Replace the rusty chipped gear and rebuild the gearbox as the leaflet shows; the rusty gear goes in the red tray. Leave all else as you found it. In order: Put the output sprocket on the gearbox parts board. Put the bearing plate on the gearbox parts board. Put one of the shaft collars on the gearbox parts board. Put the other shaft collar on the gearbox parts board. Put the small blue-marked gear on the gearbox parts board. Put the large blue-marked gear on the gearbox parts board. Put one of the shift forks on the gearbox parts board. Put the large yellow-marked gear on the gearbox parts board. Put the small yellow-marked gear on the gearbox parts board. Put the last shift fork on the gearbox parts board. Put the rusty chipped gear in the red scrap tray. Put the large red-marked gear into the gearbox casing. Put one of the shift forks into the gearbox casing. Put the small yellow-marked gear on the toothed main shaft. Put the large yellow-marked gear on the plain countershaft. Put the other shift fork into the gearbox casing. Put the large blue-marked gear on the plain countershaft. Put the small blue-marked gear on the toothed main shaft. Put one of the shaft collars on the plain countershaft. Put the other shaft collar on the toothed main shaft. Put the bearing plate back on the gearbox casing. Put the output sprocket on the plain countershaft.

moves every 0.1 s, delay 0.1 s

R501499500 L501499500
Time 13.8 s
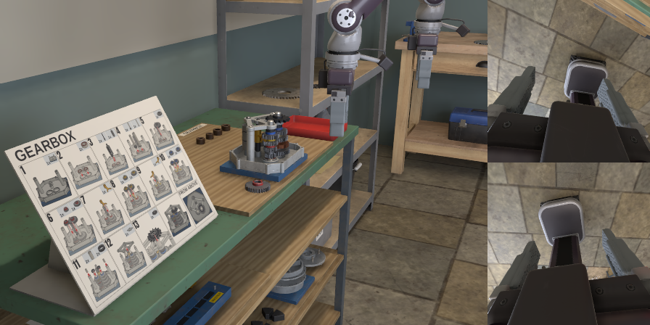C520 R621583623501600500524500597094e657466624 L553589543500600500523500597094e606488539

R501500507 L506499504
R502503517 L513499511
R503506531 L523499521
R503508545500500501500 L531498530
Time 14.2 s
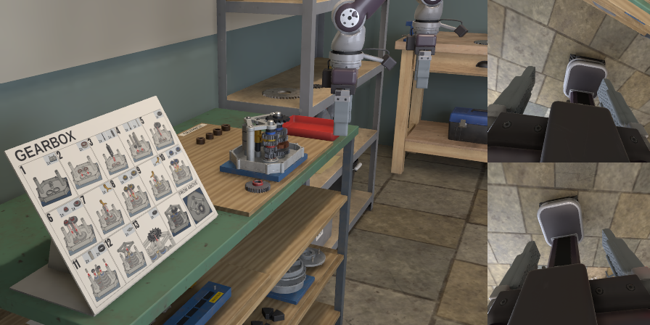C520 R621585632501600499524500597094e656467628 L559590549500600500523500597094e609485542

R503507546 L537498534
R503506537 L539498536
R502504522 L538498535
L538498534
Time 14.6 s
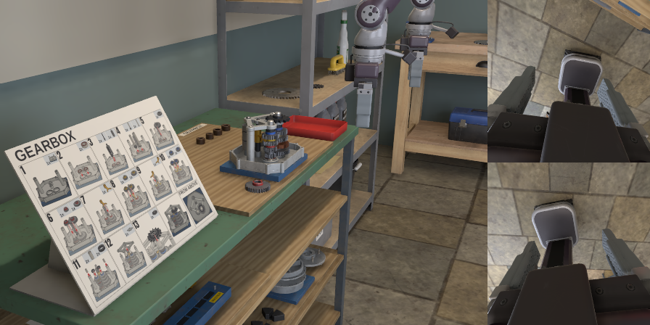C520 R622588645500600499524501597094e654469636 L573589563499600499523501597094e617479550

R501499501 L538499533
L539499534
L538499535
L538498535
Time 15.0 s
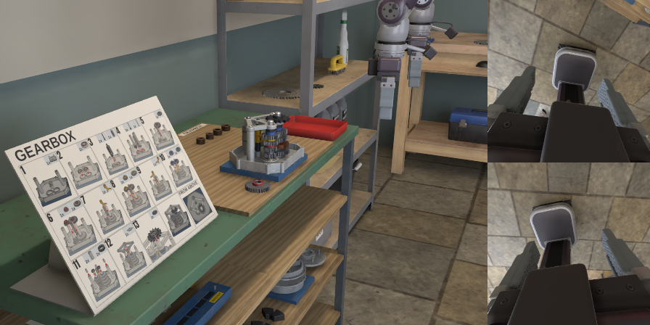C520 R622588645500600500524500597094e654469636 L588589577499600500523501597094e625476558

L533499530
L525499522
L516499514
hold
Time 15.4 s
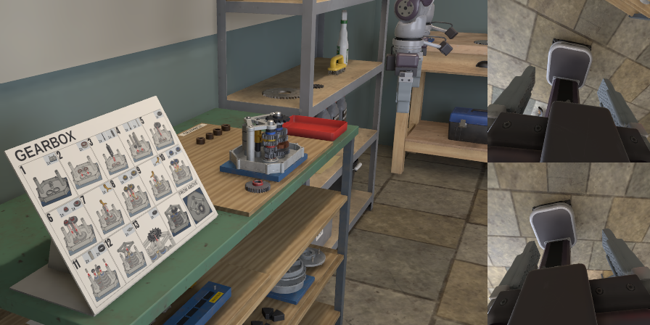C520 R622588645500600500524500597094e654469636 L599589588499600500523500597094e631474564

hold
hold
hold
hold
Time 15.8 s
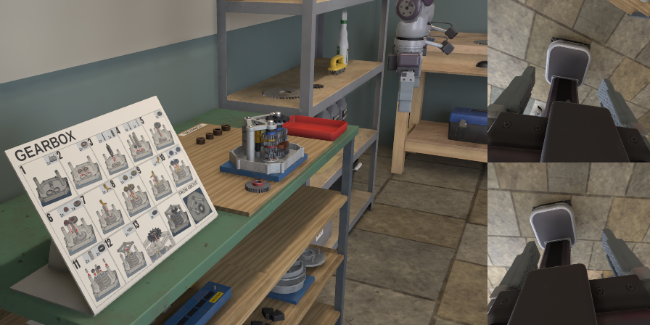C520 R622588645500600500524500597094e654469636 L599589588500600500523500597094e631474564

R502499499 L502499499
hold
L501499499
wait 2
R501498499 L501498500
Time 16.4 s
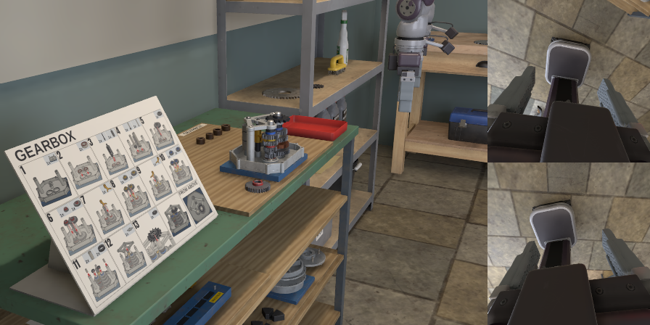C520 R622588645500600500524500597094e654469636 L599589588500600500523500597094e631474564

R501493499e500494500 L501493500e499494501
R501485499e499486500 L501485499e499486501
R501479499e498480500 L501480499e499480501
R501479499e498480500 L501479499e499480501
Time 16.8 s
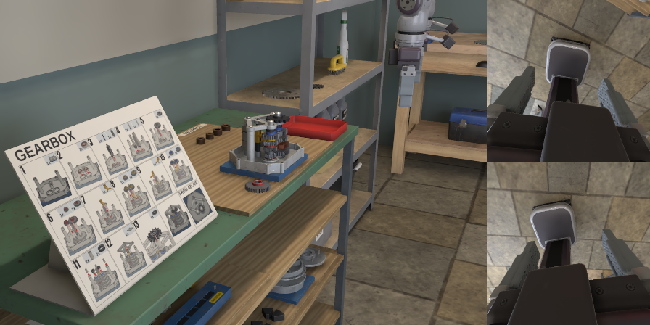C520 R622582645500600500524500597094e654463636 L599583588500600500523500597094e631469564

R500483499e499484500 L501483499e499484501
R501491500e500492499 L501491499
R501497500e500498500
hold
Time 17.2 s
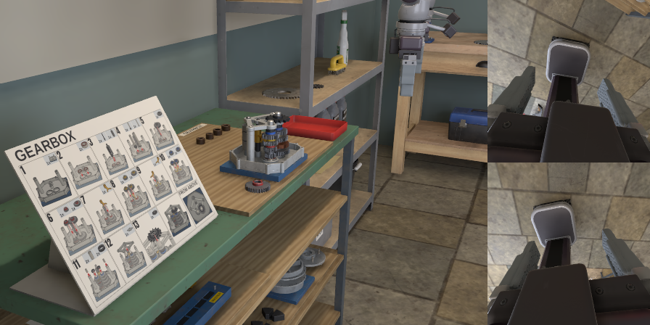C520 R622578645500600500524500597094e654459636 L599579588500600500523500597094e631465564

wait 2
B502501499
R501499499 B508504496
B518509492
B528515488
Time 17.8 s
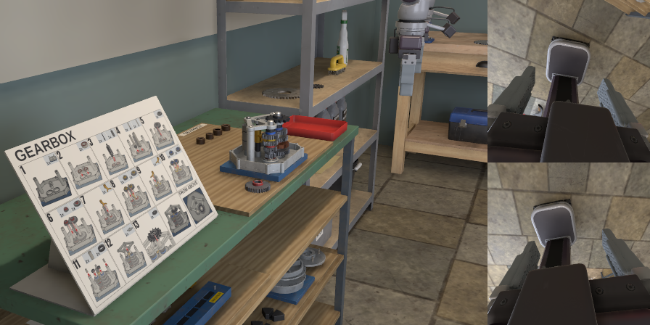C520 R621578645500600500524500597094e651459636 L598579588499600500524500597094e627465564

B537519484
B545523480
B552526477
B557529475
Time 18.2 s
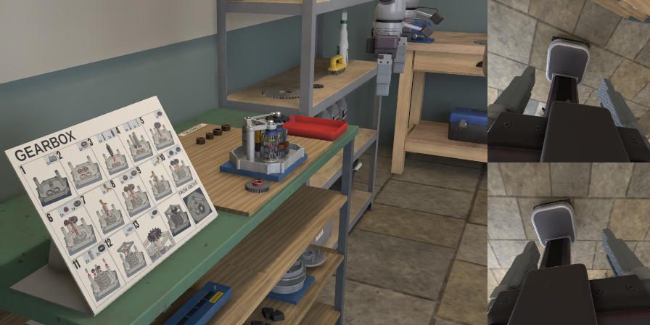C520 R604578645500600500530500595094e634459634 L577579589500600500530500595094e606465563

B559530474
B561530473
B561530473
B560529474
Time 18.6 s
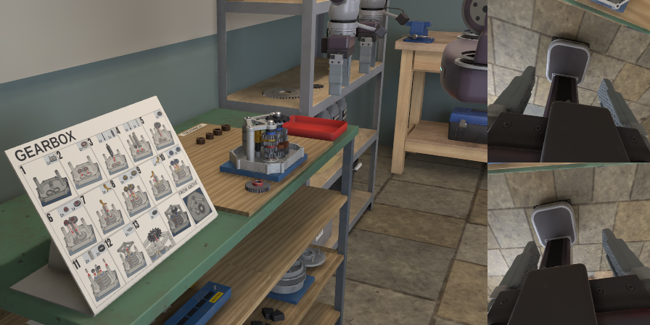C520 R584578645500600500537500593094e611459632 L553579591500600500536500593094e577465564

B555527476
B550525478
B542522481
B533517485
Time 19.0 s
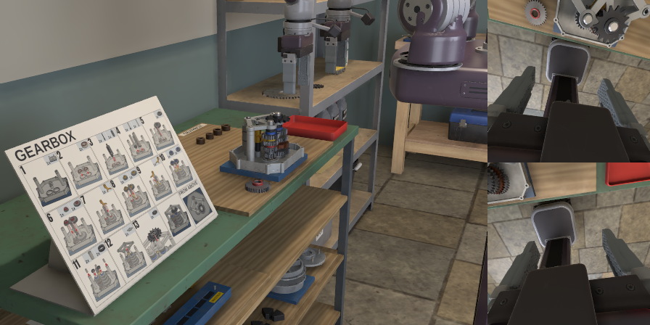C520 R562578648500600500543500590094e592459632 L527579596500600500543500590094e554464567

B524513489
B514508494
hold
hold
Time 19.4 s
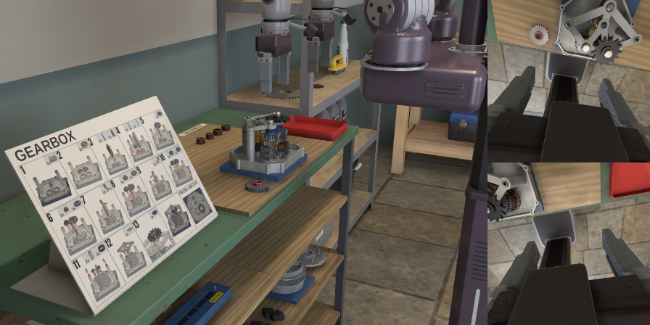C520 R556578649500600500545500589094e586459632 L520579598500600500545500589094e546464568

hold
hold
hold
hold
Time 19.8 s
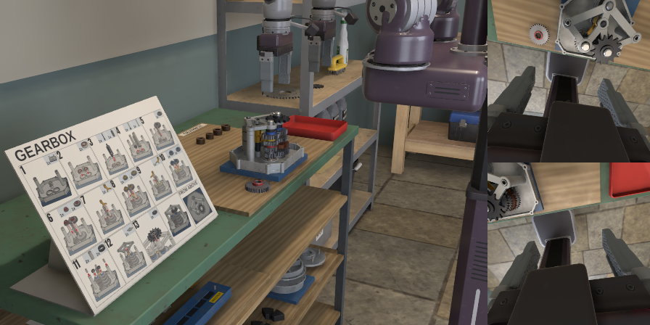C520 R557578649500600500545500589094e585459633 L522579598500600500545500589094e546465568

hold
hold
L502499499
hold
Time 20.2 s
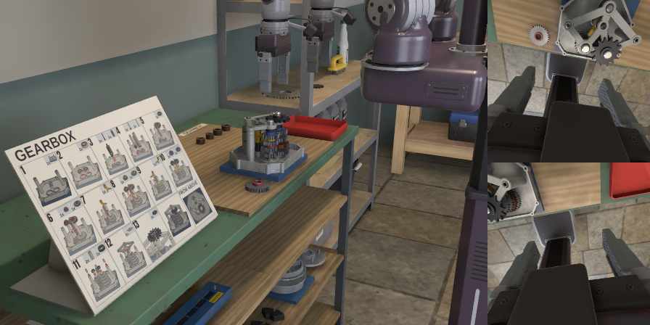C520 R557578649500600500545500589094e585459633 L521579598500600500545500589094e546464568

L500500500500500500460
L501504504500500500460
L503509510500500500461
L506517520
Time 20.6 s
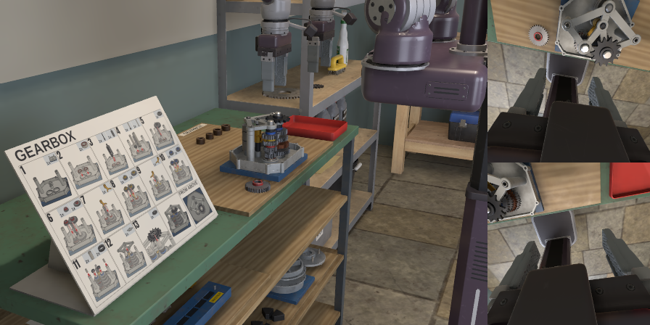C520 R556578649500600500545500589094e585459633 L521581599500600500545500589051e546466570

L507524529
L508529534
L507529534501501501500
L506524525
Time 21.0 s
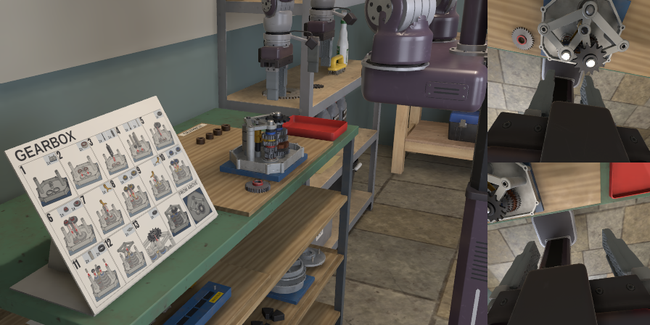C520 R557578649500600500545500589094e585459633 L524593614500600499545501589040e544477582

L504517514
L502509506
L501503501
hold
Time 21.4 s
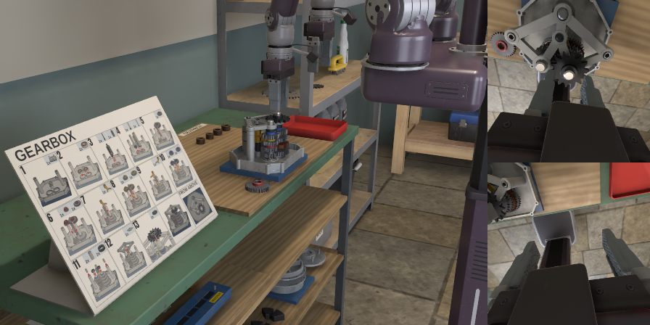C520 R557578649500600500545500589094e585459633 L525598618499600500546500589040e544482586

hold
L500504499
L499508499
L500510499
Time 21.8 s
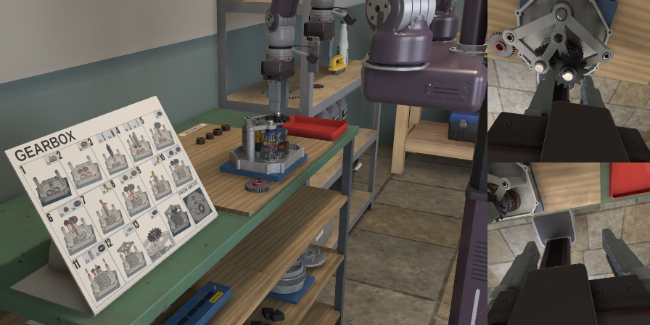C520 R557578649500600500545500589094e585459633 L525600618499600500546500589040e544483587

L500510499
L501507499
L501503499
hold
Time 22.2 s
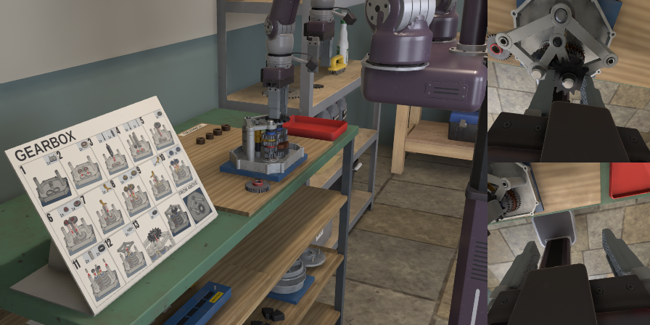C520 R557578649500600500545500589094e585459633 L525603618499600500546500589040e543486588

L500500499
L500500499500500500460
hold
hold
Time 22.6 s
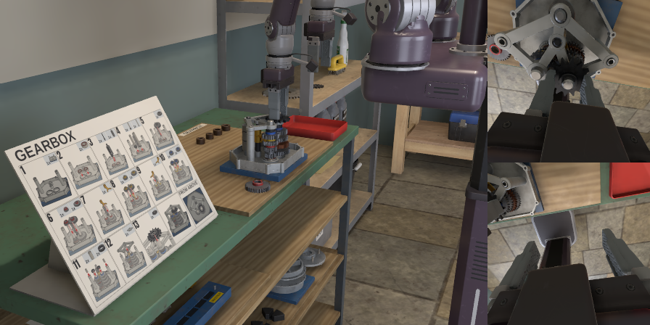C520 R557578649500600500545500589094e585459633 L525603618499600500546500589027e543486588

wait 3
L501498499
L501494499
L500489499
L500478499
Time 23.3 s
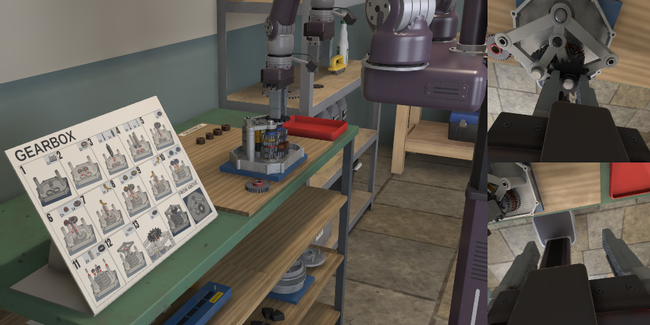C520 R556578649500600500545500589094e585459633 L525601618499600500546500589027e543484587

R500500498500499500460 L498469497
R494502495500495500460 L488473492
R487505491500490500460 L475484485
R480508488500485500462 L463495478
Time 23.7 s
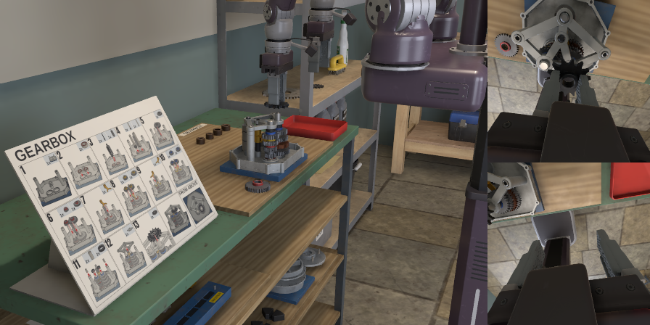C520 R555579648500600500541500591054e583460632 L521592616499600500546500589027e542478581

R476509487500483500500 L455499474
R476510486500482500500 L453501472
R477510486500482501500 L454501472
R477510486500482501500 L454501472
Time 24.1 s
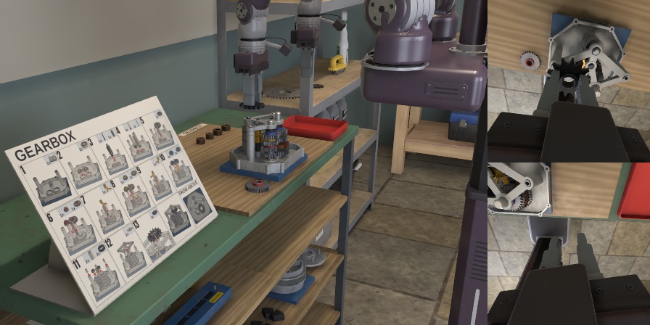C520 R544584642501600500514500599026e575465630 L500592604500600500546500589027e531480574

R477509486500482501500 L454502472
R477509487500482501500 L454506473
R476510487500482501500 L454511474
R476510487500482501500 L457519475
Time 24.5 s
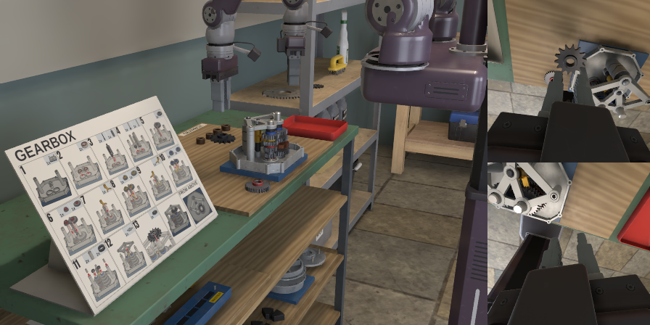C520 R535588638501600500490500600026e567471628 L483594594500600500546500589000e520486567

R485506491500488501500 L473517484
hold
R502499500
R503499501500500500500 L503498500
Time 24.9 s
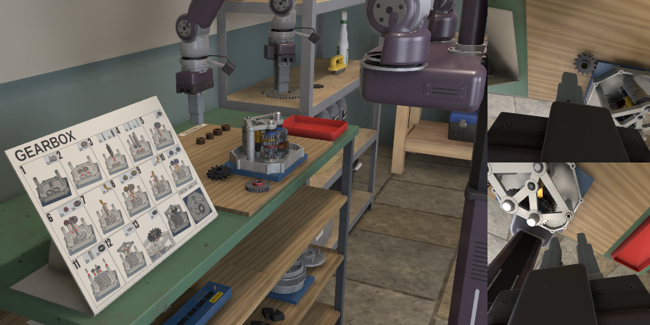C520 R529590635500600500477500597026e564473626 L473599588500600500546500589000e515491565

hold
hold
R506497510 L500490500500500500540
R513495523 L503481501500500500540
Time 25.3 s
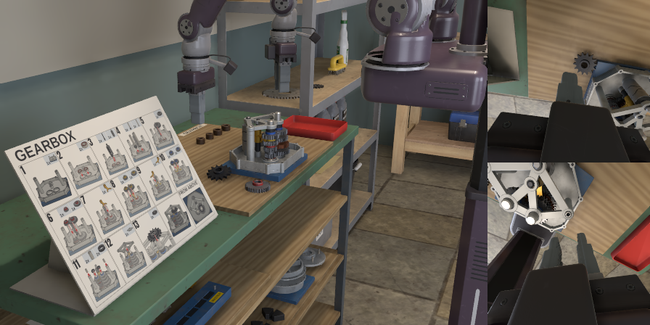C520 R529590635500600500476500597026e565472627 L473599588500600500546500589000e516490565

R521492536 L514481507500500500540
R525490546 L525488513500500500527
R528490551 L537494520
R527490550 L545498525
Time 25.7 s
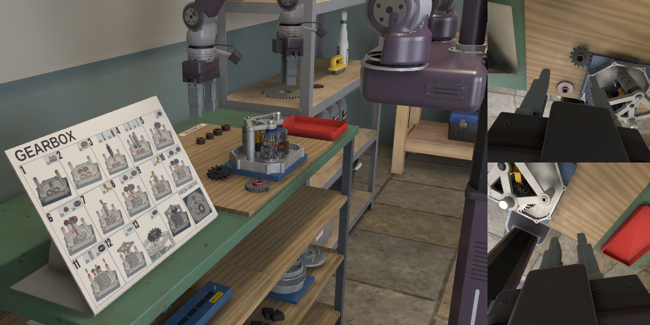C520 R538587651500600499476501597026e572469638 L480592592499600500546500589055e522484567

R522491541 L548500526
R516493530 L548500526
R509496515 L548499526
R503498504 L548499525
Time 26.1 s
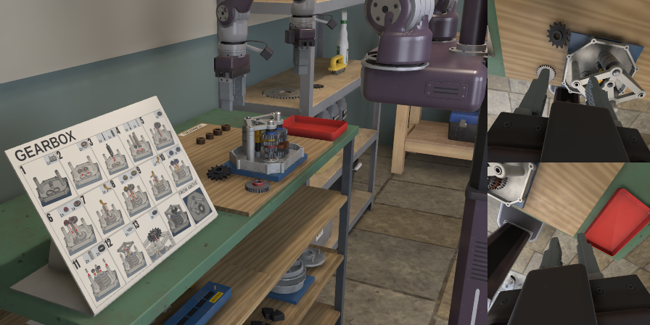C520 R546584667500600499476501597026e577468644 L502592605499600500546501589055e533480575

L549500525
L547500525
R501499499 L539500521
L529499515
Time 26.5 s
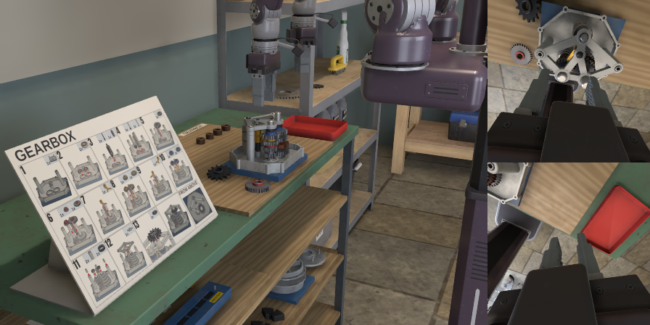C520 R546584667500600500476500597026e577468644 L519593615499600500546501589055e544479582

L516499507
hold
L500500499
hold
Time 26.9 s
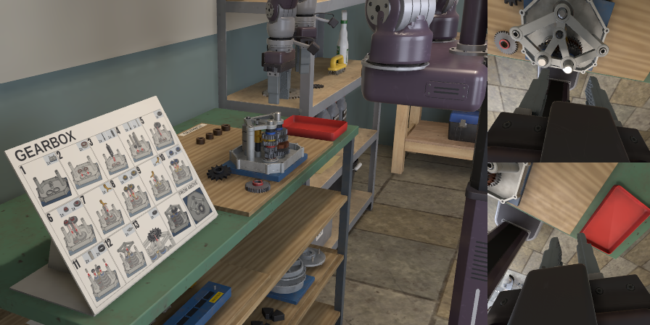C520 R546584667500600500476500597026e577468644 L525592618499600500546500589055e546478584

L499499498500500500484
L492499494
L483499489
L471499481
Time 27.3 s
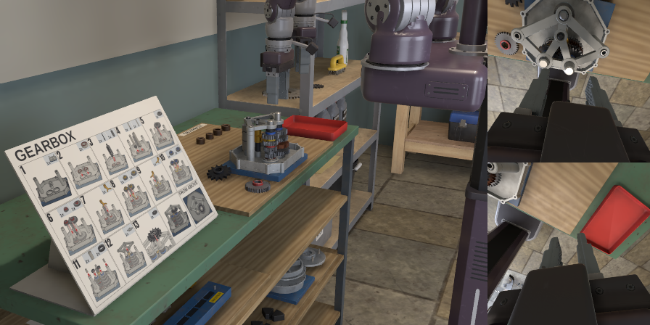C520 R546584668500600500476500597026e577468644 L523593617500600500546500589055e543479582

L461500475
L457502473
L457504473
L459510474
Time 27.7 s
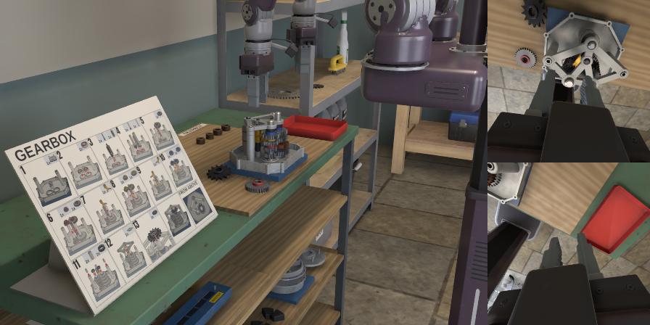C520 R546584667500600500476500597026e577468644 L506593607500600500546500589039e533480576

L461518476
L466528479
L472536482
L480543487
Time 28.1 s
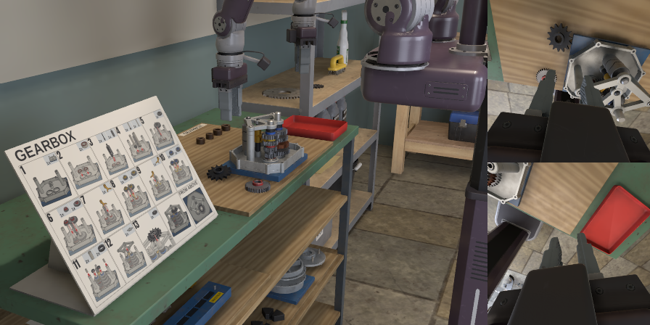C520 R546584667500600500476500597026e577468644 L489605597500600500546500589039e521491572

L488545491
L494538495
L499527498
L501514499
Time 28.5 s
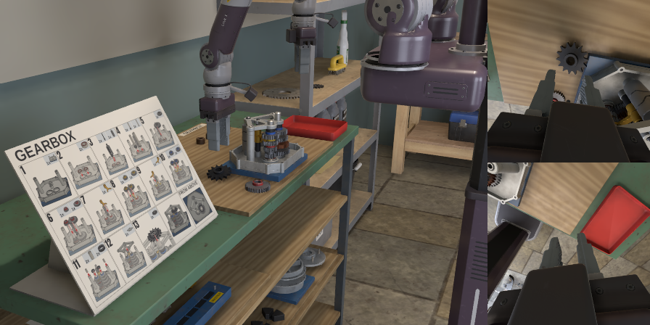C520 R546584667500600500476500597026e577468644 L485620595500600500546500589039e516504573

hold
hold
R494502491500498500500 L500503500504500498500
R487505482500495500500 L499507500508500496500
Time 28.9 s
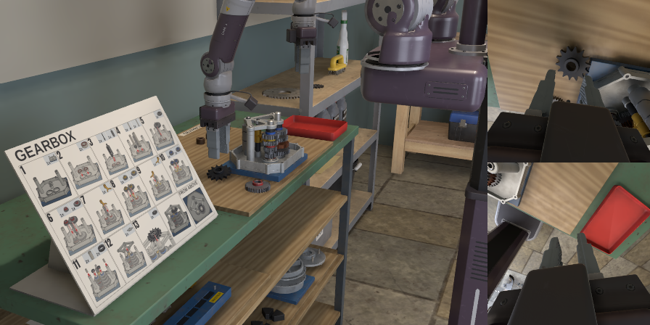C520 R546584667500600500476500597026e576469644 L486622595500600500546500589039e515506573

R479508471500493500500 L499511499511500494500
R473510463500491500500 L499512499513500494500
R469511459500490500500 L499513500513500494500
R469511458500489501500 L499512501511500495500
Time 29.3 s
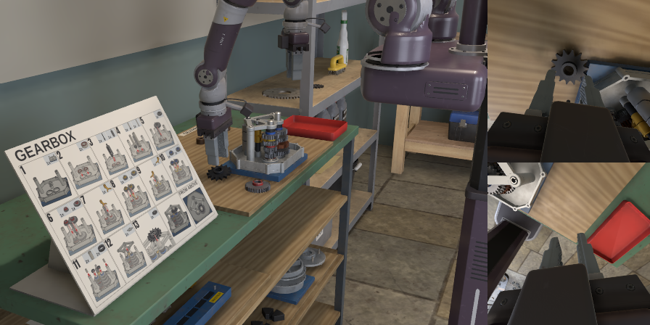C520 R536588655501600500466500594026e568472637 L485627595508598516545482588039e511512567

R469511458500489501500 L501513502507500497500
R470511459499489501500 L503513503
R470512460499490501500 L503509502
R473511463499491501500 L502504501500500500461
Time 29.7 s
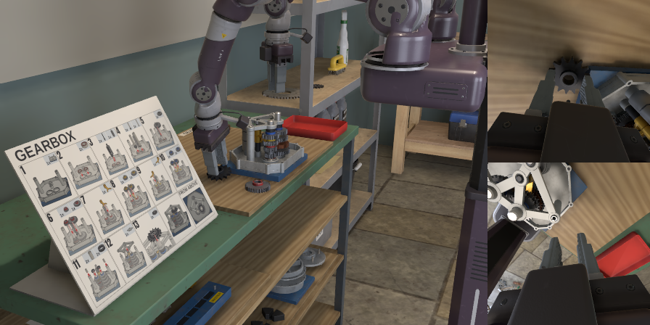C520 R523593638501600501451500587026e559478627 L485633596512596524544473586039e509517566

R480510472499493501500
R489509484499496501500
R495505493
R499501498500499501500
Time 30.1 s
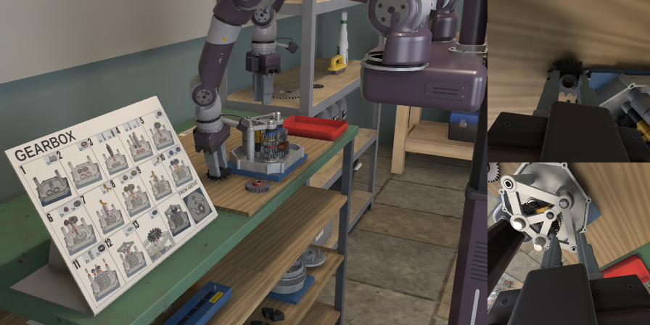C520 R515598628501600500444500583026e555483622 L485633596512596524544473586027e509518566

L501496499
L500492498
L497485496
L493482492499500501500
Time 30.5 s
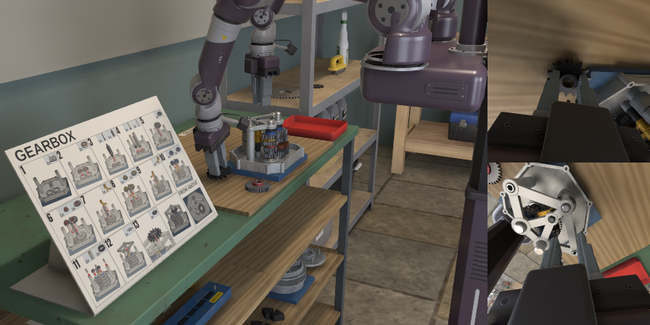C520 R515598628500600500444500583026e555483622 L485632595512596524544473586027e509515565

L483486488495500503500
L473494484491500505500
L464501481487500506500
L460503479486499507500
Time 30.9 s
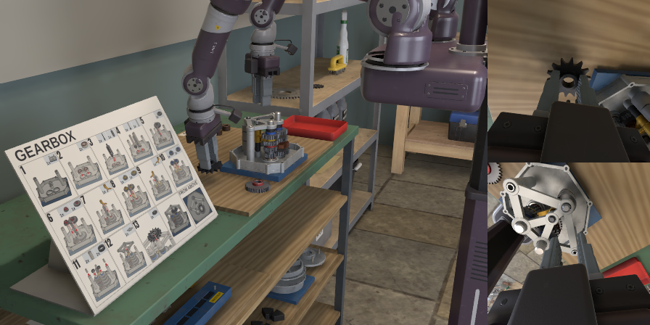C520 R515598628500600500444500583026e555483622 L474628589507599513545485588027e507515564

L465503481488499507500
L475501487492500506500
R502499500 L488500494
L497499498498500502500
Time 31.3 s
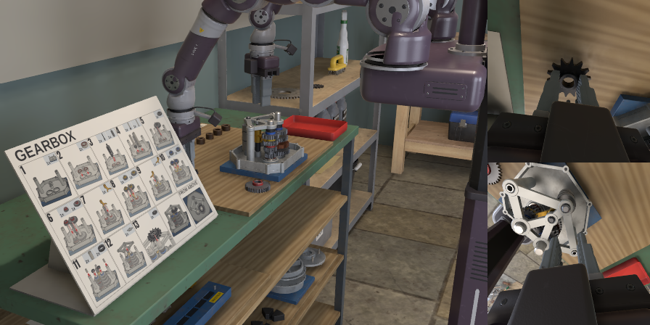C520 R515598628500600500444500583026e555483622 L463629583500600501545499589027e505520563

hold
hold
hold
hold
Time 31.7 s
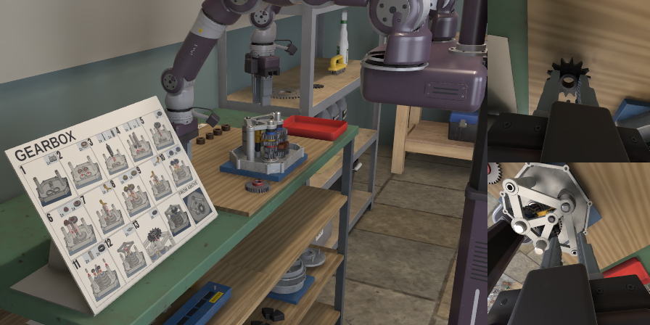C520 R515598628500600500444500583026e555483622 L462629583499600500545500589027e506520563

hold
R502499501 L502498501
hold
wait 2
R501508501 L501505499
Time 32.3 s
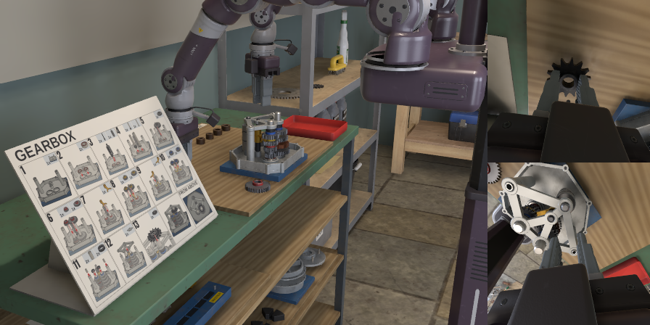C520 R515598628500600500444500583026e555483622 L463629583499600500545500589027e506520563

R501517502 L501512499
R501522502 L501515499
R501522501 L501513500
R501515500 L501508500
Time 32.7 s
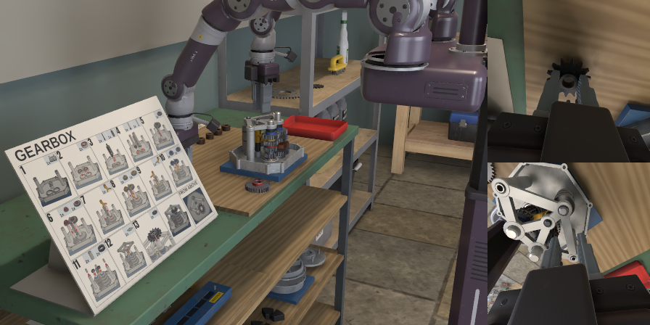C520 R515606629501600500444500583026e552489623 L463635583499600500545500589027e505525563

R501506500 L501503500
hold
hold
hold
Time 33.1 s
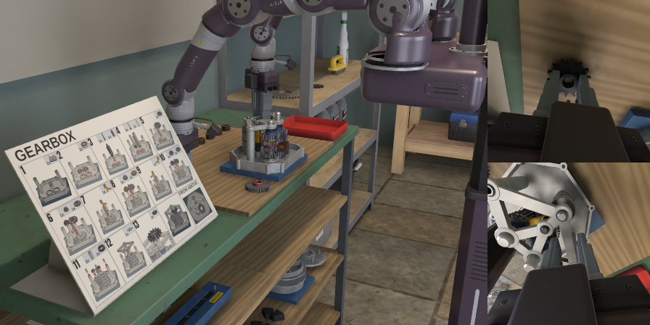C520 R515608629500600500444500583026e551491623 L463635583499600500545501589027e505526564

R501499500499500500474 L501501500501500500512
hold
hold
L501499500500500500500
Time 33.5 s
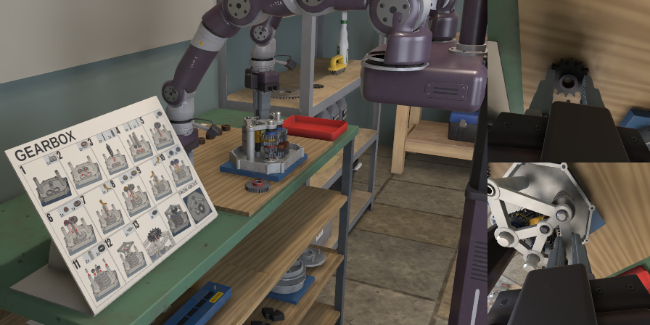C520 R515608629500600499444501583012e551491623 L463636583499600500545500589039e505526563

hold
hold
R501497500 L501493500
R501493500 L501483500
R501482500 L502468500500500500497
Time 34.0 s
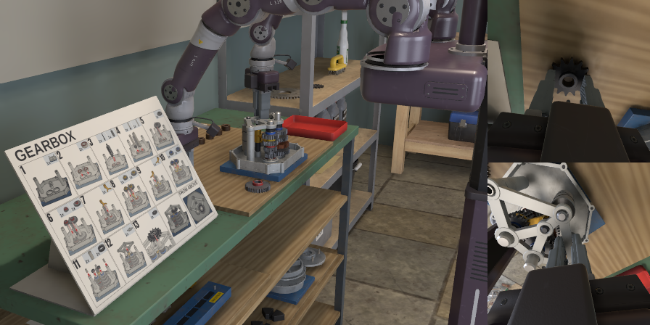C520 R515606629501600500444501583012e551490623 L463631583499600500545500589039e505523563

R501469500 L503454500
R501465504500502501500 L507447502
R501473511500505500500 L512446504
R501484522500510500500 L519449508
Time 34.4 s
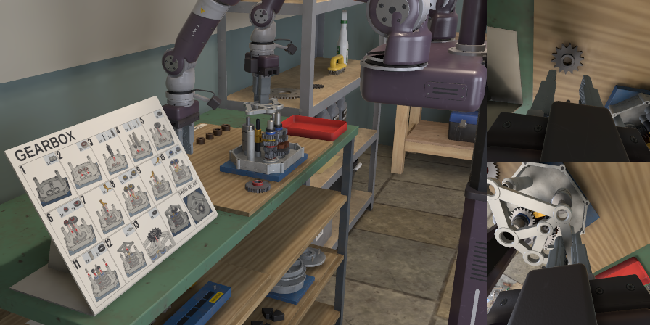C520 R515595631500600500446500584012e556482624 L465613583499600501545500589036e509504563

R499494534500515500500 L527454512
R499500541500518500500 L536463516
R500502543500518500500 L544471518
R501503541500518500500 L548481520
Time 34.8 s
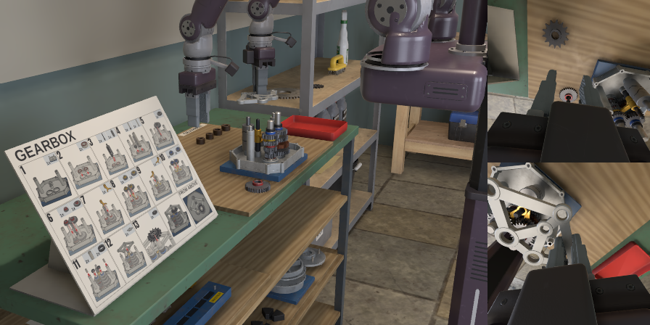C520 R514595649500600499471501596012e557483633 L481596591498600500545500589036e519487566

R500504539501519500500 L551488521
R500506535501519500500 L552495520
R499508532500519501500 L552498521
R499513528500519501500 L552500521
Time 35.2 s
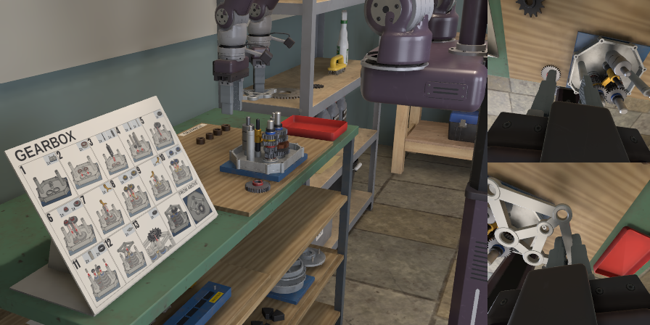C520 R514598662500600499495501600012e557489642 L500594599498600500545501589036e531480572

R500518525501518500500 L552500521
R500527523501518500500 L546500518
R499537519500518501500 L533501513
R499547513500518501500 L520507507
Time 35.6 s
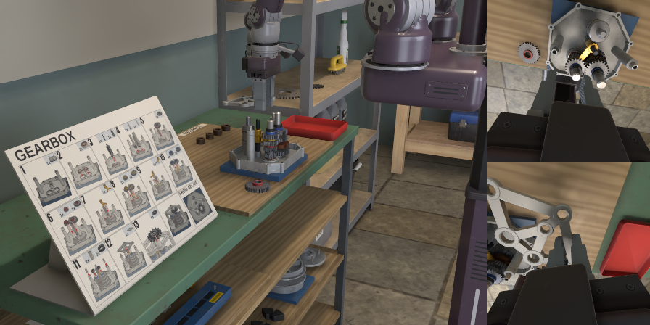C520 R514609672501600499522501597012e554500649 L518594607499600500545501589036e541478578

R500552506501517501500 L508515503
R500547501501515501500 L502515500
R500537498500512501500
R501523498500508501500
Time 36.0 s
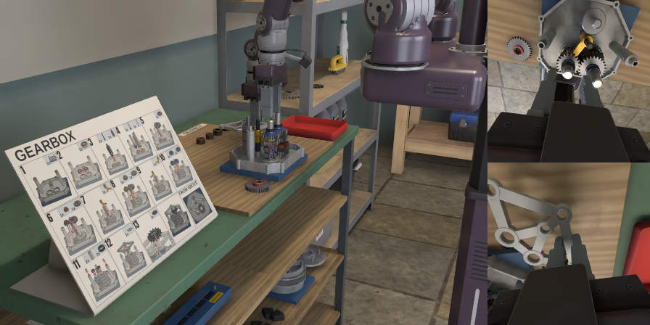C520 R514629674501600499543500590012e551517652 L519599608499600500545500589036e540481580

R501509498
hold
hold
hold
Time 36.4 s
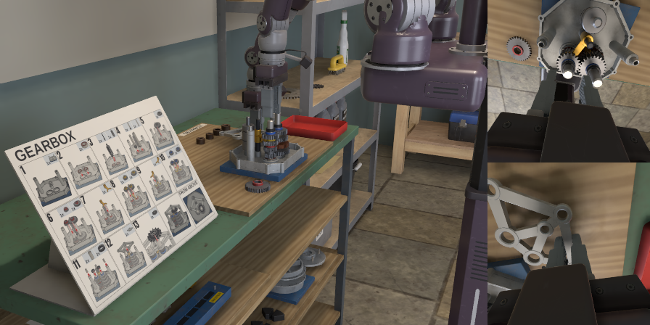C520 R514632674500600500546500589012e551519652 L520599608499600500545500589036e540481580

hold
hold
R500498498 L500500498
hold
R500498498
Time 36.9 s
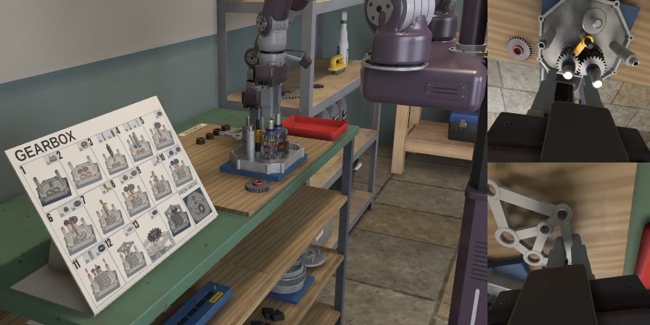C520 R513632674500600500546500589012e551519652 L519599608499600500545500589036e540481580

hold
L501499499
R501500499 L501500499
R501505499 L501508499
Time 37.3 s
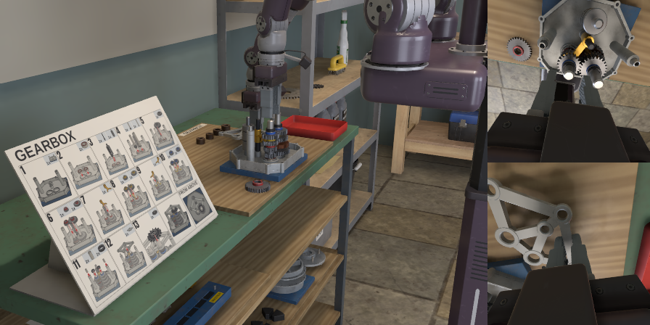C520 R513632673500600500546500589012e551520652 L519600608499600500545500589036e540481580

R501511499 L501517499
R500514499 L501521499
R501513500500500501500 L501520499
R501508500 L501512499
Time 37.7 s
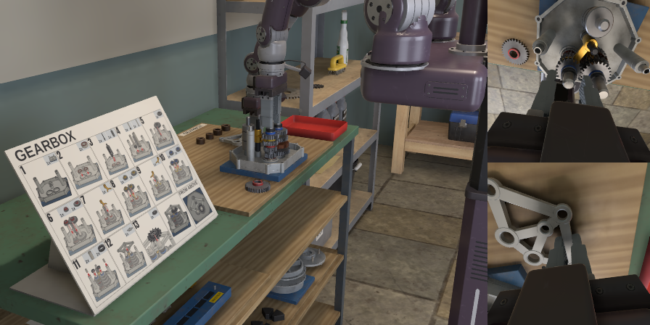C520 R513638674500600500546500589012e551525652 L519608608500600500545500589036e538488583

R501503499 L501505499
hold
hold
hold
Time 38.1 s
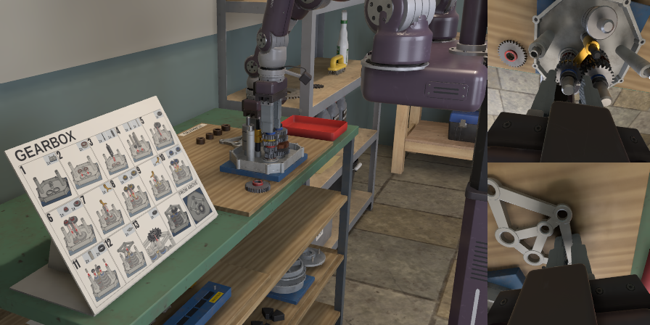C520 R514638674500600500546500589012e551526652 L520609608499600500545500589036e537489584

R501502499500500500513 L500499499500500500464
hold
hold
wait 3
R500497499
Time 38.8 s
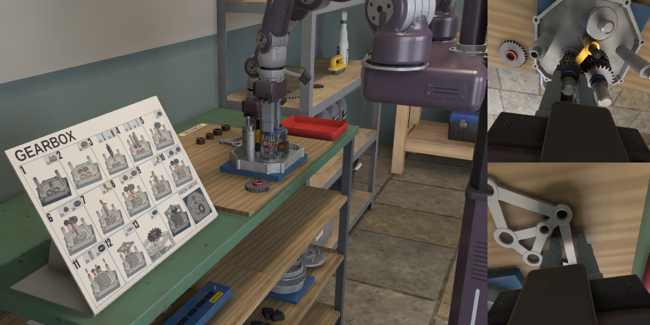C520 R514639674500600499546500589025e551526652 L519609608500600500545500589024e537489584

R500487499 L501495499
R500474499501500501511 L501488499
R501458497e501484499 L501474499e504480495
R502448494500500500500 L498465498
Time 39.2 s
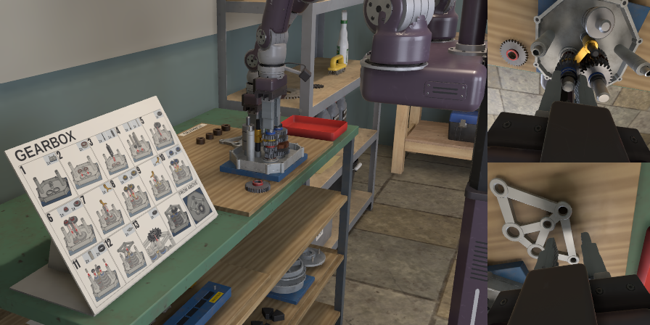C520 R513629674500600500546500589036e552518651 L519604608499600500545500589024e539484582

R505443487 L488471493
R506446480 L475484487
R507453470 L461495482
R508461461 L452503479
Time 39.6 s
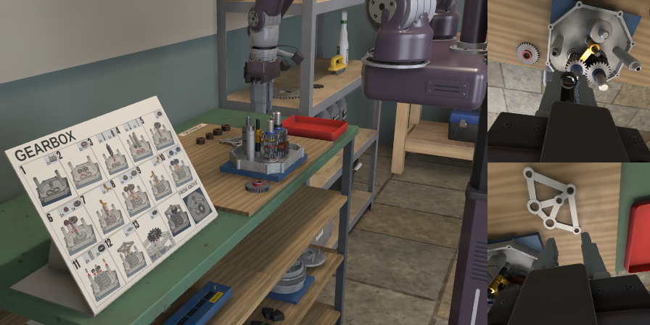C520 R515607666499600501546500589036e557498645 L510596603500600500546500589024e535480576

R511470453 L449511477
R513480447 L453519477
R514490444 L463531482
R514496443 L474543488
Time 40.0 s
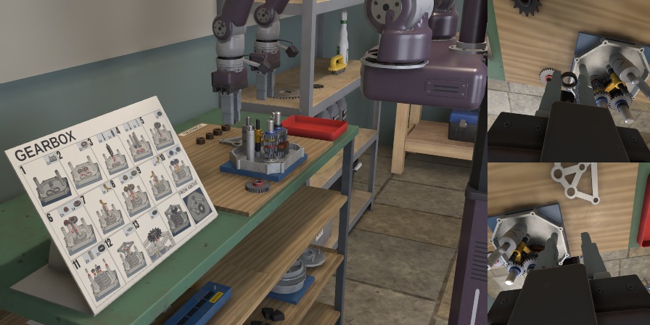C520 R521598642499600501546500589036e561485632 L489607594501600500546500589024e522489571

R514500443 L486552494
R514501445 L495555497
R512500454 L500547499
R509500465 L501534500
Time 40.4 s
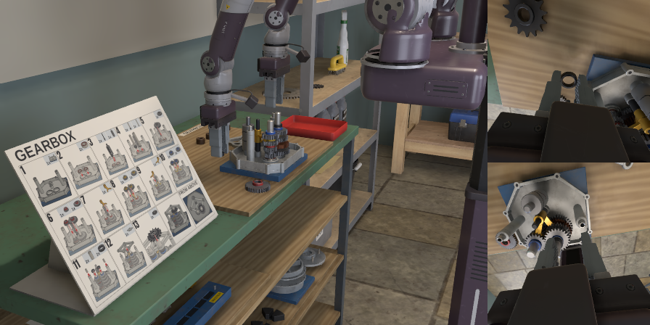C520 R525599622499600501546499589036e562482619 L486627593500600500545500589024e515508573

R506500480 L502518500
hold
hold
hold
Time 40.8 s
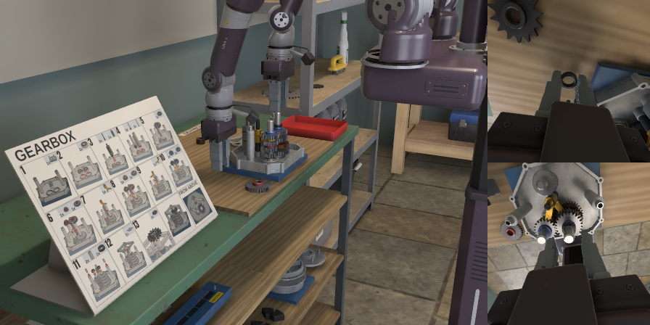C520 R526599619500600500546500589036e562481616 L486630593499600500545500589024e514512574

hold
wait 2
R501499500
L501499501
hold
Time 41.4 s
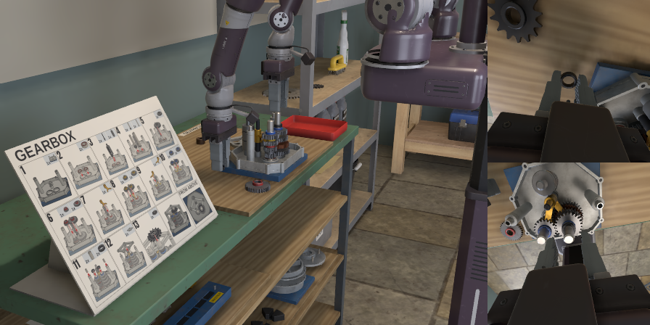C520 R526599619500600500546500589036e562481616 L486630593500600500545500589024e514512574

hold
hold
R501510499 L501506499
R501521499 L502512499
R501526500 L501515500
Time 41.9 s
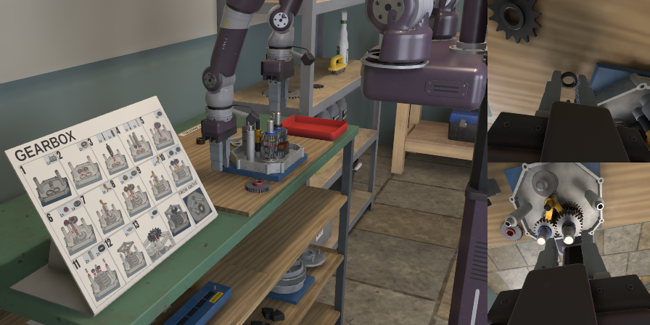C520 R526603619500600500546500589036e560485616 L487633593500600500545500589024e514514574

R501523500500500500500 L501514500
R502515500 L501509500
R501506500 L501503499
hold
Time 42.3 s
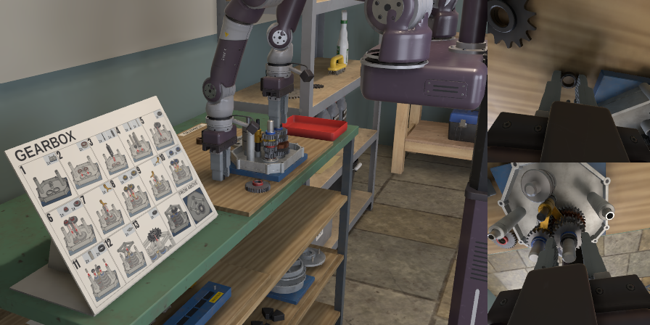C520 R526610619500600500546500589036e557490617 L486637593499600500545500589024e514518575

hold
R501499499500500500464 L501501500500500500512
hold
hold
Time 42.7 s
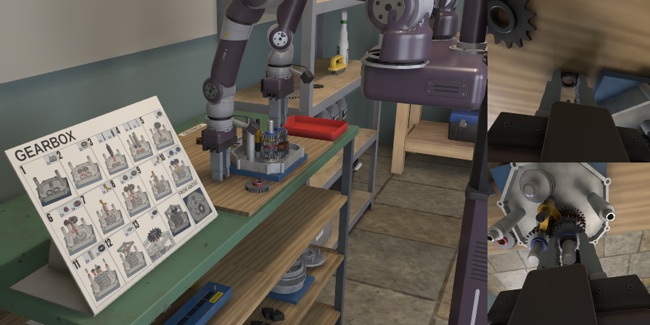C520 R526610619500600500546500589024e557490616 L487637593500600500545500589036e514519575

hold
hold
hold
R501499500 L501497499
R501496500 L501488499
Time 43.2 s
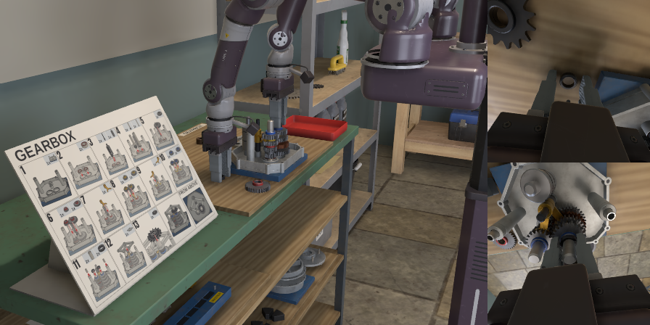C520 R526610619500600500546500589024e557490616 L487637593499600500545500589036e514518574

R501489500 L501475500
R501477500 L502460500
R502467500 L502450500
R505465503 L503445500
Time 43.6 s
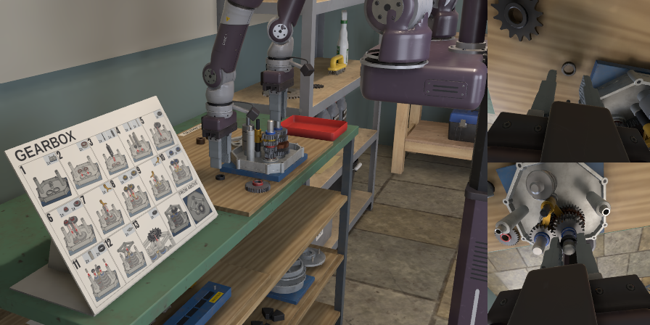C520 R526602619500600500546500589024e561484616 L487622593499600501545500589036e516505573

R509470508 L505445501
R518483520 L514449506
R528497531 L525457511
R534505537 L537470517
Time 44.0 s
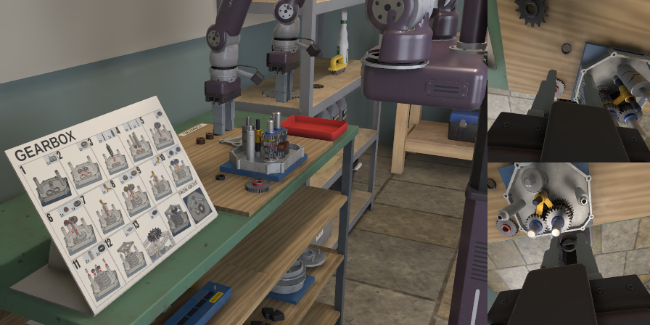C520 R533594626500600500546500589024e567476621 L492602595499600501545500589036e524487571

R535509538 L546485520
R532520534 L551496522
R527531528 L550502521
R518541519 L541503517
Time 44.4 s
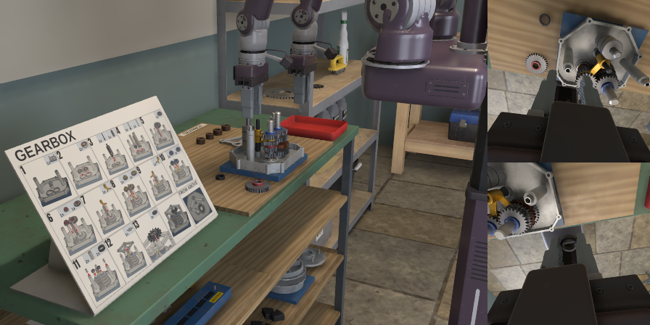C520 R547605641500600499546501589024e569480632 L514599605499600500545501589036e536481578

R510548510 L529502512
R504551503 L516501505
R501551500
R501541499
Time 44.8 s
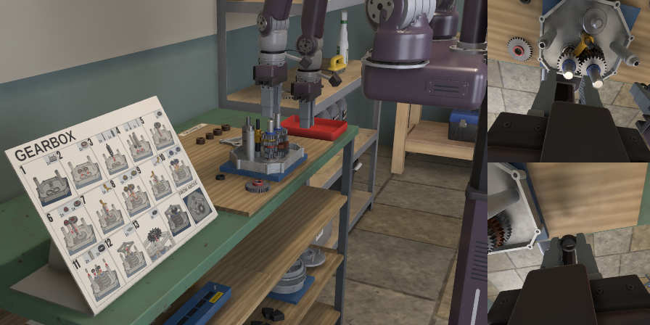C520 R548623643501600499546500589024e561498637 L520599608499600500545500589036e540481581

R501529499
R501515499
hold
hold
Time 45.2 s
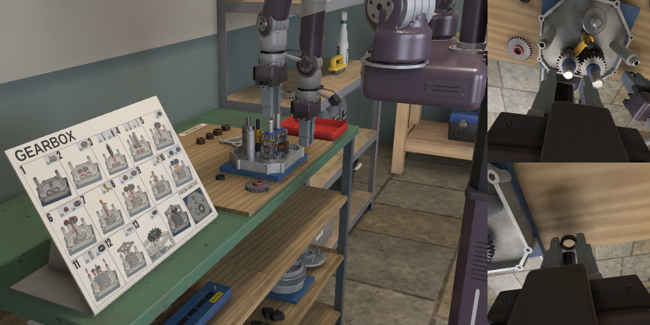C520 R549631643500600500546500589024e559505638 L520599608499600500545500589036e540481581

hold
R500506499e504508498 L501511499e499501501
R500513499e504515497 L500522500e492518511
R500515499e501516499 L500527500e491522512
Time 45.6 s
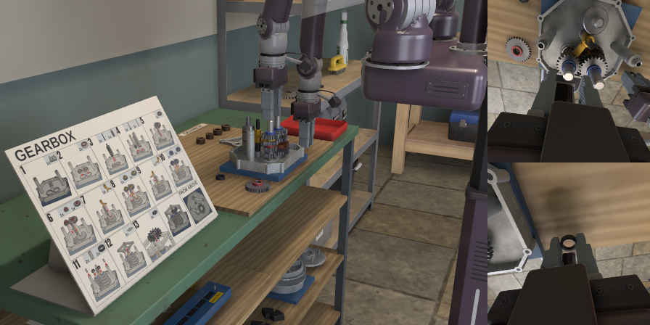C520 R549634643500600500546500589024e560508638 L520604608500600500545500589036e538485583

R500513499 L500524500
R501510499 L501517499
R501504499 L501507499
hold
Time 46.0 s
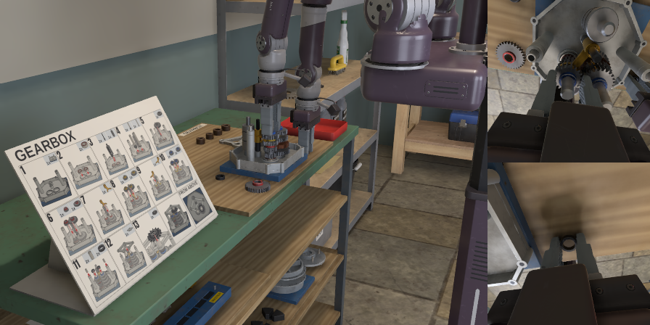C520 R548638643500600500546500589024e559512638 L520611608499600500545500589036e536490586

hold
R501502499500500500512 L500499499500500500464
hold
hold
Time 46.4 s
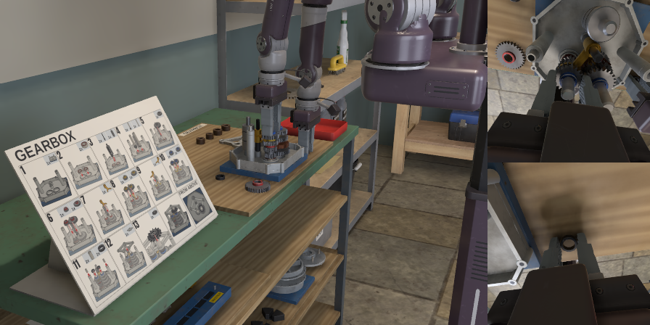C520 R549638643500600500546500589036e559512638 L519612608500600500545500589025e536490585

hold
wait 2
R500499499
R500491499 L501495500
R500479499 L501489499
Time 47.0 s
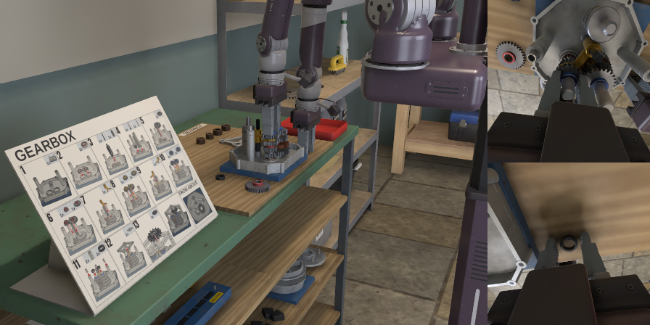C520 R548636643500600500546500589036e560511638 L519610608500600500545500589025e537490585

R501464499 L501477499
R501454499 L501467499
R499449497 L498462499
R496449494 L493464498
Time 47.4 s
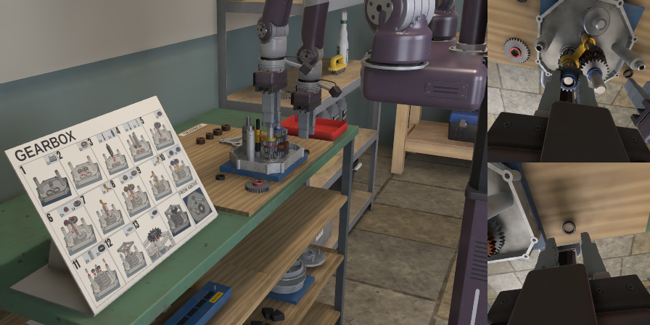C520 R548620642499600500546500589036e565494635 L519599608499600501546500589025e540481581

R490453488 L479478497
R484457481 L464492496
R476466473 L454500494
R471476467 L450502493
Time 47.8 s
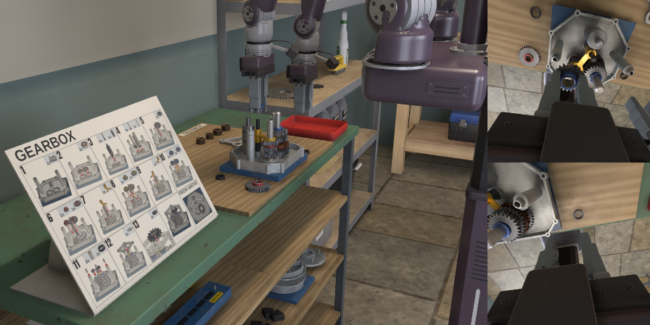C520 R542602635500600500546500589036e569481627 L506594606500600500546500589025e534480576

R467486463 L448505492
R468494463 L450508493
R474498468 L453515494
R482500478 L458523495
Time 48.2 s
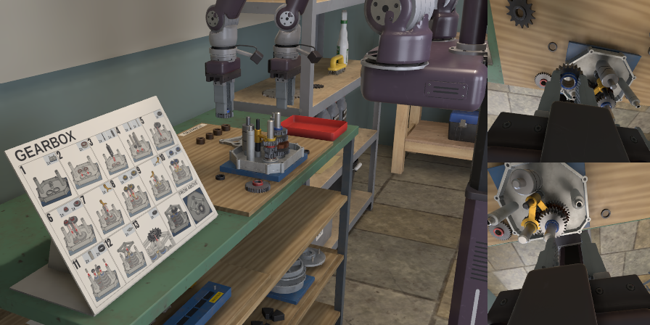C520 R527599620500600501546499589036e565482618 L482599603501600500546500589025e522490574

R491500488 L466534495
L476542497
L486549498
L494549500
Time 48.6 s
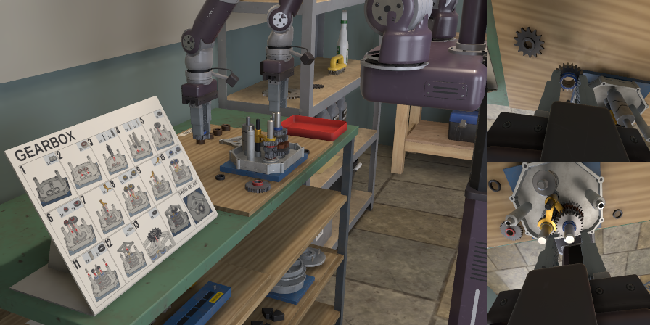C520 R526599618500600500546500589036e564483616 L473617602501600500545500589025e514508574

L499540500
L501528500
L501514500
hold
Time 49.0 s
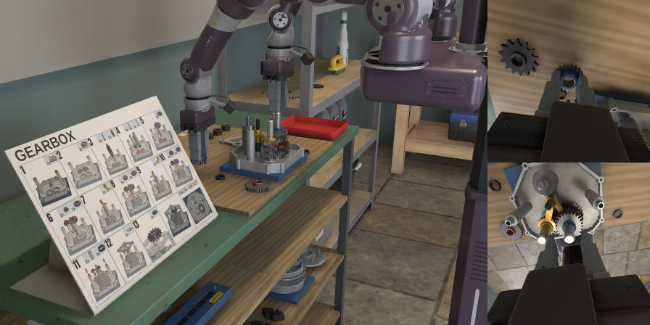C520 R526599618500600500546500589036e564483616 L473628602500600500545500589025e512519575

L501500500
hold
R501500500
R501505500
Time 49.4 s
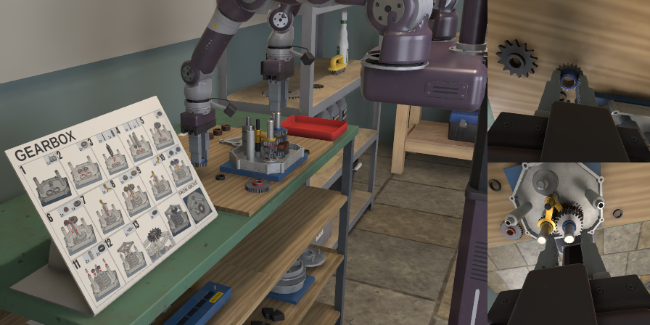C520 R526599618500600500546500589036e564483616 L473628602499600500545500589025e512520575

R501512500
R501521500 L501505499
R501527500 L501511499
R501525500 L501514500
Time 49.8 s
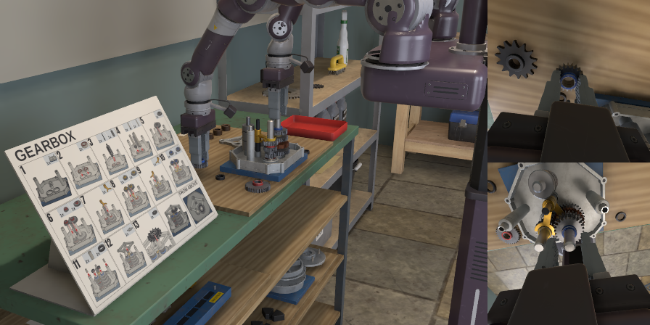C520 R526607618500600500546500589036e560489616 L473631601500600500545500589025e512522575

R501517500 L501513500
R501509500 L502509500
R502504500
L501500500
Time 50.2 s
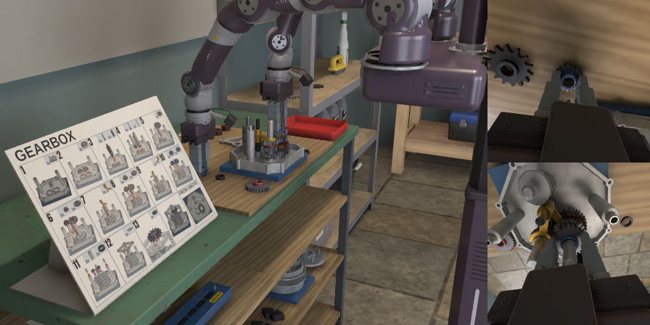C520 R526613619500600500546500589036e558493616 L473635602499600500545500589025e512526575

hold
hold
R500499500500500500464 L501500500500500500512
hold
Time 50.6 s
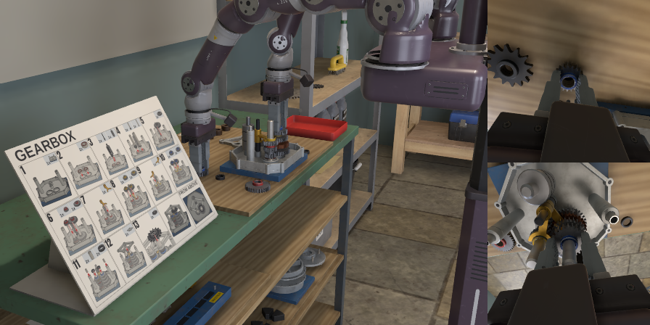C520 R526613619500600500546500589027e558493617 L473635602500600500546500589034e512526575

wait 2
L501499499
hold
R501498500 L501497499
R501495500 L501487500
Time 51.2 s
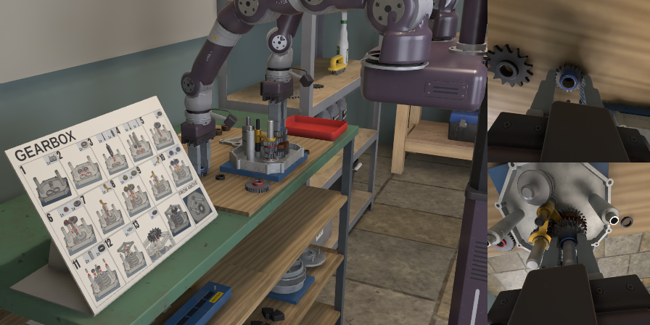C520 R526612619500600500546500589025e558493617 L473635602500600500546500589037e512526575

R501489499 L501475500500500500493
R502475499 L501459500
R502463500 L503449500
R502457502 L509445503500500500500
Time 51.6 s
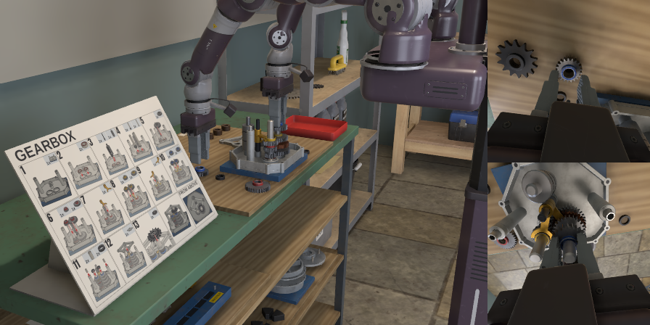C520 R526606619500600500546500589025e562486616 L473623602499600500546500589030e513512574

R503458506 L516446506
R505472519 L527455510
R507488534 L537465515
R509498546 L546479518
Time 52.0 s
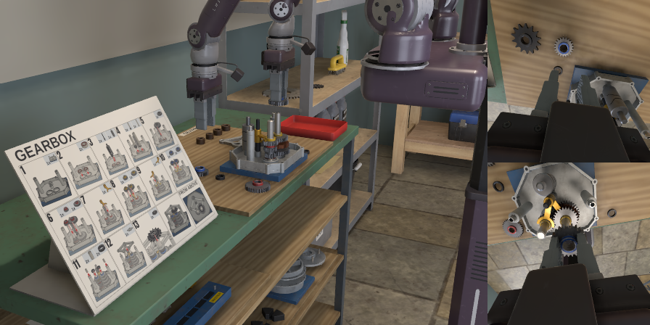C520 R527592626500600500546500589025e567478621 L483601606499600501545500589030e521494575

R510501553 L551489521
R511501554 L553497521
R511502554 L551500520
R511506554 L543502515
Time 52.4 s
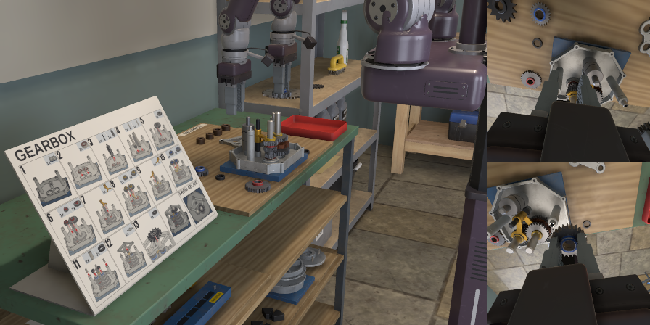C520 R531592646500600499546501589025e569479633 L501598614499600500545500589030e533487582

R511511553 L532502511
R510518549 L518501506
R509527544
R508537536
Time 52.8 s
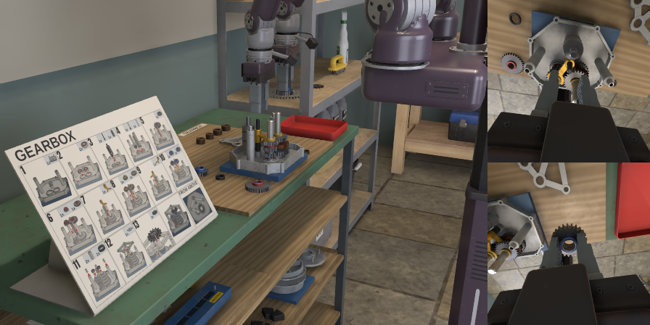C520 R535601669500600499546501589025e569487647 L512599618499600500545500589030e538486584

R506543528
R504548518
R503550510
R503542503
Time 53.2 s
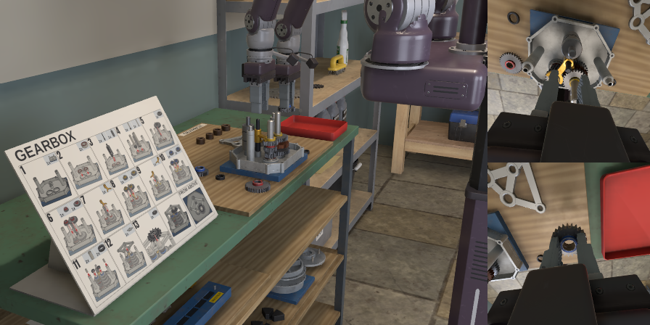C520 R537618678501600499546501589025e565503656 L512599618500600500546500589030e538486584

R502531500
R501516498
hold
hold
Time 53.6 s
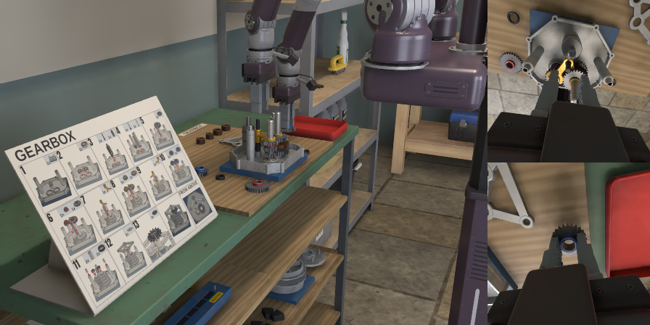C520 R537629678500600500546500589025e564511657 L512599618500600500546500589030e538486584

hold
hold
hold
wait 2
L500499498
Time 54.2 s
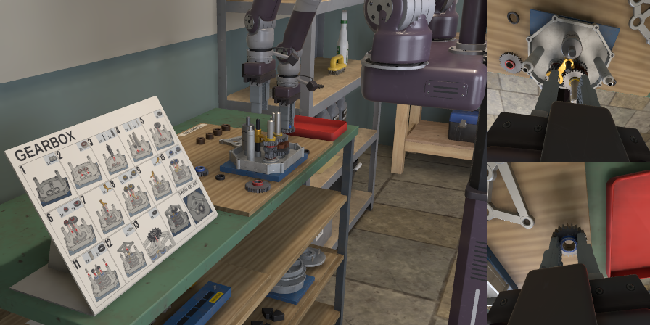C520 R537629678500600500546500589025e564511657 L512599618500600500546500589030e537486584

hold
hold
hold
R500505499 L501506499
R500511499 L501514499
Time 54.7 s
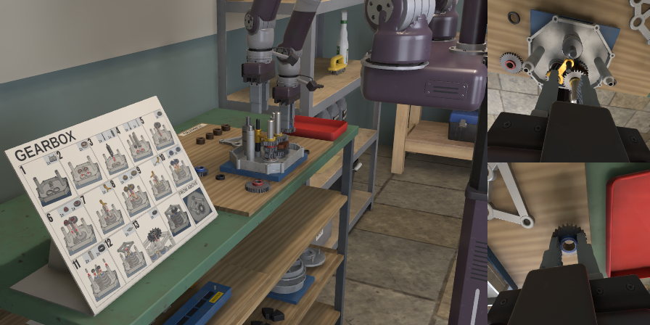C520 R537630678500600500546500589025e563511657 L512600618500600500546500589030e537487585

R500514499 L500524499
R500513499 L500529499
R501509499 L500525498500500501500
R501503499501500500512 L501518498
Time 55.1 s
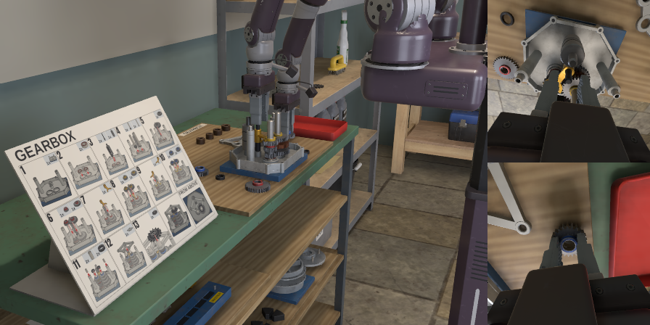C520 R537636678500600500546500589025e563517658 L512611618500600500545501589030e535495588

L501509498
L501504498
hold
hold
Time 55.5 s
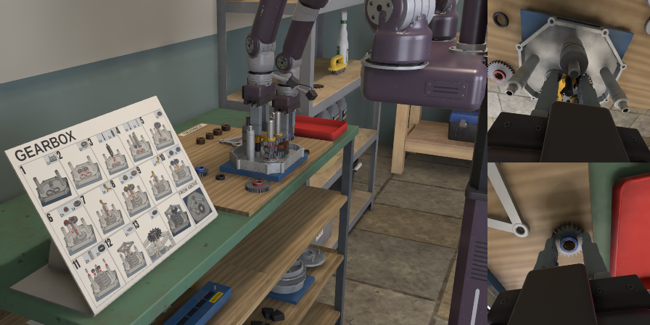C520 R537636678500600500546500589037e562517658 L512614618499600500546501589030e535498588

L500499499500500500470
hold
hold
hold
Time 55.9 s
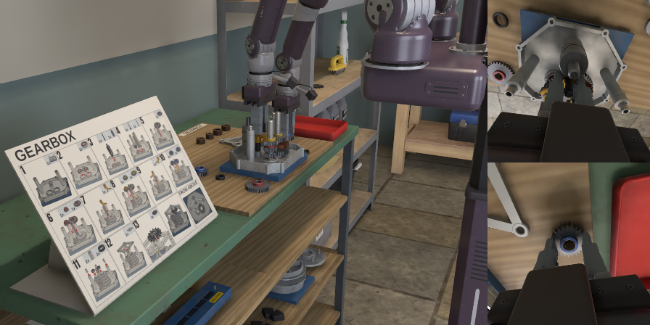C520 R537636678500600500546500589037e562517658 L512614618499600500546501589018e534498588

R501498499
R501487499
R500473498 L501498499
R499457496 L501494499
R499448492 L501488499
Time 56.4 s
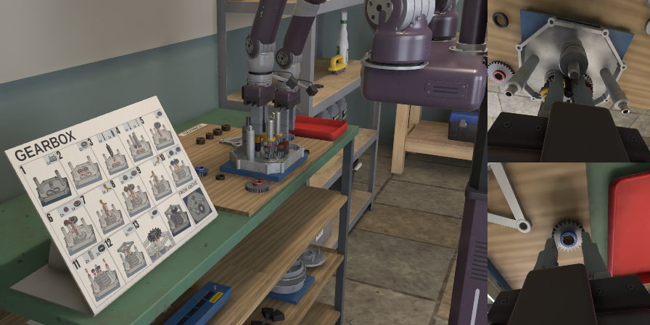C520 R537626678500600501546499589037e564508656 L512613618499600500546501589018e535497588

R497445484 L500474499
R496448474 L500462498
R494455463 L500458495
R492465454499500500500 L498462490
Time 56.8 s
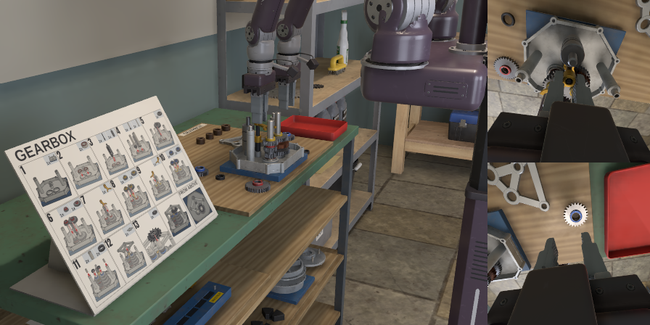C520 R536607671500600501546499589037e567489647 L512602618499600500546500589018e537487584

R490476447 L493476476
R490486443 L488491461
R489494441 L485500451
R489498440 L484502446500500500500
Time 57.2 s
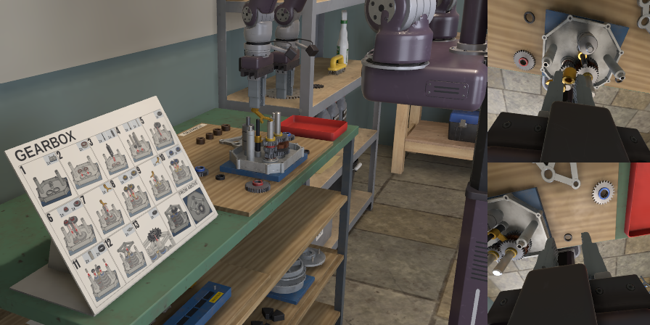C520 R532598649500600501546499589037e566482632 L509594606499600500546500589010e535479575

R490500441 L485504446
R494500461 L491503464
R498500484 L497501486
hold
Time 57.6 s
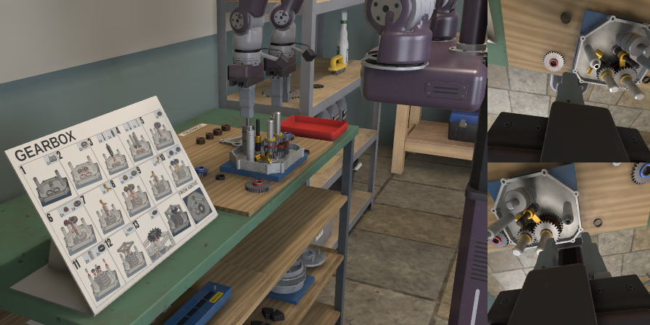C520 R528599630500600501546499589037e564482623 L503596588499600501546499589000e530478567

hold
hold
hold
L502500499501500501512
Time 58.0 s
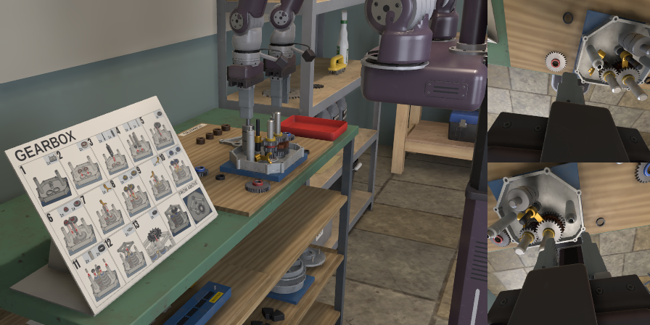C520 R528599630500600500546500589037e564482623 L503596589499600500546500589000e530478568

L508504499503503503500
L514509499505506507500
L520513499508507510500
L524514500510508511500
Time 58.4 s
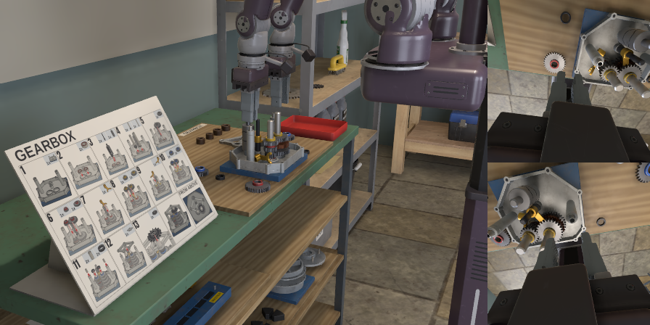C520 R528599630500600500546500589037e564482623 L508600589491599508552498586012e533478568

L524515500510509512500
L522515500510510512500
L521519503511510508500
L518521507512510503500
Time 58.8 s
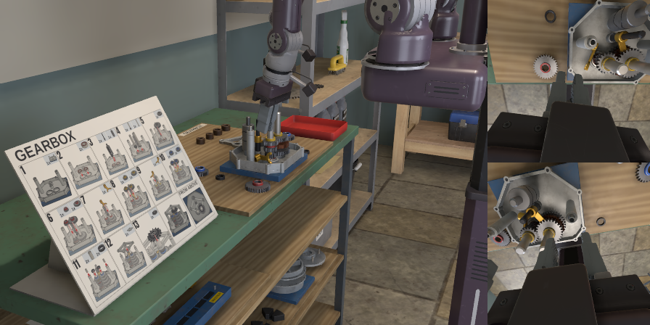C520 R528599630500600500546500589037e564482623 L517607589478594524564495577012e535484571

L514524510513511499500
L510524512513511496500
L505523511509507497500
L501519508
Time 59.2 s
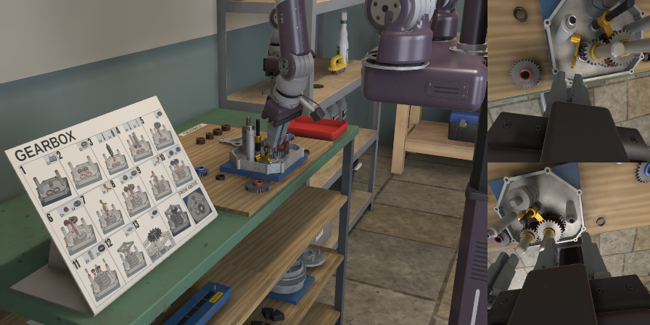C520 R528599630500600500546500589037e564482623 L521617594484590541573482566012e528496572

L500511505
L501504502
hold
hold
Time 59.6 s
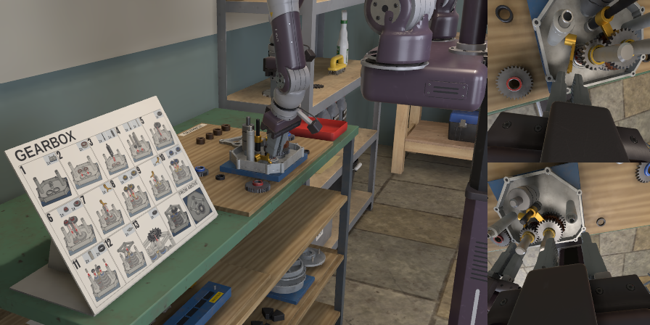C520 R528599630500600500546500589037e564482623 L521620595484589542573482566012e527500573

L499506503
L498512506499500499500
L498514507
L498512506
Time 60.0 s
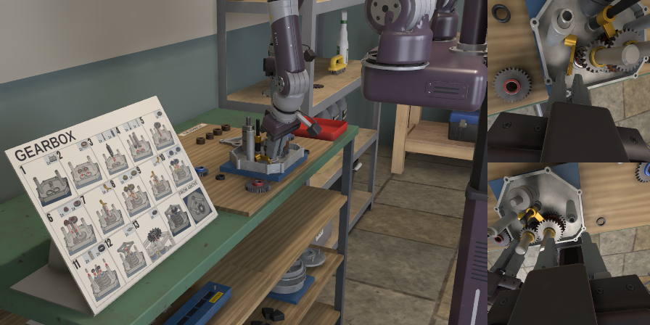C520 R528599630500600500546500589037e564482623 L520624597485590541573482566012e527504575

L500508503
L501503501
hold
hold
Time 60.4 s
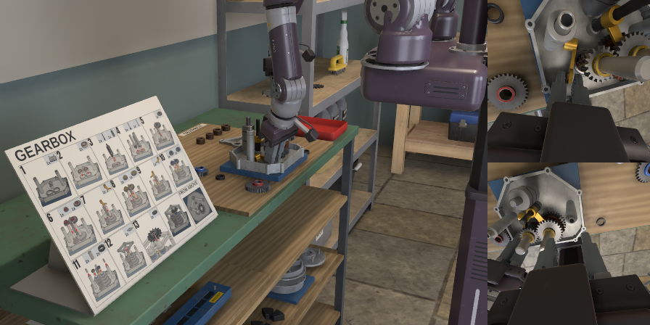C520 R528599630500600500546500589037e564482623 L520627599485590541573482566012e527506576

L501499500500500501488
hold
hold
hold
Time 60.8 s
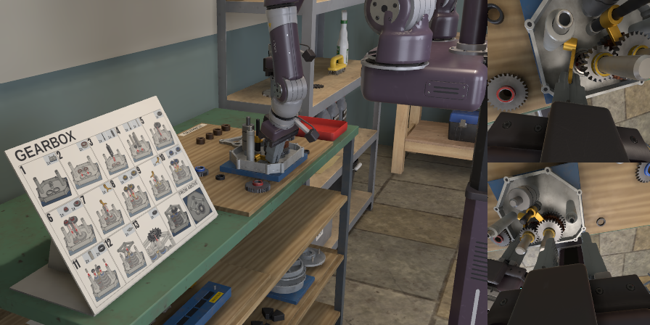C520 R528599630500600500546500589037e564482623 L520627599485590541573482566005e527506576

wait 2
L500498499
L501495498
L502491497
L502489495
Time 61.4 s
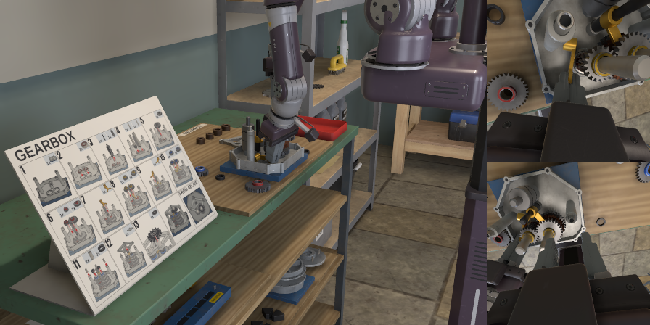C520 R528599630500600500546500589037e564482623 L520625598485590541573482566005e527504576

L502489494
L504489493
L506489491
L508489489
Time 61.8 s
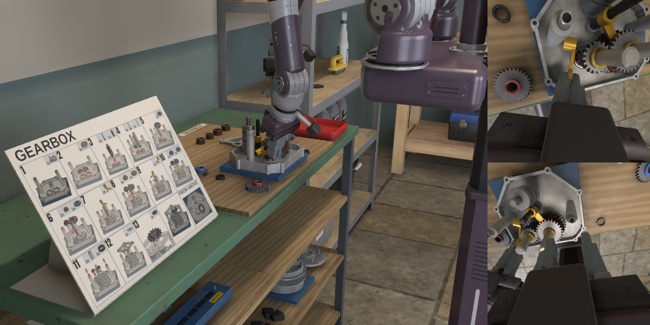C520 R528599630500600500546500589037e564482623 L521621596485590541573482566005e528500574

L509488488
L509486486
L508485484500501500500
Re501500500 L503489482498503504500e497491492
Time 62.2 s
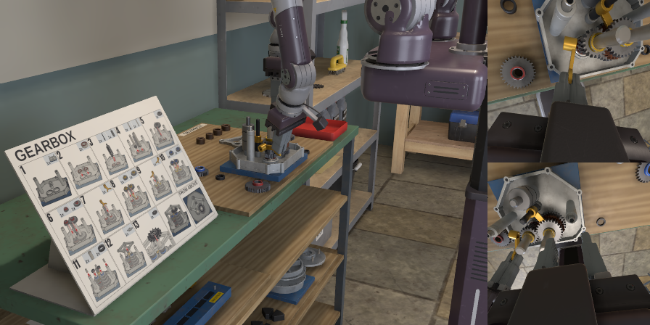C520 R528599630500600500546500589037e564482623 L524616590484590541573482566005e528495570

L497495481495505508500
L491500479492506512500
L488502479492507514500
L486503479491508515500
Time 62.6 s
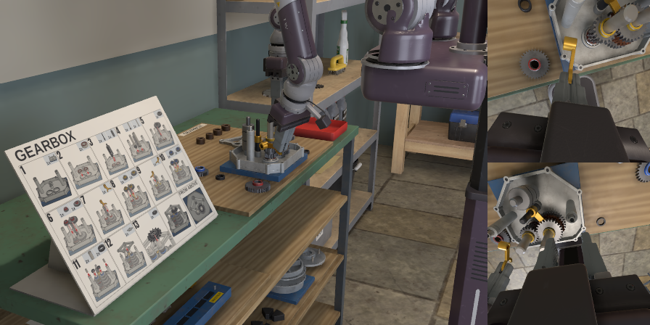C520 R528599630500600500546500589037e564482623 L522614582476590536579497561005e527494567

L486503479491508515500
L486504479491508515500
L485505479491508514500
L483507480491508515500
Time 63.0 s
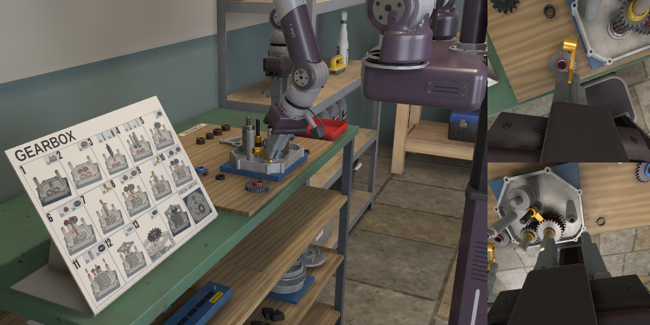C520 R528599630500600500546500589037e564482623 L516616573462588529585520549005e525499565

L482509481492507515500
L480511480492507515500
L479513480491507515500
L478515481491508515500
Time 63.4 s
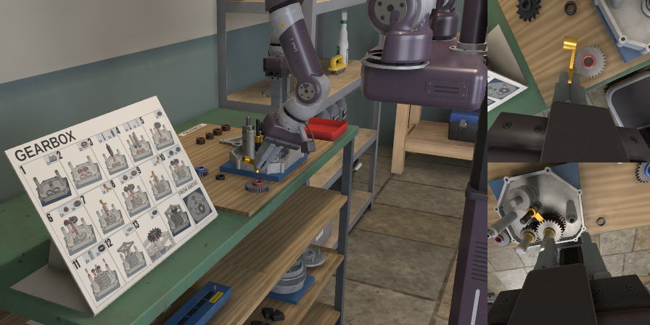C520 R528599630500600500546500589037e564482623 L507621564446581523582545534005e521509560

L478515483491508514500
L481513485492507513500
L485511487494505511500
L492506492497503506500
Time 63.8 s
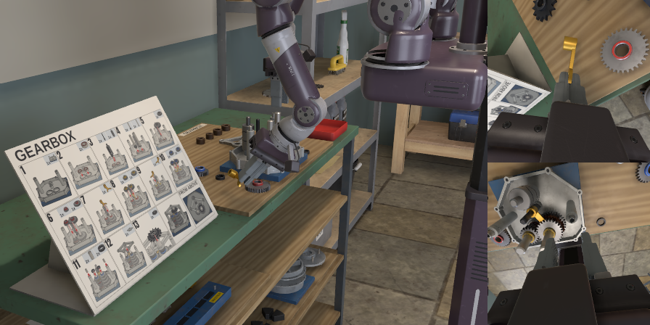C520 R528599630500600500546500589037e565482623 L499627558435573521576561521004e517520553

hold
L501499500500500501500
hold
hold
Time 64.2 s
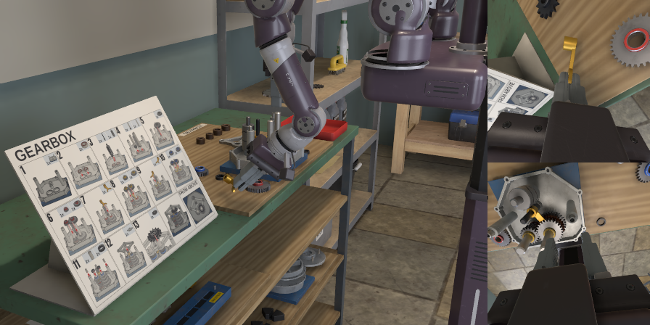C520 R528599630500600500546500589037e564482623 L498628557433571520574564519004e517522553

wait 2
L501499501
hold
L501499501
hold
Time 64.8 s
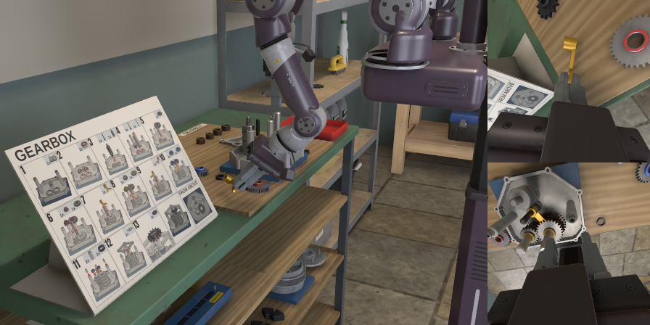C520 R528599630500600500546500589037e564482623 L498628557433571520574564519004e517522553

hold
L501505500
L501510500
L501513500
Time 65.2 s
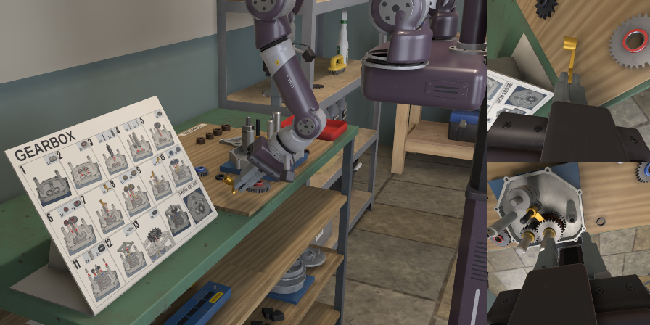C520 R528599630500600500546500589037e564482623 L498630557433571520574565519004e517524553

L501512500
L501508500
L501503500500500500510
L501500499500500500509
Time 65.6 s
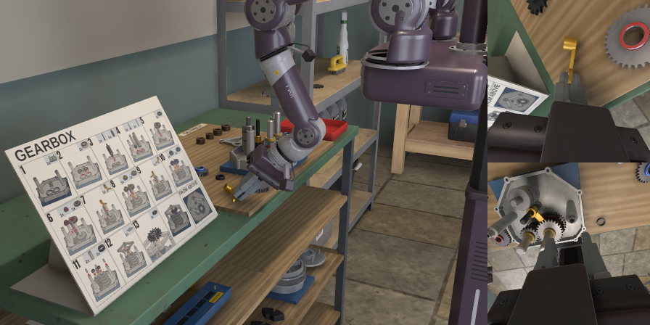C520 R528599630500600500546500589037e564482623 L498634557433571520574564519014e517528553

L500498499
hold
hold
L505499499
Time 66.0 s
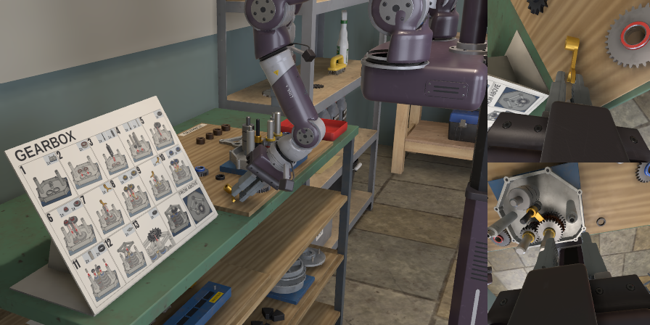C520 R528599630500600500546500589037e564482623 L497634557433571520574564519013e517528553

L509499498
L511499497
R501499499 L512499496
R500498494 L512499496
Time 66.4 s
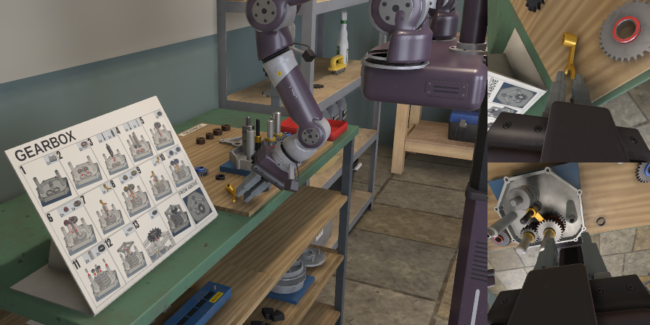C520 R528599630500600500546500589037e564482623 L501634556433571520574564519013e517529553

R499497486 L512499497
R497496477 L512499497
R496497473 L513498496
R497500479 L513497495
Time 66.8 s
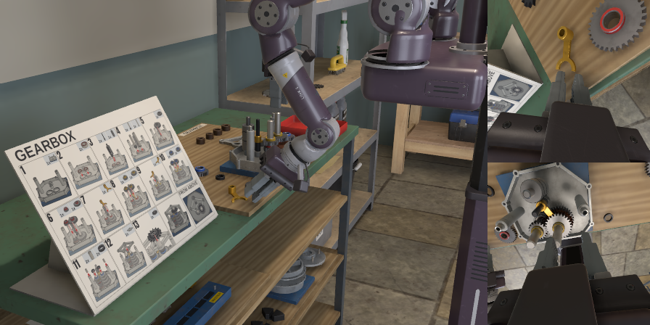C520 R526598621500600501546499589037e564482618 L506633554433571520574564519013e519530553

R499503488 L512497496
L508498498
R501501499
hold
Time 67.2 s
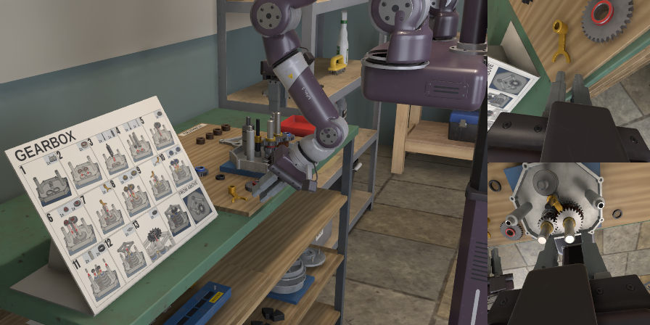C520 R526599618500600501546499589037e563483616 L509633553433571520574564519013e520531553

hold
R502508500
R502518501
R501529501
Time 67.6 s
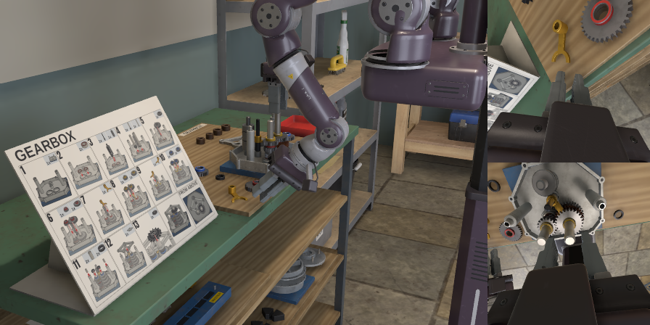C520 R526604618500600500546500589037e562485616 L509633553433571520574564519013e520531553

R500534501
R502531500
R502523500 L501498501
R501513500 L502491502502496497500
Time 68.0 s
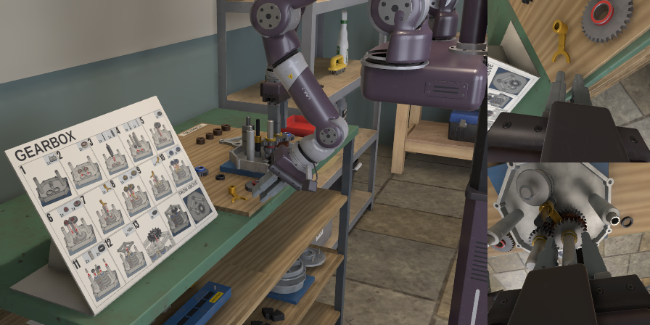C520 R526616619501600500546499589037e556495616 L509632553433572520574564519013e520531553

R501505500500500501463 L502483504504492493500
R501501500 L501477507506490490500
L501474509507488489524
L503475511507487488500
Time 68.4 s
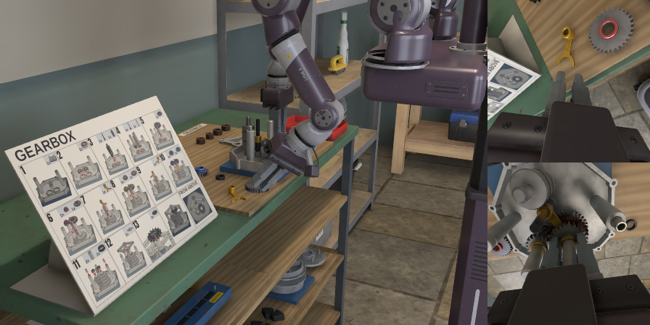C520 R526617619500600500546500589025e556496617 L510624556440578518578553534019e520516558

R501499500 L504476514507487487500
R501495500 L506478518508487488500
R501489500 L507480521508487488500
R501476500 L508480523508487487500
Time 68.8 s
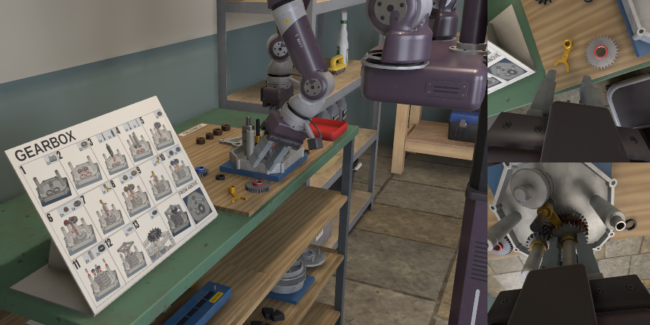C520 R526615619500600500546500589025e557495616 L512615563451586516577534554037e525499563

R502463500 L508479523507487487500
R502453500 L508478523507488488500
R501450501 L509478524508488488500
R503461508 L508481524508488487500
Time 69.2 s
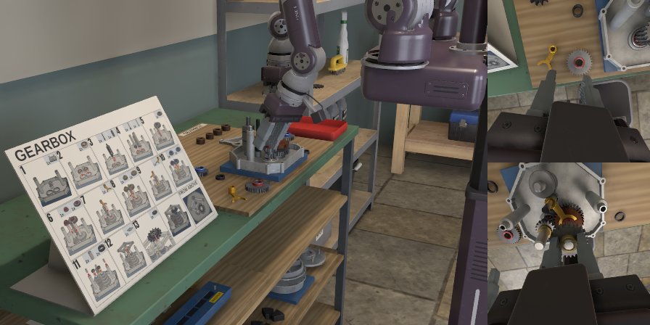C520 R526598619499600500546500589025e564481616 L515606573464591518570514571037e533485565

R505476518 L507483526508488486500
R508490534 L506485532504489485500
R509498544 L506486537499491486500
R509502538 L505490532496494489500
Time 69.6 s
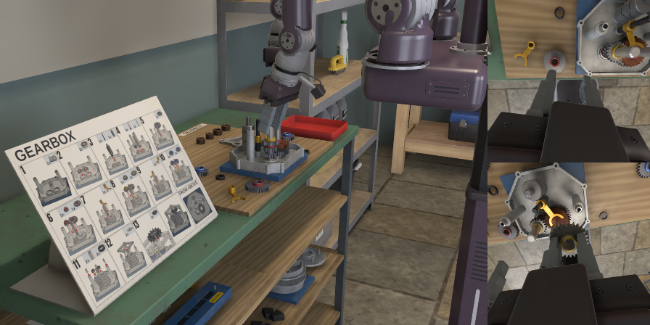C520 R529592631500600500546500589025e568477624 L517600585479596518558497581037e538476567

R507502525 L504494522496496493500
R506502518 L503496516497497494500
R505502515 L502496515497497495500
R504502515 L503497517498498495500
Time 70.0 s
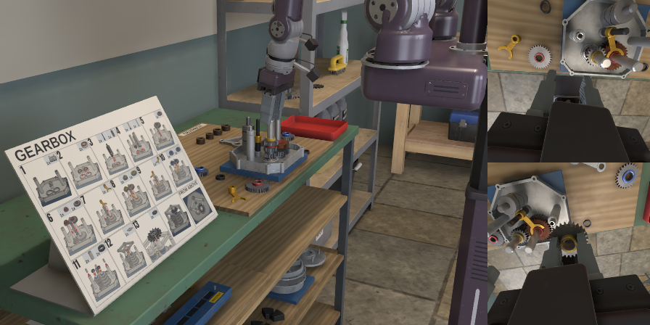C520 R531593640500600500546500589025e568478629 L518598593488598513553496585037e539475572

R504503518 L504498519496497495500
R506513525 L503496525493495494500
R508525533500500500500 L503495531490493492500
R507538529 L504501526493495494500
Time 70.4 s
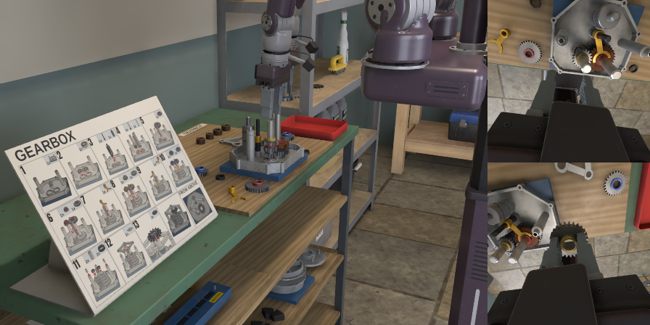C520 R533599651500600499546501589025e567483636 L519597603497600502547499588037e539477579

R505547519 L502508516497498497500
R503550507 L501508505
R501550500
R501541498
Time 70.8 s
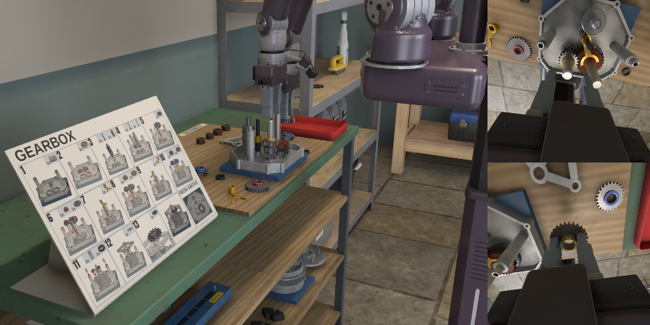C520 R534621656501600499546500589025e560500643 L519599608500600499545501589037e539481582

R501530498
R501516499
hold
hold
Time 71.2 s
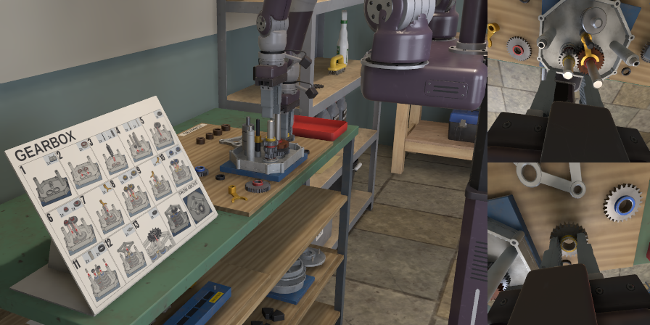C520 R534629656500600500546500589025e558507644 L520599608500600500545501589037e539480582

hold
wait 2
L500499498
hold
hold
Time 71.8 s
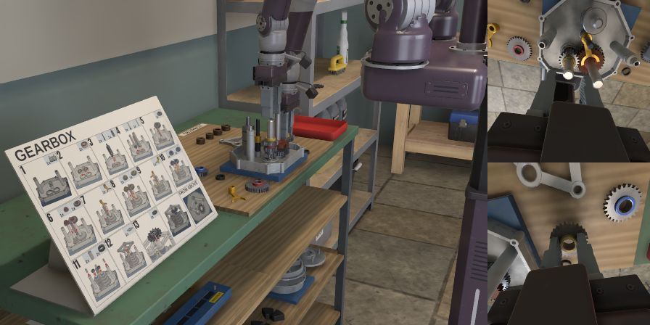C520 R534629656500600500546500589025e558507644 L519599608500600500545501589037e539480582

hold
L501507499
R501500499 L501516499
R500505499 L501526499
R500511499 L501531500501500500500
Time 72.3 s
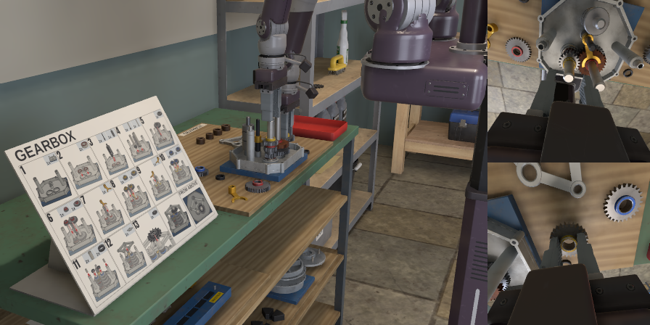C520 R534630656500600500546500589025e558508644 L519604608500600499545501589037e537486584

R500514499 L501529499
R501513499 L500521498
R500507499 L500511499
R501503499 L501504499
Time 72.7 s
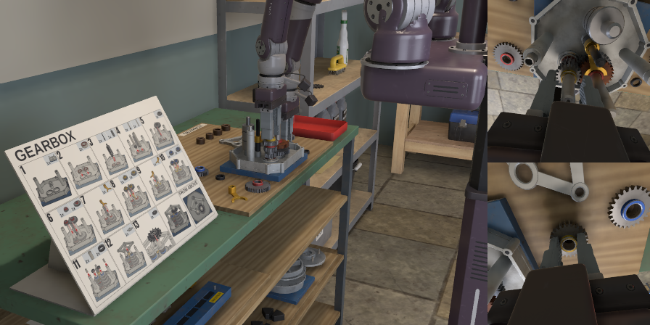C520 R534636656500600500546500589025e557513644 L519615608500600500545500589037e535493587

hold
L501500499
hold
R501502499500500500512 L500499500500500500463
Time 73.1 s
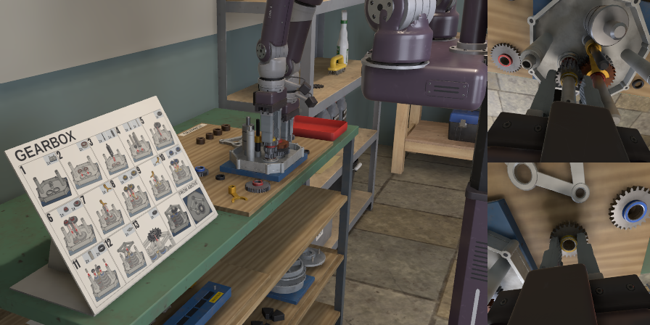C520 R534636656500600500546500589025e557513644 L520616608500600500545500589037e535494588

L500499500
hold
hold
hold
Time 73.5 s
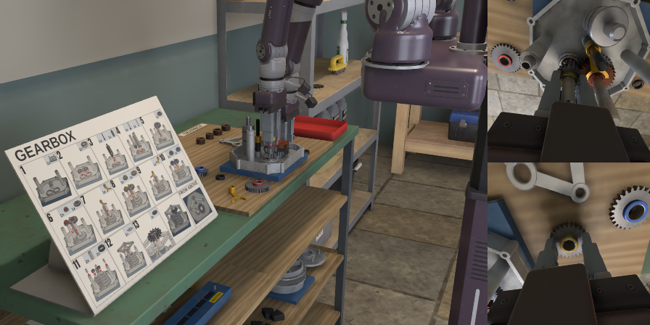C520 R534636656500600500546500589037e557514644 L519616608500600500545500589025e535494588

R501500499500500500500
R501499499 L501498499
R501489499 L501495499
R501476498500500500493 L501488499
R500461497 L501473499
R498452494 L501458499
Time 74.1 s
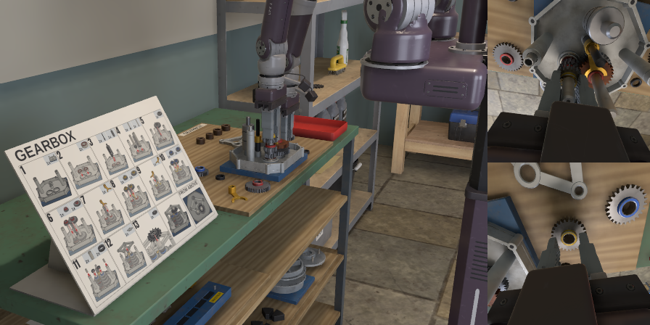C520 R534627656500600500546500589030e559505643 L519611608500600500545500589025e536489586

R495447488 L500450499
R492450481 L497453496
R486455473 L487467487
R481463466 L475484477
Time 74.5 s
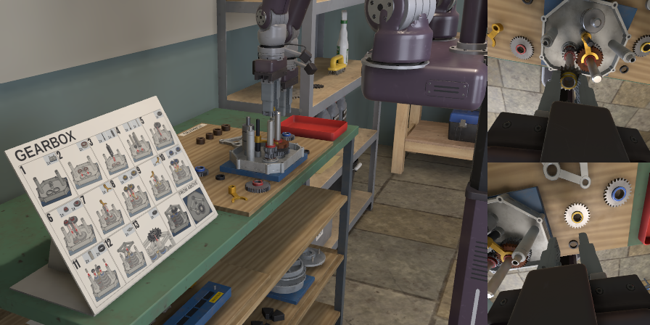C520 R530607649499600500546500589030e563489635 L517593606499600501546500589025e540476578

R478474459 L465496468
R476483454 L459501464
R474490451 L457504461
R476495452 L458507460
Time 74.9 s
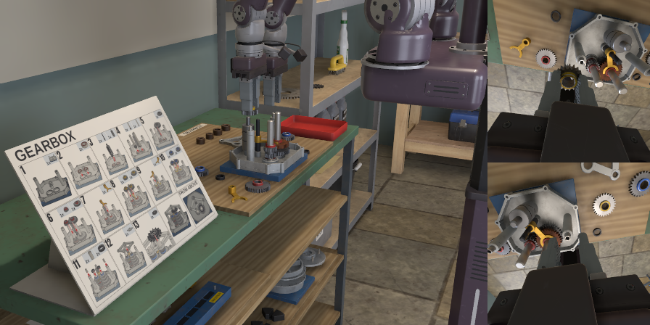C520 R520599631500600501546499589030e561485623 L501593592501600501545499589025e530476569

R480498460 L459514462
R486500471 L462522465
R493500485 L469534471
R498500495 L477544479
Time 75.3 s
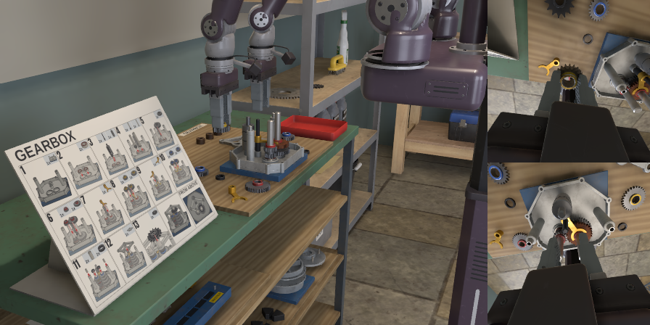C520 R514599618501600501546499589030e558487616 L485602577501600500545499589025e517485561

L486551487
L493553493
L498545497
L501534499
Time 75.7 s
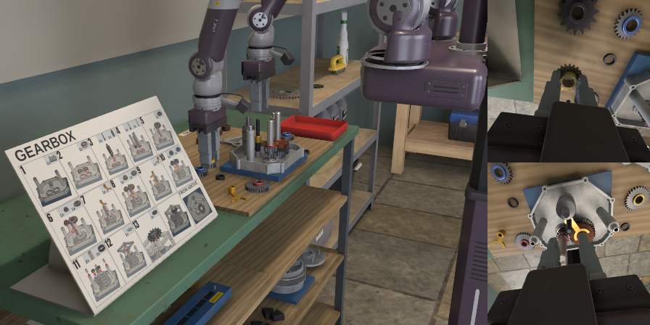C520 R513599618500600500546500589030e558487616 L481623573500600500545500589025e509503561

L502518500
hold
hold
hold
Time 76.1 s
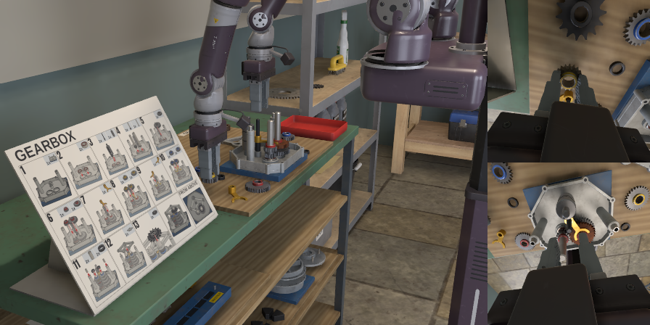C520 R514599618500600500546500589030e558487616 L481628573500600500545500589025e508507561

hold
hold
R501499501 L501499501
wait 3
R502510501 L501505500
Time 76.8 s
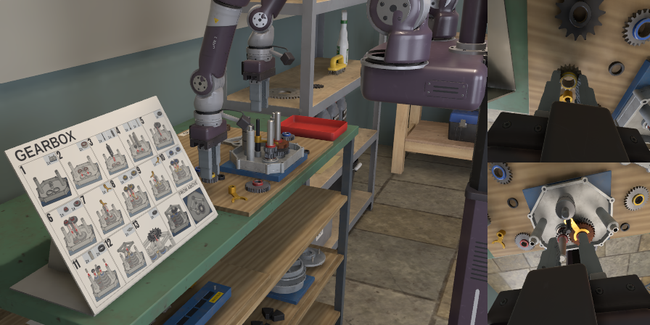C520 R513599618500600500546500589030e558487616 L481628574500600500545500589025e508507562

R501522501 L501511500
R501533501 L501514500
R501538500 L501513500
R502535500 L501509500
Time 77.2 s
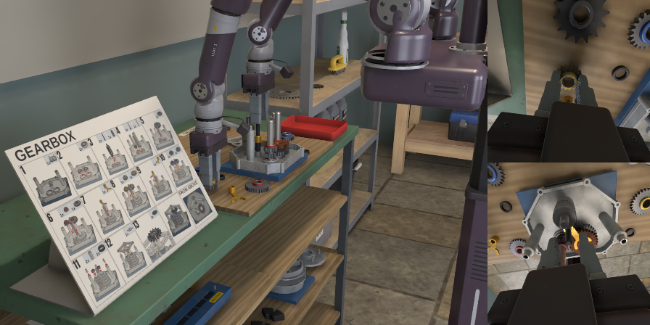C520 R513612619501600500546499589030e553497616 L481634574500600500545500589025e507513562

R502527500 L502504500500500501512
R501516500
R501506500
hold
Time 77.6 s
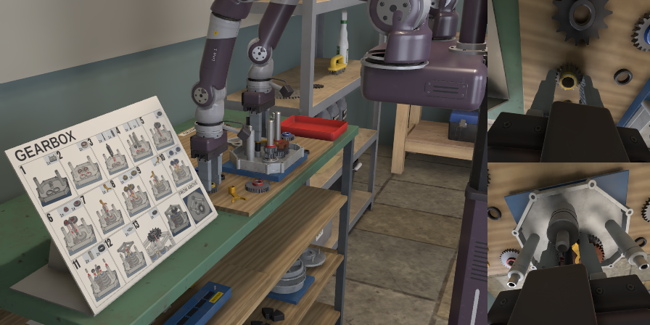C520 R514620619501600500546500589030e551503617 L481635574499600500545500589037e507514562

R501499500
hold
R501499500500500501470
hold
R501499500500500500500
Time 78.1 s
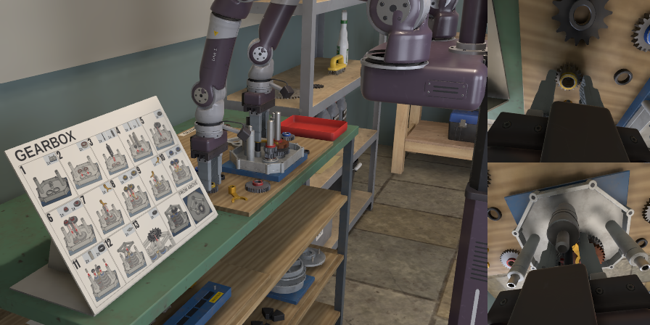C520 R514620619500600500546500589018e551503617 L481635574499600500545500589037e507514562

hold
L501498500
L501490500
L503482500
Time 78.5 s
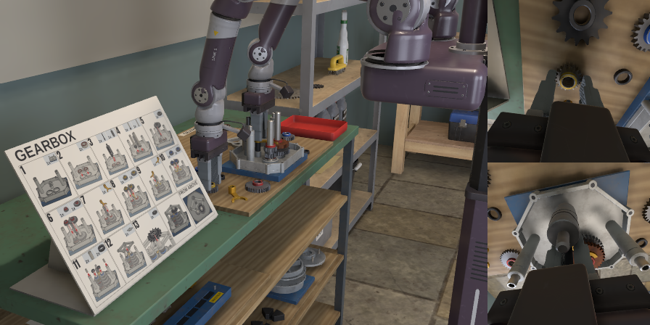C520 R513620619500600500546500589018e551503617 L481632574499600500545500589037e507512562

R502495500 L511478501
R502489500 L520479502
R501477500 L533486503
R501464500 L543495504
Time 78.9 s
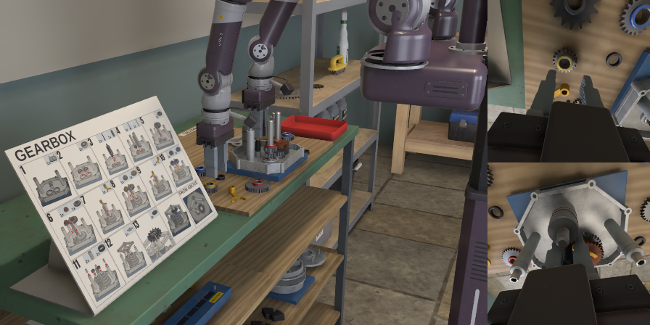C520 R513613619500600500546500589018e552499616 L491626575499600500545501589037e511503564

R502454500 L549500505
R502450501 L548501505
R503454503 L539501504
R507463508 L527501502500500499500
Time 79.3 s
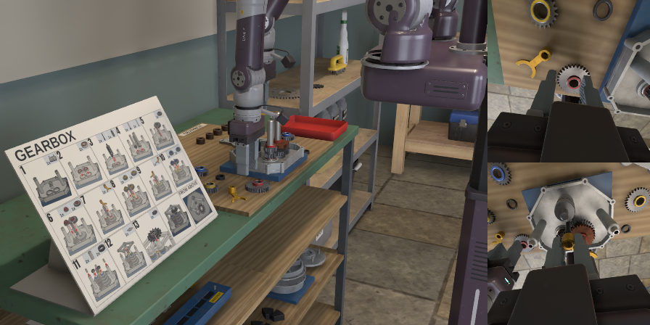C520 R514596619499600500546500589018e559485617 L507626577499600500545500589037e518500570

R515479519 L515500500
R524492531
R530500539 L502500500
R532502542
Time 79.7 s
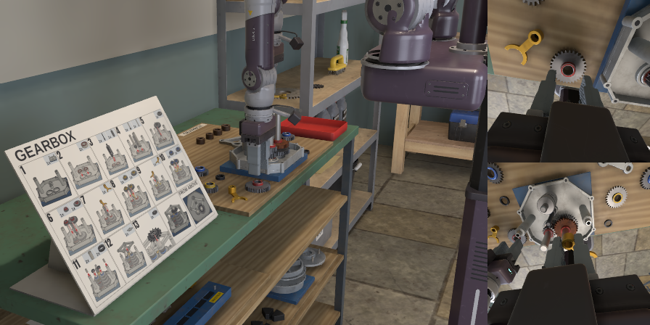C520 R524591633500600499546501589018e565478623 L511627577500600500545500589037e519500571

R533502543
R534504543
R533508543
R532514541
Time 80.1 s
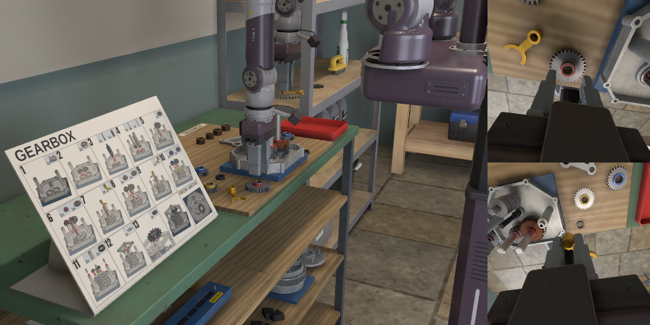C520 R536593648499600499546501589018e571477634 L511627577500600500545500589037e519500571

R530523538
R526531533
R520540526
R515545518
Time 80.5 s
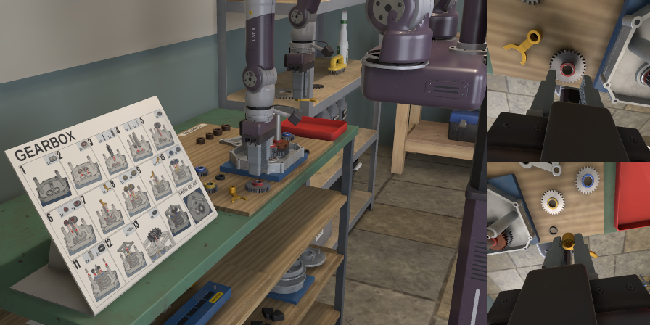C520 R546606662500600499546501589018e571485646 L511627577500600500545500589037e519500571

R509550511
R505550506
R503542502
R502530500
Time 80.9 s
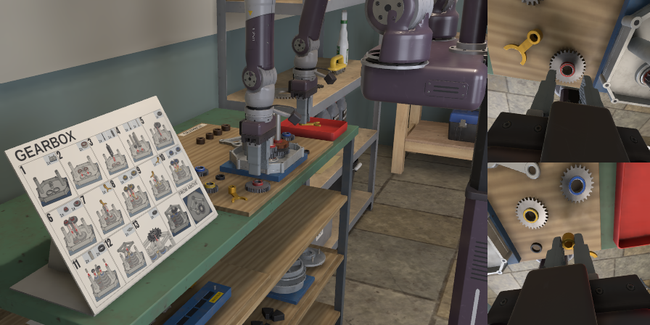C520 R549626666500600499546500589018e566502652 L511627577500600500545500589037e519500571

R501516499
hold
hold
hold
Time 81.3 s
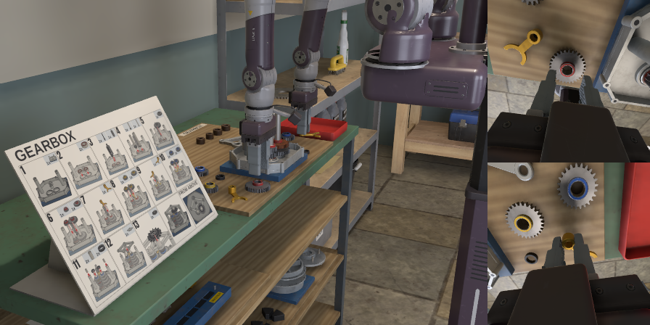C520 R549630666500600500546500589018e566506653 L511627577500600500545500589037e519500571

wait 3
R500499498 L500499499
hold
R501499499
hold
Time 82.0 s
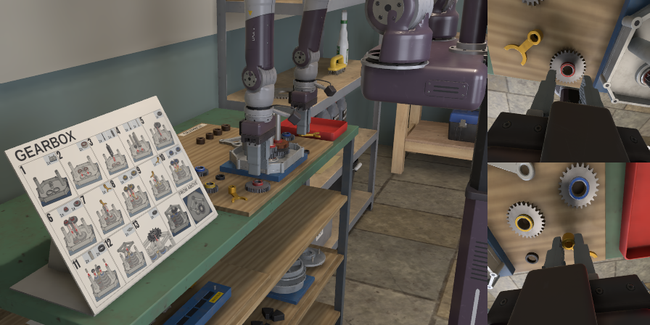C520 R549630665500600500546500589018e565506653 L511627577500600500545500589037e519500571

hold
R501505499
R501511499501500500500
R500514500
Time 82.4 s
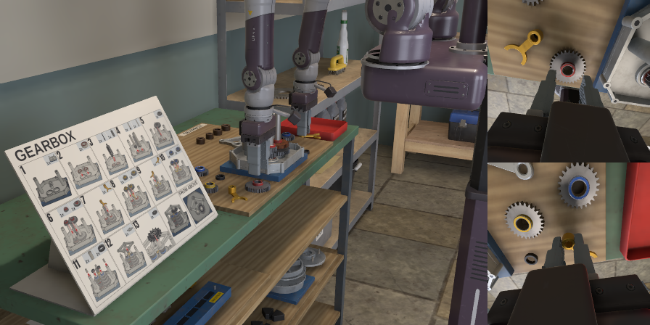C520 R549632665500600500546500589018e565508653 L511627577500600500545500589037e519500571

R500513500
R500508499
R501504499500500500512
hold
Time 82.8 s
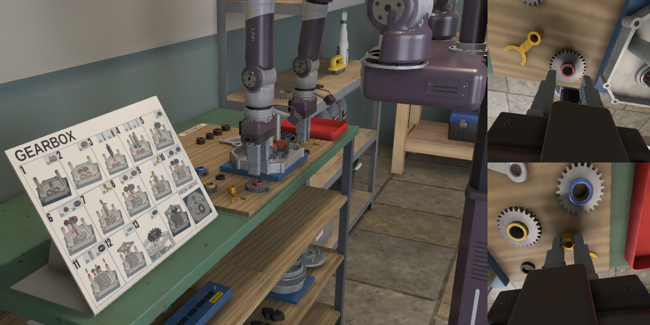C520 R549636665500600500546500589027e564512653 L511627577500600500545500589037e519500571

hold
hold
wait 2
R501497499
R501488499
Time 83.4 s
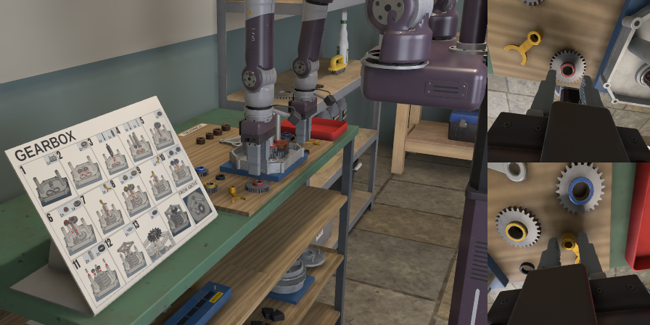C520 R549637665500600500546500589030e564512653 L511627577500600500545500589037e519500571

R500477499500500500508
R499463498
R499452495
R497448489
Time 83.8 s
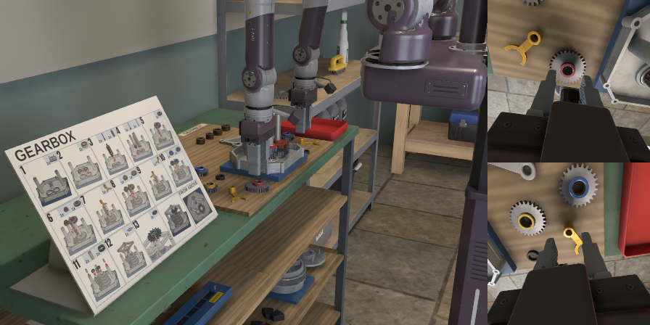C520 R548622665500600501546500589038e567499651 L511627577500600500545500589037e519500571

R493451483
R488456475
R485463467
R482472459
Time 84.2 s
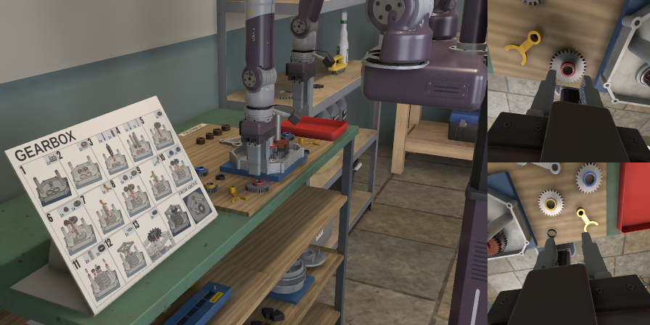C520 R544604655500600501546499589038e570483640 L511627577500600500545500589037e519500571

R479481455
R478489452
R477495450
R477499451
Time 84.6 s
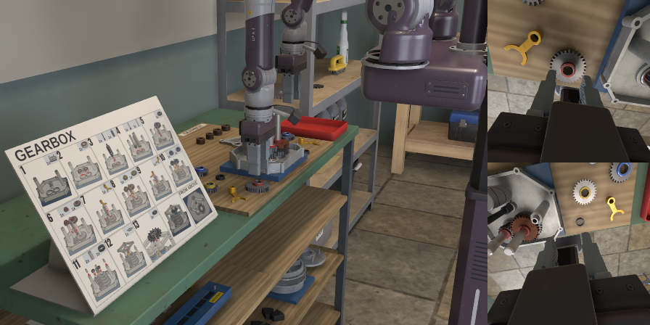C520 R535599636501600501546498589038e567480627 L511627577500600500545500589037e519500571

R478500452
R482500460
R487500471
R494500484
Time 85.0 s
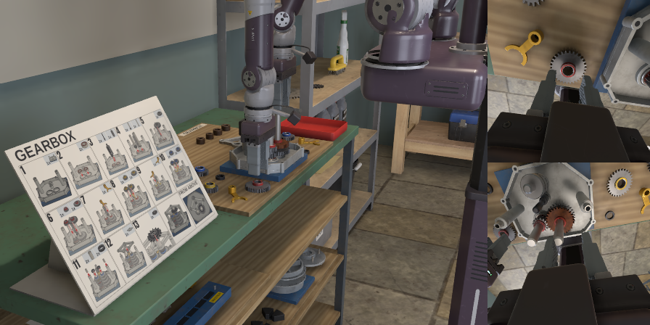C520 R526599619501600501546498589038e563482617 L510627577500600500545500589037e519500571

hold
hold
hold
hold
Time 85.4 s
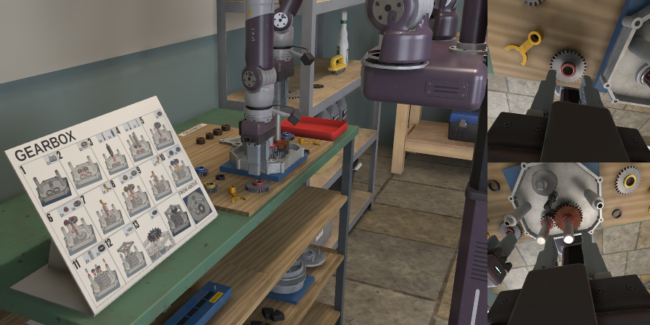C520 R526599619501600501546499589038e563482616 L511627577500600500545500589037e519500571

R500511499
R500524500499500501500
R501536500
R501541500 L501501500
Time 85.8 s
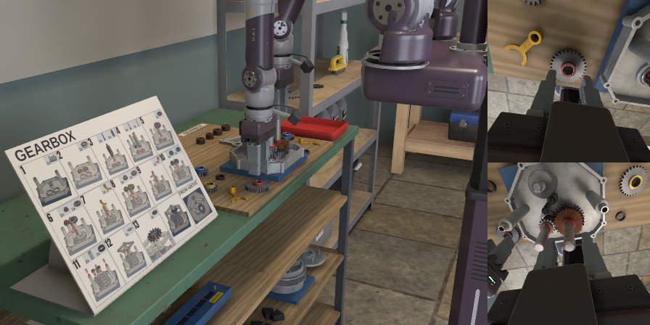C520 R526610619500600500546500589038e559489617 L511627577500600500545500589037e519500571

R501539500 L501507499
R501531500 L501513499
R501517500 L501516499
R501506499501500501462 L501515499
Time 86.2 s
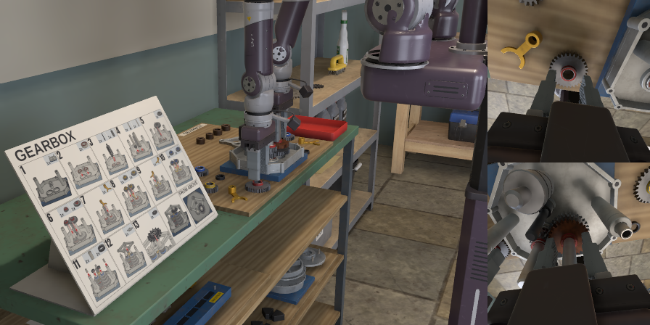C520 R526621619500600500546500589038e554500617 L510632577500600500545500589037e518505572

R501501499 L501510500
L501504500
R501500500
hold
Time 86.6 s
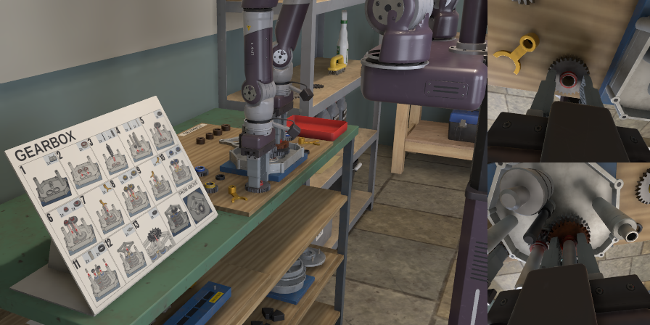C520 R526621619500600500546500589025e554500616 L511635577500600500545500589037e518508572

hold
L500499500500500501463
hold
L501499500
Le506501497
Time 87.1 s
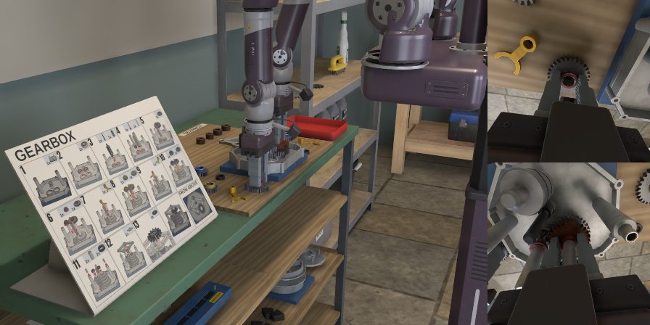C520 R526621619500600500546500589025e554500617 L510635577499600501545500589026e518508572

R501499500 Le506501497
R501495500 Le505501497
R501489500 Le505501497
R501474500 L501495500e505498497
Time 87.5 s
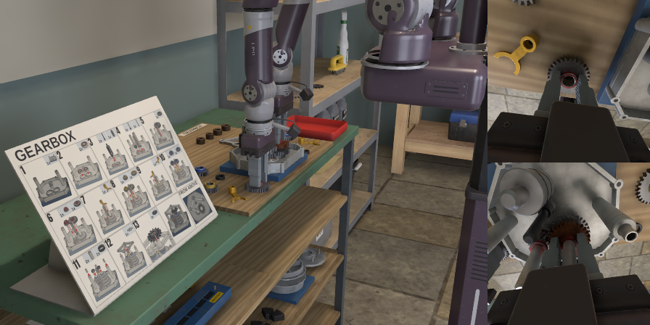C520 R526620619500600500546500589025e555498616 L510635577499600501545500589026e518508572

R501461500 L501489500e507492495
R502450499 L501475500500501500500
R501446500 L502462500
R503451503 L502452500499501500500
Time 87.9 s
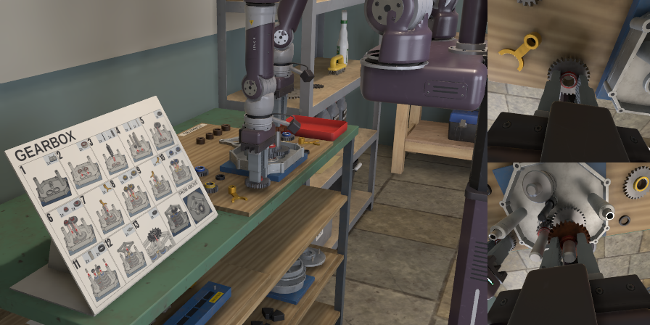C520 R526601619499600501546500589025e562483616 L510625577499600501546500589026e521500569

R504458508 L502447503499502500500
R511474521 L504446510
R517489536 L507449518500502499500
R521498546 L511459530500502499500
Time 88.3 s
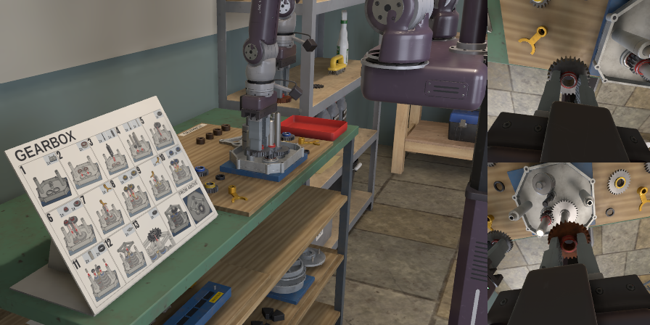C520 R529590625499600500546500589025e569475621 L512606579499600500548500588026e531480566

R522500550 L515469540500503500500
R524501552 L517480547500503500500
R525501552 L519489551500503499500
R524500551 L519496551501503499500
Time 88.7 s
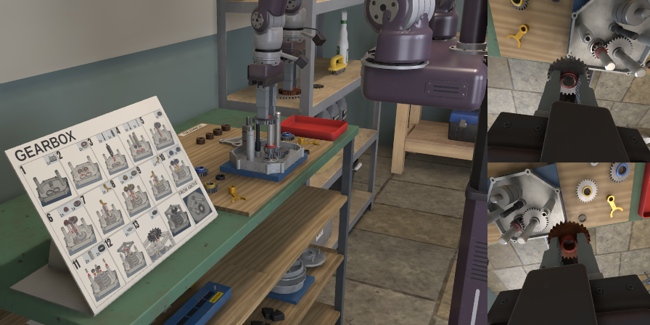C520 R539591648499600499546501589025e574474633 L518595599499600499552501586026e540476574

R524500551 L518498550501503500500
R524500550 L515500541
R524500551 L512500530501501500500
R523501550501500499500 L507499516
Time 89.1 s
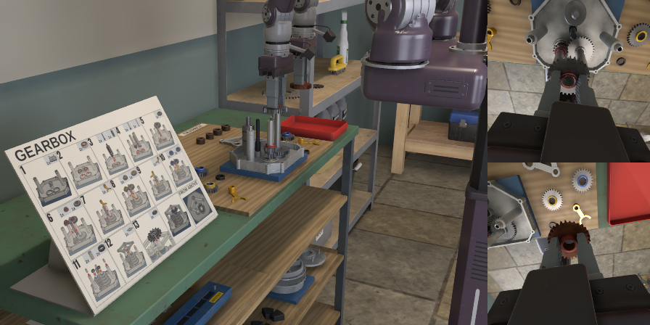C520 R548591667499600499546501589025e579475646 L524595615499600499554501584026e546480583

R523503549
R523509548
R522517546
R520527541
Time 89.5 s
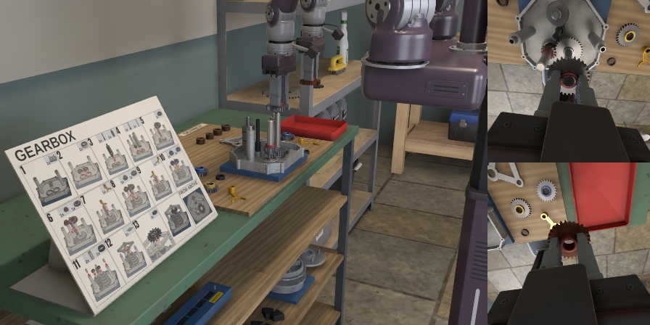C520 R557594687500600499546501589025e583481659 L525595618499600500554500584026e546481583

R517536536
R512543525
R508546516
R505540508
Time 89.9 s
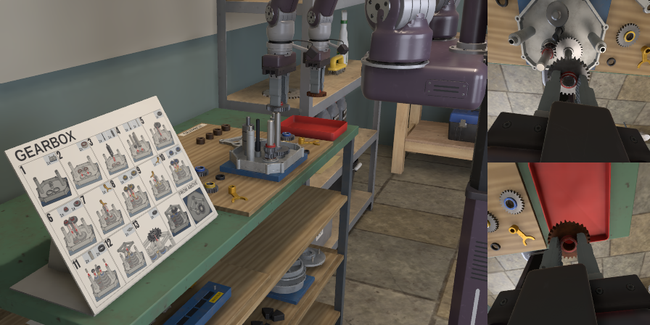C520 R563611701500600499546501589025e583497670 L525595618499600500554500584026e546481583

R503530502
R501515499
hold
R500499499
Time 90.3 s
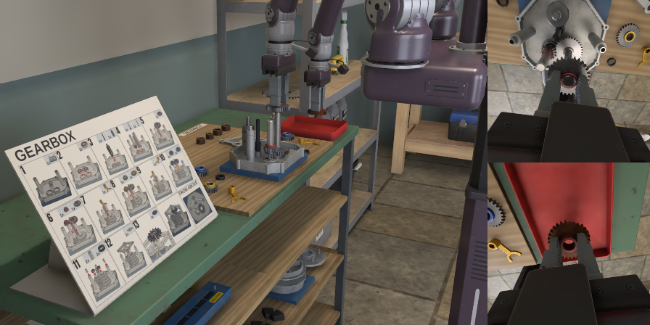C520 R564622703500600500546500589025e582504673 L525595618499600500554500584026e546481583

hold
hold
hold
R501507499 L500500499500495500500
R501516499 L500501498500490500500
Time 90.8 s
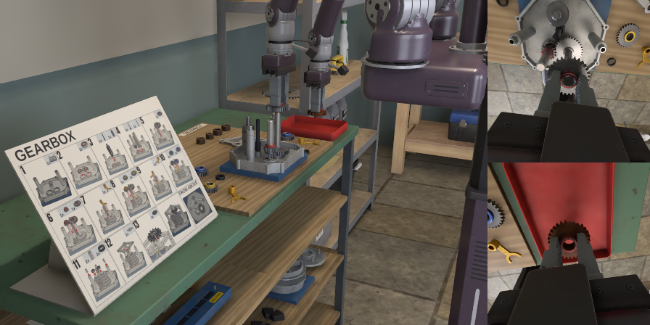C520 R564624703500600500546500589025e582505673 L525595618499600500552500585026e546481583

R500523499 L500502498500487500500
R500526499 L500503498501487500500
R501525498 L500510498501492500500
R501520498 L501518498
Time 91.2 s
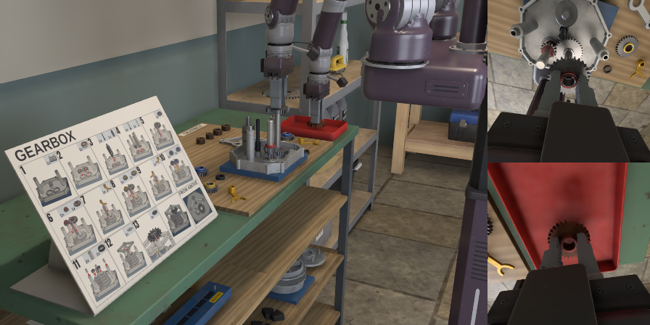C520 R564635703500600499546500589025e581515675 L525597618500600500537500593026e545483584

R500511499 L501528498
R500504499501500500512 L500535499500500500500
L500537499
L500535499
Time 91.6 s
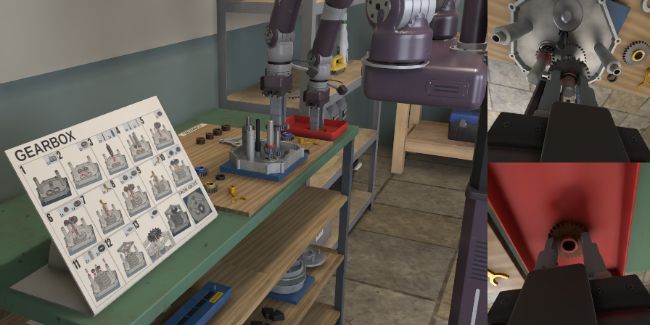C520 R564638703500600500546500589037e580518675 L525614618500600500537500593026e542494589

R500500499 L501526499
R500499499 L500515499
R500491499 L500507499
R500481497 L500503499500500500512
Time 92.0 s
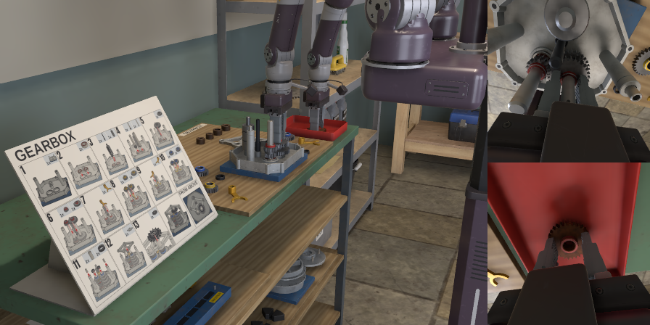C520 R564637703500600500546500589037e580517675 L525620618500600500537500593026e541501591

R497473491
R494472482500500500493
R489481470
R485491459 L501497498
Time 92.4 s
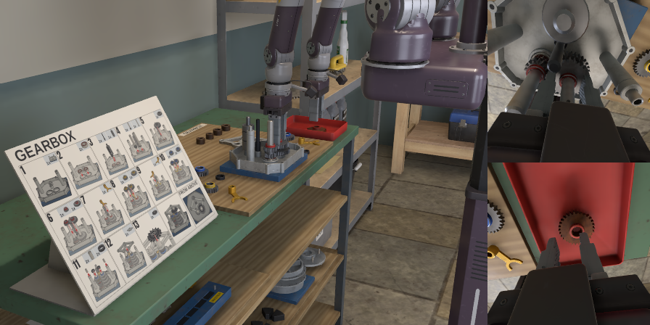C520 R561627696500600501546499589030e578507670 L525621618500600500537500593038e541501592

R482498453 L501487499
R481500452 L500473499
R481501452 L500458499
R483500454499501501500 L500449498
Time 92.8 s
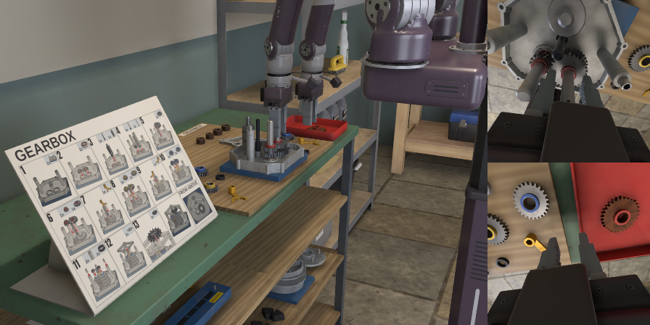C520 R553627677500600501546499589030e570504659 L525611618500600500537500593038e542492589

R487500462 L498452495500500500500
R490500473 L493462490
R495500485 L481479479
L468493468499501500500
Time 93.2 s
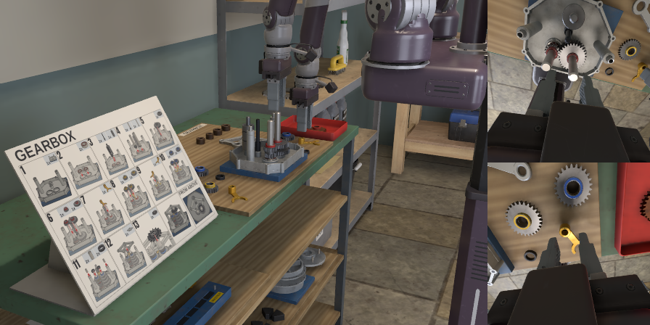C520 R549628665500600501547500588030e565503652 L521595614499600501537500593038e543480581

L462501461499502500500
L460503458500502500500
L460503457500502500500
L460503457
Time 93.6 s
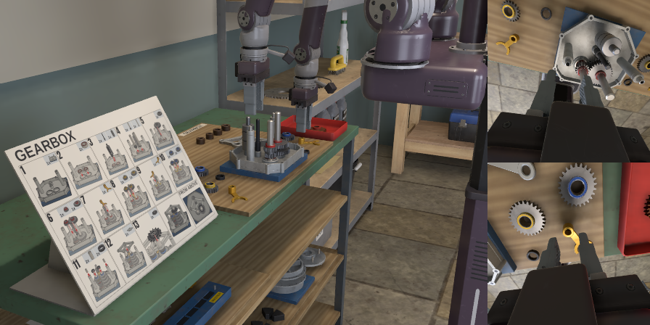C520 R549628665500600500547500588030e566503653 L504596597500600501540499592038e532480571

L461508458499502501500
L462516460499502501500
L466526465499502501500
L470536469500503501500
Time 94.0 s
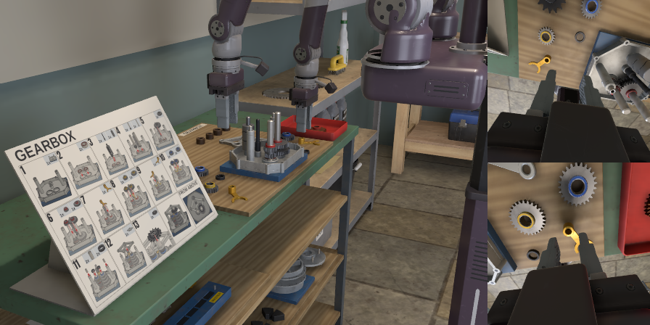C520 R549628665499600500547500588030e566503653 L488602581500600501542499591038e521486562

L478545476
L485550483499502501500
L493544490499502501500
L498533495
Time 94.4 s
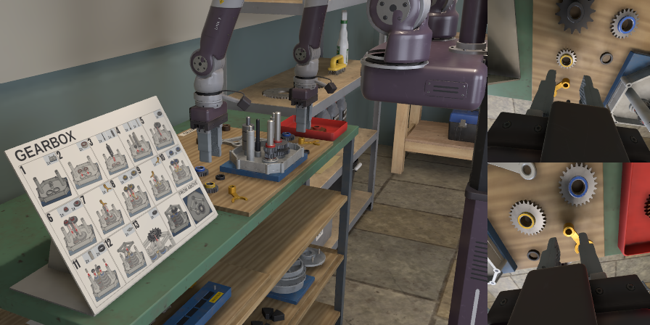C520 R549628665499600500547500588030e566503653 L481622574500600500545500589038e511503560

L501518498
hold
L501500500
hold
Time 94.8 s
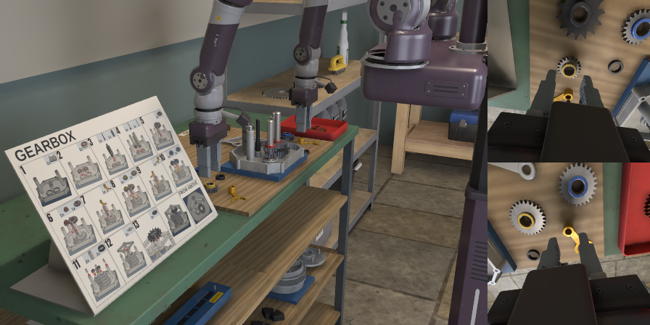C520 R549628665499600500547500588030e566503653 L481626573499600500545500589038e510507560

R500500500
R500507500
R500515500500500499500
R501519499
R500518500
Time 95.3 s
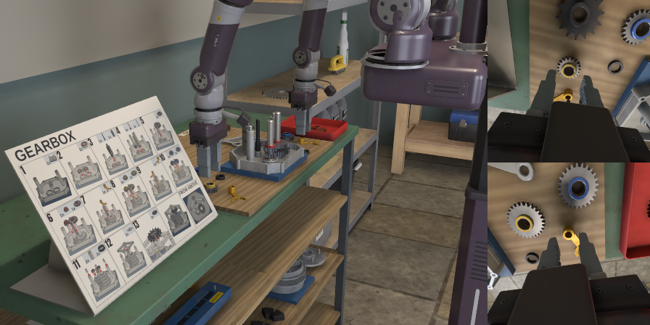C520 R548632665501600500547500588030e564509653 L481626573499600500545500589038e510507560

R501512500
R501505499
hold
hold
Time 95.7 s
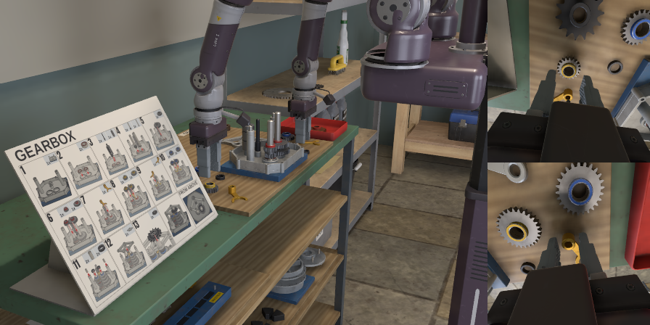C520 R548636665500600500547500588030e563512654 L481626573499600500545500589038e510507560

hold
R501499500500500500470
hold
hold
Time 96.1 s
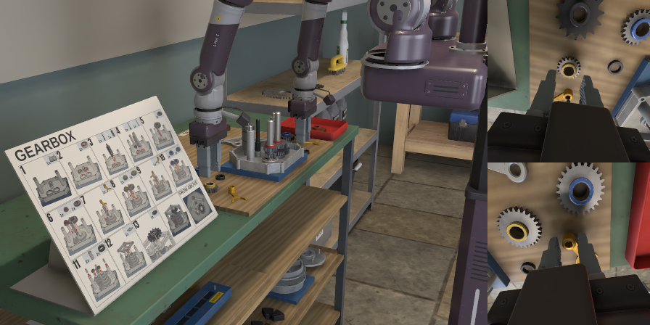C520 R549636665501600500547500588018e563512654 L481626573499600500545500589038e510507560

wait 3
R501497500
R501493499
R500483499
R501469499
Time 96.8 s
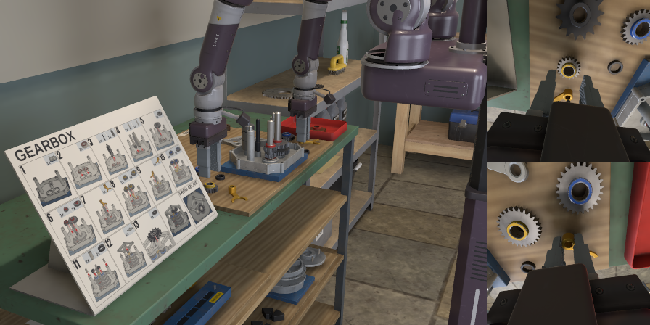C520 R548635665500600500547500588018e564509653 L481626574499600500545500589038e510507560

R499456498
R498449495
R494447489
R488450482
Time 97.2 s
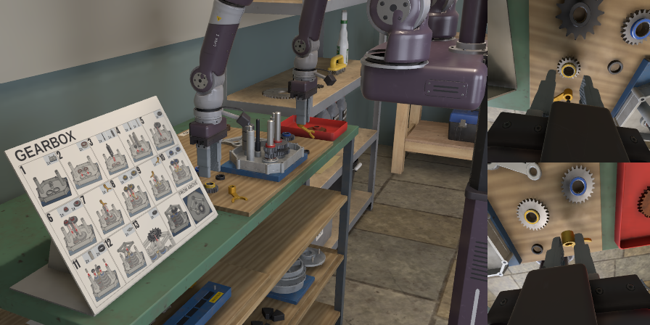C520 R547613663500600501547500588000e568491648 L481626573499600500545500589038e510507560

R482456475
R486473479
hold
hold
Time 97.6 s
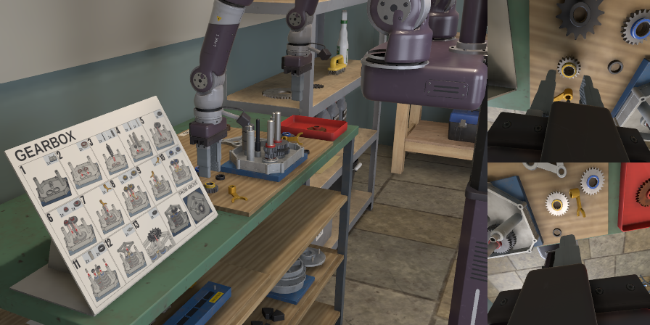C520 R542602656500600501547499588000e570482640 L481626573499600500545500589038e510507560

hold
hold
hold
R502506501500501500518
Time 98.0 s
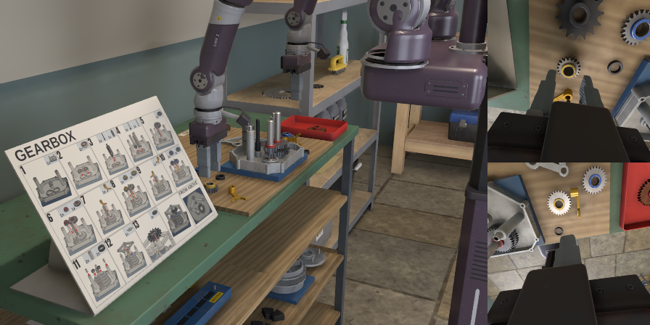C520 R542602656501600500547500588000e570482641 L481626574499600500545500589038e510507560

R503514504500502499500
R505525509500503498500
R506535512499504497500
R506538510499504497500
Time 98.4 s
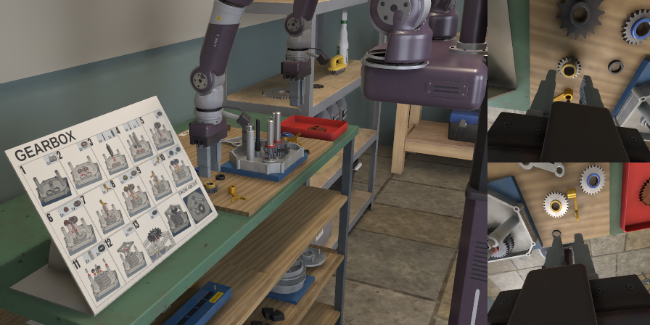C520 R543610659503600500550499587018e566491645 L481626573499600500545500589038e510507560

R505535508500503498500
R504528504
R503519501
R502509499
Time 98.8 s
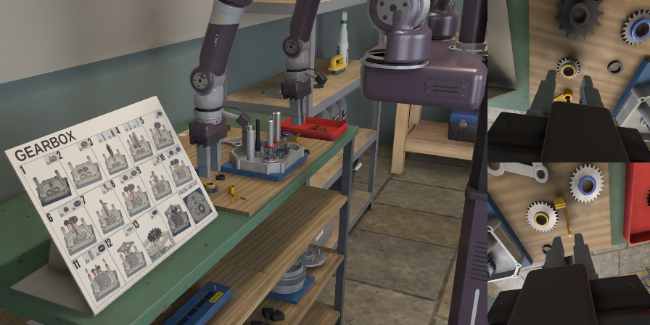C520 R545625662506600499553498585018e562502649 L481626573499600500545500589038e510507560

R501503499
hold
hold
R501506500499501501500
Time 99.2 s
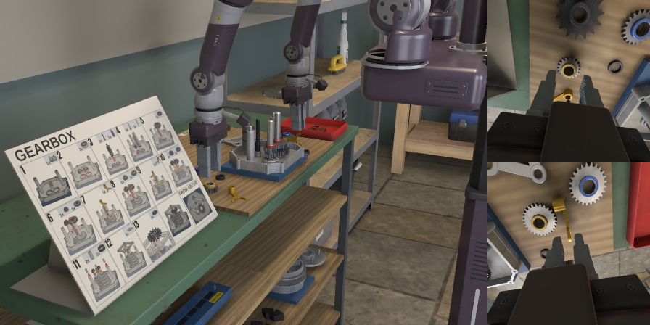C520 R545626662505600499553498585018e562503649 L481626573499600500545500589038e510507560

R501514500
R502518500
R502517500
R502511499
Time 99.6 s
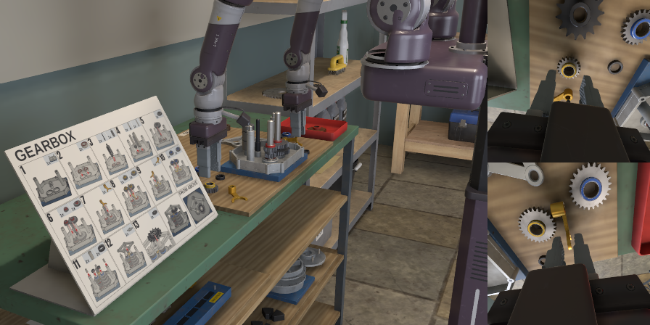C520 R545633662505600498553499585018e561509651 L481626573499600500545500589038e510507560

R501504499
hold
hold
R501499500500500501482
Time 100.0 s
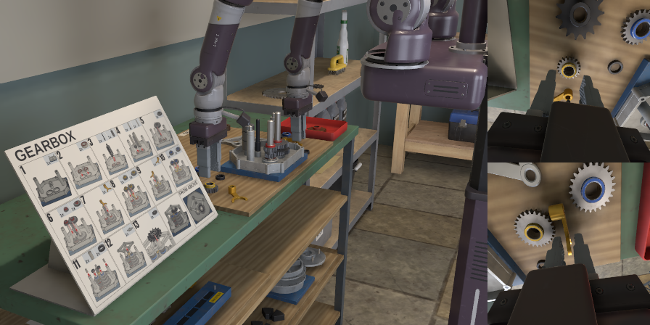C520 R545634662505600498553499585018e561510651 L481626573499600500545500589038e510507560

hold
R501499500500500500500
hold
R500499499
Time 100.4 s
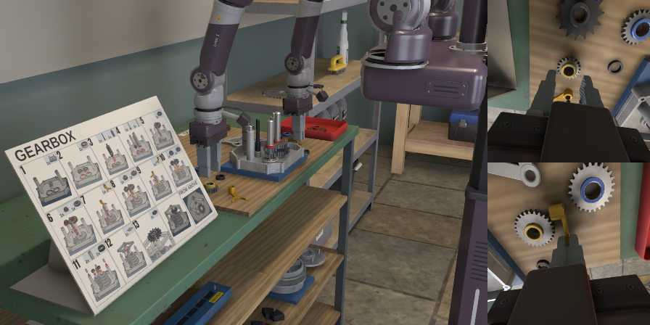C520 R545634662504600498553499585004e561510651 L481626573499600500545500589038e510507560

hold
R501499499499500500500
R503497500496499502500
R505495500492499505500
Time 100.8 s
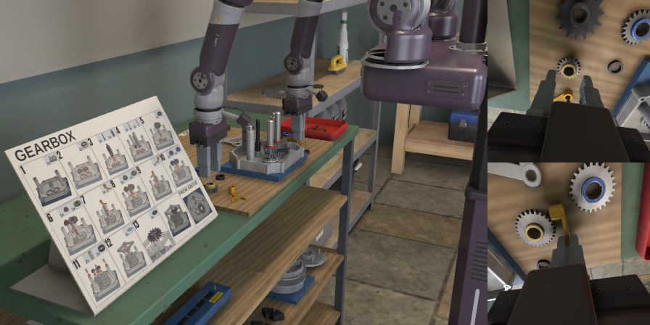C520 R545634662504600495553502585004e562510652 L481626573499600500545500589038e510507560

R507493500489499507500
R509493500486498508500
R510496499484497509500
R510499498484498509500
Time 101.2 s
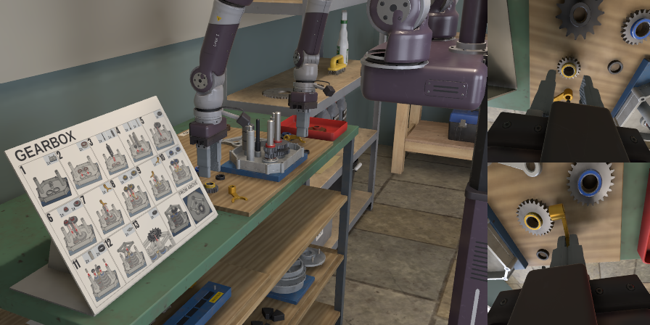C520 R549632662493597476549524584004e570510659 L481626573499600500545500589038e510507560

R511500498485498509500
R512501498485498509500
R513501497486498509500
R513501498486498509500
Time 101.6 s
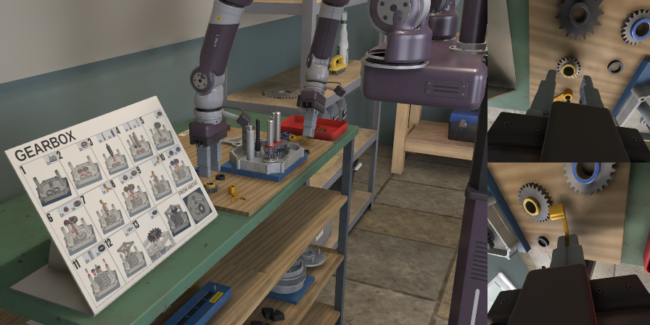C520 R553632661482588456543548577004e579517667 L481626574499600500545500589038e510507560

R513501498486498508500
R511501498487498507500
R507503498492499505500
R504505499
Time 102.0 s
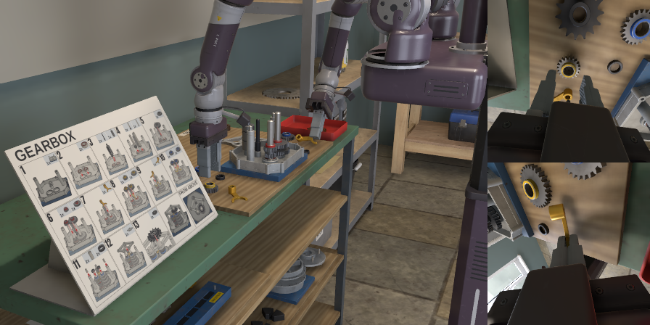C520 R557633661475576441535564568004e585525673 L481626574499600500545500589038e510507560

R502504499
R501502499501500500510
R500500499501500500509
hold
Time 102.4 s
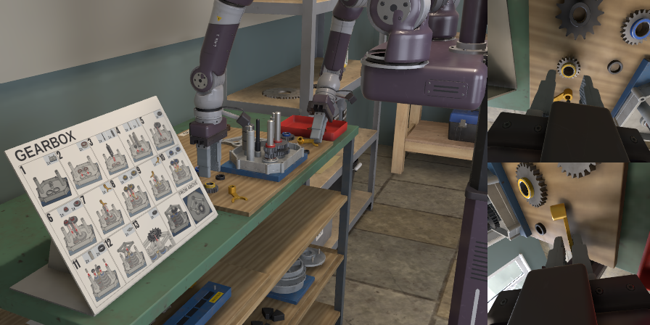C520 R557635661475577441535564568013e585526673 L481626574499600500545500589038e510507560

hold
hold
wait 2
R503499503
R505499508
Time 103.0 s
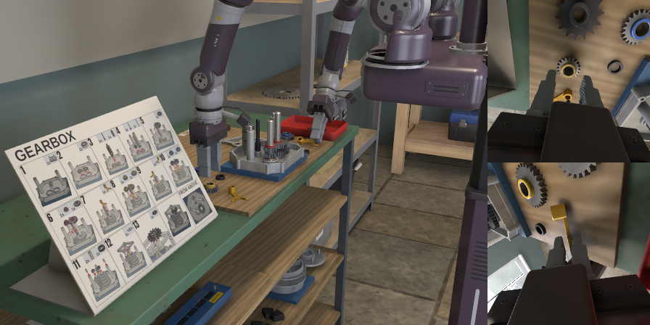C520 R558635662475577441535564568013e585526673 L481626573499600500545500589038e510507560

R506500512
R506500513
R507499514e503502511
R507497514501500499500e502497512
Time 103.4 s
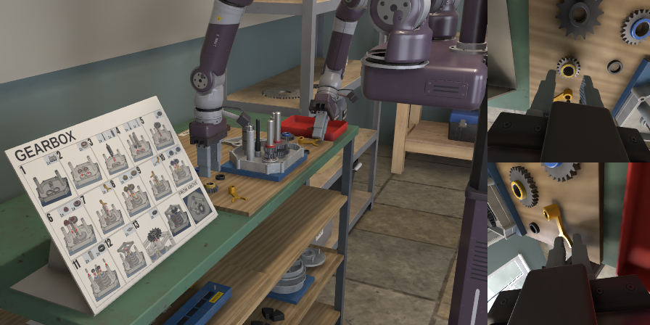C520 R560635668474577441535564568013e587527676 L481626574499600500545500589038e510507560

R505493510504502497500e499486506 Le501501500
R502488504509504495500
R498485499513505493500
R496485496514506491517
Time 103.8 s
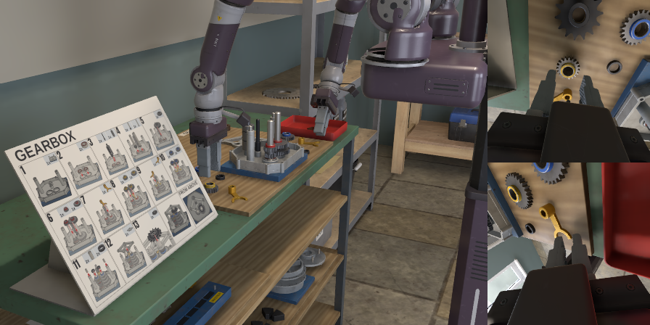C520 R561631670477584451542554573013e586517676 L481626574499600500545500589038e511507560

R493488495515507491500
R490493495515507491500
R486496494515507491500
R484498493515506491500
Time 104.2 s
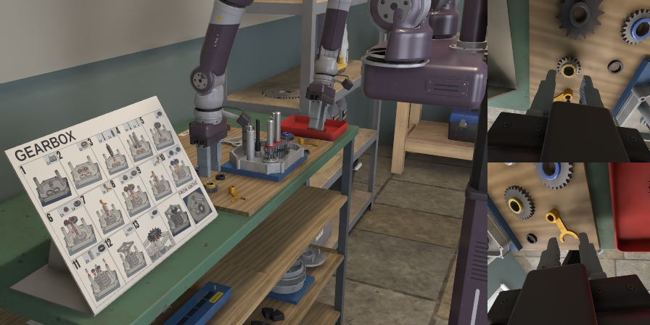C520 R556628668487596476557527577030e578507666 L481626574499600500545500589038e511507560

R484499492515506490500
R484499493514506491500
R487498494512506493500
R490498496510505494500
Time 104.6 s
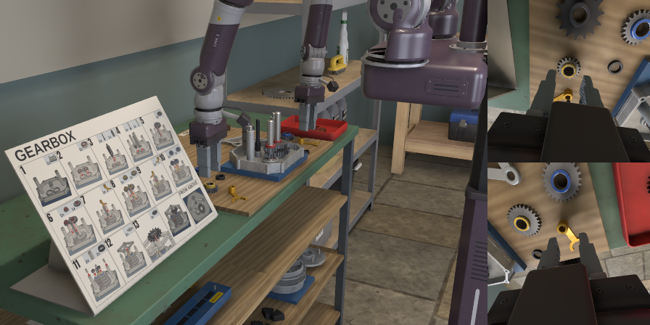C520 R550627666497600494565507576030e565502658 L481626573499600500545500589038e511507560

R493499496507503496500
R497500497
hold
hold
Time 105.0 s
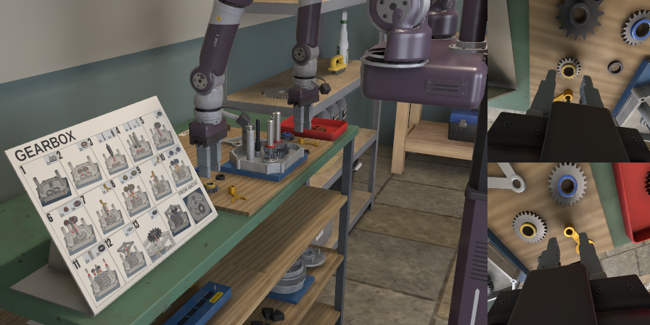C520 R548627665500600500567500574030e559501656 L481626573499600500545500589038e511507560

hold
hold
R501508500500499500500
R501516501500498500500
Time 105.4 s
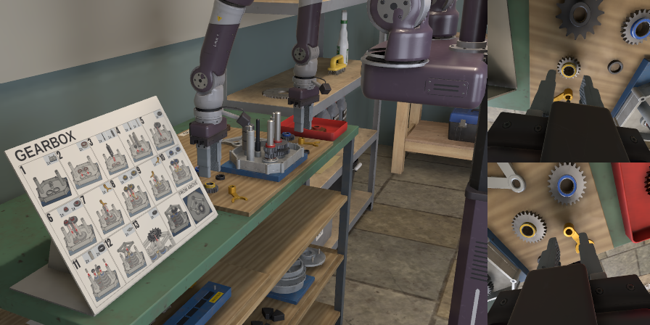C520 R548630665500600500566500575030e559503657 L481626573499600500545500589038e511507560

R501519501
R501518500
R501512499
R501505499
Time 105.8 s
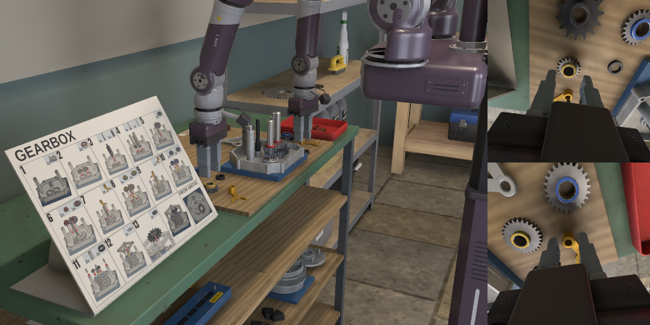C520 R548636665500600500566500575030e557510658 L481626574499600500545500589038e511507560

hold
hold
R501499500500500501470
hold
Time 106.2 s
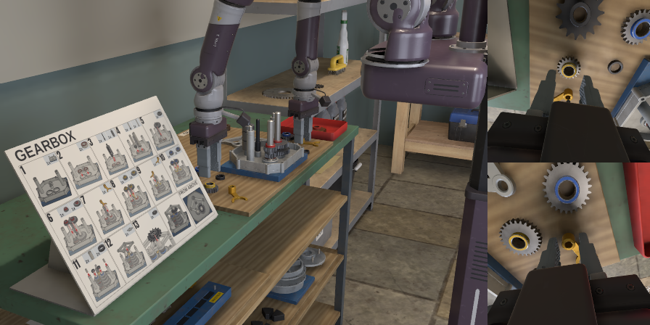C520 R548636665500600500566500575030e557510658 L481626573499600500545500589038e511507560

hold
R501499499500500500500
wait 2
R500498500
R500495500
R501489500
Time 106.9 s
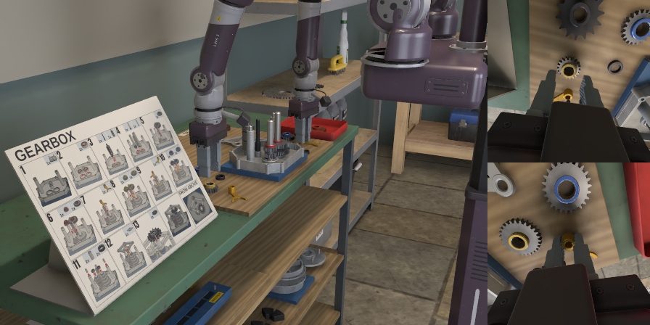C520 R548636665500600500566500575018e558509658 L481626573499600500545500589038e511507560

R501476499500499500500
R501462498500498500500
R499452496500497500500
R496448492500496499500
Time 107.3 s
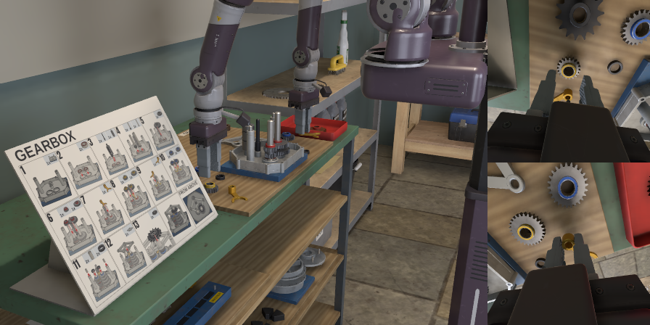C520 R548622665499600501564500577018e561496655 L481626574499600500545500589038e511507560

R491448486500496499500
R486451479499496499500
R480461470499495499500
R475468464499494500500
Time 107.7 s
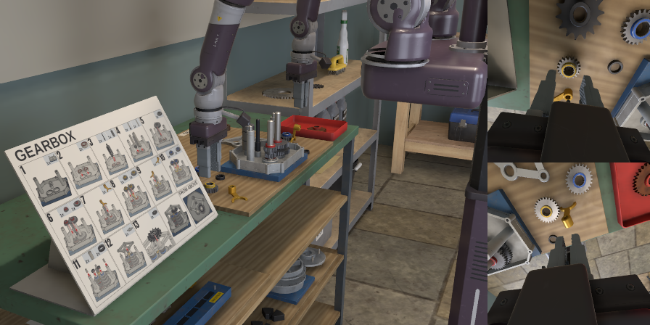C520 R542602657500600501559500581000e564479644 L481626573499600500545500589038e511507560

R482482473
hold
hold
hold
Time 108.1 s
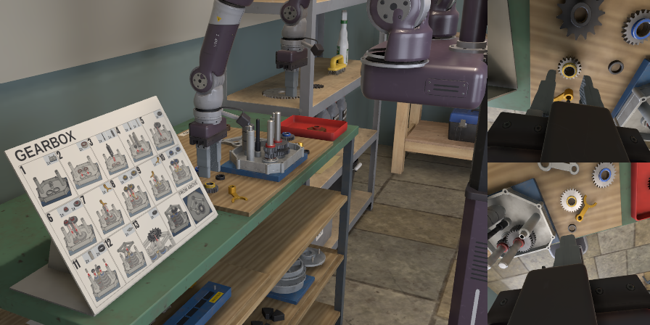C520 R537598650500600500556500583000e563476638 L481626573499600500545500589038e511507560

R504504500501502504522
R506509498503505509500
R509513498505507512500
R510515499506508513500
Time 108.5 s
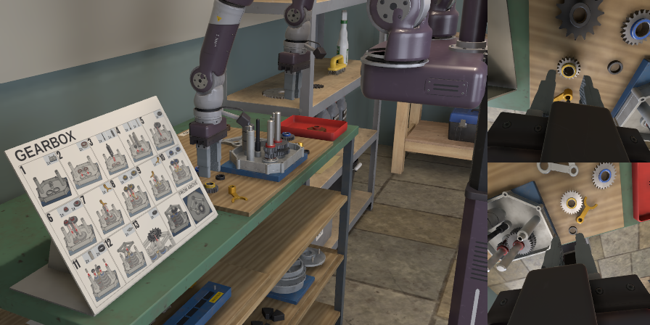C520 R539601650492600503560502580022e563477639 L481626573499600500545500589038e511507560

R510516499505508515500
R510516499504508515500
R510516498504508516500
R509516498504509515500
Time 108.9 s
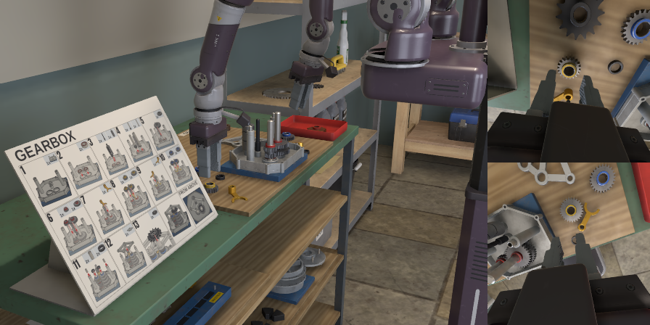C520 R542608650472595512568510573022e562484640 L481626573499600500545500589038e511507560

R508517497506509512500
R508518497508510509500
R506519497510512505500
R505520498511513501500
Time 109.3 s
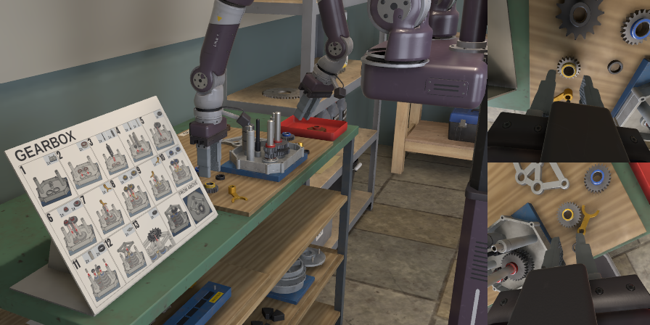C520 R545615649461588526575515564022e556497636 L481626573499600500545500589038e511507560

R504521497512513500500
R504520496513513500500
R504519496513513500500
R503518497511513500500
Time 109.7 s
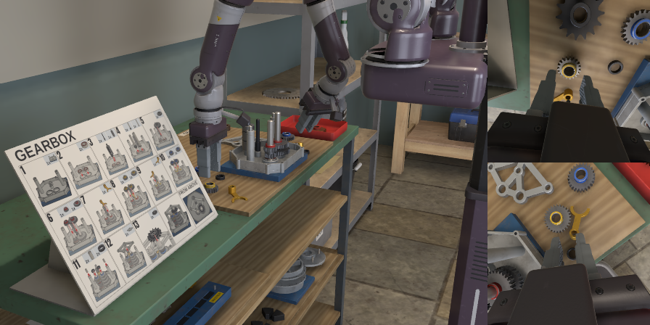C520 R547624649467582548586505551022e549511619 L481626573499600500545500589038e511507560

R502517501507509500500
R500514504503504500500e502517495 Le499501500
R499509504501501500500
hold
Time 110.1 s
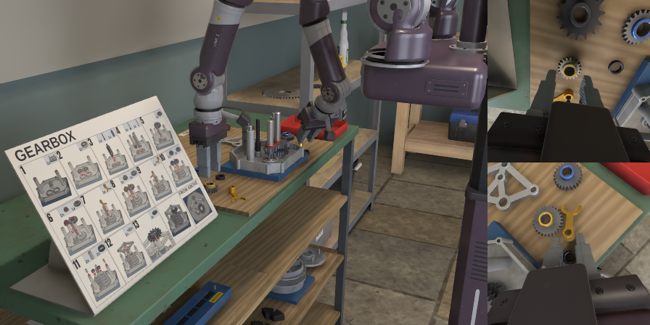C520 R547630649473577558591500541022e549519615 L481627573499600500545500589038e510507560

hold
hold
R499504504
R497508509
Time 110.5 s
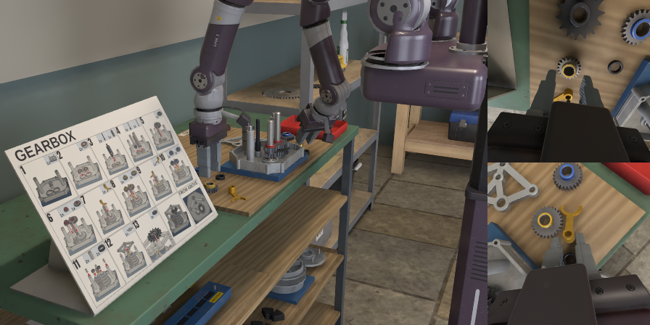C520 R547631650473577558591500541022e549519616 L481626573499600500545500589038e510507560

R497510511
R497509509
R499506505
R500502502
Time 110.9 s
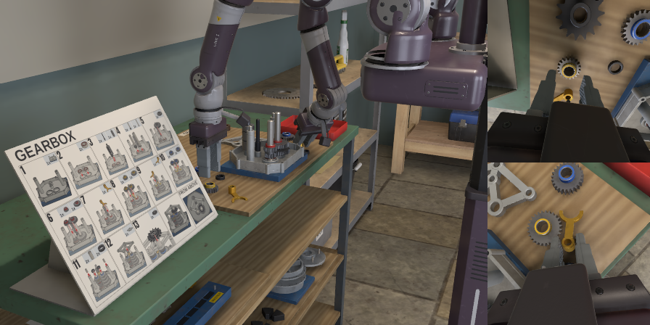C520 R545635654473577558591500541022e548523620 L481626573499600500545500589038e510507560

R501500500
hold
R501500500501500500492
hold
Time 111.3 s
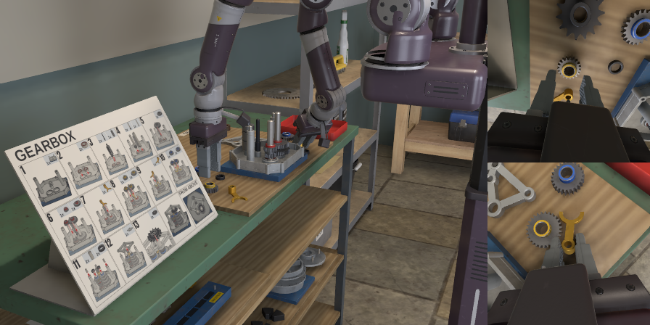C520 R545635654473577558591500541022e548523620 L481626573499600500545500589038e510507560

R500499500500500500500
hold
R501499500500500500494
hold
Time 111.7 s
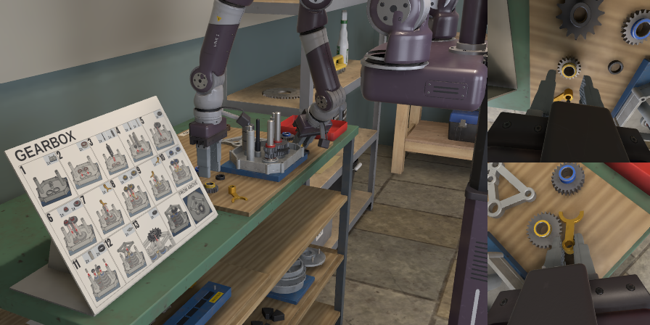C520 R545636654474576559591500541018e548523620 L481626573499600500545500589038e510507560

hold
R501496500
R502491500501499501500
R505486501505495503500
R508482502509492506500
R509482506511490508500
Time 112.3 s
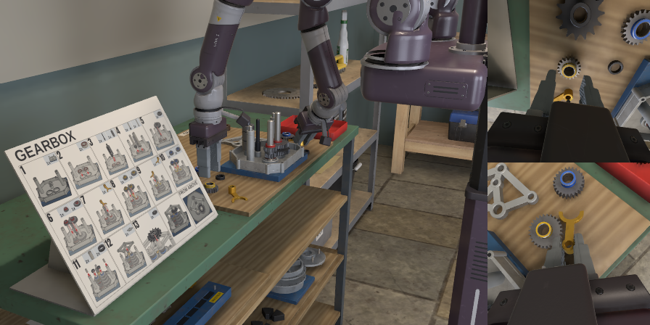C520 R546631654469573561589500546018e549522619 L481626573499600500545500589038e510507560

R510486509512489508500
R511488512513488508500
R511489514513488508500
R510491513511489508500
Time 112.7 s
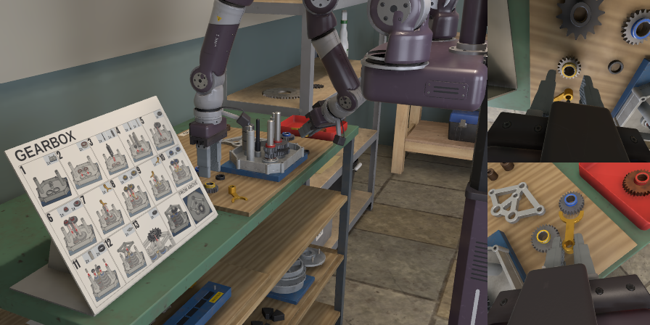C520 R550625658451558565580501560018e553530625 L481626573499600500545500589038e510507560

R509493510509492507500
R506495505506495504500
R503497501503498502500
hold
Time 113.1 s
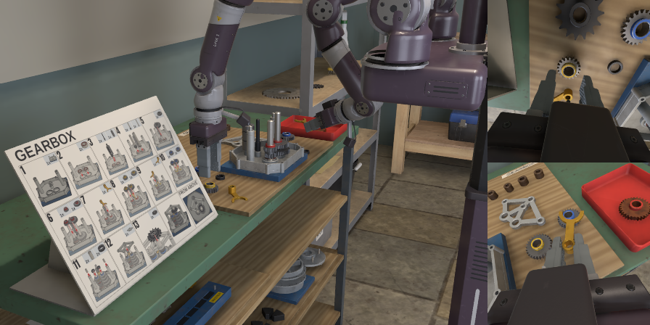C520 R552623662440547565574500568018e556535631 L481626573499600500545500589038e510507560

hold
R501499500505496494500
R501499500511491488500
R501500500519486480500
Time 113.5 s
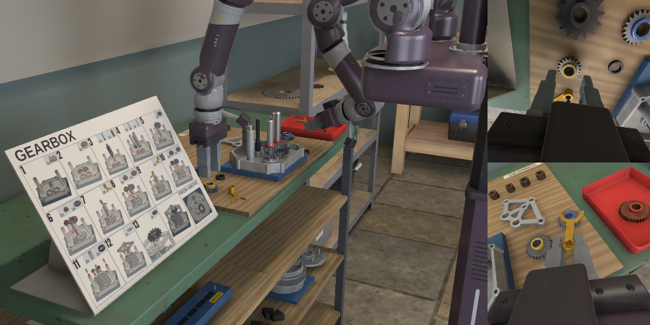C520 R552623661440547565569488572018e556536632 L481626573499600500545500589038e510507560

R501500500524481474500
R501499500528478469500
R501499500532476466500
R501499500533475465500
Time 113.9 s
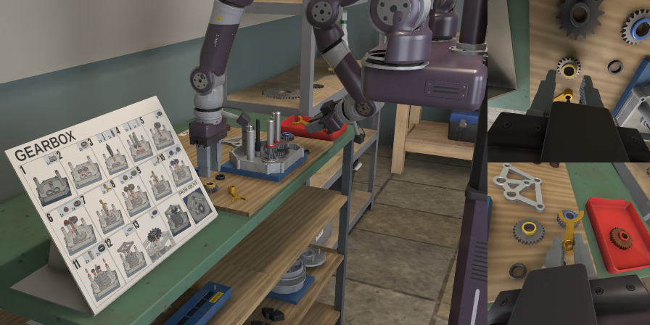C520 R552623662440547565528437572018e555536632 L481626573499600500545500589038e510507560

R501499499533475465500
R501499499532475465500
R501499500533474465500
R501499500533474465500
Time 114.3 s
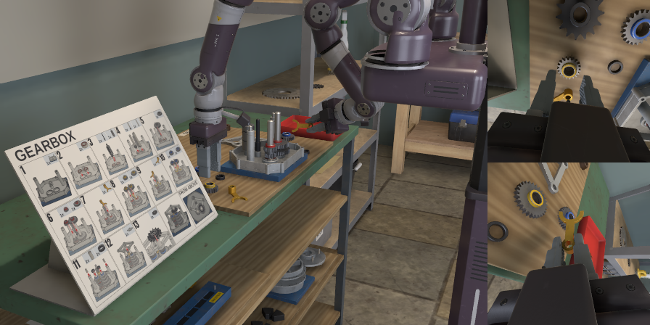C520 R552623661440547565474412540018e554537632 L481626573499600500545500589038e510507560

R500499500534475465500
R501499500534475464500
R501499499533475465500
R501499499532475466500
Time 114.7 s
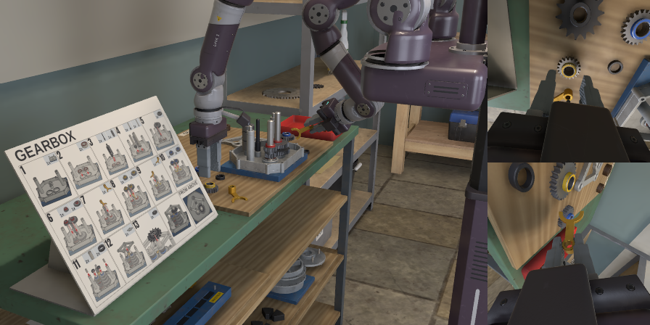C520 R552623661440547565424440473018e553537632 L481626573499600500545500589038e510507560

R501500500531476467500
R501499500526480471500
R501499500521484477500
R501499500512490487500
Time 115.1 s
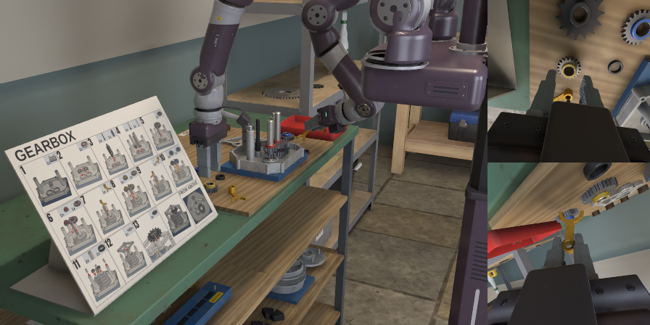C520 R552623662441547565422488438018e552538632 L481626573499600500545500589038e510507560

hold
hold
R501499500500500500500
hold
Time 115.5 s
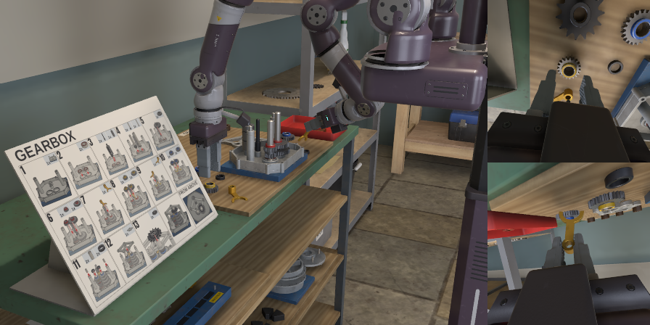C520 R552623662440547565426498433018e552538633 L481626573499600500545500589038e510507560

hold
R500503503501500500509
R500506506
R501505505
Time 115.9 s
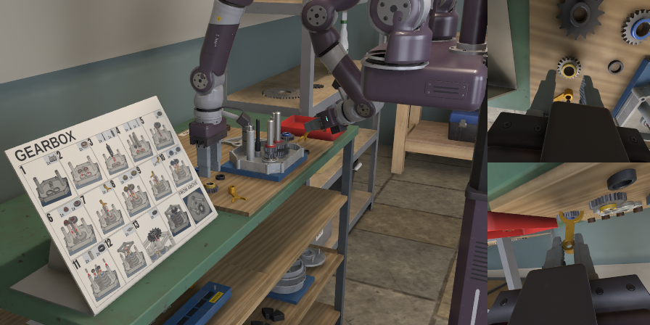C520 R552625663440547565426499433018e553539635 L481626573499600500545500589038e510507560

R501502501499500500500
R502501498497501498500
R503501496494501495500
R504502495491502493500
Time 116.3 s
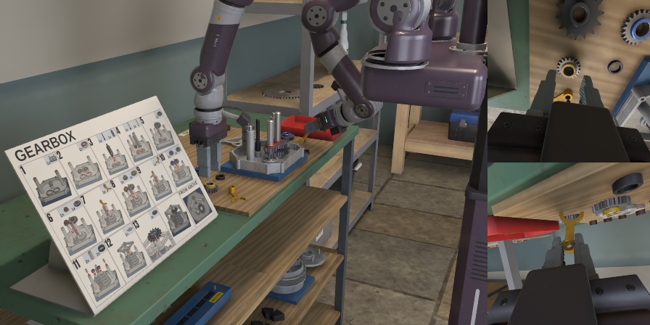C520 R553626663442551564425499434018e553537636 L481626573499600500545500589038e510507560

R505503494489503491500
R505503494489504490500
R504503493488503490500
R504504493487502491500
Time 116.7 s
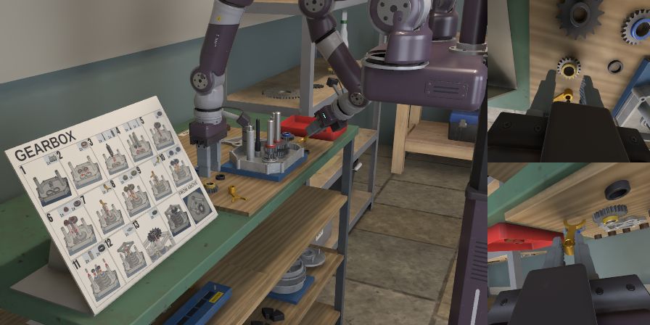C520 R554627660453568557422499438018e551527636 L481626573499600500545500589038e510507560

R504504494486501492500
R504504495484500493500
R504505495483500494500
R503505495483500494500
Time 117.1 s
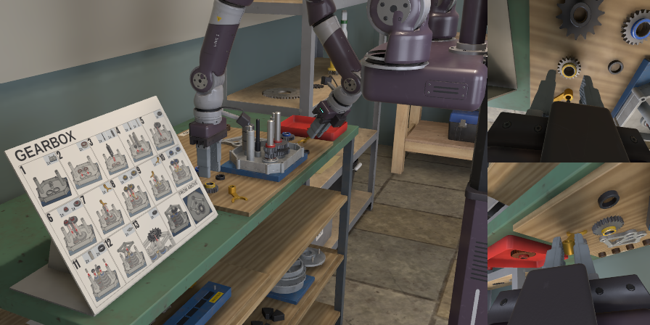C520 R556630657463584539421492440018e553518645 L481626573499600500545500589038e510507560

R502505495484501493500
R502505495484501493500
R502505495485502493500
R502505496487503491500
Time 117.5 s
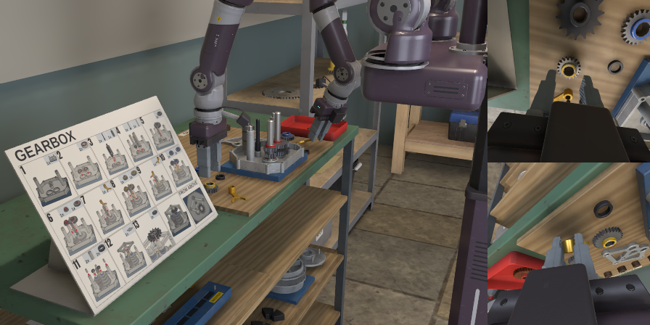C520 R556632655471593522419488443018e557511652 L481626573499600500545500589038e510507560

R502506496488504490500
R501506496490505490500
R500506497492504490500
R500505497493504490500
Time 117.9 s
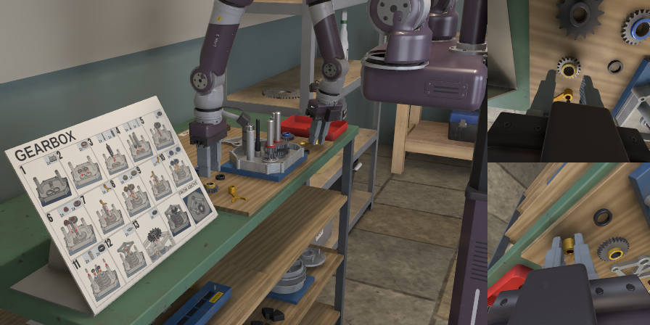C520 R557635654486599509414492450018e556509653 L481626573499600500545500589038e510507560

R501505497493504491500
R501504498495503493500
R500502499497502495500
R501501499498501496500
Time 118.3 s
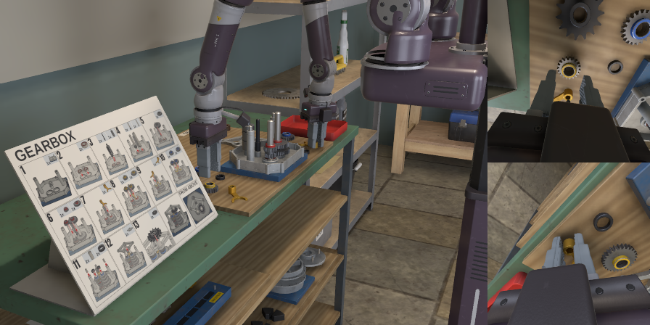C520 R557637653498600502411499454018e555509653 L481626573499600500545500589038e510507560

R500501499499500498512
R500501499499500499500
hold
R501499500
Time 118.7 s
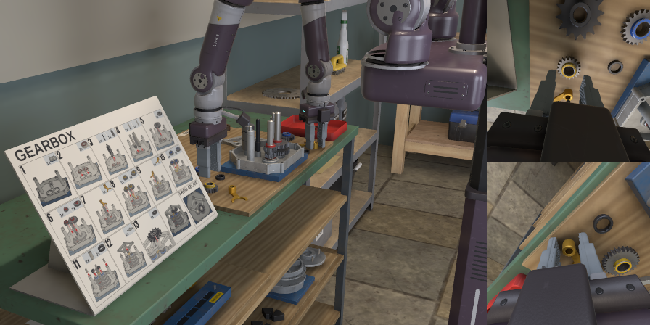C520 R557637653500600500411500454030e555510653 L481626573499600500545500589038e510507560

hold
R501496500500503500500
R500494501500507500500
R499491502500510500500
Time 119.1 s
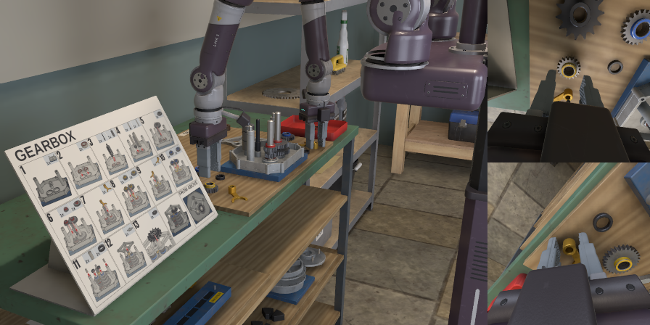C520 R556636653500600500409500458030e555509653 L481626573499600500545500589038e510507560

R499490503500512500500
R500491502500511500500
R500492502500508500500
R501495501500504500500
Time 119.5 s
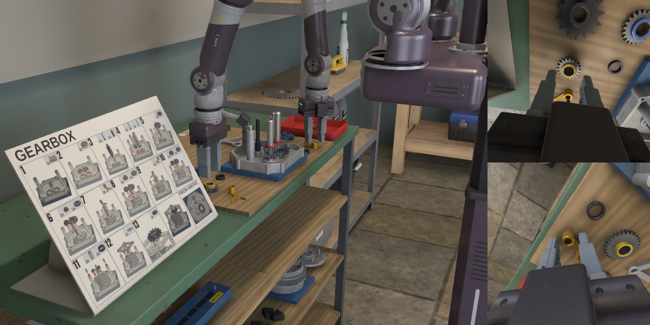C520 R556632654500600500404500473030e556505653 L481626573499600500545500589038e510507560

R501498500
hold
hold
R501504500
R501508501500499500500
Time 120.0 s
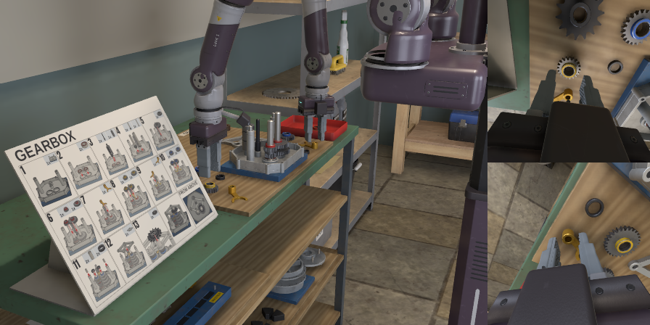C520 R556633655500600500404500474030e556506654 L481626573499600500545500589038e510507560

R501509501500498500500
R501508500
R501506499
R500503500
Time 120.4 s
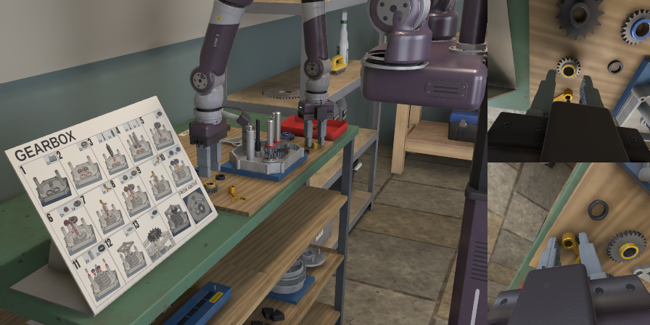C520 R556637655500600500404500472030e556509654 L481626573499600500545500589038e510507560

R500501500
hold
hold
R501499499500500500484
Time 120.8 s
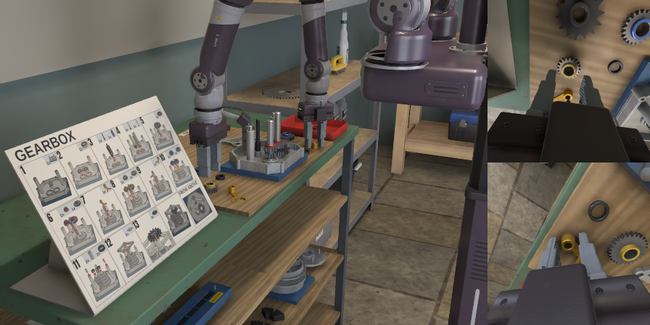C520 R556637655500600500404500472030e556510654 L481626573499600500545500589038e510507560

hold
hold
R501499500500500500493
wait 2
R500498500500501500504
R500494499
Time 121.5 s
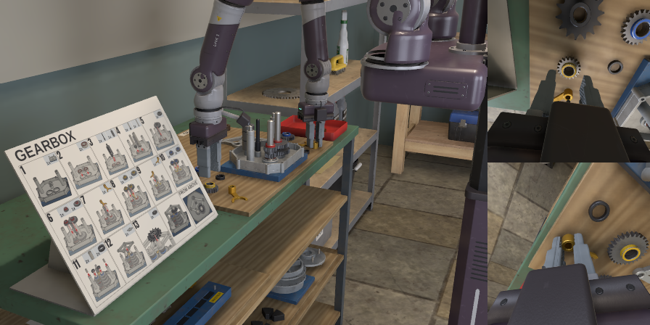C520 R556637655500600500404500473018e556510654 L481626573499600500545500589038e510507560

R501491499500504500500
R501491499500510500500
R501491500500515500500
R501490500500516501500
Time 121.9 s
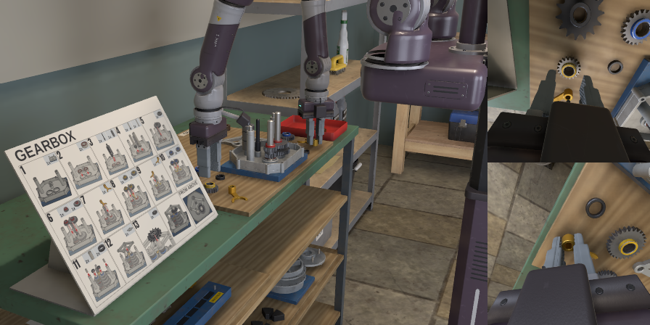C520 R556634655500600500402500482018e556506654 L481626573499600500545500589038e510507560

R500490500500517500500
R498491499500518500500e497493499 Le501501500
R497493499500518500500
R497494499500518500500
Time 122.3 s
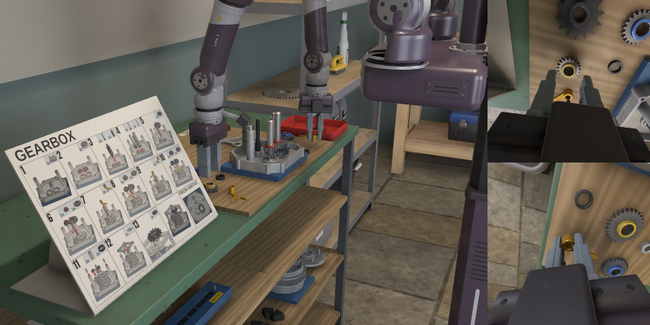C520 R555630655500600500400500508018e556503654 L481626573499600500545500589038e511507560

R496495499500518500500
R496494499500517500500
R496494499500517501500
R496494499500517501500
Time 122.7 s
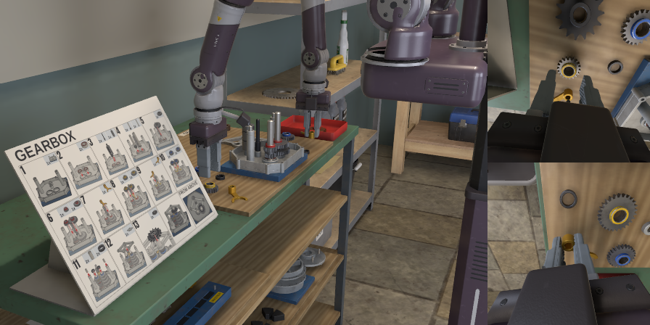C520 R553628655500600500407500536018e556501652 L481626573499600500545500589038e511507560

R496494499500517500500
R496495499500517500500
R497495499500517500500
R497494499500517500500
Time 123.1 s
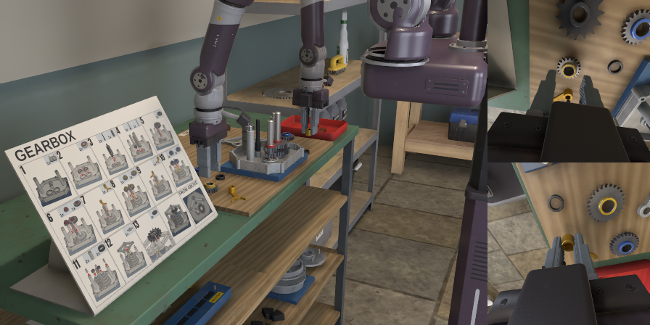C520 R551626655500600500419500559018e556499651 L481626573499600500545500589038e511507560

R496494499500517500500
R496494499499517500500
R497495499499516500500
R497495499500514500500
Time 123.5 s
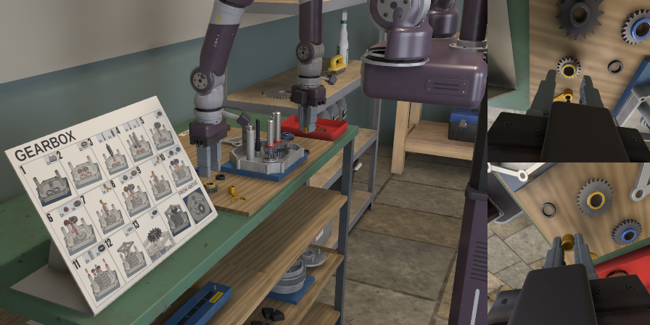C520 R550624655500600500434500575018e556497650 L481626573499600500545500589038e511507560

R498496499500510501500
hold
hold
R502500499500500500500
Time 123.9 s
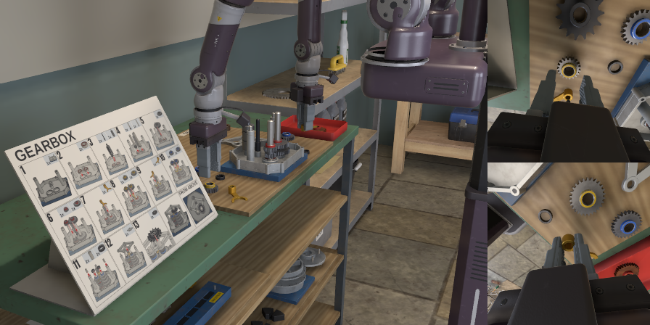C520 R549623654500600500443500582018e556496649 L481626573499600500545500589038e511507560

hold
R501494499500502500500
R501483499500506500500
R500475498500510500500
R499471497500512500500
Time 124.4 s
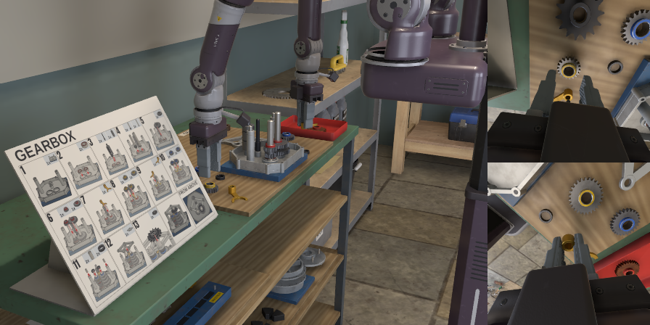C520 R549619654500600500448500586018e557491649 L481626573499600500545500589038e511507560

R498469495500513499500
R495468492500515499500
R490467488500516500500
R486471484500517500500
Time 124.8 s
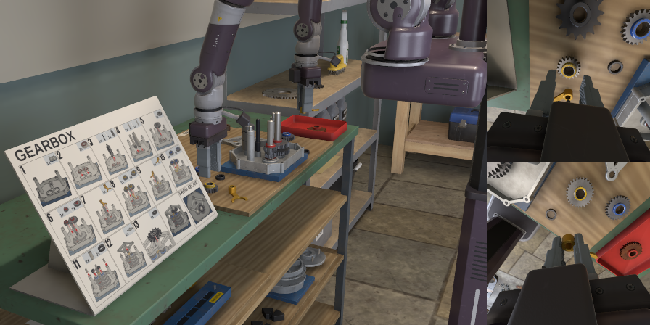C520 R546604651500600500470500595018e561479643 L481626573499600500545500589038e511507560

R484478482500518500500
R482485481500518500500
R481489479499518500500
R478493476499517500500
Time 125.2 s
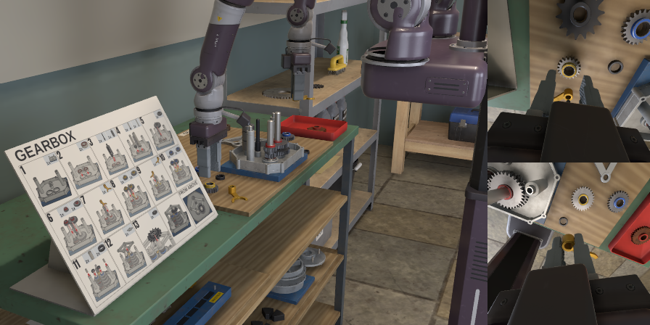C520 R539598644500600501493499600018e561474634 L481626573499600500545500589038e511507560

R474496473500517500500
R472498470500518500500
R471499468499518501500
R470500467499518501500
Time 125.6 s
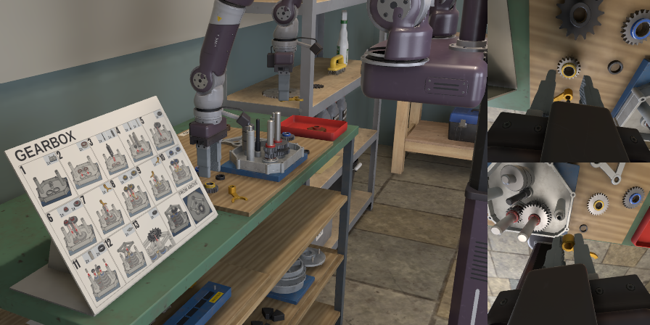C520 R528596633501600501519499598018e556476625 L481626573499600500545500589038e511507560

R470500467499518501500
R474500472499515501500
R480500478499511501500
R489500487500507501500
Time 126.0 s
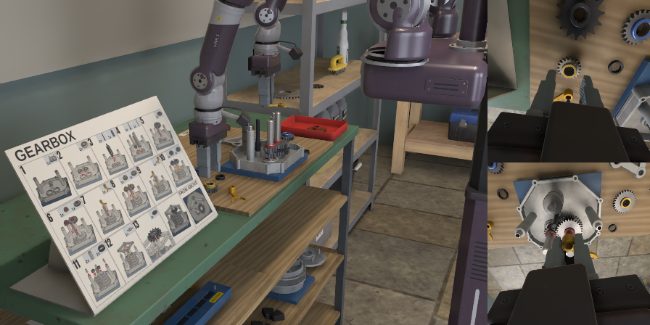C520 R515597619501600500543499590018e552480617 L481626573499600500545500589038e511507560

R496499495
hold
hold
hold
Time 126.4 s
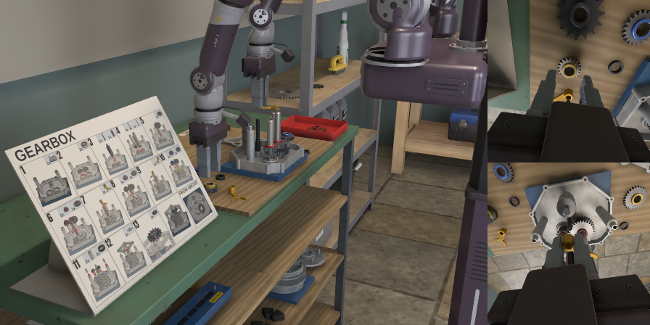C520 R514597618500600501546500589018e552481616 L481626573499600500545500589038e511507560

hold
hold
R502499501
R502499502
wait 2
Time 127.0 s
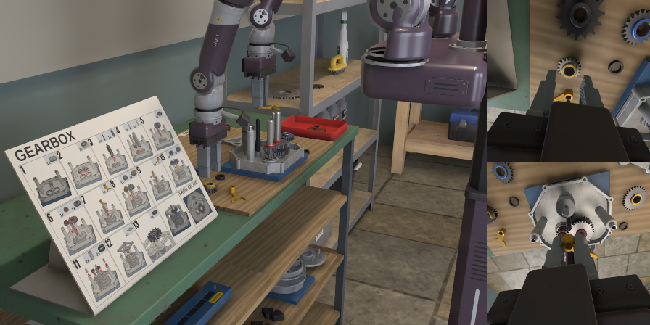C520 R514597619500600501546500589018e552481616 L481626573499600500545500589038e511507560

hold
R500505500
R500511500 L501500500
R501516500500501500500 L501506500
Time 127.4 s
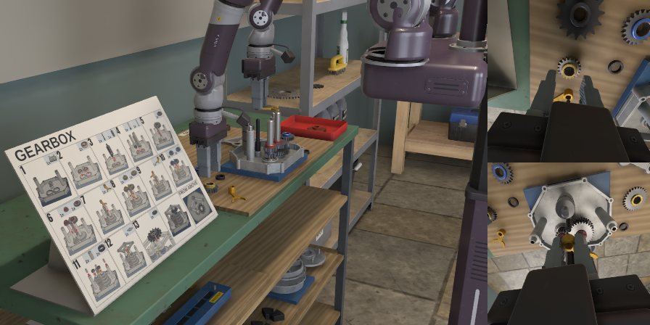C520 R513599619500600501545499589018e551483616 L481627573499600500545500589038e511508560

R501518500 L502513501
R501521500 L502516501
R501524500 L501516500
R501528500 L501510500
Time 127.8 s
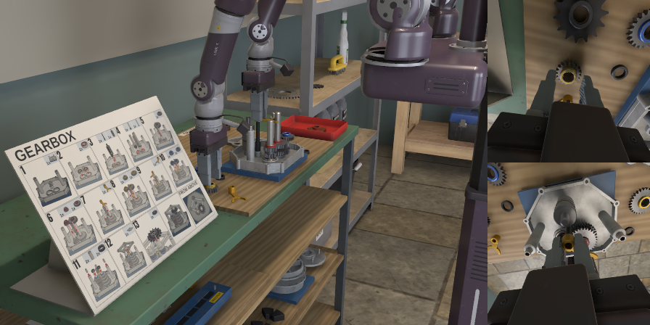C520 R513610619501600501546499589018e547490616 L481634573500600500545500589038e510514561

R502532500 L501504500500500500463
R502527501
R502517501
R501508500
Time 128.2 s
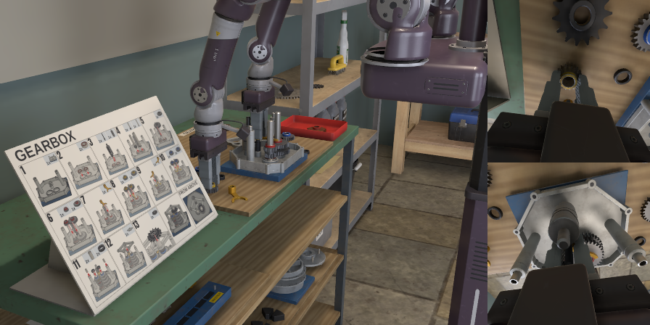C520 R513620619500600501546499589018e544499617 L481634573500600500545500589025e509515561

R501503500500500500512
L501495500
L501489500
L501477500
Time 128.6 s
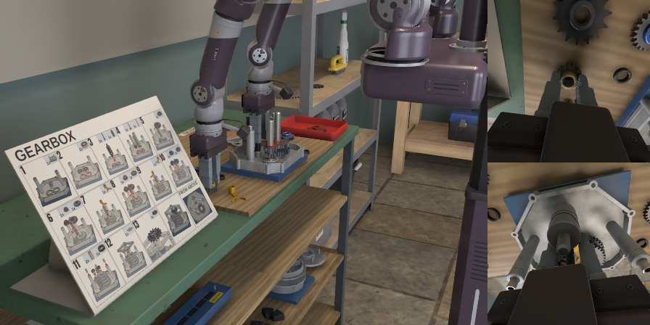C520 R513621619501600501546499589030e543500617 L481633573500600500545500589025e510513561

R502498500 L501464501
R502489500 L503454502500500500500
R501476500 L506448504
R501461500 L510446508
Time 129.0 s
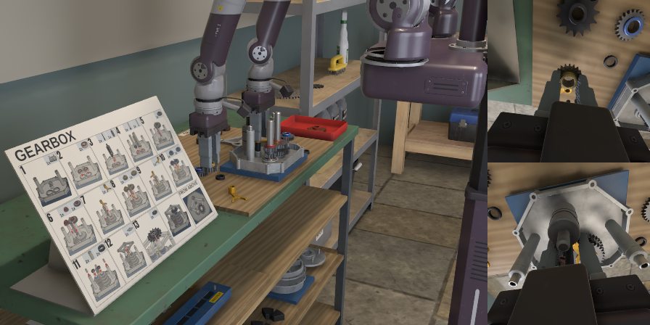C520 R513616619500600501546499589030e545496616 L482615574499600500545500589025e514497560

R502452500 L516449512
R504454504 L523456519
R506462509500500500507 L529462525
R513479523 L534472530
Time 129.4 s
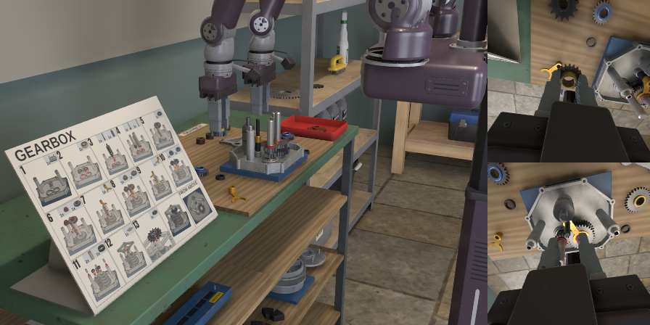C520 R515597621499600501546500589037e552481617 L492595583499600500545500589025e524482562

R520494536 L538480533
R525502545 L541488536
R527504548 L541494536
R528509547 L542498536
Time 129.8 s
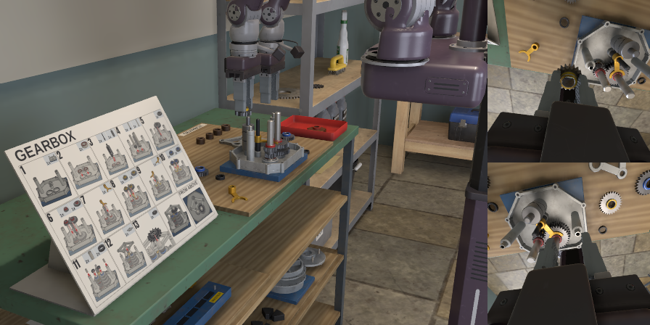C520 R524597637500600500546500589037e556478629 L506591596499600500545501589025e535476569

R526516544 L540499534
R522528538 L531500526
R517538530 L520503516
R511547519 L510510507
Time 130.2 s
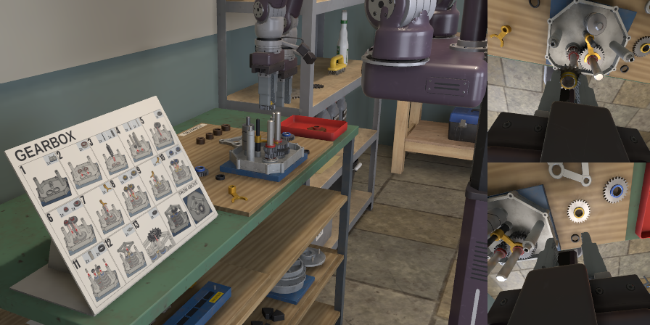C520 R533608653500600499546500589037e556486642 L519592607499600500545501589025e543477576

R506550509 L503516502
R503543503 L501512499
R501530500
R501516498
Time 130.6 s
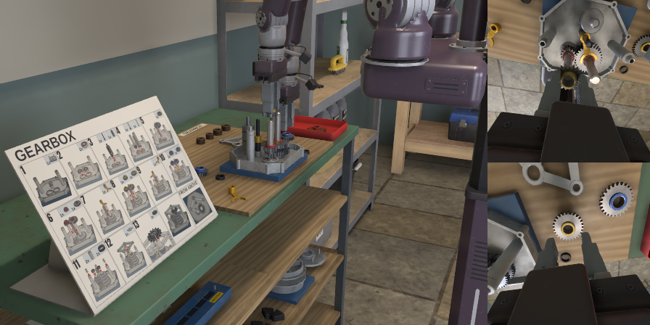C520 R534626656501600500546500589037e551501647 L519597608500600500545500589025e542480578

hold
R501500499
hold
hold
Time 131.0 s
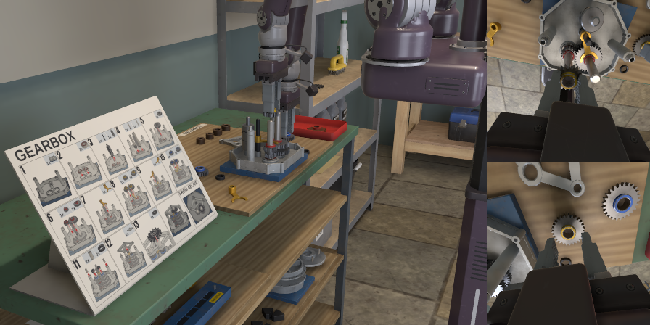C520 R534628656500600500546500589037e551503647 L520596608500600500545500589025e542480578

hold
R500499498
hold
hold
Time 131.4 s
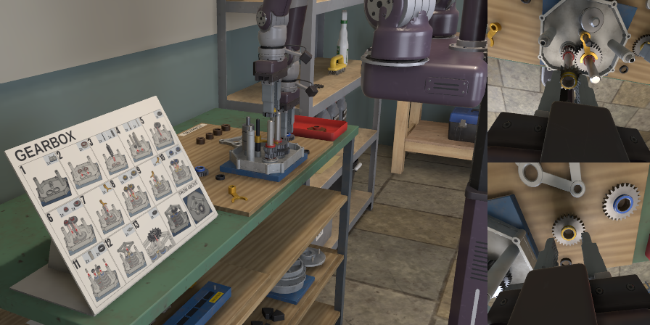C520 R534628656500600500546500589037e551503647 L520596608500600500545500589025e542480578

hold
R500506499 L500505499
R500513500 L500512498
R500517500 L500519498
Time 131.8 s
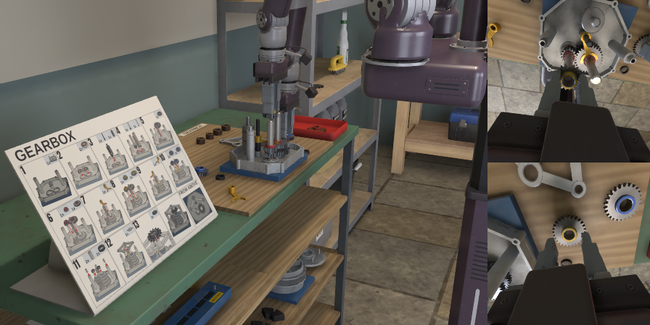C520 R534630656500600500546500589037e550506647 L519599608500600500545500589025e541482579

R501516500 L501524499
R501510499 L501529499
R501504499500500500463 L501531499
L500525499
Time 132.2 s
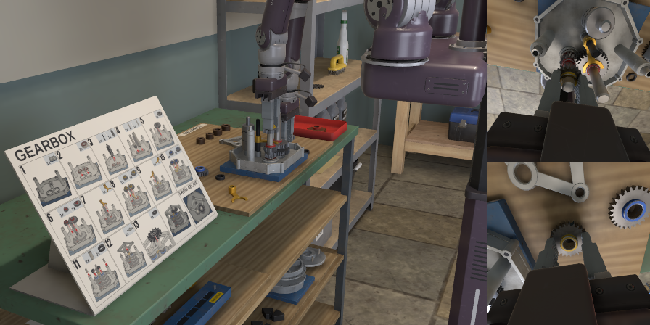C520 R534635656500600500546500589028e549510648 L519611608500600500545500589025e538491583

R500499499 L501516499
L501508499
R500498499 L501503499501500501512
R500495499 L500501499
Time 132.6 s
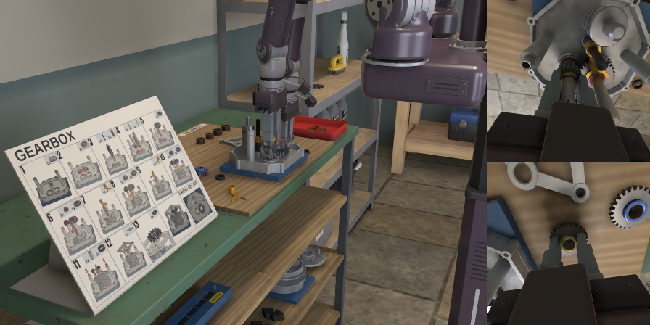C520 R534635656500600500546500589025e549510648 L519616608499600501545500589037e537495585

R500490499
R501479499
R501466499 L501497499
R500455499 L502488499
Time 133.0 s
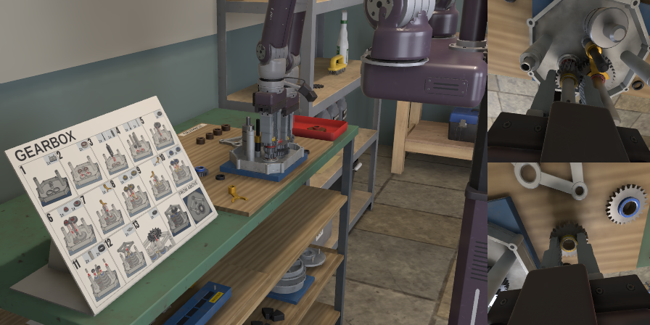C520 R534625656500600500546500589025e551502647 L519616608499600501545500589037e537495584

R500450497 L501477499
R499449492 L501463499
R498450485 L500455498500500500493
R496456475 L496462491499501499500
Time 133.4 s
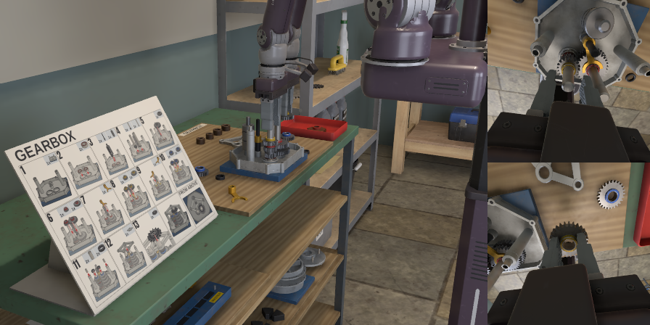C520 R533607653500600500546500589025e557484642 L519602608499600501545500589031e540484580

R493463465 L490476482499502499500
R491474456 L482490470500504500500
R490485451 L476499460500505500500
R490493449 L473503456499505500500
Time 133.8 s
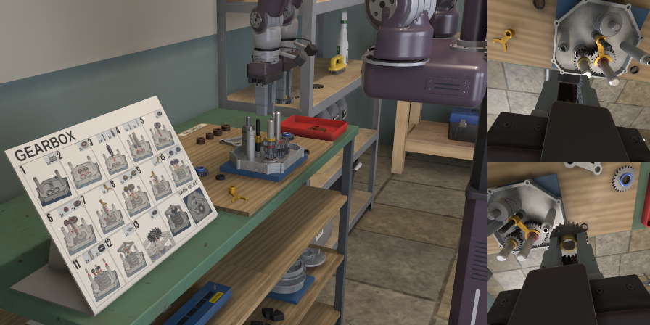C520 R529595634500600501546499589025e559475628 L511597594500600501551499586030e537478572

R490497450 L473505454499506500500
R493499458 L473509455499507500500
R496500470 L475516457500507501500
R498500484 L478527463499507501500
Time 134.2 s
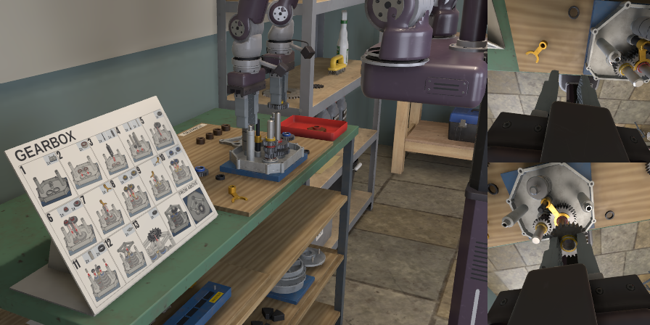C520 R526595620501600501546499589025e557475617 L501601578500600501558499581030e527481561

L483536471499507501500
R501499500500500500500 L488543481499506501500
L493547488499505501500
L498541494500504501500
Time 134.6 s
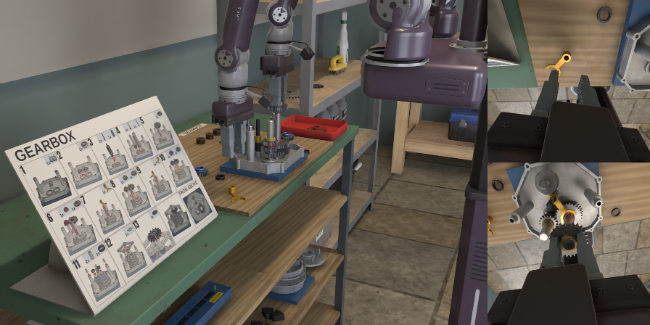C520 R526596618501600501546499589025e557476616 L495621569500600500566500575030e517496559

L501529497500503501500
L501515499
hold
L501500501
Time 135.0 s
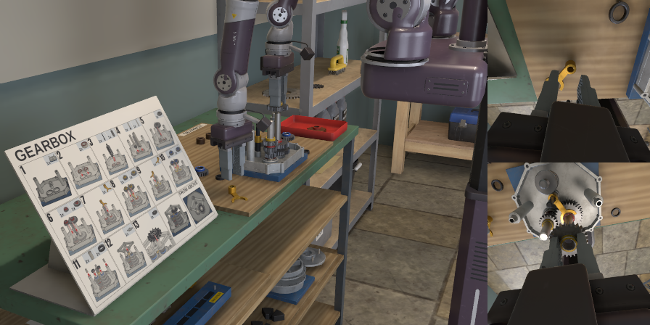C520 R526596618501600501546499589025e557476616 L495627568500600500567500574030e514503559

hold
hold
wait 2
R502499501
hold
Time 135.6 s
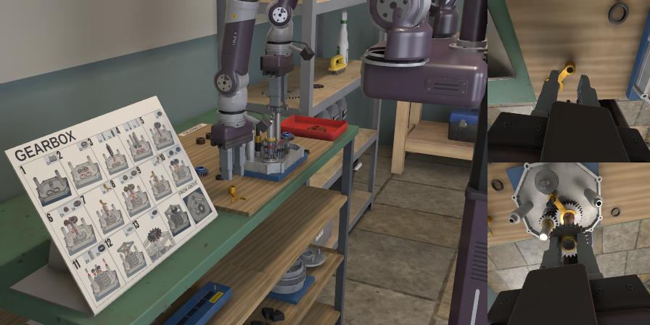C520 R526596618501600501546499589025e557476616 L495627568500600500567500574030e514503559

hold
R501498500
hold
R501502500 L502504500500501500500
R501508500 L502512500
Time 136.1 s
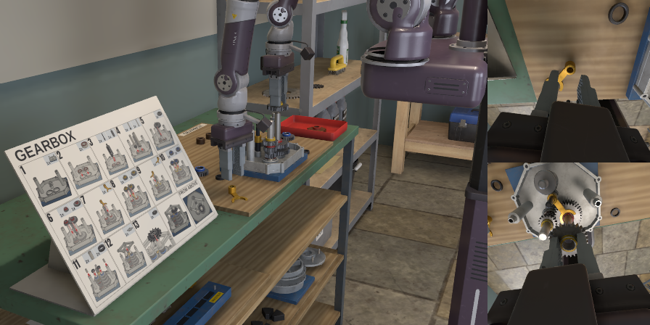C520 R526596619501600501546499589025e557476616 L495627568500600500567500574030e514504560

R501517500 L502518500500502500500
R501525500 L502520500
R501531500 L502516500
R502534500 L501508500
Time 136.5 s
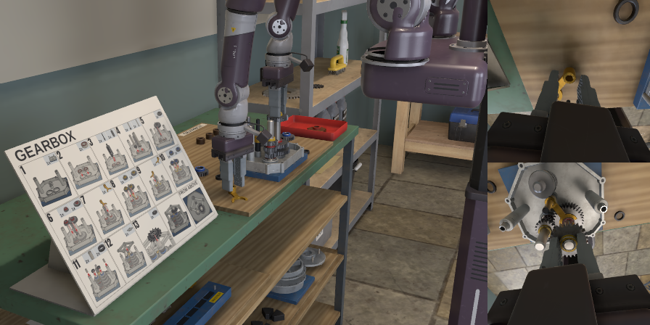C520 R526606619501600501546499589025e551484616 L495635568500600500569500573030e513511560

R502531500500499501500 L501502500500499501484
R502521500
R501511500
R501505500
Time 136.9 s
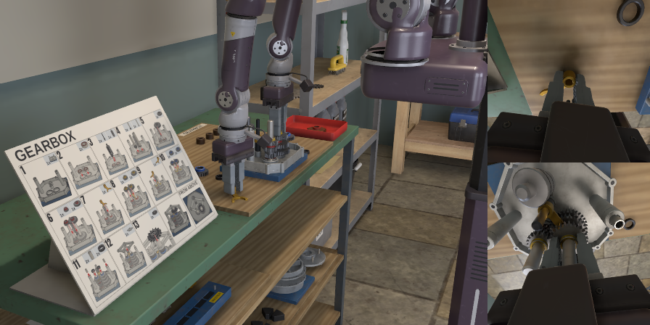C520 R526617619500600501545499589025e547493617 L495636568499600500568500573018e513512561

R501502500500500500512 L501497500500500500493
L501494500500500500504
L501484500
L501470500500499500500
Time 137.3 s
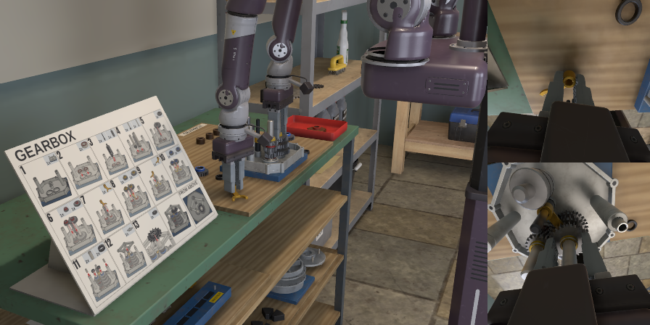C520 R526617619501600501545499589037e547493617 L495633568499600500568500573018e513509560

R502493500 L501457501500497500500
R502482500 L502450503500496499500
R501468500 L505448508500496499500
R501456500 L507448514500496499500
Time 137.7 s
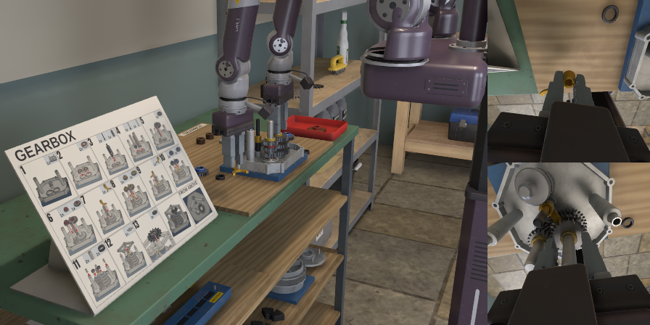C520 R526610618500600501545499589037e550487616 L496614570499600501564500576018e519491559

R502455505 L509452523500495499500
R504466512 L513459532500494499500
R506481526 L515468540500494500500
R508493542 L516477546500493500500
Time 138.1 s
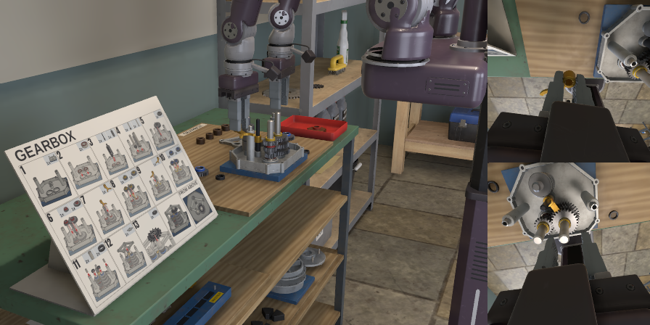C520 R527596624500600501545499589037e557476620 L500596582499600501558500582018e529478563

R510501551 L517486550500494499500
R511502555 L519492553501494499500
R512502555 L520496552501494499500
R512503554 L520498551501494500500
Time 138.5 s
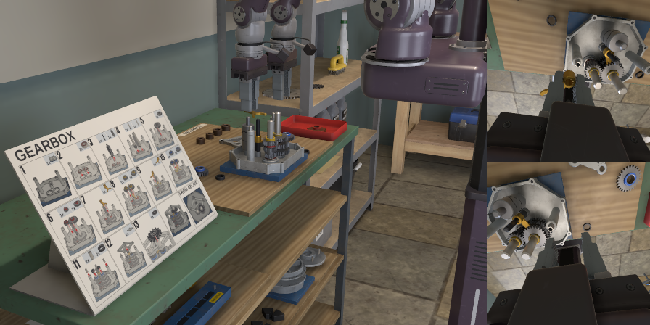C520 R531597646500600500545500589037e560476635 L507592603499600500550500587018e536479574

R511508553 L517500543501496500500
R511514552 L512501532501497500500
R510523548 L507506519
R508532541 L503514507
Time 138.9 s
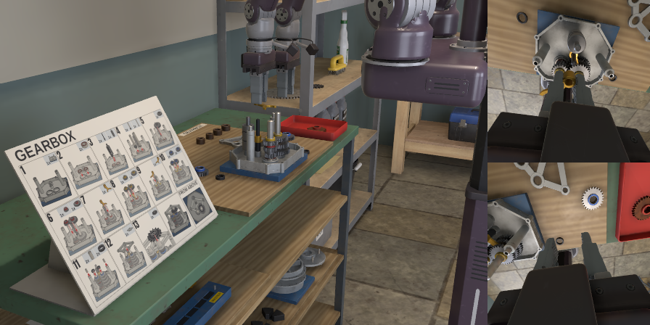C520 R536605669500600499545500589037e562483650 L512594618499600500546500589018e539483581

R507540532 L501515501
R505546522
R504546513
R503538505 L501499498
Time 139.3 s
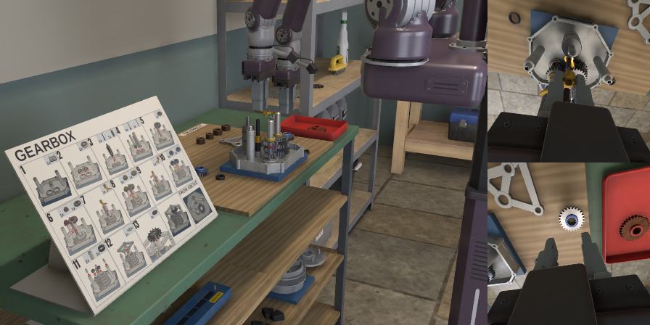C520 R537623678501600499545500589037e560500660 L512598618499600501546500589018e539486583

R501523501501501501500
R501510499
hold
R500499499
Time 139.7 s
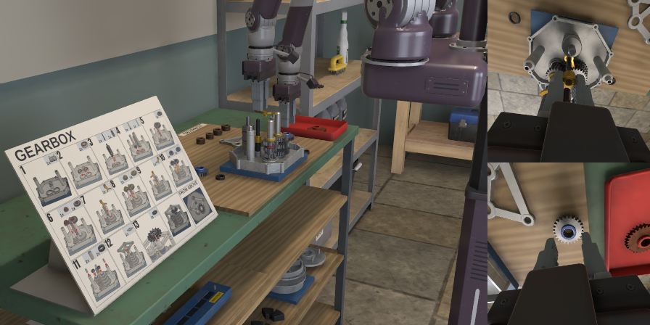C520 R537627678500600500546500589037e559506661 L512598618499600501546500589018e539486583

hold
R500503500 L500502499
R500510500 L500508498
R499515499 L500513498
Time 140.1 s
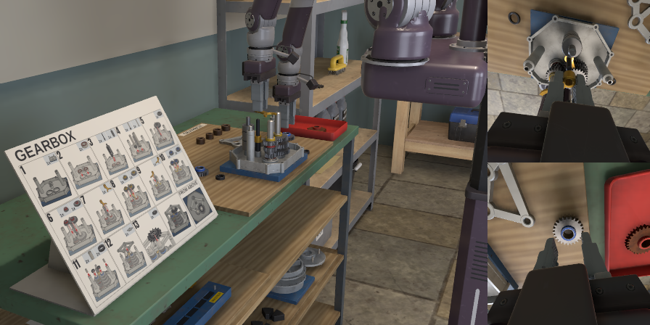C520 R537629679500600500546500589037e558508661 L512599618499600501546500589018e538487583

R500517499 L500514499
R500513499 L501519499
R501507499 L501526498
R500502499500500500463 L501527498
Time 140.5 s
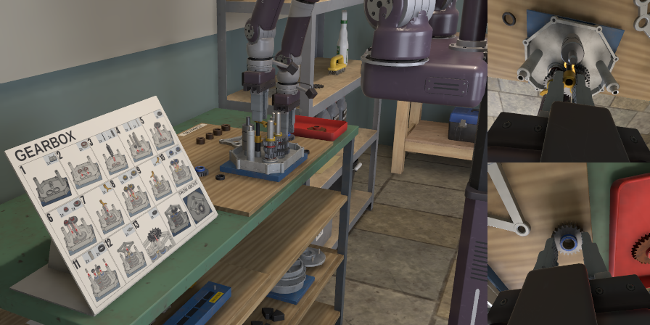C520 R537635679500600500546500589037e557513662 L512608618499600500546500589018e536494586

L500520498
L500512499
L501506499
R501496498 L501502499500500500512
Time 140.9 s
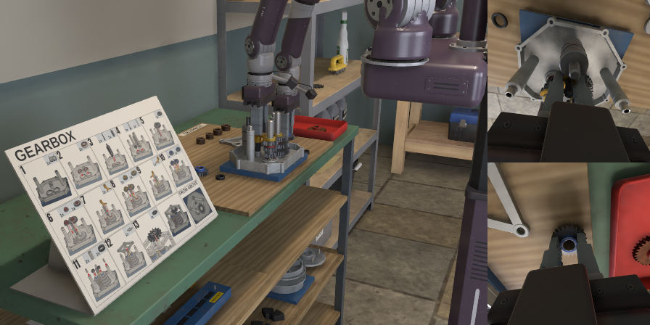C520 R537635679500600500546500589025e557513662 L512615618499600501546500589018e535499587

R501492498
R500482499
R500467499
R500454496 L500492499
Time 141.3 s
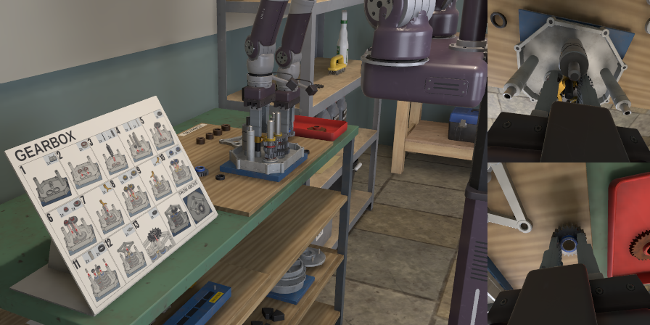C520 R537628679500600500546500589025e558506661 L512615618500600500546500589030e535499587

R499447492 L501480499
R498446485 L500467498
R497449476 L500457497
R495456466 L492460495500500500507
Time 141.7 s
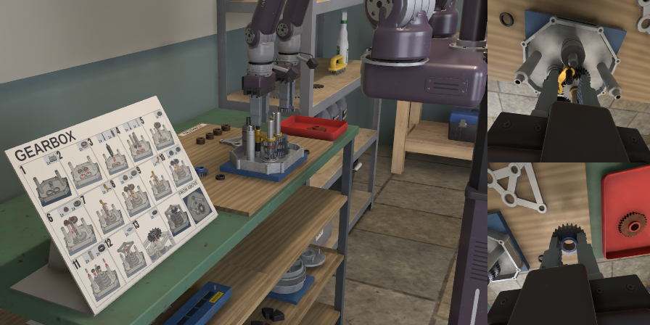C520 R536607673500600500546500589025e562487654 L512603618499600501546500589030e537489584

R492464457 L479475490
R491474449 L464490485
R490485446 L454500480
R489492443 L449505478
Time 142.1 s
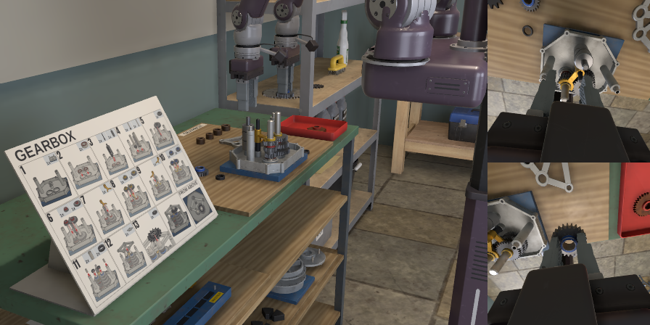C520 R532595651500600501546499589025e562477639 L496597611500600501546499589037e531488578

R490497443 L449509478
R492499442 L452517480
R491500442 L458528482
R492500448 L469540486
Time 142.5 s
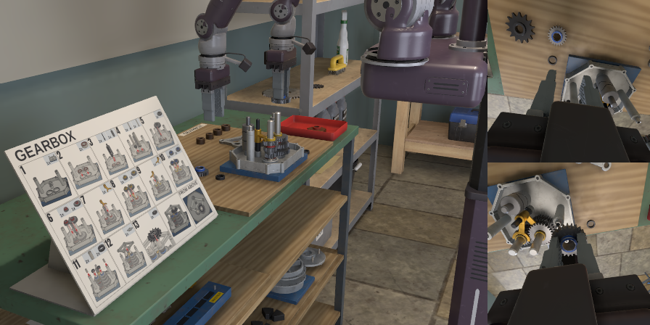C520 R527595628501600501546499589025e559475624 L477606603500600501546499589037e519499574

R494500459 L481550491500499501500
R497500474 L491549496
R499500488 L498540499
L500526500
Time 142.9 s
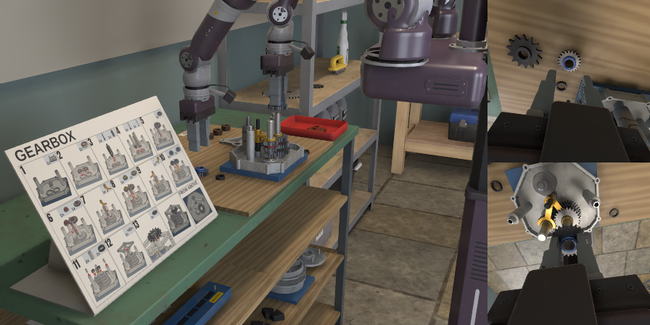C520 R526595619501600501546499589025e558476616 L473623601501600500545500589037e513517574

hold
L502502500
hold
hold
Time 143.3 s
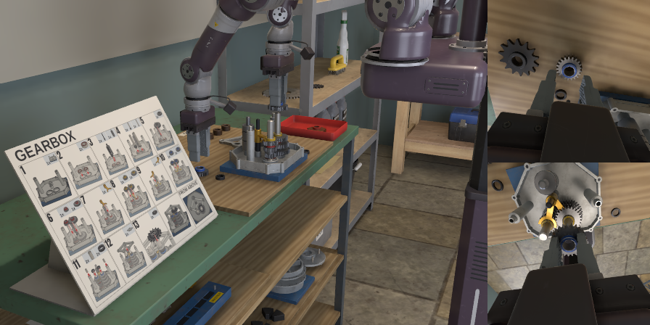C520 R526596619500600500546500589025e558476616 L473626601500600500545500589037e513519574

hold
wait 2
L501498500
hold
hold
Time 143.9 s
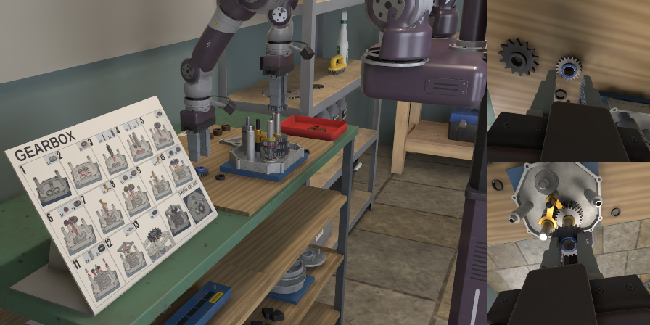C520 R526596618501600500546500589025e558476616 L473626602499600501545500589037e513519574

hold
R501504500 L502506500
R501510501 L502514500
R501517501 L502517500
R501522500 L501516500
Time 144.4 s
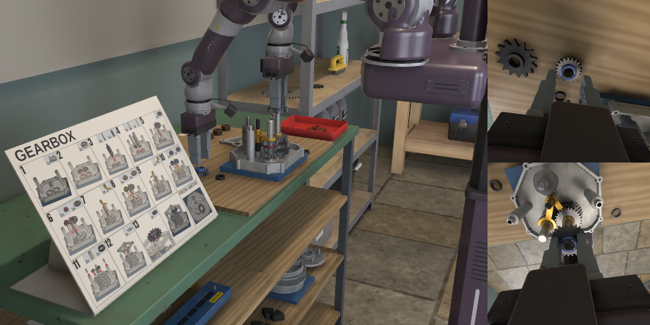C520 R526600619501600500546500589025e555479617 L473631602500600500545500589037e513524574

R501525500 L501511500
R501526500 L502505499500500500463
R501521500 L501500500
R501513500
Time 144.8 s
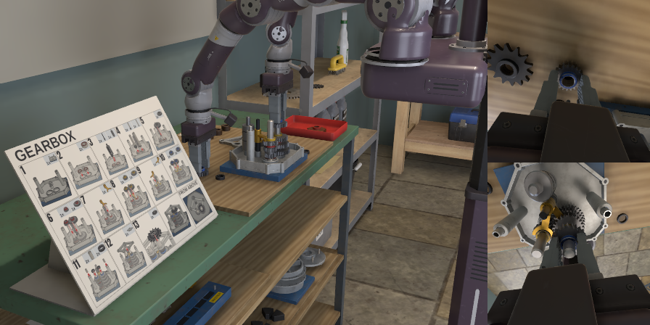C520 R526611619501600500546500589025e551488617 L473634602500600500545500589025e513527574

R501506500
R501502500500500500512 L501498500
R501501500 L501495500
L501490500
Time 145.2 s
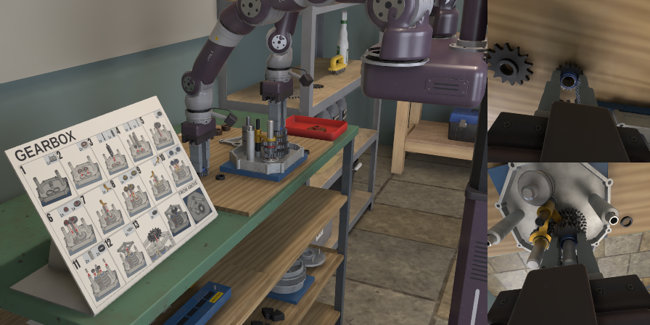C520 R526613619501600500546500589037e550490617 L473634602500600500545500589025e513527574

L501477500
R502498500 L501463500
R502489500 L501451500
R501478500 L502447499
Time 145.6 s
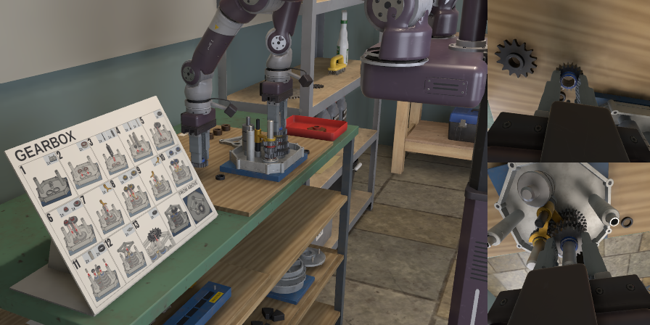C520 R526611619501600500546500589037e550488617 L473620602499600501545500589025e514514574

R501465500e511472500 L502445499e503478498
R503459502 L505446500
R511470510 L516453501
R520485519 L528465503
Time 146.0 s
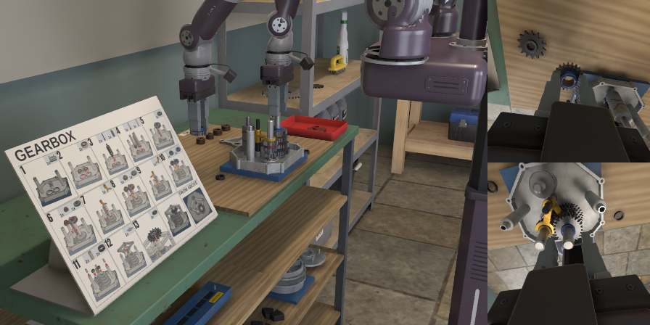C520 R527597620500600500546500589037e557476618 L475599602499600501545500589025e520498571

R528496529500500500500 L540479506
R533503536 L550493507
R535511538 L555500506
R533518535 L555501506
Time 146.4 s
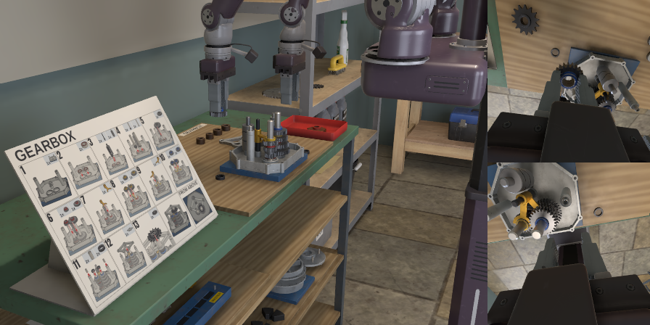C520 R540598634500600499546501589037e561474629 L495595605499600501545500589025e531487572

R527530527e500509517 L554502506e518480516
R520541519 L553502506
R510549510 L543502504
R504549504 L531501502
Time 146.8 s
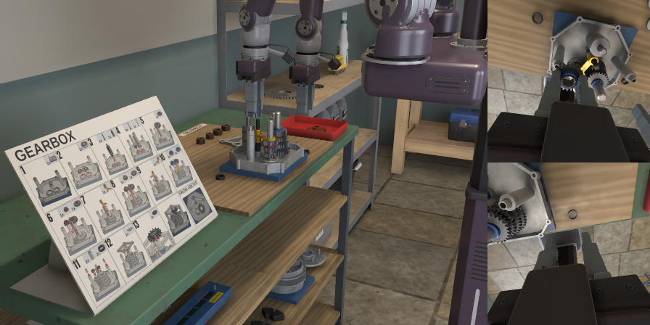C520 R548611642500600500546500589037e557488638 L513596607499600500545500589025e539481577

R501540500 L517500500
R501528499 L507499499
R501515499
hold
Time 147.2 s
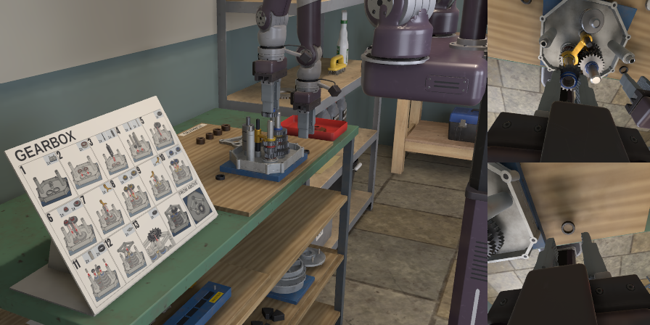C520 R548627643501600500546500589037e553500641 L519596608500600501545500589025e542480578

hold
hold
hold
hold
R500499498 L500500499
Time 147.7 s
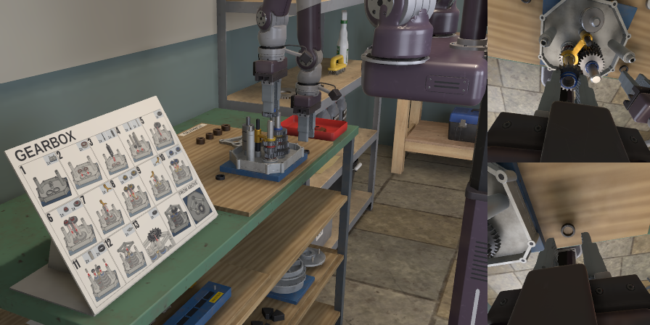C520 R548627643500600500546500589037e553500640 L519596608500600500545500589025e542480578

hold
hold
hold
L501503499500498500500
R500501499 L501509499500496500500
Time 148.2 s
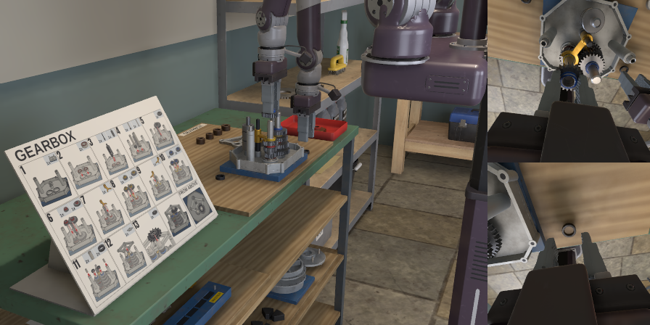C520 R548627643500600500546500589037e553500640 L519597608500600500545500589025e541481578

R500509499 L501513499
R500518500 L500516499
R501522500 L501521499
R501521500 L501524499
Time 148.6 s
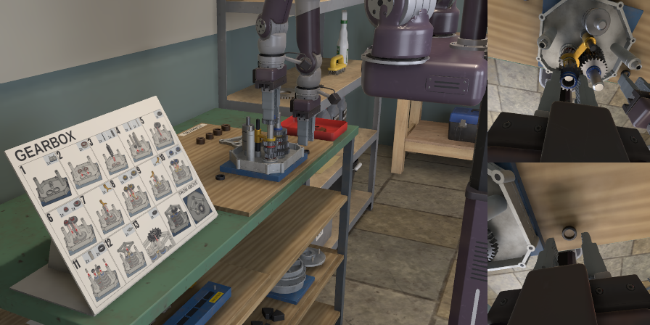C520 R548634643500600500546500589037e551507641 L519605608500600500542500591025e539486581

R501513499 L501519499
R501505499501500500463 L501513499501500501500
L501506499
L500502499500500500512
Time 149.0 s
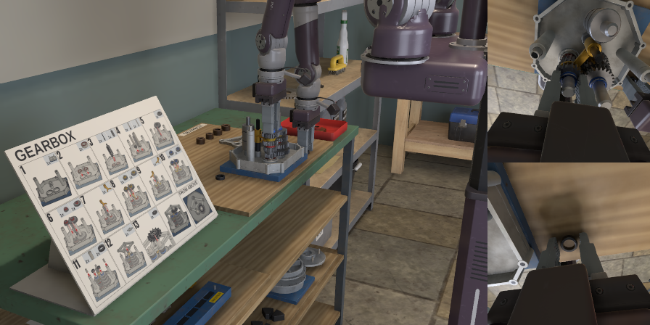C520 R548638643501600500546499589024e550510641 L519611608499600501542500591025e538491583

L500501499
hold
R500495500
R500489499 L501497499
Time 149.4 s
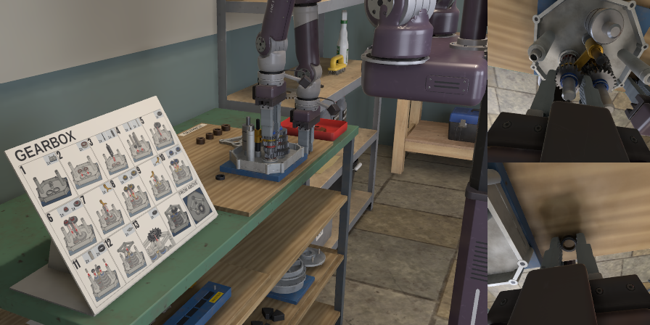C520 R548638643501600501546499589024e551510641 L519612608500600500542500591037e538492583

R501476499 L501488499
R501462499 L501478499
R500452498 L500468498
R499449496499500500500 L499464497
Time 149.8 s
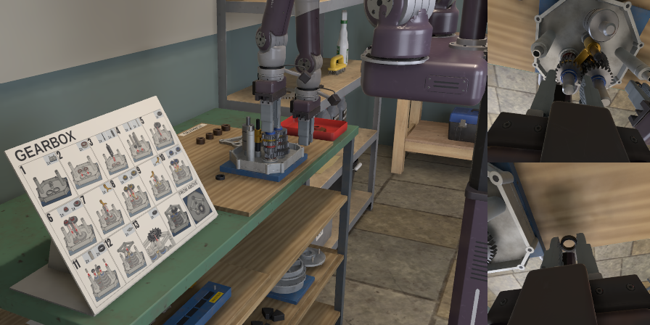C520 R548626643500600501546499589024e554496639 L519606608500600501542500591037e540485580

R498460494 L494474496
R495473494 L490488495500500500500
R495482493 L488497495
R495483493 L488499495
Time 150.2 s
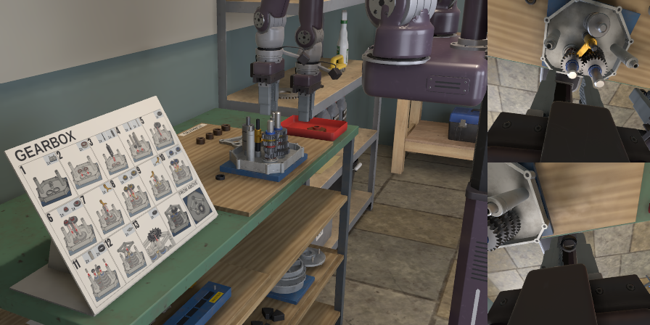C520 R546611641500600500546500589024e557484636 L516597606500600501542499591037e539481577

R495481493 L488498494
R489478487 L481499490500501500500
R480475475 L468501484
R470478465 L457506480500501501500
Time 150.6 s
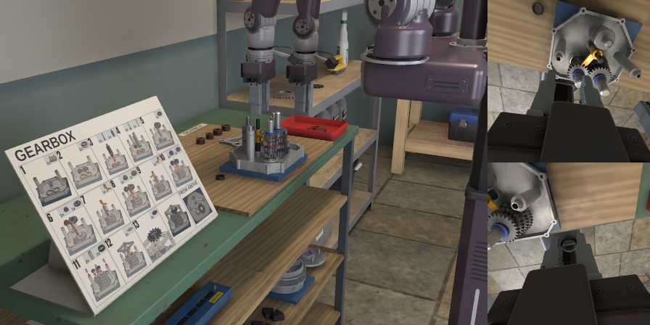C520 R541601635500600500546500589024e559476629 L507597602500600501543499590037e534482574

R465487459 L454512479500501501500
R467495462 L460522481
R475499470 L468532486500501501500
R485500481499500500500 L480541491
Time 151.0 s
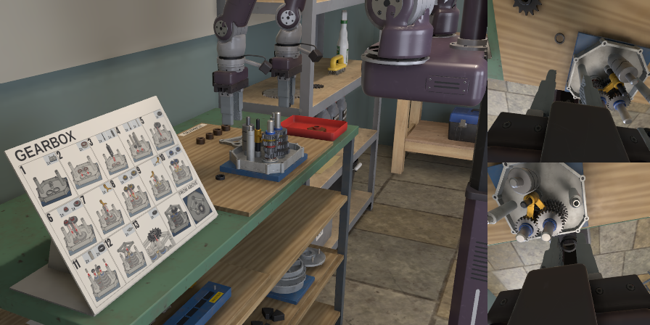C520 R529598622501600501546499589024e556477618 L491604595500600501544499590037e522492570

R494499492 L491547495500501501500
L497544498500501501500
R501499500 L500535499
L501522500
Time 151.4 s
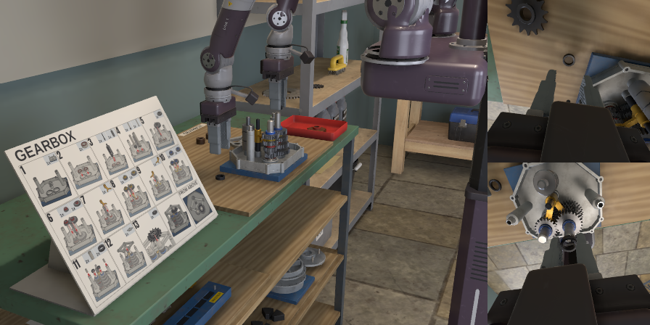C520 R526598618501600500546500589024e556477616 L486624593500600500545499589037e517508572

hold
hold
L501499500500501501500
hold
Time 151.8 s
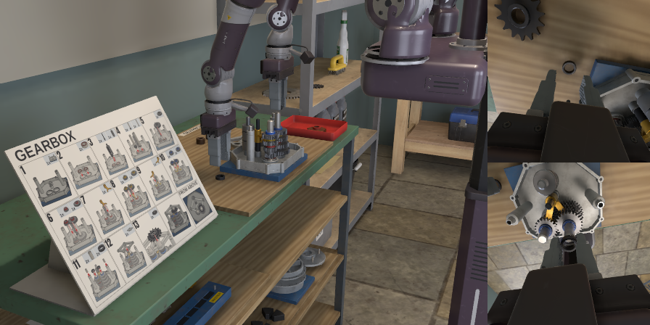C520 R526598618501600500546500589024e556477616 L486626593500600501545500589037e517510572

hold
hold
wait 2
R502499501
hold
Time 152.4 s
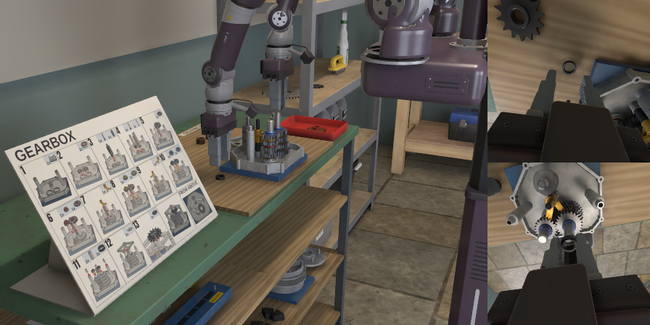C520 R526598619501600500546500589024e556477616 L486626593499600501546500589037e517510572

hold
hold
R500505500 L501508500
R500511500 L502518500500499500500
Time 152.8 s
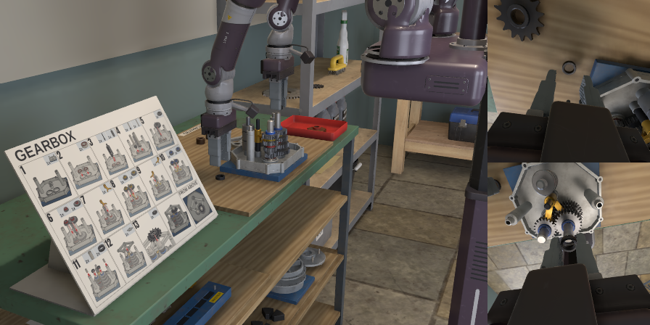C520 R526600619501600500546500589024e555478617 L486629593500600500546500589037e516511572

R500518500 L502523500
R501522500 L501521501
R501522500 L500513500
R501518500 L500505500500500501463
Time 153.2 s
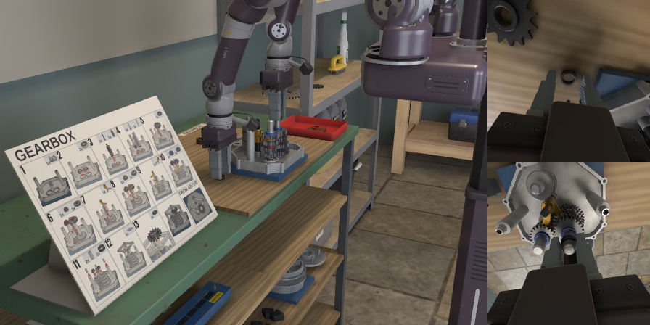C520 R526609619501600500546499589024e551485617 L486637593500600500545500589036e516519573

R501511500
R501504500500500501512
hold
hold
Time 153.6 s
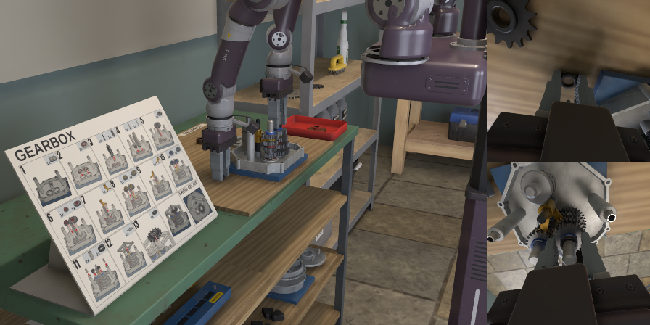C520 R526611619500600500546500589036e550488617 L486637593499600500545500589024e516519573

L501496500
R501497499 L501490500
R502488499 L501478500
R502476500 L501467500
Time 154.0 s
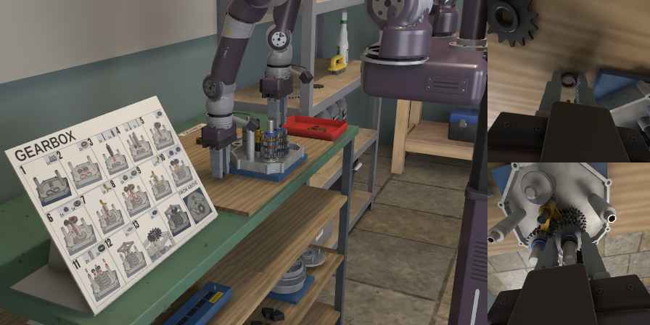C520 R526609619500600500546500589036e551486617 L486633593499600500545500589024e516515573

R501466503 L502456499
R499464508500500500490 L503450499500500499500
R496475522 L504447501
R493490537 L507449503
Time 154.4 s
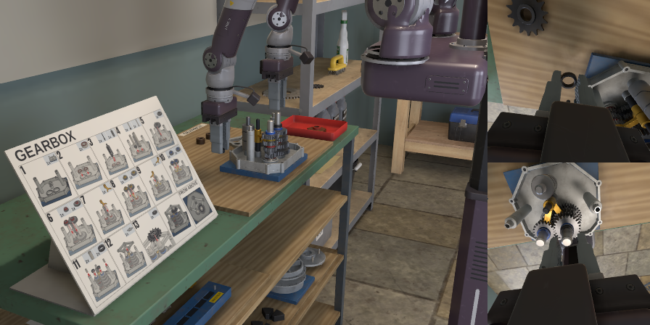C520 R525596623500600500546500589026e556477620 L487613593499600501545500589024e520498570

R490500548 L517457508
R488502553 L529464513
R489503555 L540477517
R490504555 L546489519
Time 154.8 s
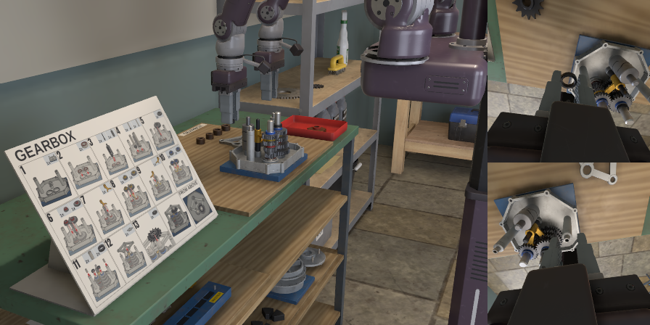C520 R519597647501600499546501589026e556481633 L500598599499600501545500589024e529484571

R490510553 L548498520
R489517551 L548502520
R490527545 L538503516
R492537538 L528503511
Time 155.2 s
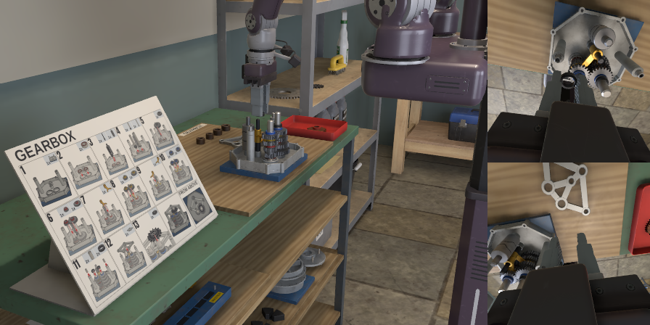C520 R515606667501600499546501589026e554492646 L517598607499600500545500589024e539482578

R495546527 L515501505
R497548518502500501500
R499542509
R499531503
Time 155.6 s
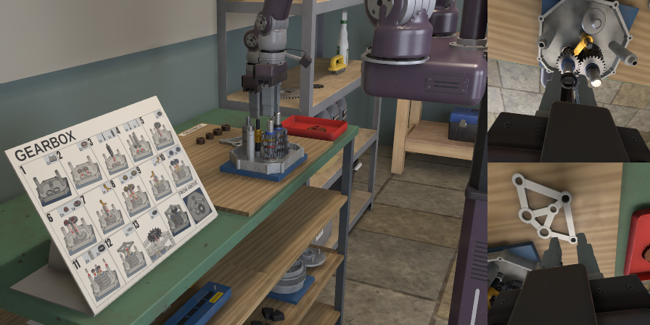C520 R514623674501600499546500589026e551511652 L519599608500600501545500589024e541482579

R500516500
R501506499
hold
hold
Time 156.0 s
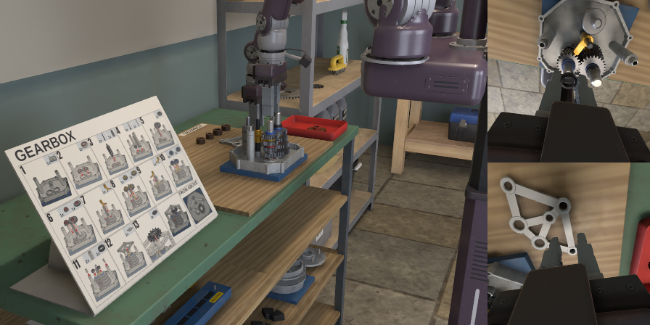C520 R514628674500600500546500589026e550515652 L519599608500600501545500589024e541482579

hold
hold
hold
R500499498
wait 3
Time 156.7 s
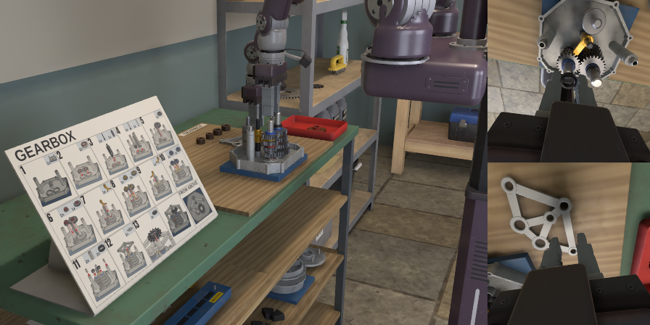C520 R513628673500600500546500589026e550515652 L519599608500600501545500589024e541482579

R501508500 L501505499
R501518500 L500510499
R501523500 L500515499
R501520499 L500516499
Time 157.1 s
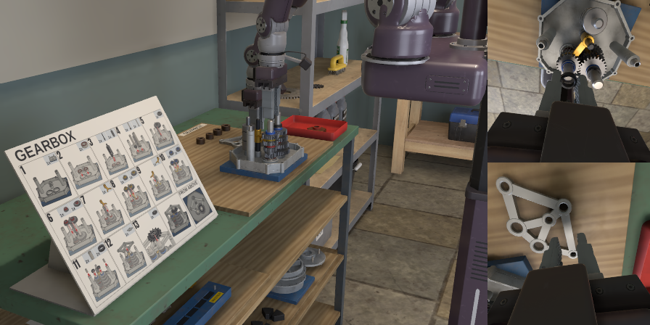C520 R513634674500600500546500589026e550521652 L519603608500600500545500589024e540485580

R501513499 L501517499
R501505499500500500474 L501516499
L501510499
L501504499501501500512
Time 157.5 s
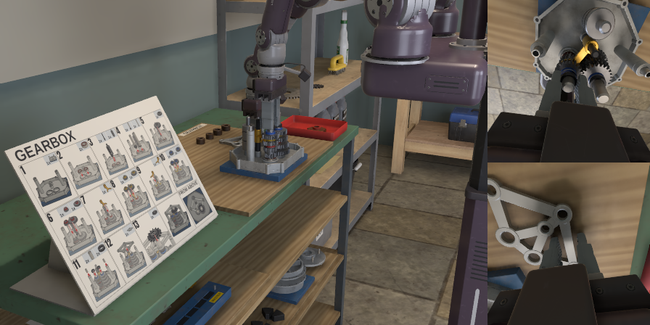C520 R513638674501600500546500589012e550525652 L519609608500600500545500589024e539490582

R500499499
L501501499500500500500
hold
L500499499
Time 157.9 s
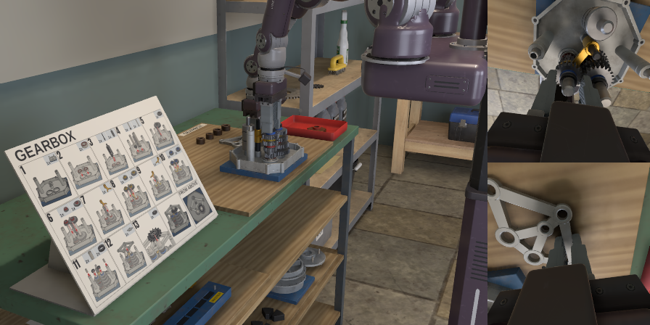C520 R513638674501600500546500589012e550525652 L519610608500600501546500589036e538490582

R501495499
R501490499500499500500 L501497499
R500476499500495500500 L501487499
R501463499500491500500 L500476499
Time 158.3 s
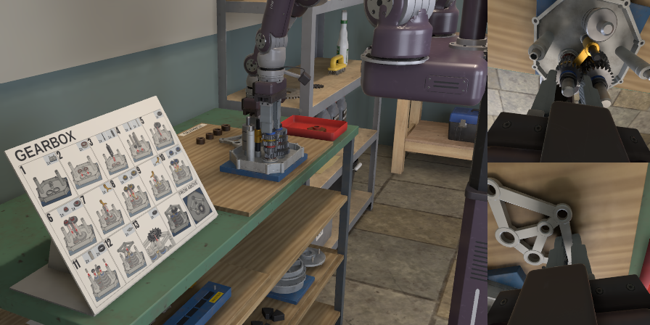C520 R514635674501600500545500589012e550520652 L519609608500600501546500589036e539488582

R501451498500487500500 L497468497
R501447496500485500500 L491469493500500500504
R501447490500484500500 L475480487
R501450483500483500500 L460493482
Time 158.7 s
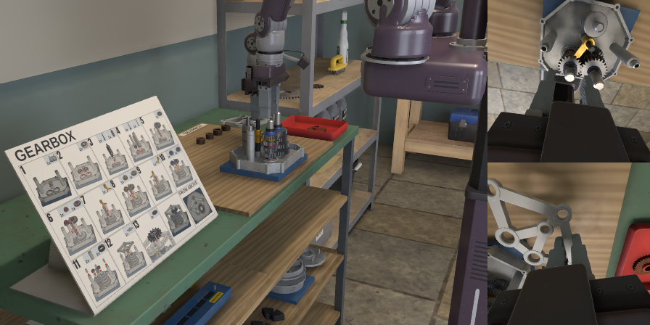C520 R514616673500600501526500596012e552501650 L516597606499600501546499589040e539480576

R500461478500483499500 L452501478
R500471475500482499500 L448503476
R502480473499482499500 L448503476
R503485471499482500500 L448504476
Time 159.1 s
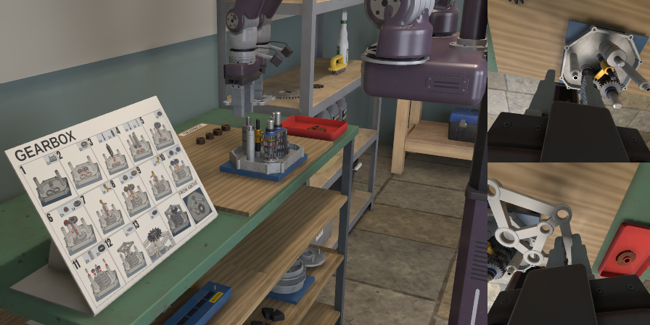C520 R514600662500600501498499600012e554489643 L493597596500600501546499589040e527485570

R503490468500482500500 L450508476
R503493465500481500500 L451514477
R502496463499482500500 L456524479
R502499460499482499500 L461534482
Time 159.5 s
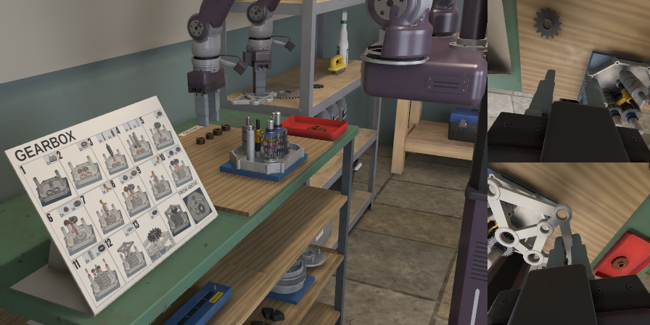C520 R514597651500600501475499597012e554484635 L475601588500600501546499589040e515495564

R503500459500482499500 L471544487
R502499460500483500500 L481548491
R503499465499485500500 L490544494
R503499473499488500500 L496533498
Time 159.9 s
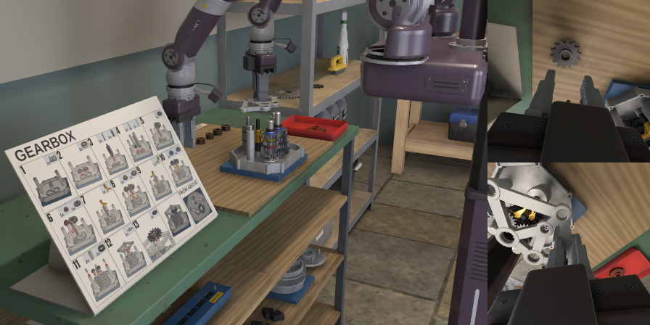C520 R515598634500600502451499587012e553482625 L463620583501600501545499589040e508515562

R503499484499493500500 L500518500
hold
L502500501
R501499501
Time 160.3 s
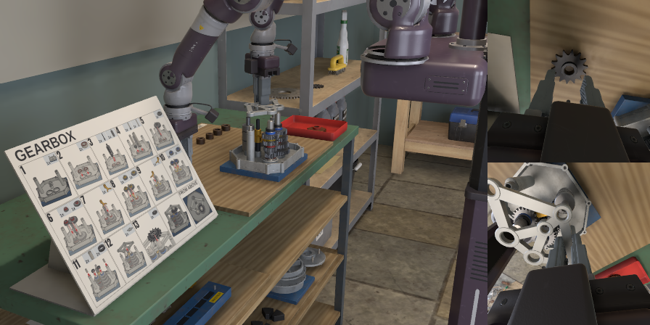C520 R515598628500600501444500583012e553482622 L463626582500600501545499589040e507519562

hold
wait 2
R502499500
hold
hold
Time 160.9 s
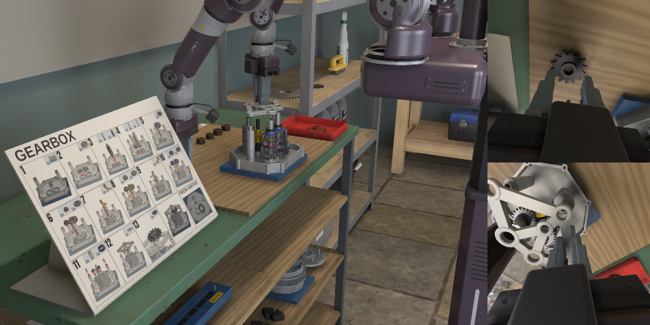C520 R515598628500600501444500583012e553482622 L463626583500600501546500589040e507519562

hold
R501505501
R500511501
R500512501499499501500
R501510500 L501500500
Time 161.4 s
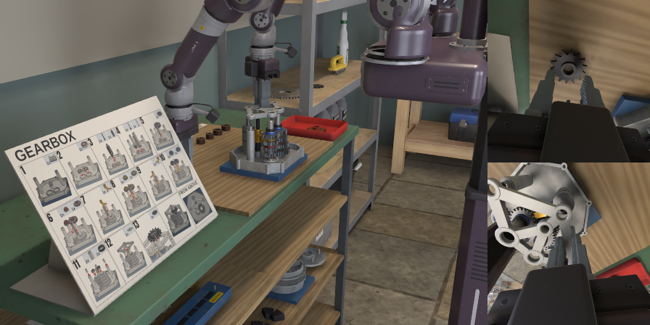C520 R515602629500600500443500582012e552485623 L463626583500600501546500589040e507519562

R502510500 L502507500
R502509500 L502514500
R501509500 L502518500
R501508500 L501517500
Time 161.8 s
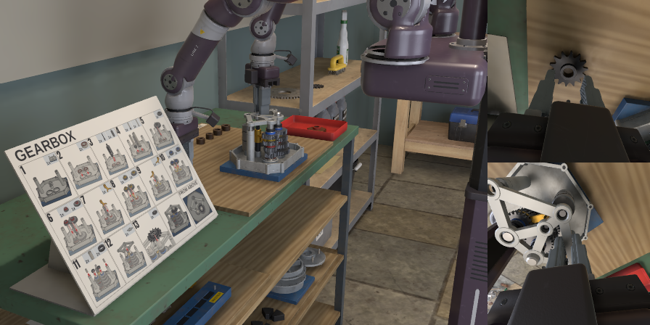C520 R515606629500600500443500582012e550488623 L463631583500600501546500589040e507524562

R501505500500500500500 L501512500
R501502500 L501505500
hold
hold
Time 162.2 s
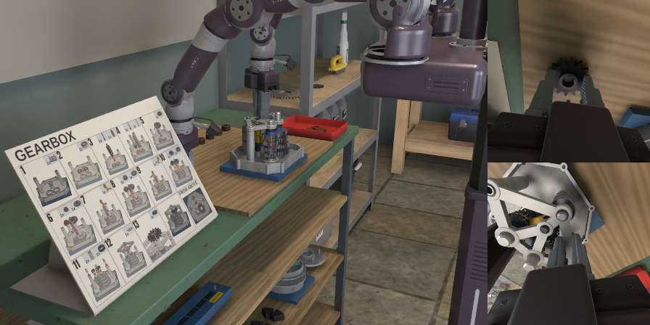C520 R515608629500600500443500582012e549490623 L463635583500600501546500589040e507528562

hold
R501501500500500500513 L501499500500500500483
hold
hold
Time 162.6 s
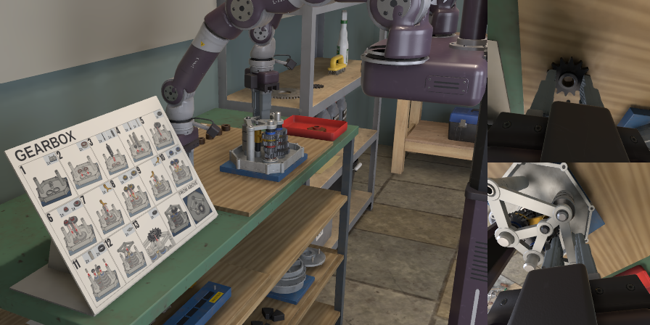C520 R515608629501600500443500582025e549490623 L463635583500600501546499589028e507528562

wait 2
L501498500500500500493
R502497500 L501498500500500500504
R502488500 L501494500
R502477500 L501488500
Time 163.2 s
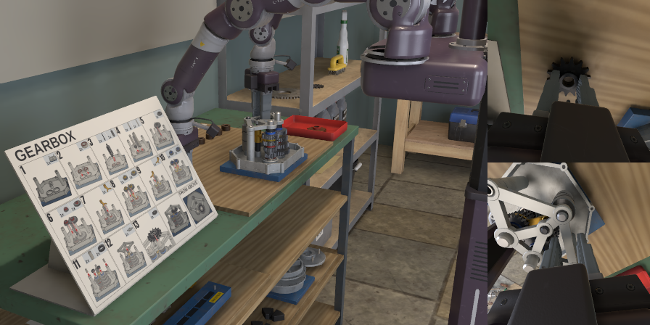C520 R515607629500600500443500582025e550488623 L463635583500600501546499589028e507527562

R505470501500501500500 L502475500
R510469503500504500540 L503461500
R516479505500510500540 L506450502499501500500
R520490507500515500540 L509446504
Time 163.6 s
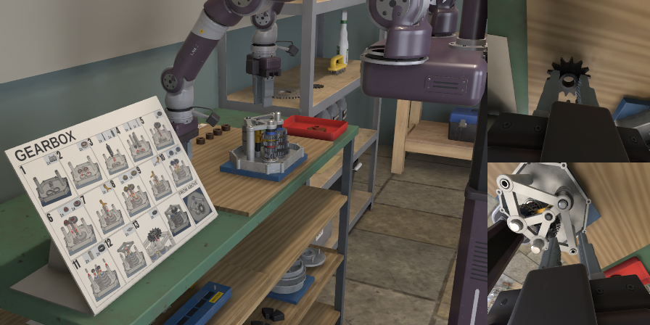C520 R518596629500600500447500585059e556479623 L463624583499600501546500589028e508513562

R524495509500518500529 L516447509
R526496510500518500500 L524452513
R527497510500518499500e506490509 L533460518500501499500e511478504
R527497510500518499500 L540468521
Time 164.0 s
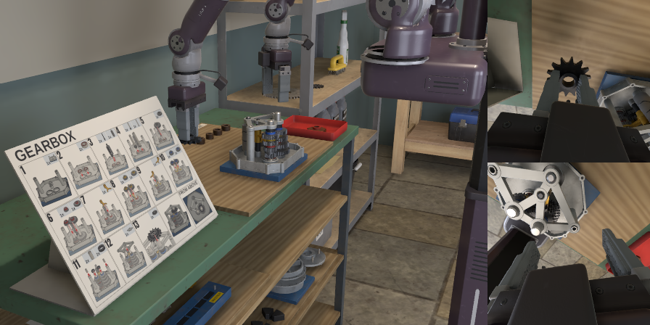C520 R529594634500600500473500596094e560474626 L472601588499600500547500588028e516495564

R527497510500519500500 L546478525500501500500
R528497510500519500500 L549487526
R528497509500518500500 L550493527500501499500
R527497509500518500500 L550498527
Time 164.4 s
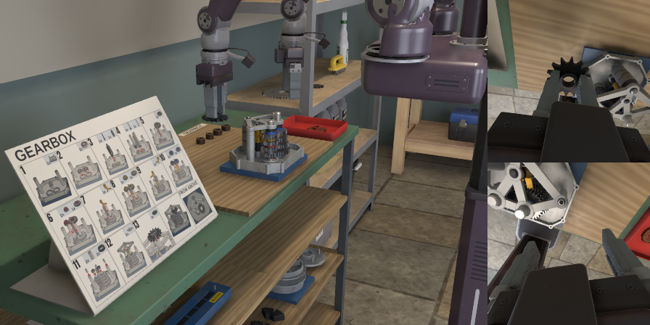C520 R540593638500600500501500600094e564470630 L492595599499600500548500588028e528486570

R527497509500518499500 L550500527
R527496509500519499500 L550500527
R527496509500519500500 L550499527501501499500
R527497509500518500500 L548500526
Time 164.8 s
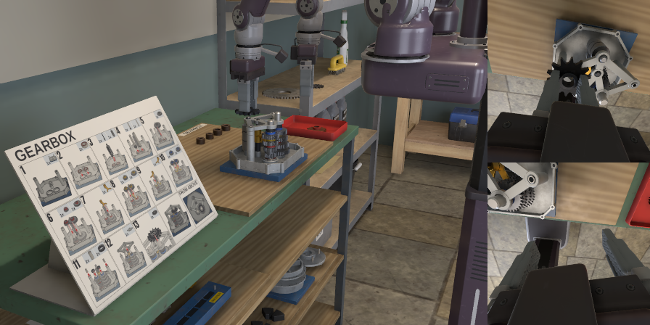C520 R550592641500600500525500597094e569467634 L510595610499600500548500588028e540483577

R523497508500515500500 L540500520
R519498506500513499500 L529500515
R511498503500508499500 L516499508
R504499500
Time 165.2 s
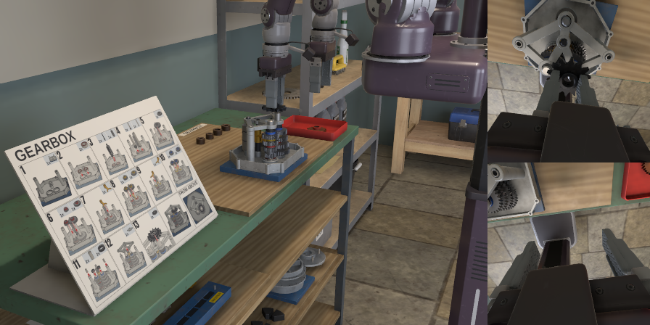C520 R559591645500600499546500589094e573465637 L525596618500600501549500587028e546483582

hold
L500499499
hold
hold
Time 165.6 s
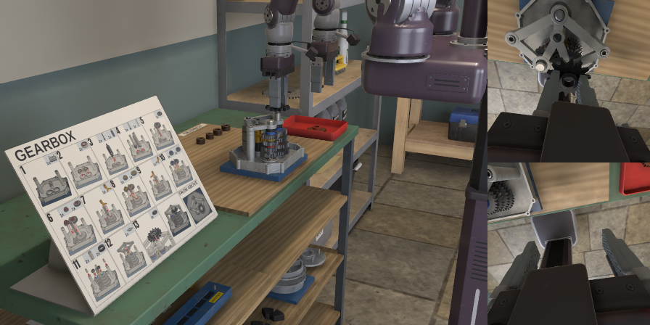C520 R559591645500600500546500589094e573465637 L525596618500600501549499587028e546483582

hold
hold
hold
L501503498
L501508498
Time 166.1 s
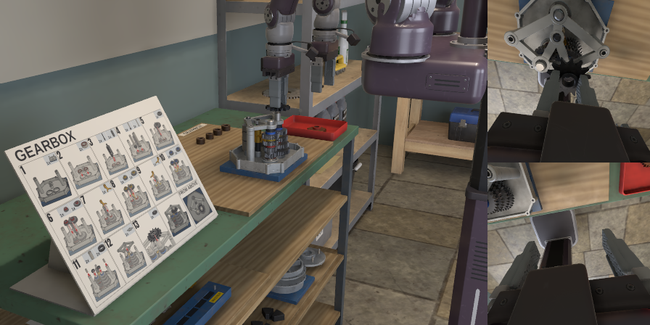C520 R559591645500600500546500589094e573465637 L525596618500600501549499587028e546483582

L500511498
L500512498
L501511499500501500500
L501510499
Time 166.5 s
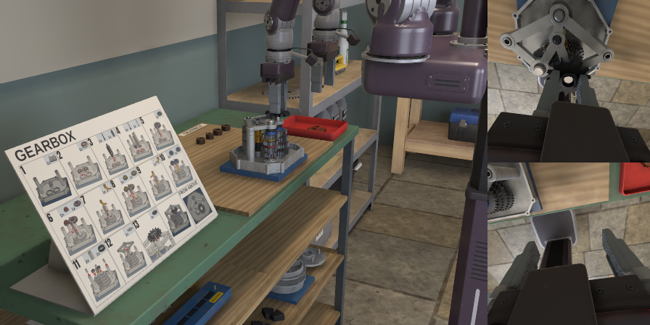C520 R559591645500600500546500589094e573465637 L525601618500600501549499587028e545487584

L501506499
L501504499500500500512
hold
hold
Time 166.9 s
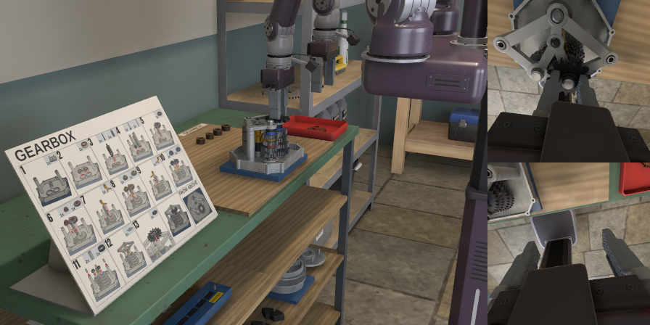C520 R559591645500600500546500589094e573465637 L525604618500600501550500587040e545489584

hold
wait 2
L500498499
L500490499
L500481498500500500540
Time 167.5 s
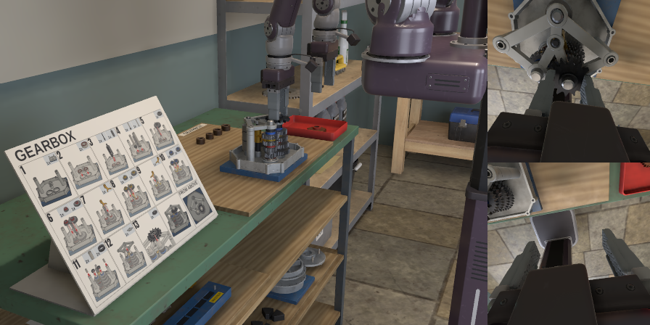C520 R559591645500600500546500589094e573466637 L525602618500600500550500587040e545488584

L500477491500499500540
L499478481500499500540
L496484467500499500521
L494491455
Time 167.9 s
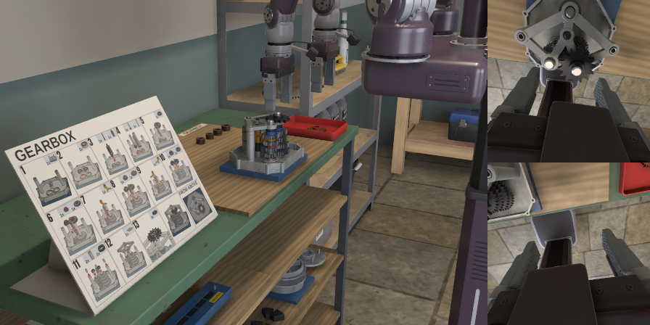C520 R559591645500600500546500589094e573465637 L524594611500600501548499587094e546479577

L493495450
L494496449499499500500
R501499499 L494495448
L494495448499499500500
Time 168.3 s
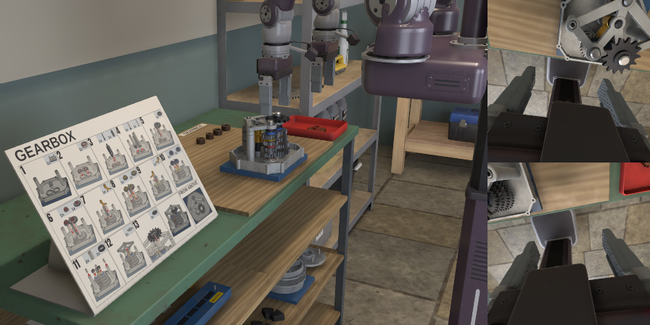C520 R559591645500600500546500589094e573465637 L521592590500600501548499588094e543473566

L493495448499498500500
L494495449
L495496459
L497498471
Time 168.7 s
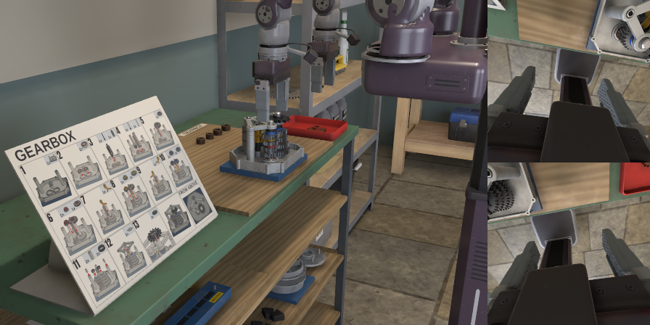C520 R559591644500600500546500589094e573465637 L518590570500600501546499589094e541469554

L499499485
L500499495
L500499499499499501500
hold
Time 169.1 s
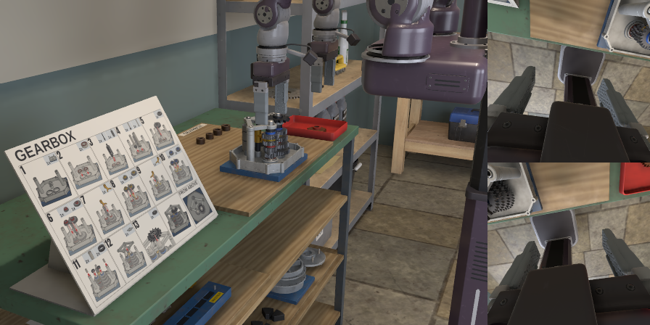C520 R559591645500600500546500589094e573466637 L518590566500600500546500589094e541469552

hold
hold
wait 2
L500500499
hold
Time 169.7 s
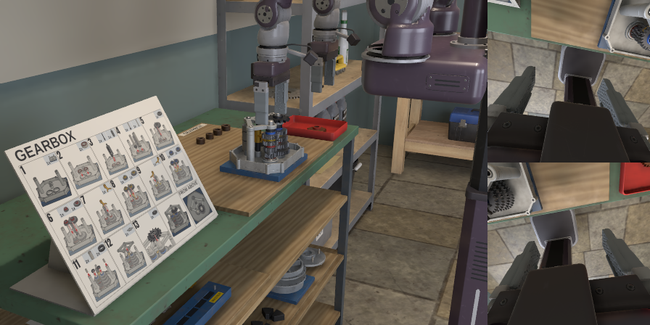C520 R559591645500600500546500589094e573465637 L518590566500600500545500589094e541469552

hold
hold
hold
hold
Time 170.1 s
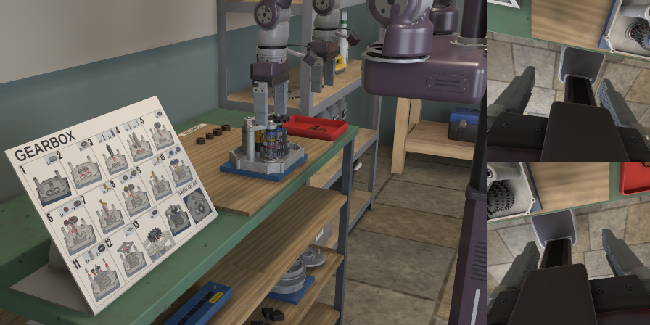C520 R559591645500600500546500589094e573465637 L518590566500600500545500589094e541469552

hold
hold
hold
hold
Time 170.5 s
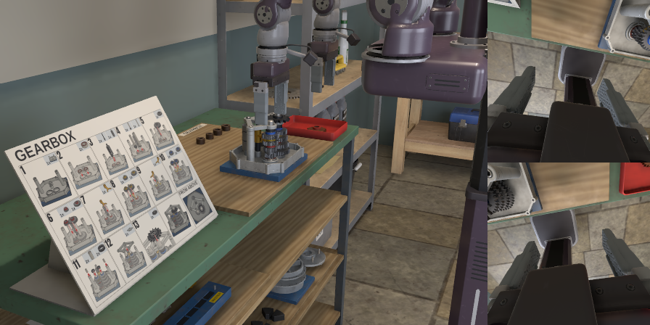C520 R559591645500600500546500589094e573465637 L517590566500600500545500589094e541469552

done
